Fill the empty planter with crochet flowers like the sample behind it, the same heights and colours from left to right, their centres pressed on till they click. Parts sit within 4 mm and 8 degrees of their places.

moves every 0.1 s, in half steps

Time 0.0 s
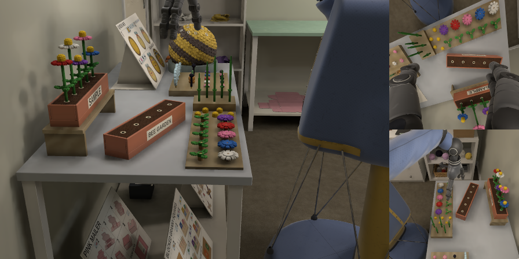C523 R492550562501600500453500412152t500408677i515590678m485590678e562452650

R502498499
B497502503
B490507511
B479514521
B469521531
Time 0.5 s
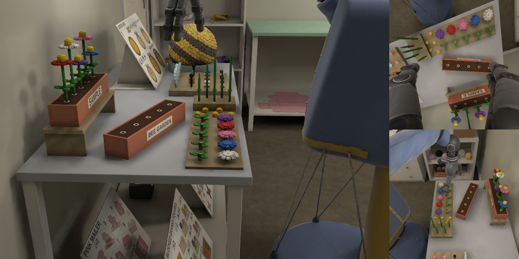C523 R495550550501600500457500410152t500408677i515590678m485590678e562452643

B460527540
B453531547
B447534552
B444536555
B444536556
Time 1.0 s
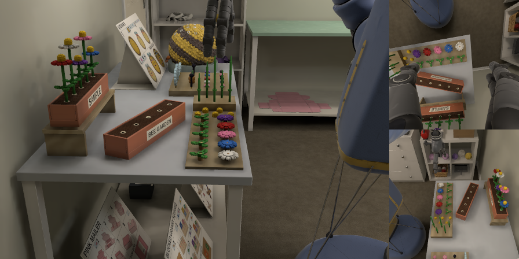C523 R519550497501600500474500404152t500408677i515590678m485590678e567452604

B446534554
B451532550
B457528543
B465523535
B475517525
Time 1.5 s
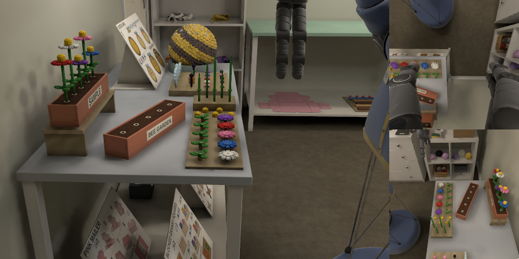C523 R546550456500600501489501401152t500408677i515590678m485590678e578452567

B486510515
hold
hold
hold
hold
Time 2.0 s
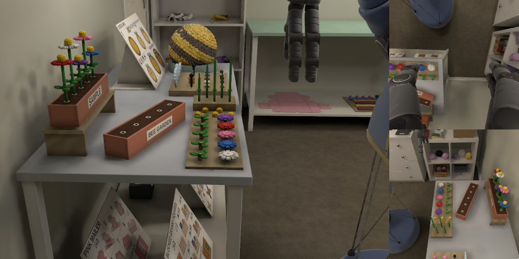C523 R549550453501600500491500400152t500408677i515590678m485590678e580453561

hold
hold
hold
R495498523500492500500t500503500i500497500m500497500
R487498551500480500500t500512500i500489500m500489500
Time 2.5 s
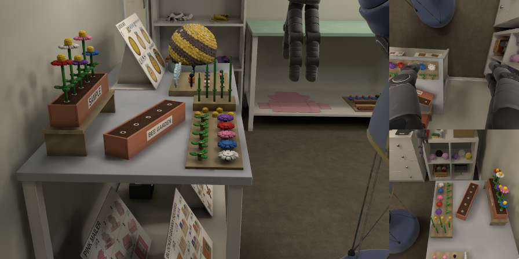C523 R549550454501600501493501400152t500409677i515589678m485589678e580452563

R478496579500472500500i500488500m500488500
R472498596500466500500t500510499i500490499m500490499e508486580
R470498600500464500500t500507499i500490499m500490499e516486584
R470498600500462500500t500506500i500489500m500489500e518488581
R470498600501462502500t500506500i500488500m500488500e518490578
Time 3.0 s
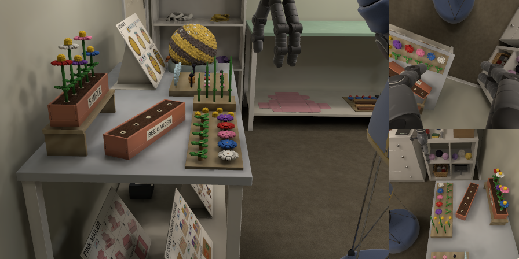C523 R541550478501600500523500403123t500425677i515570678m485570678e582449584

R470496600501464502500t500507500i500488500m500488500e520488574
R470498600503464500500t500508500i500488500m500488500e523490570
R472498598502464499500t500508500i500488500m500488500e526492565
R472498598502462499500t500508500i500488500m500488500e528492564
R470498600501462502500t500509500i500488500m500488500e528492561
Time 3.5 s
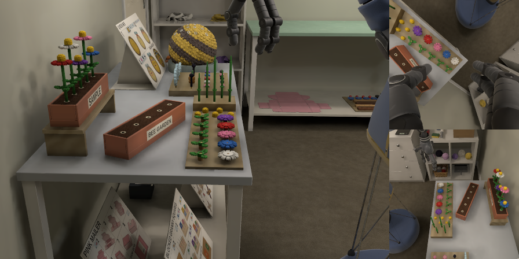C523 R532550508501600500558499418089t500438677i515550678m485550678e589447604

R469498598501464502500t500509500i500488500m500488500e530494557
R471498597501464502500t500510500i500488500m500488500e533496553
R469498598501464502500t500509500i500495500m500495500e530496550
R470498600501462502500t500511500i500495500m500495500
R470500600503462500500t500512500e514510554
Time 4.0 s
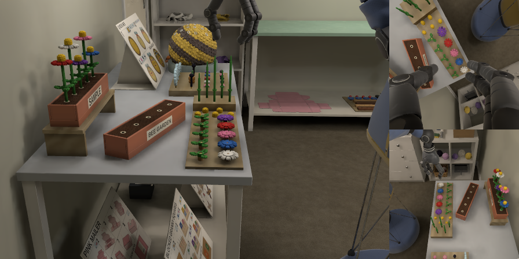C523 R523550535500600499582499443061t500454677i515538678m485538678e597446619

R470504600503464500500t500507500i500499500m500499500e502520558
R469510598503464500500t500502500i500496500m500496500
R471512597501462502500t500503500i500499500m500499500e502522555
R472516596501462502500i500499500m500499500e497530558
R472518596503464500500t500506499i500497499m500497499e500526552
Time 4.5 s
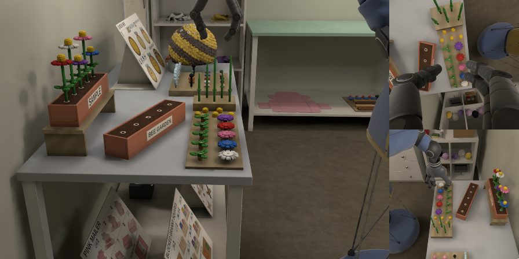C523 R515554561501600499596499473052t500461677i515535678m485535678e599451635

R474518587503466500500t500501500i500499500m500499500e505516535
R477516575503470500500t500501500i500501500m500501500e510510527
R484512553502478503500e507506517
R492506533501486502500
R497500517
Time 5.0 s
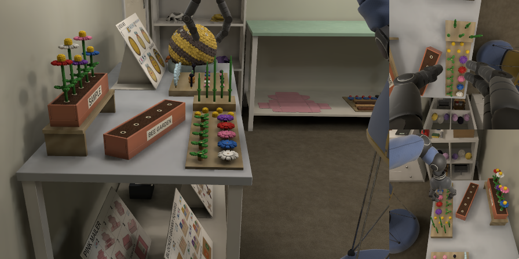C523 R510558577501600499600499494050t500463677i515535678m485535678e601454642

R499498506503498500500
R500498500
hold
hold
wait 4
R502496496
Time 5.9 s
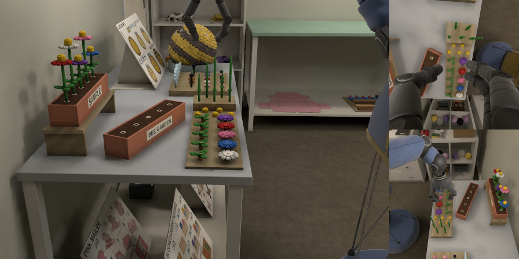C523 R510558578500600500600500494050t500463677i515535678m485535678e601454642

R504496495
R504496495
hold
hold
R507486500500496500500t500506500i500495500m500495500
R515480507500492500500t500512500i500488500m500488500
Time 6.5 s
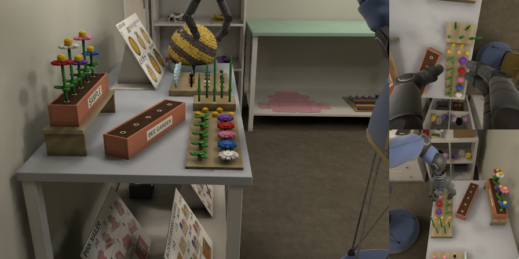C523 R510557577500600500600500495048t500464677i515534678m485534678e602453642

R534490520500488500500t500512500e523508535
R551510535500484500500t500501500i500499500m500499500e521530568
R567532550500478500500t500504499i500497499m500497499e530540587
R574546556500474500500t500504500i500497500m500497500e540536584
R570552546500474500500e538532571
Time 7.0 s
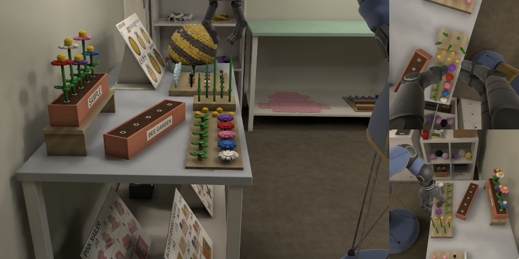C523 R525563589499600500599501514025t500476676i515524678m485524678e610459658

R555552532500478500500i500496501m500496501e527530555
R531552520502484499500t500502500i500499500m500499500e504530537
R513548508500492497500t500505499i500496499m500496499e482540533
R504544499t500501500i500499500m500499500e467548533
R502542499500500500500t500499500e472542527
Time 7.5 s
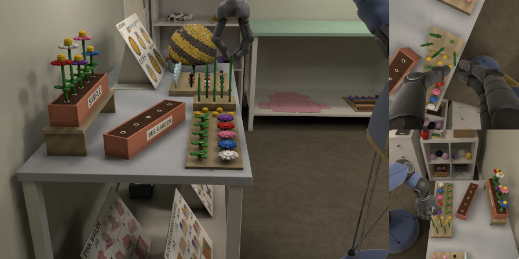C523 R531577593500600500597500524018t500480676i515520678m485520678e610468669

R503536498
R503526498
R502514496
R500508497
hold
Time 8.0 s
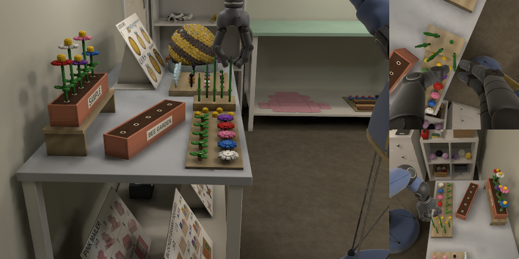C523 R531582593500600500597500524020t500478676i515521678m485521678e607472671

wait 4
R503498500
R501498502
hold
R502498499
hold
hold
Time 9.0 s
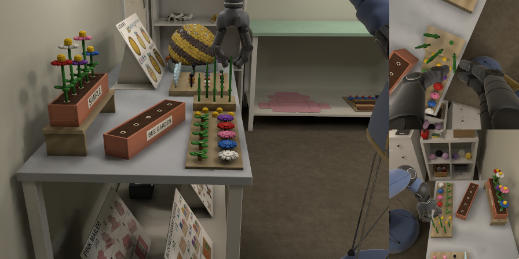C523 R531583594500600500597500524020t500478676i515521678m485521678e607472671

Rt500502501i500498501
Rt500504500i500495499
Rt500504499
Rt500505499i500495499
Rt500505499i500495498
Rt500504499i500495498
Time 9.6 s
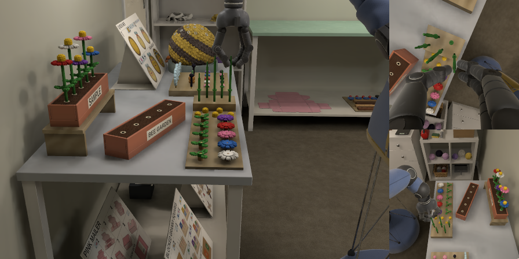C523 R531583594500600500597500524011t500484676i515515677m485521678e607472671

Rt500505499i500495498
Rt500504499i500495498
Rt500504499i500496498
Rt500504499i500496498
Rt500504499i500496498
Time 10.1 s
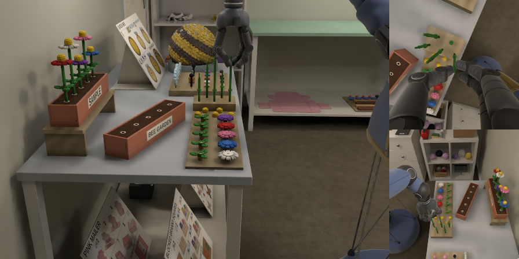C523 R531583594500600500597500524005t500489675i515511675m485521678e607472671

hold
R500494497
R500476497
R503458498
R502448496
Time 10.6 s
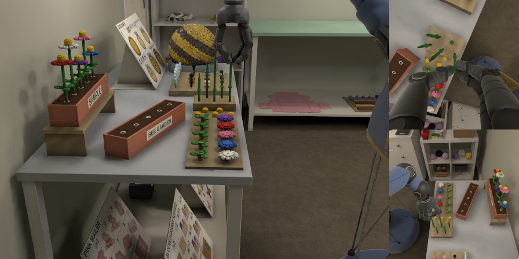C523 R531580594500600500597500524004t500489675i515511675m485521678e609471671

R498450494500502500500
R484456482500506500500e497478475
R467464464502510499500
R447472442502516499500
R430480425500520500500
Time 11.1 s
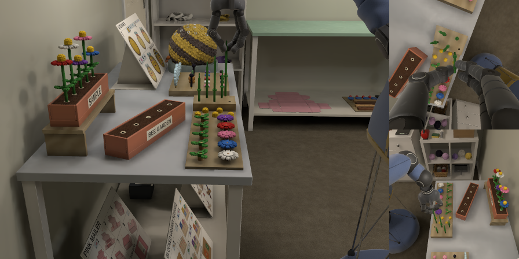C523 R524568587500600500599500517004t500489675i515511675m485521678e605465662

R422486418501522502500e426490423
R421488416501522502500e427492417
R420488415500522503500e428496416
R418488416498522501500e428504416
R419490417498522501500e430506412
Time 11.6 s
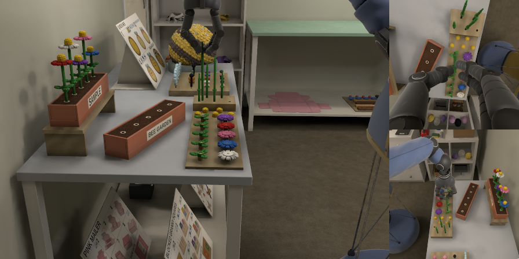C523 R503566565501600500600499497004t500489675i515511675m485521678e586463638

R421490416500522503500
R420488415500522503500
R420488415500524503500
R418490416501524502500
R421490416501522502500e454510380
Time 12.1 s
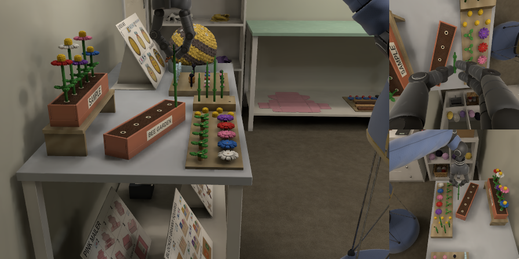C523 R481564543501600500597499476004t500489675i515511675m485521678e569466612

R421490416500522503500e465504371
R422490418500522503500
R432498428501518504500
R445510443500514503500
R466514465500512503500
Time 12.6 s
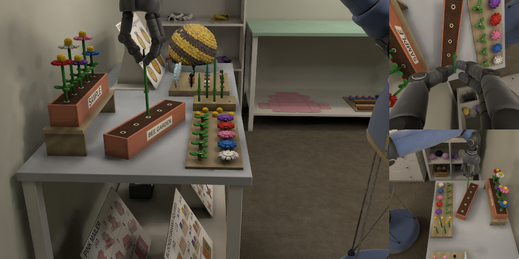C523 R464563525501600500592499460004t500489675i515511675m485521678e560470582

R483516483501508502500
R494508492
R499504496
R502500496500500503500
hold
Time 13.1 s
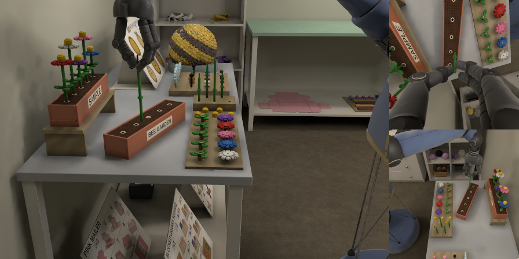C523 R460566521500600500590500456004t500489675i515511675m485521678e557473580

R502498499
hold
hold
hold
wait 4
R495500506
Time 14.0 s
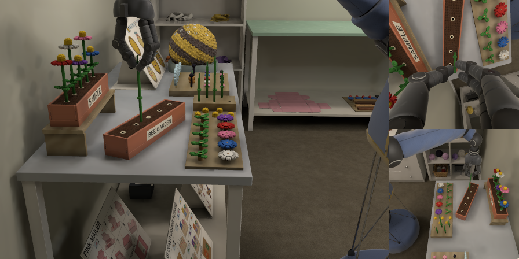C523 R460566521500600500590501456004t500489675i515511675m485521678e557473580

R488502514
R484506516498500501500
R488508511
R495506506
R500504500
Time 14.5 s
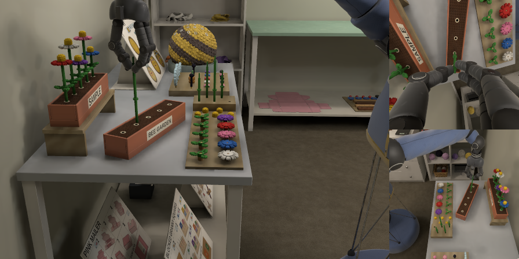C523 R456568525499600499590500456004t500489675i515511675m485521678e556475582

R502504496
R502506496
hold
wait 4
R503500498
hold
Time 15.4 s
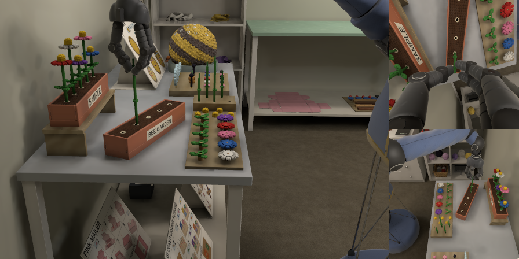C523 R456570525499600499590501456004t500489675i515511675m485521678e556475582

hold
R500500497
hold
hold
R503518498
R503538498
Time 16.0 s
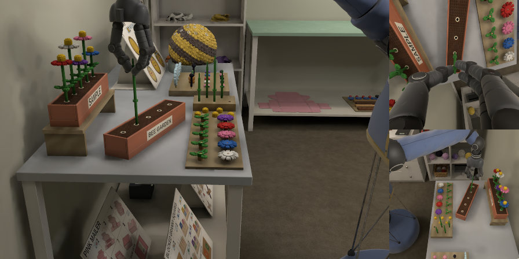C523 R456571524499600500590501456004t500489675i515511675m485521678e555476582

R502546499
R500536500
R503518498
R503504498498500501500
hold
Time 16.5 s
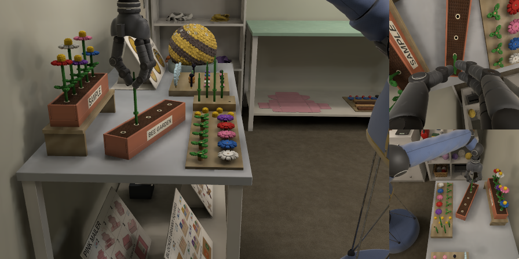C523 R456579525499600499590501456004t500489675i515511675m485521678e552480586

hold
Rt500502499i500497499
Rt500501500i500499500
Rt500499500i500501500m500501500
Rt500498500i500502500m500503500
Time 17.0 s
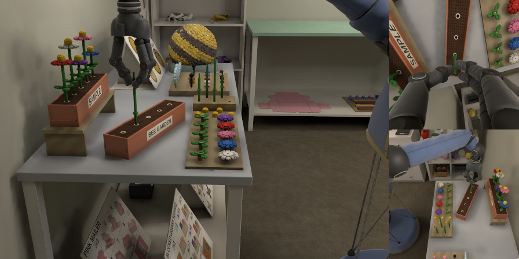C523 R456579525499600499590501456005t500489675i515512675m485521678e552480586

Rt500496500i500503500m500504500
Ri500503500m500502500
Rt500494500m500498500
Rt500494501i500504502m500497500
Rt500495501i500504502m500497500
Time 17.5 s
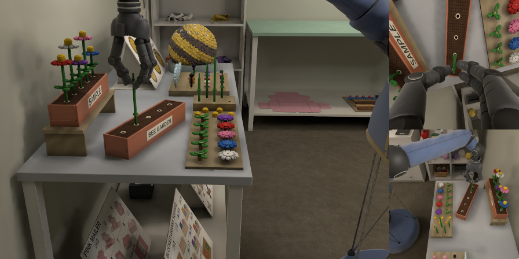C523 R456579525499600499590501456015t500482676i515516676m485522678e552480586

Rt500497501i500504502
R503488498i500503501
R503466498t500499500
R503446498t500499500
R503440498
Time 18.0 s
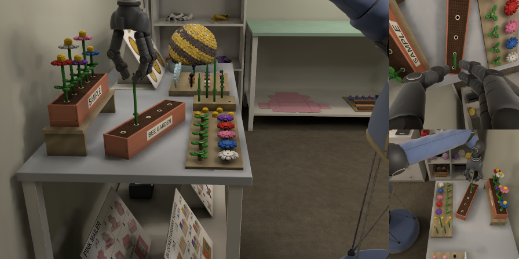C523 R456575525499600499590500456019t500479676i515520678m485521678e554477585

R507446503e514478475
R515460514502496499500
R532472531502494499500
R551482555500490500500
R566488573500488500500
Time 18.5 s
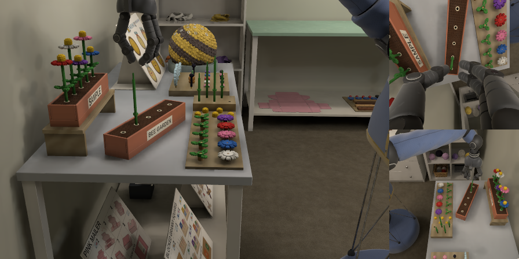C523 R462564531499600499592501460019t500478676i515520678m485521678e561470591

R576494583500488500500
R578500582502486499500
R578502582500486497500e548480596
R578504582500486497500
R579502584502486499500
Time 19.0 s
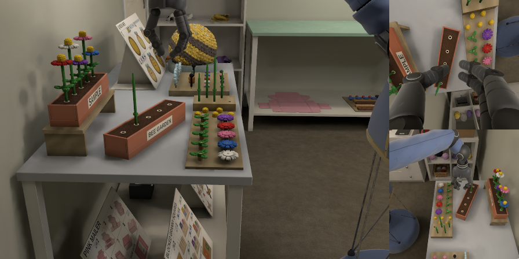C523 R482564554499600499596501472020t500478676i515520678m485521678e574463620

R577502585502486499500
R577502585500486497500
R579502584500486497500e561496582
R578502582500486497500e564496577
R577502580502488499500e565500574
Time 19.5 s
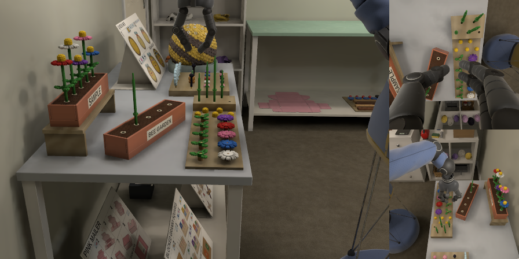C523 R502566577499600499599501484020t500478676i515520678m485521678e592461644

R573506578502488499500e561506572
R565512571502488499500e553510565
R551520555500490497500
R534526535500494497500
R516532516503496498500
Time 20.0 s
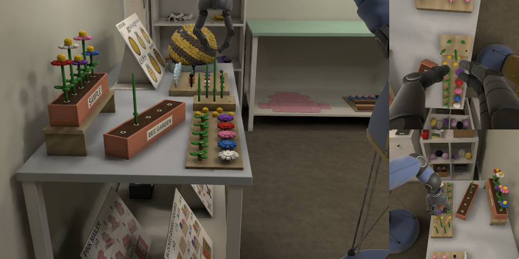C523 R517570594499600499600500494020t500478676i515520678m485521678e605464660

R507538503
R503540498
R503540500500500500500
R503532500
R500522497e484530519
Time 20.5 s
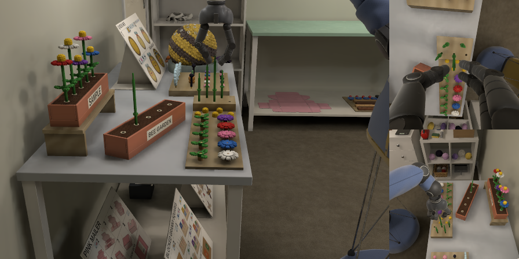C523 R517581595500600500600500494020t500478676i515520678m485521678e601469663

R501512494e482532520
Re487526516
R502498499
hold
hold
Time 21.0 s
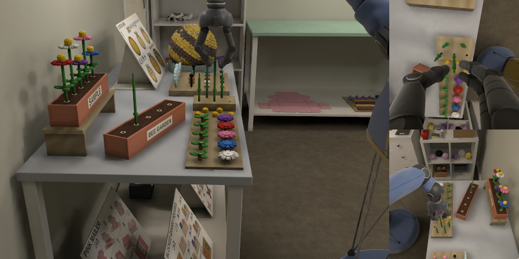C523 R517583594500600500600500494020t500478676i515520678m485521678e599473665

hold
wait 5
Rt500504499i500495498
hold
Rt500504500
Rt500504500i500496499
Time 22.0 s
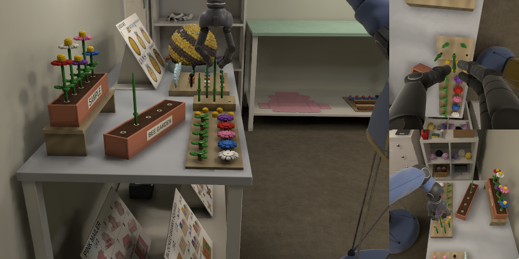C523 R517583594500600500600500495013t500482676i515515676m485521678e599473665

Rt500504500i500496499
Rt500505499
Rt500505499i500496499
Rt500505499
Rt500505499i500496499
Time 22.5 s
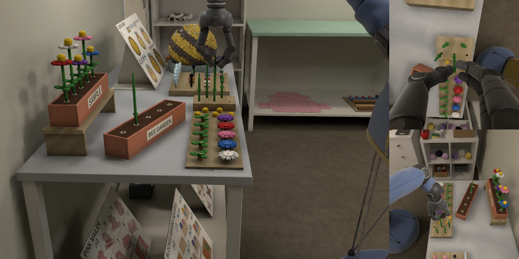C523 R517583594500600500600500495005t500489675i515511675m485521678e599473665

Rt500505498
Ri500496498
hold
R502494499
R502476499
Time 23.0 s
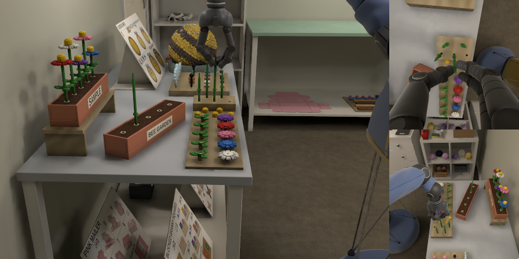C523 R517582595500600500600500495004t500490675i515512675m485521678e599473665

R500456497
R502444496500502500500
R500442493500504500500
R490446485500506500500e501478477
R474452474500510500500e486476463
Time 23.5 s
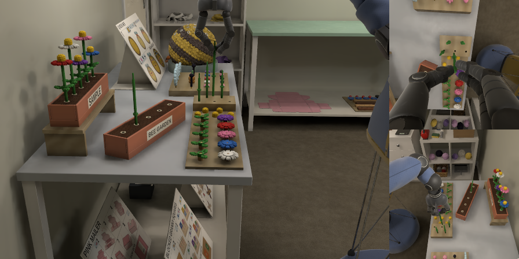C523 R516570593500600500600500492004t500490675i515512675m485521678e602468662

R454462452500514500500e463480445
R437470435500516500500
R426480423501518502500
R422486421501520502500
R421490419501520502500
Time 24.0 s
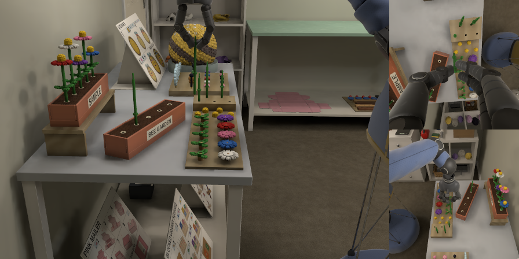C523 R497563575500600500597500475004t500490675i515512675m485521678e588464644

R421490419498520501500e431506414
R422492421500520503500
R424494424500520503500
R434502431500516503500
R446508445500514503500
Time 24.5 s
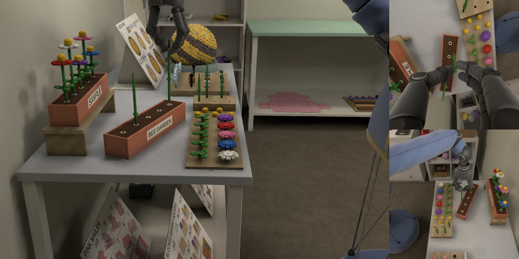C523 R478563556500600500591500459004t500490675i515512675m485521678e571466620

R467514467501510502500
R484514482501506502500
R496510491
R499504496498502501500
hold
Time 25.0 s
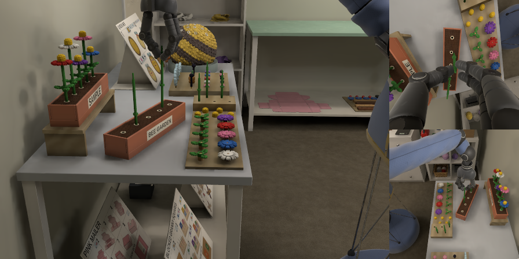C523 R474566552500600500590500455004t500490675i515512675m485521678e566469615

hold
hold
hold
hold
R494500502
R487504506500500497500
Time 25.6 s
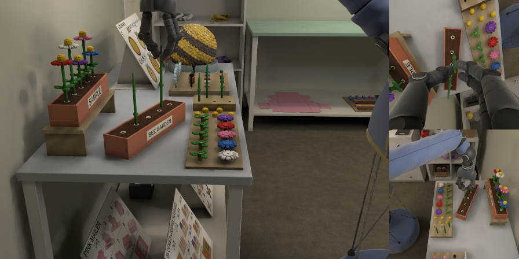C523 R473566553500600500589500455004t500490675i515512675m485521678e566470615

R484508509502500496500
R487508506
R494506502
R499504498500500500500
R502506499
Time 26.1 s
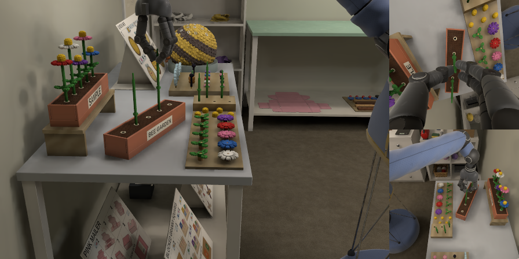C523 R470569554502600500589498455004t500490675i515512675m485521678e564471613

R502506496
hold
hold
hold
R502516499e493508500
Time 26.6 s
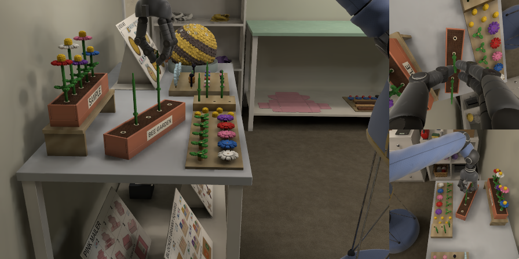C523 R470570554502600500589498455004t500490675i515512675m485521678e563472613

R502536499
R502544499
R502538499
R502520499
hold
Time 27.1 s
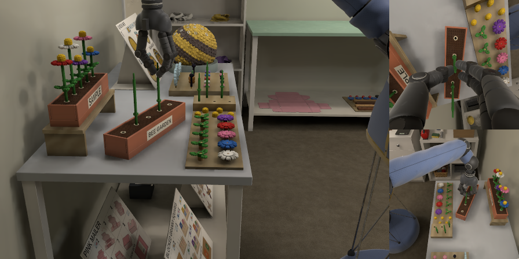C523 R470579554502600500589498455004t500490675i515512675m485521678e561476616

R503496498
hold
Rt500502499i500497499
Rt500501500i500499500
Rt500499500i500501500m500501500
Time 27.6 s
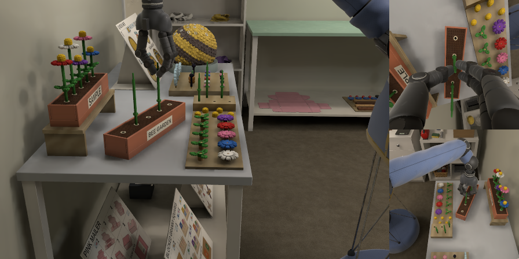C523 R470579554502600500589498455004t500490675i515512675m485521678e561476616

Rt500498500i500502500m500503500
Rt500497500i500503500m500504500
Rt500497500i500503500m500502500
Rt500496500m500498500
Rt500493501i500502502m500497500
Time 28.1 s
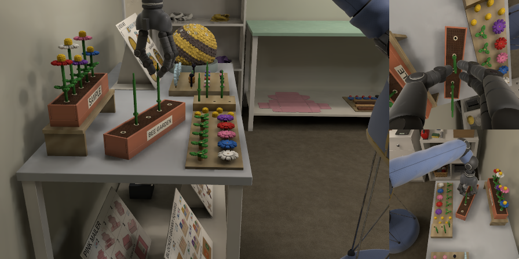C523 R470579554502600500589498455012t500485675i515516675m485523678e561476616

Ri500503502
Rt500495501i500503502
Ri500503501
R503488498
R503466498
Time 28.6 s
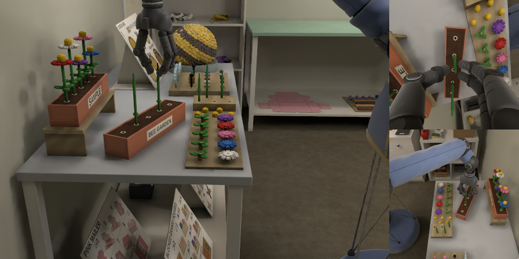C523 R470578554502600500589498455019t500479676i515520678m485521678e561476616

R503446498
R502440496e515472472
R504448502500498500500e522464469
R513460511500494500500e527464483
R527474528500492500500e528476515
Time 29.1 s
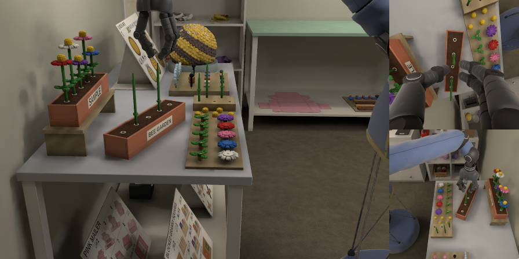C523 R471566555502600500590498457019t500479676i515520678m485521678e568467611

R544490552500488500500e535484553
R559502573500486500500
R568508582500482500500
R571512582500480500500e546508602
R572516584500480500500e547512601
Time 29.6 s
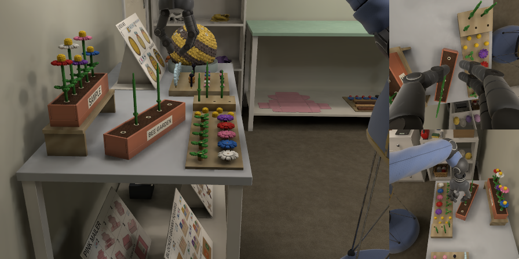C523 R488567576501600500596499472019t500479676i515520678m485521678e580464632

R570518585500482500500e554510594
R572516584500482500500e560506585
R571516582500482500500
R568518579500482500500
R560524570502484499500
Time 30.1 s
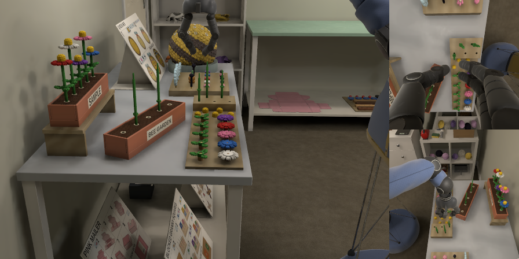C523 R505573599500600499599500488019t500479676i515520678m485521678e597466657

R545528554502486499500
R530532535502490499500e520516535
R516536516e505516521
R507536503500498500500
R503540500
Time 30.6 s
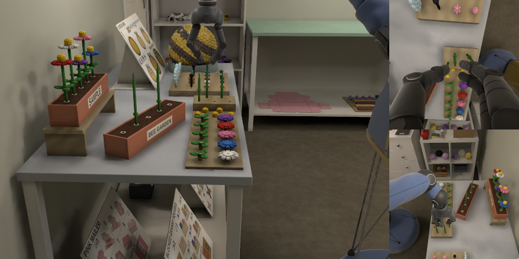C523 R511582605500600500600500494019t500479676i515520678m485521678e602471665

R502538499e479536519
R502534499e480532517
R502522499e485522510
R502510496
R502504496
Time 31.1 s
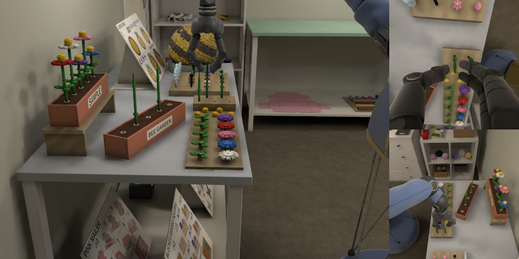C523 R511590605500600500600500494019t500479676i515520678m485521678e598476668

hold
hold
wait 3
Rt500504500i500495499
hold
Rt500504499i500495498
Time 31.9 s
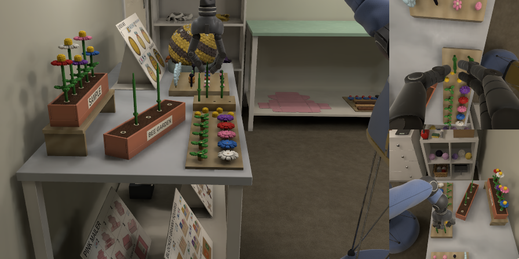C523 R511590605500600500600500494014t500482676i515516677m485521678e598476669

Rt500505499i500495498
Ri500495498
Rt500504499
Rt500504499i500496499
Rt500504499i500496499
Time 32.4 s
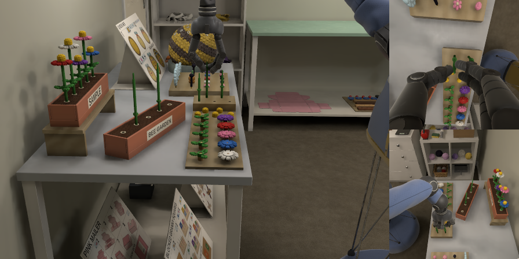C523 R511590605500600500600500494006t500487675i515511675m485521678e598476669

Rt500504499
Ri500496498
hold
hold
R502476499i500496498
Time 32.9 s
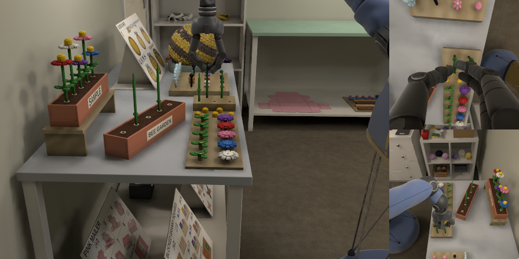C523 R511590606500600500600500494005t500488675i515510675m485521678e598476669

R502456499
R502442496
R502438496
R500420497502504499500e519466479
R500404497502508499500e524458471
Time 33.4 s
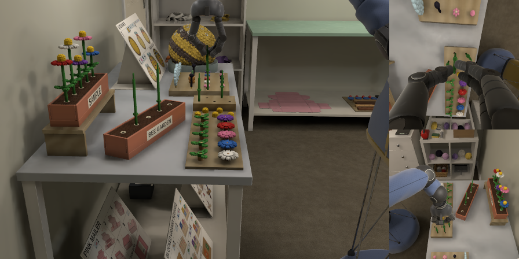C523 R511573606500600500600500492005t500488675i515510674m485521678e603470666

R498398487502508499500e517456466
R495408479502506499500e508462463
R487428465500506500500e493468456
R480448451500506500500
R470468430502506499500
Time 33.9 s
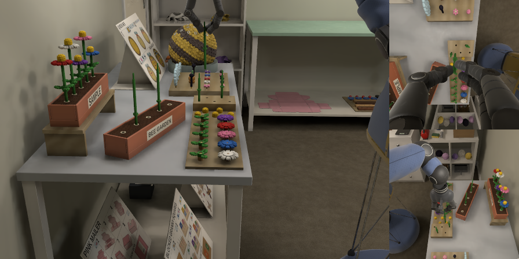C523 R507554597500600500599500486005t500488675i515510674m485521678e604460655

R464484415502508499500
R458498402501508502500
R455504399500508503500e439502435
R456508396498508501500e437504429
R455506395498508501500
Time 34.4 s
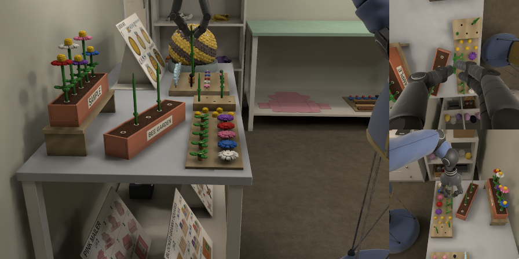C523 R495555572501600500598499479005t500488675i515510674m485521678e589459636

R455508395500508500500
R456508396500510500500
R456508394498510501500e452502409
R456508396500508503500e464494401
R456506396500508503500e461504400
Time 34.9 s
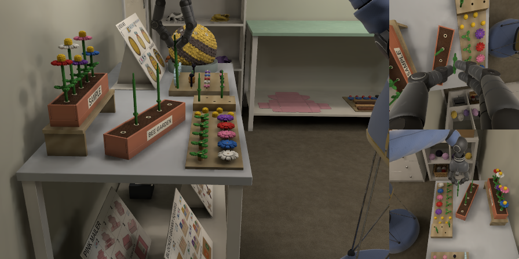C523 R483557544501600501596499471005t500488675i515510674m485521678e576459612

R455508395500508503500
R453508396498508501500
R456508396498508501500
R456508396500508503500
R454508398500508503500
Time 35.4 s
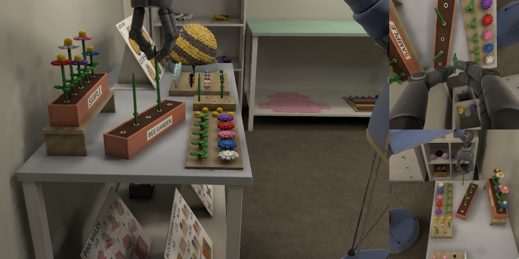C523 R471560517501600500593499464005t500488675i515510674m485521678e564465585

R452506411501508502500
R449504431501506502500
R452502460500506503500
R457502484
R460506506498504501500
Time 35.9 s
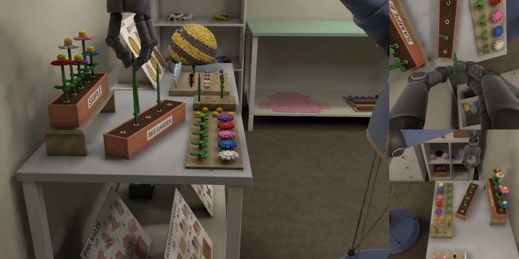C523 R458562505501600500591499459005t500488675i515510674m485521678e558474562

R463518514500504500500
R470538514501504502500
R480550509501504502500
R490546507498504501500
R498532504
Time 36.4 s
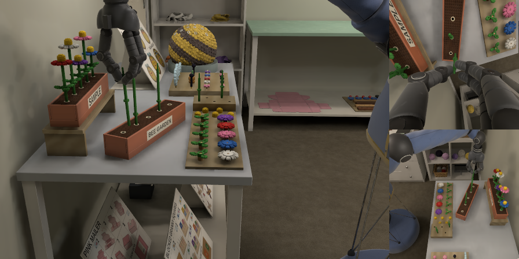C523 R452572508501600500590499456005t500488675i515510674m485521678e552482562

R503516500501502502500
R503506498
hold
hold
hold
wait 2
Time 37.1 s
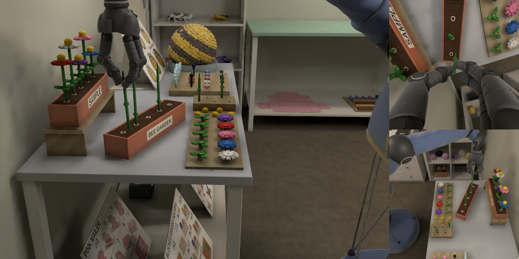C523 R452574508500600501590500455005t500488675i515510674m485521678e552483563

R497500502498500504500e497502510
R490504507496500505500
R488506511496500505500
R490508507496500505500
R495506503
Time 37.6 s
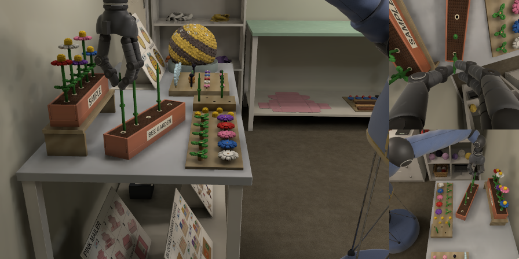C523 R449576510497600498589502455005t500488675i515510674m485521678e551483568

R501504502
R503504498
R502506496
hold
hold
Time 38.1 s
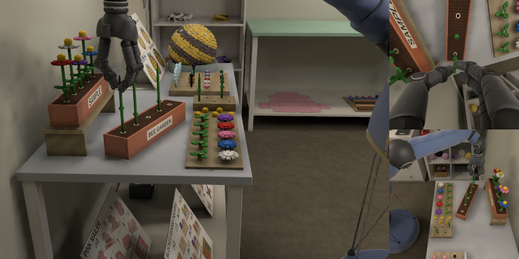C523 R449578510496600498589502455005t500488675i515510674m485521678e550483570

hold
R502516499
R502536499
R502544499
R502536499
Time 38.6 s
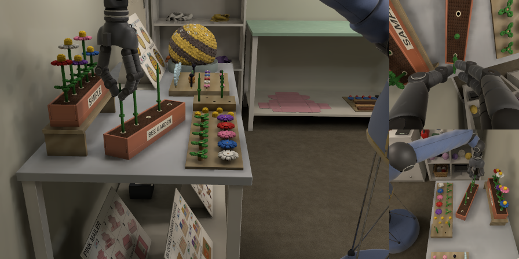C523 R449584510497600498589502455005t500488675i515510674m485521678e548486572

R502518499
R504506499
hold
R503498498
Rt500502499i500498499
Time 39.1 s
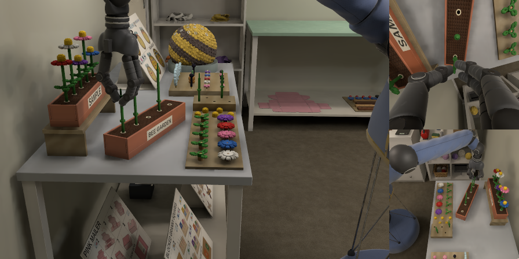C523 R449587510496600498589502455005t500488675i515510674m485521678e547487574

Rt500501500i500499500
Rt500499500i500501500m500501500
Rt500498500i500502500m500503500
Rt500496500i500503500m500504500
Rt500497500m500501500
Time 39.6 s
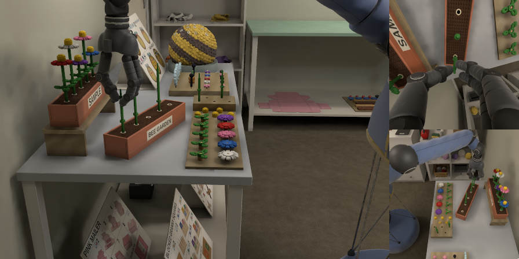C523 R449587510496600498589502455009t500486675i515512675m485523678e547487573

Rt500495500i500502501m500497500
Rt500495501i500504502m500497500
Rt500495501i500505502
Ri500505502
hold
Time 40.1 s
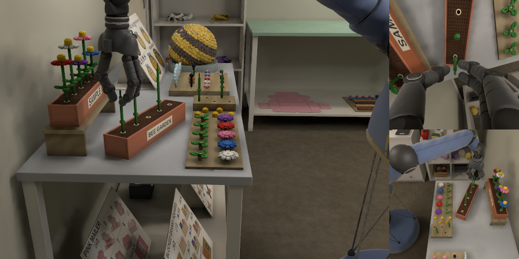C523 R449587510496600498589502455018t500479676i515518677m485521678e547487573

R502494499i500502501
R502476499
R503452498
R503430498i500501500
R504418502501498502500
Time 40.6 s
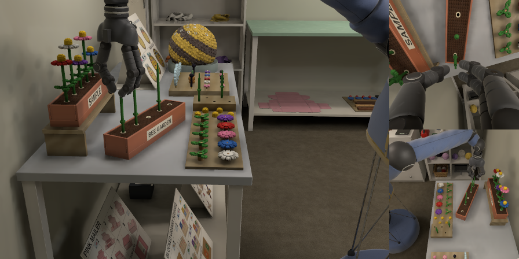C523 R449578510496600497590502455019t500479676i515520678m485521678e550484571

R511426512500496500500
R520440525502494499500
R531458544502492499500
R543470560502492499500
R553486578502490499500e529464590
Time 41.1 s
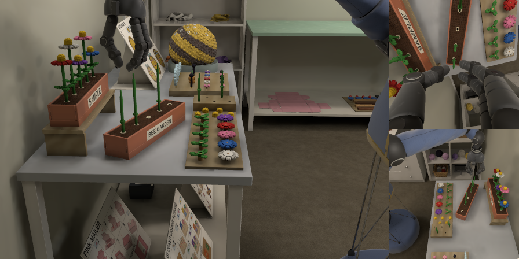C523 R453565517496600498592503460019t500479676i515520678m485521678e557474578

R560496588502490499500e532466600
R562502591500490497500e532474605
R562504591500490497500
R561504589500488497500
R561504589500488497500
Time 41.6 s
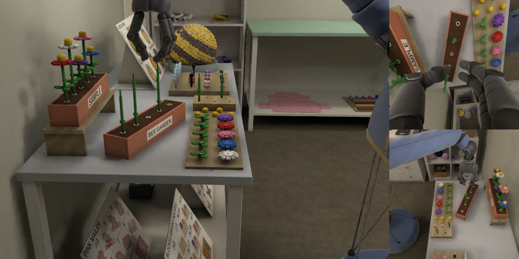C523 R470565543497600498595502470019t500479676i515520678m485521678e567466607

R564504590500488497500
R562504591502490499500e546488582
R564504590503490498500
R564502590503490498500
R561504589500488497500
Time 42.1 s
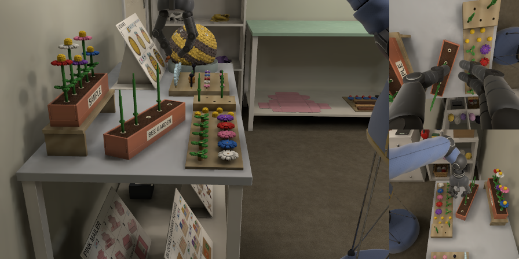C523 R485567565498600499598502479019t500479676i515520678m485521678e581462631

R560504592500488497500e553498575
R559512586503490498500e550500567
R554518577503490498500
R544534562502492499500e518534571
R533546550500492497500e503550569
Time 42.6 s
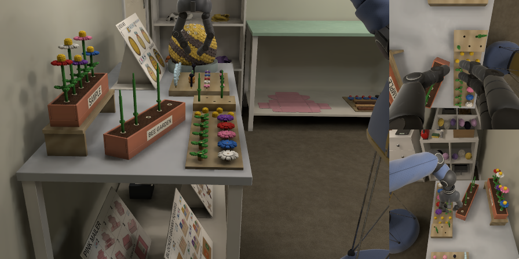C523 R499571588499600499599501488019t500479676i515520678m485521678e593465651

R521562534502492499500
R516570518502492499500
R509562506
R506550501502498499500
R502544499
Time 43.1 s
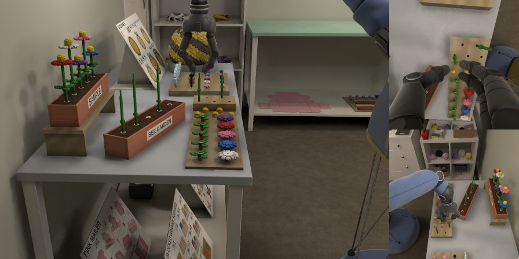C523 R503588595500600500600500494019t500479676i515520678m485521678e590474660

R502542499
R502534499e481540521
R502524499e482540523
R502516499e487530516
R500506497
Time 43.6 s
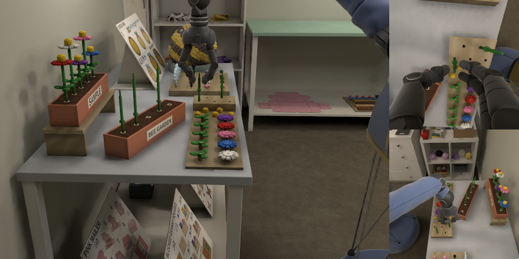C523 R503597596500600500600500494019t500479676i515520678m485521678e586482663

R502500496
hold
hold
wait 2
Rt500504500i500495499
hold
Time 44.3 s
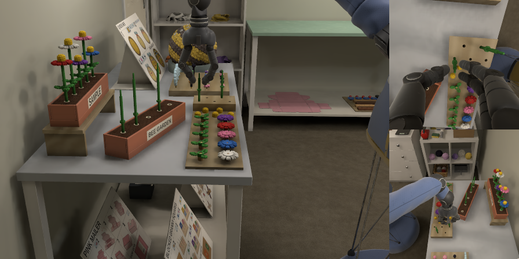C523 R503597595500600500600500494018t500480676i515520678m485521678e586482663

Rt500504499i500495498
Rt500505499i500495498
Ri500495498
Rt500504499
Rt500504499i500496499
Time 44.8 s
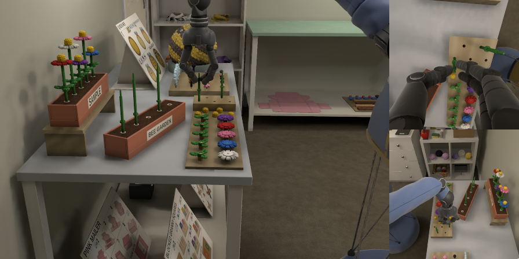C523 R503597595500600500600500494008t500486675i515512675m485521678e586482663

Rt500504499i500496499
Rt500504499
Ri500496498
hold
hold
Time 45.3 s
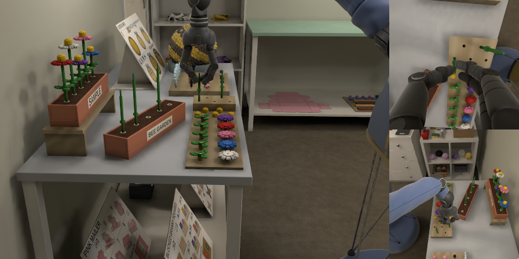C523 R503597595500600500600500494005t500489675i515511675m485521678e586482663

R502478499i500496498
R502458499
R502446496
R501450492500502500500
R494456477500504500500
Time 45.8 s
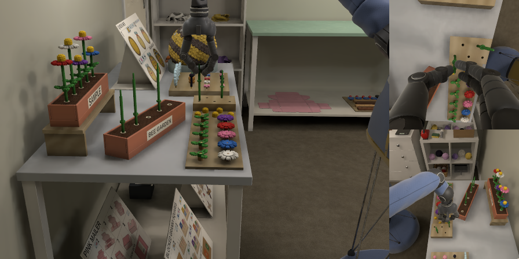C523 R503588595500600500600500494005t500489675i515510674m485521678e589479662

R486462459500508500500e485480464
R474466428500510500500
R467468405500512500500
R462474395500514500500
R461478393500516500500e445492419
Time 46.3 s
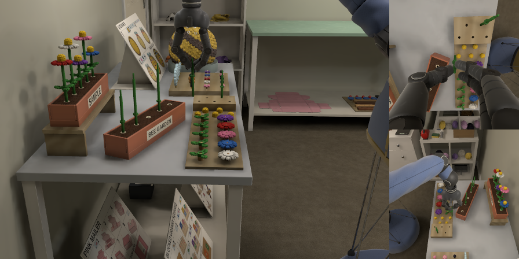C523 R496580576500600500599500484005t500489675i515510674m485521678e580474647

R461480393500516503500e448494417
R461480393500516503500e451498417
R462480395498516501500e451502414
R459478394498514501500
R458482400500514503500
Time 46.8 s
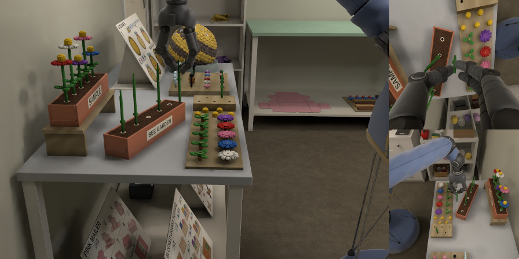C523 R485575549500600500595500470005t500489675i515510674m485521678e567472623

R456484411500514503500e468498410
R457484435498512501500e484486416
R456486462498508501500e488492435
R455494492500506503500
R456504511500506503500
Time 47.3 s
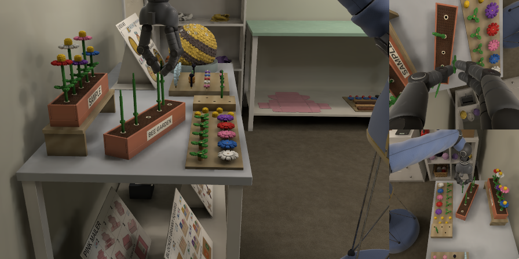C523 R475573534500600500592500462005t500489675i515510674m485521678e562471604

R463520517500508503500
R472532512500508500500
R485534506500506500500
R494526502501504502500
R502516499
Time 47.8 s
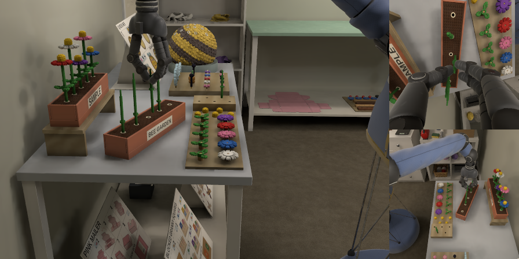C523 R466580537499600499590501456005t500489675i515510674m485521678e557476604

R502508499
hold
hold
hold
R503496498
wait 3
R494500502498502501500
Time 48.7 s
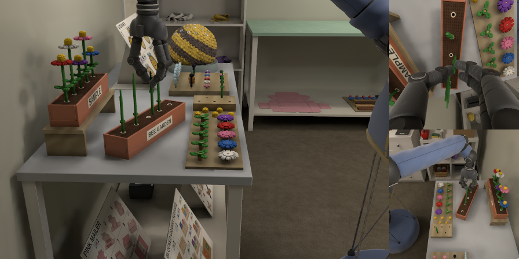C523 R467581537499600500590501456005t500489675i515510674m485521678e557477604

R487504506
R487506509500500503500
R489504505
R497504502
R500504500
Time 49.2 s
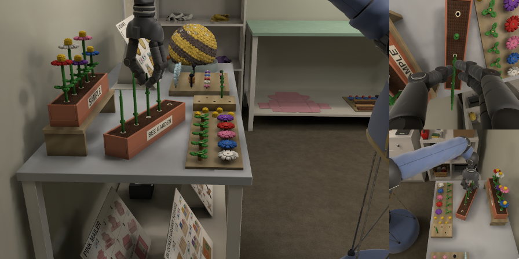C523 R463583539497600499589502455005t500489675i515510674m485521678e556479605

R502506499
R500506497
hold
hold
hold
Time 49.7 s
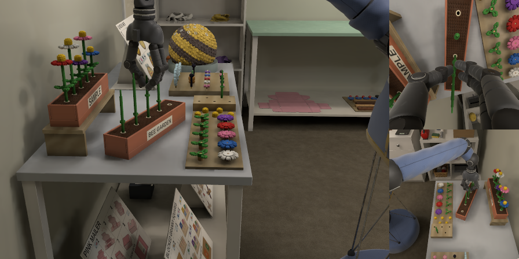C523 R463585539497600499589502455005t500489675i515510674m485521678e555479606

R502516499
R502536499
R502544499
R502536499e487518502
R503520498
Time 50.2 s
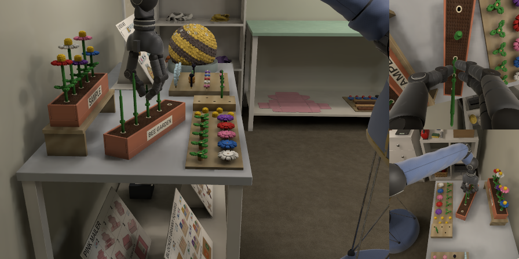C523 R463593540497600499589502455005t500489675i515510674m485521678e553483607

hold
hold
hold
hold
Rt500502499i500498499
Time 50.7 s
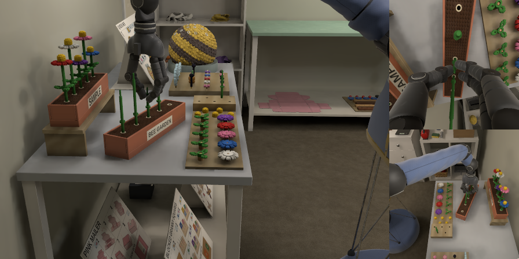C523 R463594539497600499589502455005t500489675i515510674m485521678e553483607

Rt500501500i500499500
Rt500499500i500501500m500501500
Rt500498500i500502500m500503500
Rt500497500i500503500
Rm500501500
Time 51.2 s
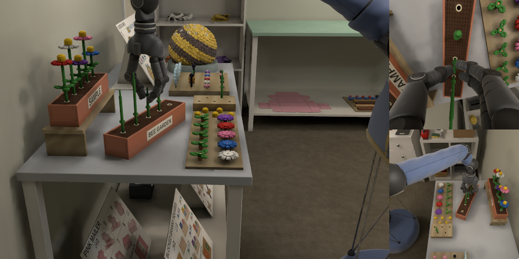C523 R463594539497600499589502455009t500486675i515513675m485523678e553483607

Rt500495501i500502501m500498500
Rt500494501i500504502
Rt500494501i500505502m500498500
hold
Ri500503501
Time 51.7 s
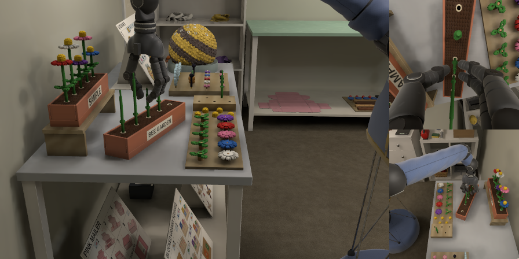C523 R463594539497600499589502455018t500479676i515518677m485521678e553483607

R503480498i500502501
R503456498t500499500
R502428499500498500500
R502410499500496500500
R506404501502494499500
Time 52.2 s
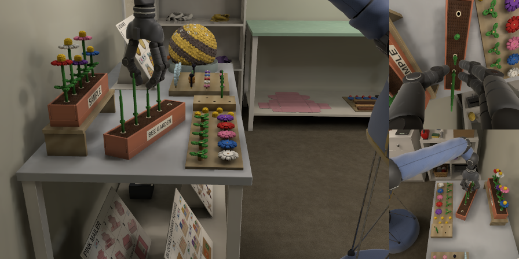C523 R463581540497600499590502456020t500478676i515520678m485521678e557477605

R512408506502492499500e530456474
R520426515502492499500
R529444526500492500500
R542468542500492500500
R554486555502492499500
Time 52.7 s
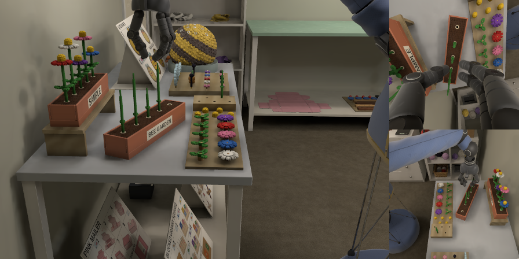C523 R469564545497600499593502463020t500478676i515520678m485521678e566467608

R566502566502490499500
R573516571500488497500e541494589
R576522576500488497500e545498591
R576524576500488497500e546502590
R576522576502488499500
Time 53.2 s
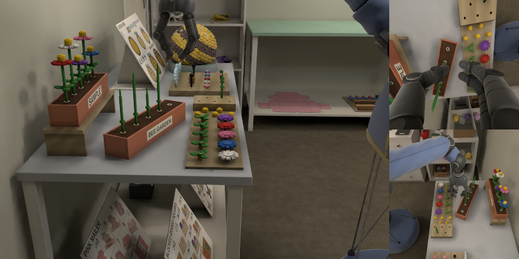C523 R486568563498600499596502472020t500478676i515520678m485521678e579465632

R576522576502488499500
R576522576500488497500
R576522576500488497500e555512581
R576524576500488497500e559512576
R576522576502488499500e560514575
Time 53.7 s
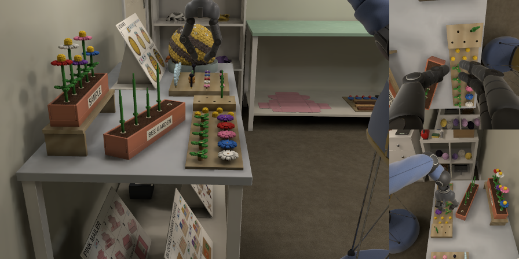C523 R507575586499600499599501484020t500478676i515520678m485521678e594467655

R575524574502488499500e556520573
R570528571500488497500e554524569
R558532557500490497500
R544532542502492499500
R526536523
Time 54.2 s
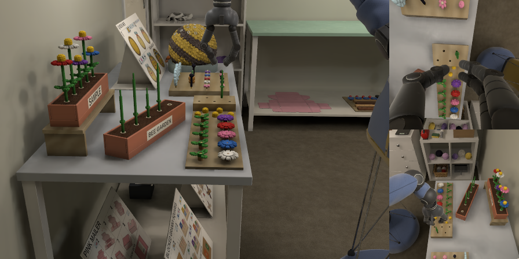C523 R523583603499600499600501493020t500478676i515520678m485521678e608473672

R511538509
R503540500502500499500
R503540498
R503536498e478536518
R502528499e478542521
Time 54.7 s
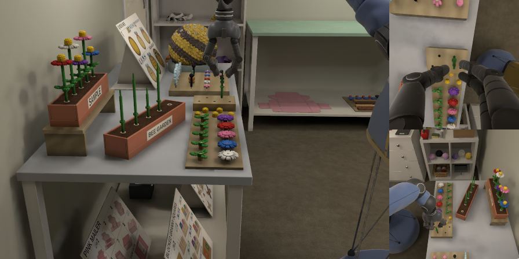C523 R525594605500600500600500494020t500478676i515520678m485521678e605479675

R500518500500500500500e484532516
R500508497e491518509
R502500496
hold
hold
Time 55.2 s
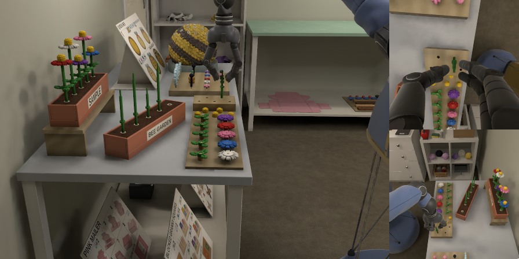C523 R525597605500600500600500494020t500478676i515520678m485521678e603483677

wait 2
Rt500503500i500496499
Rt500504500
Ri500495498
Rt500504499i500495498
Rt500505499i500495498
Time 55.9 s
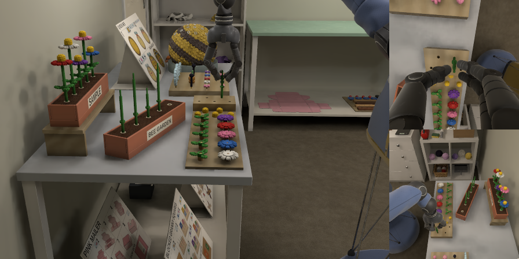C523 R525597605500600500600500494012t500483676i515514676m485521678e603483677

Ri500496499
Rt500504499i500496499
Rt500504499i500497499
Rt500504499i500496499
Rt500504499
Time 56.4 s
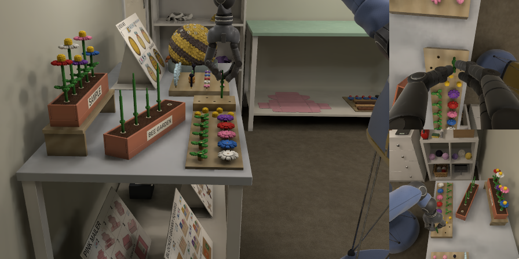C523 R525597605500600500600500494005t500488675i515510675m485521678e603483677

Ri500496498
hold
R500494497i500496498
R500478497
R503460498
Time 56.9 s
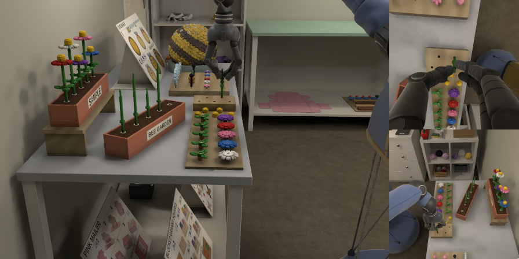C523 R524595605500600500600500494005t500488675i515510675m485521678e603482677

R503450498
R499452496
R488458486500504500500e497480482
R474464474500510500500e484478470
R452468456500514500500
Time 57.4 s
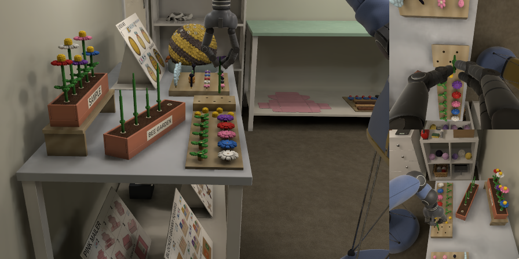C523 R522585602500600500600500491005t500488675i515510675m485521678e604477673

R436472440500518500500
R424478431501520502500
R422482428501520502500e430490429
R421484426500520503500e431494427
R419484427500522503500e434498427
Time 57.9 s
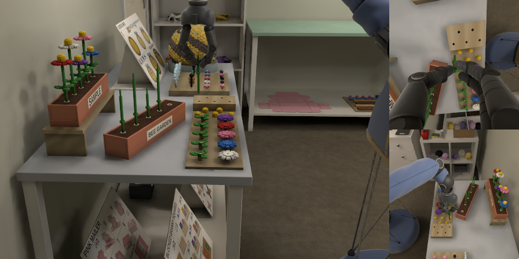C523 R502580585500600500596500474005t500488675i515510675m485521678e587473655

R420488429500522503500e435504426
R424488431500520503500e439508428
R436496440500516503500e447512439
R449504453500514503500e456516455
R469512470500510503500e470518475
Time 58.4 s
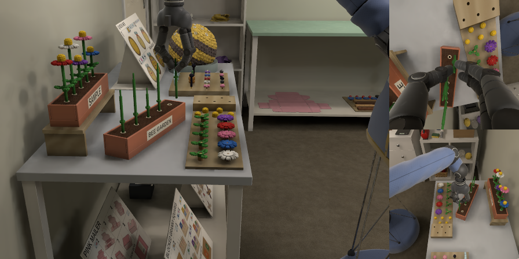C523 R483579568499600500590501457005t500488675i515510675m485521678e572474636

R484514484500506503500e481516491
R495510493
hold
hold
hold
R502498499
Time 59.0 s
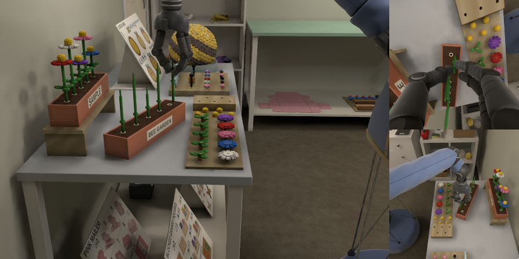C523 R481581567498600500590502455005t500488675i515510675m485521678e570476635

hold
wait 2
R496500501
R489502505
R486506508
R487506506
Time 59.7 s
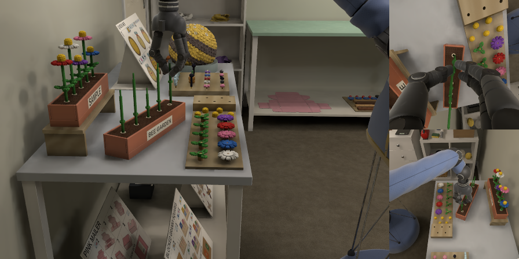C523 R479583568498600500590502455005t500488675i515510675m485521678e569476634

R494504502
R499504498
R503506498
R503506498
hold
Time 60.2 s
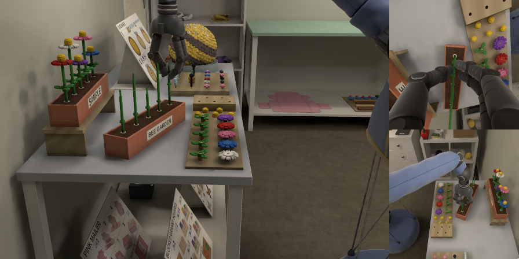C523 R478585569498600500590502455005t500488675i515510675m485521678e568478635

R500500497
hold
hold
R502514499
R502534499
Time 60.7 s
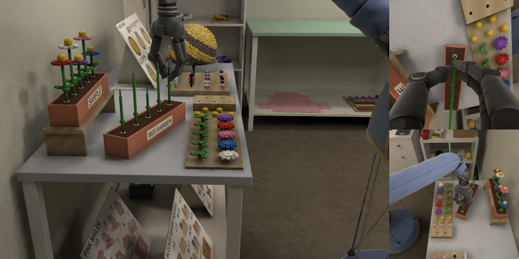C523 R478587569498600500590502455005t500488675i515510675m485521678e567479635

R502542499
R502536499
R503520498
hold
hold
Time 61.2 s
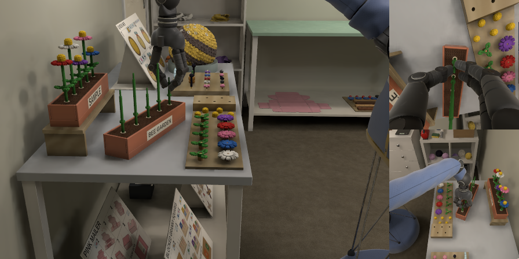C523 R478594569498600500590502455005t500488675i515510675m485521678e565483636

hold
hold
Rt500502499i500497499
Rt500501500i500499500
Rt500499500i500501500m500501500
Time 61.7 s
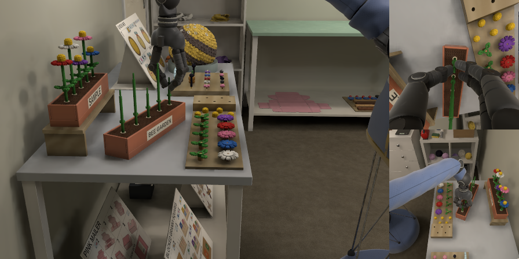C523 R478594569498600500590502455005t500488675i515511675m485521678e565483637

Rt500498500i500502500m500503500
Rt500497500i500503500m500504500
Rt500497500m500501500
Rt500495500i500502500m500497500
Rt500495501i500504502
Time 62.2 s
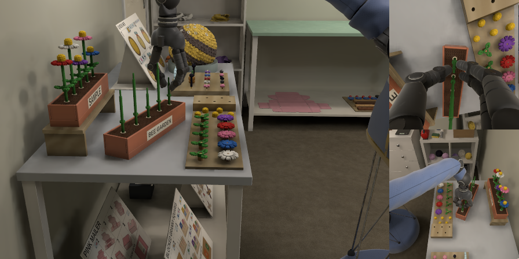C523 R478594569498600500590502455013t500483675i515514675m485522678e565483637

Rt500495501i500505502
Ri500505502
hold
Ri500502501
Rt500499500
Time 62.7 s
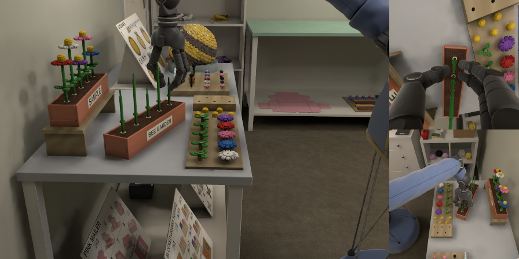C523 R478594569498600500590502455018t500479676i515519677m485520678e565483637

R502492499t500494500i500506501m500505500
R502470499t500486500i500514500m500514500e507488495
R503448498t500485500i500516500m500515500e513476491
R503436498500500500500e515472487
R507442495e514478488
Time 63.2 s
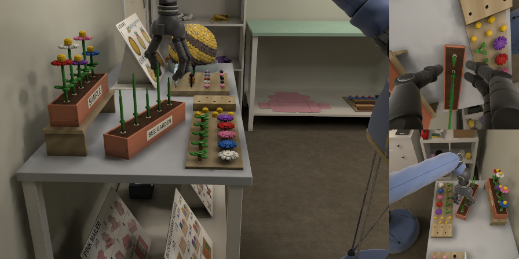C523 R478584569498600500589502455050t500463676i515535678m485535678e568478635

R516454488500496500500e514482495
R537468479500494500500e516484501
R560478467500492500500e519484509
R578488454502490499500e518488512
R574500442500488497500e508494504
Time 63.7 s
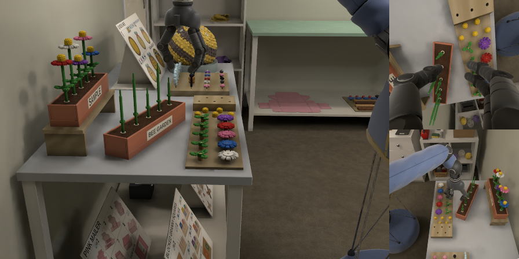C523 R492578561498600500592502462052t500462676i515537678m485536678e573472636

R562512432500488497500e493500490
R546526416499488498500e478506472
R531536402499486498500
R516544395499486498500
R506546395499486498500
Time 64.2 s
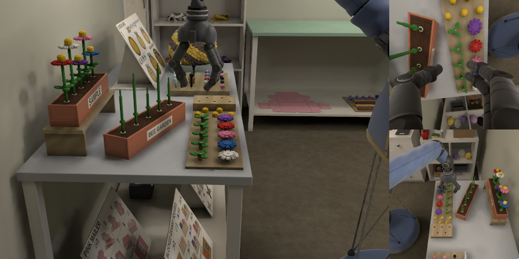C523 R500586541499600500596501472052t500462676i515537678m485536678e567474627

R504548394500486500500e448524424
R504546394500486500500e452522419
R502546393500486500500e454526418
R501548394500486500500e455532419
R500550397498486501500e458534417
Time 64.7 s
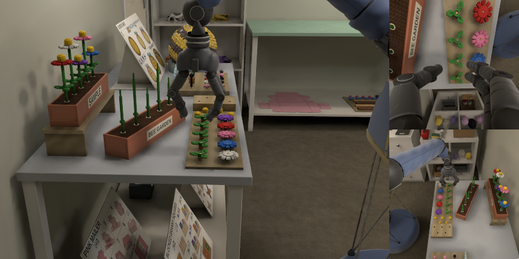C523 R501600510500600501599500485052t500462676i515537678m485536678e555479604

R502550403498486501500e462534422
R504550419498488501500e467534433
R503550439500492500500
R501546467498494501500
R502542486
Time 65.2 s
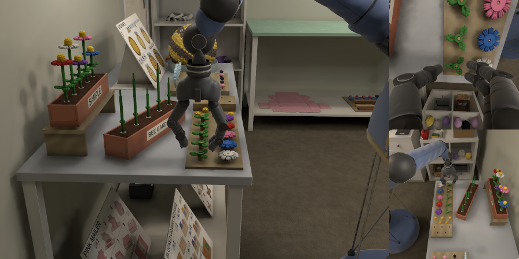C523 R501614494500600500600500494052t500462676i515537678m485536678e548487588

R502532499
R502524499500500500500
R502516499
R500508497
hold
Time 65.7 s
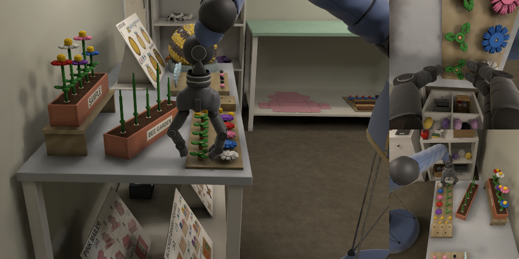C523 R501619494500600500600500494052t500462676i515537678m485536678e545491588

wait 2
Rt500505500i500495500m500495500
R502498499
Ri500495500m500495500
Rt500505500i500495500m500499500
Rt500502500i500499500m500498500
Rt500505499i500497499m500496499
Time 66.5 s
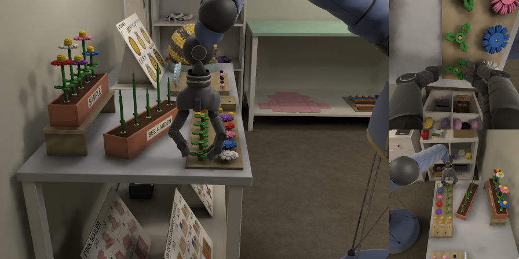C523 R501619494500600500600500494043t500467677i515533678m485533678e545491588

Rt500507498i500495498m500493498
hold
Rt500508498i500493499m500493499
hold
hold
hold
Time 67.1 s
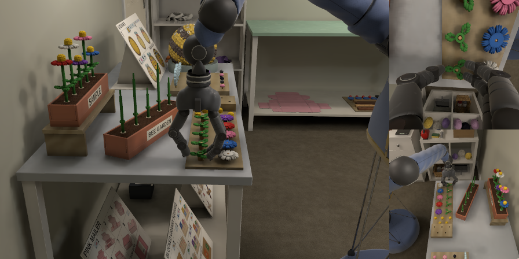C523 R501619494500600500600500494042t500468676i515532678m485532678e545491588

R500480497
R497458500500502500500
R482436503500508500500e516472498
R465424505500512500500e519470492
R444416508500516500500e518472484
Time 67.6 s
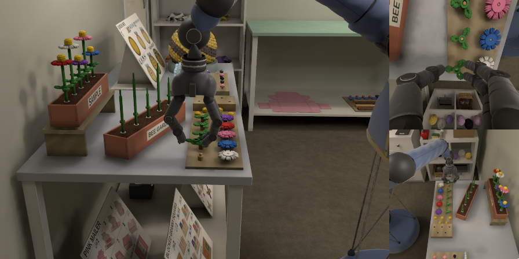C523 R497607495500600500599500489042t500468676i515532678m485532678e549485588

R433414509500516500500
R426414510500516500500
R426414510501516502500
R426416510501518502500
R425416512501518502500
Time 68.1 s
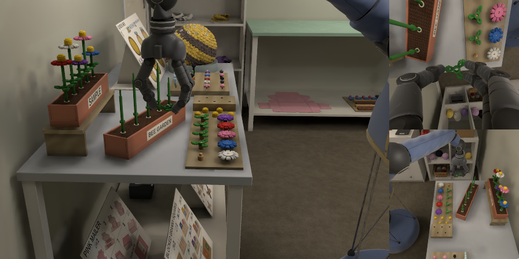C523 R478585498500600499597500474042t500468676i515532678m485532678e553479581

R423422516501518502500
R421430519501516502500e504496426
R423448523501514502500
R431468524501514502500
R441496527501512502500
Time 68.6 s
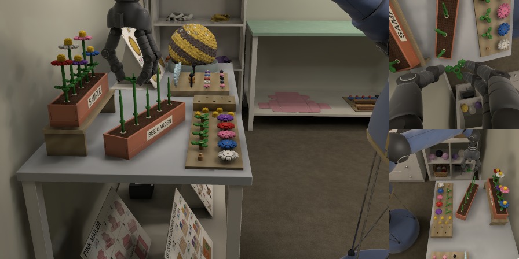C523 R457570504501600499592499461042t500468676i515532678m485532678e553479565

R451512525501510502500
R469520515
R487520506501504502500
R498512501
R500506500501502502500
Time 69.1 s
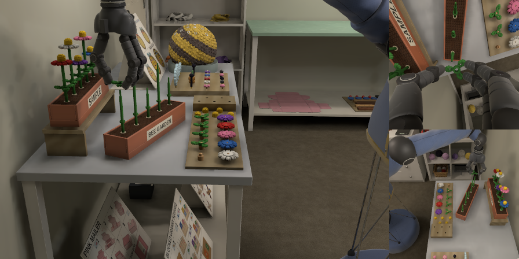C523 R450574507500600499590499456042t500468676i515532678m485532678e550485562

hold
hold
hold
hold
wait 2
R502502506492500503500
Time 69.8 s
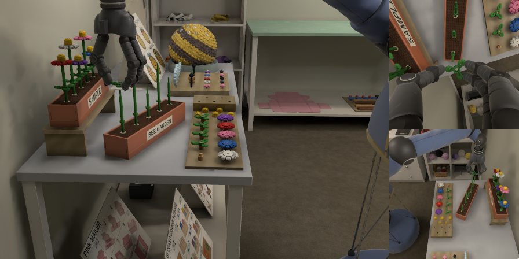C523 R449575507500600499589500455042t500468676i515532678m485532678e550485562

R502506516486500508500
R501506526478500511500
R502506523476500512500
R502506516480500509500
R501508509486500508500
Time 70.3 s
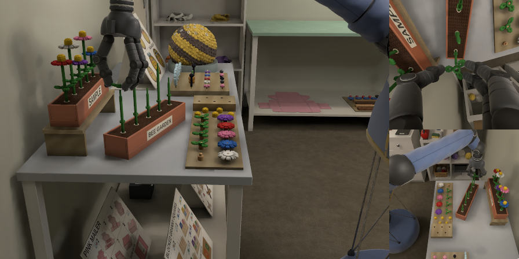C523 R449577512492598484589500455042t500468676i515532678m485532678e548486591

R501512502
R503516500
R503518498
R503518500
R503516500
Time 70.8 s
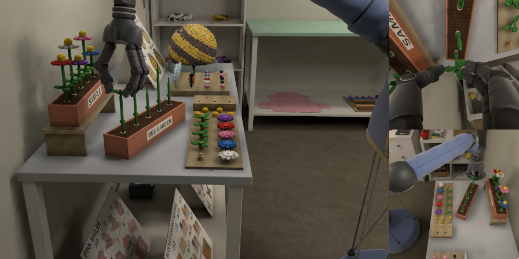C523 R449582513490598481589500455042t500468676i515532678m485532678e547489597

R503514500502500499500
R500510497510500493500
R500506493516500491500
R499500488514500495500
hold
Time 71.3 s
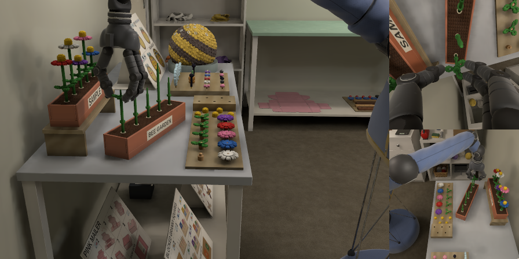C523 R448584512494599489589500455042t500468676i515532678m485532678e546490587

hold
R503498500
hold
hold
R502498496
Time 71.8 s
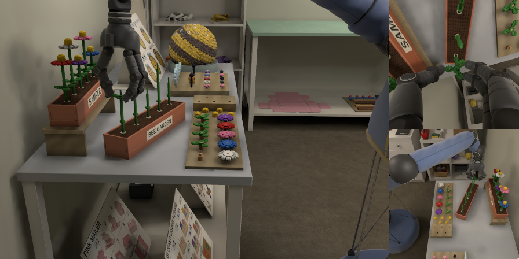C523 R449584512494599489589500455042t500468676i515532678m485532678e546489586

R502498496
hold
R503498498
R503498498
hold
hold
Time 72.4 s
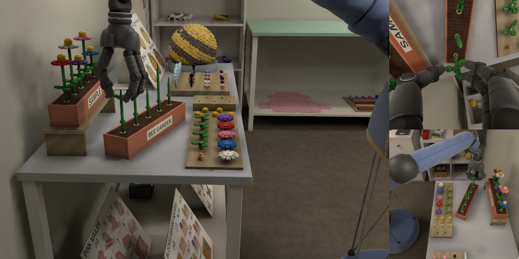C523 R449585512494599489589500455042t500468676i515532678m485532678e546489586

R499508496513500494500
R499516491522500489500
R500528486519500492500
R501534494
R502544503502500499500
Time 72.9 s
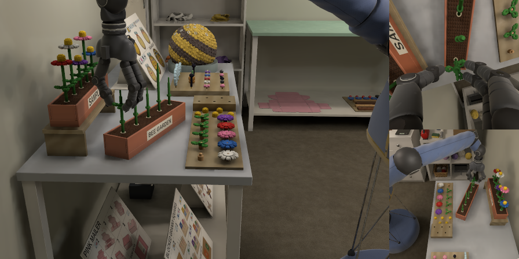C523 R448592512500600500589500455042t500468676i515532678m485532678e545492571

R502550503
R502544499
R502532496e492518499
R503514498e495510493
hold
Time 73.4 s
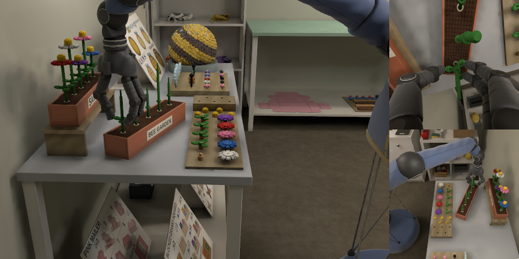C523 R448600511500600500589500455042t500468676i515532678m485532678e542496573

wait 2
Rt500505499i500495499m500495499
Rt500502500i500498500m500498500
Rt500499500i500501500m500501500
Rt500498500i500502500m500502500
Rt500497500i500504500m500504500
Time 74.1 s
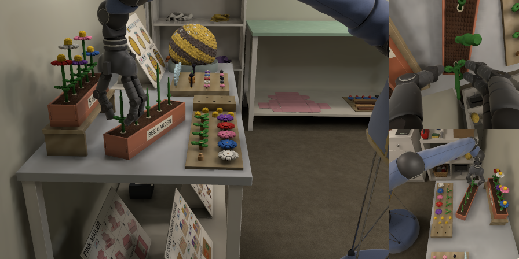C523 R448600512500600500589500455046t500465677i515534678m485533679e542497573

Rt500497500i500504500m500504500
hold
Rt500498500i500501500
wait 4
R501496502
hold
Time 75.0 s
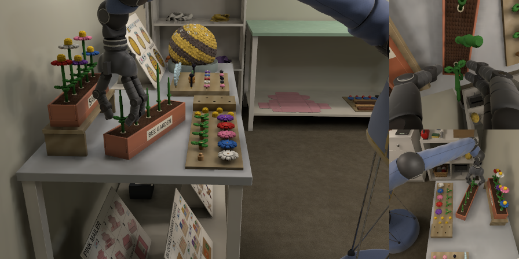C523 R448600512500600500589500455052t500462677i515537678m485537679e542497573

hold
hold
R502474499
R502448499
R503424498
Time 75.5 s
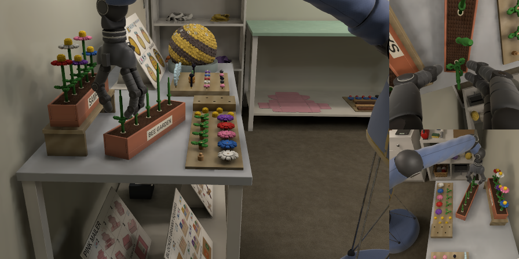C523 R448593512500600500589500455052t500462677i515537678m485537679e544494573

R505416497
R502412496
R502420496
R507436495502498499500
R514452492502496499500
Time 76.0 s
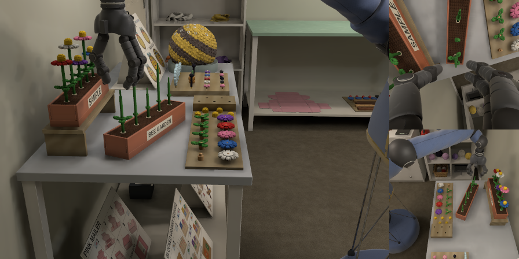C523 R449574512500600500590500456052t500462677i515537678m485537679e549486565

R533468481500492500500e519470496
R552480473500490500500e526458513
R568494471501488502500e524462527
R575512474500488500500e514476541
R580534485499486498500
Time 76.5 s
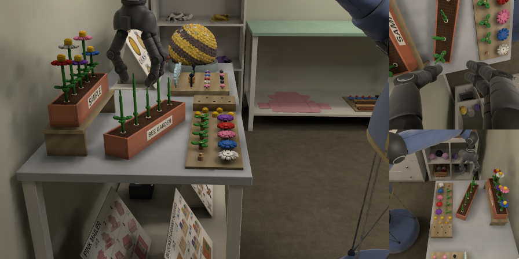C523 R462572506499600500593501464052t500462677i515537678m485537679e556476571

R584550494499484498500
R586564503499484498500
R583572510499484498500e483526580
R581576514499484498500e482532574
R579576515499482498500
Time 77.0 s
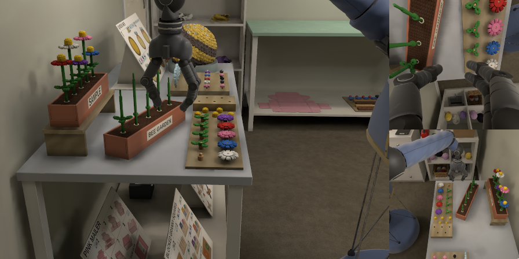C523 R485591508500600500598500479052t500462677i515537678m485537679e554478592

R578576513500482500500
R574578514500484500500
R562574512500486497500
R549566510500488497500
R528558505499490498500e483526510
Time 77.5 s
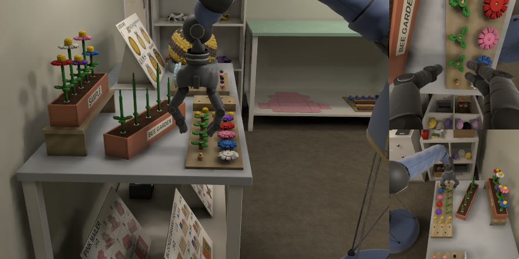C523 R500609512500600500600500492052t500462677i515537678m485537679e551485603

R513546501e484524502
R504536499
R502528499500500500500
R500514497
R503504498
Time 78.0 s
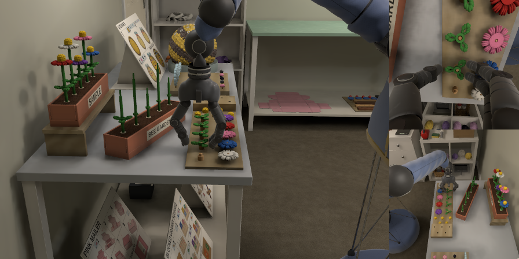C523 R502619512500600500600500494052t500462677i515537678m485537679e549489603

R502500499
hold
hold
hold
Rt500505500i500494500m500494500
hold
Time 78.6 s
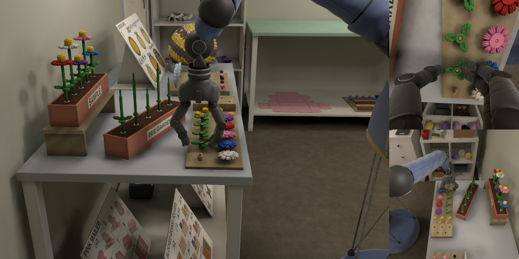C523 R502619512500600500600500494047t500465677i515534678m485534679e548489603

Rt500505500i500494500m500494500
Rt500505500i500499500m500499500
Rt500502499i500498499m500497499
Rt500505498i500495498m500495498
Rt500507498i500492498m500492498
Rt500508498
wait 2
R500476497
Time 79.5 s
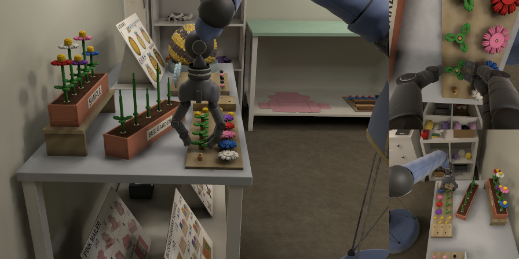C523 R502619512500600500600500494042t500467676i515532678m485532678e548489603

R496452498500502500500
R483426500500508500500
R468412503500514500500e522464489
R453404504502516499500
R445400502501516502500
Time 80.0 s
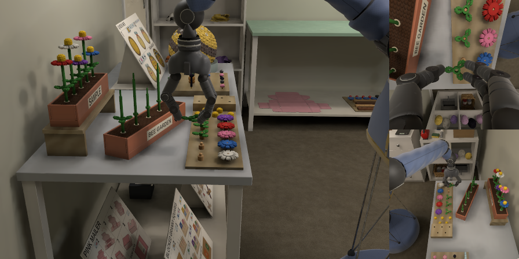C523 R494598513500600500599500485042t500467676i515531678m485532678e554481602

R439402504501518502500
R439400507500518500500
R440402506500516500500e514470451
R439402507501516502500e518468443
R435408509501518502500
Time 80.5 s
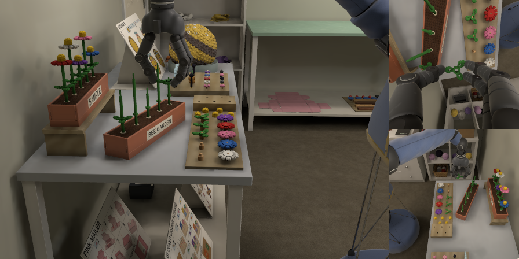C523 R477573515500600499595500469042t500467676i515531678m485532678e559472593

R432418514501518502500
R432444519503514500500e506488429
R437468522503510500500e503494434
R446490524501510502500e490510455
R451510525501510502500
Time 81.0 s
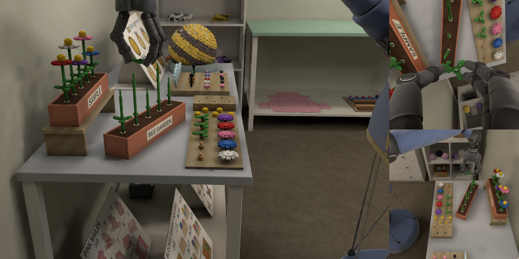C523 R460563521501600500591499458042t500467676i515531678m485532678e560470578

R468520518501508502500
R485522506
R497512500501502502500
R502506499
hold
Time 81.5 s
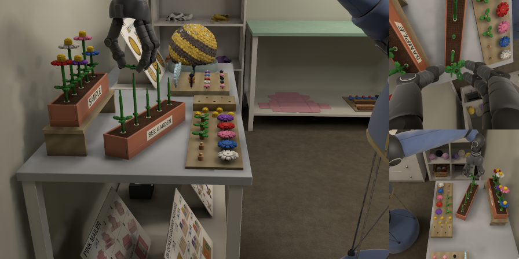C523 R457567522500600500589500455042t500467676i515531678m485532678e557473577

hold
hold
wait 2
R502502506493500505500
R500506514484500509500
R500508524478500511500
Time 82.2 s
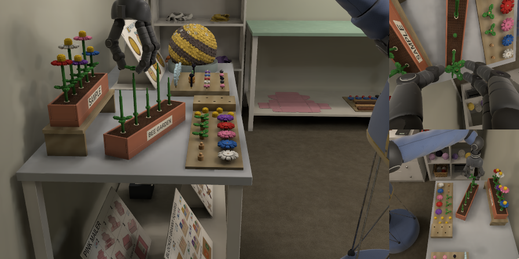C523 R456568524496600493590500455042t500467676i515531678m485532678e557474587

R500508524476500512500
R500506517480500509500
R501508509486502508500
R501514502492500503500
R503518500
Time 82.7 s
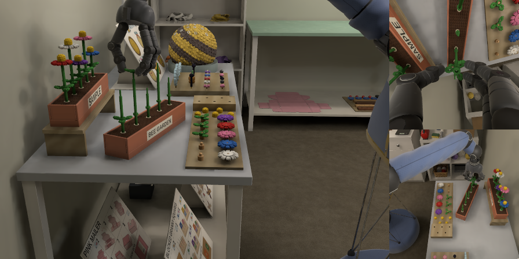C523 R456572527491598481590500455042t500467676i515531678m485532678e557479609

R503518500
R504518502
R504514502
R502512499503500500500
R501508494511500495500
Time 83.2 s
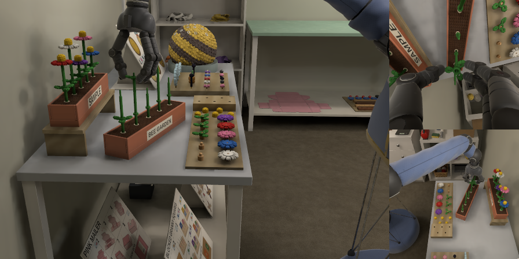C523 R456576528491598482590500455042t500467676i515531678m485532678e556481611

R499506491517500493500
R500500490514500495500
R502498496
R502496503502502499500
hold
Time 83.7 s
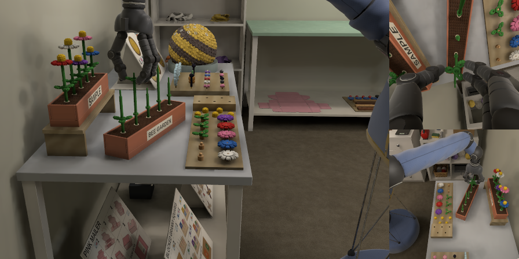C523 R456577528495599489589500455042t500467676i515531678m485532678e555479601

hold
hold
hold
R502498496
hold
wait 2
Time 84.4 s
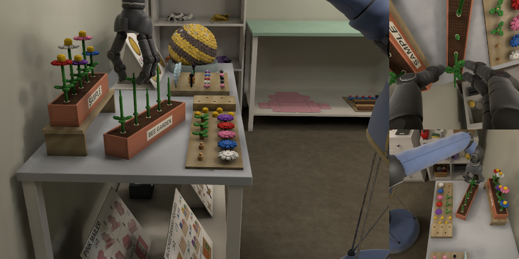C523 R456577528495599489589500455042t500467676i515531678m485532678e554480600

R501506494513500494500
R499516491522500489500
R500530486519500492500
R501540494
R501548504
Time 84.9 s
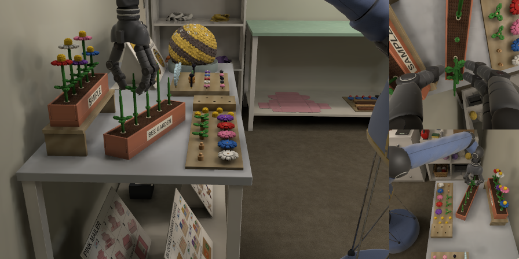C523 R456585527500600500589500455042t500467676i515531678m485532678e552481587

R502554503e480528507
R503558498
R504556495
R500546497
R502532499
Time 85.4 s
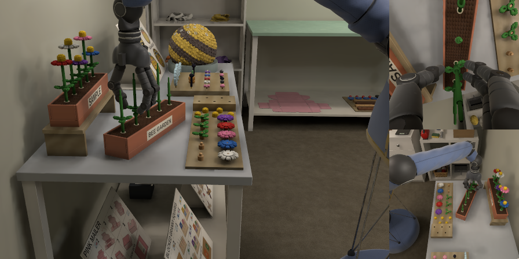C523 R456598527500600500589500455042t500467676i515531678m485532678e547488589

R502516499
hold
hold
hold
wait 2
R502496499
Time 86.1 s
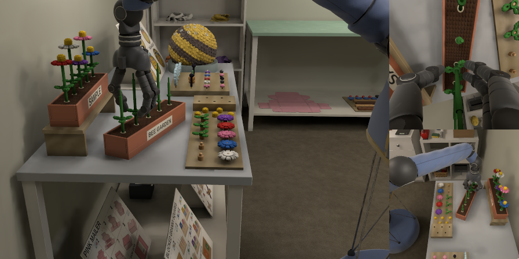C523 R456600527500600500589500455042t500467676i515531678m485532678e547489590

R501496502
hold
R502498499
hold
hold
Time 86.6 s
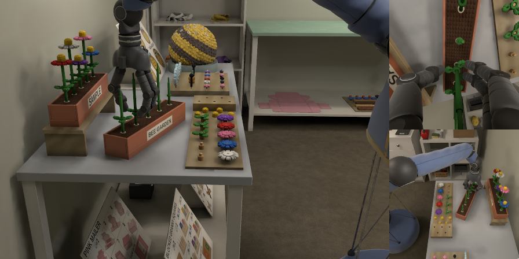C523 R455600527500600500589500455042t500467676i515531678m485532678e547489590

hold
Rt500504499i500497499m500497499
Rt500501500i500499500m500499500
Rt500498500i500502500m500502500
Rt500497500i500503500m500503500
Rt500496500i500504500m500504500
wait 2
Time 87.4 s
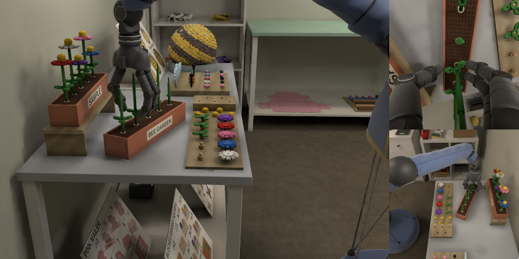C523 R456600527500600500589500455051t500463677i515536678m485536678e547489590

hold
hold
hold
R503474498
R503446498
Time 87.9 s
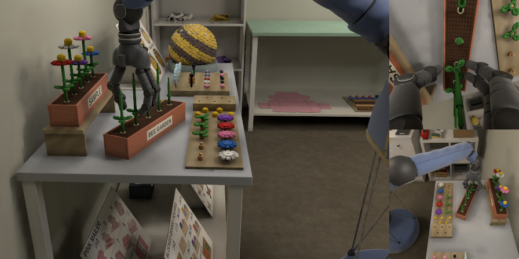C523 R456597527500600500589500455051t500462677i515536678m485536678e547488590

R502416499
R502402499e525458465
R500396497
R502402496
R502420496500498500500
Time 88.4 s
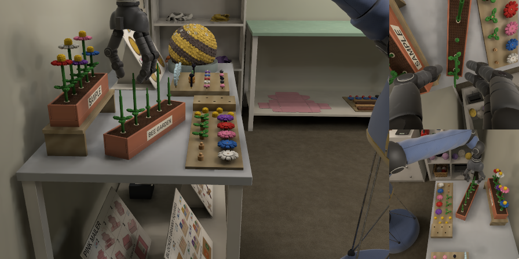C523 R456573527500600500589500455051t500462677i515536678m485536678e554477584

R505436497
R514454492502496499500
R528464485502494499500
R544478476500492500500
R560490470500490500500
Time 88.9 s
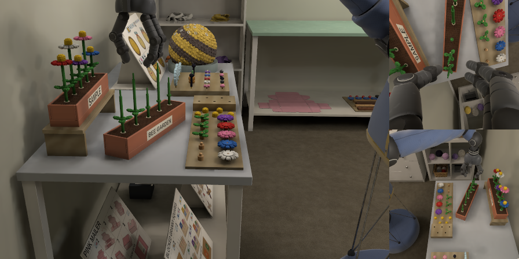C523 R462564524500600500592500460052t500462677i515536678m485536678e560470582

R568506474500488500500
R569524480500488500500
R569548493500488500500e503502552
R570568502500486497500
R569580510499484498500
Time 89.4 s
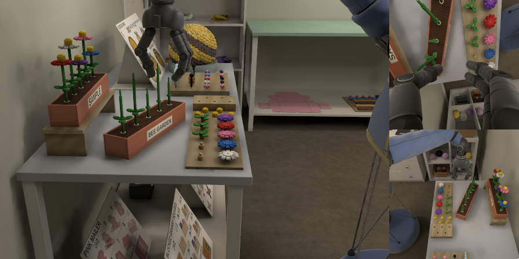C523 R480575521500600501596501471052t500462677i515536678m485536678e563468595

R565584515499484498500
R563586519499484498500
R563584519500484500500e490528551
R562586518500482500500e489528547
R559586517499484498500e485532540
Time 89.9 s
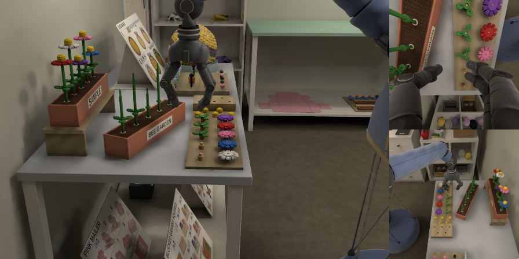C523 R496598527499600500599501486052t500462677i515536678m485536678e560475611

R548582515499486498500
R537574511500488500500
R523562505500490500500
R511548502
R504536499
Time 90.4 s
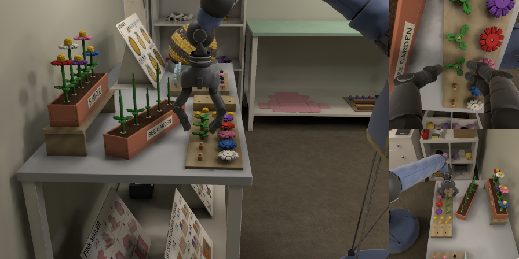C523 R503616529500600500600500494052t500462677i515536678m485536678e556483616

R502524499
R502514499
R500506497
hold
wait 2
Rt500505500i500495500m500494500
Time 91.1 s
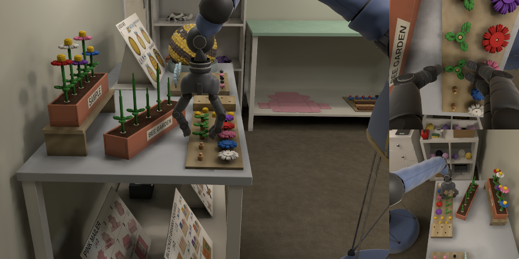C523 R503619529500600500600500494052t500462677i515536678m485536678e554485616

hold
Rt500505500i500495500m500494500
Rt500505500i500499500m500499500
Rt500502499i500498499m500497499
R500498500t500505499i500496499m500495499
Rt500507498i500493498m500492498
hold
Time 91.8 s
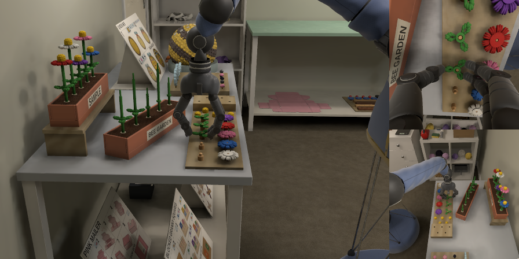C523 R503619529500600500600500494043t500468677i515533678m485532679e554485616

Rt500507498i500492499m500492498
hold
hold
R502478499t500507498e507490495
R497456500500502500500e515478497
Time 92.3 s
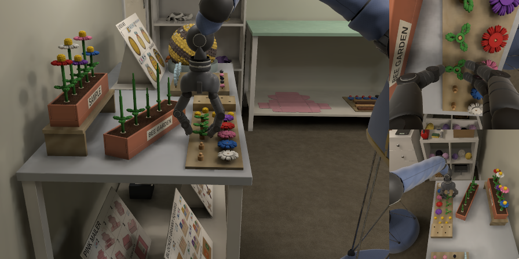C523 R503618529500600500600500494042t500468676i515532678m485532678e555485616

R484432499500508500500e518472494
R469420498500516500500e517472490
R453410499500520500500
R443408499502520499500
R437408501502520499500
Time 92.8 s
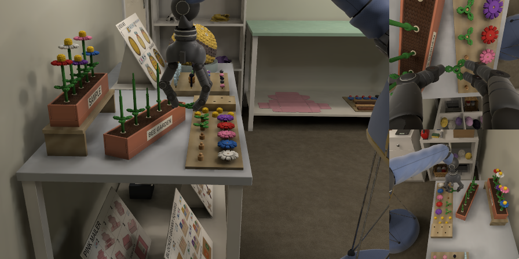C523 R491595530500600500598500479042t500467676i515532678m485531678e560476613

R434412500501520502500
R431418507501520502500e506480457
R429428511501520502500e501484453
R433450516501518502500e492498457
R437474522501514502500e484510467
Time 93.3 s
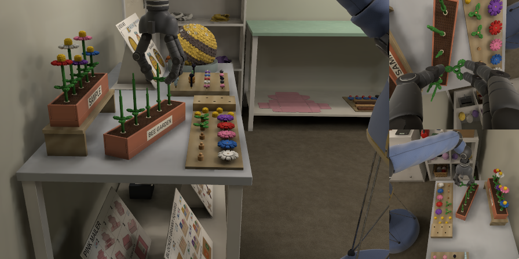C523 R473578533500600500593500462042t500467676i515532678m485531678e561472603

R446498524501512502500e479520478
R455510522501510502500e477524485
R473518514501508502500e480524492
R489518505501506502500e484520499
R497512500e487514499
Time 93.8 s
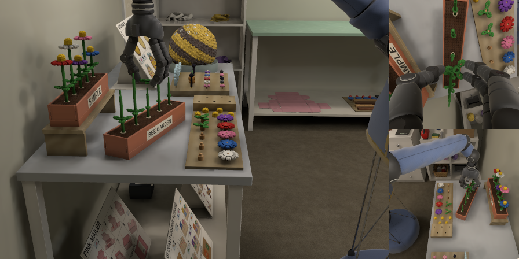C523 R464581537500600500590500455042t500467676i515532678m485531678e557476600

R499506498e492510499
Re493508497
hold
hold
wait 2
R502500506492500503500
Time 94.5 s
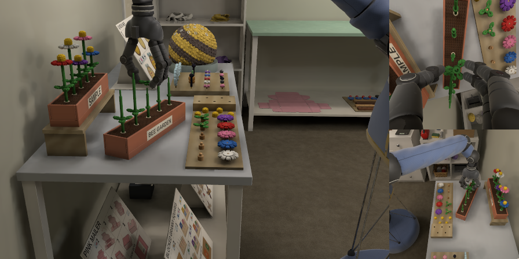C523 R464582537500600500590500455042t500467676i515532678m485531678e556477600

R502504513483500507500
R502506523478502511500
R501506522476500512500
R500506514480500509500
R501510509486500508500
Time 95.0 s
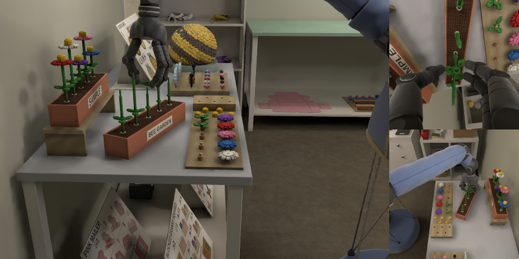C523 R463584542492598484589500455042t500467676i515532678m485531678e559482624

R501514502
R503518500
R502518499
R502516503
R504514502
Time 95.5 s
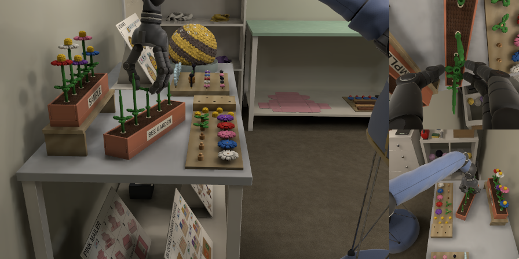C523 R463589542490598481589500455042t500467676i515532678m485531678e559486629

R502512499503500498500e492502486
R501510494511500495500
R499504491517500493500
R499500491513500494500
hold
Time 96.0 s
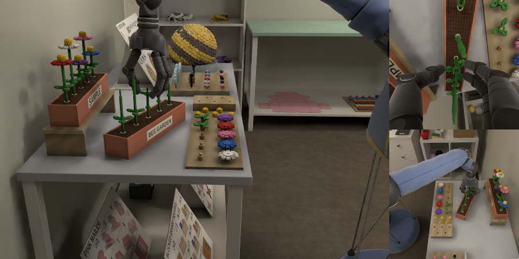C523 R463592542495599489589500455042t500467676i515532678m485531678e556484619

hold
R503498500
hold
R502500496503500500500
R501506494511500495500
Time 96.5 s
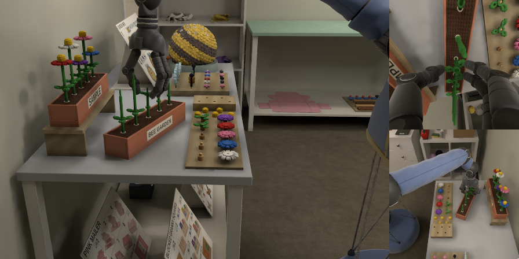C523 R463592542495599489589500455042t500467676i515532678m485531678e556484618

R499514491520500491500
R497522490519500492500
R500526493
R503526500
R504522502
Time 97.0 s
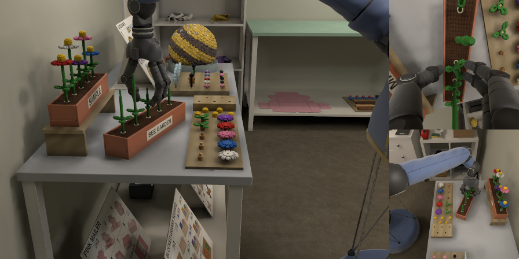C523 R463598541500600500589500455042t500467676i515532678m485531678e552485606

R502512499
hold
hold
hold
Rt500506499i500495498m500495499
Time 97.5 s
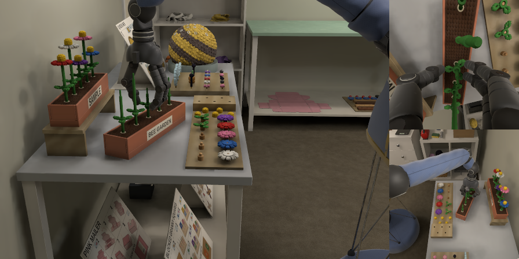C523 R463600541500600500589500455042t500467676i515532678m485531678e551486607

Rt500502500i500498500m500498500
Rt500499500i500501500m500501500
Rt500498500i500502500m500502500
Rt500497500i500503500m500503500
Rt500497500i500504500m500504500
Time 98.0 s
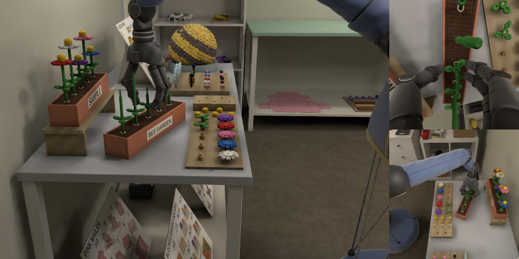C523 R463600541500600500589500455047t500464677i515534678m485534678e551486607

hold
hold
hold
hold
R502474499
R502446499
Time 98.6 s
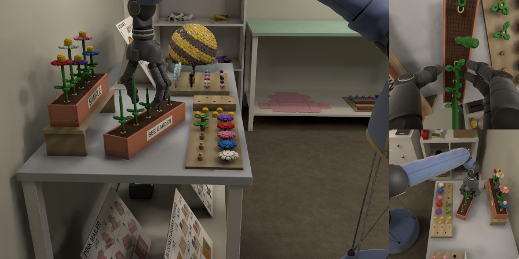C523 R463597541500600500589500455052t500463677i515537678m485537678e552485607

R503424498e518466477
R505420497
R505428494502498499500
R510446490502494499500
R527464483500492500500
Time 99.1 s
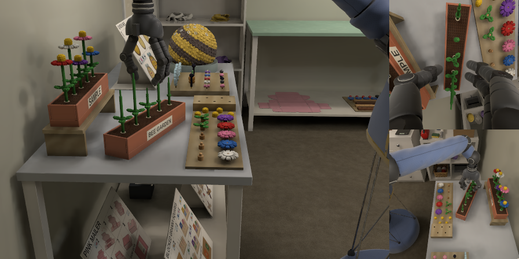C523 R464580540500600500591500458052t500463677i515537678m485537678e557476602

R547476476500490500500
R560488474500488500500
R566504475500486500500
R571528486500484500500e510496535
R576548503502484499500
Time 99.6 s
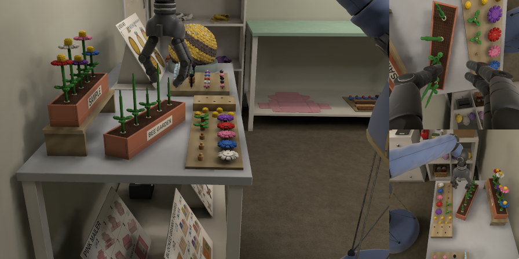C523 R481582536499600500595501469052t500463677i515537678m485537678e562472609

R578562516499482498500
R574574528499480498500
R570580534499478498500
R568582533500478497500e499528554
R557578528499482498500e497528544
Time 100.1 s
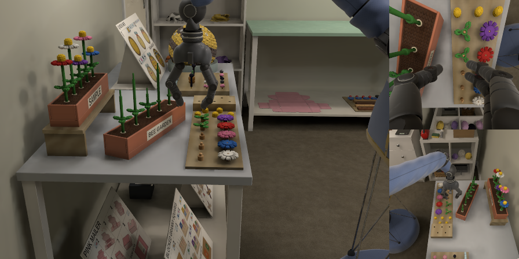C523 R499603544500600500599500487052t500463677i515537678m485537678e564477625

R545572522500484500500
R526560513500488500500
R513550505
R504536499
R503526498
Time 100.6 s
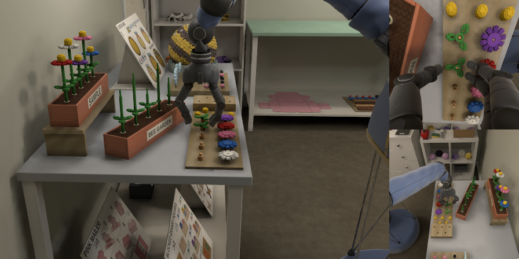C523 R504617547500600500600500494052t500463677i515537678m485537678e561483630

R502516499
R502506499500498500500
R502500499
hold
hold
Rt500505500i500494500m500494500
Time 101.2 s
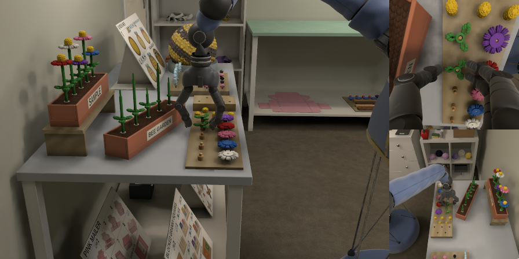C523 R504619547500600500600500495051t500463677i515537678m485537678e560485630

hold
R502498499t500506500i500494500m500494500
Rt500502500i500499500m500499500
Rt500503499i500497499m500497499
Rt500506498i500494498m500495498
Rt500508498i500493498m500493498
Rt500508498
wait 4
R500478497500502500500
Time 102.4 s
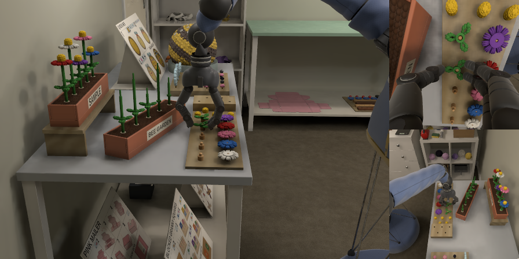C523 R504619547500600500600500495042t500468677i515532678m485532678e560485630

R498454497500504500500e517476496
R490426497500508500500
R482410496500512500500
R471400494500516500500
R467398494502518499500e520462473
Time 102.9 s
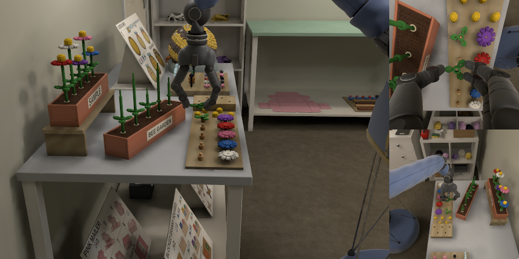C523 R500601546500600499599500486042t500468677i515532678m485532678e566477629

R463394492503518500500e520458466
R463392492501518502500e519460464
R462394495500518500500e516464464
R459398497500518500500e513468456
R452410502502518499500
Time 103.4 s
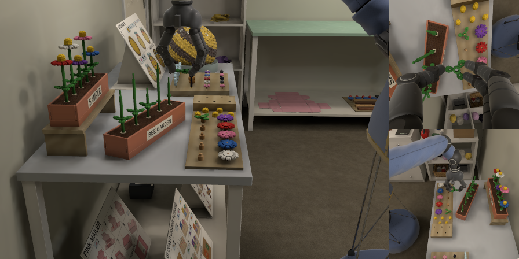C523 R490576545500600500596500471042t500468677i515532678m485532678e572466620

R450426506501516502500
R449452514501512502500
R451476520501510502500
R452498522502510499500
R458512520502510499500
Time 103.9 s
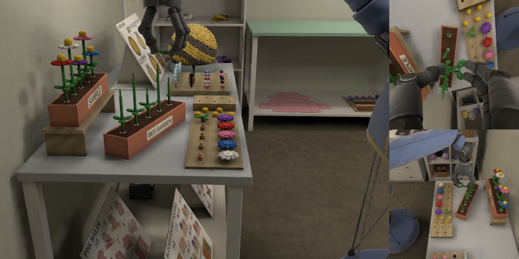C523 R476563550501600500591499459042t500468677i515532678m485532678e570465611

R472520512501506502500
R487518506500504503500
R498512501
R502506499501502502500
hold
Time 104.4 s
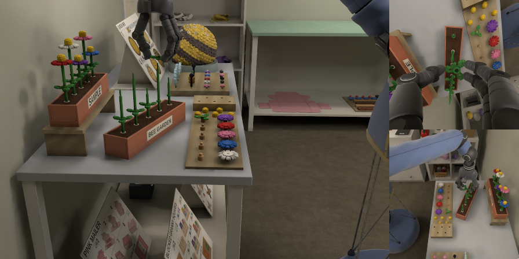C523 R471567552500600500589500455042t500468677i515532678m485532678e567468612

hold
R500496497
hold
hold
hold
R502500506492500503500
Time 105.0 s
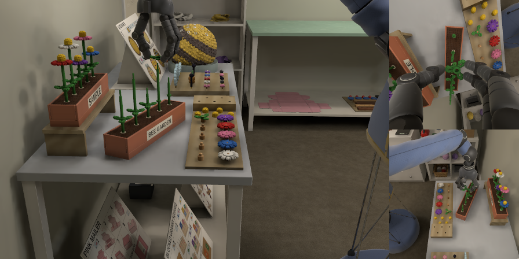C523 R471567552500600500589500455042t500468677i515532678m485532678e567468612

R500504514484500509500
R500506524478500511500e516528602
R499506523476500512500
R499508516480500509500
R500510510487500506500
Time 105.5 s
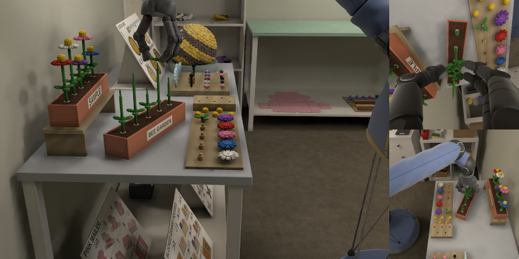C523 R470570557491598482589500455042t500468677i515532678m485532678e571474634

R502514503493500505500
R502516499
R503518500
R504518502
R503516500502500499500
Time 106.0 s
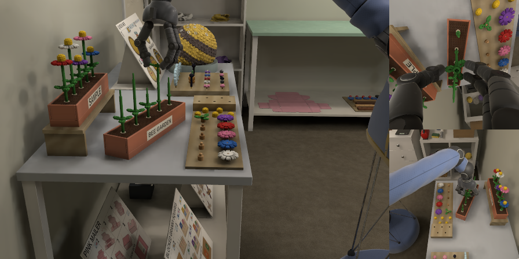C523 R471575558490598481589500455042t500468677i515532678m485532678e571478640

R502510499503500498500
R501506494511500495500
R501506492516500491500
R500502490513500494500
hold
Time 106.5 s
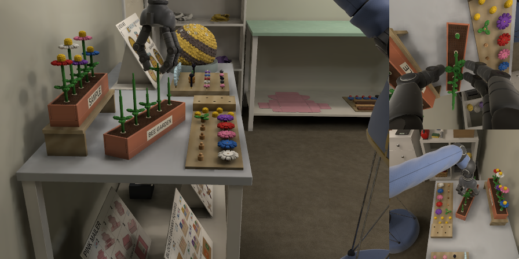C523 R470577557495599489589500455042t500468677i515532678m485532678e567476630

hold
hold
hold
R500508493513500494500
R497518490524500488500
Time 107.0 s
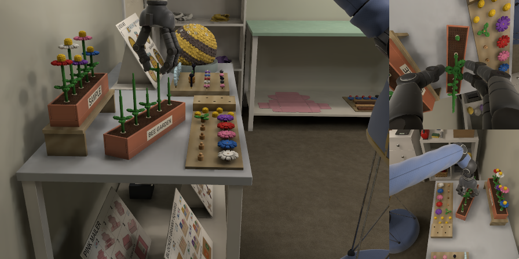C523 R470578557498600494589499455042t500468677i515532678m485532678e566475627

R498530487519500492500
R501538494
R503550505e482522503
R504554502e480526502
R502556496
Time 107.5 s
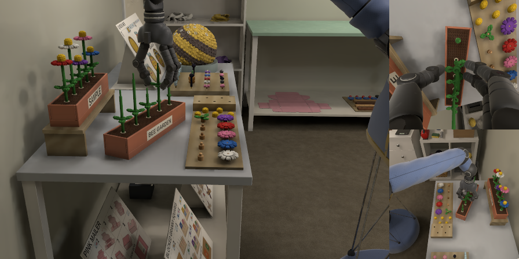C523 R470591556500600500589500455042t500468677i515532678m485532678e561478619

R502556496
R502546499
R502532499
R503516498
hold
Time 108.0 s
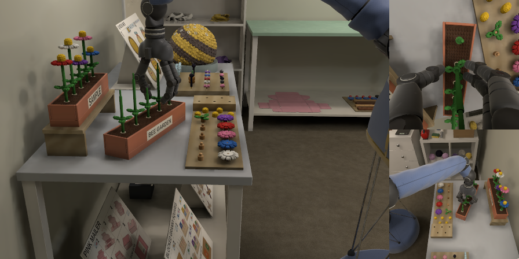C523 R470600556500600500589500455042t500468677i515532678m485532678e557484621

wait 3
Rt500507498i500495499m500495499
Rt500503500i500498500m500498500
Rt500499500i500501500m500501500
Rt500498500i500502500m500502500
Rt500497500i500503500m500503500
Rt500497500i500504500m500504500
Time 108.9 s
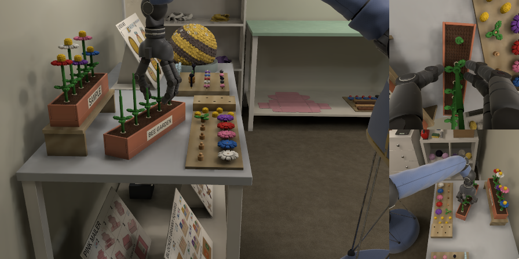C523 R470600556500600499589500455047t500465677i515535678m485535678e557484622

Rt500497500i500503500m500502500
Ri500501500
hold
hold
R500470497
R500440497
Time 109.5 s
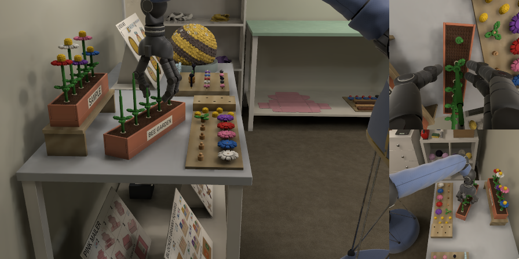C523 R470599556500600499589500455051t500462677i515537678m485536678e558483621

R502408499
R502394499502500499500e527450469
R502390499
R502400496502498499500
R503424498500492500500
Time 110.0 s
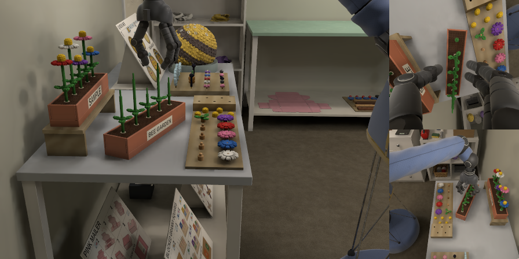C523 R470571556500600500590500456051t500462677i515537678m485536678e565470615

R505444497500486500500
R514460492503476500500
R524470485503468500500
R531480481500462500500
R533488481500462500500e520480498
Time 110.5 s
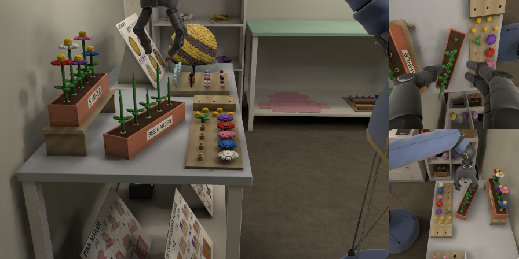C523 R475563554500600500598500481051t500462677i515537678m485536678e571463613

R536496482500462500500
R538498481500462500500
R537504483500462500500
R535510487500462500500
R534518493500462500500e502506520
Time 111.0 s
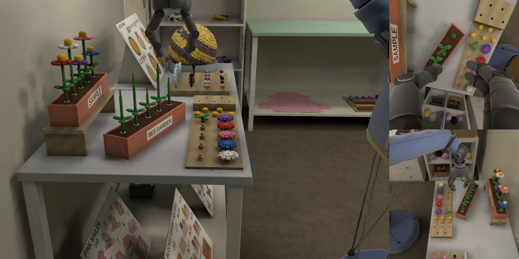C523 R484565550500600500599500516051t500462677i515537678m485536678e577459614

R532522497500462500500e493518532
R529526499499462498500e492518530
R526526501499462498500e498510521
R525528504500462500500
R523528505500462500500
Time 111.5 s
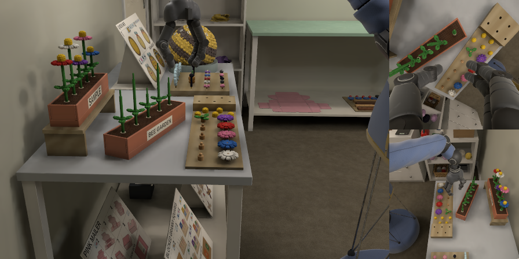C523 R491573551500600500587500549051t500462677i515537678m485536678e577461621

R520530508500462500500e492518523
R519532509500462500500e483528532
R517532510500464500500e486526529
R516532508500464500500
R517530507500462500500
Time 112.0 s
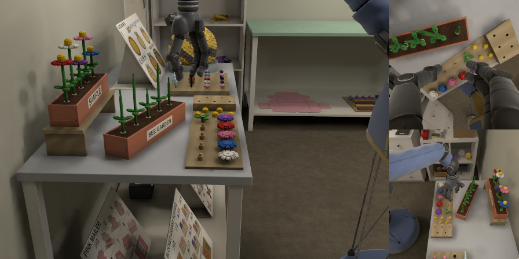C523 R495581554500600500568500573051t500462677i515537678m485536678e576465627

R519530509500462500500
R517530510500462500500e491520521
R517532510500462500500e484530529
R517532510500462500500e487528526
R519532509500462500500
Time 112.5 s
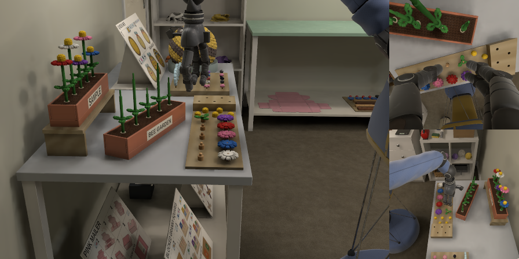C523 R499591557500600500535500594051t500462677i515537678m485536678e575469633

R517530507501462502500
R517530507501462502500e489522520
R516532508500462500500e483536532
R515532511500464500500e485532528
R514532510500462500500
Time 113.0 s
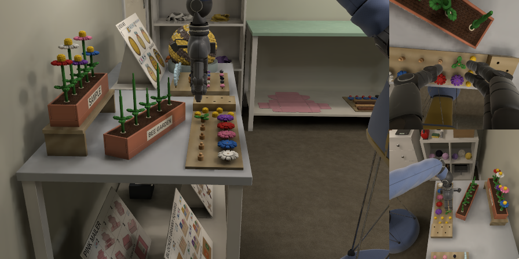C523 R503600560500600500501500600051t500462677i515537678m485536678e573474638

R516532508500462500500
R515534507500462500500e488528518
R515534507500464500500e482540527
R512534506500464500500e483536522
R511534505500464500500
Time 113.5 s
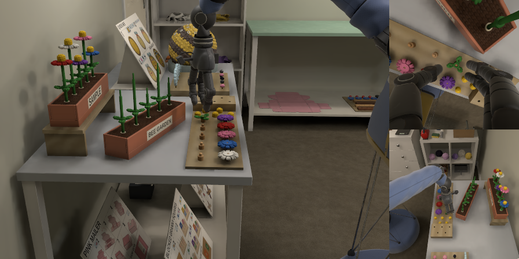C523 R506609562500600500467500594051t500462677i515537678m485536678e571480643

R510536503501470502500
R506536501501480502500
R502534499500490500500
R502528499
R502516499
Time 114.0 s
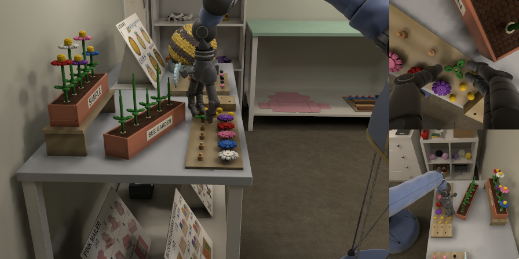C523 R507618563500600500455500589051t500462677i515537678m485536678e567485643

R502506499
hold
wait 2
R502498496t500505500i500494500m500495500
R504498495
Rt500506500i500494500m500495500
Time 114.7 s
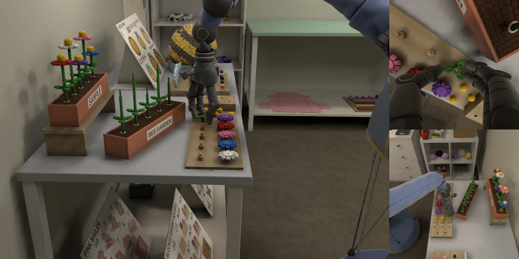C523 R507619563500600500455500590045t500466677i515533678m485533678e567485643

Rt500501500i500499500m500494500
Rt500503499i500497499m500497499
Rt500506498i500495498m500496498
Rt500509497i500493498m500494498
hold
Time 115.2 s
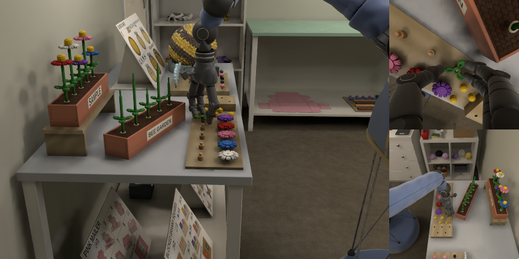C523 R507619562500600500455500590042t500467677i515532678m485532678e567485643

R502494499t500508498
R502480499500502500500
R500466497500508500500
R502462496500520500500
R503466498502530499500
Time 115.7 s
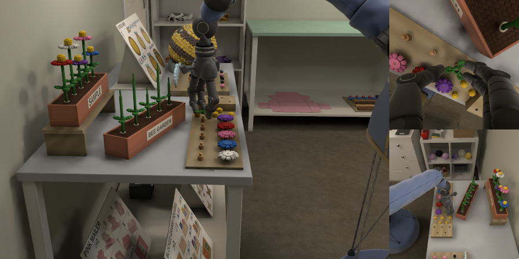C523 R507614562500600499462500592042t500468676i515532678m485532678e569483644

R502468499502536499500e507492503
R499468498500538500500e507494503
R502468499500538500500e506496505
R502468499500538500500
R502468499500538500500
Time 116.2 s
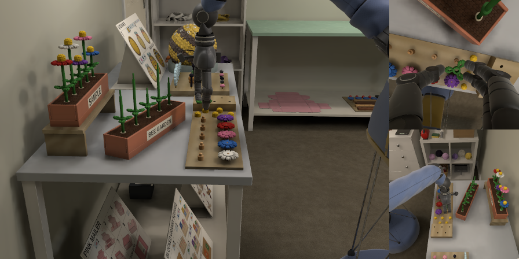C523 R507606562500600500495500600042t500468676i515532678m485532678e571481645

R500468497500538500500
R500468497502536499500
R500468497502536499500
R499468498500538500500
R497468500500538500500e507494503
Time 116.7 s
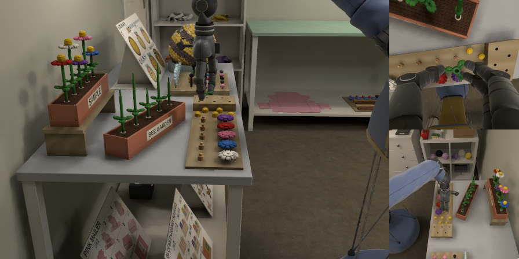C523 R507598562500600500529500596042t500468676i515532678m485532678e573480646

R497470500500538500500
R496470498502536499500
R492470499502536499500
R489470498501538502500
R488472501501538502500
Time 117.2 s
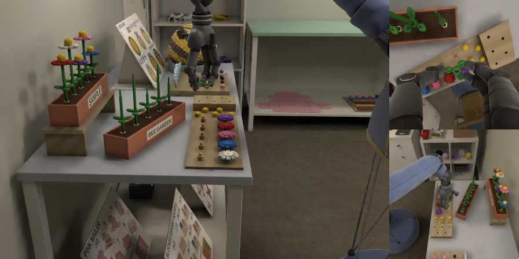C523 R505591563501600500557500582042t500468676i515532678m485532678e574479645

R488472501500536500500
R484474502500536500500e498500494
R481476501500538500500e497496490
R480478499500538500500e500486483
R478478501500538500500e504478478
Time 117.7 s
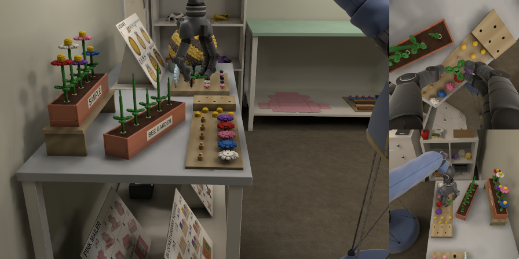C523 R500585563500600500583500555042t500468676i515532678m485532678e574477643

R477482502501538502500e501486480
R475484503501538502500e492500489
R475486503500536500500e487508492
R475488503500536500500
R474490501501538502500
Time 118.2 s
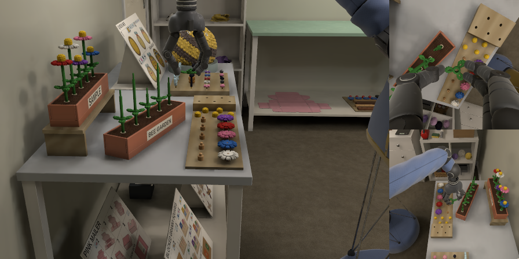C523 R493581565500600500597500524042t500468676i515532678m485532678e573475639

R474490501501538502500
R474490501500538500500e491496480
R472490502500538500500e498486472
R474490501501536502500e493492476
R474494501501536502500e485508486
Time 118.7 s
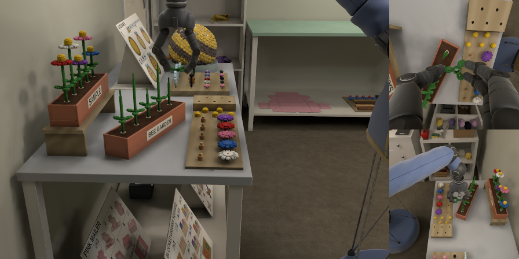C523 R485579565500600500599500489042t500468676i515532678m485532678e571474634

R472500502500538500500e480516492
R473504504500538500500
R481506501501534502500
R490510500501528502500
R494508499500518500500
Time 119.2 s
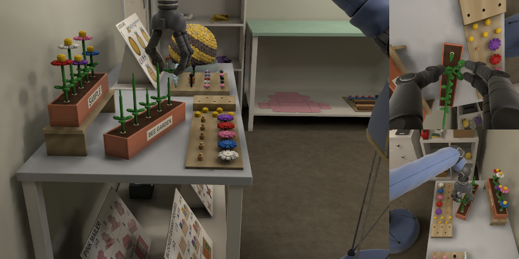C523 R479581566500600500591500459042t500468676i515532678m485532678e567478633

R497504500500508500500
hold
hold
hold
hold
hold
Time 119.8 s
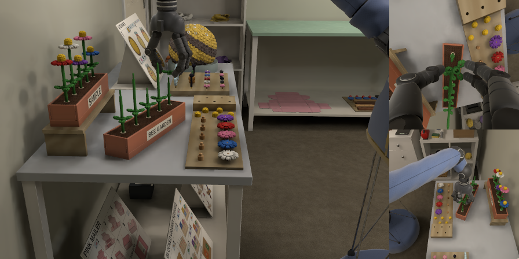C523 R479582567500600500590500456042t500468676i515532678m485532678e566479633

R501500504492502506500
R500504514484502509500
R500506524478500511500
R499508523476500512500
R500508517480500509500
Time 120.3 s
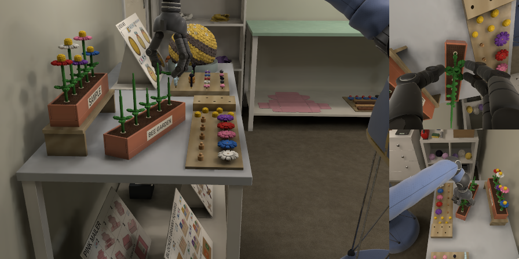C523 R478584571492599485589500455042t500468676i515532678m485532678e571485650

R500508510487500506500
R502512503492500503500
R502518499
R503520500
R503518500e497508502
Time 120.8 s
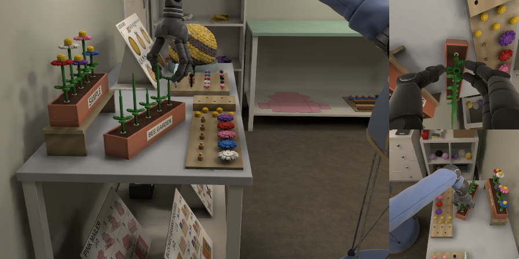C523 R478589572490598480589500455042t500468676i515532678m485532678e573491658

R503512500
R503510498504500499500
R502508496511500495500
R500506493517500493500
R499500491513500494500
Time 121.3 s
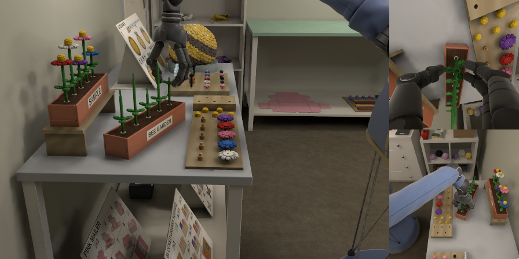C523 R478592572494599488589500455042t500468676i515532678m485532678e570489652

R501498494508500497500
hold
R503498500
hold
R500498497502500499500
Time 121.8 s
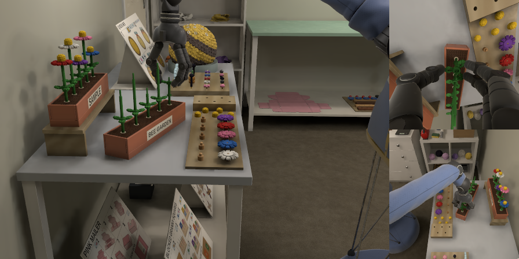C523 R478592572495599490589500455042t500468676i515532678m485532678e569488649

R498506494511500495500
R499514491519500492500
R499520488517500493500
R501526494509500496500
R503526500
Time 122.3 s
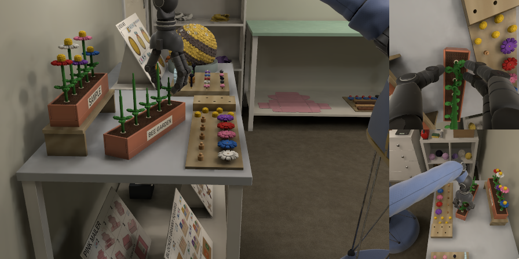C523 R477597571500600500589500455042t500468676i515532678m485532678e563487639

R503524500
R503512498
hold
hold
hold
Rt500505499i500495499m500495499
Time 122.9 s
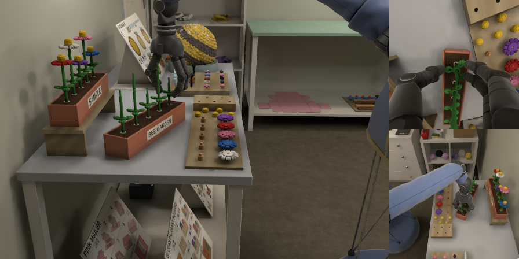C523 R478600571500600500589500455042t500468676i515532678m485532678e562488639

Rt500502500i500498500m500498500
Rt500499500i500501500m500501500
Rt500498500i500502500m500502500
Rt500497500i500504500m500504500
hold
Rt500498500
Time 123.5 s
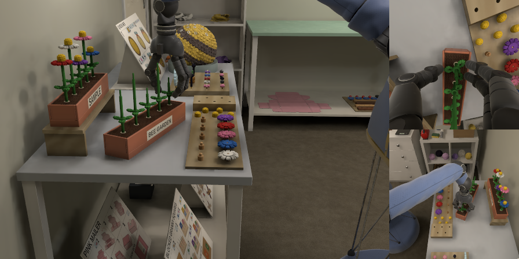C523 R478600571500600500589500455049t500464677i515535678m485536678e562488639

hold
Rt500499500
Rt500499500
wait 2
R500474497t500494500i500507500m500506500
R500446497e511474487
R502424499t500495500m500505500e517464483
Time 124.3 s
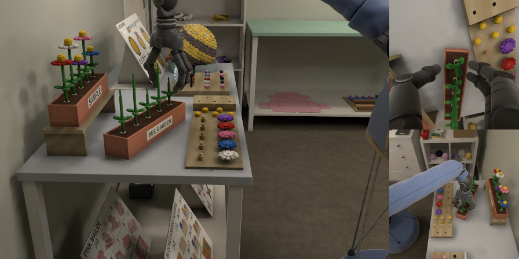C523 R478593571500600500589500455061t500458677i515541678m485541678e563486638

R503418498e519464482
R507430495500498500500
R511446492500494500500
R527464483502492499500e516474491
R546474475502490499500e529458489
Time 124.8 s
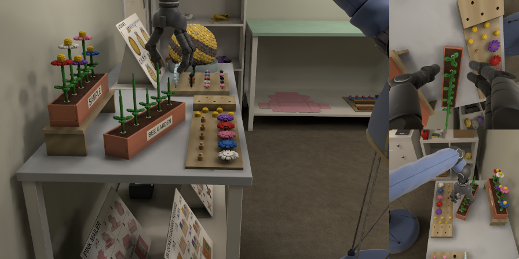C523 R481579569500600500591500459063t500456677i515542678m485542678e569477635

R566488468500488500500e533464501
R576506468500486500500e526486519
R583532475500482500500e516506533
R587554480499480498500e507524544
R587568488499480498500e498540556
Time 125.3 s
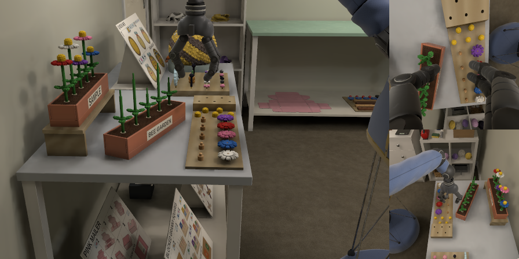C523 R502586563499600500596501473063t500456677i515543678m485542678e576473641

R584574494499480498500
R581578497499480498500
R578582496499480498500
R567578497499482498500
R550570499499484498500e488532518
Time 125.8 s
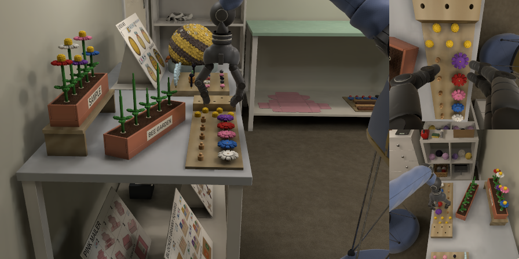C523 R521608563500600500600500490063t500456677i515543678m485542678e574483651

R532560500500490500500
R516548498500494500500
R504536499
R502526499
R502516499
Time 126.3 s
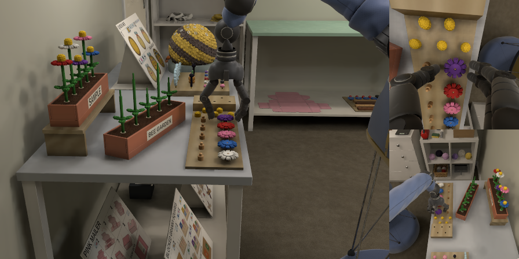C523 R524618563500600500600500494063t500456677i515543678m485542678e571489652

R500506497
R500500497
hold
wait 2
Rt500505500i500495500m500495500
hold
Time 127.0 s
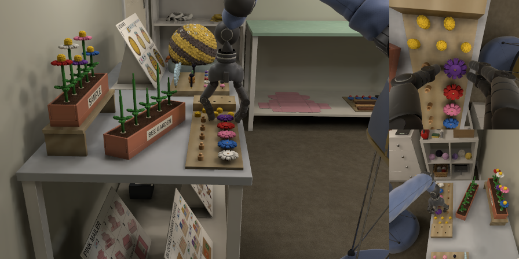C523 R524620563500600500600500494059t500459677i515540678m485540678e570490653

R502498499t500505500i500495500m500495500
Rt500505500i500495500m500495500
Rt500505500i500495500m500495500
R502496499t500505500i500495500m500495500
Rt500502500i500498500m500499500
Rt500504499i500496499m500497499
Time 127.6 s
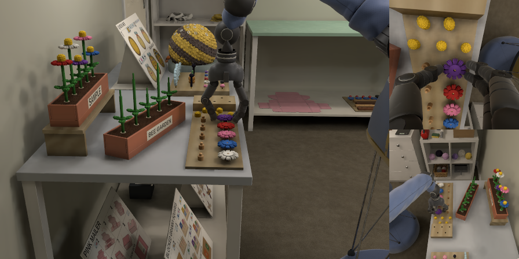C523 R524620563500600500600500494049t500464677i515536679m485535679e570490653

Rt500507498i500494498m500495498
Rt500508497m500494498
Rt500509498i500493499m500493499
Ri500493499
hold
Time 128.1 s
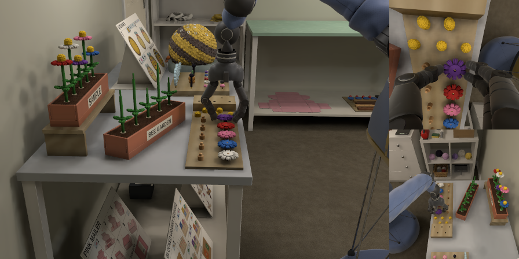C523 R524620563500600500600500494047t500465676i515535678m485534678e570490653

hold
R500480497
R498460494500502500500
R484446484500506500500e510474486
R467442474502510499500
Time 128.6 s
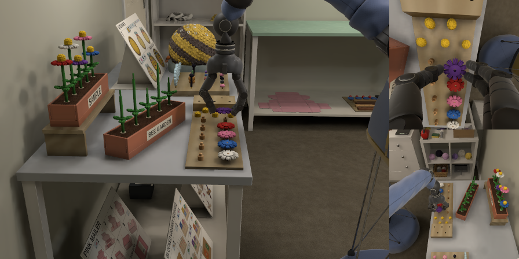C523 R521612561500600500600500491047t500465677i515535678m485534678e572486652

R446438458502512499500
R430436447500514500500
R423438440500516500500
R423440440501516502500e473480424
R422442438501516502500e472480419
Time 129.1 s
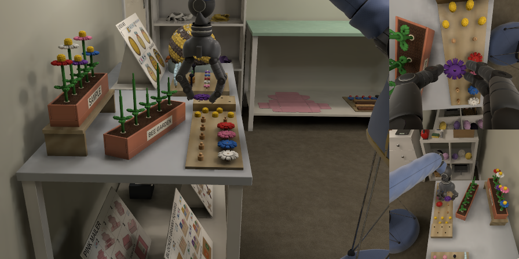C523 R503596547501600500598499478047t500465677i515535678m485534678e566480635

R422440438501516502500e474484418
R421442441501516502500e473488416
R421442441500516503500e474492415
R420444446500516503500e474494415
R421452458501514502500e477498416
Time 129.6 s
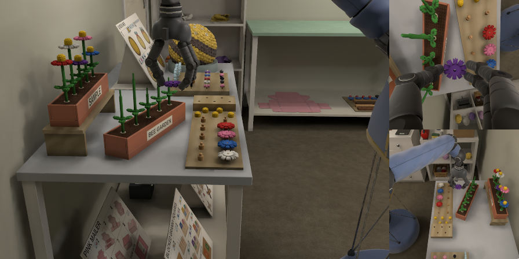C523 R481581532501600500593499464047t500465677i515535678m485534678e560476612

R431466478501512502500
R442480494500510503500
R451496510500508503500
R458510517501508502500
R475518513501506502500
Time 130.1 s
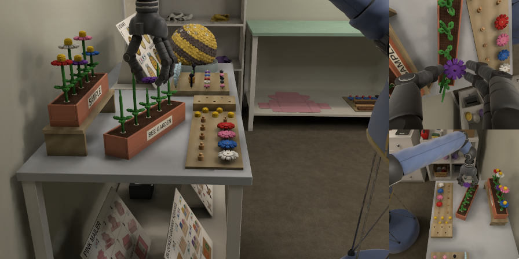C523 R467580533501600500590499456047t500465677i515535678m485534678e555478601

R491520504501504502500
R498514501
R499506498
hold
hold
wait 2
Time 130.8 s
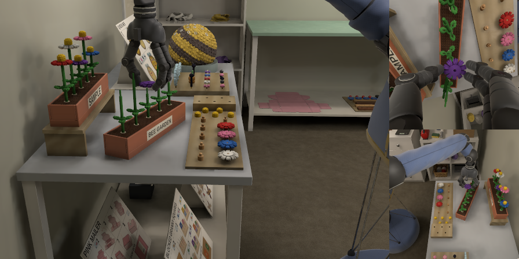C523 R466583534500600500589500455047t500465677i515535678m485534678e554480601

hold
R500500507
R498502518
R494506526
R492506527
R495508521
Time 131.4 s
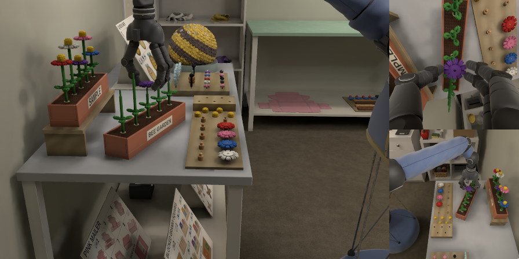C523 R464584539500600500589500455047t500465677i515535678m485534678e554481604

R498506514
R499506506
R501506502
R503510498
R503510498
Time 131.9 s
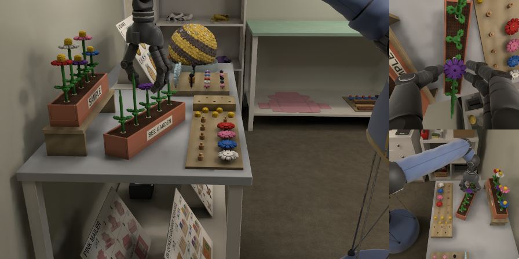C523 R464587541500600500589500455047t500465677i515535678m485534678e553483606

R502506499
Re498502497
hold
hold
R502506496
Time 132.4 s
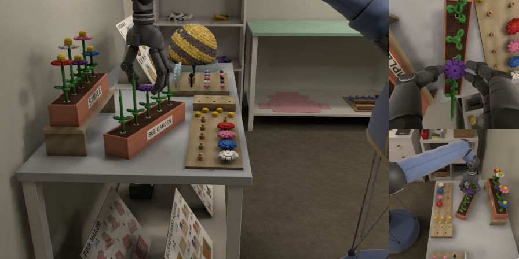C523 R464588541500600500589500455047t500465677i515535678m485534678e553482606

R502512496
R503514498
R502508499
R502502499
hold
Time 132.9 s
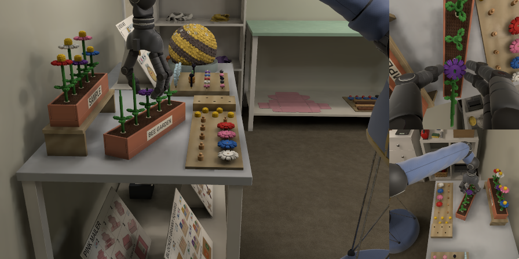C523 R464591541500600500589500455047t500465677i515535678m485534678e552484607

hold
Rt500504499i500496499m500496499
Rt500499500i500499500m500499500
Rt500499500i500502500m500502500
Rt500498500i500503500m500503500
Rt500497500i500504500m500504500
Rt500495500i500504500m500505500
Ri500502500m500503500
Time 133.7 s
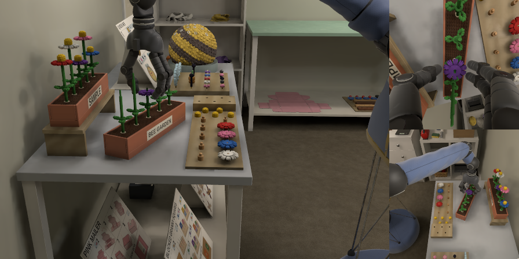C523 R464591541500600500589500455057t500460677i515540678m485539678e552484607

Rt500498500
R503486498
R503466498
R502460496
hold
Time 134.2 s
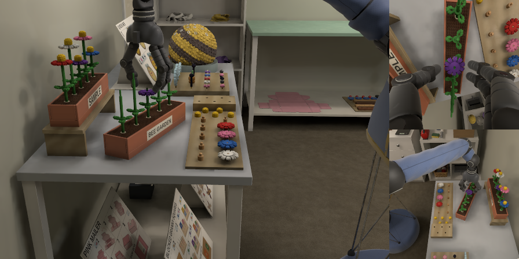C523 R464585541500600500589500455059t500459677i515540678m485540678e554482606

R502494499500500500500
R500498500
hold
R505490497t500509500i500491500m500491500
R511476492500498500500t500512500i500488500m500488500
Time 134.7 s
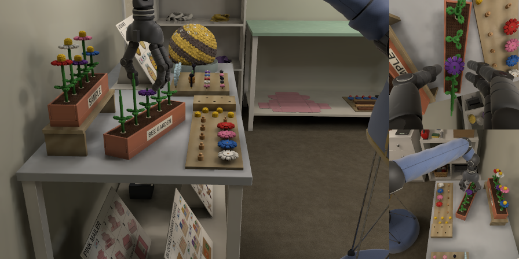C523 R464585541500600500589500455050t500463677i515536678m485535678e554481606

R528470485500494500500t500512500i500487500m500488500
R552472473500490500500t500512500i500487500m500487500
R570484467500490500500t500502499i500498499m500498499e520480515
R576494468500490500500t500506499i500496499m500495499e518482519
R577506480500490500500t500501500i500499500m500499500
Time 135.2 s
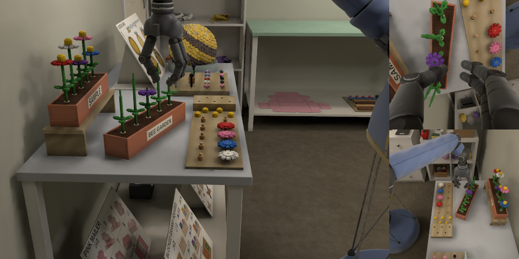C523 R479580534499600500593501463025t500476676i515524678m485523678e560475609

R573516500499488498500t500504500i500496500m500496500
R570526526499488498500t500505499i500495499m500496499
R567536550499488498500t500500501i500499500m500499500
R563542568499486498500t500502500i500498500m500498500e525514583
R561546579500484497500t500500501i500500501m500499501
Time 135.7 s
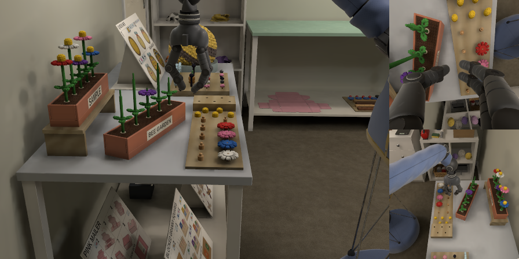C523 R497590546499600500597501474019t500479676i515520678m485520678e565476627

R558546582502484499500t500502499i500499500m500499500
R556548583502486499500t500500501
R556550583499486498500t500499500e533524585
R558550582499484498500t500499500
R552550573502486499500
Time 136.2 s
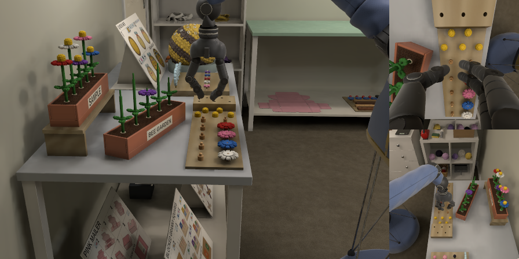C523 R511603568500600499599500488018t500479676i515520678m485519678e575481650

R543552560502488499500
R529546541502490499500
R515532521
R506520505
R502510499500498500500
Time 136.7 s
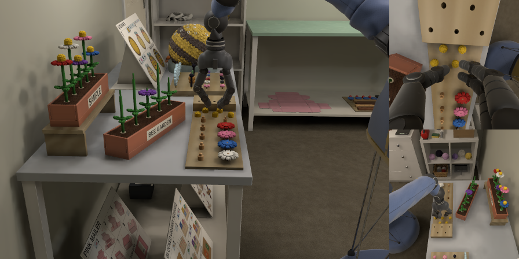C523 R516613576500600500600500494018t500479676i515520678m485519678e577487659

R502504499
hold
hold
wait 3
R502508499
R502518499e492508496
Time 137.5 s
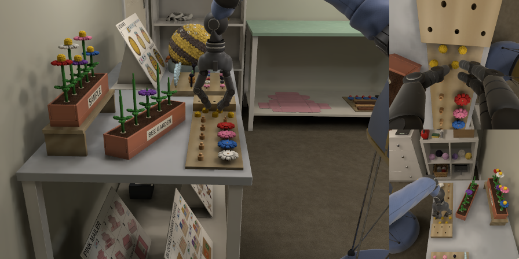C523 R516615576500600500600500495018t500479676i515520678m485519678e576488659

R502524499
R500522497
R502522499
R502516499
R503508498
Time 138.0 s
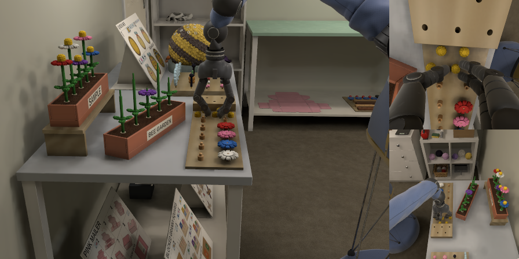C523 R516621576500600500600500495018t500479676i515519678m485519678e574491659

hold
hold
Rt500503499i500498499m500498499
Rt500506498i500496499m500496499
Rt500507498i500495499m500495499
hold
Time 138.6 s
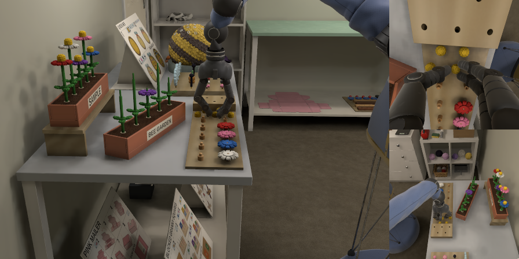C523 R516621576500600500600500495011t500483675i515517677m485516677e574491659

Rt500502500i500498500m500498500
Ri500497500
hold
Rt500503499m500498499
Ri500497499
hold
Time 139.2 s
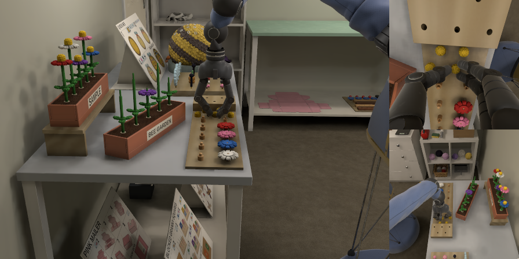C523 R516621576500600500600500495010t500483675i515516677m485516677e574491659

hold
R500480497m500498500
R500462497
R499450496501502502500
R496450491501504502500
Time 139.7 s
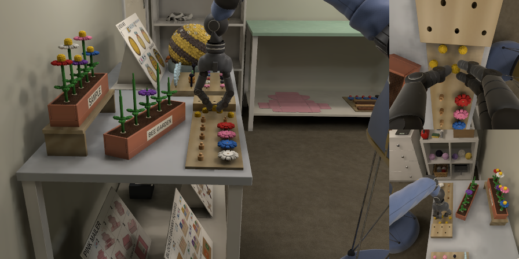C523 R516614576500600500600500494010t500483675i515516677m485516677e576489659

R485446472500508500500i500497499e499474474
R471442452500510497500e486470453
R460438433502512499500e474470435
R454440425501514502500e469476432
R452442421501516502500e466480428
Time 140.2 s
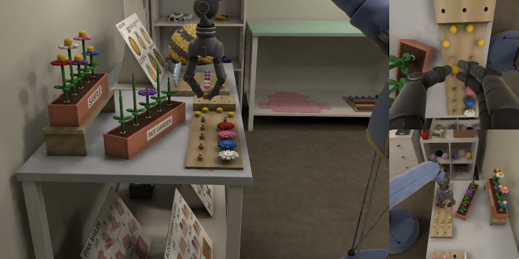C523 R508600563500600500599500484010t500483675i515516677m485516677e573481646

R451444420500516500500e467482425
R451444420500514500500e469484422
R451444420498514501500e472484422
R449446421498514501500
R448448427501514502500
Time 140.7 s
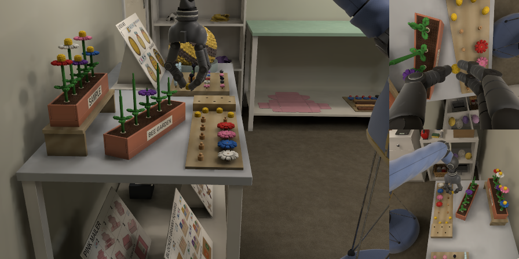C523 R493585541501600500595499470010t500483675i515516677m485516677e565475625

R444456442501514502500
R438460458500512503500
R431470483498510501500
R427478500500510500500e480508448
R427488515501512502500e480510455
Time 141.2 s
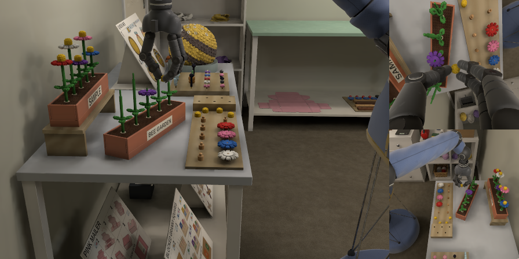C523 R475577534501600500592499460010t500483675i515516677m485516677e559475608

R433492520501510502500
R453496521500508503500
R473498514
R489496508501502502500
R494496502
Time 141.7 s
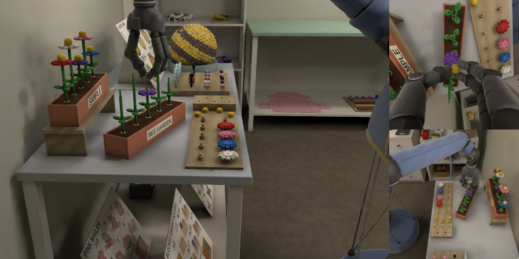C523 R465577539501600500589499455010t500483675i515516677m485516677e557477603

hold
R500498497501500502500m500497499
hold
hold
Rm500498499
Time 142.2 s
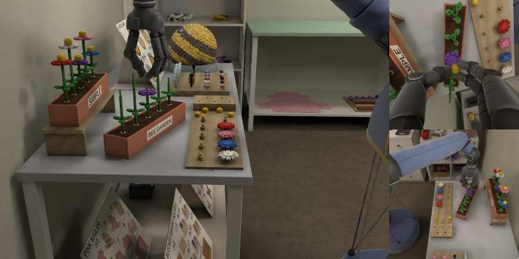C523 R465577538500600500589500455010t500483675i515516677m485515677e557477602

hold
hold
R501504502
R499512506
R497518507
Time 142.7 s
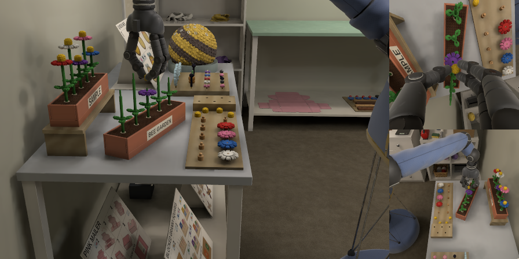C523 R465579539500600500589500455010t500483675i515516677m485515677e556478603

R496518508
R496520505
R500522503
R502518499
R502512499
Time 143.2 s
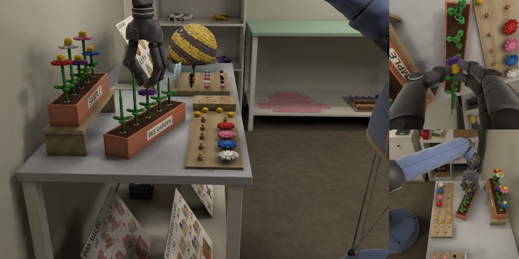C523 R464584541500600500589500455010t500483675i515516677m485515677e554481605

R502506499
R502506499
R500506497
hold
R503500498
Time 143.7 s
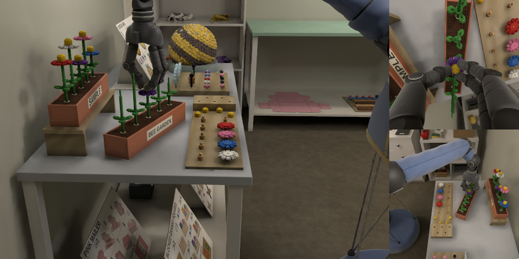C523 R464586541500600500589500455009t500483675i515516677m485515677e554482606

R503498498
hold
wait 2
Rt500502500i500499500m500499500
Rt500499500i500499500m500499500
Rt500498500i500502500m500502500
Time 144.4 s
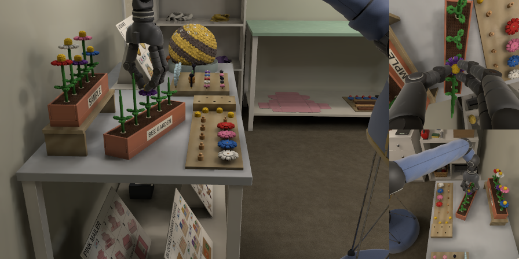C523 R464586541500600500589500455010t500483676i515516677m485515677e554482606

Rt500497500i500503500m500503500
Rt500496500i500504500m500505500
Rt500492500i500508500m500509500
Rt500484501i500516501m500516501
Rt500478501i500521501m500521501
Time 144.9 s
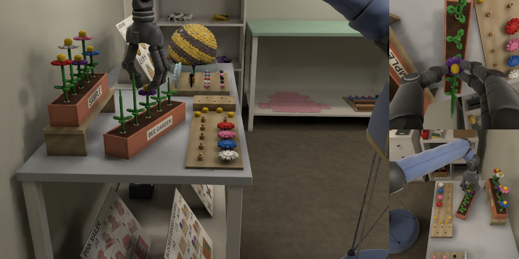C523 R464586541500600500589500455030t500473676i515525678m485525677e554482606

Rt500475501i500519501m500520501
Rt500475500i500527500m500527500
Rt500474500i500530500m500529500
Rt500472499i500527499m500530499
Rt500471499i500527499m500530499
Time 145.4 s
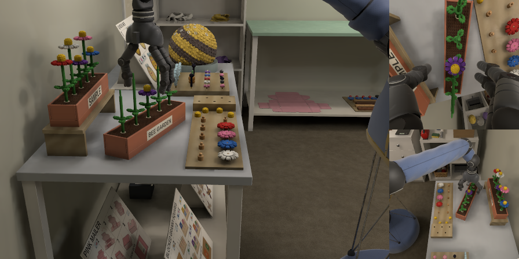C523 R464586541500600500589500455103t500436677i515562679m485561679e554482606

R502496499500498500500t500499500i500502499m500501499
R502494499500490500500t500508500i500495500m500493500
R502494499500486500500
R503494498500486500500i500498500
R503506498500484500500m500499500
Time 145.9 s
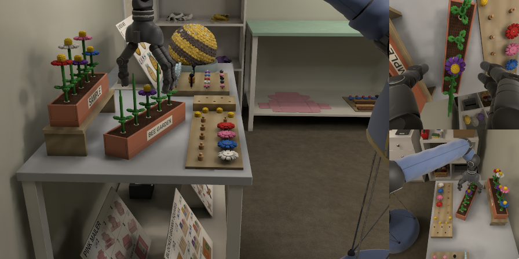C523 R464586541500600500593500463117t500430677i515569678m485569678e554481606

R503528498500478500500
R502550499500472500500e489516498
R502560499500466500500e486520498
R502562496501468502500
R502566496501476502500
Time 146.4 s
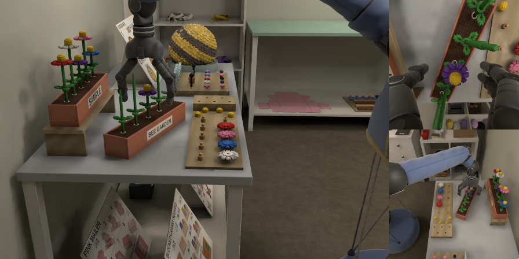C523 R464598541500600500599500487116t500430677i515569678m485569678e552484606

R503564498500488500500
R502556499
R502544499
R503532498
R503522498
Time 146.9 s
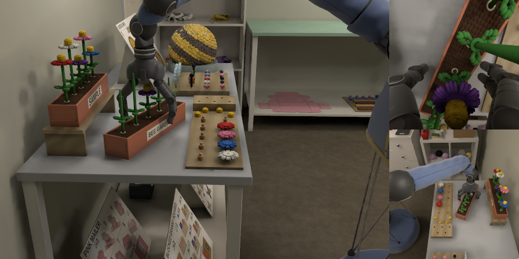C523 R464613541500600500600500493116t500430677i515569678m485569678e548492607

R502518499
R502516499
R502516499500498500500
R502522499
R502530499500500500500
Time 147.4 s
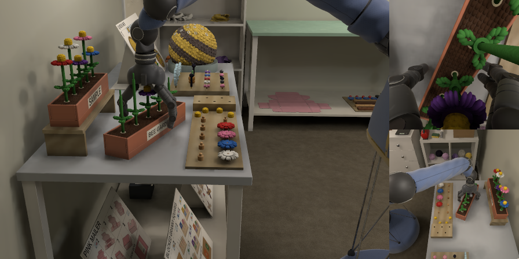C523 R464615541500600500600500494116t500430677i515569678m485569678e547494608

R503532498
hold
R503532500
hold
hold
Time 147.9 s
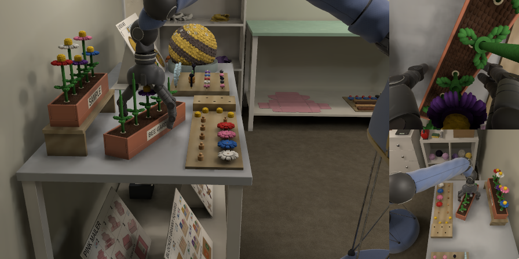C523 R463615540499600499600500493116t500430677i515569678m485569678e546494608

hold
R506524501t500508500i500492500m500492500e495508496
R506514501t500511500i500489500m500489500
R506504498t500510500i500489500m500489500
R504490499t500506500i500501500m500489500
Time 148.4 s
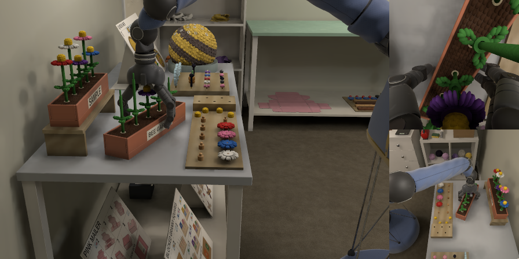C523 R464615540500600500600500493097t500440677i515561678m485558678e547493607

R504468499t500504500m500489500
R503442500t500505500m500488500
R503412498t500507500m500490500
R503396498t500507500m500500499
R503394498t500509500m500504500e527450476
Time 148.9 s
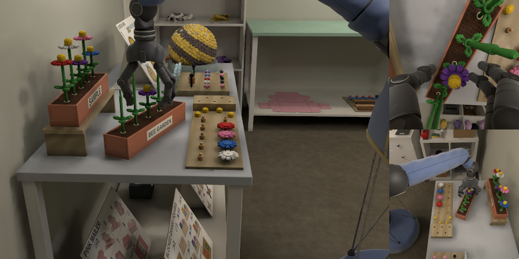C523 R464599541500600500600500493084t500448677i515563678m485545678e552485607

R502406499t500501500i500497500m500496500
R504426495t500508499i500490500m500487499
R509446491t500504500i500493500m500495500
R524460485i500488500
R545472478i500488500
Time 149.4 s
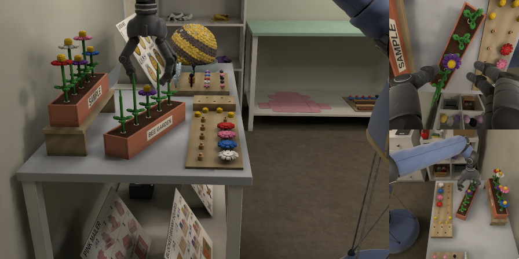C523 R467581539500600500600500493068t500456677i515552678m485541678e558475603

R572484464i500488500
R591496452t500509498i500497499m500495499e518484522
R598514448t500501500i500497500m500501500e512492521
R597530446t500498500i500498500
R591548448
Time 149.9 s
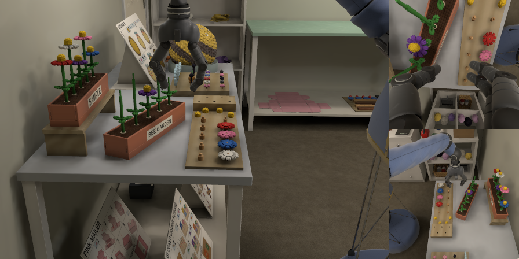C523 R490584527499600501600501493063t500457676i515543678m485542678e563472609

R587556450499498498500
R584564453
R582566454e478528501
R581568455e475528493
R578568457e471532491
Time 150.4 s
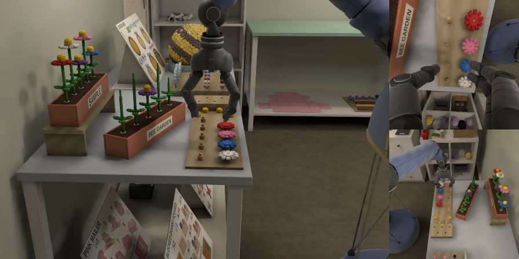C523 R510600517499600501600501494064t500456676i515543678m485542678e558477610

R565566464e471536491
R551562471
R530554484
R514546492
R503536498
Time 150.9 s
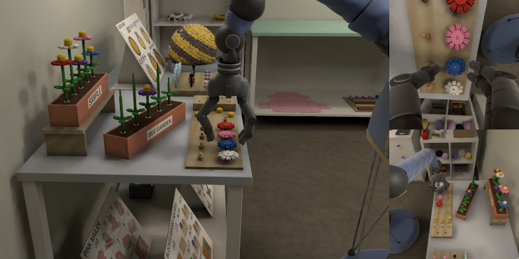C523 R521616511500600500600500494064t500456676i515543678m485542678e552486608

R500526497
R500516497
R502508499
hold
hold
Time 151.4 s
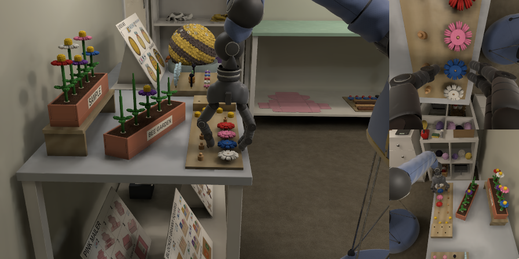C523 R521620511500600500600500494064t500456676i515543678m485542678e550488607

hold
Rt500505500i500495500m500495500
R503498498
Rt500505500i500495500m500495500
Rt500505500i500495500m500495500
Rt500505500i500495500m500495500
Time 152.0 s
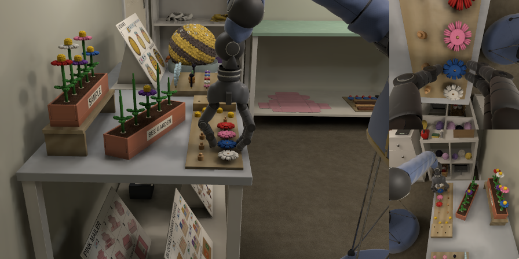C523 R521620511500600500600500494051t500463676i515536678m485536678e550488607

Rt500505500i500495500m500495500
Rt500501500i500499500m500499500
Rt500503499i500498499m500497499
Rt500506499i500495499m500495499
Rt500508498i500494499m500494499
Ri500494499
Rt500508498i500493499m500493499
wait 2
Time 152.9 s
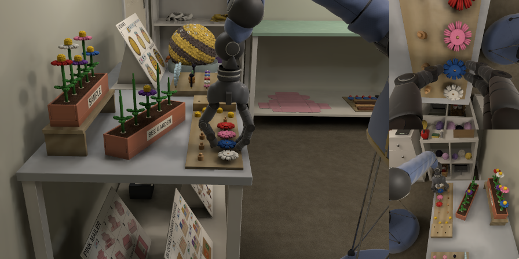C523 R521620511500600500600500494047t500465676i515534678m485534678e550489607

R502480499
R500462503500502500500e513480505
R490448514500506500500e522472517
R482444530500508500500
R468438552500512500500
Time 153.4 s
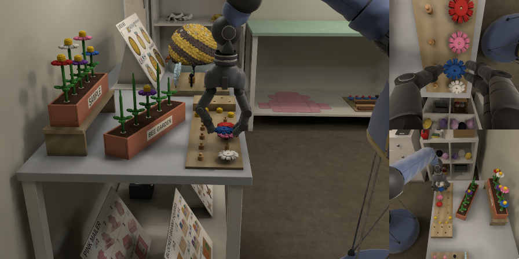C523 R518609515500600500599500490047t500465676i515534678m485534678e554483611

R458436569500514500500
R454438577502516499500
R454438577502516499500e534478545
R453440575501516502500e535476539
R452440578501516502500
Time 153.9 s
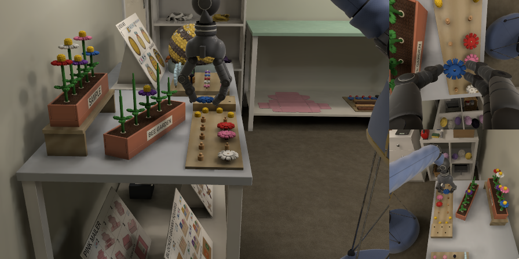C523 R505593536500600499597500475047t500465676i515534678m485534678e564477625

R452442578503516500500
R451442579503516500500
R448444576503514500500
R445448571501514502500e517488510
R446462558501514502500e507492500
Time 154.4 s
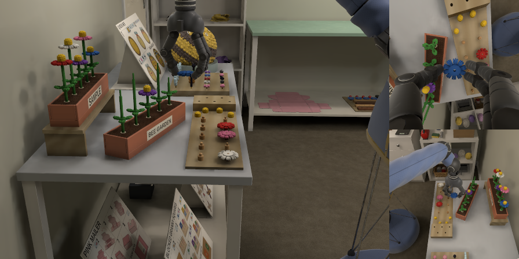C523 R491579556500600499593500462047t500465676i515534678m485534678e570473632

R448478544503512500500
R453498531503510500500
R461512521501508502500
R476518512
R491518504501504502500
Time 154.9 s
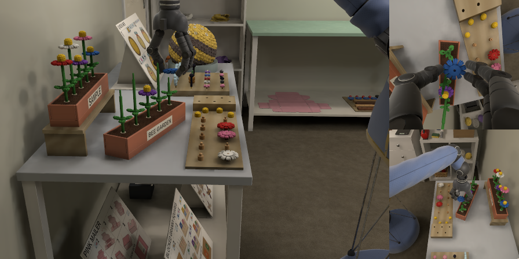C523 R481581563500600500590500456047t500465676i515534678m485534678e568475631

R499512498
R500506497
hold
R502498499
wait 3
R499500508
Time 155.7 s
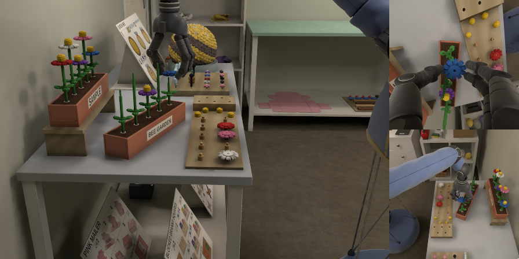C523 R481583563500600500589500455047t500465676i515534678m485534678e567476631

R496502518
R494506526
R492506527
R495508523
R498506514e498504504
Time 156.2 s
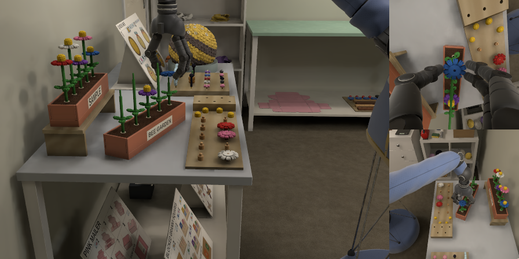C523 R479585569500600500589500455047t500465676i515534678m485534678e567478635

R499506506
R502504499
R503510498
R502510499
R502506499
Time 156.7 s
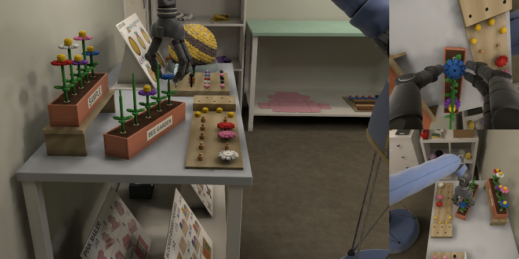C523 R479587570500600500589500455047t500465676i515534678m485534678e567479635

hold
hold
hold
R500504497
R502512499
R502512499
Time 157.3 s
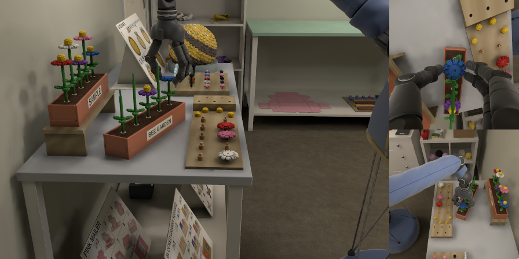C523 R478589570500600500589500455047t500465676i515534678m485534678e566480635

R502508499
hold
R502500496
hold
hold
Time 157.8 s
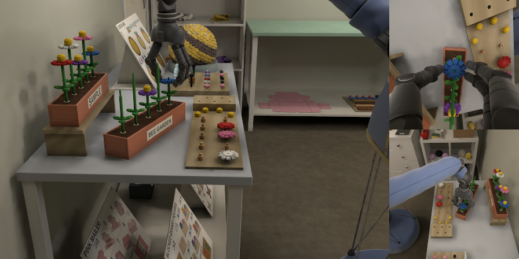C523 R478591570500600500589500455047t500465676i515534678m485534678e566481636

Rt500506499i500495499m500495499
Rt500502500i500498500m500498500
Rt500499500i500501500m500501500
Rt500498500i500502500m500502500
Rt500497500i500504500m500504500
Rt500496500i500504500m500504500
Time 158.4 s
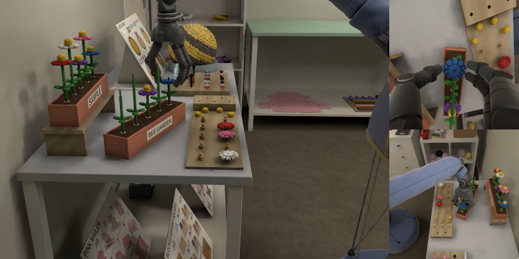C523 R478591570500600500589500455054t500461677i515537678m485537678e566481636

Ri500504500m500504500
Ri500502500
R502494499
R502476499
R502460499
R503466498
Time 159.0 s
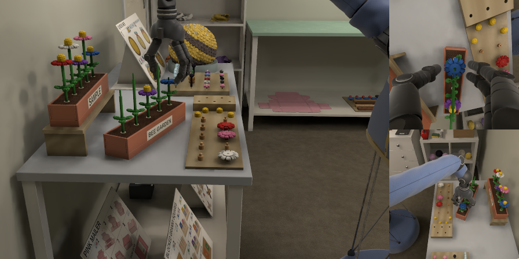C523 R478588570500600500589500455059t500459677i515540678m485540678e567479635

R503484498
hold
hold
R505478497500498500500t500504500i500495500m500495500
R511456492500494500500t500512500i500488500m500487500e514478488
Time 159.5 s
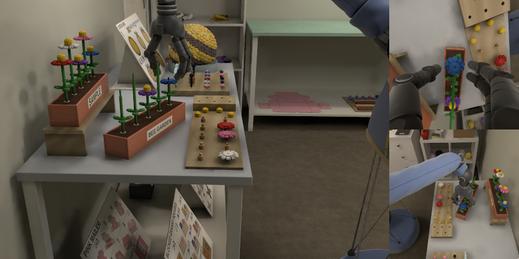C523 R479584570500600500590500456057t500460677i515539678m485539678e568478635

R522450487500492500500t500512500i500487500
R537462479500490500500t500512500i500487500m500487500
R549480475500490500500t500502499i500498499m500498499
R560496474500490500500t500505499i500496499m500496499
R573514482502488499500t500505500i500495500m500494500
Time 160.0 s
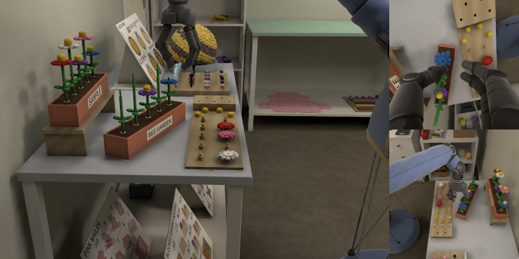C523 R489577566499600500593501463030t500473676i515525678m485526678e574472636

R582530491499486498500t500504500i500496500m500496500e520506542
R587550505499484498500t500504500i500496500m500496500e521514554
R586562518499482498500
R583568524499482498500
R582568525499482498500t500501500i500499500m500498500
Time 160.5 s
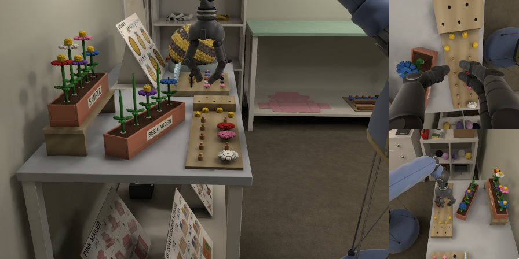C523 R510590568499600500597501477018t500479676i515520678m485520678e580476650

R581568524500482500500t500499500i500501500m500501500e517532554
R576568524502484499500t500500501i500500501m500500501e514530547
R564566521500486497500m500500501e508532539
R549560514499488498500i500499500m500499500e500532532
R530546508500490500500
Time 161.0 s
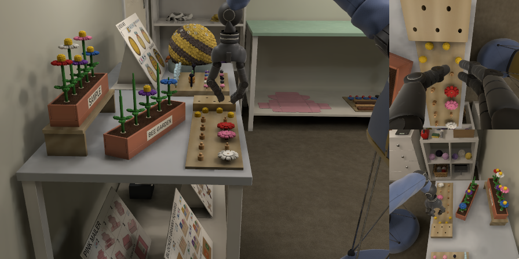C523 R528609575500600500600500491018t500479677i515520679m485520679e583483662

R514528502
R504514499
R502506499
hold
hold
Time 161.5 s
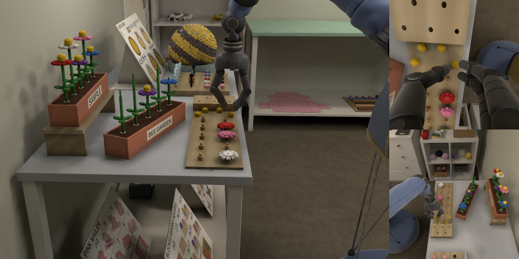C523 R529613575500600500600500494017t500479677i515519678m485519678e582486663

R502498499500498500500
hold
hold
R500496497
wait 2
R502508499
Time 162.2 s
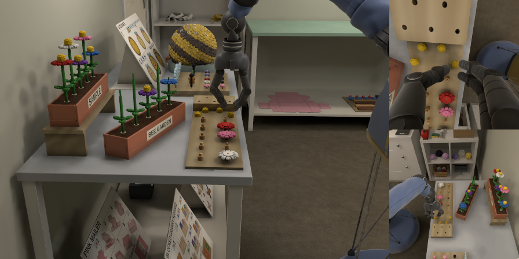C523 R529613575500600500600500494017t500479677i515519678m485519678e582486663

R500520500
R500526500
R502524499
R503520498
R503516498
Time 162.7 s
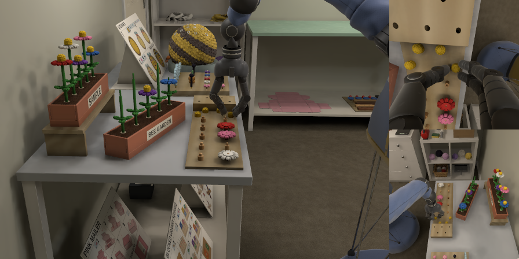C523 R529620575500600500600500494017t500479677i515519678m485519678e579490663

R502508499
R500502497
Rt500499500
Ri500501500m500501500
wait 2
Rt500503500i500497500m500496500
Rt500504500i500496500
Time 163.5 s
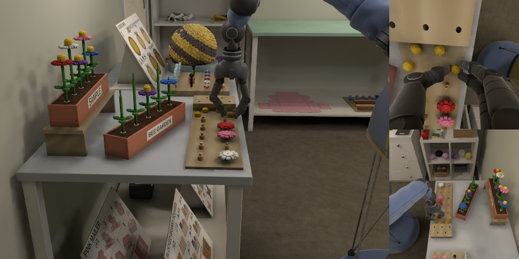C523 R529621575500600500600500494017t500480676i515519678m485519678e578490663

R502500499i500496500m500495500
Rt500505500i500496500m500495500
R503500498t500499500i500495500m500499500
R503500498t500502499i500499499m500499499
Rt500506497i500498498m500497498
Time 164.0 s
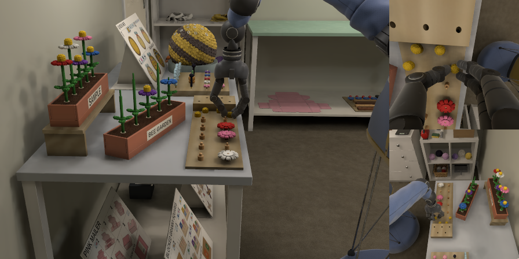C523 R529620575500600500600500494011t500481677i515515678m485515678e578490663

hold
Ri500497499m500497499
hold
hold
hold
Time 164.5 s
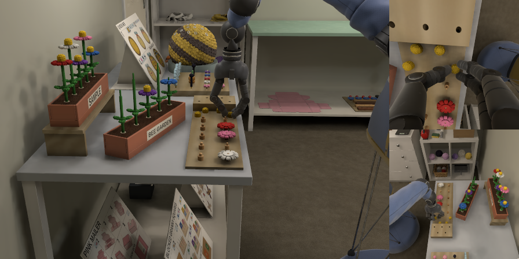C523 R529621575500600500600500495010t500483676i515515677m485515677e578490663

R502480499e509490499
R502462499e517480500
R499450496500502500500e520478501
R493448493500506500500e515480497
R475440489500510500500e508478487
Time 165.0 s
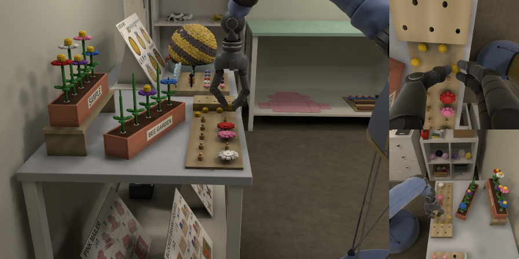C523 R529612575500600500600500493010t500483676i515515678m485515678e582485662

R457432481500514500500e499474474
R443428474502516499500e491472463
R432428470502518499500e484474453
R426430469500518500500e481476449
R426430469500518500500
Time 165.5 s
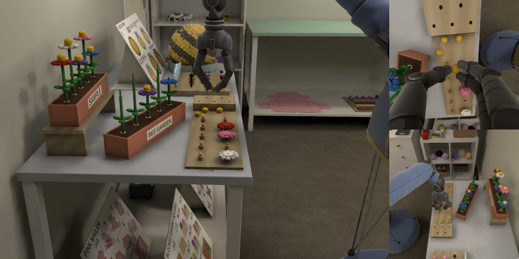C523 R513594569501600500598499478010t500483676i515515678m485515678e580478652

R426432472501518502500
R424436476501518502500
R418442487501518502500e476486446
R416452499501518502500e476490449
R423468508501516502500e476498459
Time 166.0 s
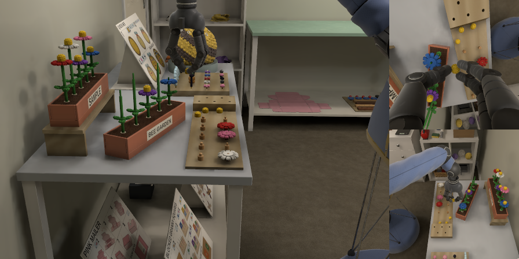C523 R494580564501600500593499464010t500483676i515515678m485515678e574473637

R434482515501514502500
R454490515501510502500
R474494511501506502500
R487498506
R494498502
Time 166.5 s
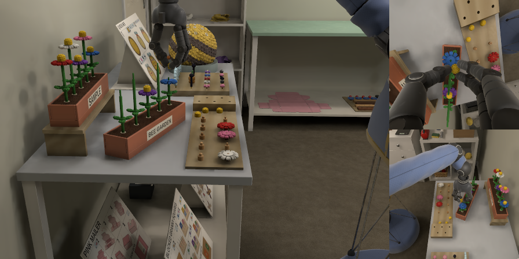C523 R480577568501600500589499455010t500483676i515515678m485515678e570473632

hold
hold
hold
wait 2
R500504500
R498510504
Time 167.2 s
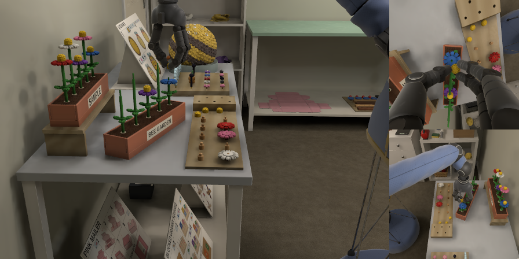C523 R480577568500600500589500455010t500483676i515515678m485515678e570474632

R496516508
R496518508
R496522505
R498522501
R500516500
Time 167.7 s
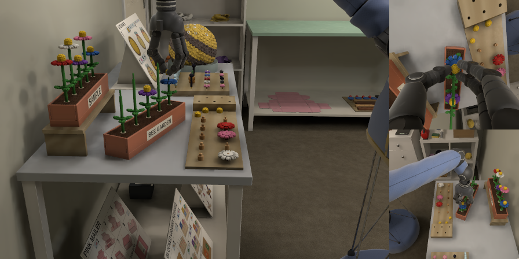C523 R478583570500600500589500455010t500483676i515515678m485515678e568477634

R502510499
R503506498
R503506498
R500506497
R500504497
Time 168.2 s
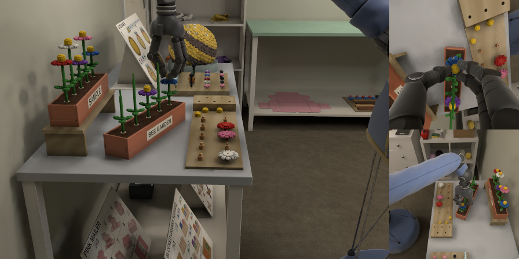C523 R478586570500600500589500455010t500483676i515515678m485515678e567479634

hold
hold
hold
hold
Rt500502499i500498499m500498499
Rt500499500i500499500m500499500
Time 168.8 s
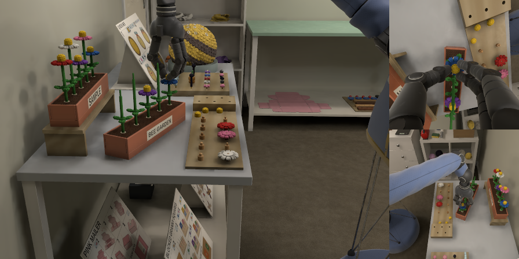C523 R478586570500600500589500455010t500483676i515516678m485515678e567479634

Rt500498500i500502500m500502500
Rt500497500i500503500m500503500
Rt500497500i500505500m500505500
Rt500492500i500508500m500509500
Rt500484500i500515500m500515500
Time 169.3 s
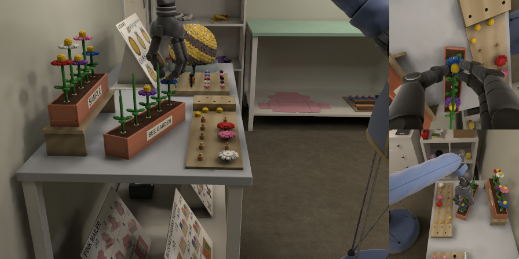C523 R478586570500600500589500455024t500475676i515522678m485522678e567479634

Rt500478501i500516501m500516501
Rt500476501i500524501m500523501
Rt500475500i500522501m500528500
Rt500472500i500526501m500530500
Rt500475500i500526499m500529499
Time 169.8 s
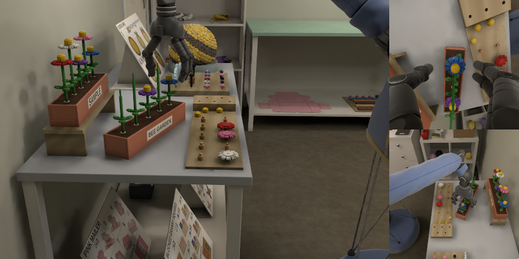C523 R478586570500600500589500455101t500435677i515557680m485560679e567479634

R502496499500498500500t500501499i500504498m500501499
R502494499500494500500t500501499i500504498m500500499
R502494499500490500500t500499499i500504499m500501499e502496496
R503494498500490500500i500507500m500506500
R503504498500488500500t500497500
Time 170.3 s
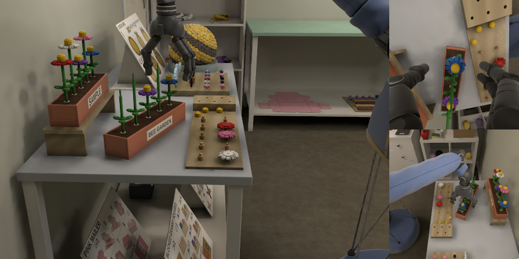C523 R478585570500600500592500461115t500430676i515568678m485567678e568477634

R503528498500484500500
R503550498500478500500
R503560498501474502500
R503562498501476502500
R503568498500482500500e477532506
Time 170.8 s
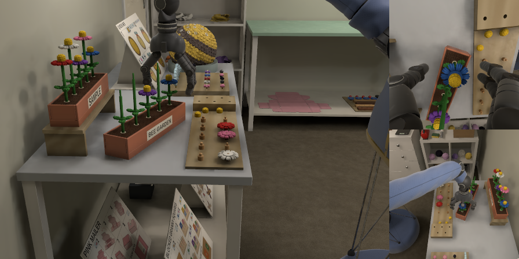C523 R479600570500600501598500480116t500430676i515568678m485568678e564482635

R503568498498490501500e477534506
R500556497e479538512
R502542499e478546518
R502530499500500500500e479546519
R503524498e483538514
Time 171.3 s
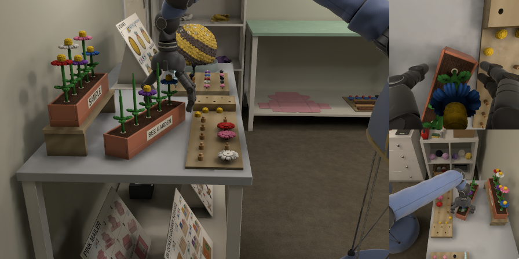C523 R479612570500600500599500483116t500430676i515568678m485568678e560491638

R503518498
R502514496
R500514497
R502522499
R503528500
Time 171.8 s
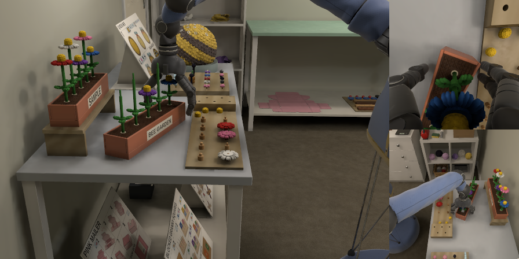C523 R479615570500600500599500483116t500430676i515568678m485568678e558494639

R503532500
hold
R503532500
hold
hold
R506524501t500511500i500492500m500492500
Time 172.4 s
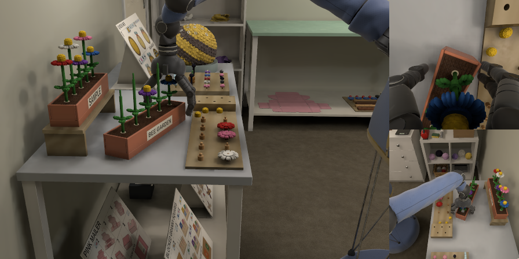C523 R478615570499600500599500483115t500431676i515568678m485568678e558495639

R504514499t500515500i500488500m500488500
R503504500t500512500i500488500m500488500
R504492499t500505500i500488500m500488500
R504468499t500502500i500500501m500488500
R503442498t500503500i500501500m500488500
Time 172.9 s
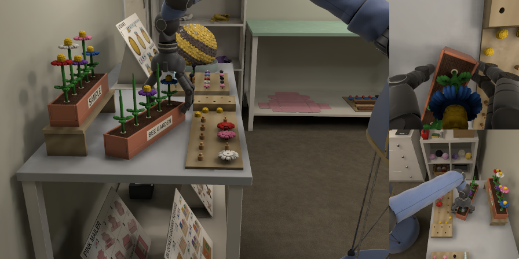C523 R479613570500600500599500483087t500444677i515557678m485551678e559494639

R502408499t500506500m500495500e524454488
R503390498t500510500m500501500e529444482
R502384496t500503500i500497500m500498500e527446479
R502392496t500510499i500489500m500489499e524452478
R507408495t500504500i500493500m500496500e522458479
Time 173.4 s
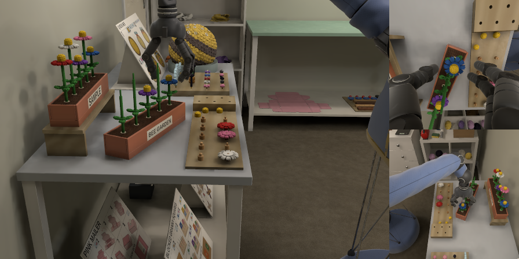C523 R479585570500600500599500483068t500455676i515552678m485540678e567480636

R516428491502498499500i500488500
R532450482500496500500t500508499i500494499m500496499
R548470474500496500500t500499500i500498500m500501500
R565494467t500498500i500497500
R576518458502496499500
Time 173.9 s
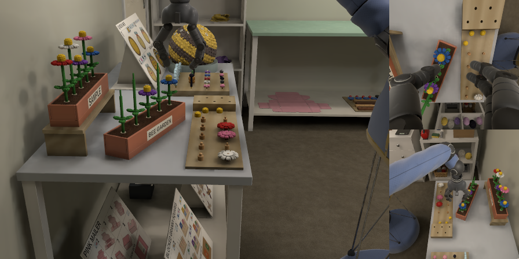C523 R490577564499600500599501486063t500457676i515544678m485541678e573474637

R581542452e501512522
R581560452499494498500m500501500e495520521
R580572453499494498500
R576578456499494498500
R572580456
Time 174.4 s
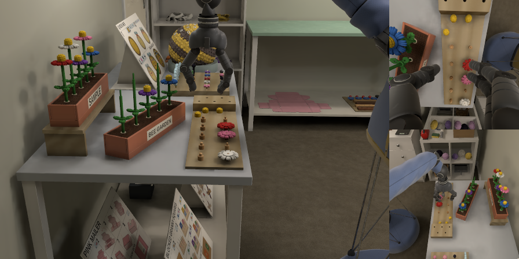C523 R511594553499600501600501491064t500456676i515543678m485542678e571478641

R569582459499496498500e471538504
R559578463499494498500e470536499
R550574470e469536498
R531562481
R514552492500498500500
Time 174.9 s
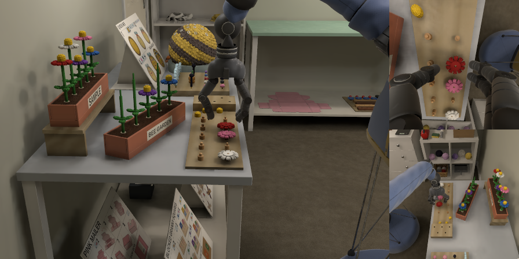C523 R523614546500600501600500494064t500456676i515543678m485542678e563487640

R505538497
R502528499
R500514497
R502506499
hold
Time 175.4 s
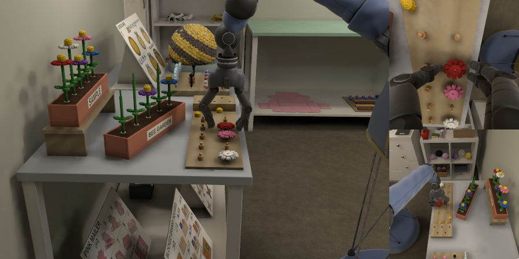C523 R523619546500600500600500494064t500456676i515543678m485542678e560491639

R502500499
hold
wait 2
Rt500505500i500495500m500495500
hold
Ri500495500m500495500
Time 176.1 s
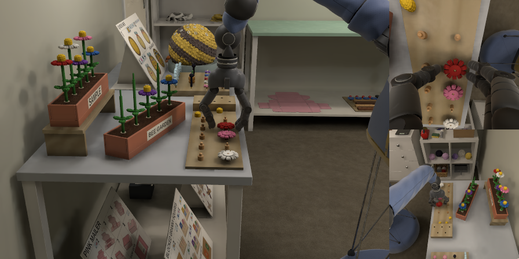C523 R523620546500600500600500494057t500460676i515539678m485539678e560491639

Rt500504500i500495500m500495500
Rt500504500i500495500m500495500
Rt500504500i500495500m500495500
Rt500499500i500499500m500499500
Rt500502499i500498499m500498499
Rt500506499i500496499m500496499
Rt500508499i500494499m500494499
Rt500507499
Rt500507499i500493499m500493499
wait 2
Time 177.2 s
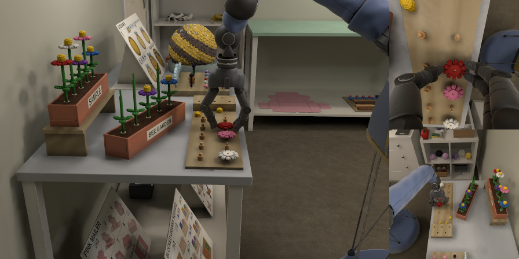C523 R523620546500600500600500494047t500464676i515534678m485534678e560491639

R500480497
R497462495500502500500
R485448486500504500500e513476494
R471444474500508500500e505474477
R451442459500510500500e494476457
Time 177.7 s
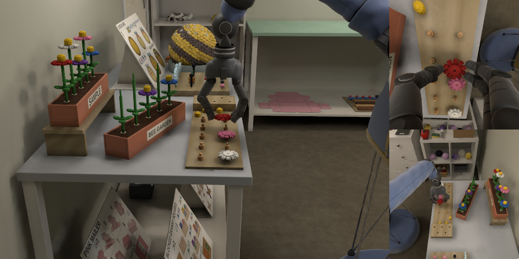C523 R520610543500600500600500491047t500464677i515534678m485534678e562486637

R435442446500512500500e486480442
R426442440500512500500
R424444438501512502500
R423444440501512502500
R424446438501512502500
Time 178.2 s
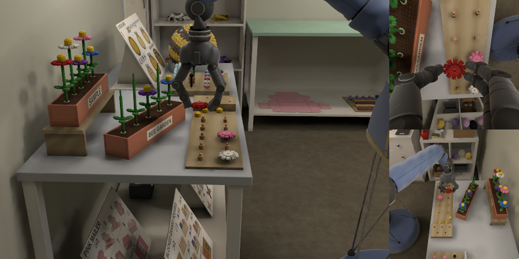C523 R500596529501600500598499480047t500464677i515534678m485534678e558481619

R424446438500512503500
R424446438500512503500e484488411
R424444438500512503500e489484402
R424446438501514502500e501474387
R423448440501514502500e502482381
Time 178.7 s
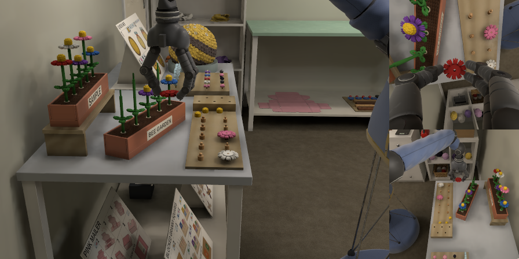C523 R480583513501600500595499469047t500464677i515534678m485534678e555477593

R422446442500512503500e496498383
R424450451500512503500e490514389
R425458463500510503500e488522393
R435470480501508502500
R446484497501508502500
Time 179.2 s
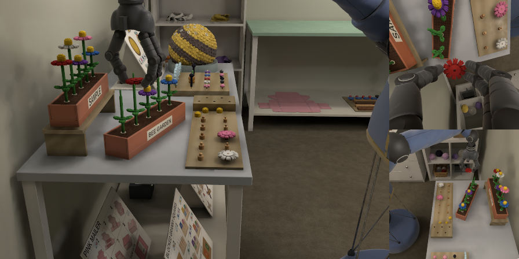C523 R460571501501600500592499460047t500464677i515534678m485534678e554478565

R454500511
R461512518500506503500
R478520513
R490520507501504502500
R498512501
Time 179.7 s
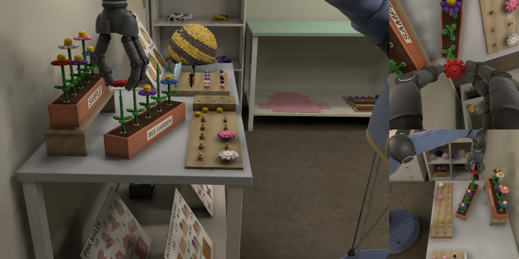C523 R451574504501600500590499456047t500464677i515534678m485534678e551484560

R502506499
hold
hold
R502498499
hold
hold
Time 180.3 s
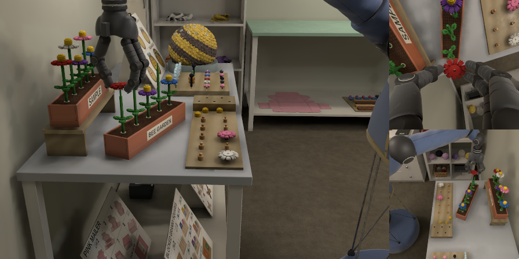C523 R451575504500600500589500455047t500464677i515534678m485534678e551485560

R500500507
R498504518
R496506525
R497506527
R498506521
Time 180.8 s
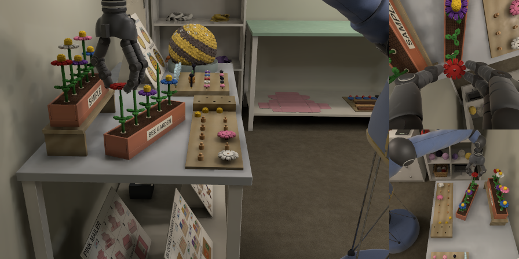C523 R450577510500600500589500455047t500464677i515534678m485534678e550485564

R499508513
R501508504
R503508500
R503508498
R503510498
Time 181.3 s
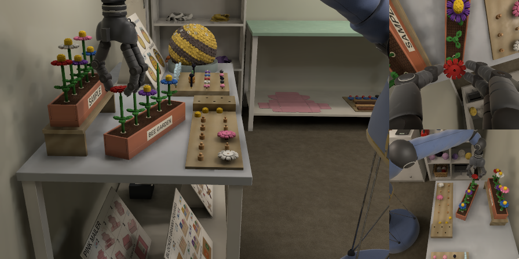C523 R450580511500600500589500455047t500464677i515534678m485534678e549486567

R502506499
hold
hold
hold
R502504499
R500512500
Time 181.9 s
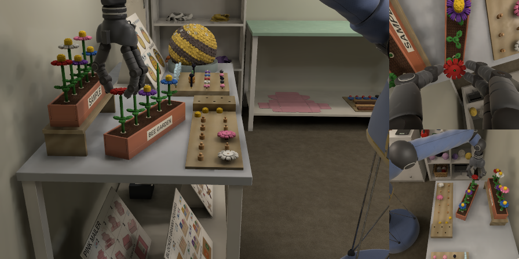C523 R449582511500600500589500455047t500464677i515534678m485534678e549486567

R500514500
R502510499
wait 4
Rt500504499i500497499m500497499
Rt500501500i500499500m500499500
Rt500498500i500502500m500502500
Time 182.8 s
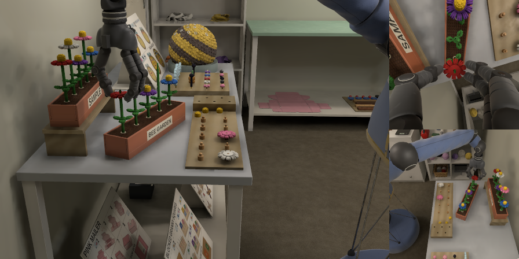C523 R449584511500600500589500455050t500463677i515535678m485535678e548488568

Rt500497500i500503500m500503500
Rt500496500i500504500m500504500
Rt500496500i500504500m500504500
hold
Rt500499500
R502486499
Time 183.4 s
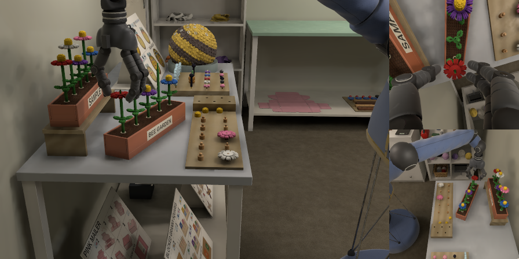C523 R449584511500600500589500455059t500459677i515540678m485540678e548488568

R502466499
R502460496
R502476496
hold
hold
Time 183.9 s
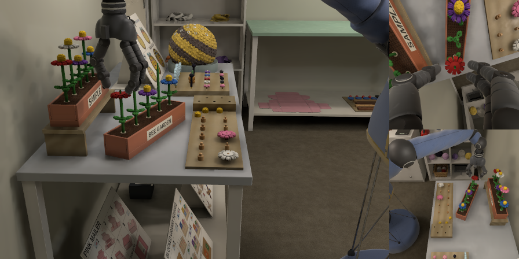C523 R449578511500600500589500455059t500459677i515540678m485540678e549486566

hold
hold
R506472501t500504500i500496500m500496500
R508448504t500512500i500488500m500488500
R514432512t500512500i500488500m500488500
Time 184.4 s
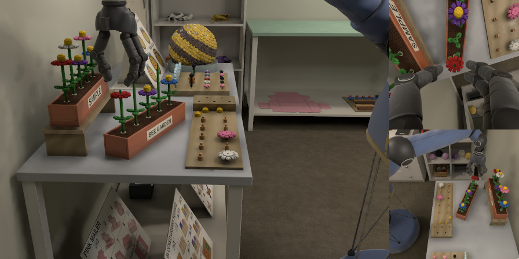C523 R450572512500600500589500455044t500466677i515533678m485533678e551483565

R523434523t500512500i500488500m500488500
R534446537t500505500i500497500m500497500
R544462552t500504499i500497499m500497499
R556482568t500503500i500496500m500496500
R566496579t500505500i500495500m500495500e528466615
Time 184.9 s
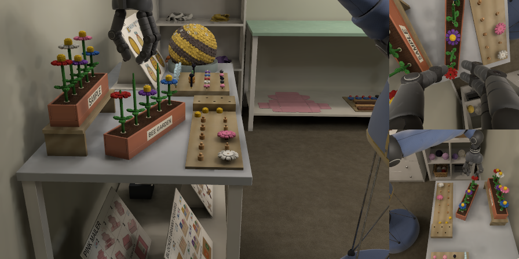C523 R460562526499600500589501455026t500476676i515524678m485524678e558472580

R570506585i500495500e531472620
R573506586t500501500i500499500m500499500
R572508584t500504499i500497499m500497499
R572506584t500501500i500499500m500499500
R573506586t500504499i500497499m500497499
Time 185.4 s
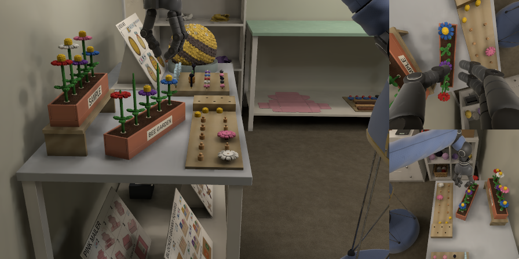C523 R477564546499600500589501455018t500480676i515520678m485520678e568466612

R573508586t500499501i500500501m500499501e546496600
R572508584e549498593
R569510581e546502590
R562520574t500499500e539510583
R552534563e529518572
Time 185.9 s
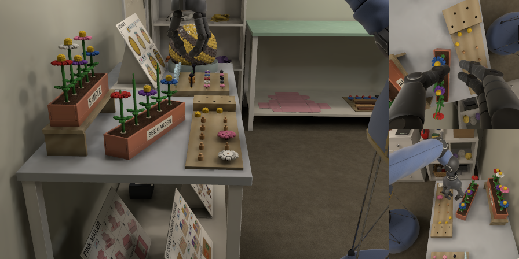C523 R496569570499600500589501455018t500479677i515520679m485520678e582466638

R541552547e513528560
R530564532e500534549
R518584519e484544536
R510598507e471550528
R504606499e463554521
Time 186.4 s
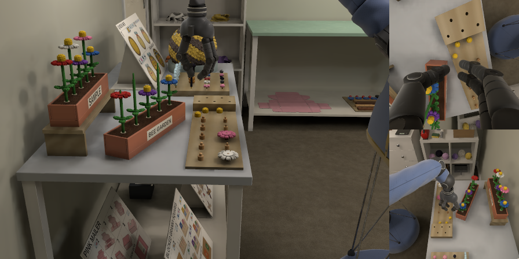C523 R501590577500600500589500455018t500479677i515520679m485520678e581475650

R503606498e461556518
R502596499e464554515
R502580499e469546512
R502554499e480532509
R503532498
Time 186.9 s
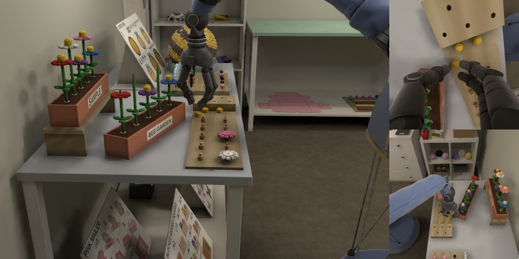C523 R501612577500600500589500455018t500479677i515520679m485519678e573486653

R503514498
R502506499
hold
hold
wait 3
R500508497
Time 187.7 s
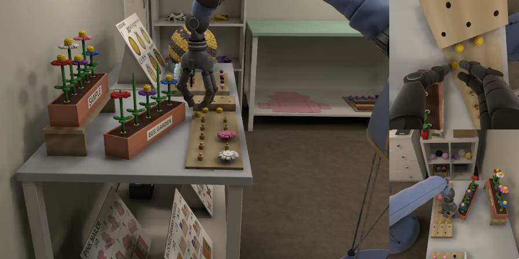C523 R501613577500600500589500455018t500479677i515520679m485519678e572488653

R499520496
R500526497500498500500
R502524499e485534513
R502520499e486540518
R502518499e486538515
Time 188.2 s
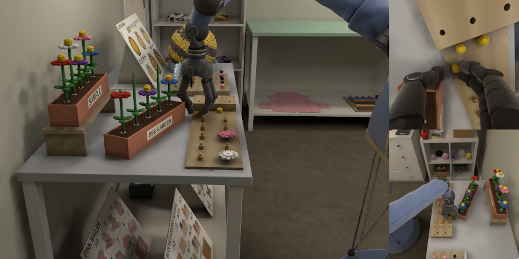C523 R501620577500600500590500456018t500479677i515520679m485519678e569494655

Re491524509
hold
hold
Rt500505500i500495500m500495500
hold
Rt500505500i500494500m500494500
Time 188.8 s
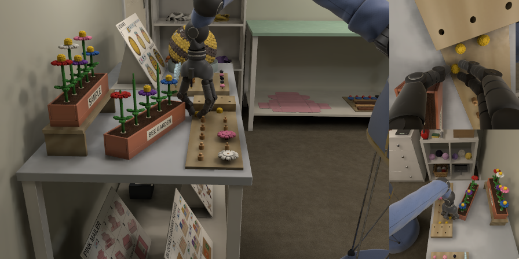C523 R501620577500600500590500456014t500481677i515518678m485517678e568496656

R502500499t500501500i500498500m500494500
Rt500503499i500498499m500498499
Rt500507497i500496498m500497498
Rm500497498
hold
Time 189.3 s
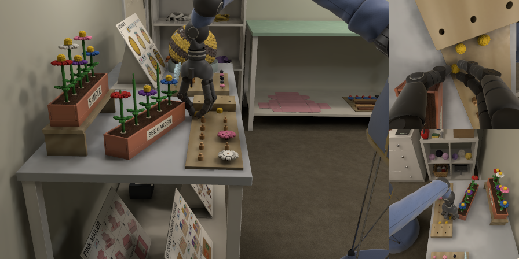C523 R501621577500600500590500456010t500483677i515515678m485514678e568496656

R502496499
R502478499
R502456499
R503436498
R502424496e522464497
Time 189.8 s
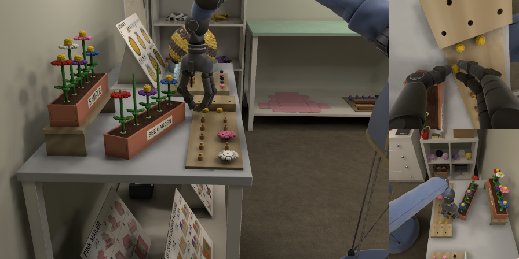C523 R501613577500600500590500456009t500483677i515516678m485514678e571492656

R499408496e526456491
R497394492e527450486
R493398483e519454474
R487410468e505460462
R476428449e486468446
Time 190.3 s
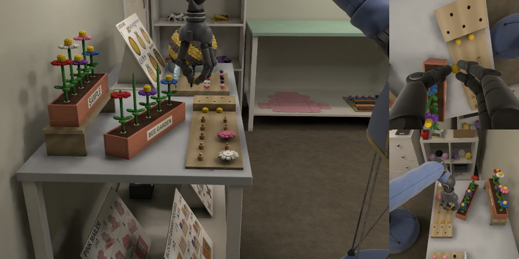C523 R500589574500600500590500456009t500483677i515516678m485515678e576480651

R467444430e474474432
R459460414e461484417
R455472402500502500500e456486406
R452476397e466472389
R452476397e468474385
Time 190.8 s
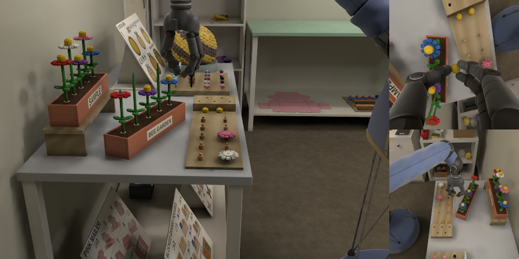C523 R489579552501600500589499455009t500483677i515516678m485515678e568473627

R452476397e464490391
R450478395e460504396
R449480397e462510392
R449478397
R450478398
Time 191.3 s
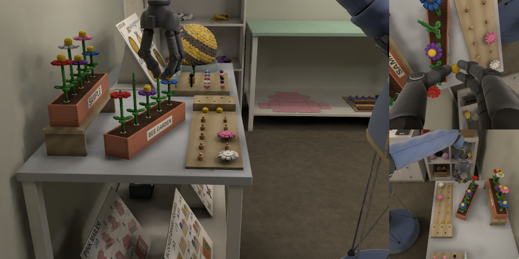C523 R475574525501600500589499455009t500483677i515516678m485515678e560472597

R447480405
R442482426
R437484446
R434488473
R435492495
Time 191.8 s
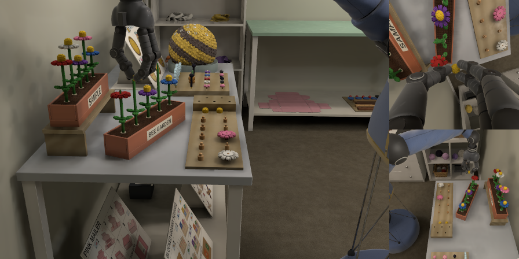C523 R459570507501600500589499455009t500483677i515516678m485515678e554478569

R449496507
R467496509
R485496506
R493496505
R498498501501500502500
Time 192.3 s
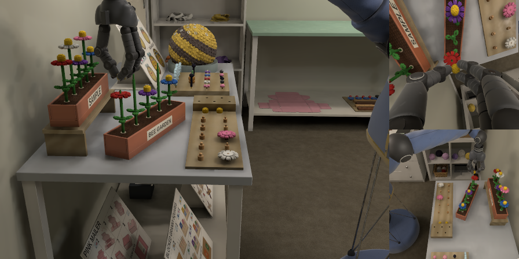C523 R450569509501600499589499455009t500483677i515516678m485515678e552482561

hold
R503500498501500502500
R503498498
hold
hold
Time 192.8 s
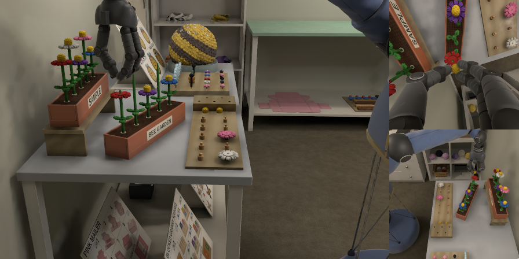C523 R450569509500600500589500455009t500483677i515516678m485515678e552482562

hold
R501506502
R500512503
R497518507
R497520507
R499522506
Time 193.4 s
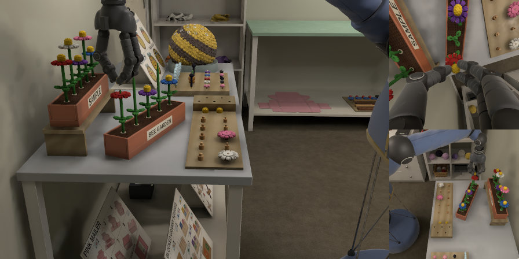C523 R449573511500600500589500455009t500483677i515516678m485515678e551483564

R501520502
R503516500
R502510499
R502508499
R502508499
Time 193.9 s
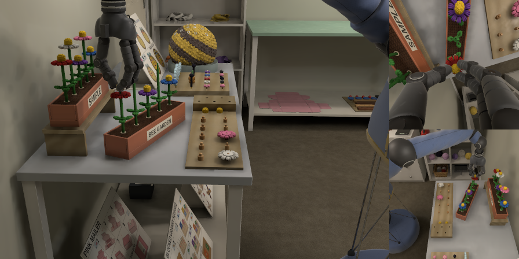C523 R449578511500600500589500455009t500483677i515516678m485515678e549485566

R502506499
R502504499
hold
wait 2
Rt500503499i500498499m500498499
Rt500499500i500499500m500499500
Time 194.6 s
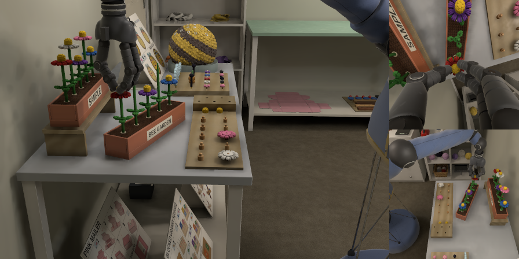C523 R449579511500600500589500455009t500483677i515516678m485515678e549486566

Rt500498500i500501500m500502500
Rt500497500i500503500m500503500
Rt500497500i500504500m500504500
Rt500493500i500508500m500509500
Rt500485500i500515500m500515500
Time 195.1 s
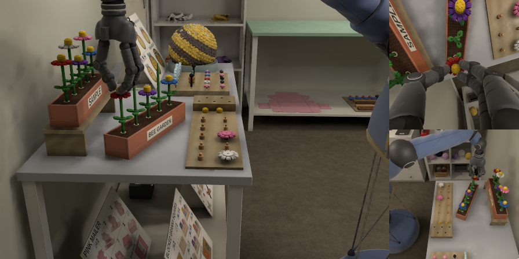C523 R449579511500600500589500455019t500478677i515520678m485520678e549486566

Rt500484500i500516500m500520500
Rt500481500i500522500m500524500
Rt500477500i500521501m500521501
Rt500472500i500526501m500526500
Rt500468499i500530499m500525499
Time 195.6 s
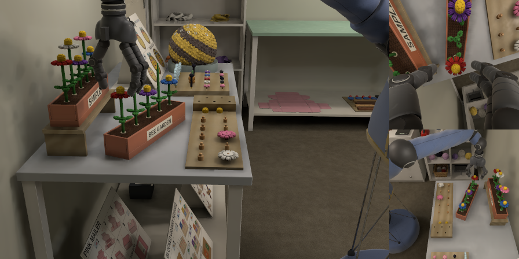C523 R449579511500600500589500455084t500445677i515552679m485553679e549486566

R502498499500502500500t500488501i500502499m500501499
R502496499500508500500t500502499i500501498m500500499
R502494499500516500500t500501499i500504499m500505499
R503494498500518500500m500509500
R503498498500516500500i500506500
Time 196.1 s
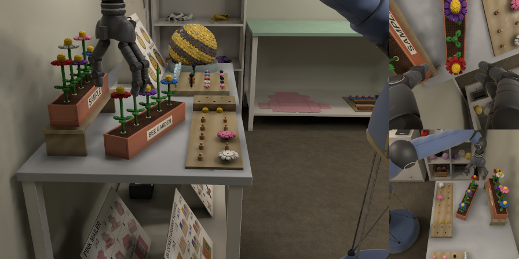C523 R449579511500600500585500447112t500432676i515567678m485566678e549486567

R503512498500520500500
R503530498500528500500m500501500e483524504
R503544498500532500500e480530509
R503546498500532500500e483528510
R504544499500532500500e486524508
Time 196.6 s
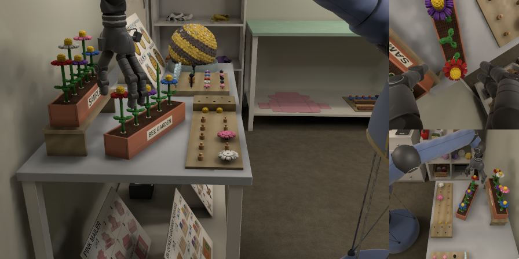C523 R449587511500600500570500428115t500430676i515568678m485568678e546491570

R504544499500532500500e484528509
R505552497500522500500e479536512
R502556496500510500500
R502552499
R502544499
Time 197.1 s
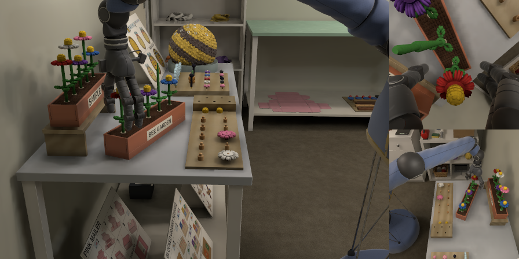C523 R449601511500600500557500418115t500430676i515568678m485568678e542497573

R502532499
R503524498
R502518499
R502514499
R500512500
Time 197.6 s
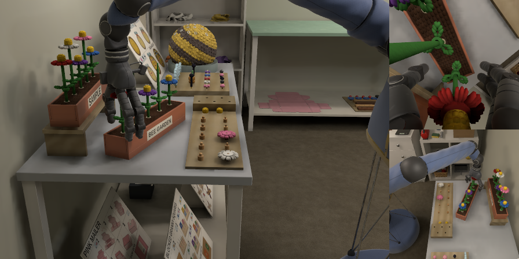C523 R449607511500600500557500418115t500430676i515568678m485568678e540501575

R502512499
R502516499
R502520499
R502526499
R502532499
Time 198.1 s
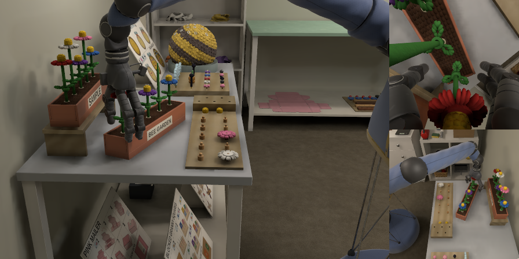C523 R449608511500600500557500418115t500430676i515568678m485568678e539502575

hold
R503532498
hold
hold
R504524499t500509500i500491500m500492500
R504514499t500513500i500488500m500488500
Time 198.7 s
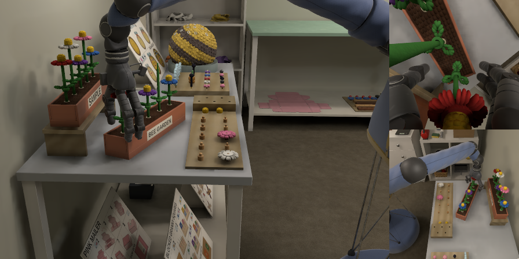C523 R449608511500600500557500418106t500435676i515564678m485564678e539502575

R503504498i500488500m500488500
R503492498t500506500i500488500m500488500
R504470499t500503500i500488500m500488500
R504444499t500504500i500488500m500499500e514472485
R504412499t500507500i500495500m500503500
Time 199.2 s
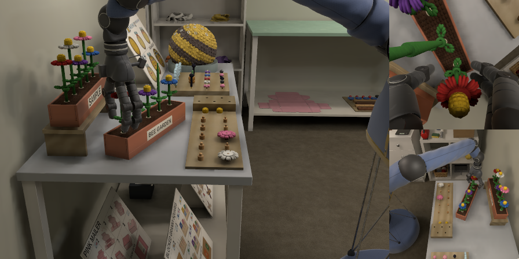C523 R449600512500600500557500418080t500445676i515545678m485551678e541499574

R505394497t500510500i500496500
R502394496t500502500m500496500
R502406496t500508499i500491499m500486499e529460455
R503426498500498500500t500505500i500499500m500493500e529460458
R509444496500494500500m500495500e524468468
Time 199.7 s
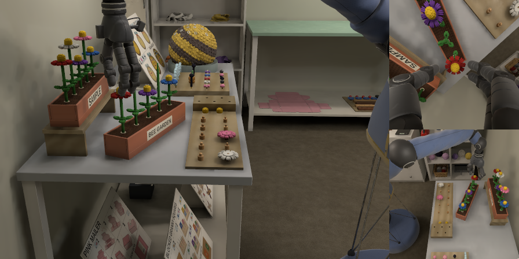C523 R449577511500600500558500418064t500456676i515540678m485545678e549485567

R525462487500490500500t500506500i500497500m500495500
R546474475500484500500t500500501i500501500m500498500
R572484464500478500500t500499500
R592496457500472500500
R602512457500468500500t500499500
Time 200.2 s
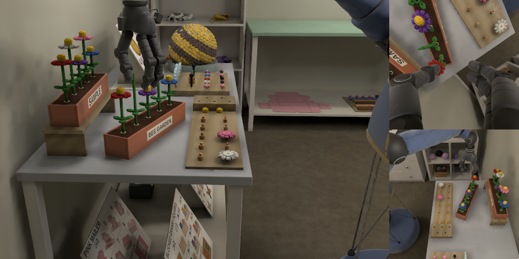C523 R463573505500600500570500429063t500457676i515541678m485542678e556476572

R603530462502466499500
R600548471500468497500
R596558476499468498500
R593564483499468498500
R593564483499466498500
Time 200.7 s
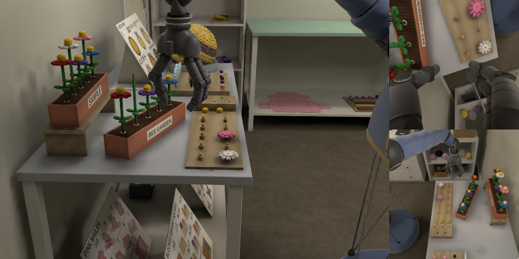C523 R491587498499600500589501455063t500456677i515542678m485542678e557474584

R594566485499466498500
R592568484499468498500
R590568485499468498500
R586568486500468497500e486518508
R574566487500472497500e486518500
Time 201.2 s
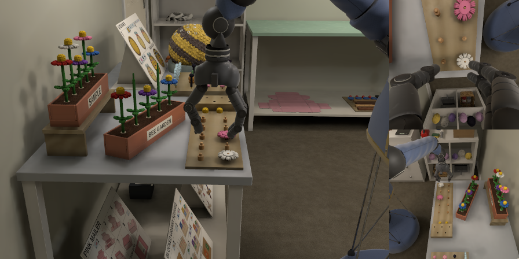C523 R514605494500600500599500484063t500456677i515542678m485542678e555477590

R556562490500476500500
R533554494500484500500
R513546498499492498500
R503536498499496498500
R502528499
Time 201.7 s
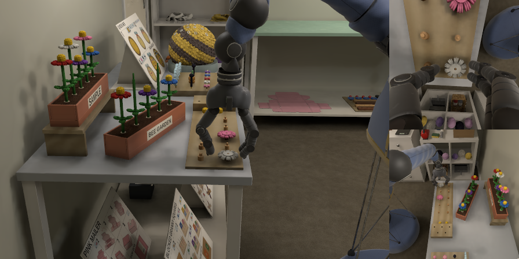C523 R520618493500600500600500494063t500456677i515542678m485542678e550483589

R503516498
R502506499
hold
hold
hold
Rt500505500i500495500m500495500
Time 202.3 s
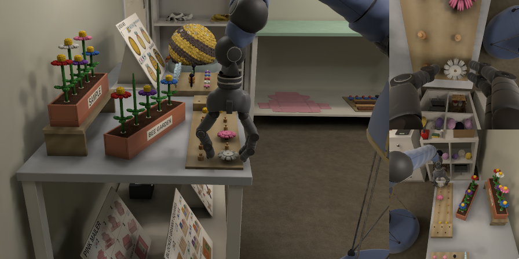C523 R520620493500600500600500494063t500456677i515542678m485542678e549484589

hold
Rt500505500
Rt500505500i500495500m500495500
Rt500505500i500495500m500495500
Rt500505500i500495500m500495500
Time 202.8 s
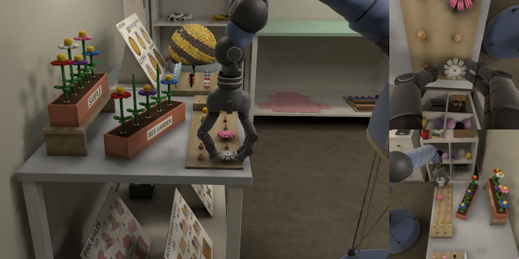C523 R520620493500600500600500494050t500464677i515536678m485536678e549484589

Rt500501500i500499500m500499500
Rt500504499i500498499m500498499
Rt500507498i500495499m500495499
Rt500508498i500494499m500494499
hold
Ri500493499m500493499
hold
Rt500508498
hold
R500488497
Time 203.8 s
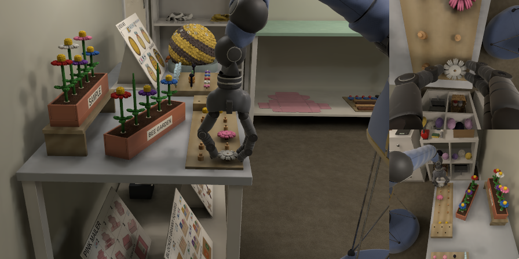C523 R520620493500600500600500494047t500465676i515535678m485535678e549484589

R500470497500502500500
R490448503500504500500e519474506
R471430511500508500500e524466510
R449422519500512500500
R435420526500514500500
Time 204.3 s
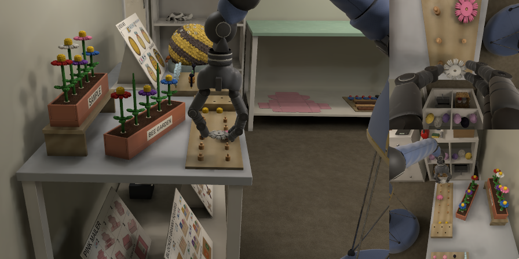C523 R512604496500600499599500488047t500465676i515535678m485536678e554478592

R426420530502516499500
R422418531503516500500
R420418529501514502500e521474488
R420420529501514502500
R422420531501516502500
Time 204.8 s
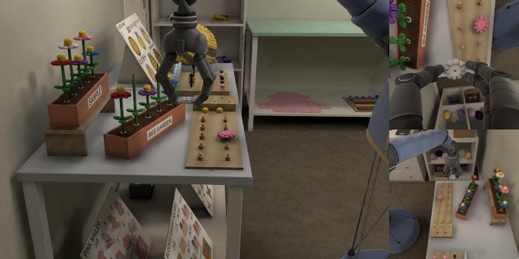C523 R491583505501600500597499474047t500465676i515535678m485536678e560471591

R422420531501516502500
R420422532501514502500
R419424531501514502500
R422438531501514502500e501496446
R427454532501512502500
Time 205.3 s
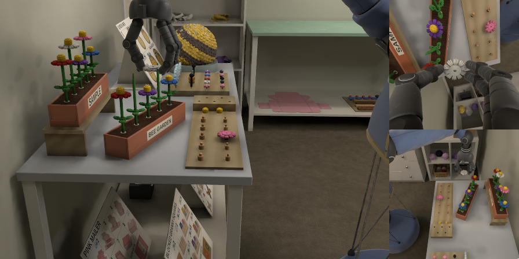C523 R469565514501600499592499461047t500465676i515535678m485536678e562468582

R438476530501510502500
R447498525501508502500
R464514518503508500500
R481522508
R494518502501504502500
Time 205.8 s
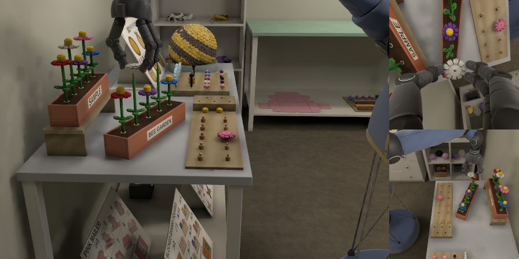C523 R459567519501600500590499456047t500465676i515535678m485536678e558472575

R500510500
hold
R503500498501500502500
hold
hold
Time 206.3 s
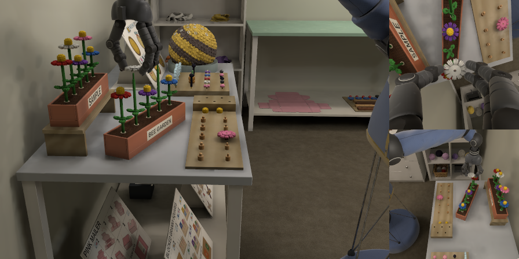C523 R459568519500600500589500455047t500465676i515535678m485536678e558473577

R502498499
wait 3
R499500508
R496504518
R493506525
R494506526
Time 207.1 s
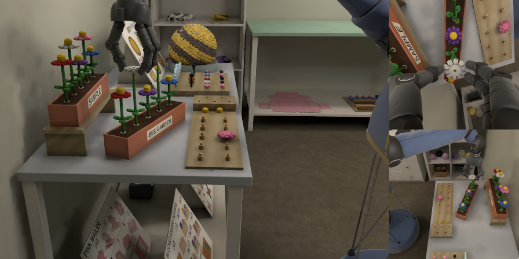C523 R457569523500600500589500455047t500465676i515535678m485536678e557473579

R497506520
R498508514
R499506506
R500506500
R502508496
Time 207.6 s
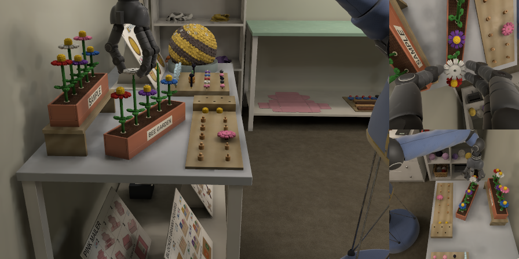C523 R456571526500600500589500455047t500465676i515535678m485536678e556474582

R503510498
R503506498
hold
hold
hold
R502504499
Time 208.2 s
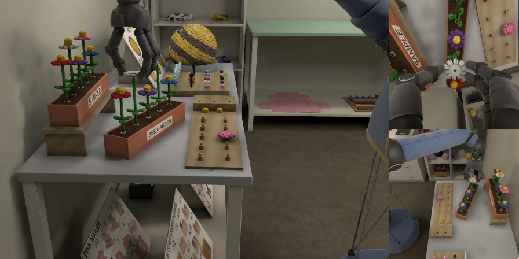C523 R456573526500600500589500455047t500465676i515535678m485536678e556475582

R502512499
R502514499
R503510498
hold
hold
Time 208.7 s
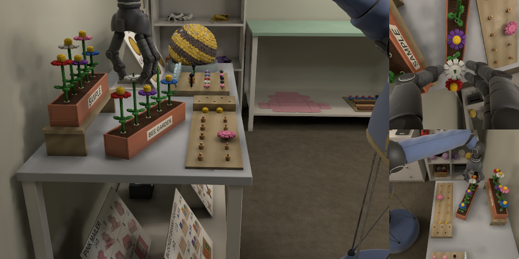C523 R456576526500600500589500455047t500465676i515535678m485536678e555476584

hold
Rt500503499i500497499m500497499
Rt500501500i500499500m500499500
Rt500499500i500502500m500502500
Rt500498500i500503500m500503500
Rt500496500i500504500m500504500
Ri500504500m500504500
Rt500497500i500502500m500501500
Rt500498500i500501500
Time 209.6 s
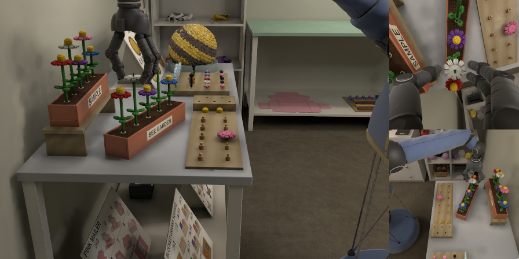C523 R456576526500600500589500455057t500460676i515540678m485540678e555476584

R500486497
R500466497t500499500
R503462498
R503476498
hold
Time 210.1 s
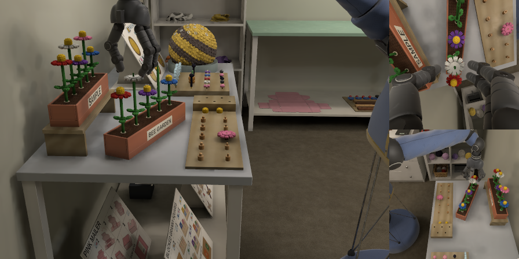C523 R456571526500600500589500455058t500459676i515540678m485540678e557474582

hold
hold
R506476501t500508500i500492500m500492500
R511456505t500512500i500488500m500488500
R518448514500498500500t500512500i500488500m500488500
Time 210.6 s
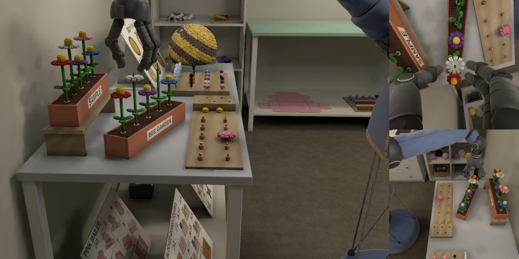C523 R457566527500600500589500455045t500466676i515533678m485533678e558472581

R527460525t500511500i500488500m500488500
R540474543t500503499i500498499m500498499e526472548
R552490556t500502500i500497500m500498500
R564504570500498500500t500501500m500499500
R570516575t500505499i500496499m500496499
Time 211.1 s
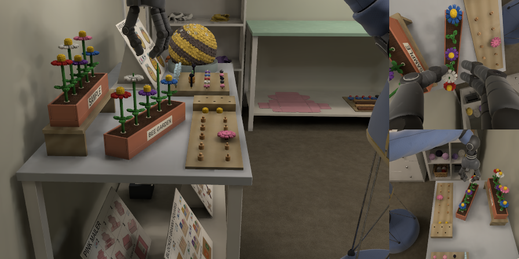C523 R468562539499600500590500456028t500474676i515524678m485525678e566464598

R573520578t500499500i500499500m500499500
R572520577500498497500t500502500i500498500m500498500e538494598
R572522577t500501501e540496592
R573520576t500501500i500499500m500499500
R572520577500498500500
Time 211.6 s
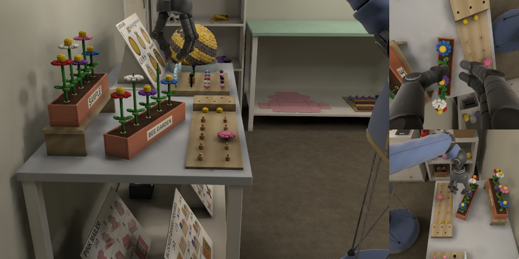C523 R486568560500600500590500457022t500477676i515522678m485522678e578462625

R572522577
R570526575500498497500e543510582
R566532569500498497500e541512572
R555542557
R544554545502498499500
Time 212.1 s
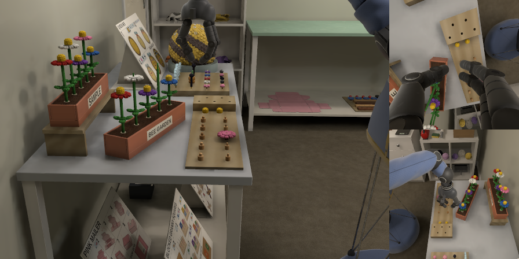C523 R503576580499600499591500459023t500477676i515522678m485522678e590465648

R530572532e488552555
R521586519e469572556
R511598509500498500500e460570541
R506600501e462558522
R503590498500498500500e461558518
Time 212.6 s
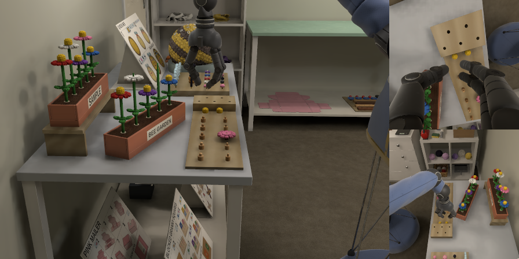C523 R508600585500600500592500461023t500477676i515522678m485522678e584480659

R502574496e461572528
R502550499e471560525
R502532499
R502514499
R502506496
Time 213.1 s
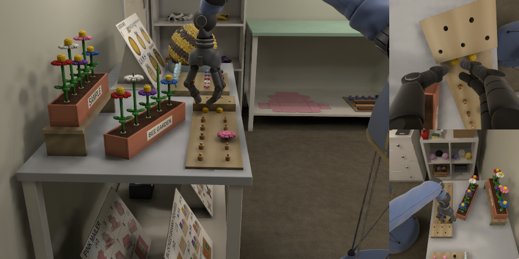C523 R508613585500600500592500461023t500477676i515522678m485522678e578491663

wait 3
R502496499
hold
hold
R502498499
R500500500
R500510500
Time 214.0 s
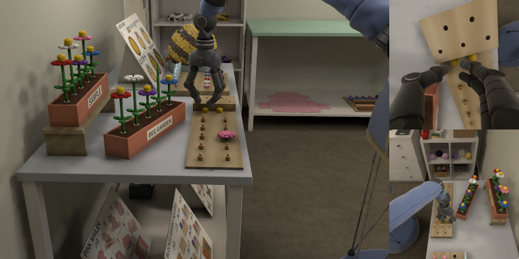C523 R508613585500600500592500461023t500477676i515522678m485522678e577491663

R502520499
R503524498
R502524499
R502520499
R502514499
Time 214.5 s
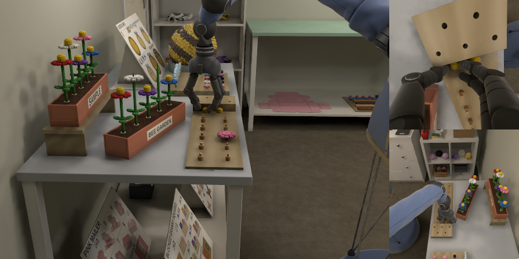C523 R508620585500600500592500461022t500477676i515522678m485522678e575494663

R502508499t500500501
hold
hold
Rt500499501
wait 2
Rt500505500i500496500m500496500
hold
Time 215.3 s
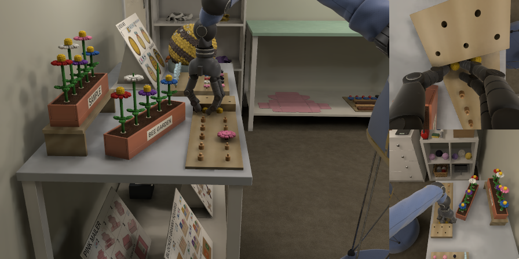C523 R508620585499600500592501461020t500478677i515521678m485521678e575495663

Rt500505500i500496500m500496500
Rt500505500i500495500m500496500
Rt500500499i500501500m500496501
Ri500501500m500496501
Rm500495500
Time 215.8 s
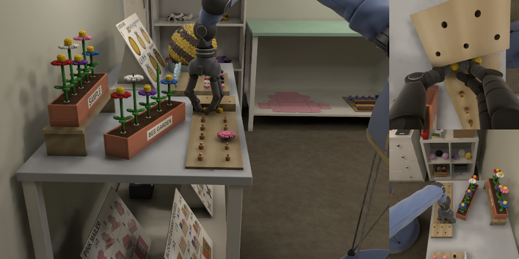C523 R508620585500600500592500461014t500481677i515519678m485516678e575495663

Rm500494500
Rt500499501m500494500
Rm500495500
Rt500501499i500498499m500500499
Rt500504498i500496499m500500499
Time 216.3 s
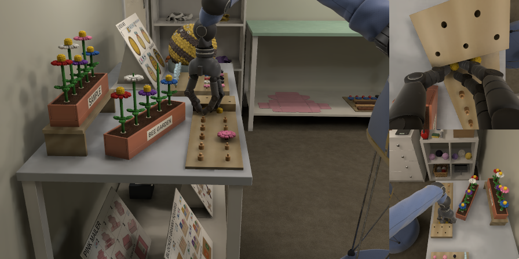C523 R508620585500600500592500461011t500481676i515519678m485509678e575495663

Rt500505498m500498498
Ri500496499
Rt500503499
hold
Ri500495499
R502488499
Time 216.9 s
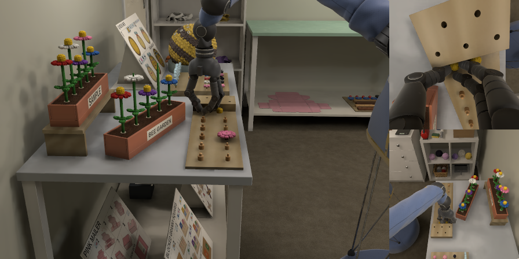C523 R508621585500600500592500461008t500483675i515519678m485507676e575495663

R502468499
R503446498t500502500i500496499e518474497
R503430498t500500501i500497499m500502501e523464494
R502412496e527460493
R500396497500502500500t500501499m500501501e531456492
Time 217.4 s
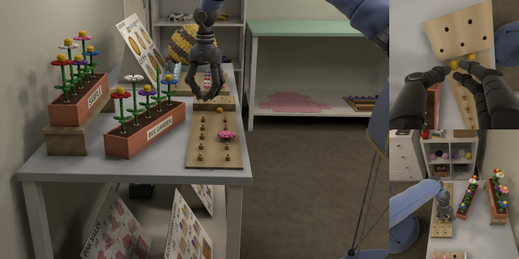C523 R508607585500600500592500461010t500481677i515518678m485508677e580487662

R498386497t500503499e531452485
R493386490502502499500m500499500e525450477
R485398479t500503499i500496499e509456464
R473412462502502499500t500504499m500498500e493462451
R459430446i500495499e476468439
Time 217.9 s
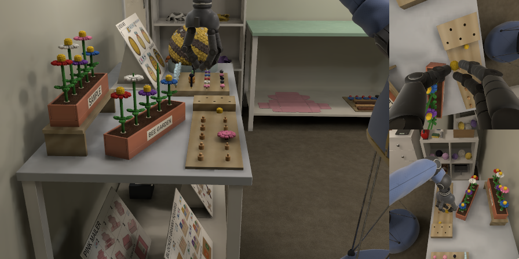C523 R505580581500600500591500459008t500482676i515518678m485507677e585475655

R446448431500502500500e462470419
R436462420t500502499i500496499e463460396
R431468414501502502500m500501500e459466387
R431470409501502502500e453484391
R429472410t500503499i500495498m500500499e447500398
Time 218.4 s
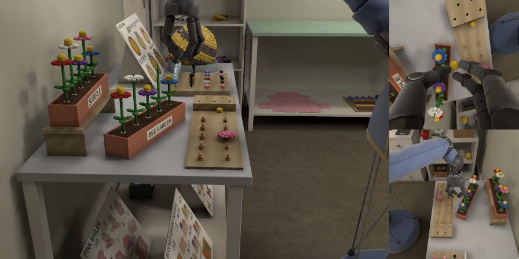C523 R488569561501600500591499458008t500482676i515519678m485507677e575466628

R428474412500502503500m500499499e448506395
R429474410500502503500t500504498i500494498e451508390
R430472408500502503500
R430470408500502503500m500499500
R434474414501502502500t500504499
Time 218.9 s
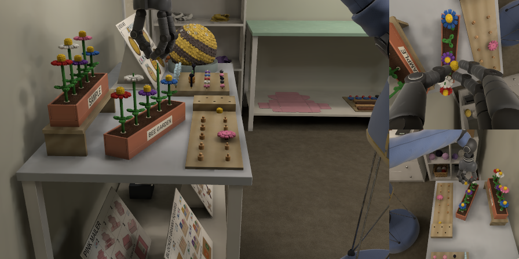C523 R469563537501600500590499456007t500483675i515518678m485506676e564468598

R442478426501502502500
R456482441e477518406
R471486462e490510434
R484490477t500503499e497504458
R494494487t500501500i500496499m500502501e500504476
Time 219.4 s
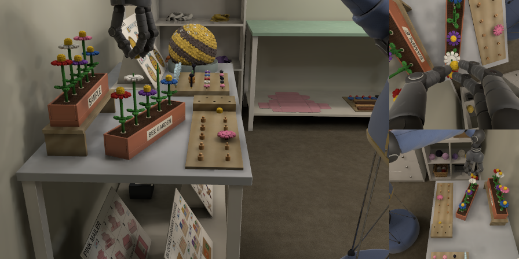C523 R458559524501600500590500456007t500483676i515518678m485505676e560470576

R497496495e500502486
Re497504492
hold
hold
hold
hold
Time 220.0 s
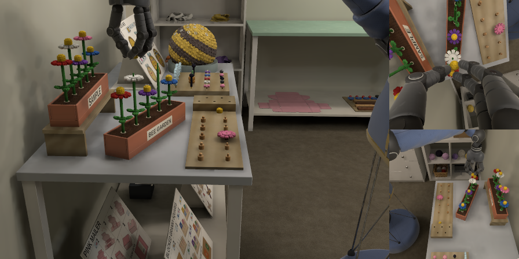C523 R457559523500600500590500456008t500482676i515518678m485507677e560469574

R502504499
R502510499
R500516500
R498520501
R498522501
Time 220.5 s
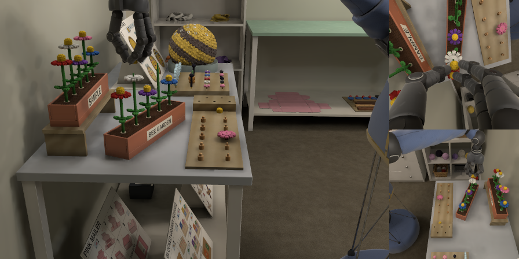C523 R456563524500600500590500456008t500482676i515518678m485507677e559471576

R499524498
R499524498
R502526499
R502520499
R502512499
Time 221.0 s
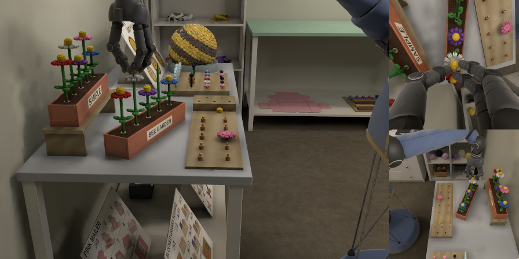C523 R456569524500600500590500456008t500482676i515518678m485507677e557474579

R503506498
R503506498500502500500
R502504499
R502502499
hold
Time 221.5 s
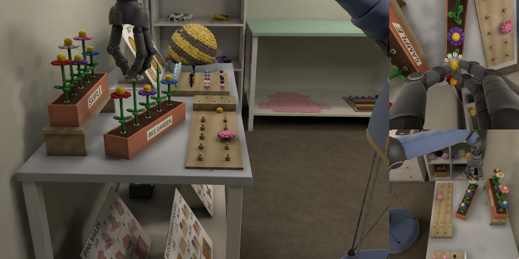C523 R456571524500600500589500455008t500482676i515518678m485507677e556475580

hold
hold
R500498497t500501500i500498500
Rt500499500i500499500
Rt500498500i500501500m500502500
R503498498t500497500i500503500m500503500
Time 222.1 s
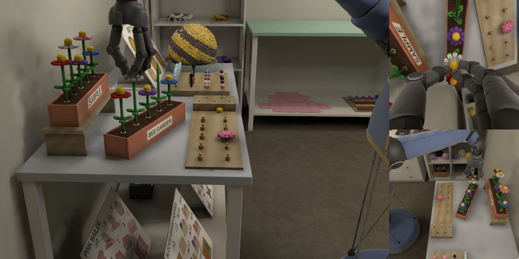C523 R456571524500600500589500455011t500480677i515519679m485508677e556475579

Rt500496500i500505500m500505500
Rt500493500i500508500m500513501
Rt500486500i500514500m500522501
Rt500483500i500520500m500528501
Rt500480501i500522500
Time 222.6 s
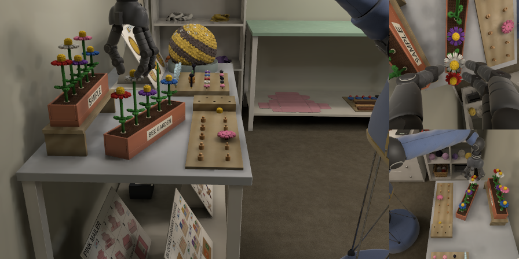C523 R456571524500600500589500455044t500466677i515534679m485530678e556475580

Rt500476500i500521500m500523500
Rt500473500i500526500m500525501
Rt500470499i500525499m500530500
Rt500483500i500503499m500506499
R502496499t500499499i500502499m500504498
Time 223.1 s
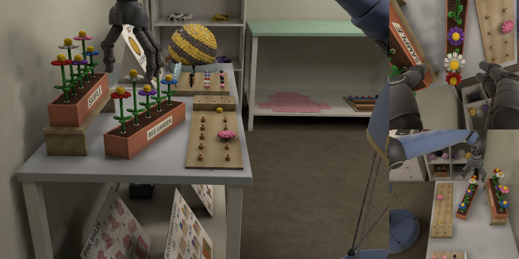C523 R456571524500600500589500455114t500426677i515564679m485562679e556475580

R502494499t500503499i500503499m500504499
R503494498i500505499
R503498498i500503500
R504518502
R503542508
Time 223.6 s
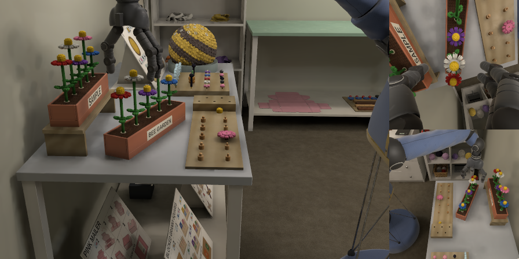C523 R456572524500600500589500455116t500430676i515569678m485568678e555475580

R503552510
R503548508
R504552502
R504560499e479532515
R502566499e479534512
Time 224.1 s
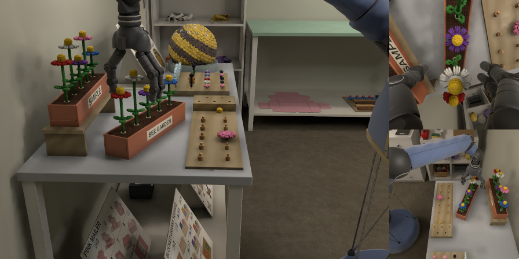C523 R456587526500600500589500455116t500430676i515569678m485568678e551482587

R500560497
R503546498
R503532498
R502520499
R502518499
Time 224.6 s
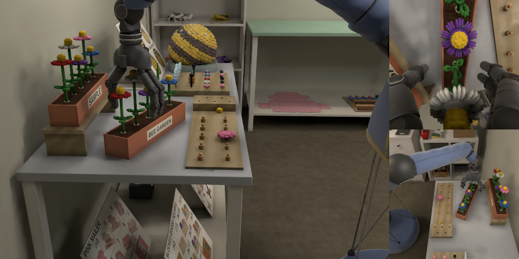C523 R456600526500600500589500455116t500430676i515569678m485568678e548487589

R502516499
R502518499
R502526499
R502532499
R503532500
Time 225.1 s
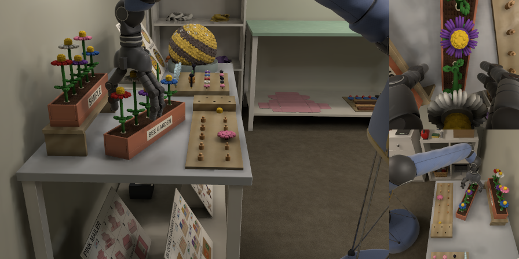C523 R456601526500600500589500455116t500430676i515569678m485568678e547489590

R503532500
hold
hold
R503524500t500506500i500497500m500497500
R503516500t500514500i500489500m500489500
R504504499i500488500m500488500
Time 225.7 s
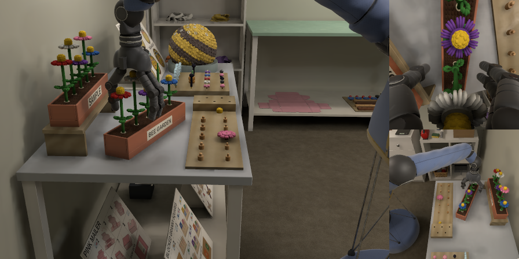C523 R456601526500600500589500455106t500436676i515565678m485564678e547489589

R504492499i500488500m500488500
R504470499t500503500i500488500m500488500
R504442499t500503500i500488500m500488500
R503410498t500505500i500489500m500490500
R503392498t500508500i500495500m500495500e530452466
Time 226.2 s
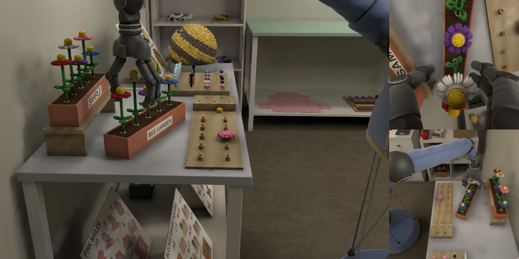C523 R456590526500600500589500455078t500446676i515546678m485546678e550483588

R503386498t500501500i500499500m500499500
R502390496t500507499i500494499m500494499
R508408494500496500500t500503500i500498500m500498500
R516428491500494500500t500505500
R533450484502492499500t500504500i500498500m500498500
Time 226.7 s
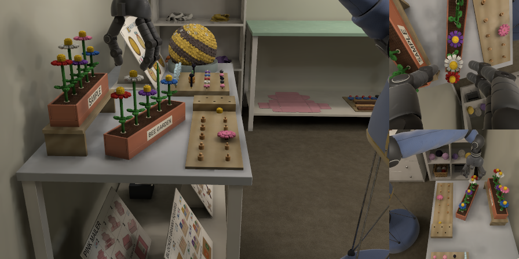C523 R458565526500600499590500457066t500453676i515542678m485542678e559471581

R547470476502492499500t500512499i500491499m500491499
R562492470500492500500t500502500i500501500m500501500
R573512475500490500500
R584534484500488500500e512492558
R591552494500486500500e508498570
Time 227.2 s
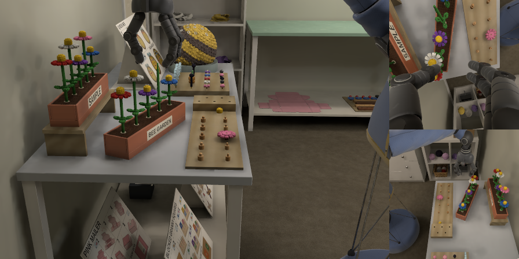C523 R474565520499600500594501465062t500457676i515541678m485541678e565465589

R594564505499486498500e504508578
R591570511499486498500
R588574514499486498500
R588574514499486498500
R588574514500486497500
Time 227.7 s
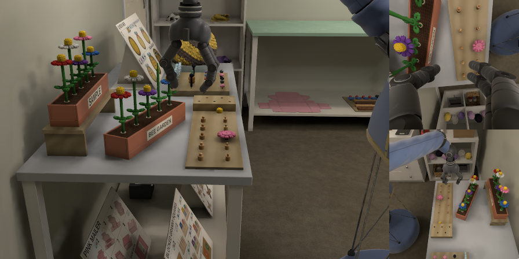C523 R498583523499600500597501477063t500457676i515542678m485542678e566468609

R586574515500486497500e495522548
R584578514499486498500e492524545
R579578515499486498500e489530540
R566580510499486498500e481536528
R549578507499488498500
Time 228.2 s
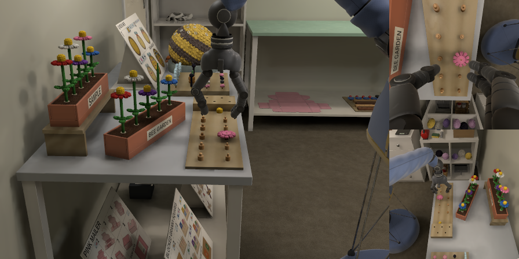C523 R518604528499600500599501490063t500457676i515542678m485542678e564474620

R528570502500492500500
R513556501502496499500
R503540498
R502528499
R502516499
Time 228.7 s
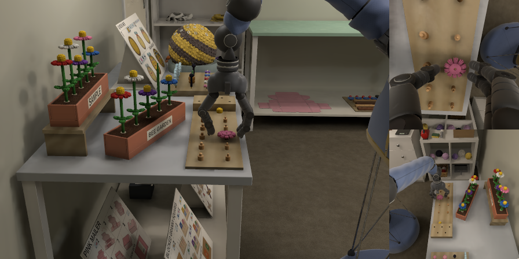C523 R522619528500600500600500494063t500457676i515542678m485542678e558482620

R502506499
hold
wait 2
Rt500504500i500495500m500495500
hold
Rt500504500i500495500m500495500
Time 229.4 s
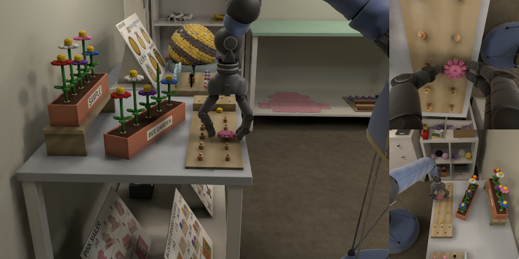C523 R522620528500600500600500494057t500459676i515539678m485539678e557482620

Rt500504500i500495500m500495500
Rt500504500i500495500m500495500
Rt500504500i500495500m500495500
Rt500504500i500501500m500501500
Rt500502500i500498500m500498500
Rt500504499i500495499m500495499
Rt500507498i500492498m500492498
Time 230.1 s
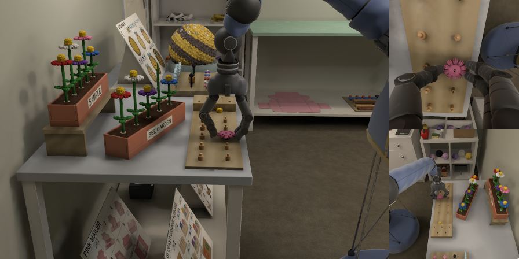C523 R522620528500600500600500494048t500465676i515534678m485535678e557482620

hold
Rt500507499m500492499
Ri500493499m500493499
hold
hold
R499480498e510488503
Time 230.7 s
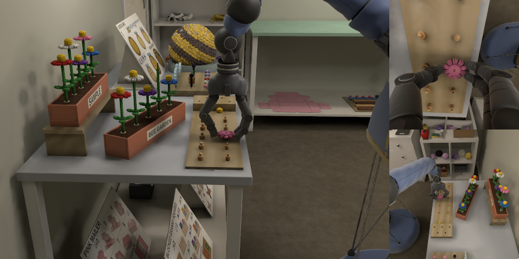C523 R522619528500600500600500494047t500464677i515534678m485535678e557482620

R497460500500502500500e518478504
R486438505500506500500e524472510
R473426510500510500500e525472511
R454416515500514500500e529470509
R445414519500514500500e526472506
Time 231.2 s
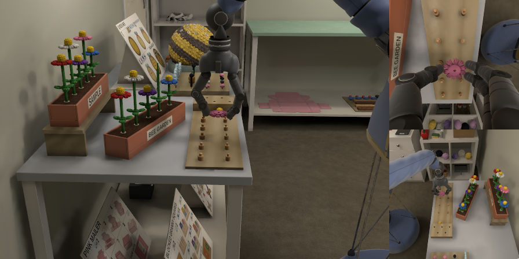C523 R516604531500600500599500487047t500465677i515534678m485535678e564475622

R439414524501516502500e524472500
R439414524501516502500e520474493
R437414522501516502500e518476487
R437416522501516502500e516476481
R436416523501516502500e514476475
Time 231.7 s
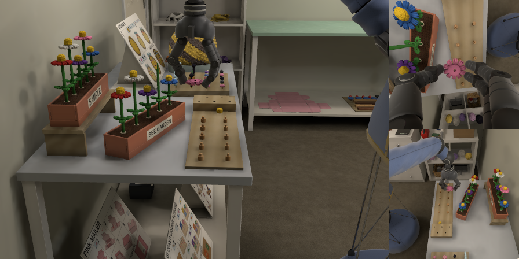C523 R498580538500600499596500472047t500464677i515534678m485534678e570467620

R437418525502514499500
R435422526502514499500
R435432526501514502500
R440452526501512502500
R446474524501510502500
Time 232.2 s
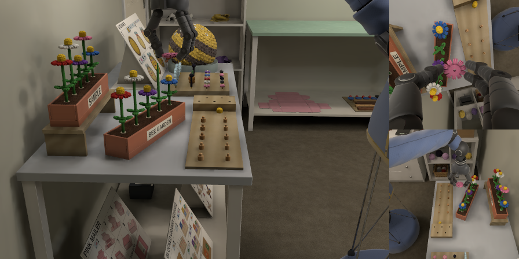C523 R481563545501600499592499460047t500464677i515534678m485534678e572463612

R453496521501510502500
R463510517501508502500
R478518511501506502500e484512492
R491518504e488510496
R500512500501502502500
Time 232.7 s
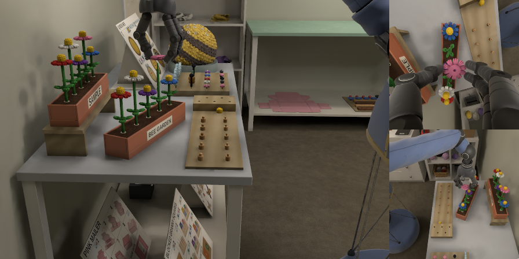C523 R473567548500600499590499455047t500464677i515534678m485534678e568466610

R500506500
hold
hold
R503498498
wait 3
R500500507
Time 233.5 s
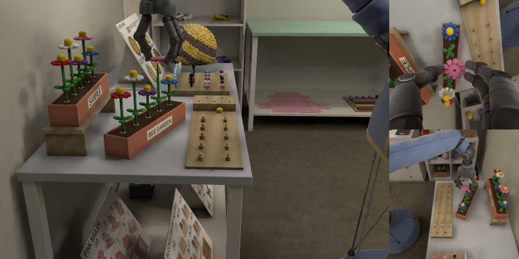C523 R473568549500600500589500455047t500464677i515534678m485534678e568466610

R497502517
R494506526
R494506526
R495508521
R499506513
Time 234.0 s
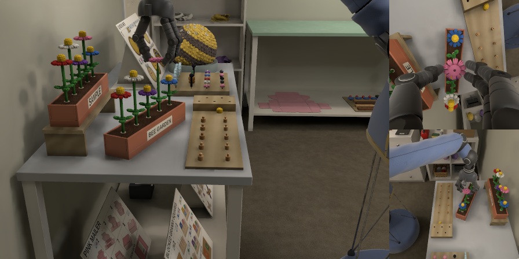C523 R471570555500600499589500455047t500464677i515534678m485534678e568468614

R501506504
R501506502
R502508499
R502510499
R502506496
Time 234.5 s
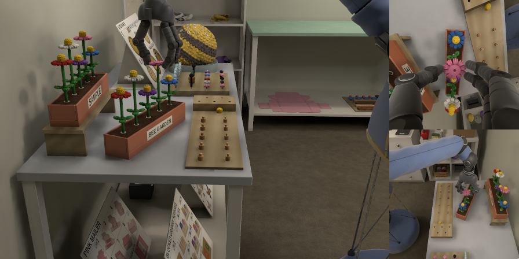C523 R471573556500600500589500455047t500464677i515534678m485534678e567469615

hold
hold
hold
R502504499
R502512499
R502514499
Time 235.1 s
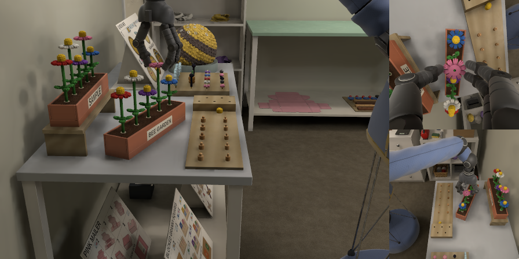C523 R471574556500600500589500455047t500464677i515534678m485534678e566470616

R502508496
R502502496
hold
R502498499
hold
Rt500506498i500495499m500495499
Rt500502500i500498500m500498500
Rt500499500i500501500m500501500
Rt500498500i500502500m500502500
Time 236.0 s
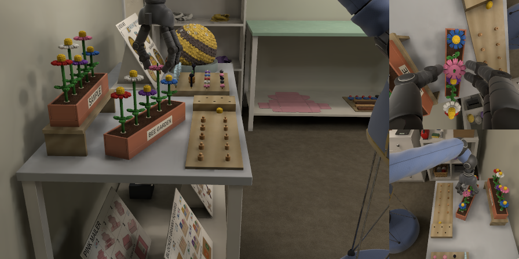C523 R471576556500600500589500455050t500463677i515535678m485535679e566471616

Rt500497500i500504500m500504500
Rt500496500i500504500m500504500
Ri500504500m500504500
Rm500502500
R503494498
R503476498
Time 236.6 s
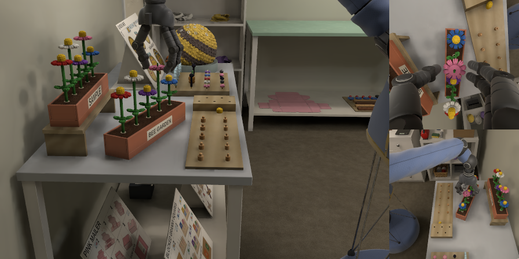C523 R471576556500600500589500455058t500459677i515540678m485540678e566470616

R502460499
R503466498
hold
hold
R499498498
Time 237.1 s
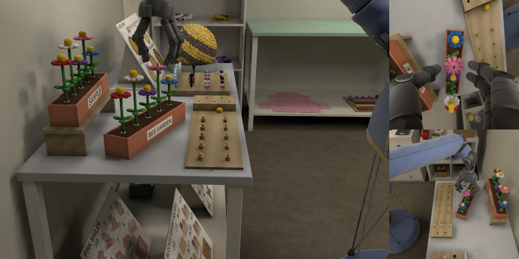C523 R472570556500600500589500455059t500459677i515540678m485540678e567468615

R502494499t500505500i500495500m500495500
R507482500t500512500i500487500m500487500
R512470504t500512500m500487500
R524474510t500513500i500487500m500487500e519484509
R538492519500498500500t500503499i500497499m500497499
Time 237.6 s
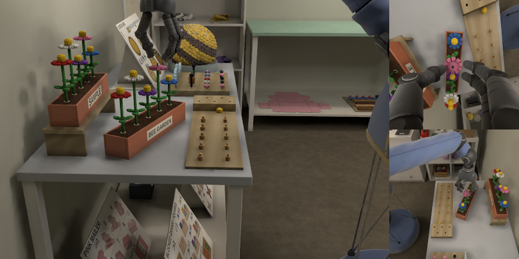C523 R474567557500600500589500455032t500472677i515527678m485526679e570466616

R559518532t500506498i500495498m500495498
R573542541500498500500t500501500i500499500m500498500
R581556545500498500500t500504500i500497500m500496500
R583560544502496499500t500505499i500495499m500496499
R584560543t500501500i500498500m500499500e529522580
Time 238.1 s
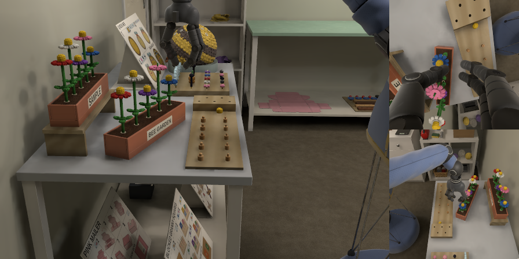C523 R492578568499600500590501457021t500478676i515522677m485521677e578468636

R584560543499498498500t500501500m500499500e531522578
R584562546499498498500t500498501i500502501m500502501
R581564545499496498500i500500501m500501501
R576572542e514556578
R567576536502498499500e501572578
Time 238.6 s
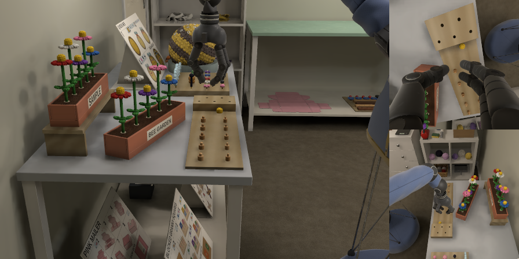C523 R513595580499600500592501460022t500477676i515522678m485522678e586476657

R550580526502498499500e492566557
R532574517e487548534
R516554506
R507532500500498500500
R503516498
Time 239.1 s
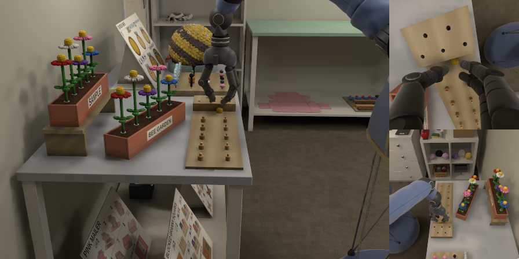C523 R520612584500600500592500461022t500477676i515521678m485522678e584487666

R502506499
R502500499
R502498499
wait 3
R500498497
R500502497
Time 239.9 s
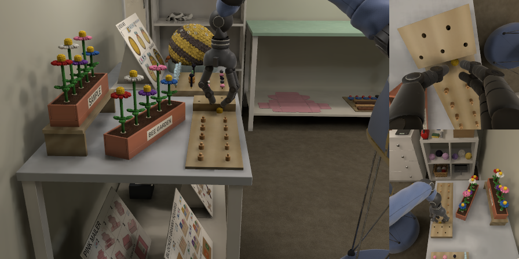C523 R520613585500600500592500461022t500477676i515521678m485522678e583488666

R502510499
R503520498
R503524498
R500522497e485532510
R500518497e485538513
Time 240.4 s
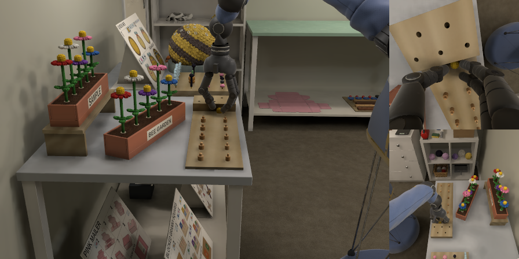C523 R520619584500600500592500461022t500477676i515521678m485522678e581492667

R502516499e486538515
R502508499
hold
R503502500
hold
Rt500499501i500501500
hold
Rt500503501i500496500m500495500
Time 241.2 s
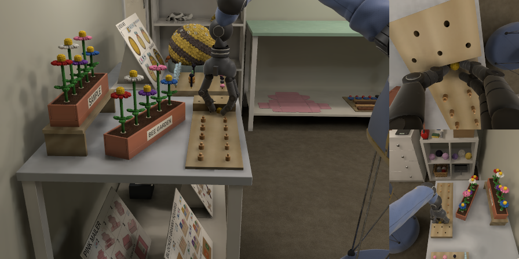C523 R520620584499600500592501462022t500477677i515521678m485522678e579496668

Rt500505500i500495500m500494500
R503500500t500506500i500495500m500494500
Rt500506500i500495500m500494500
Rt500500499i500499500m500494500
Rm500494499
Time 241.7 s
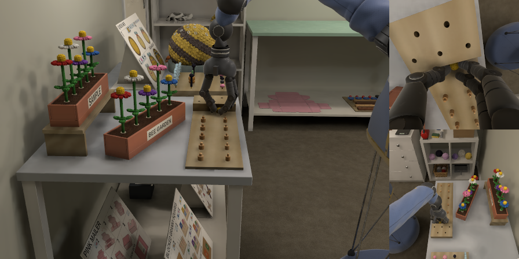C523 R520620584499600500592501461012t500481677i515518679m485512678e579496669

Ri500500499m500494499
Rt500502499i500498499m500499499
R502500499t500505499i500496499m500499499
Rt500507499i500494499m500498499
hold
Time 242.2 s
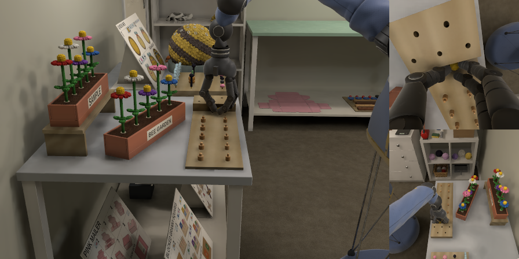C523 R520620584500600500592500461008t500482676i515518678m485508677e579496669

Rt500505498
Ri500494498
hold
hold
R501500492500500500500
R501500484
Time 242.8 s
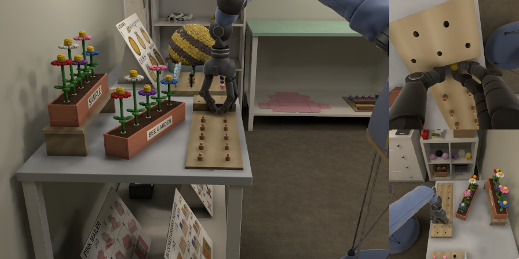C523 R520621584500600500592500461008t500482676i515518678m485507677e579496668

R501500480
R500500483
R501500487
hold
hold
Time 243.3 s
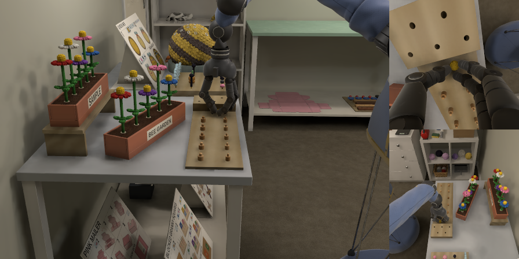C523 R520621581500600500592500461008t500482676i515518678m485507677e577496666

hold
Rt500502499i500497499
Rt500501500i500499500
Rt500499500i500502500m500502500
Rt500497500i500503500m500503500
Rt500496500i500504500m500505500
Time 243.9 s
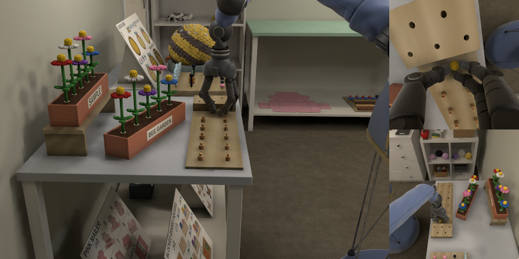C523 R520621581500600500592500461011t500481676i515519678m485509677e577496666

Rt500491500i500508500m500512500
Rt500490500i500509500m500513501
R502498499t500491501i500509501m500511502
Rt500494501i500507501m500506501
Rt500499501i500501501
Rt500502500i500499500m500500499
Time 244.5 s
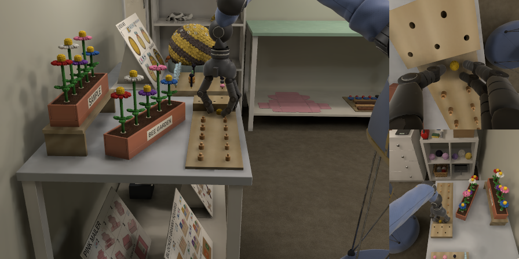C523 R520621581500600500592500461033t500470676i515528678m485523678e577496666

Rt500505498i500496499m500497499
Rt500506498i500496499
hold
Rt500502500i500498500
Rt500501500i500498500m500499500
Rt500501500i500498500
R503498500t500497502i500501501m500504501
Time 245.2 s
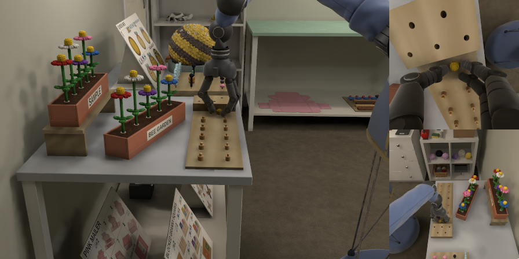C523 R520621581500600500592500461022t500477675i515523677m485520677e577496666

R503498508t500497502
R503498510
R500498510i500501501
R499500506i500501501
hold
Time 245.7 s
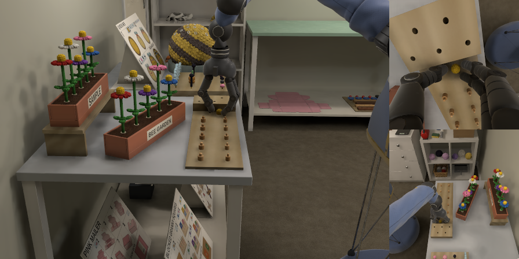C523 R520620583500600500592500461027t500474677i515525678m485524678e578496668

Rt500499500
R502500499
hold
Rt500504500i500495500m500496500
hold
Rt500505500i500495500m500496500
Rt500505500i500495500m500496500
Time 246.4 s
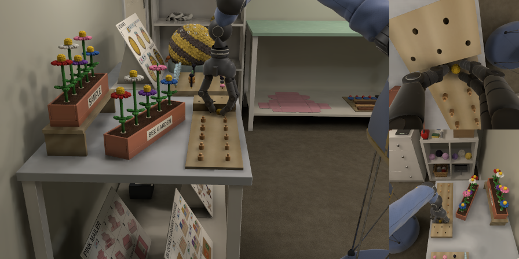C523 R520620583500600500592500461021t500478677i515521678m485520678e578496668

Rt500505500i500495500m500496500
Rt500505500i500495500m500496500
Rt500505500i500495500m500496500
Rt500505500i500495500m500496500
Rt500501500i500499500m500501500
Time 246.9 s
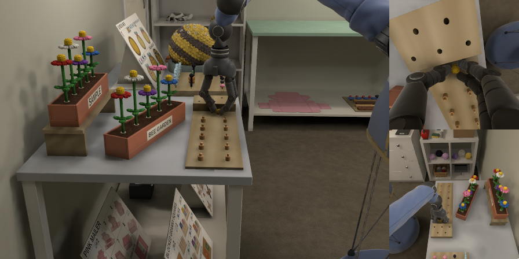C523 R520620583500600500592500461011t500483677i515516679m485516678e578496668

Rt500503498i500497498m500498499
Rt500506497i500495498m500496498
hold
hold
Ri500496499
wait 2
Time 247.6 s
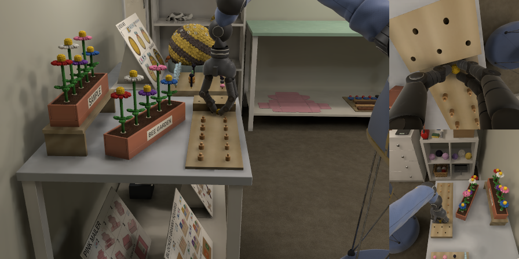C523 R520621583500600500592500461009t500483676i515515678m485515677e578496668

R502480499
R502460499
R498444494e515474494
R494440487e510472486
R478432472502502499500e499466471
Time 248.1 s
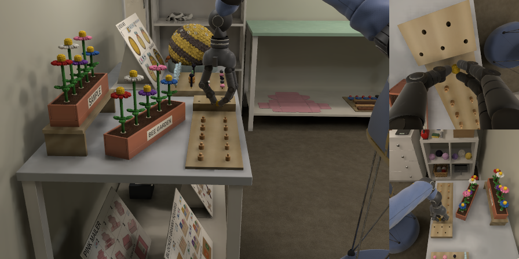C523 R519611583500600500592500461009t500484676i515515678m485515677e581491667

R463422458e488462455
R452418446500502500500e481460442
R447418439500502500500e478460437
R446420438500504500500e474464432
R446420438e475466430
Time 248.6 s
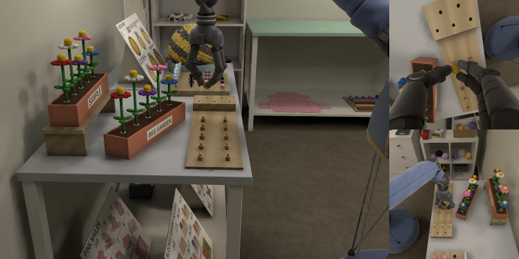C523 R507591569500600500591500459009t500484676i515515678m485515677e577480651

R446420438e480462423
R446422438501502502500e493442407
R446422441501504502500e495444403
R442422443e489460412
R437436459e482480422
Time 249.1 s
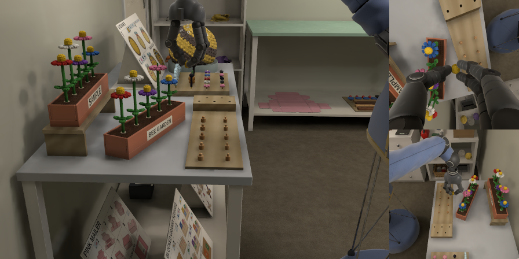C523 R492571554500600500590500457009t500484676i515515678m485515677e574467628

R431448475498502501500e479490432
R431462495
R434474507501502502500
R449486511501502502500
R470494509
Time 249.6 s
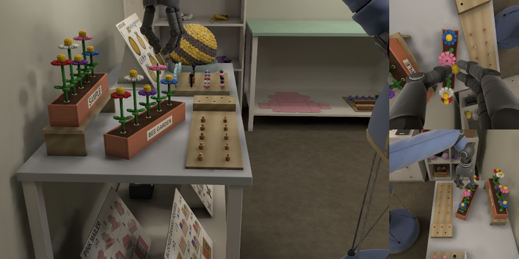C523 R475562552501600500589499455009t500484676i515515678m485515677e569466613

R486496508
R494498502
R499498498
hold
hold
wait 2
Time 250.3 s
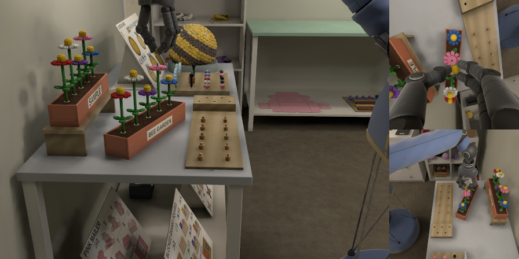C523 R472562553500600500589500455009t500484676i515515678m485515677e568466612

R500504500
R498510504
R496518508
R496520508
R497522507
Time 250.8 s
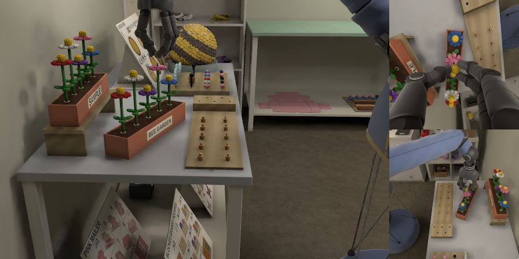C523 R471566555500600500589500455009t500484676i515515678m485515677e567468614

R498520504
R500516503
R502510499
R503506498
R503506498
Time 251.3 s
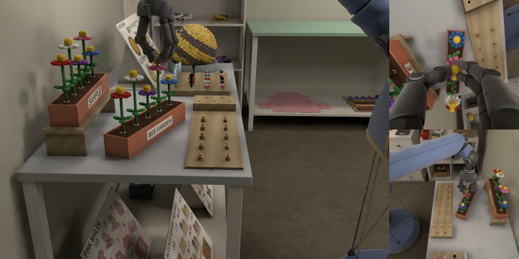C523 R471570556500600500589500455009t500484676i515515678m485515677e566471616

R502506499
R500504497
hold
hold
hold
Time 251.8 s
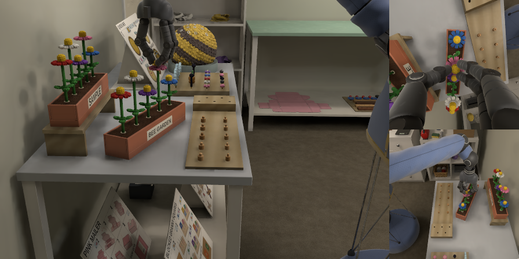C523 R471571556500600500589500455009t500484676i515515678m485515677e565471616

Rt500502499i500498499m500498499
Rt500501500i500499500m500499500
Rt500498500i500502500m500502500
Rt500497500i500503500m500503500
Rt500496500i500504500m500504500
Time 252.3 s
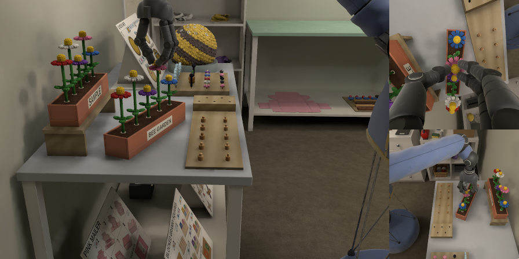C523 R471571556500600500589500455014t500481676i515517678m485518677e565471616

Rt500493500i500509500m500508500
Rt500485500i500514500m500515500
Rt500483500i500515500m500516501
Rt500476500i500522500m500524501
Rt500473500i500528500m500522501
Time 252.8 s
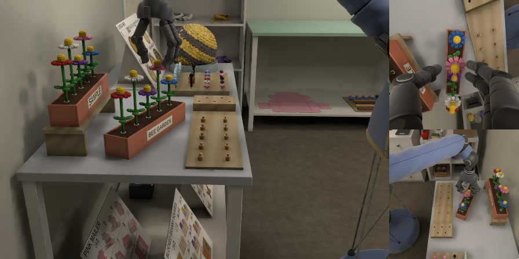C523 R471571556500600500589500455053t500460677i515536678m485537679e565471616

Rt500475500i500526501m500526501
Rt500472500i500526499m500526499
Rt500489501i500502499m500505499
R502496499t500499499i500503499m500504499
R502494499t500501499i500505499m500504499
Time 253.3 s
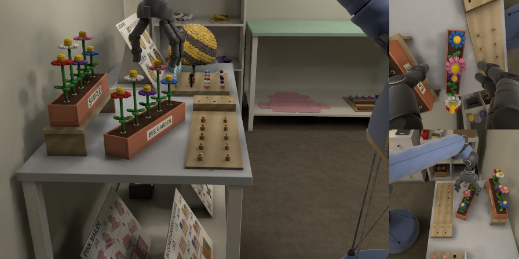C523 R471571556500600500589500455108t500432677i515562678m485563679e565471616

R503494498i500507500
R503498498
R503518498e493508500
R505542497
R504556495
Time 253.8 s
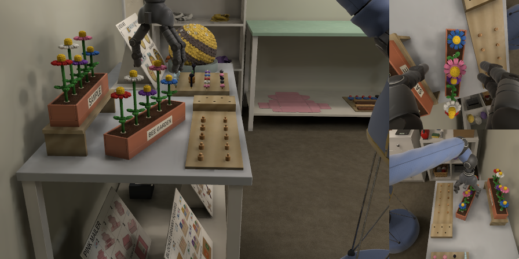C523 R471575556500600500589500455116t500430677i515568678m485568678e564472617

R502556496
R503562498
R503568498
R502562499
R503552498
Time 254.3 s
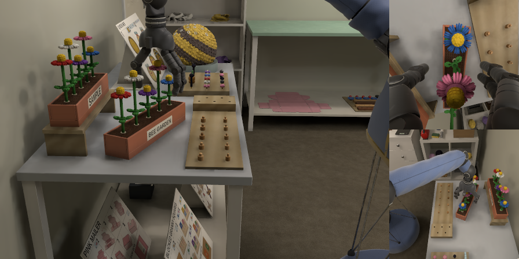C523 R471594556500600500589500455116t500430677i515568678m485568678e559481621

R502536496e485520503
R502526496
R503518498
R502518499
R500516500
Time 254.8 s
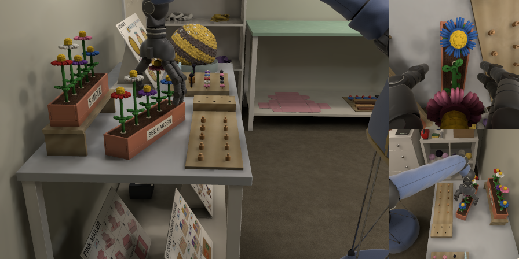C523 R471600556500600500589500455116t500430677i515568678m485568678e557485622

R502518499
R502526499
R502532499
hold
R503532500
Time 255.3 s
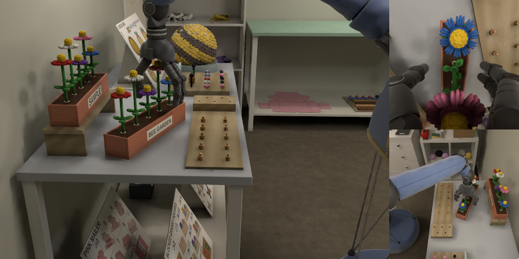C523 R471601555499600499589500455116t500430677i515568678m485568678e556486623

hold
hold
R504524499t500508500i500496500m500495500
R504514499t500516500i500488500m500487500
R503504500t500513500i500488500m500487500
R504492499t500506500i500488500m500487500
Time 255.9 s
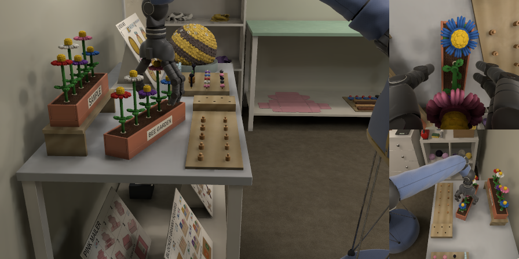C523 R471600556500600500589500455090t500444677i515557678m485556678e556485622

R504468499t500502500i500489500m500494500
R503442498t500502500i500495500m500495500e515472487
R505410497t500506500i500496500m500496500e525456480
R505390497t500499500i500497500
R502392499t500508499i500489499m500490499
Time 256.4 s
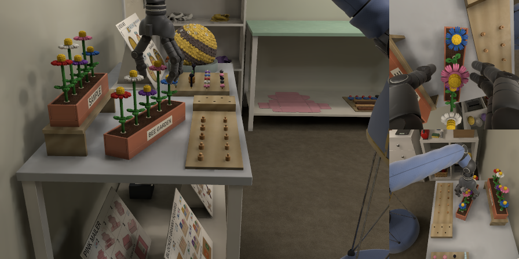C523 R471581555500600499589500455079t500447677i515548678m485548678e562476620

R502408499t500503500i500498500m500498500
R502430499t500513499i500493499m500493500
R510448503502496499500t500500501i500504500m500504500
R531460512502488499500t500498500i500504500m500504500
R556464524500482500500e543468533
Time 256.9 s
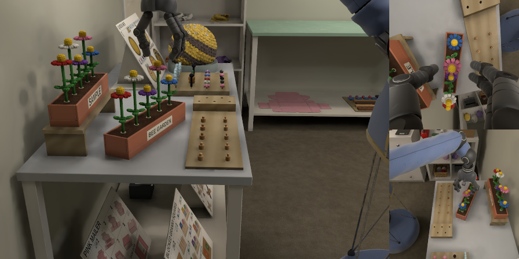C523 R475566558500600500592500460072t500452677i515546678m485547678e568468617

R581468538500478500500t500498500
R598472548500474500500
R604478549500472500500
R601482549500472500500
R593486545502474499500e565484564
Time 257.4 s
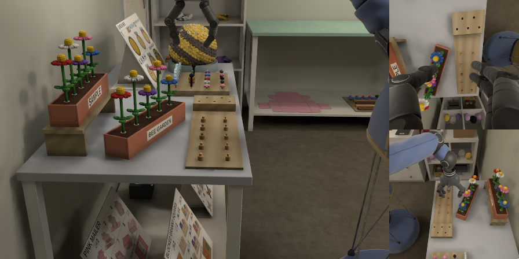C523 R500560571499600500599501483074t500451677i515547678m485548678e587461637

R580488537500478497500e557486550
R556490524500484497500e539494534
R535494515500490497500
R519496506500494497500
R510496503
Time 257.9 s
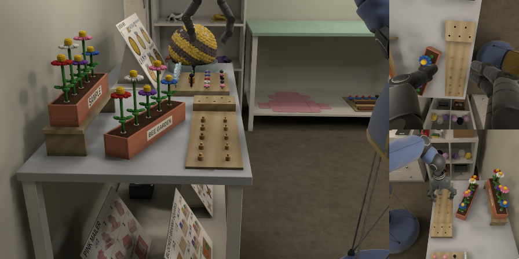C523 R511558576500600500600500494074t500451677i515547678m485548678e598458646

hold
hold
hold
hold
hold
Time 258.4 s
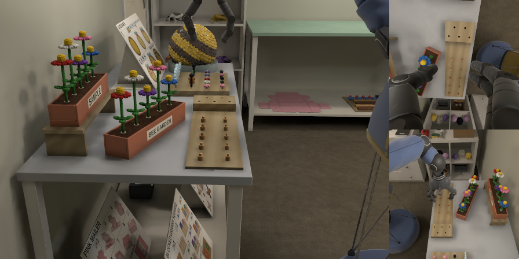C523 R511558576500600500600500494074t500451677i515547678m485548678e598458646

hold
hold
hold
hold
hold
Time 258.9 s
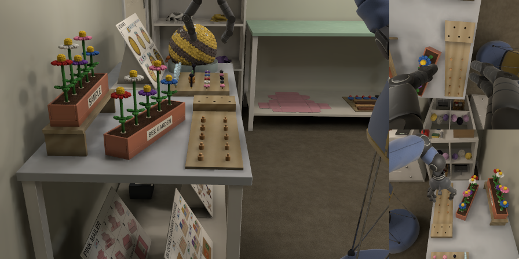C523 R511558576500600500600500494074t500451677i515547678m485548678e598458646

done
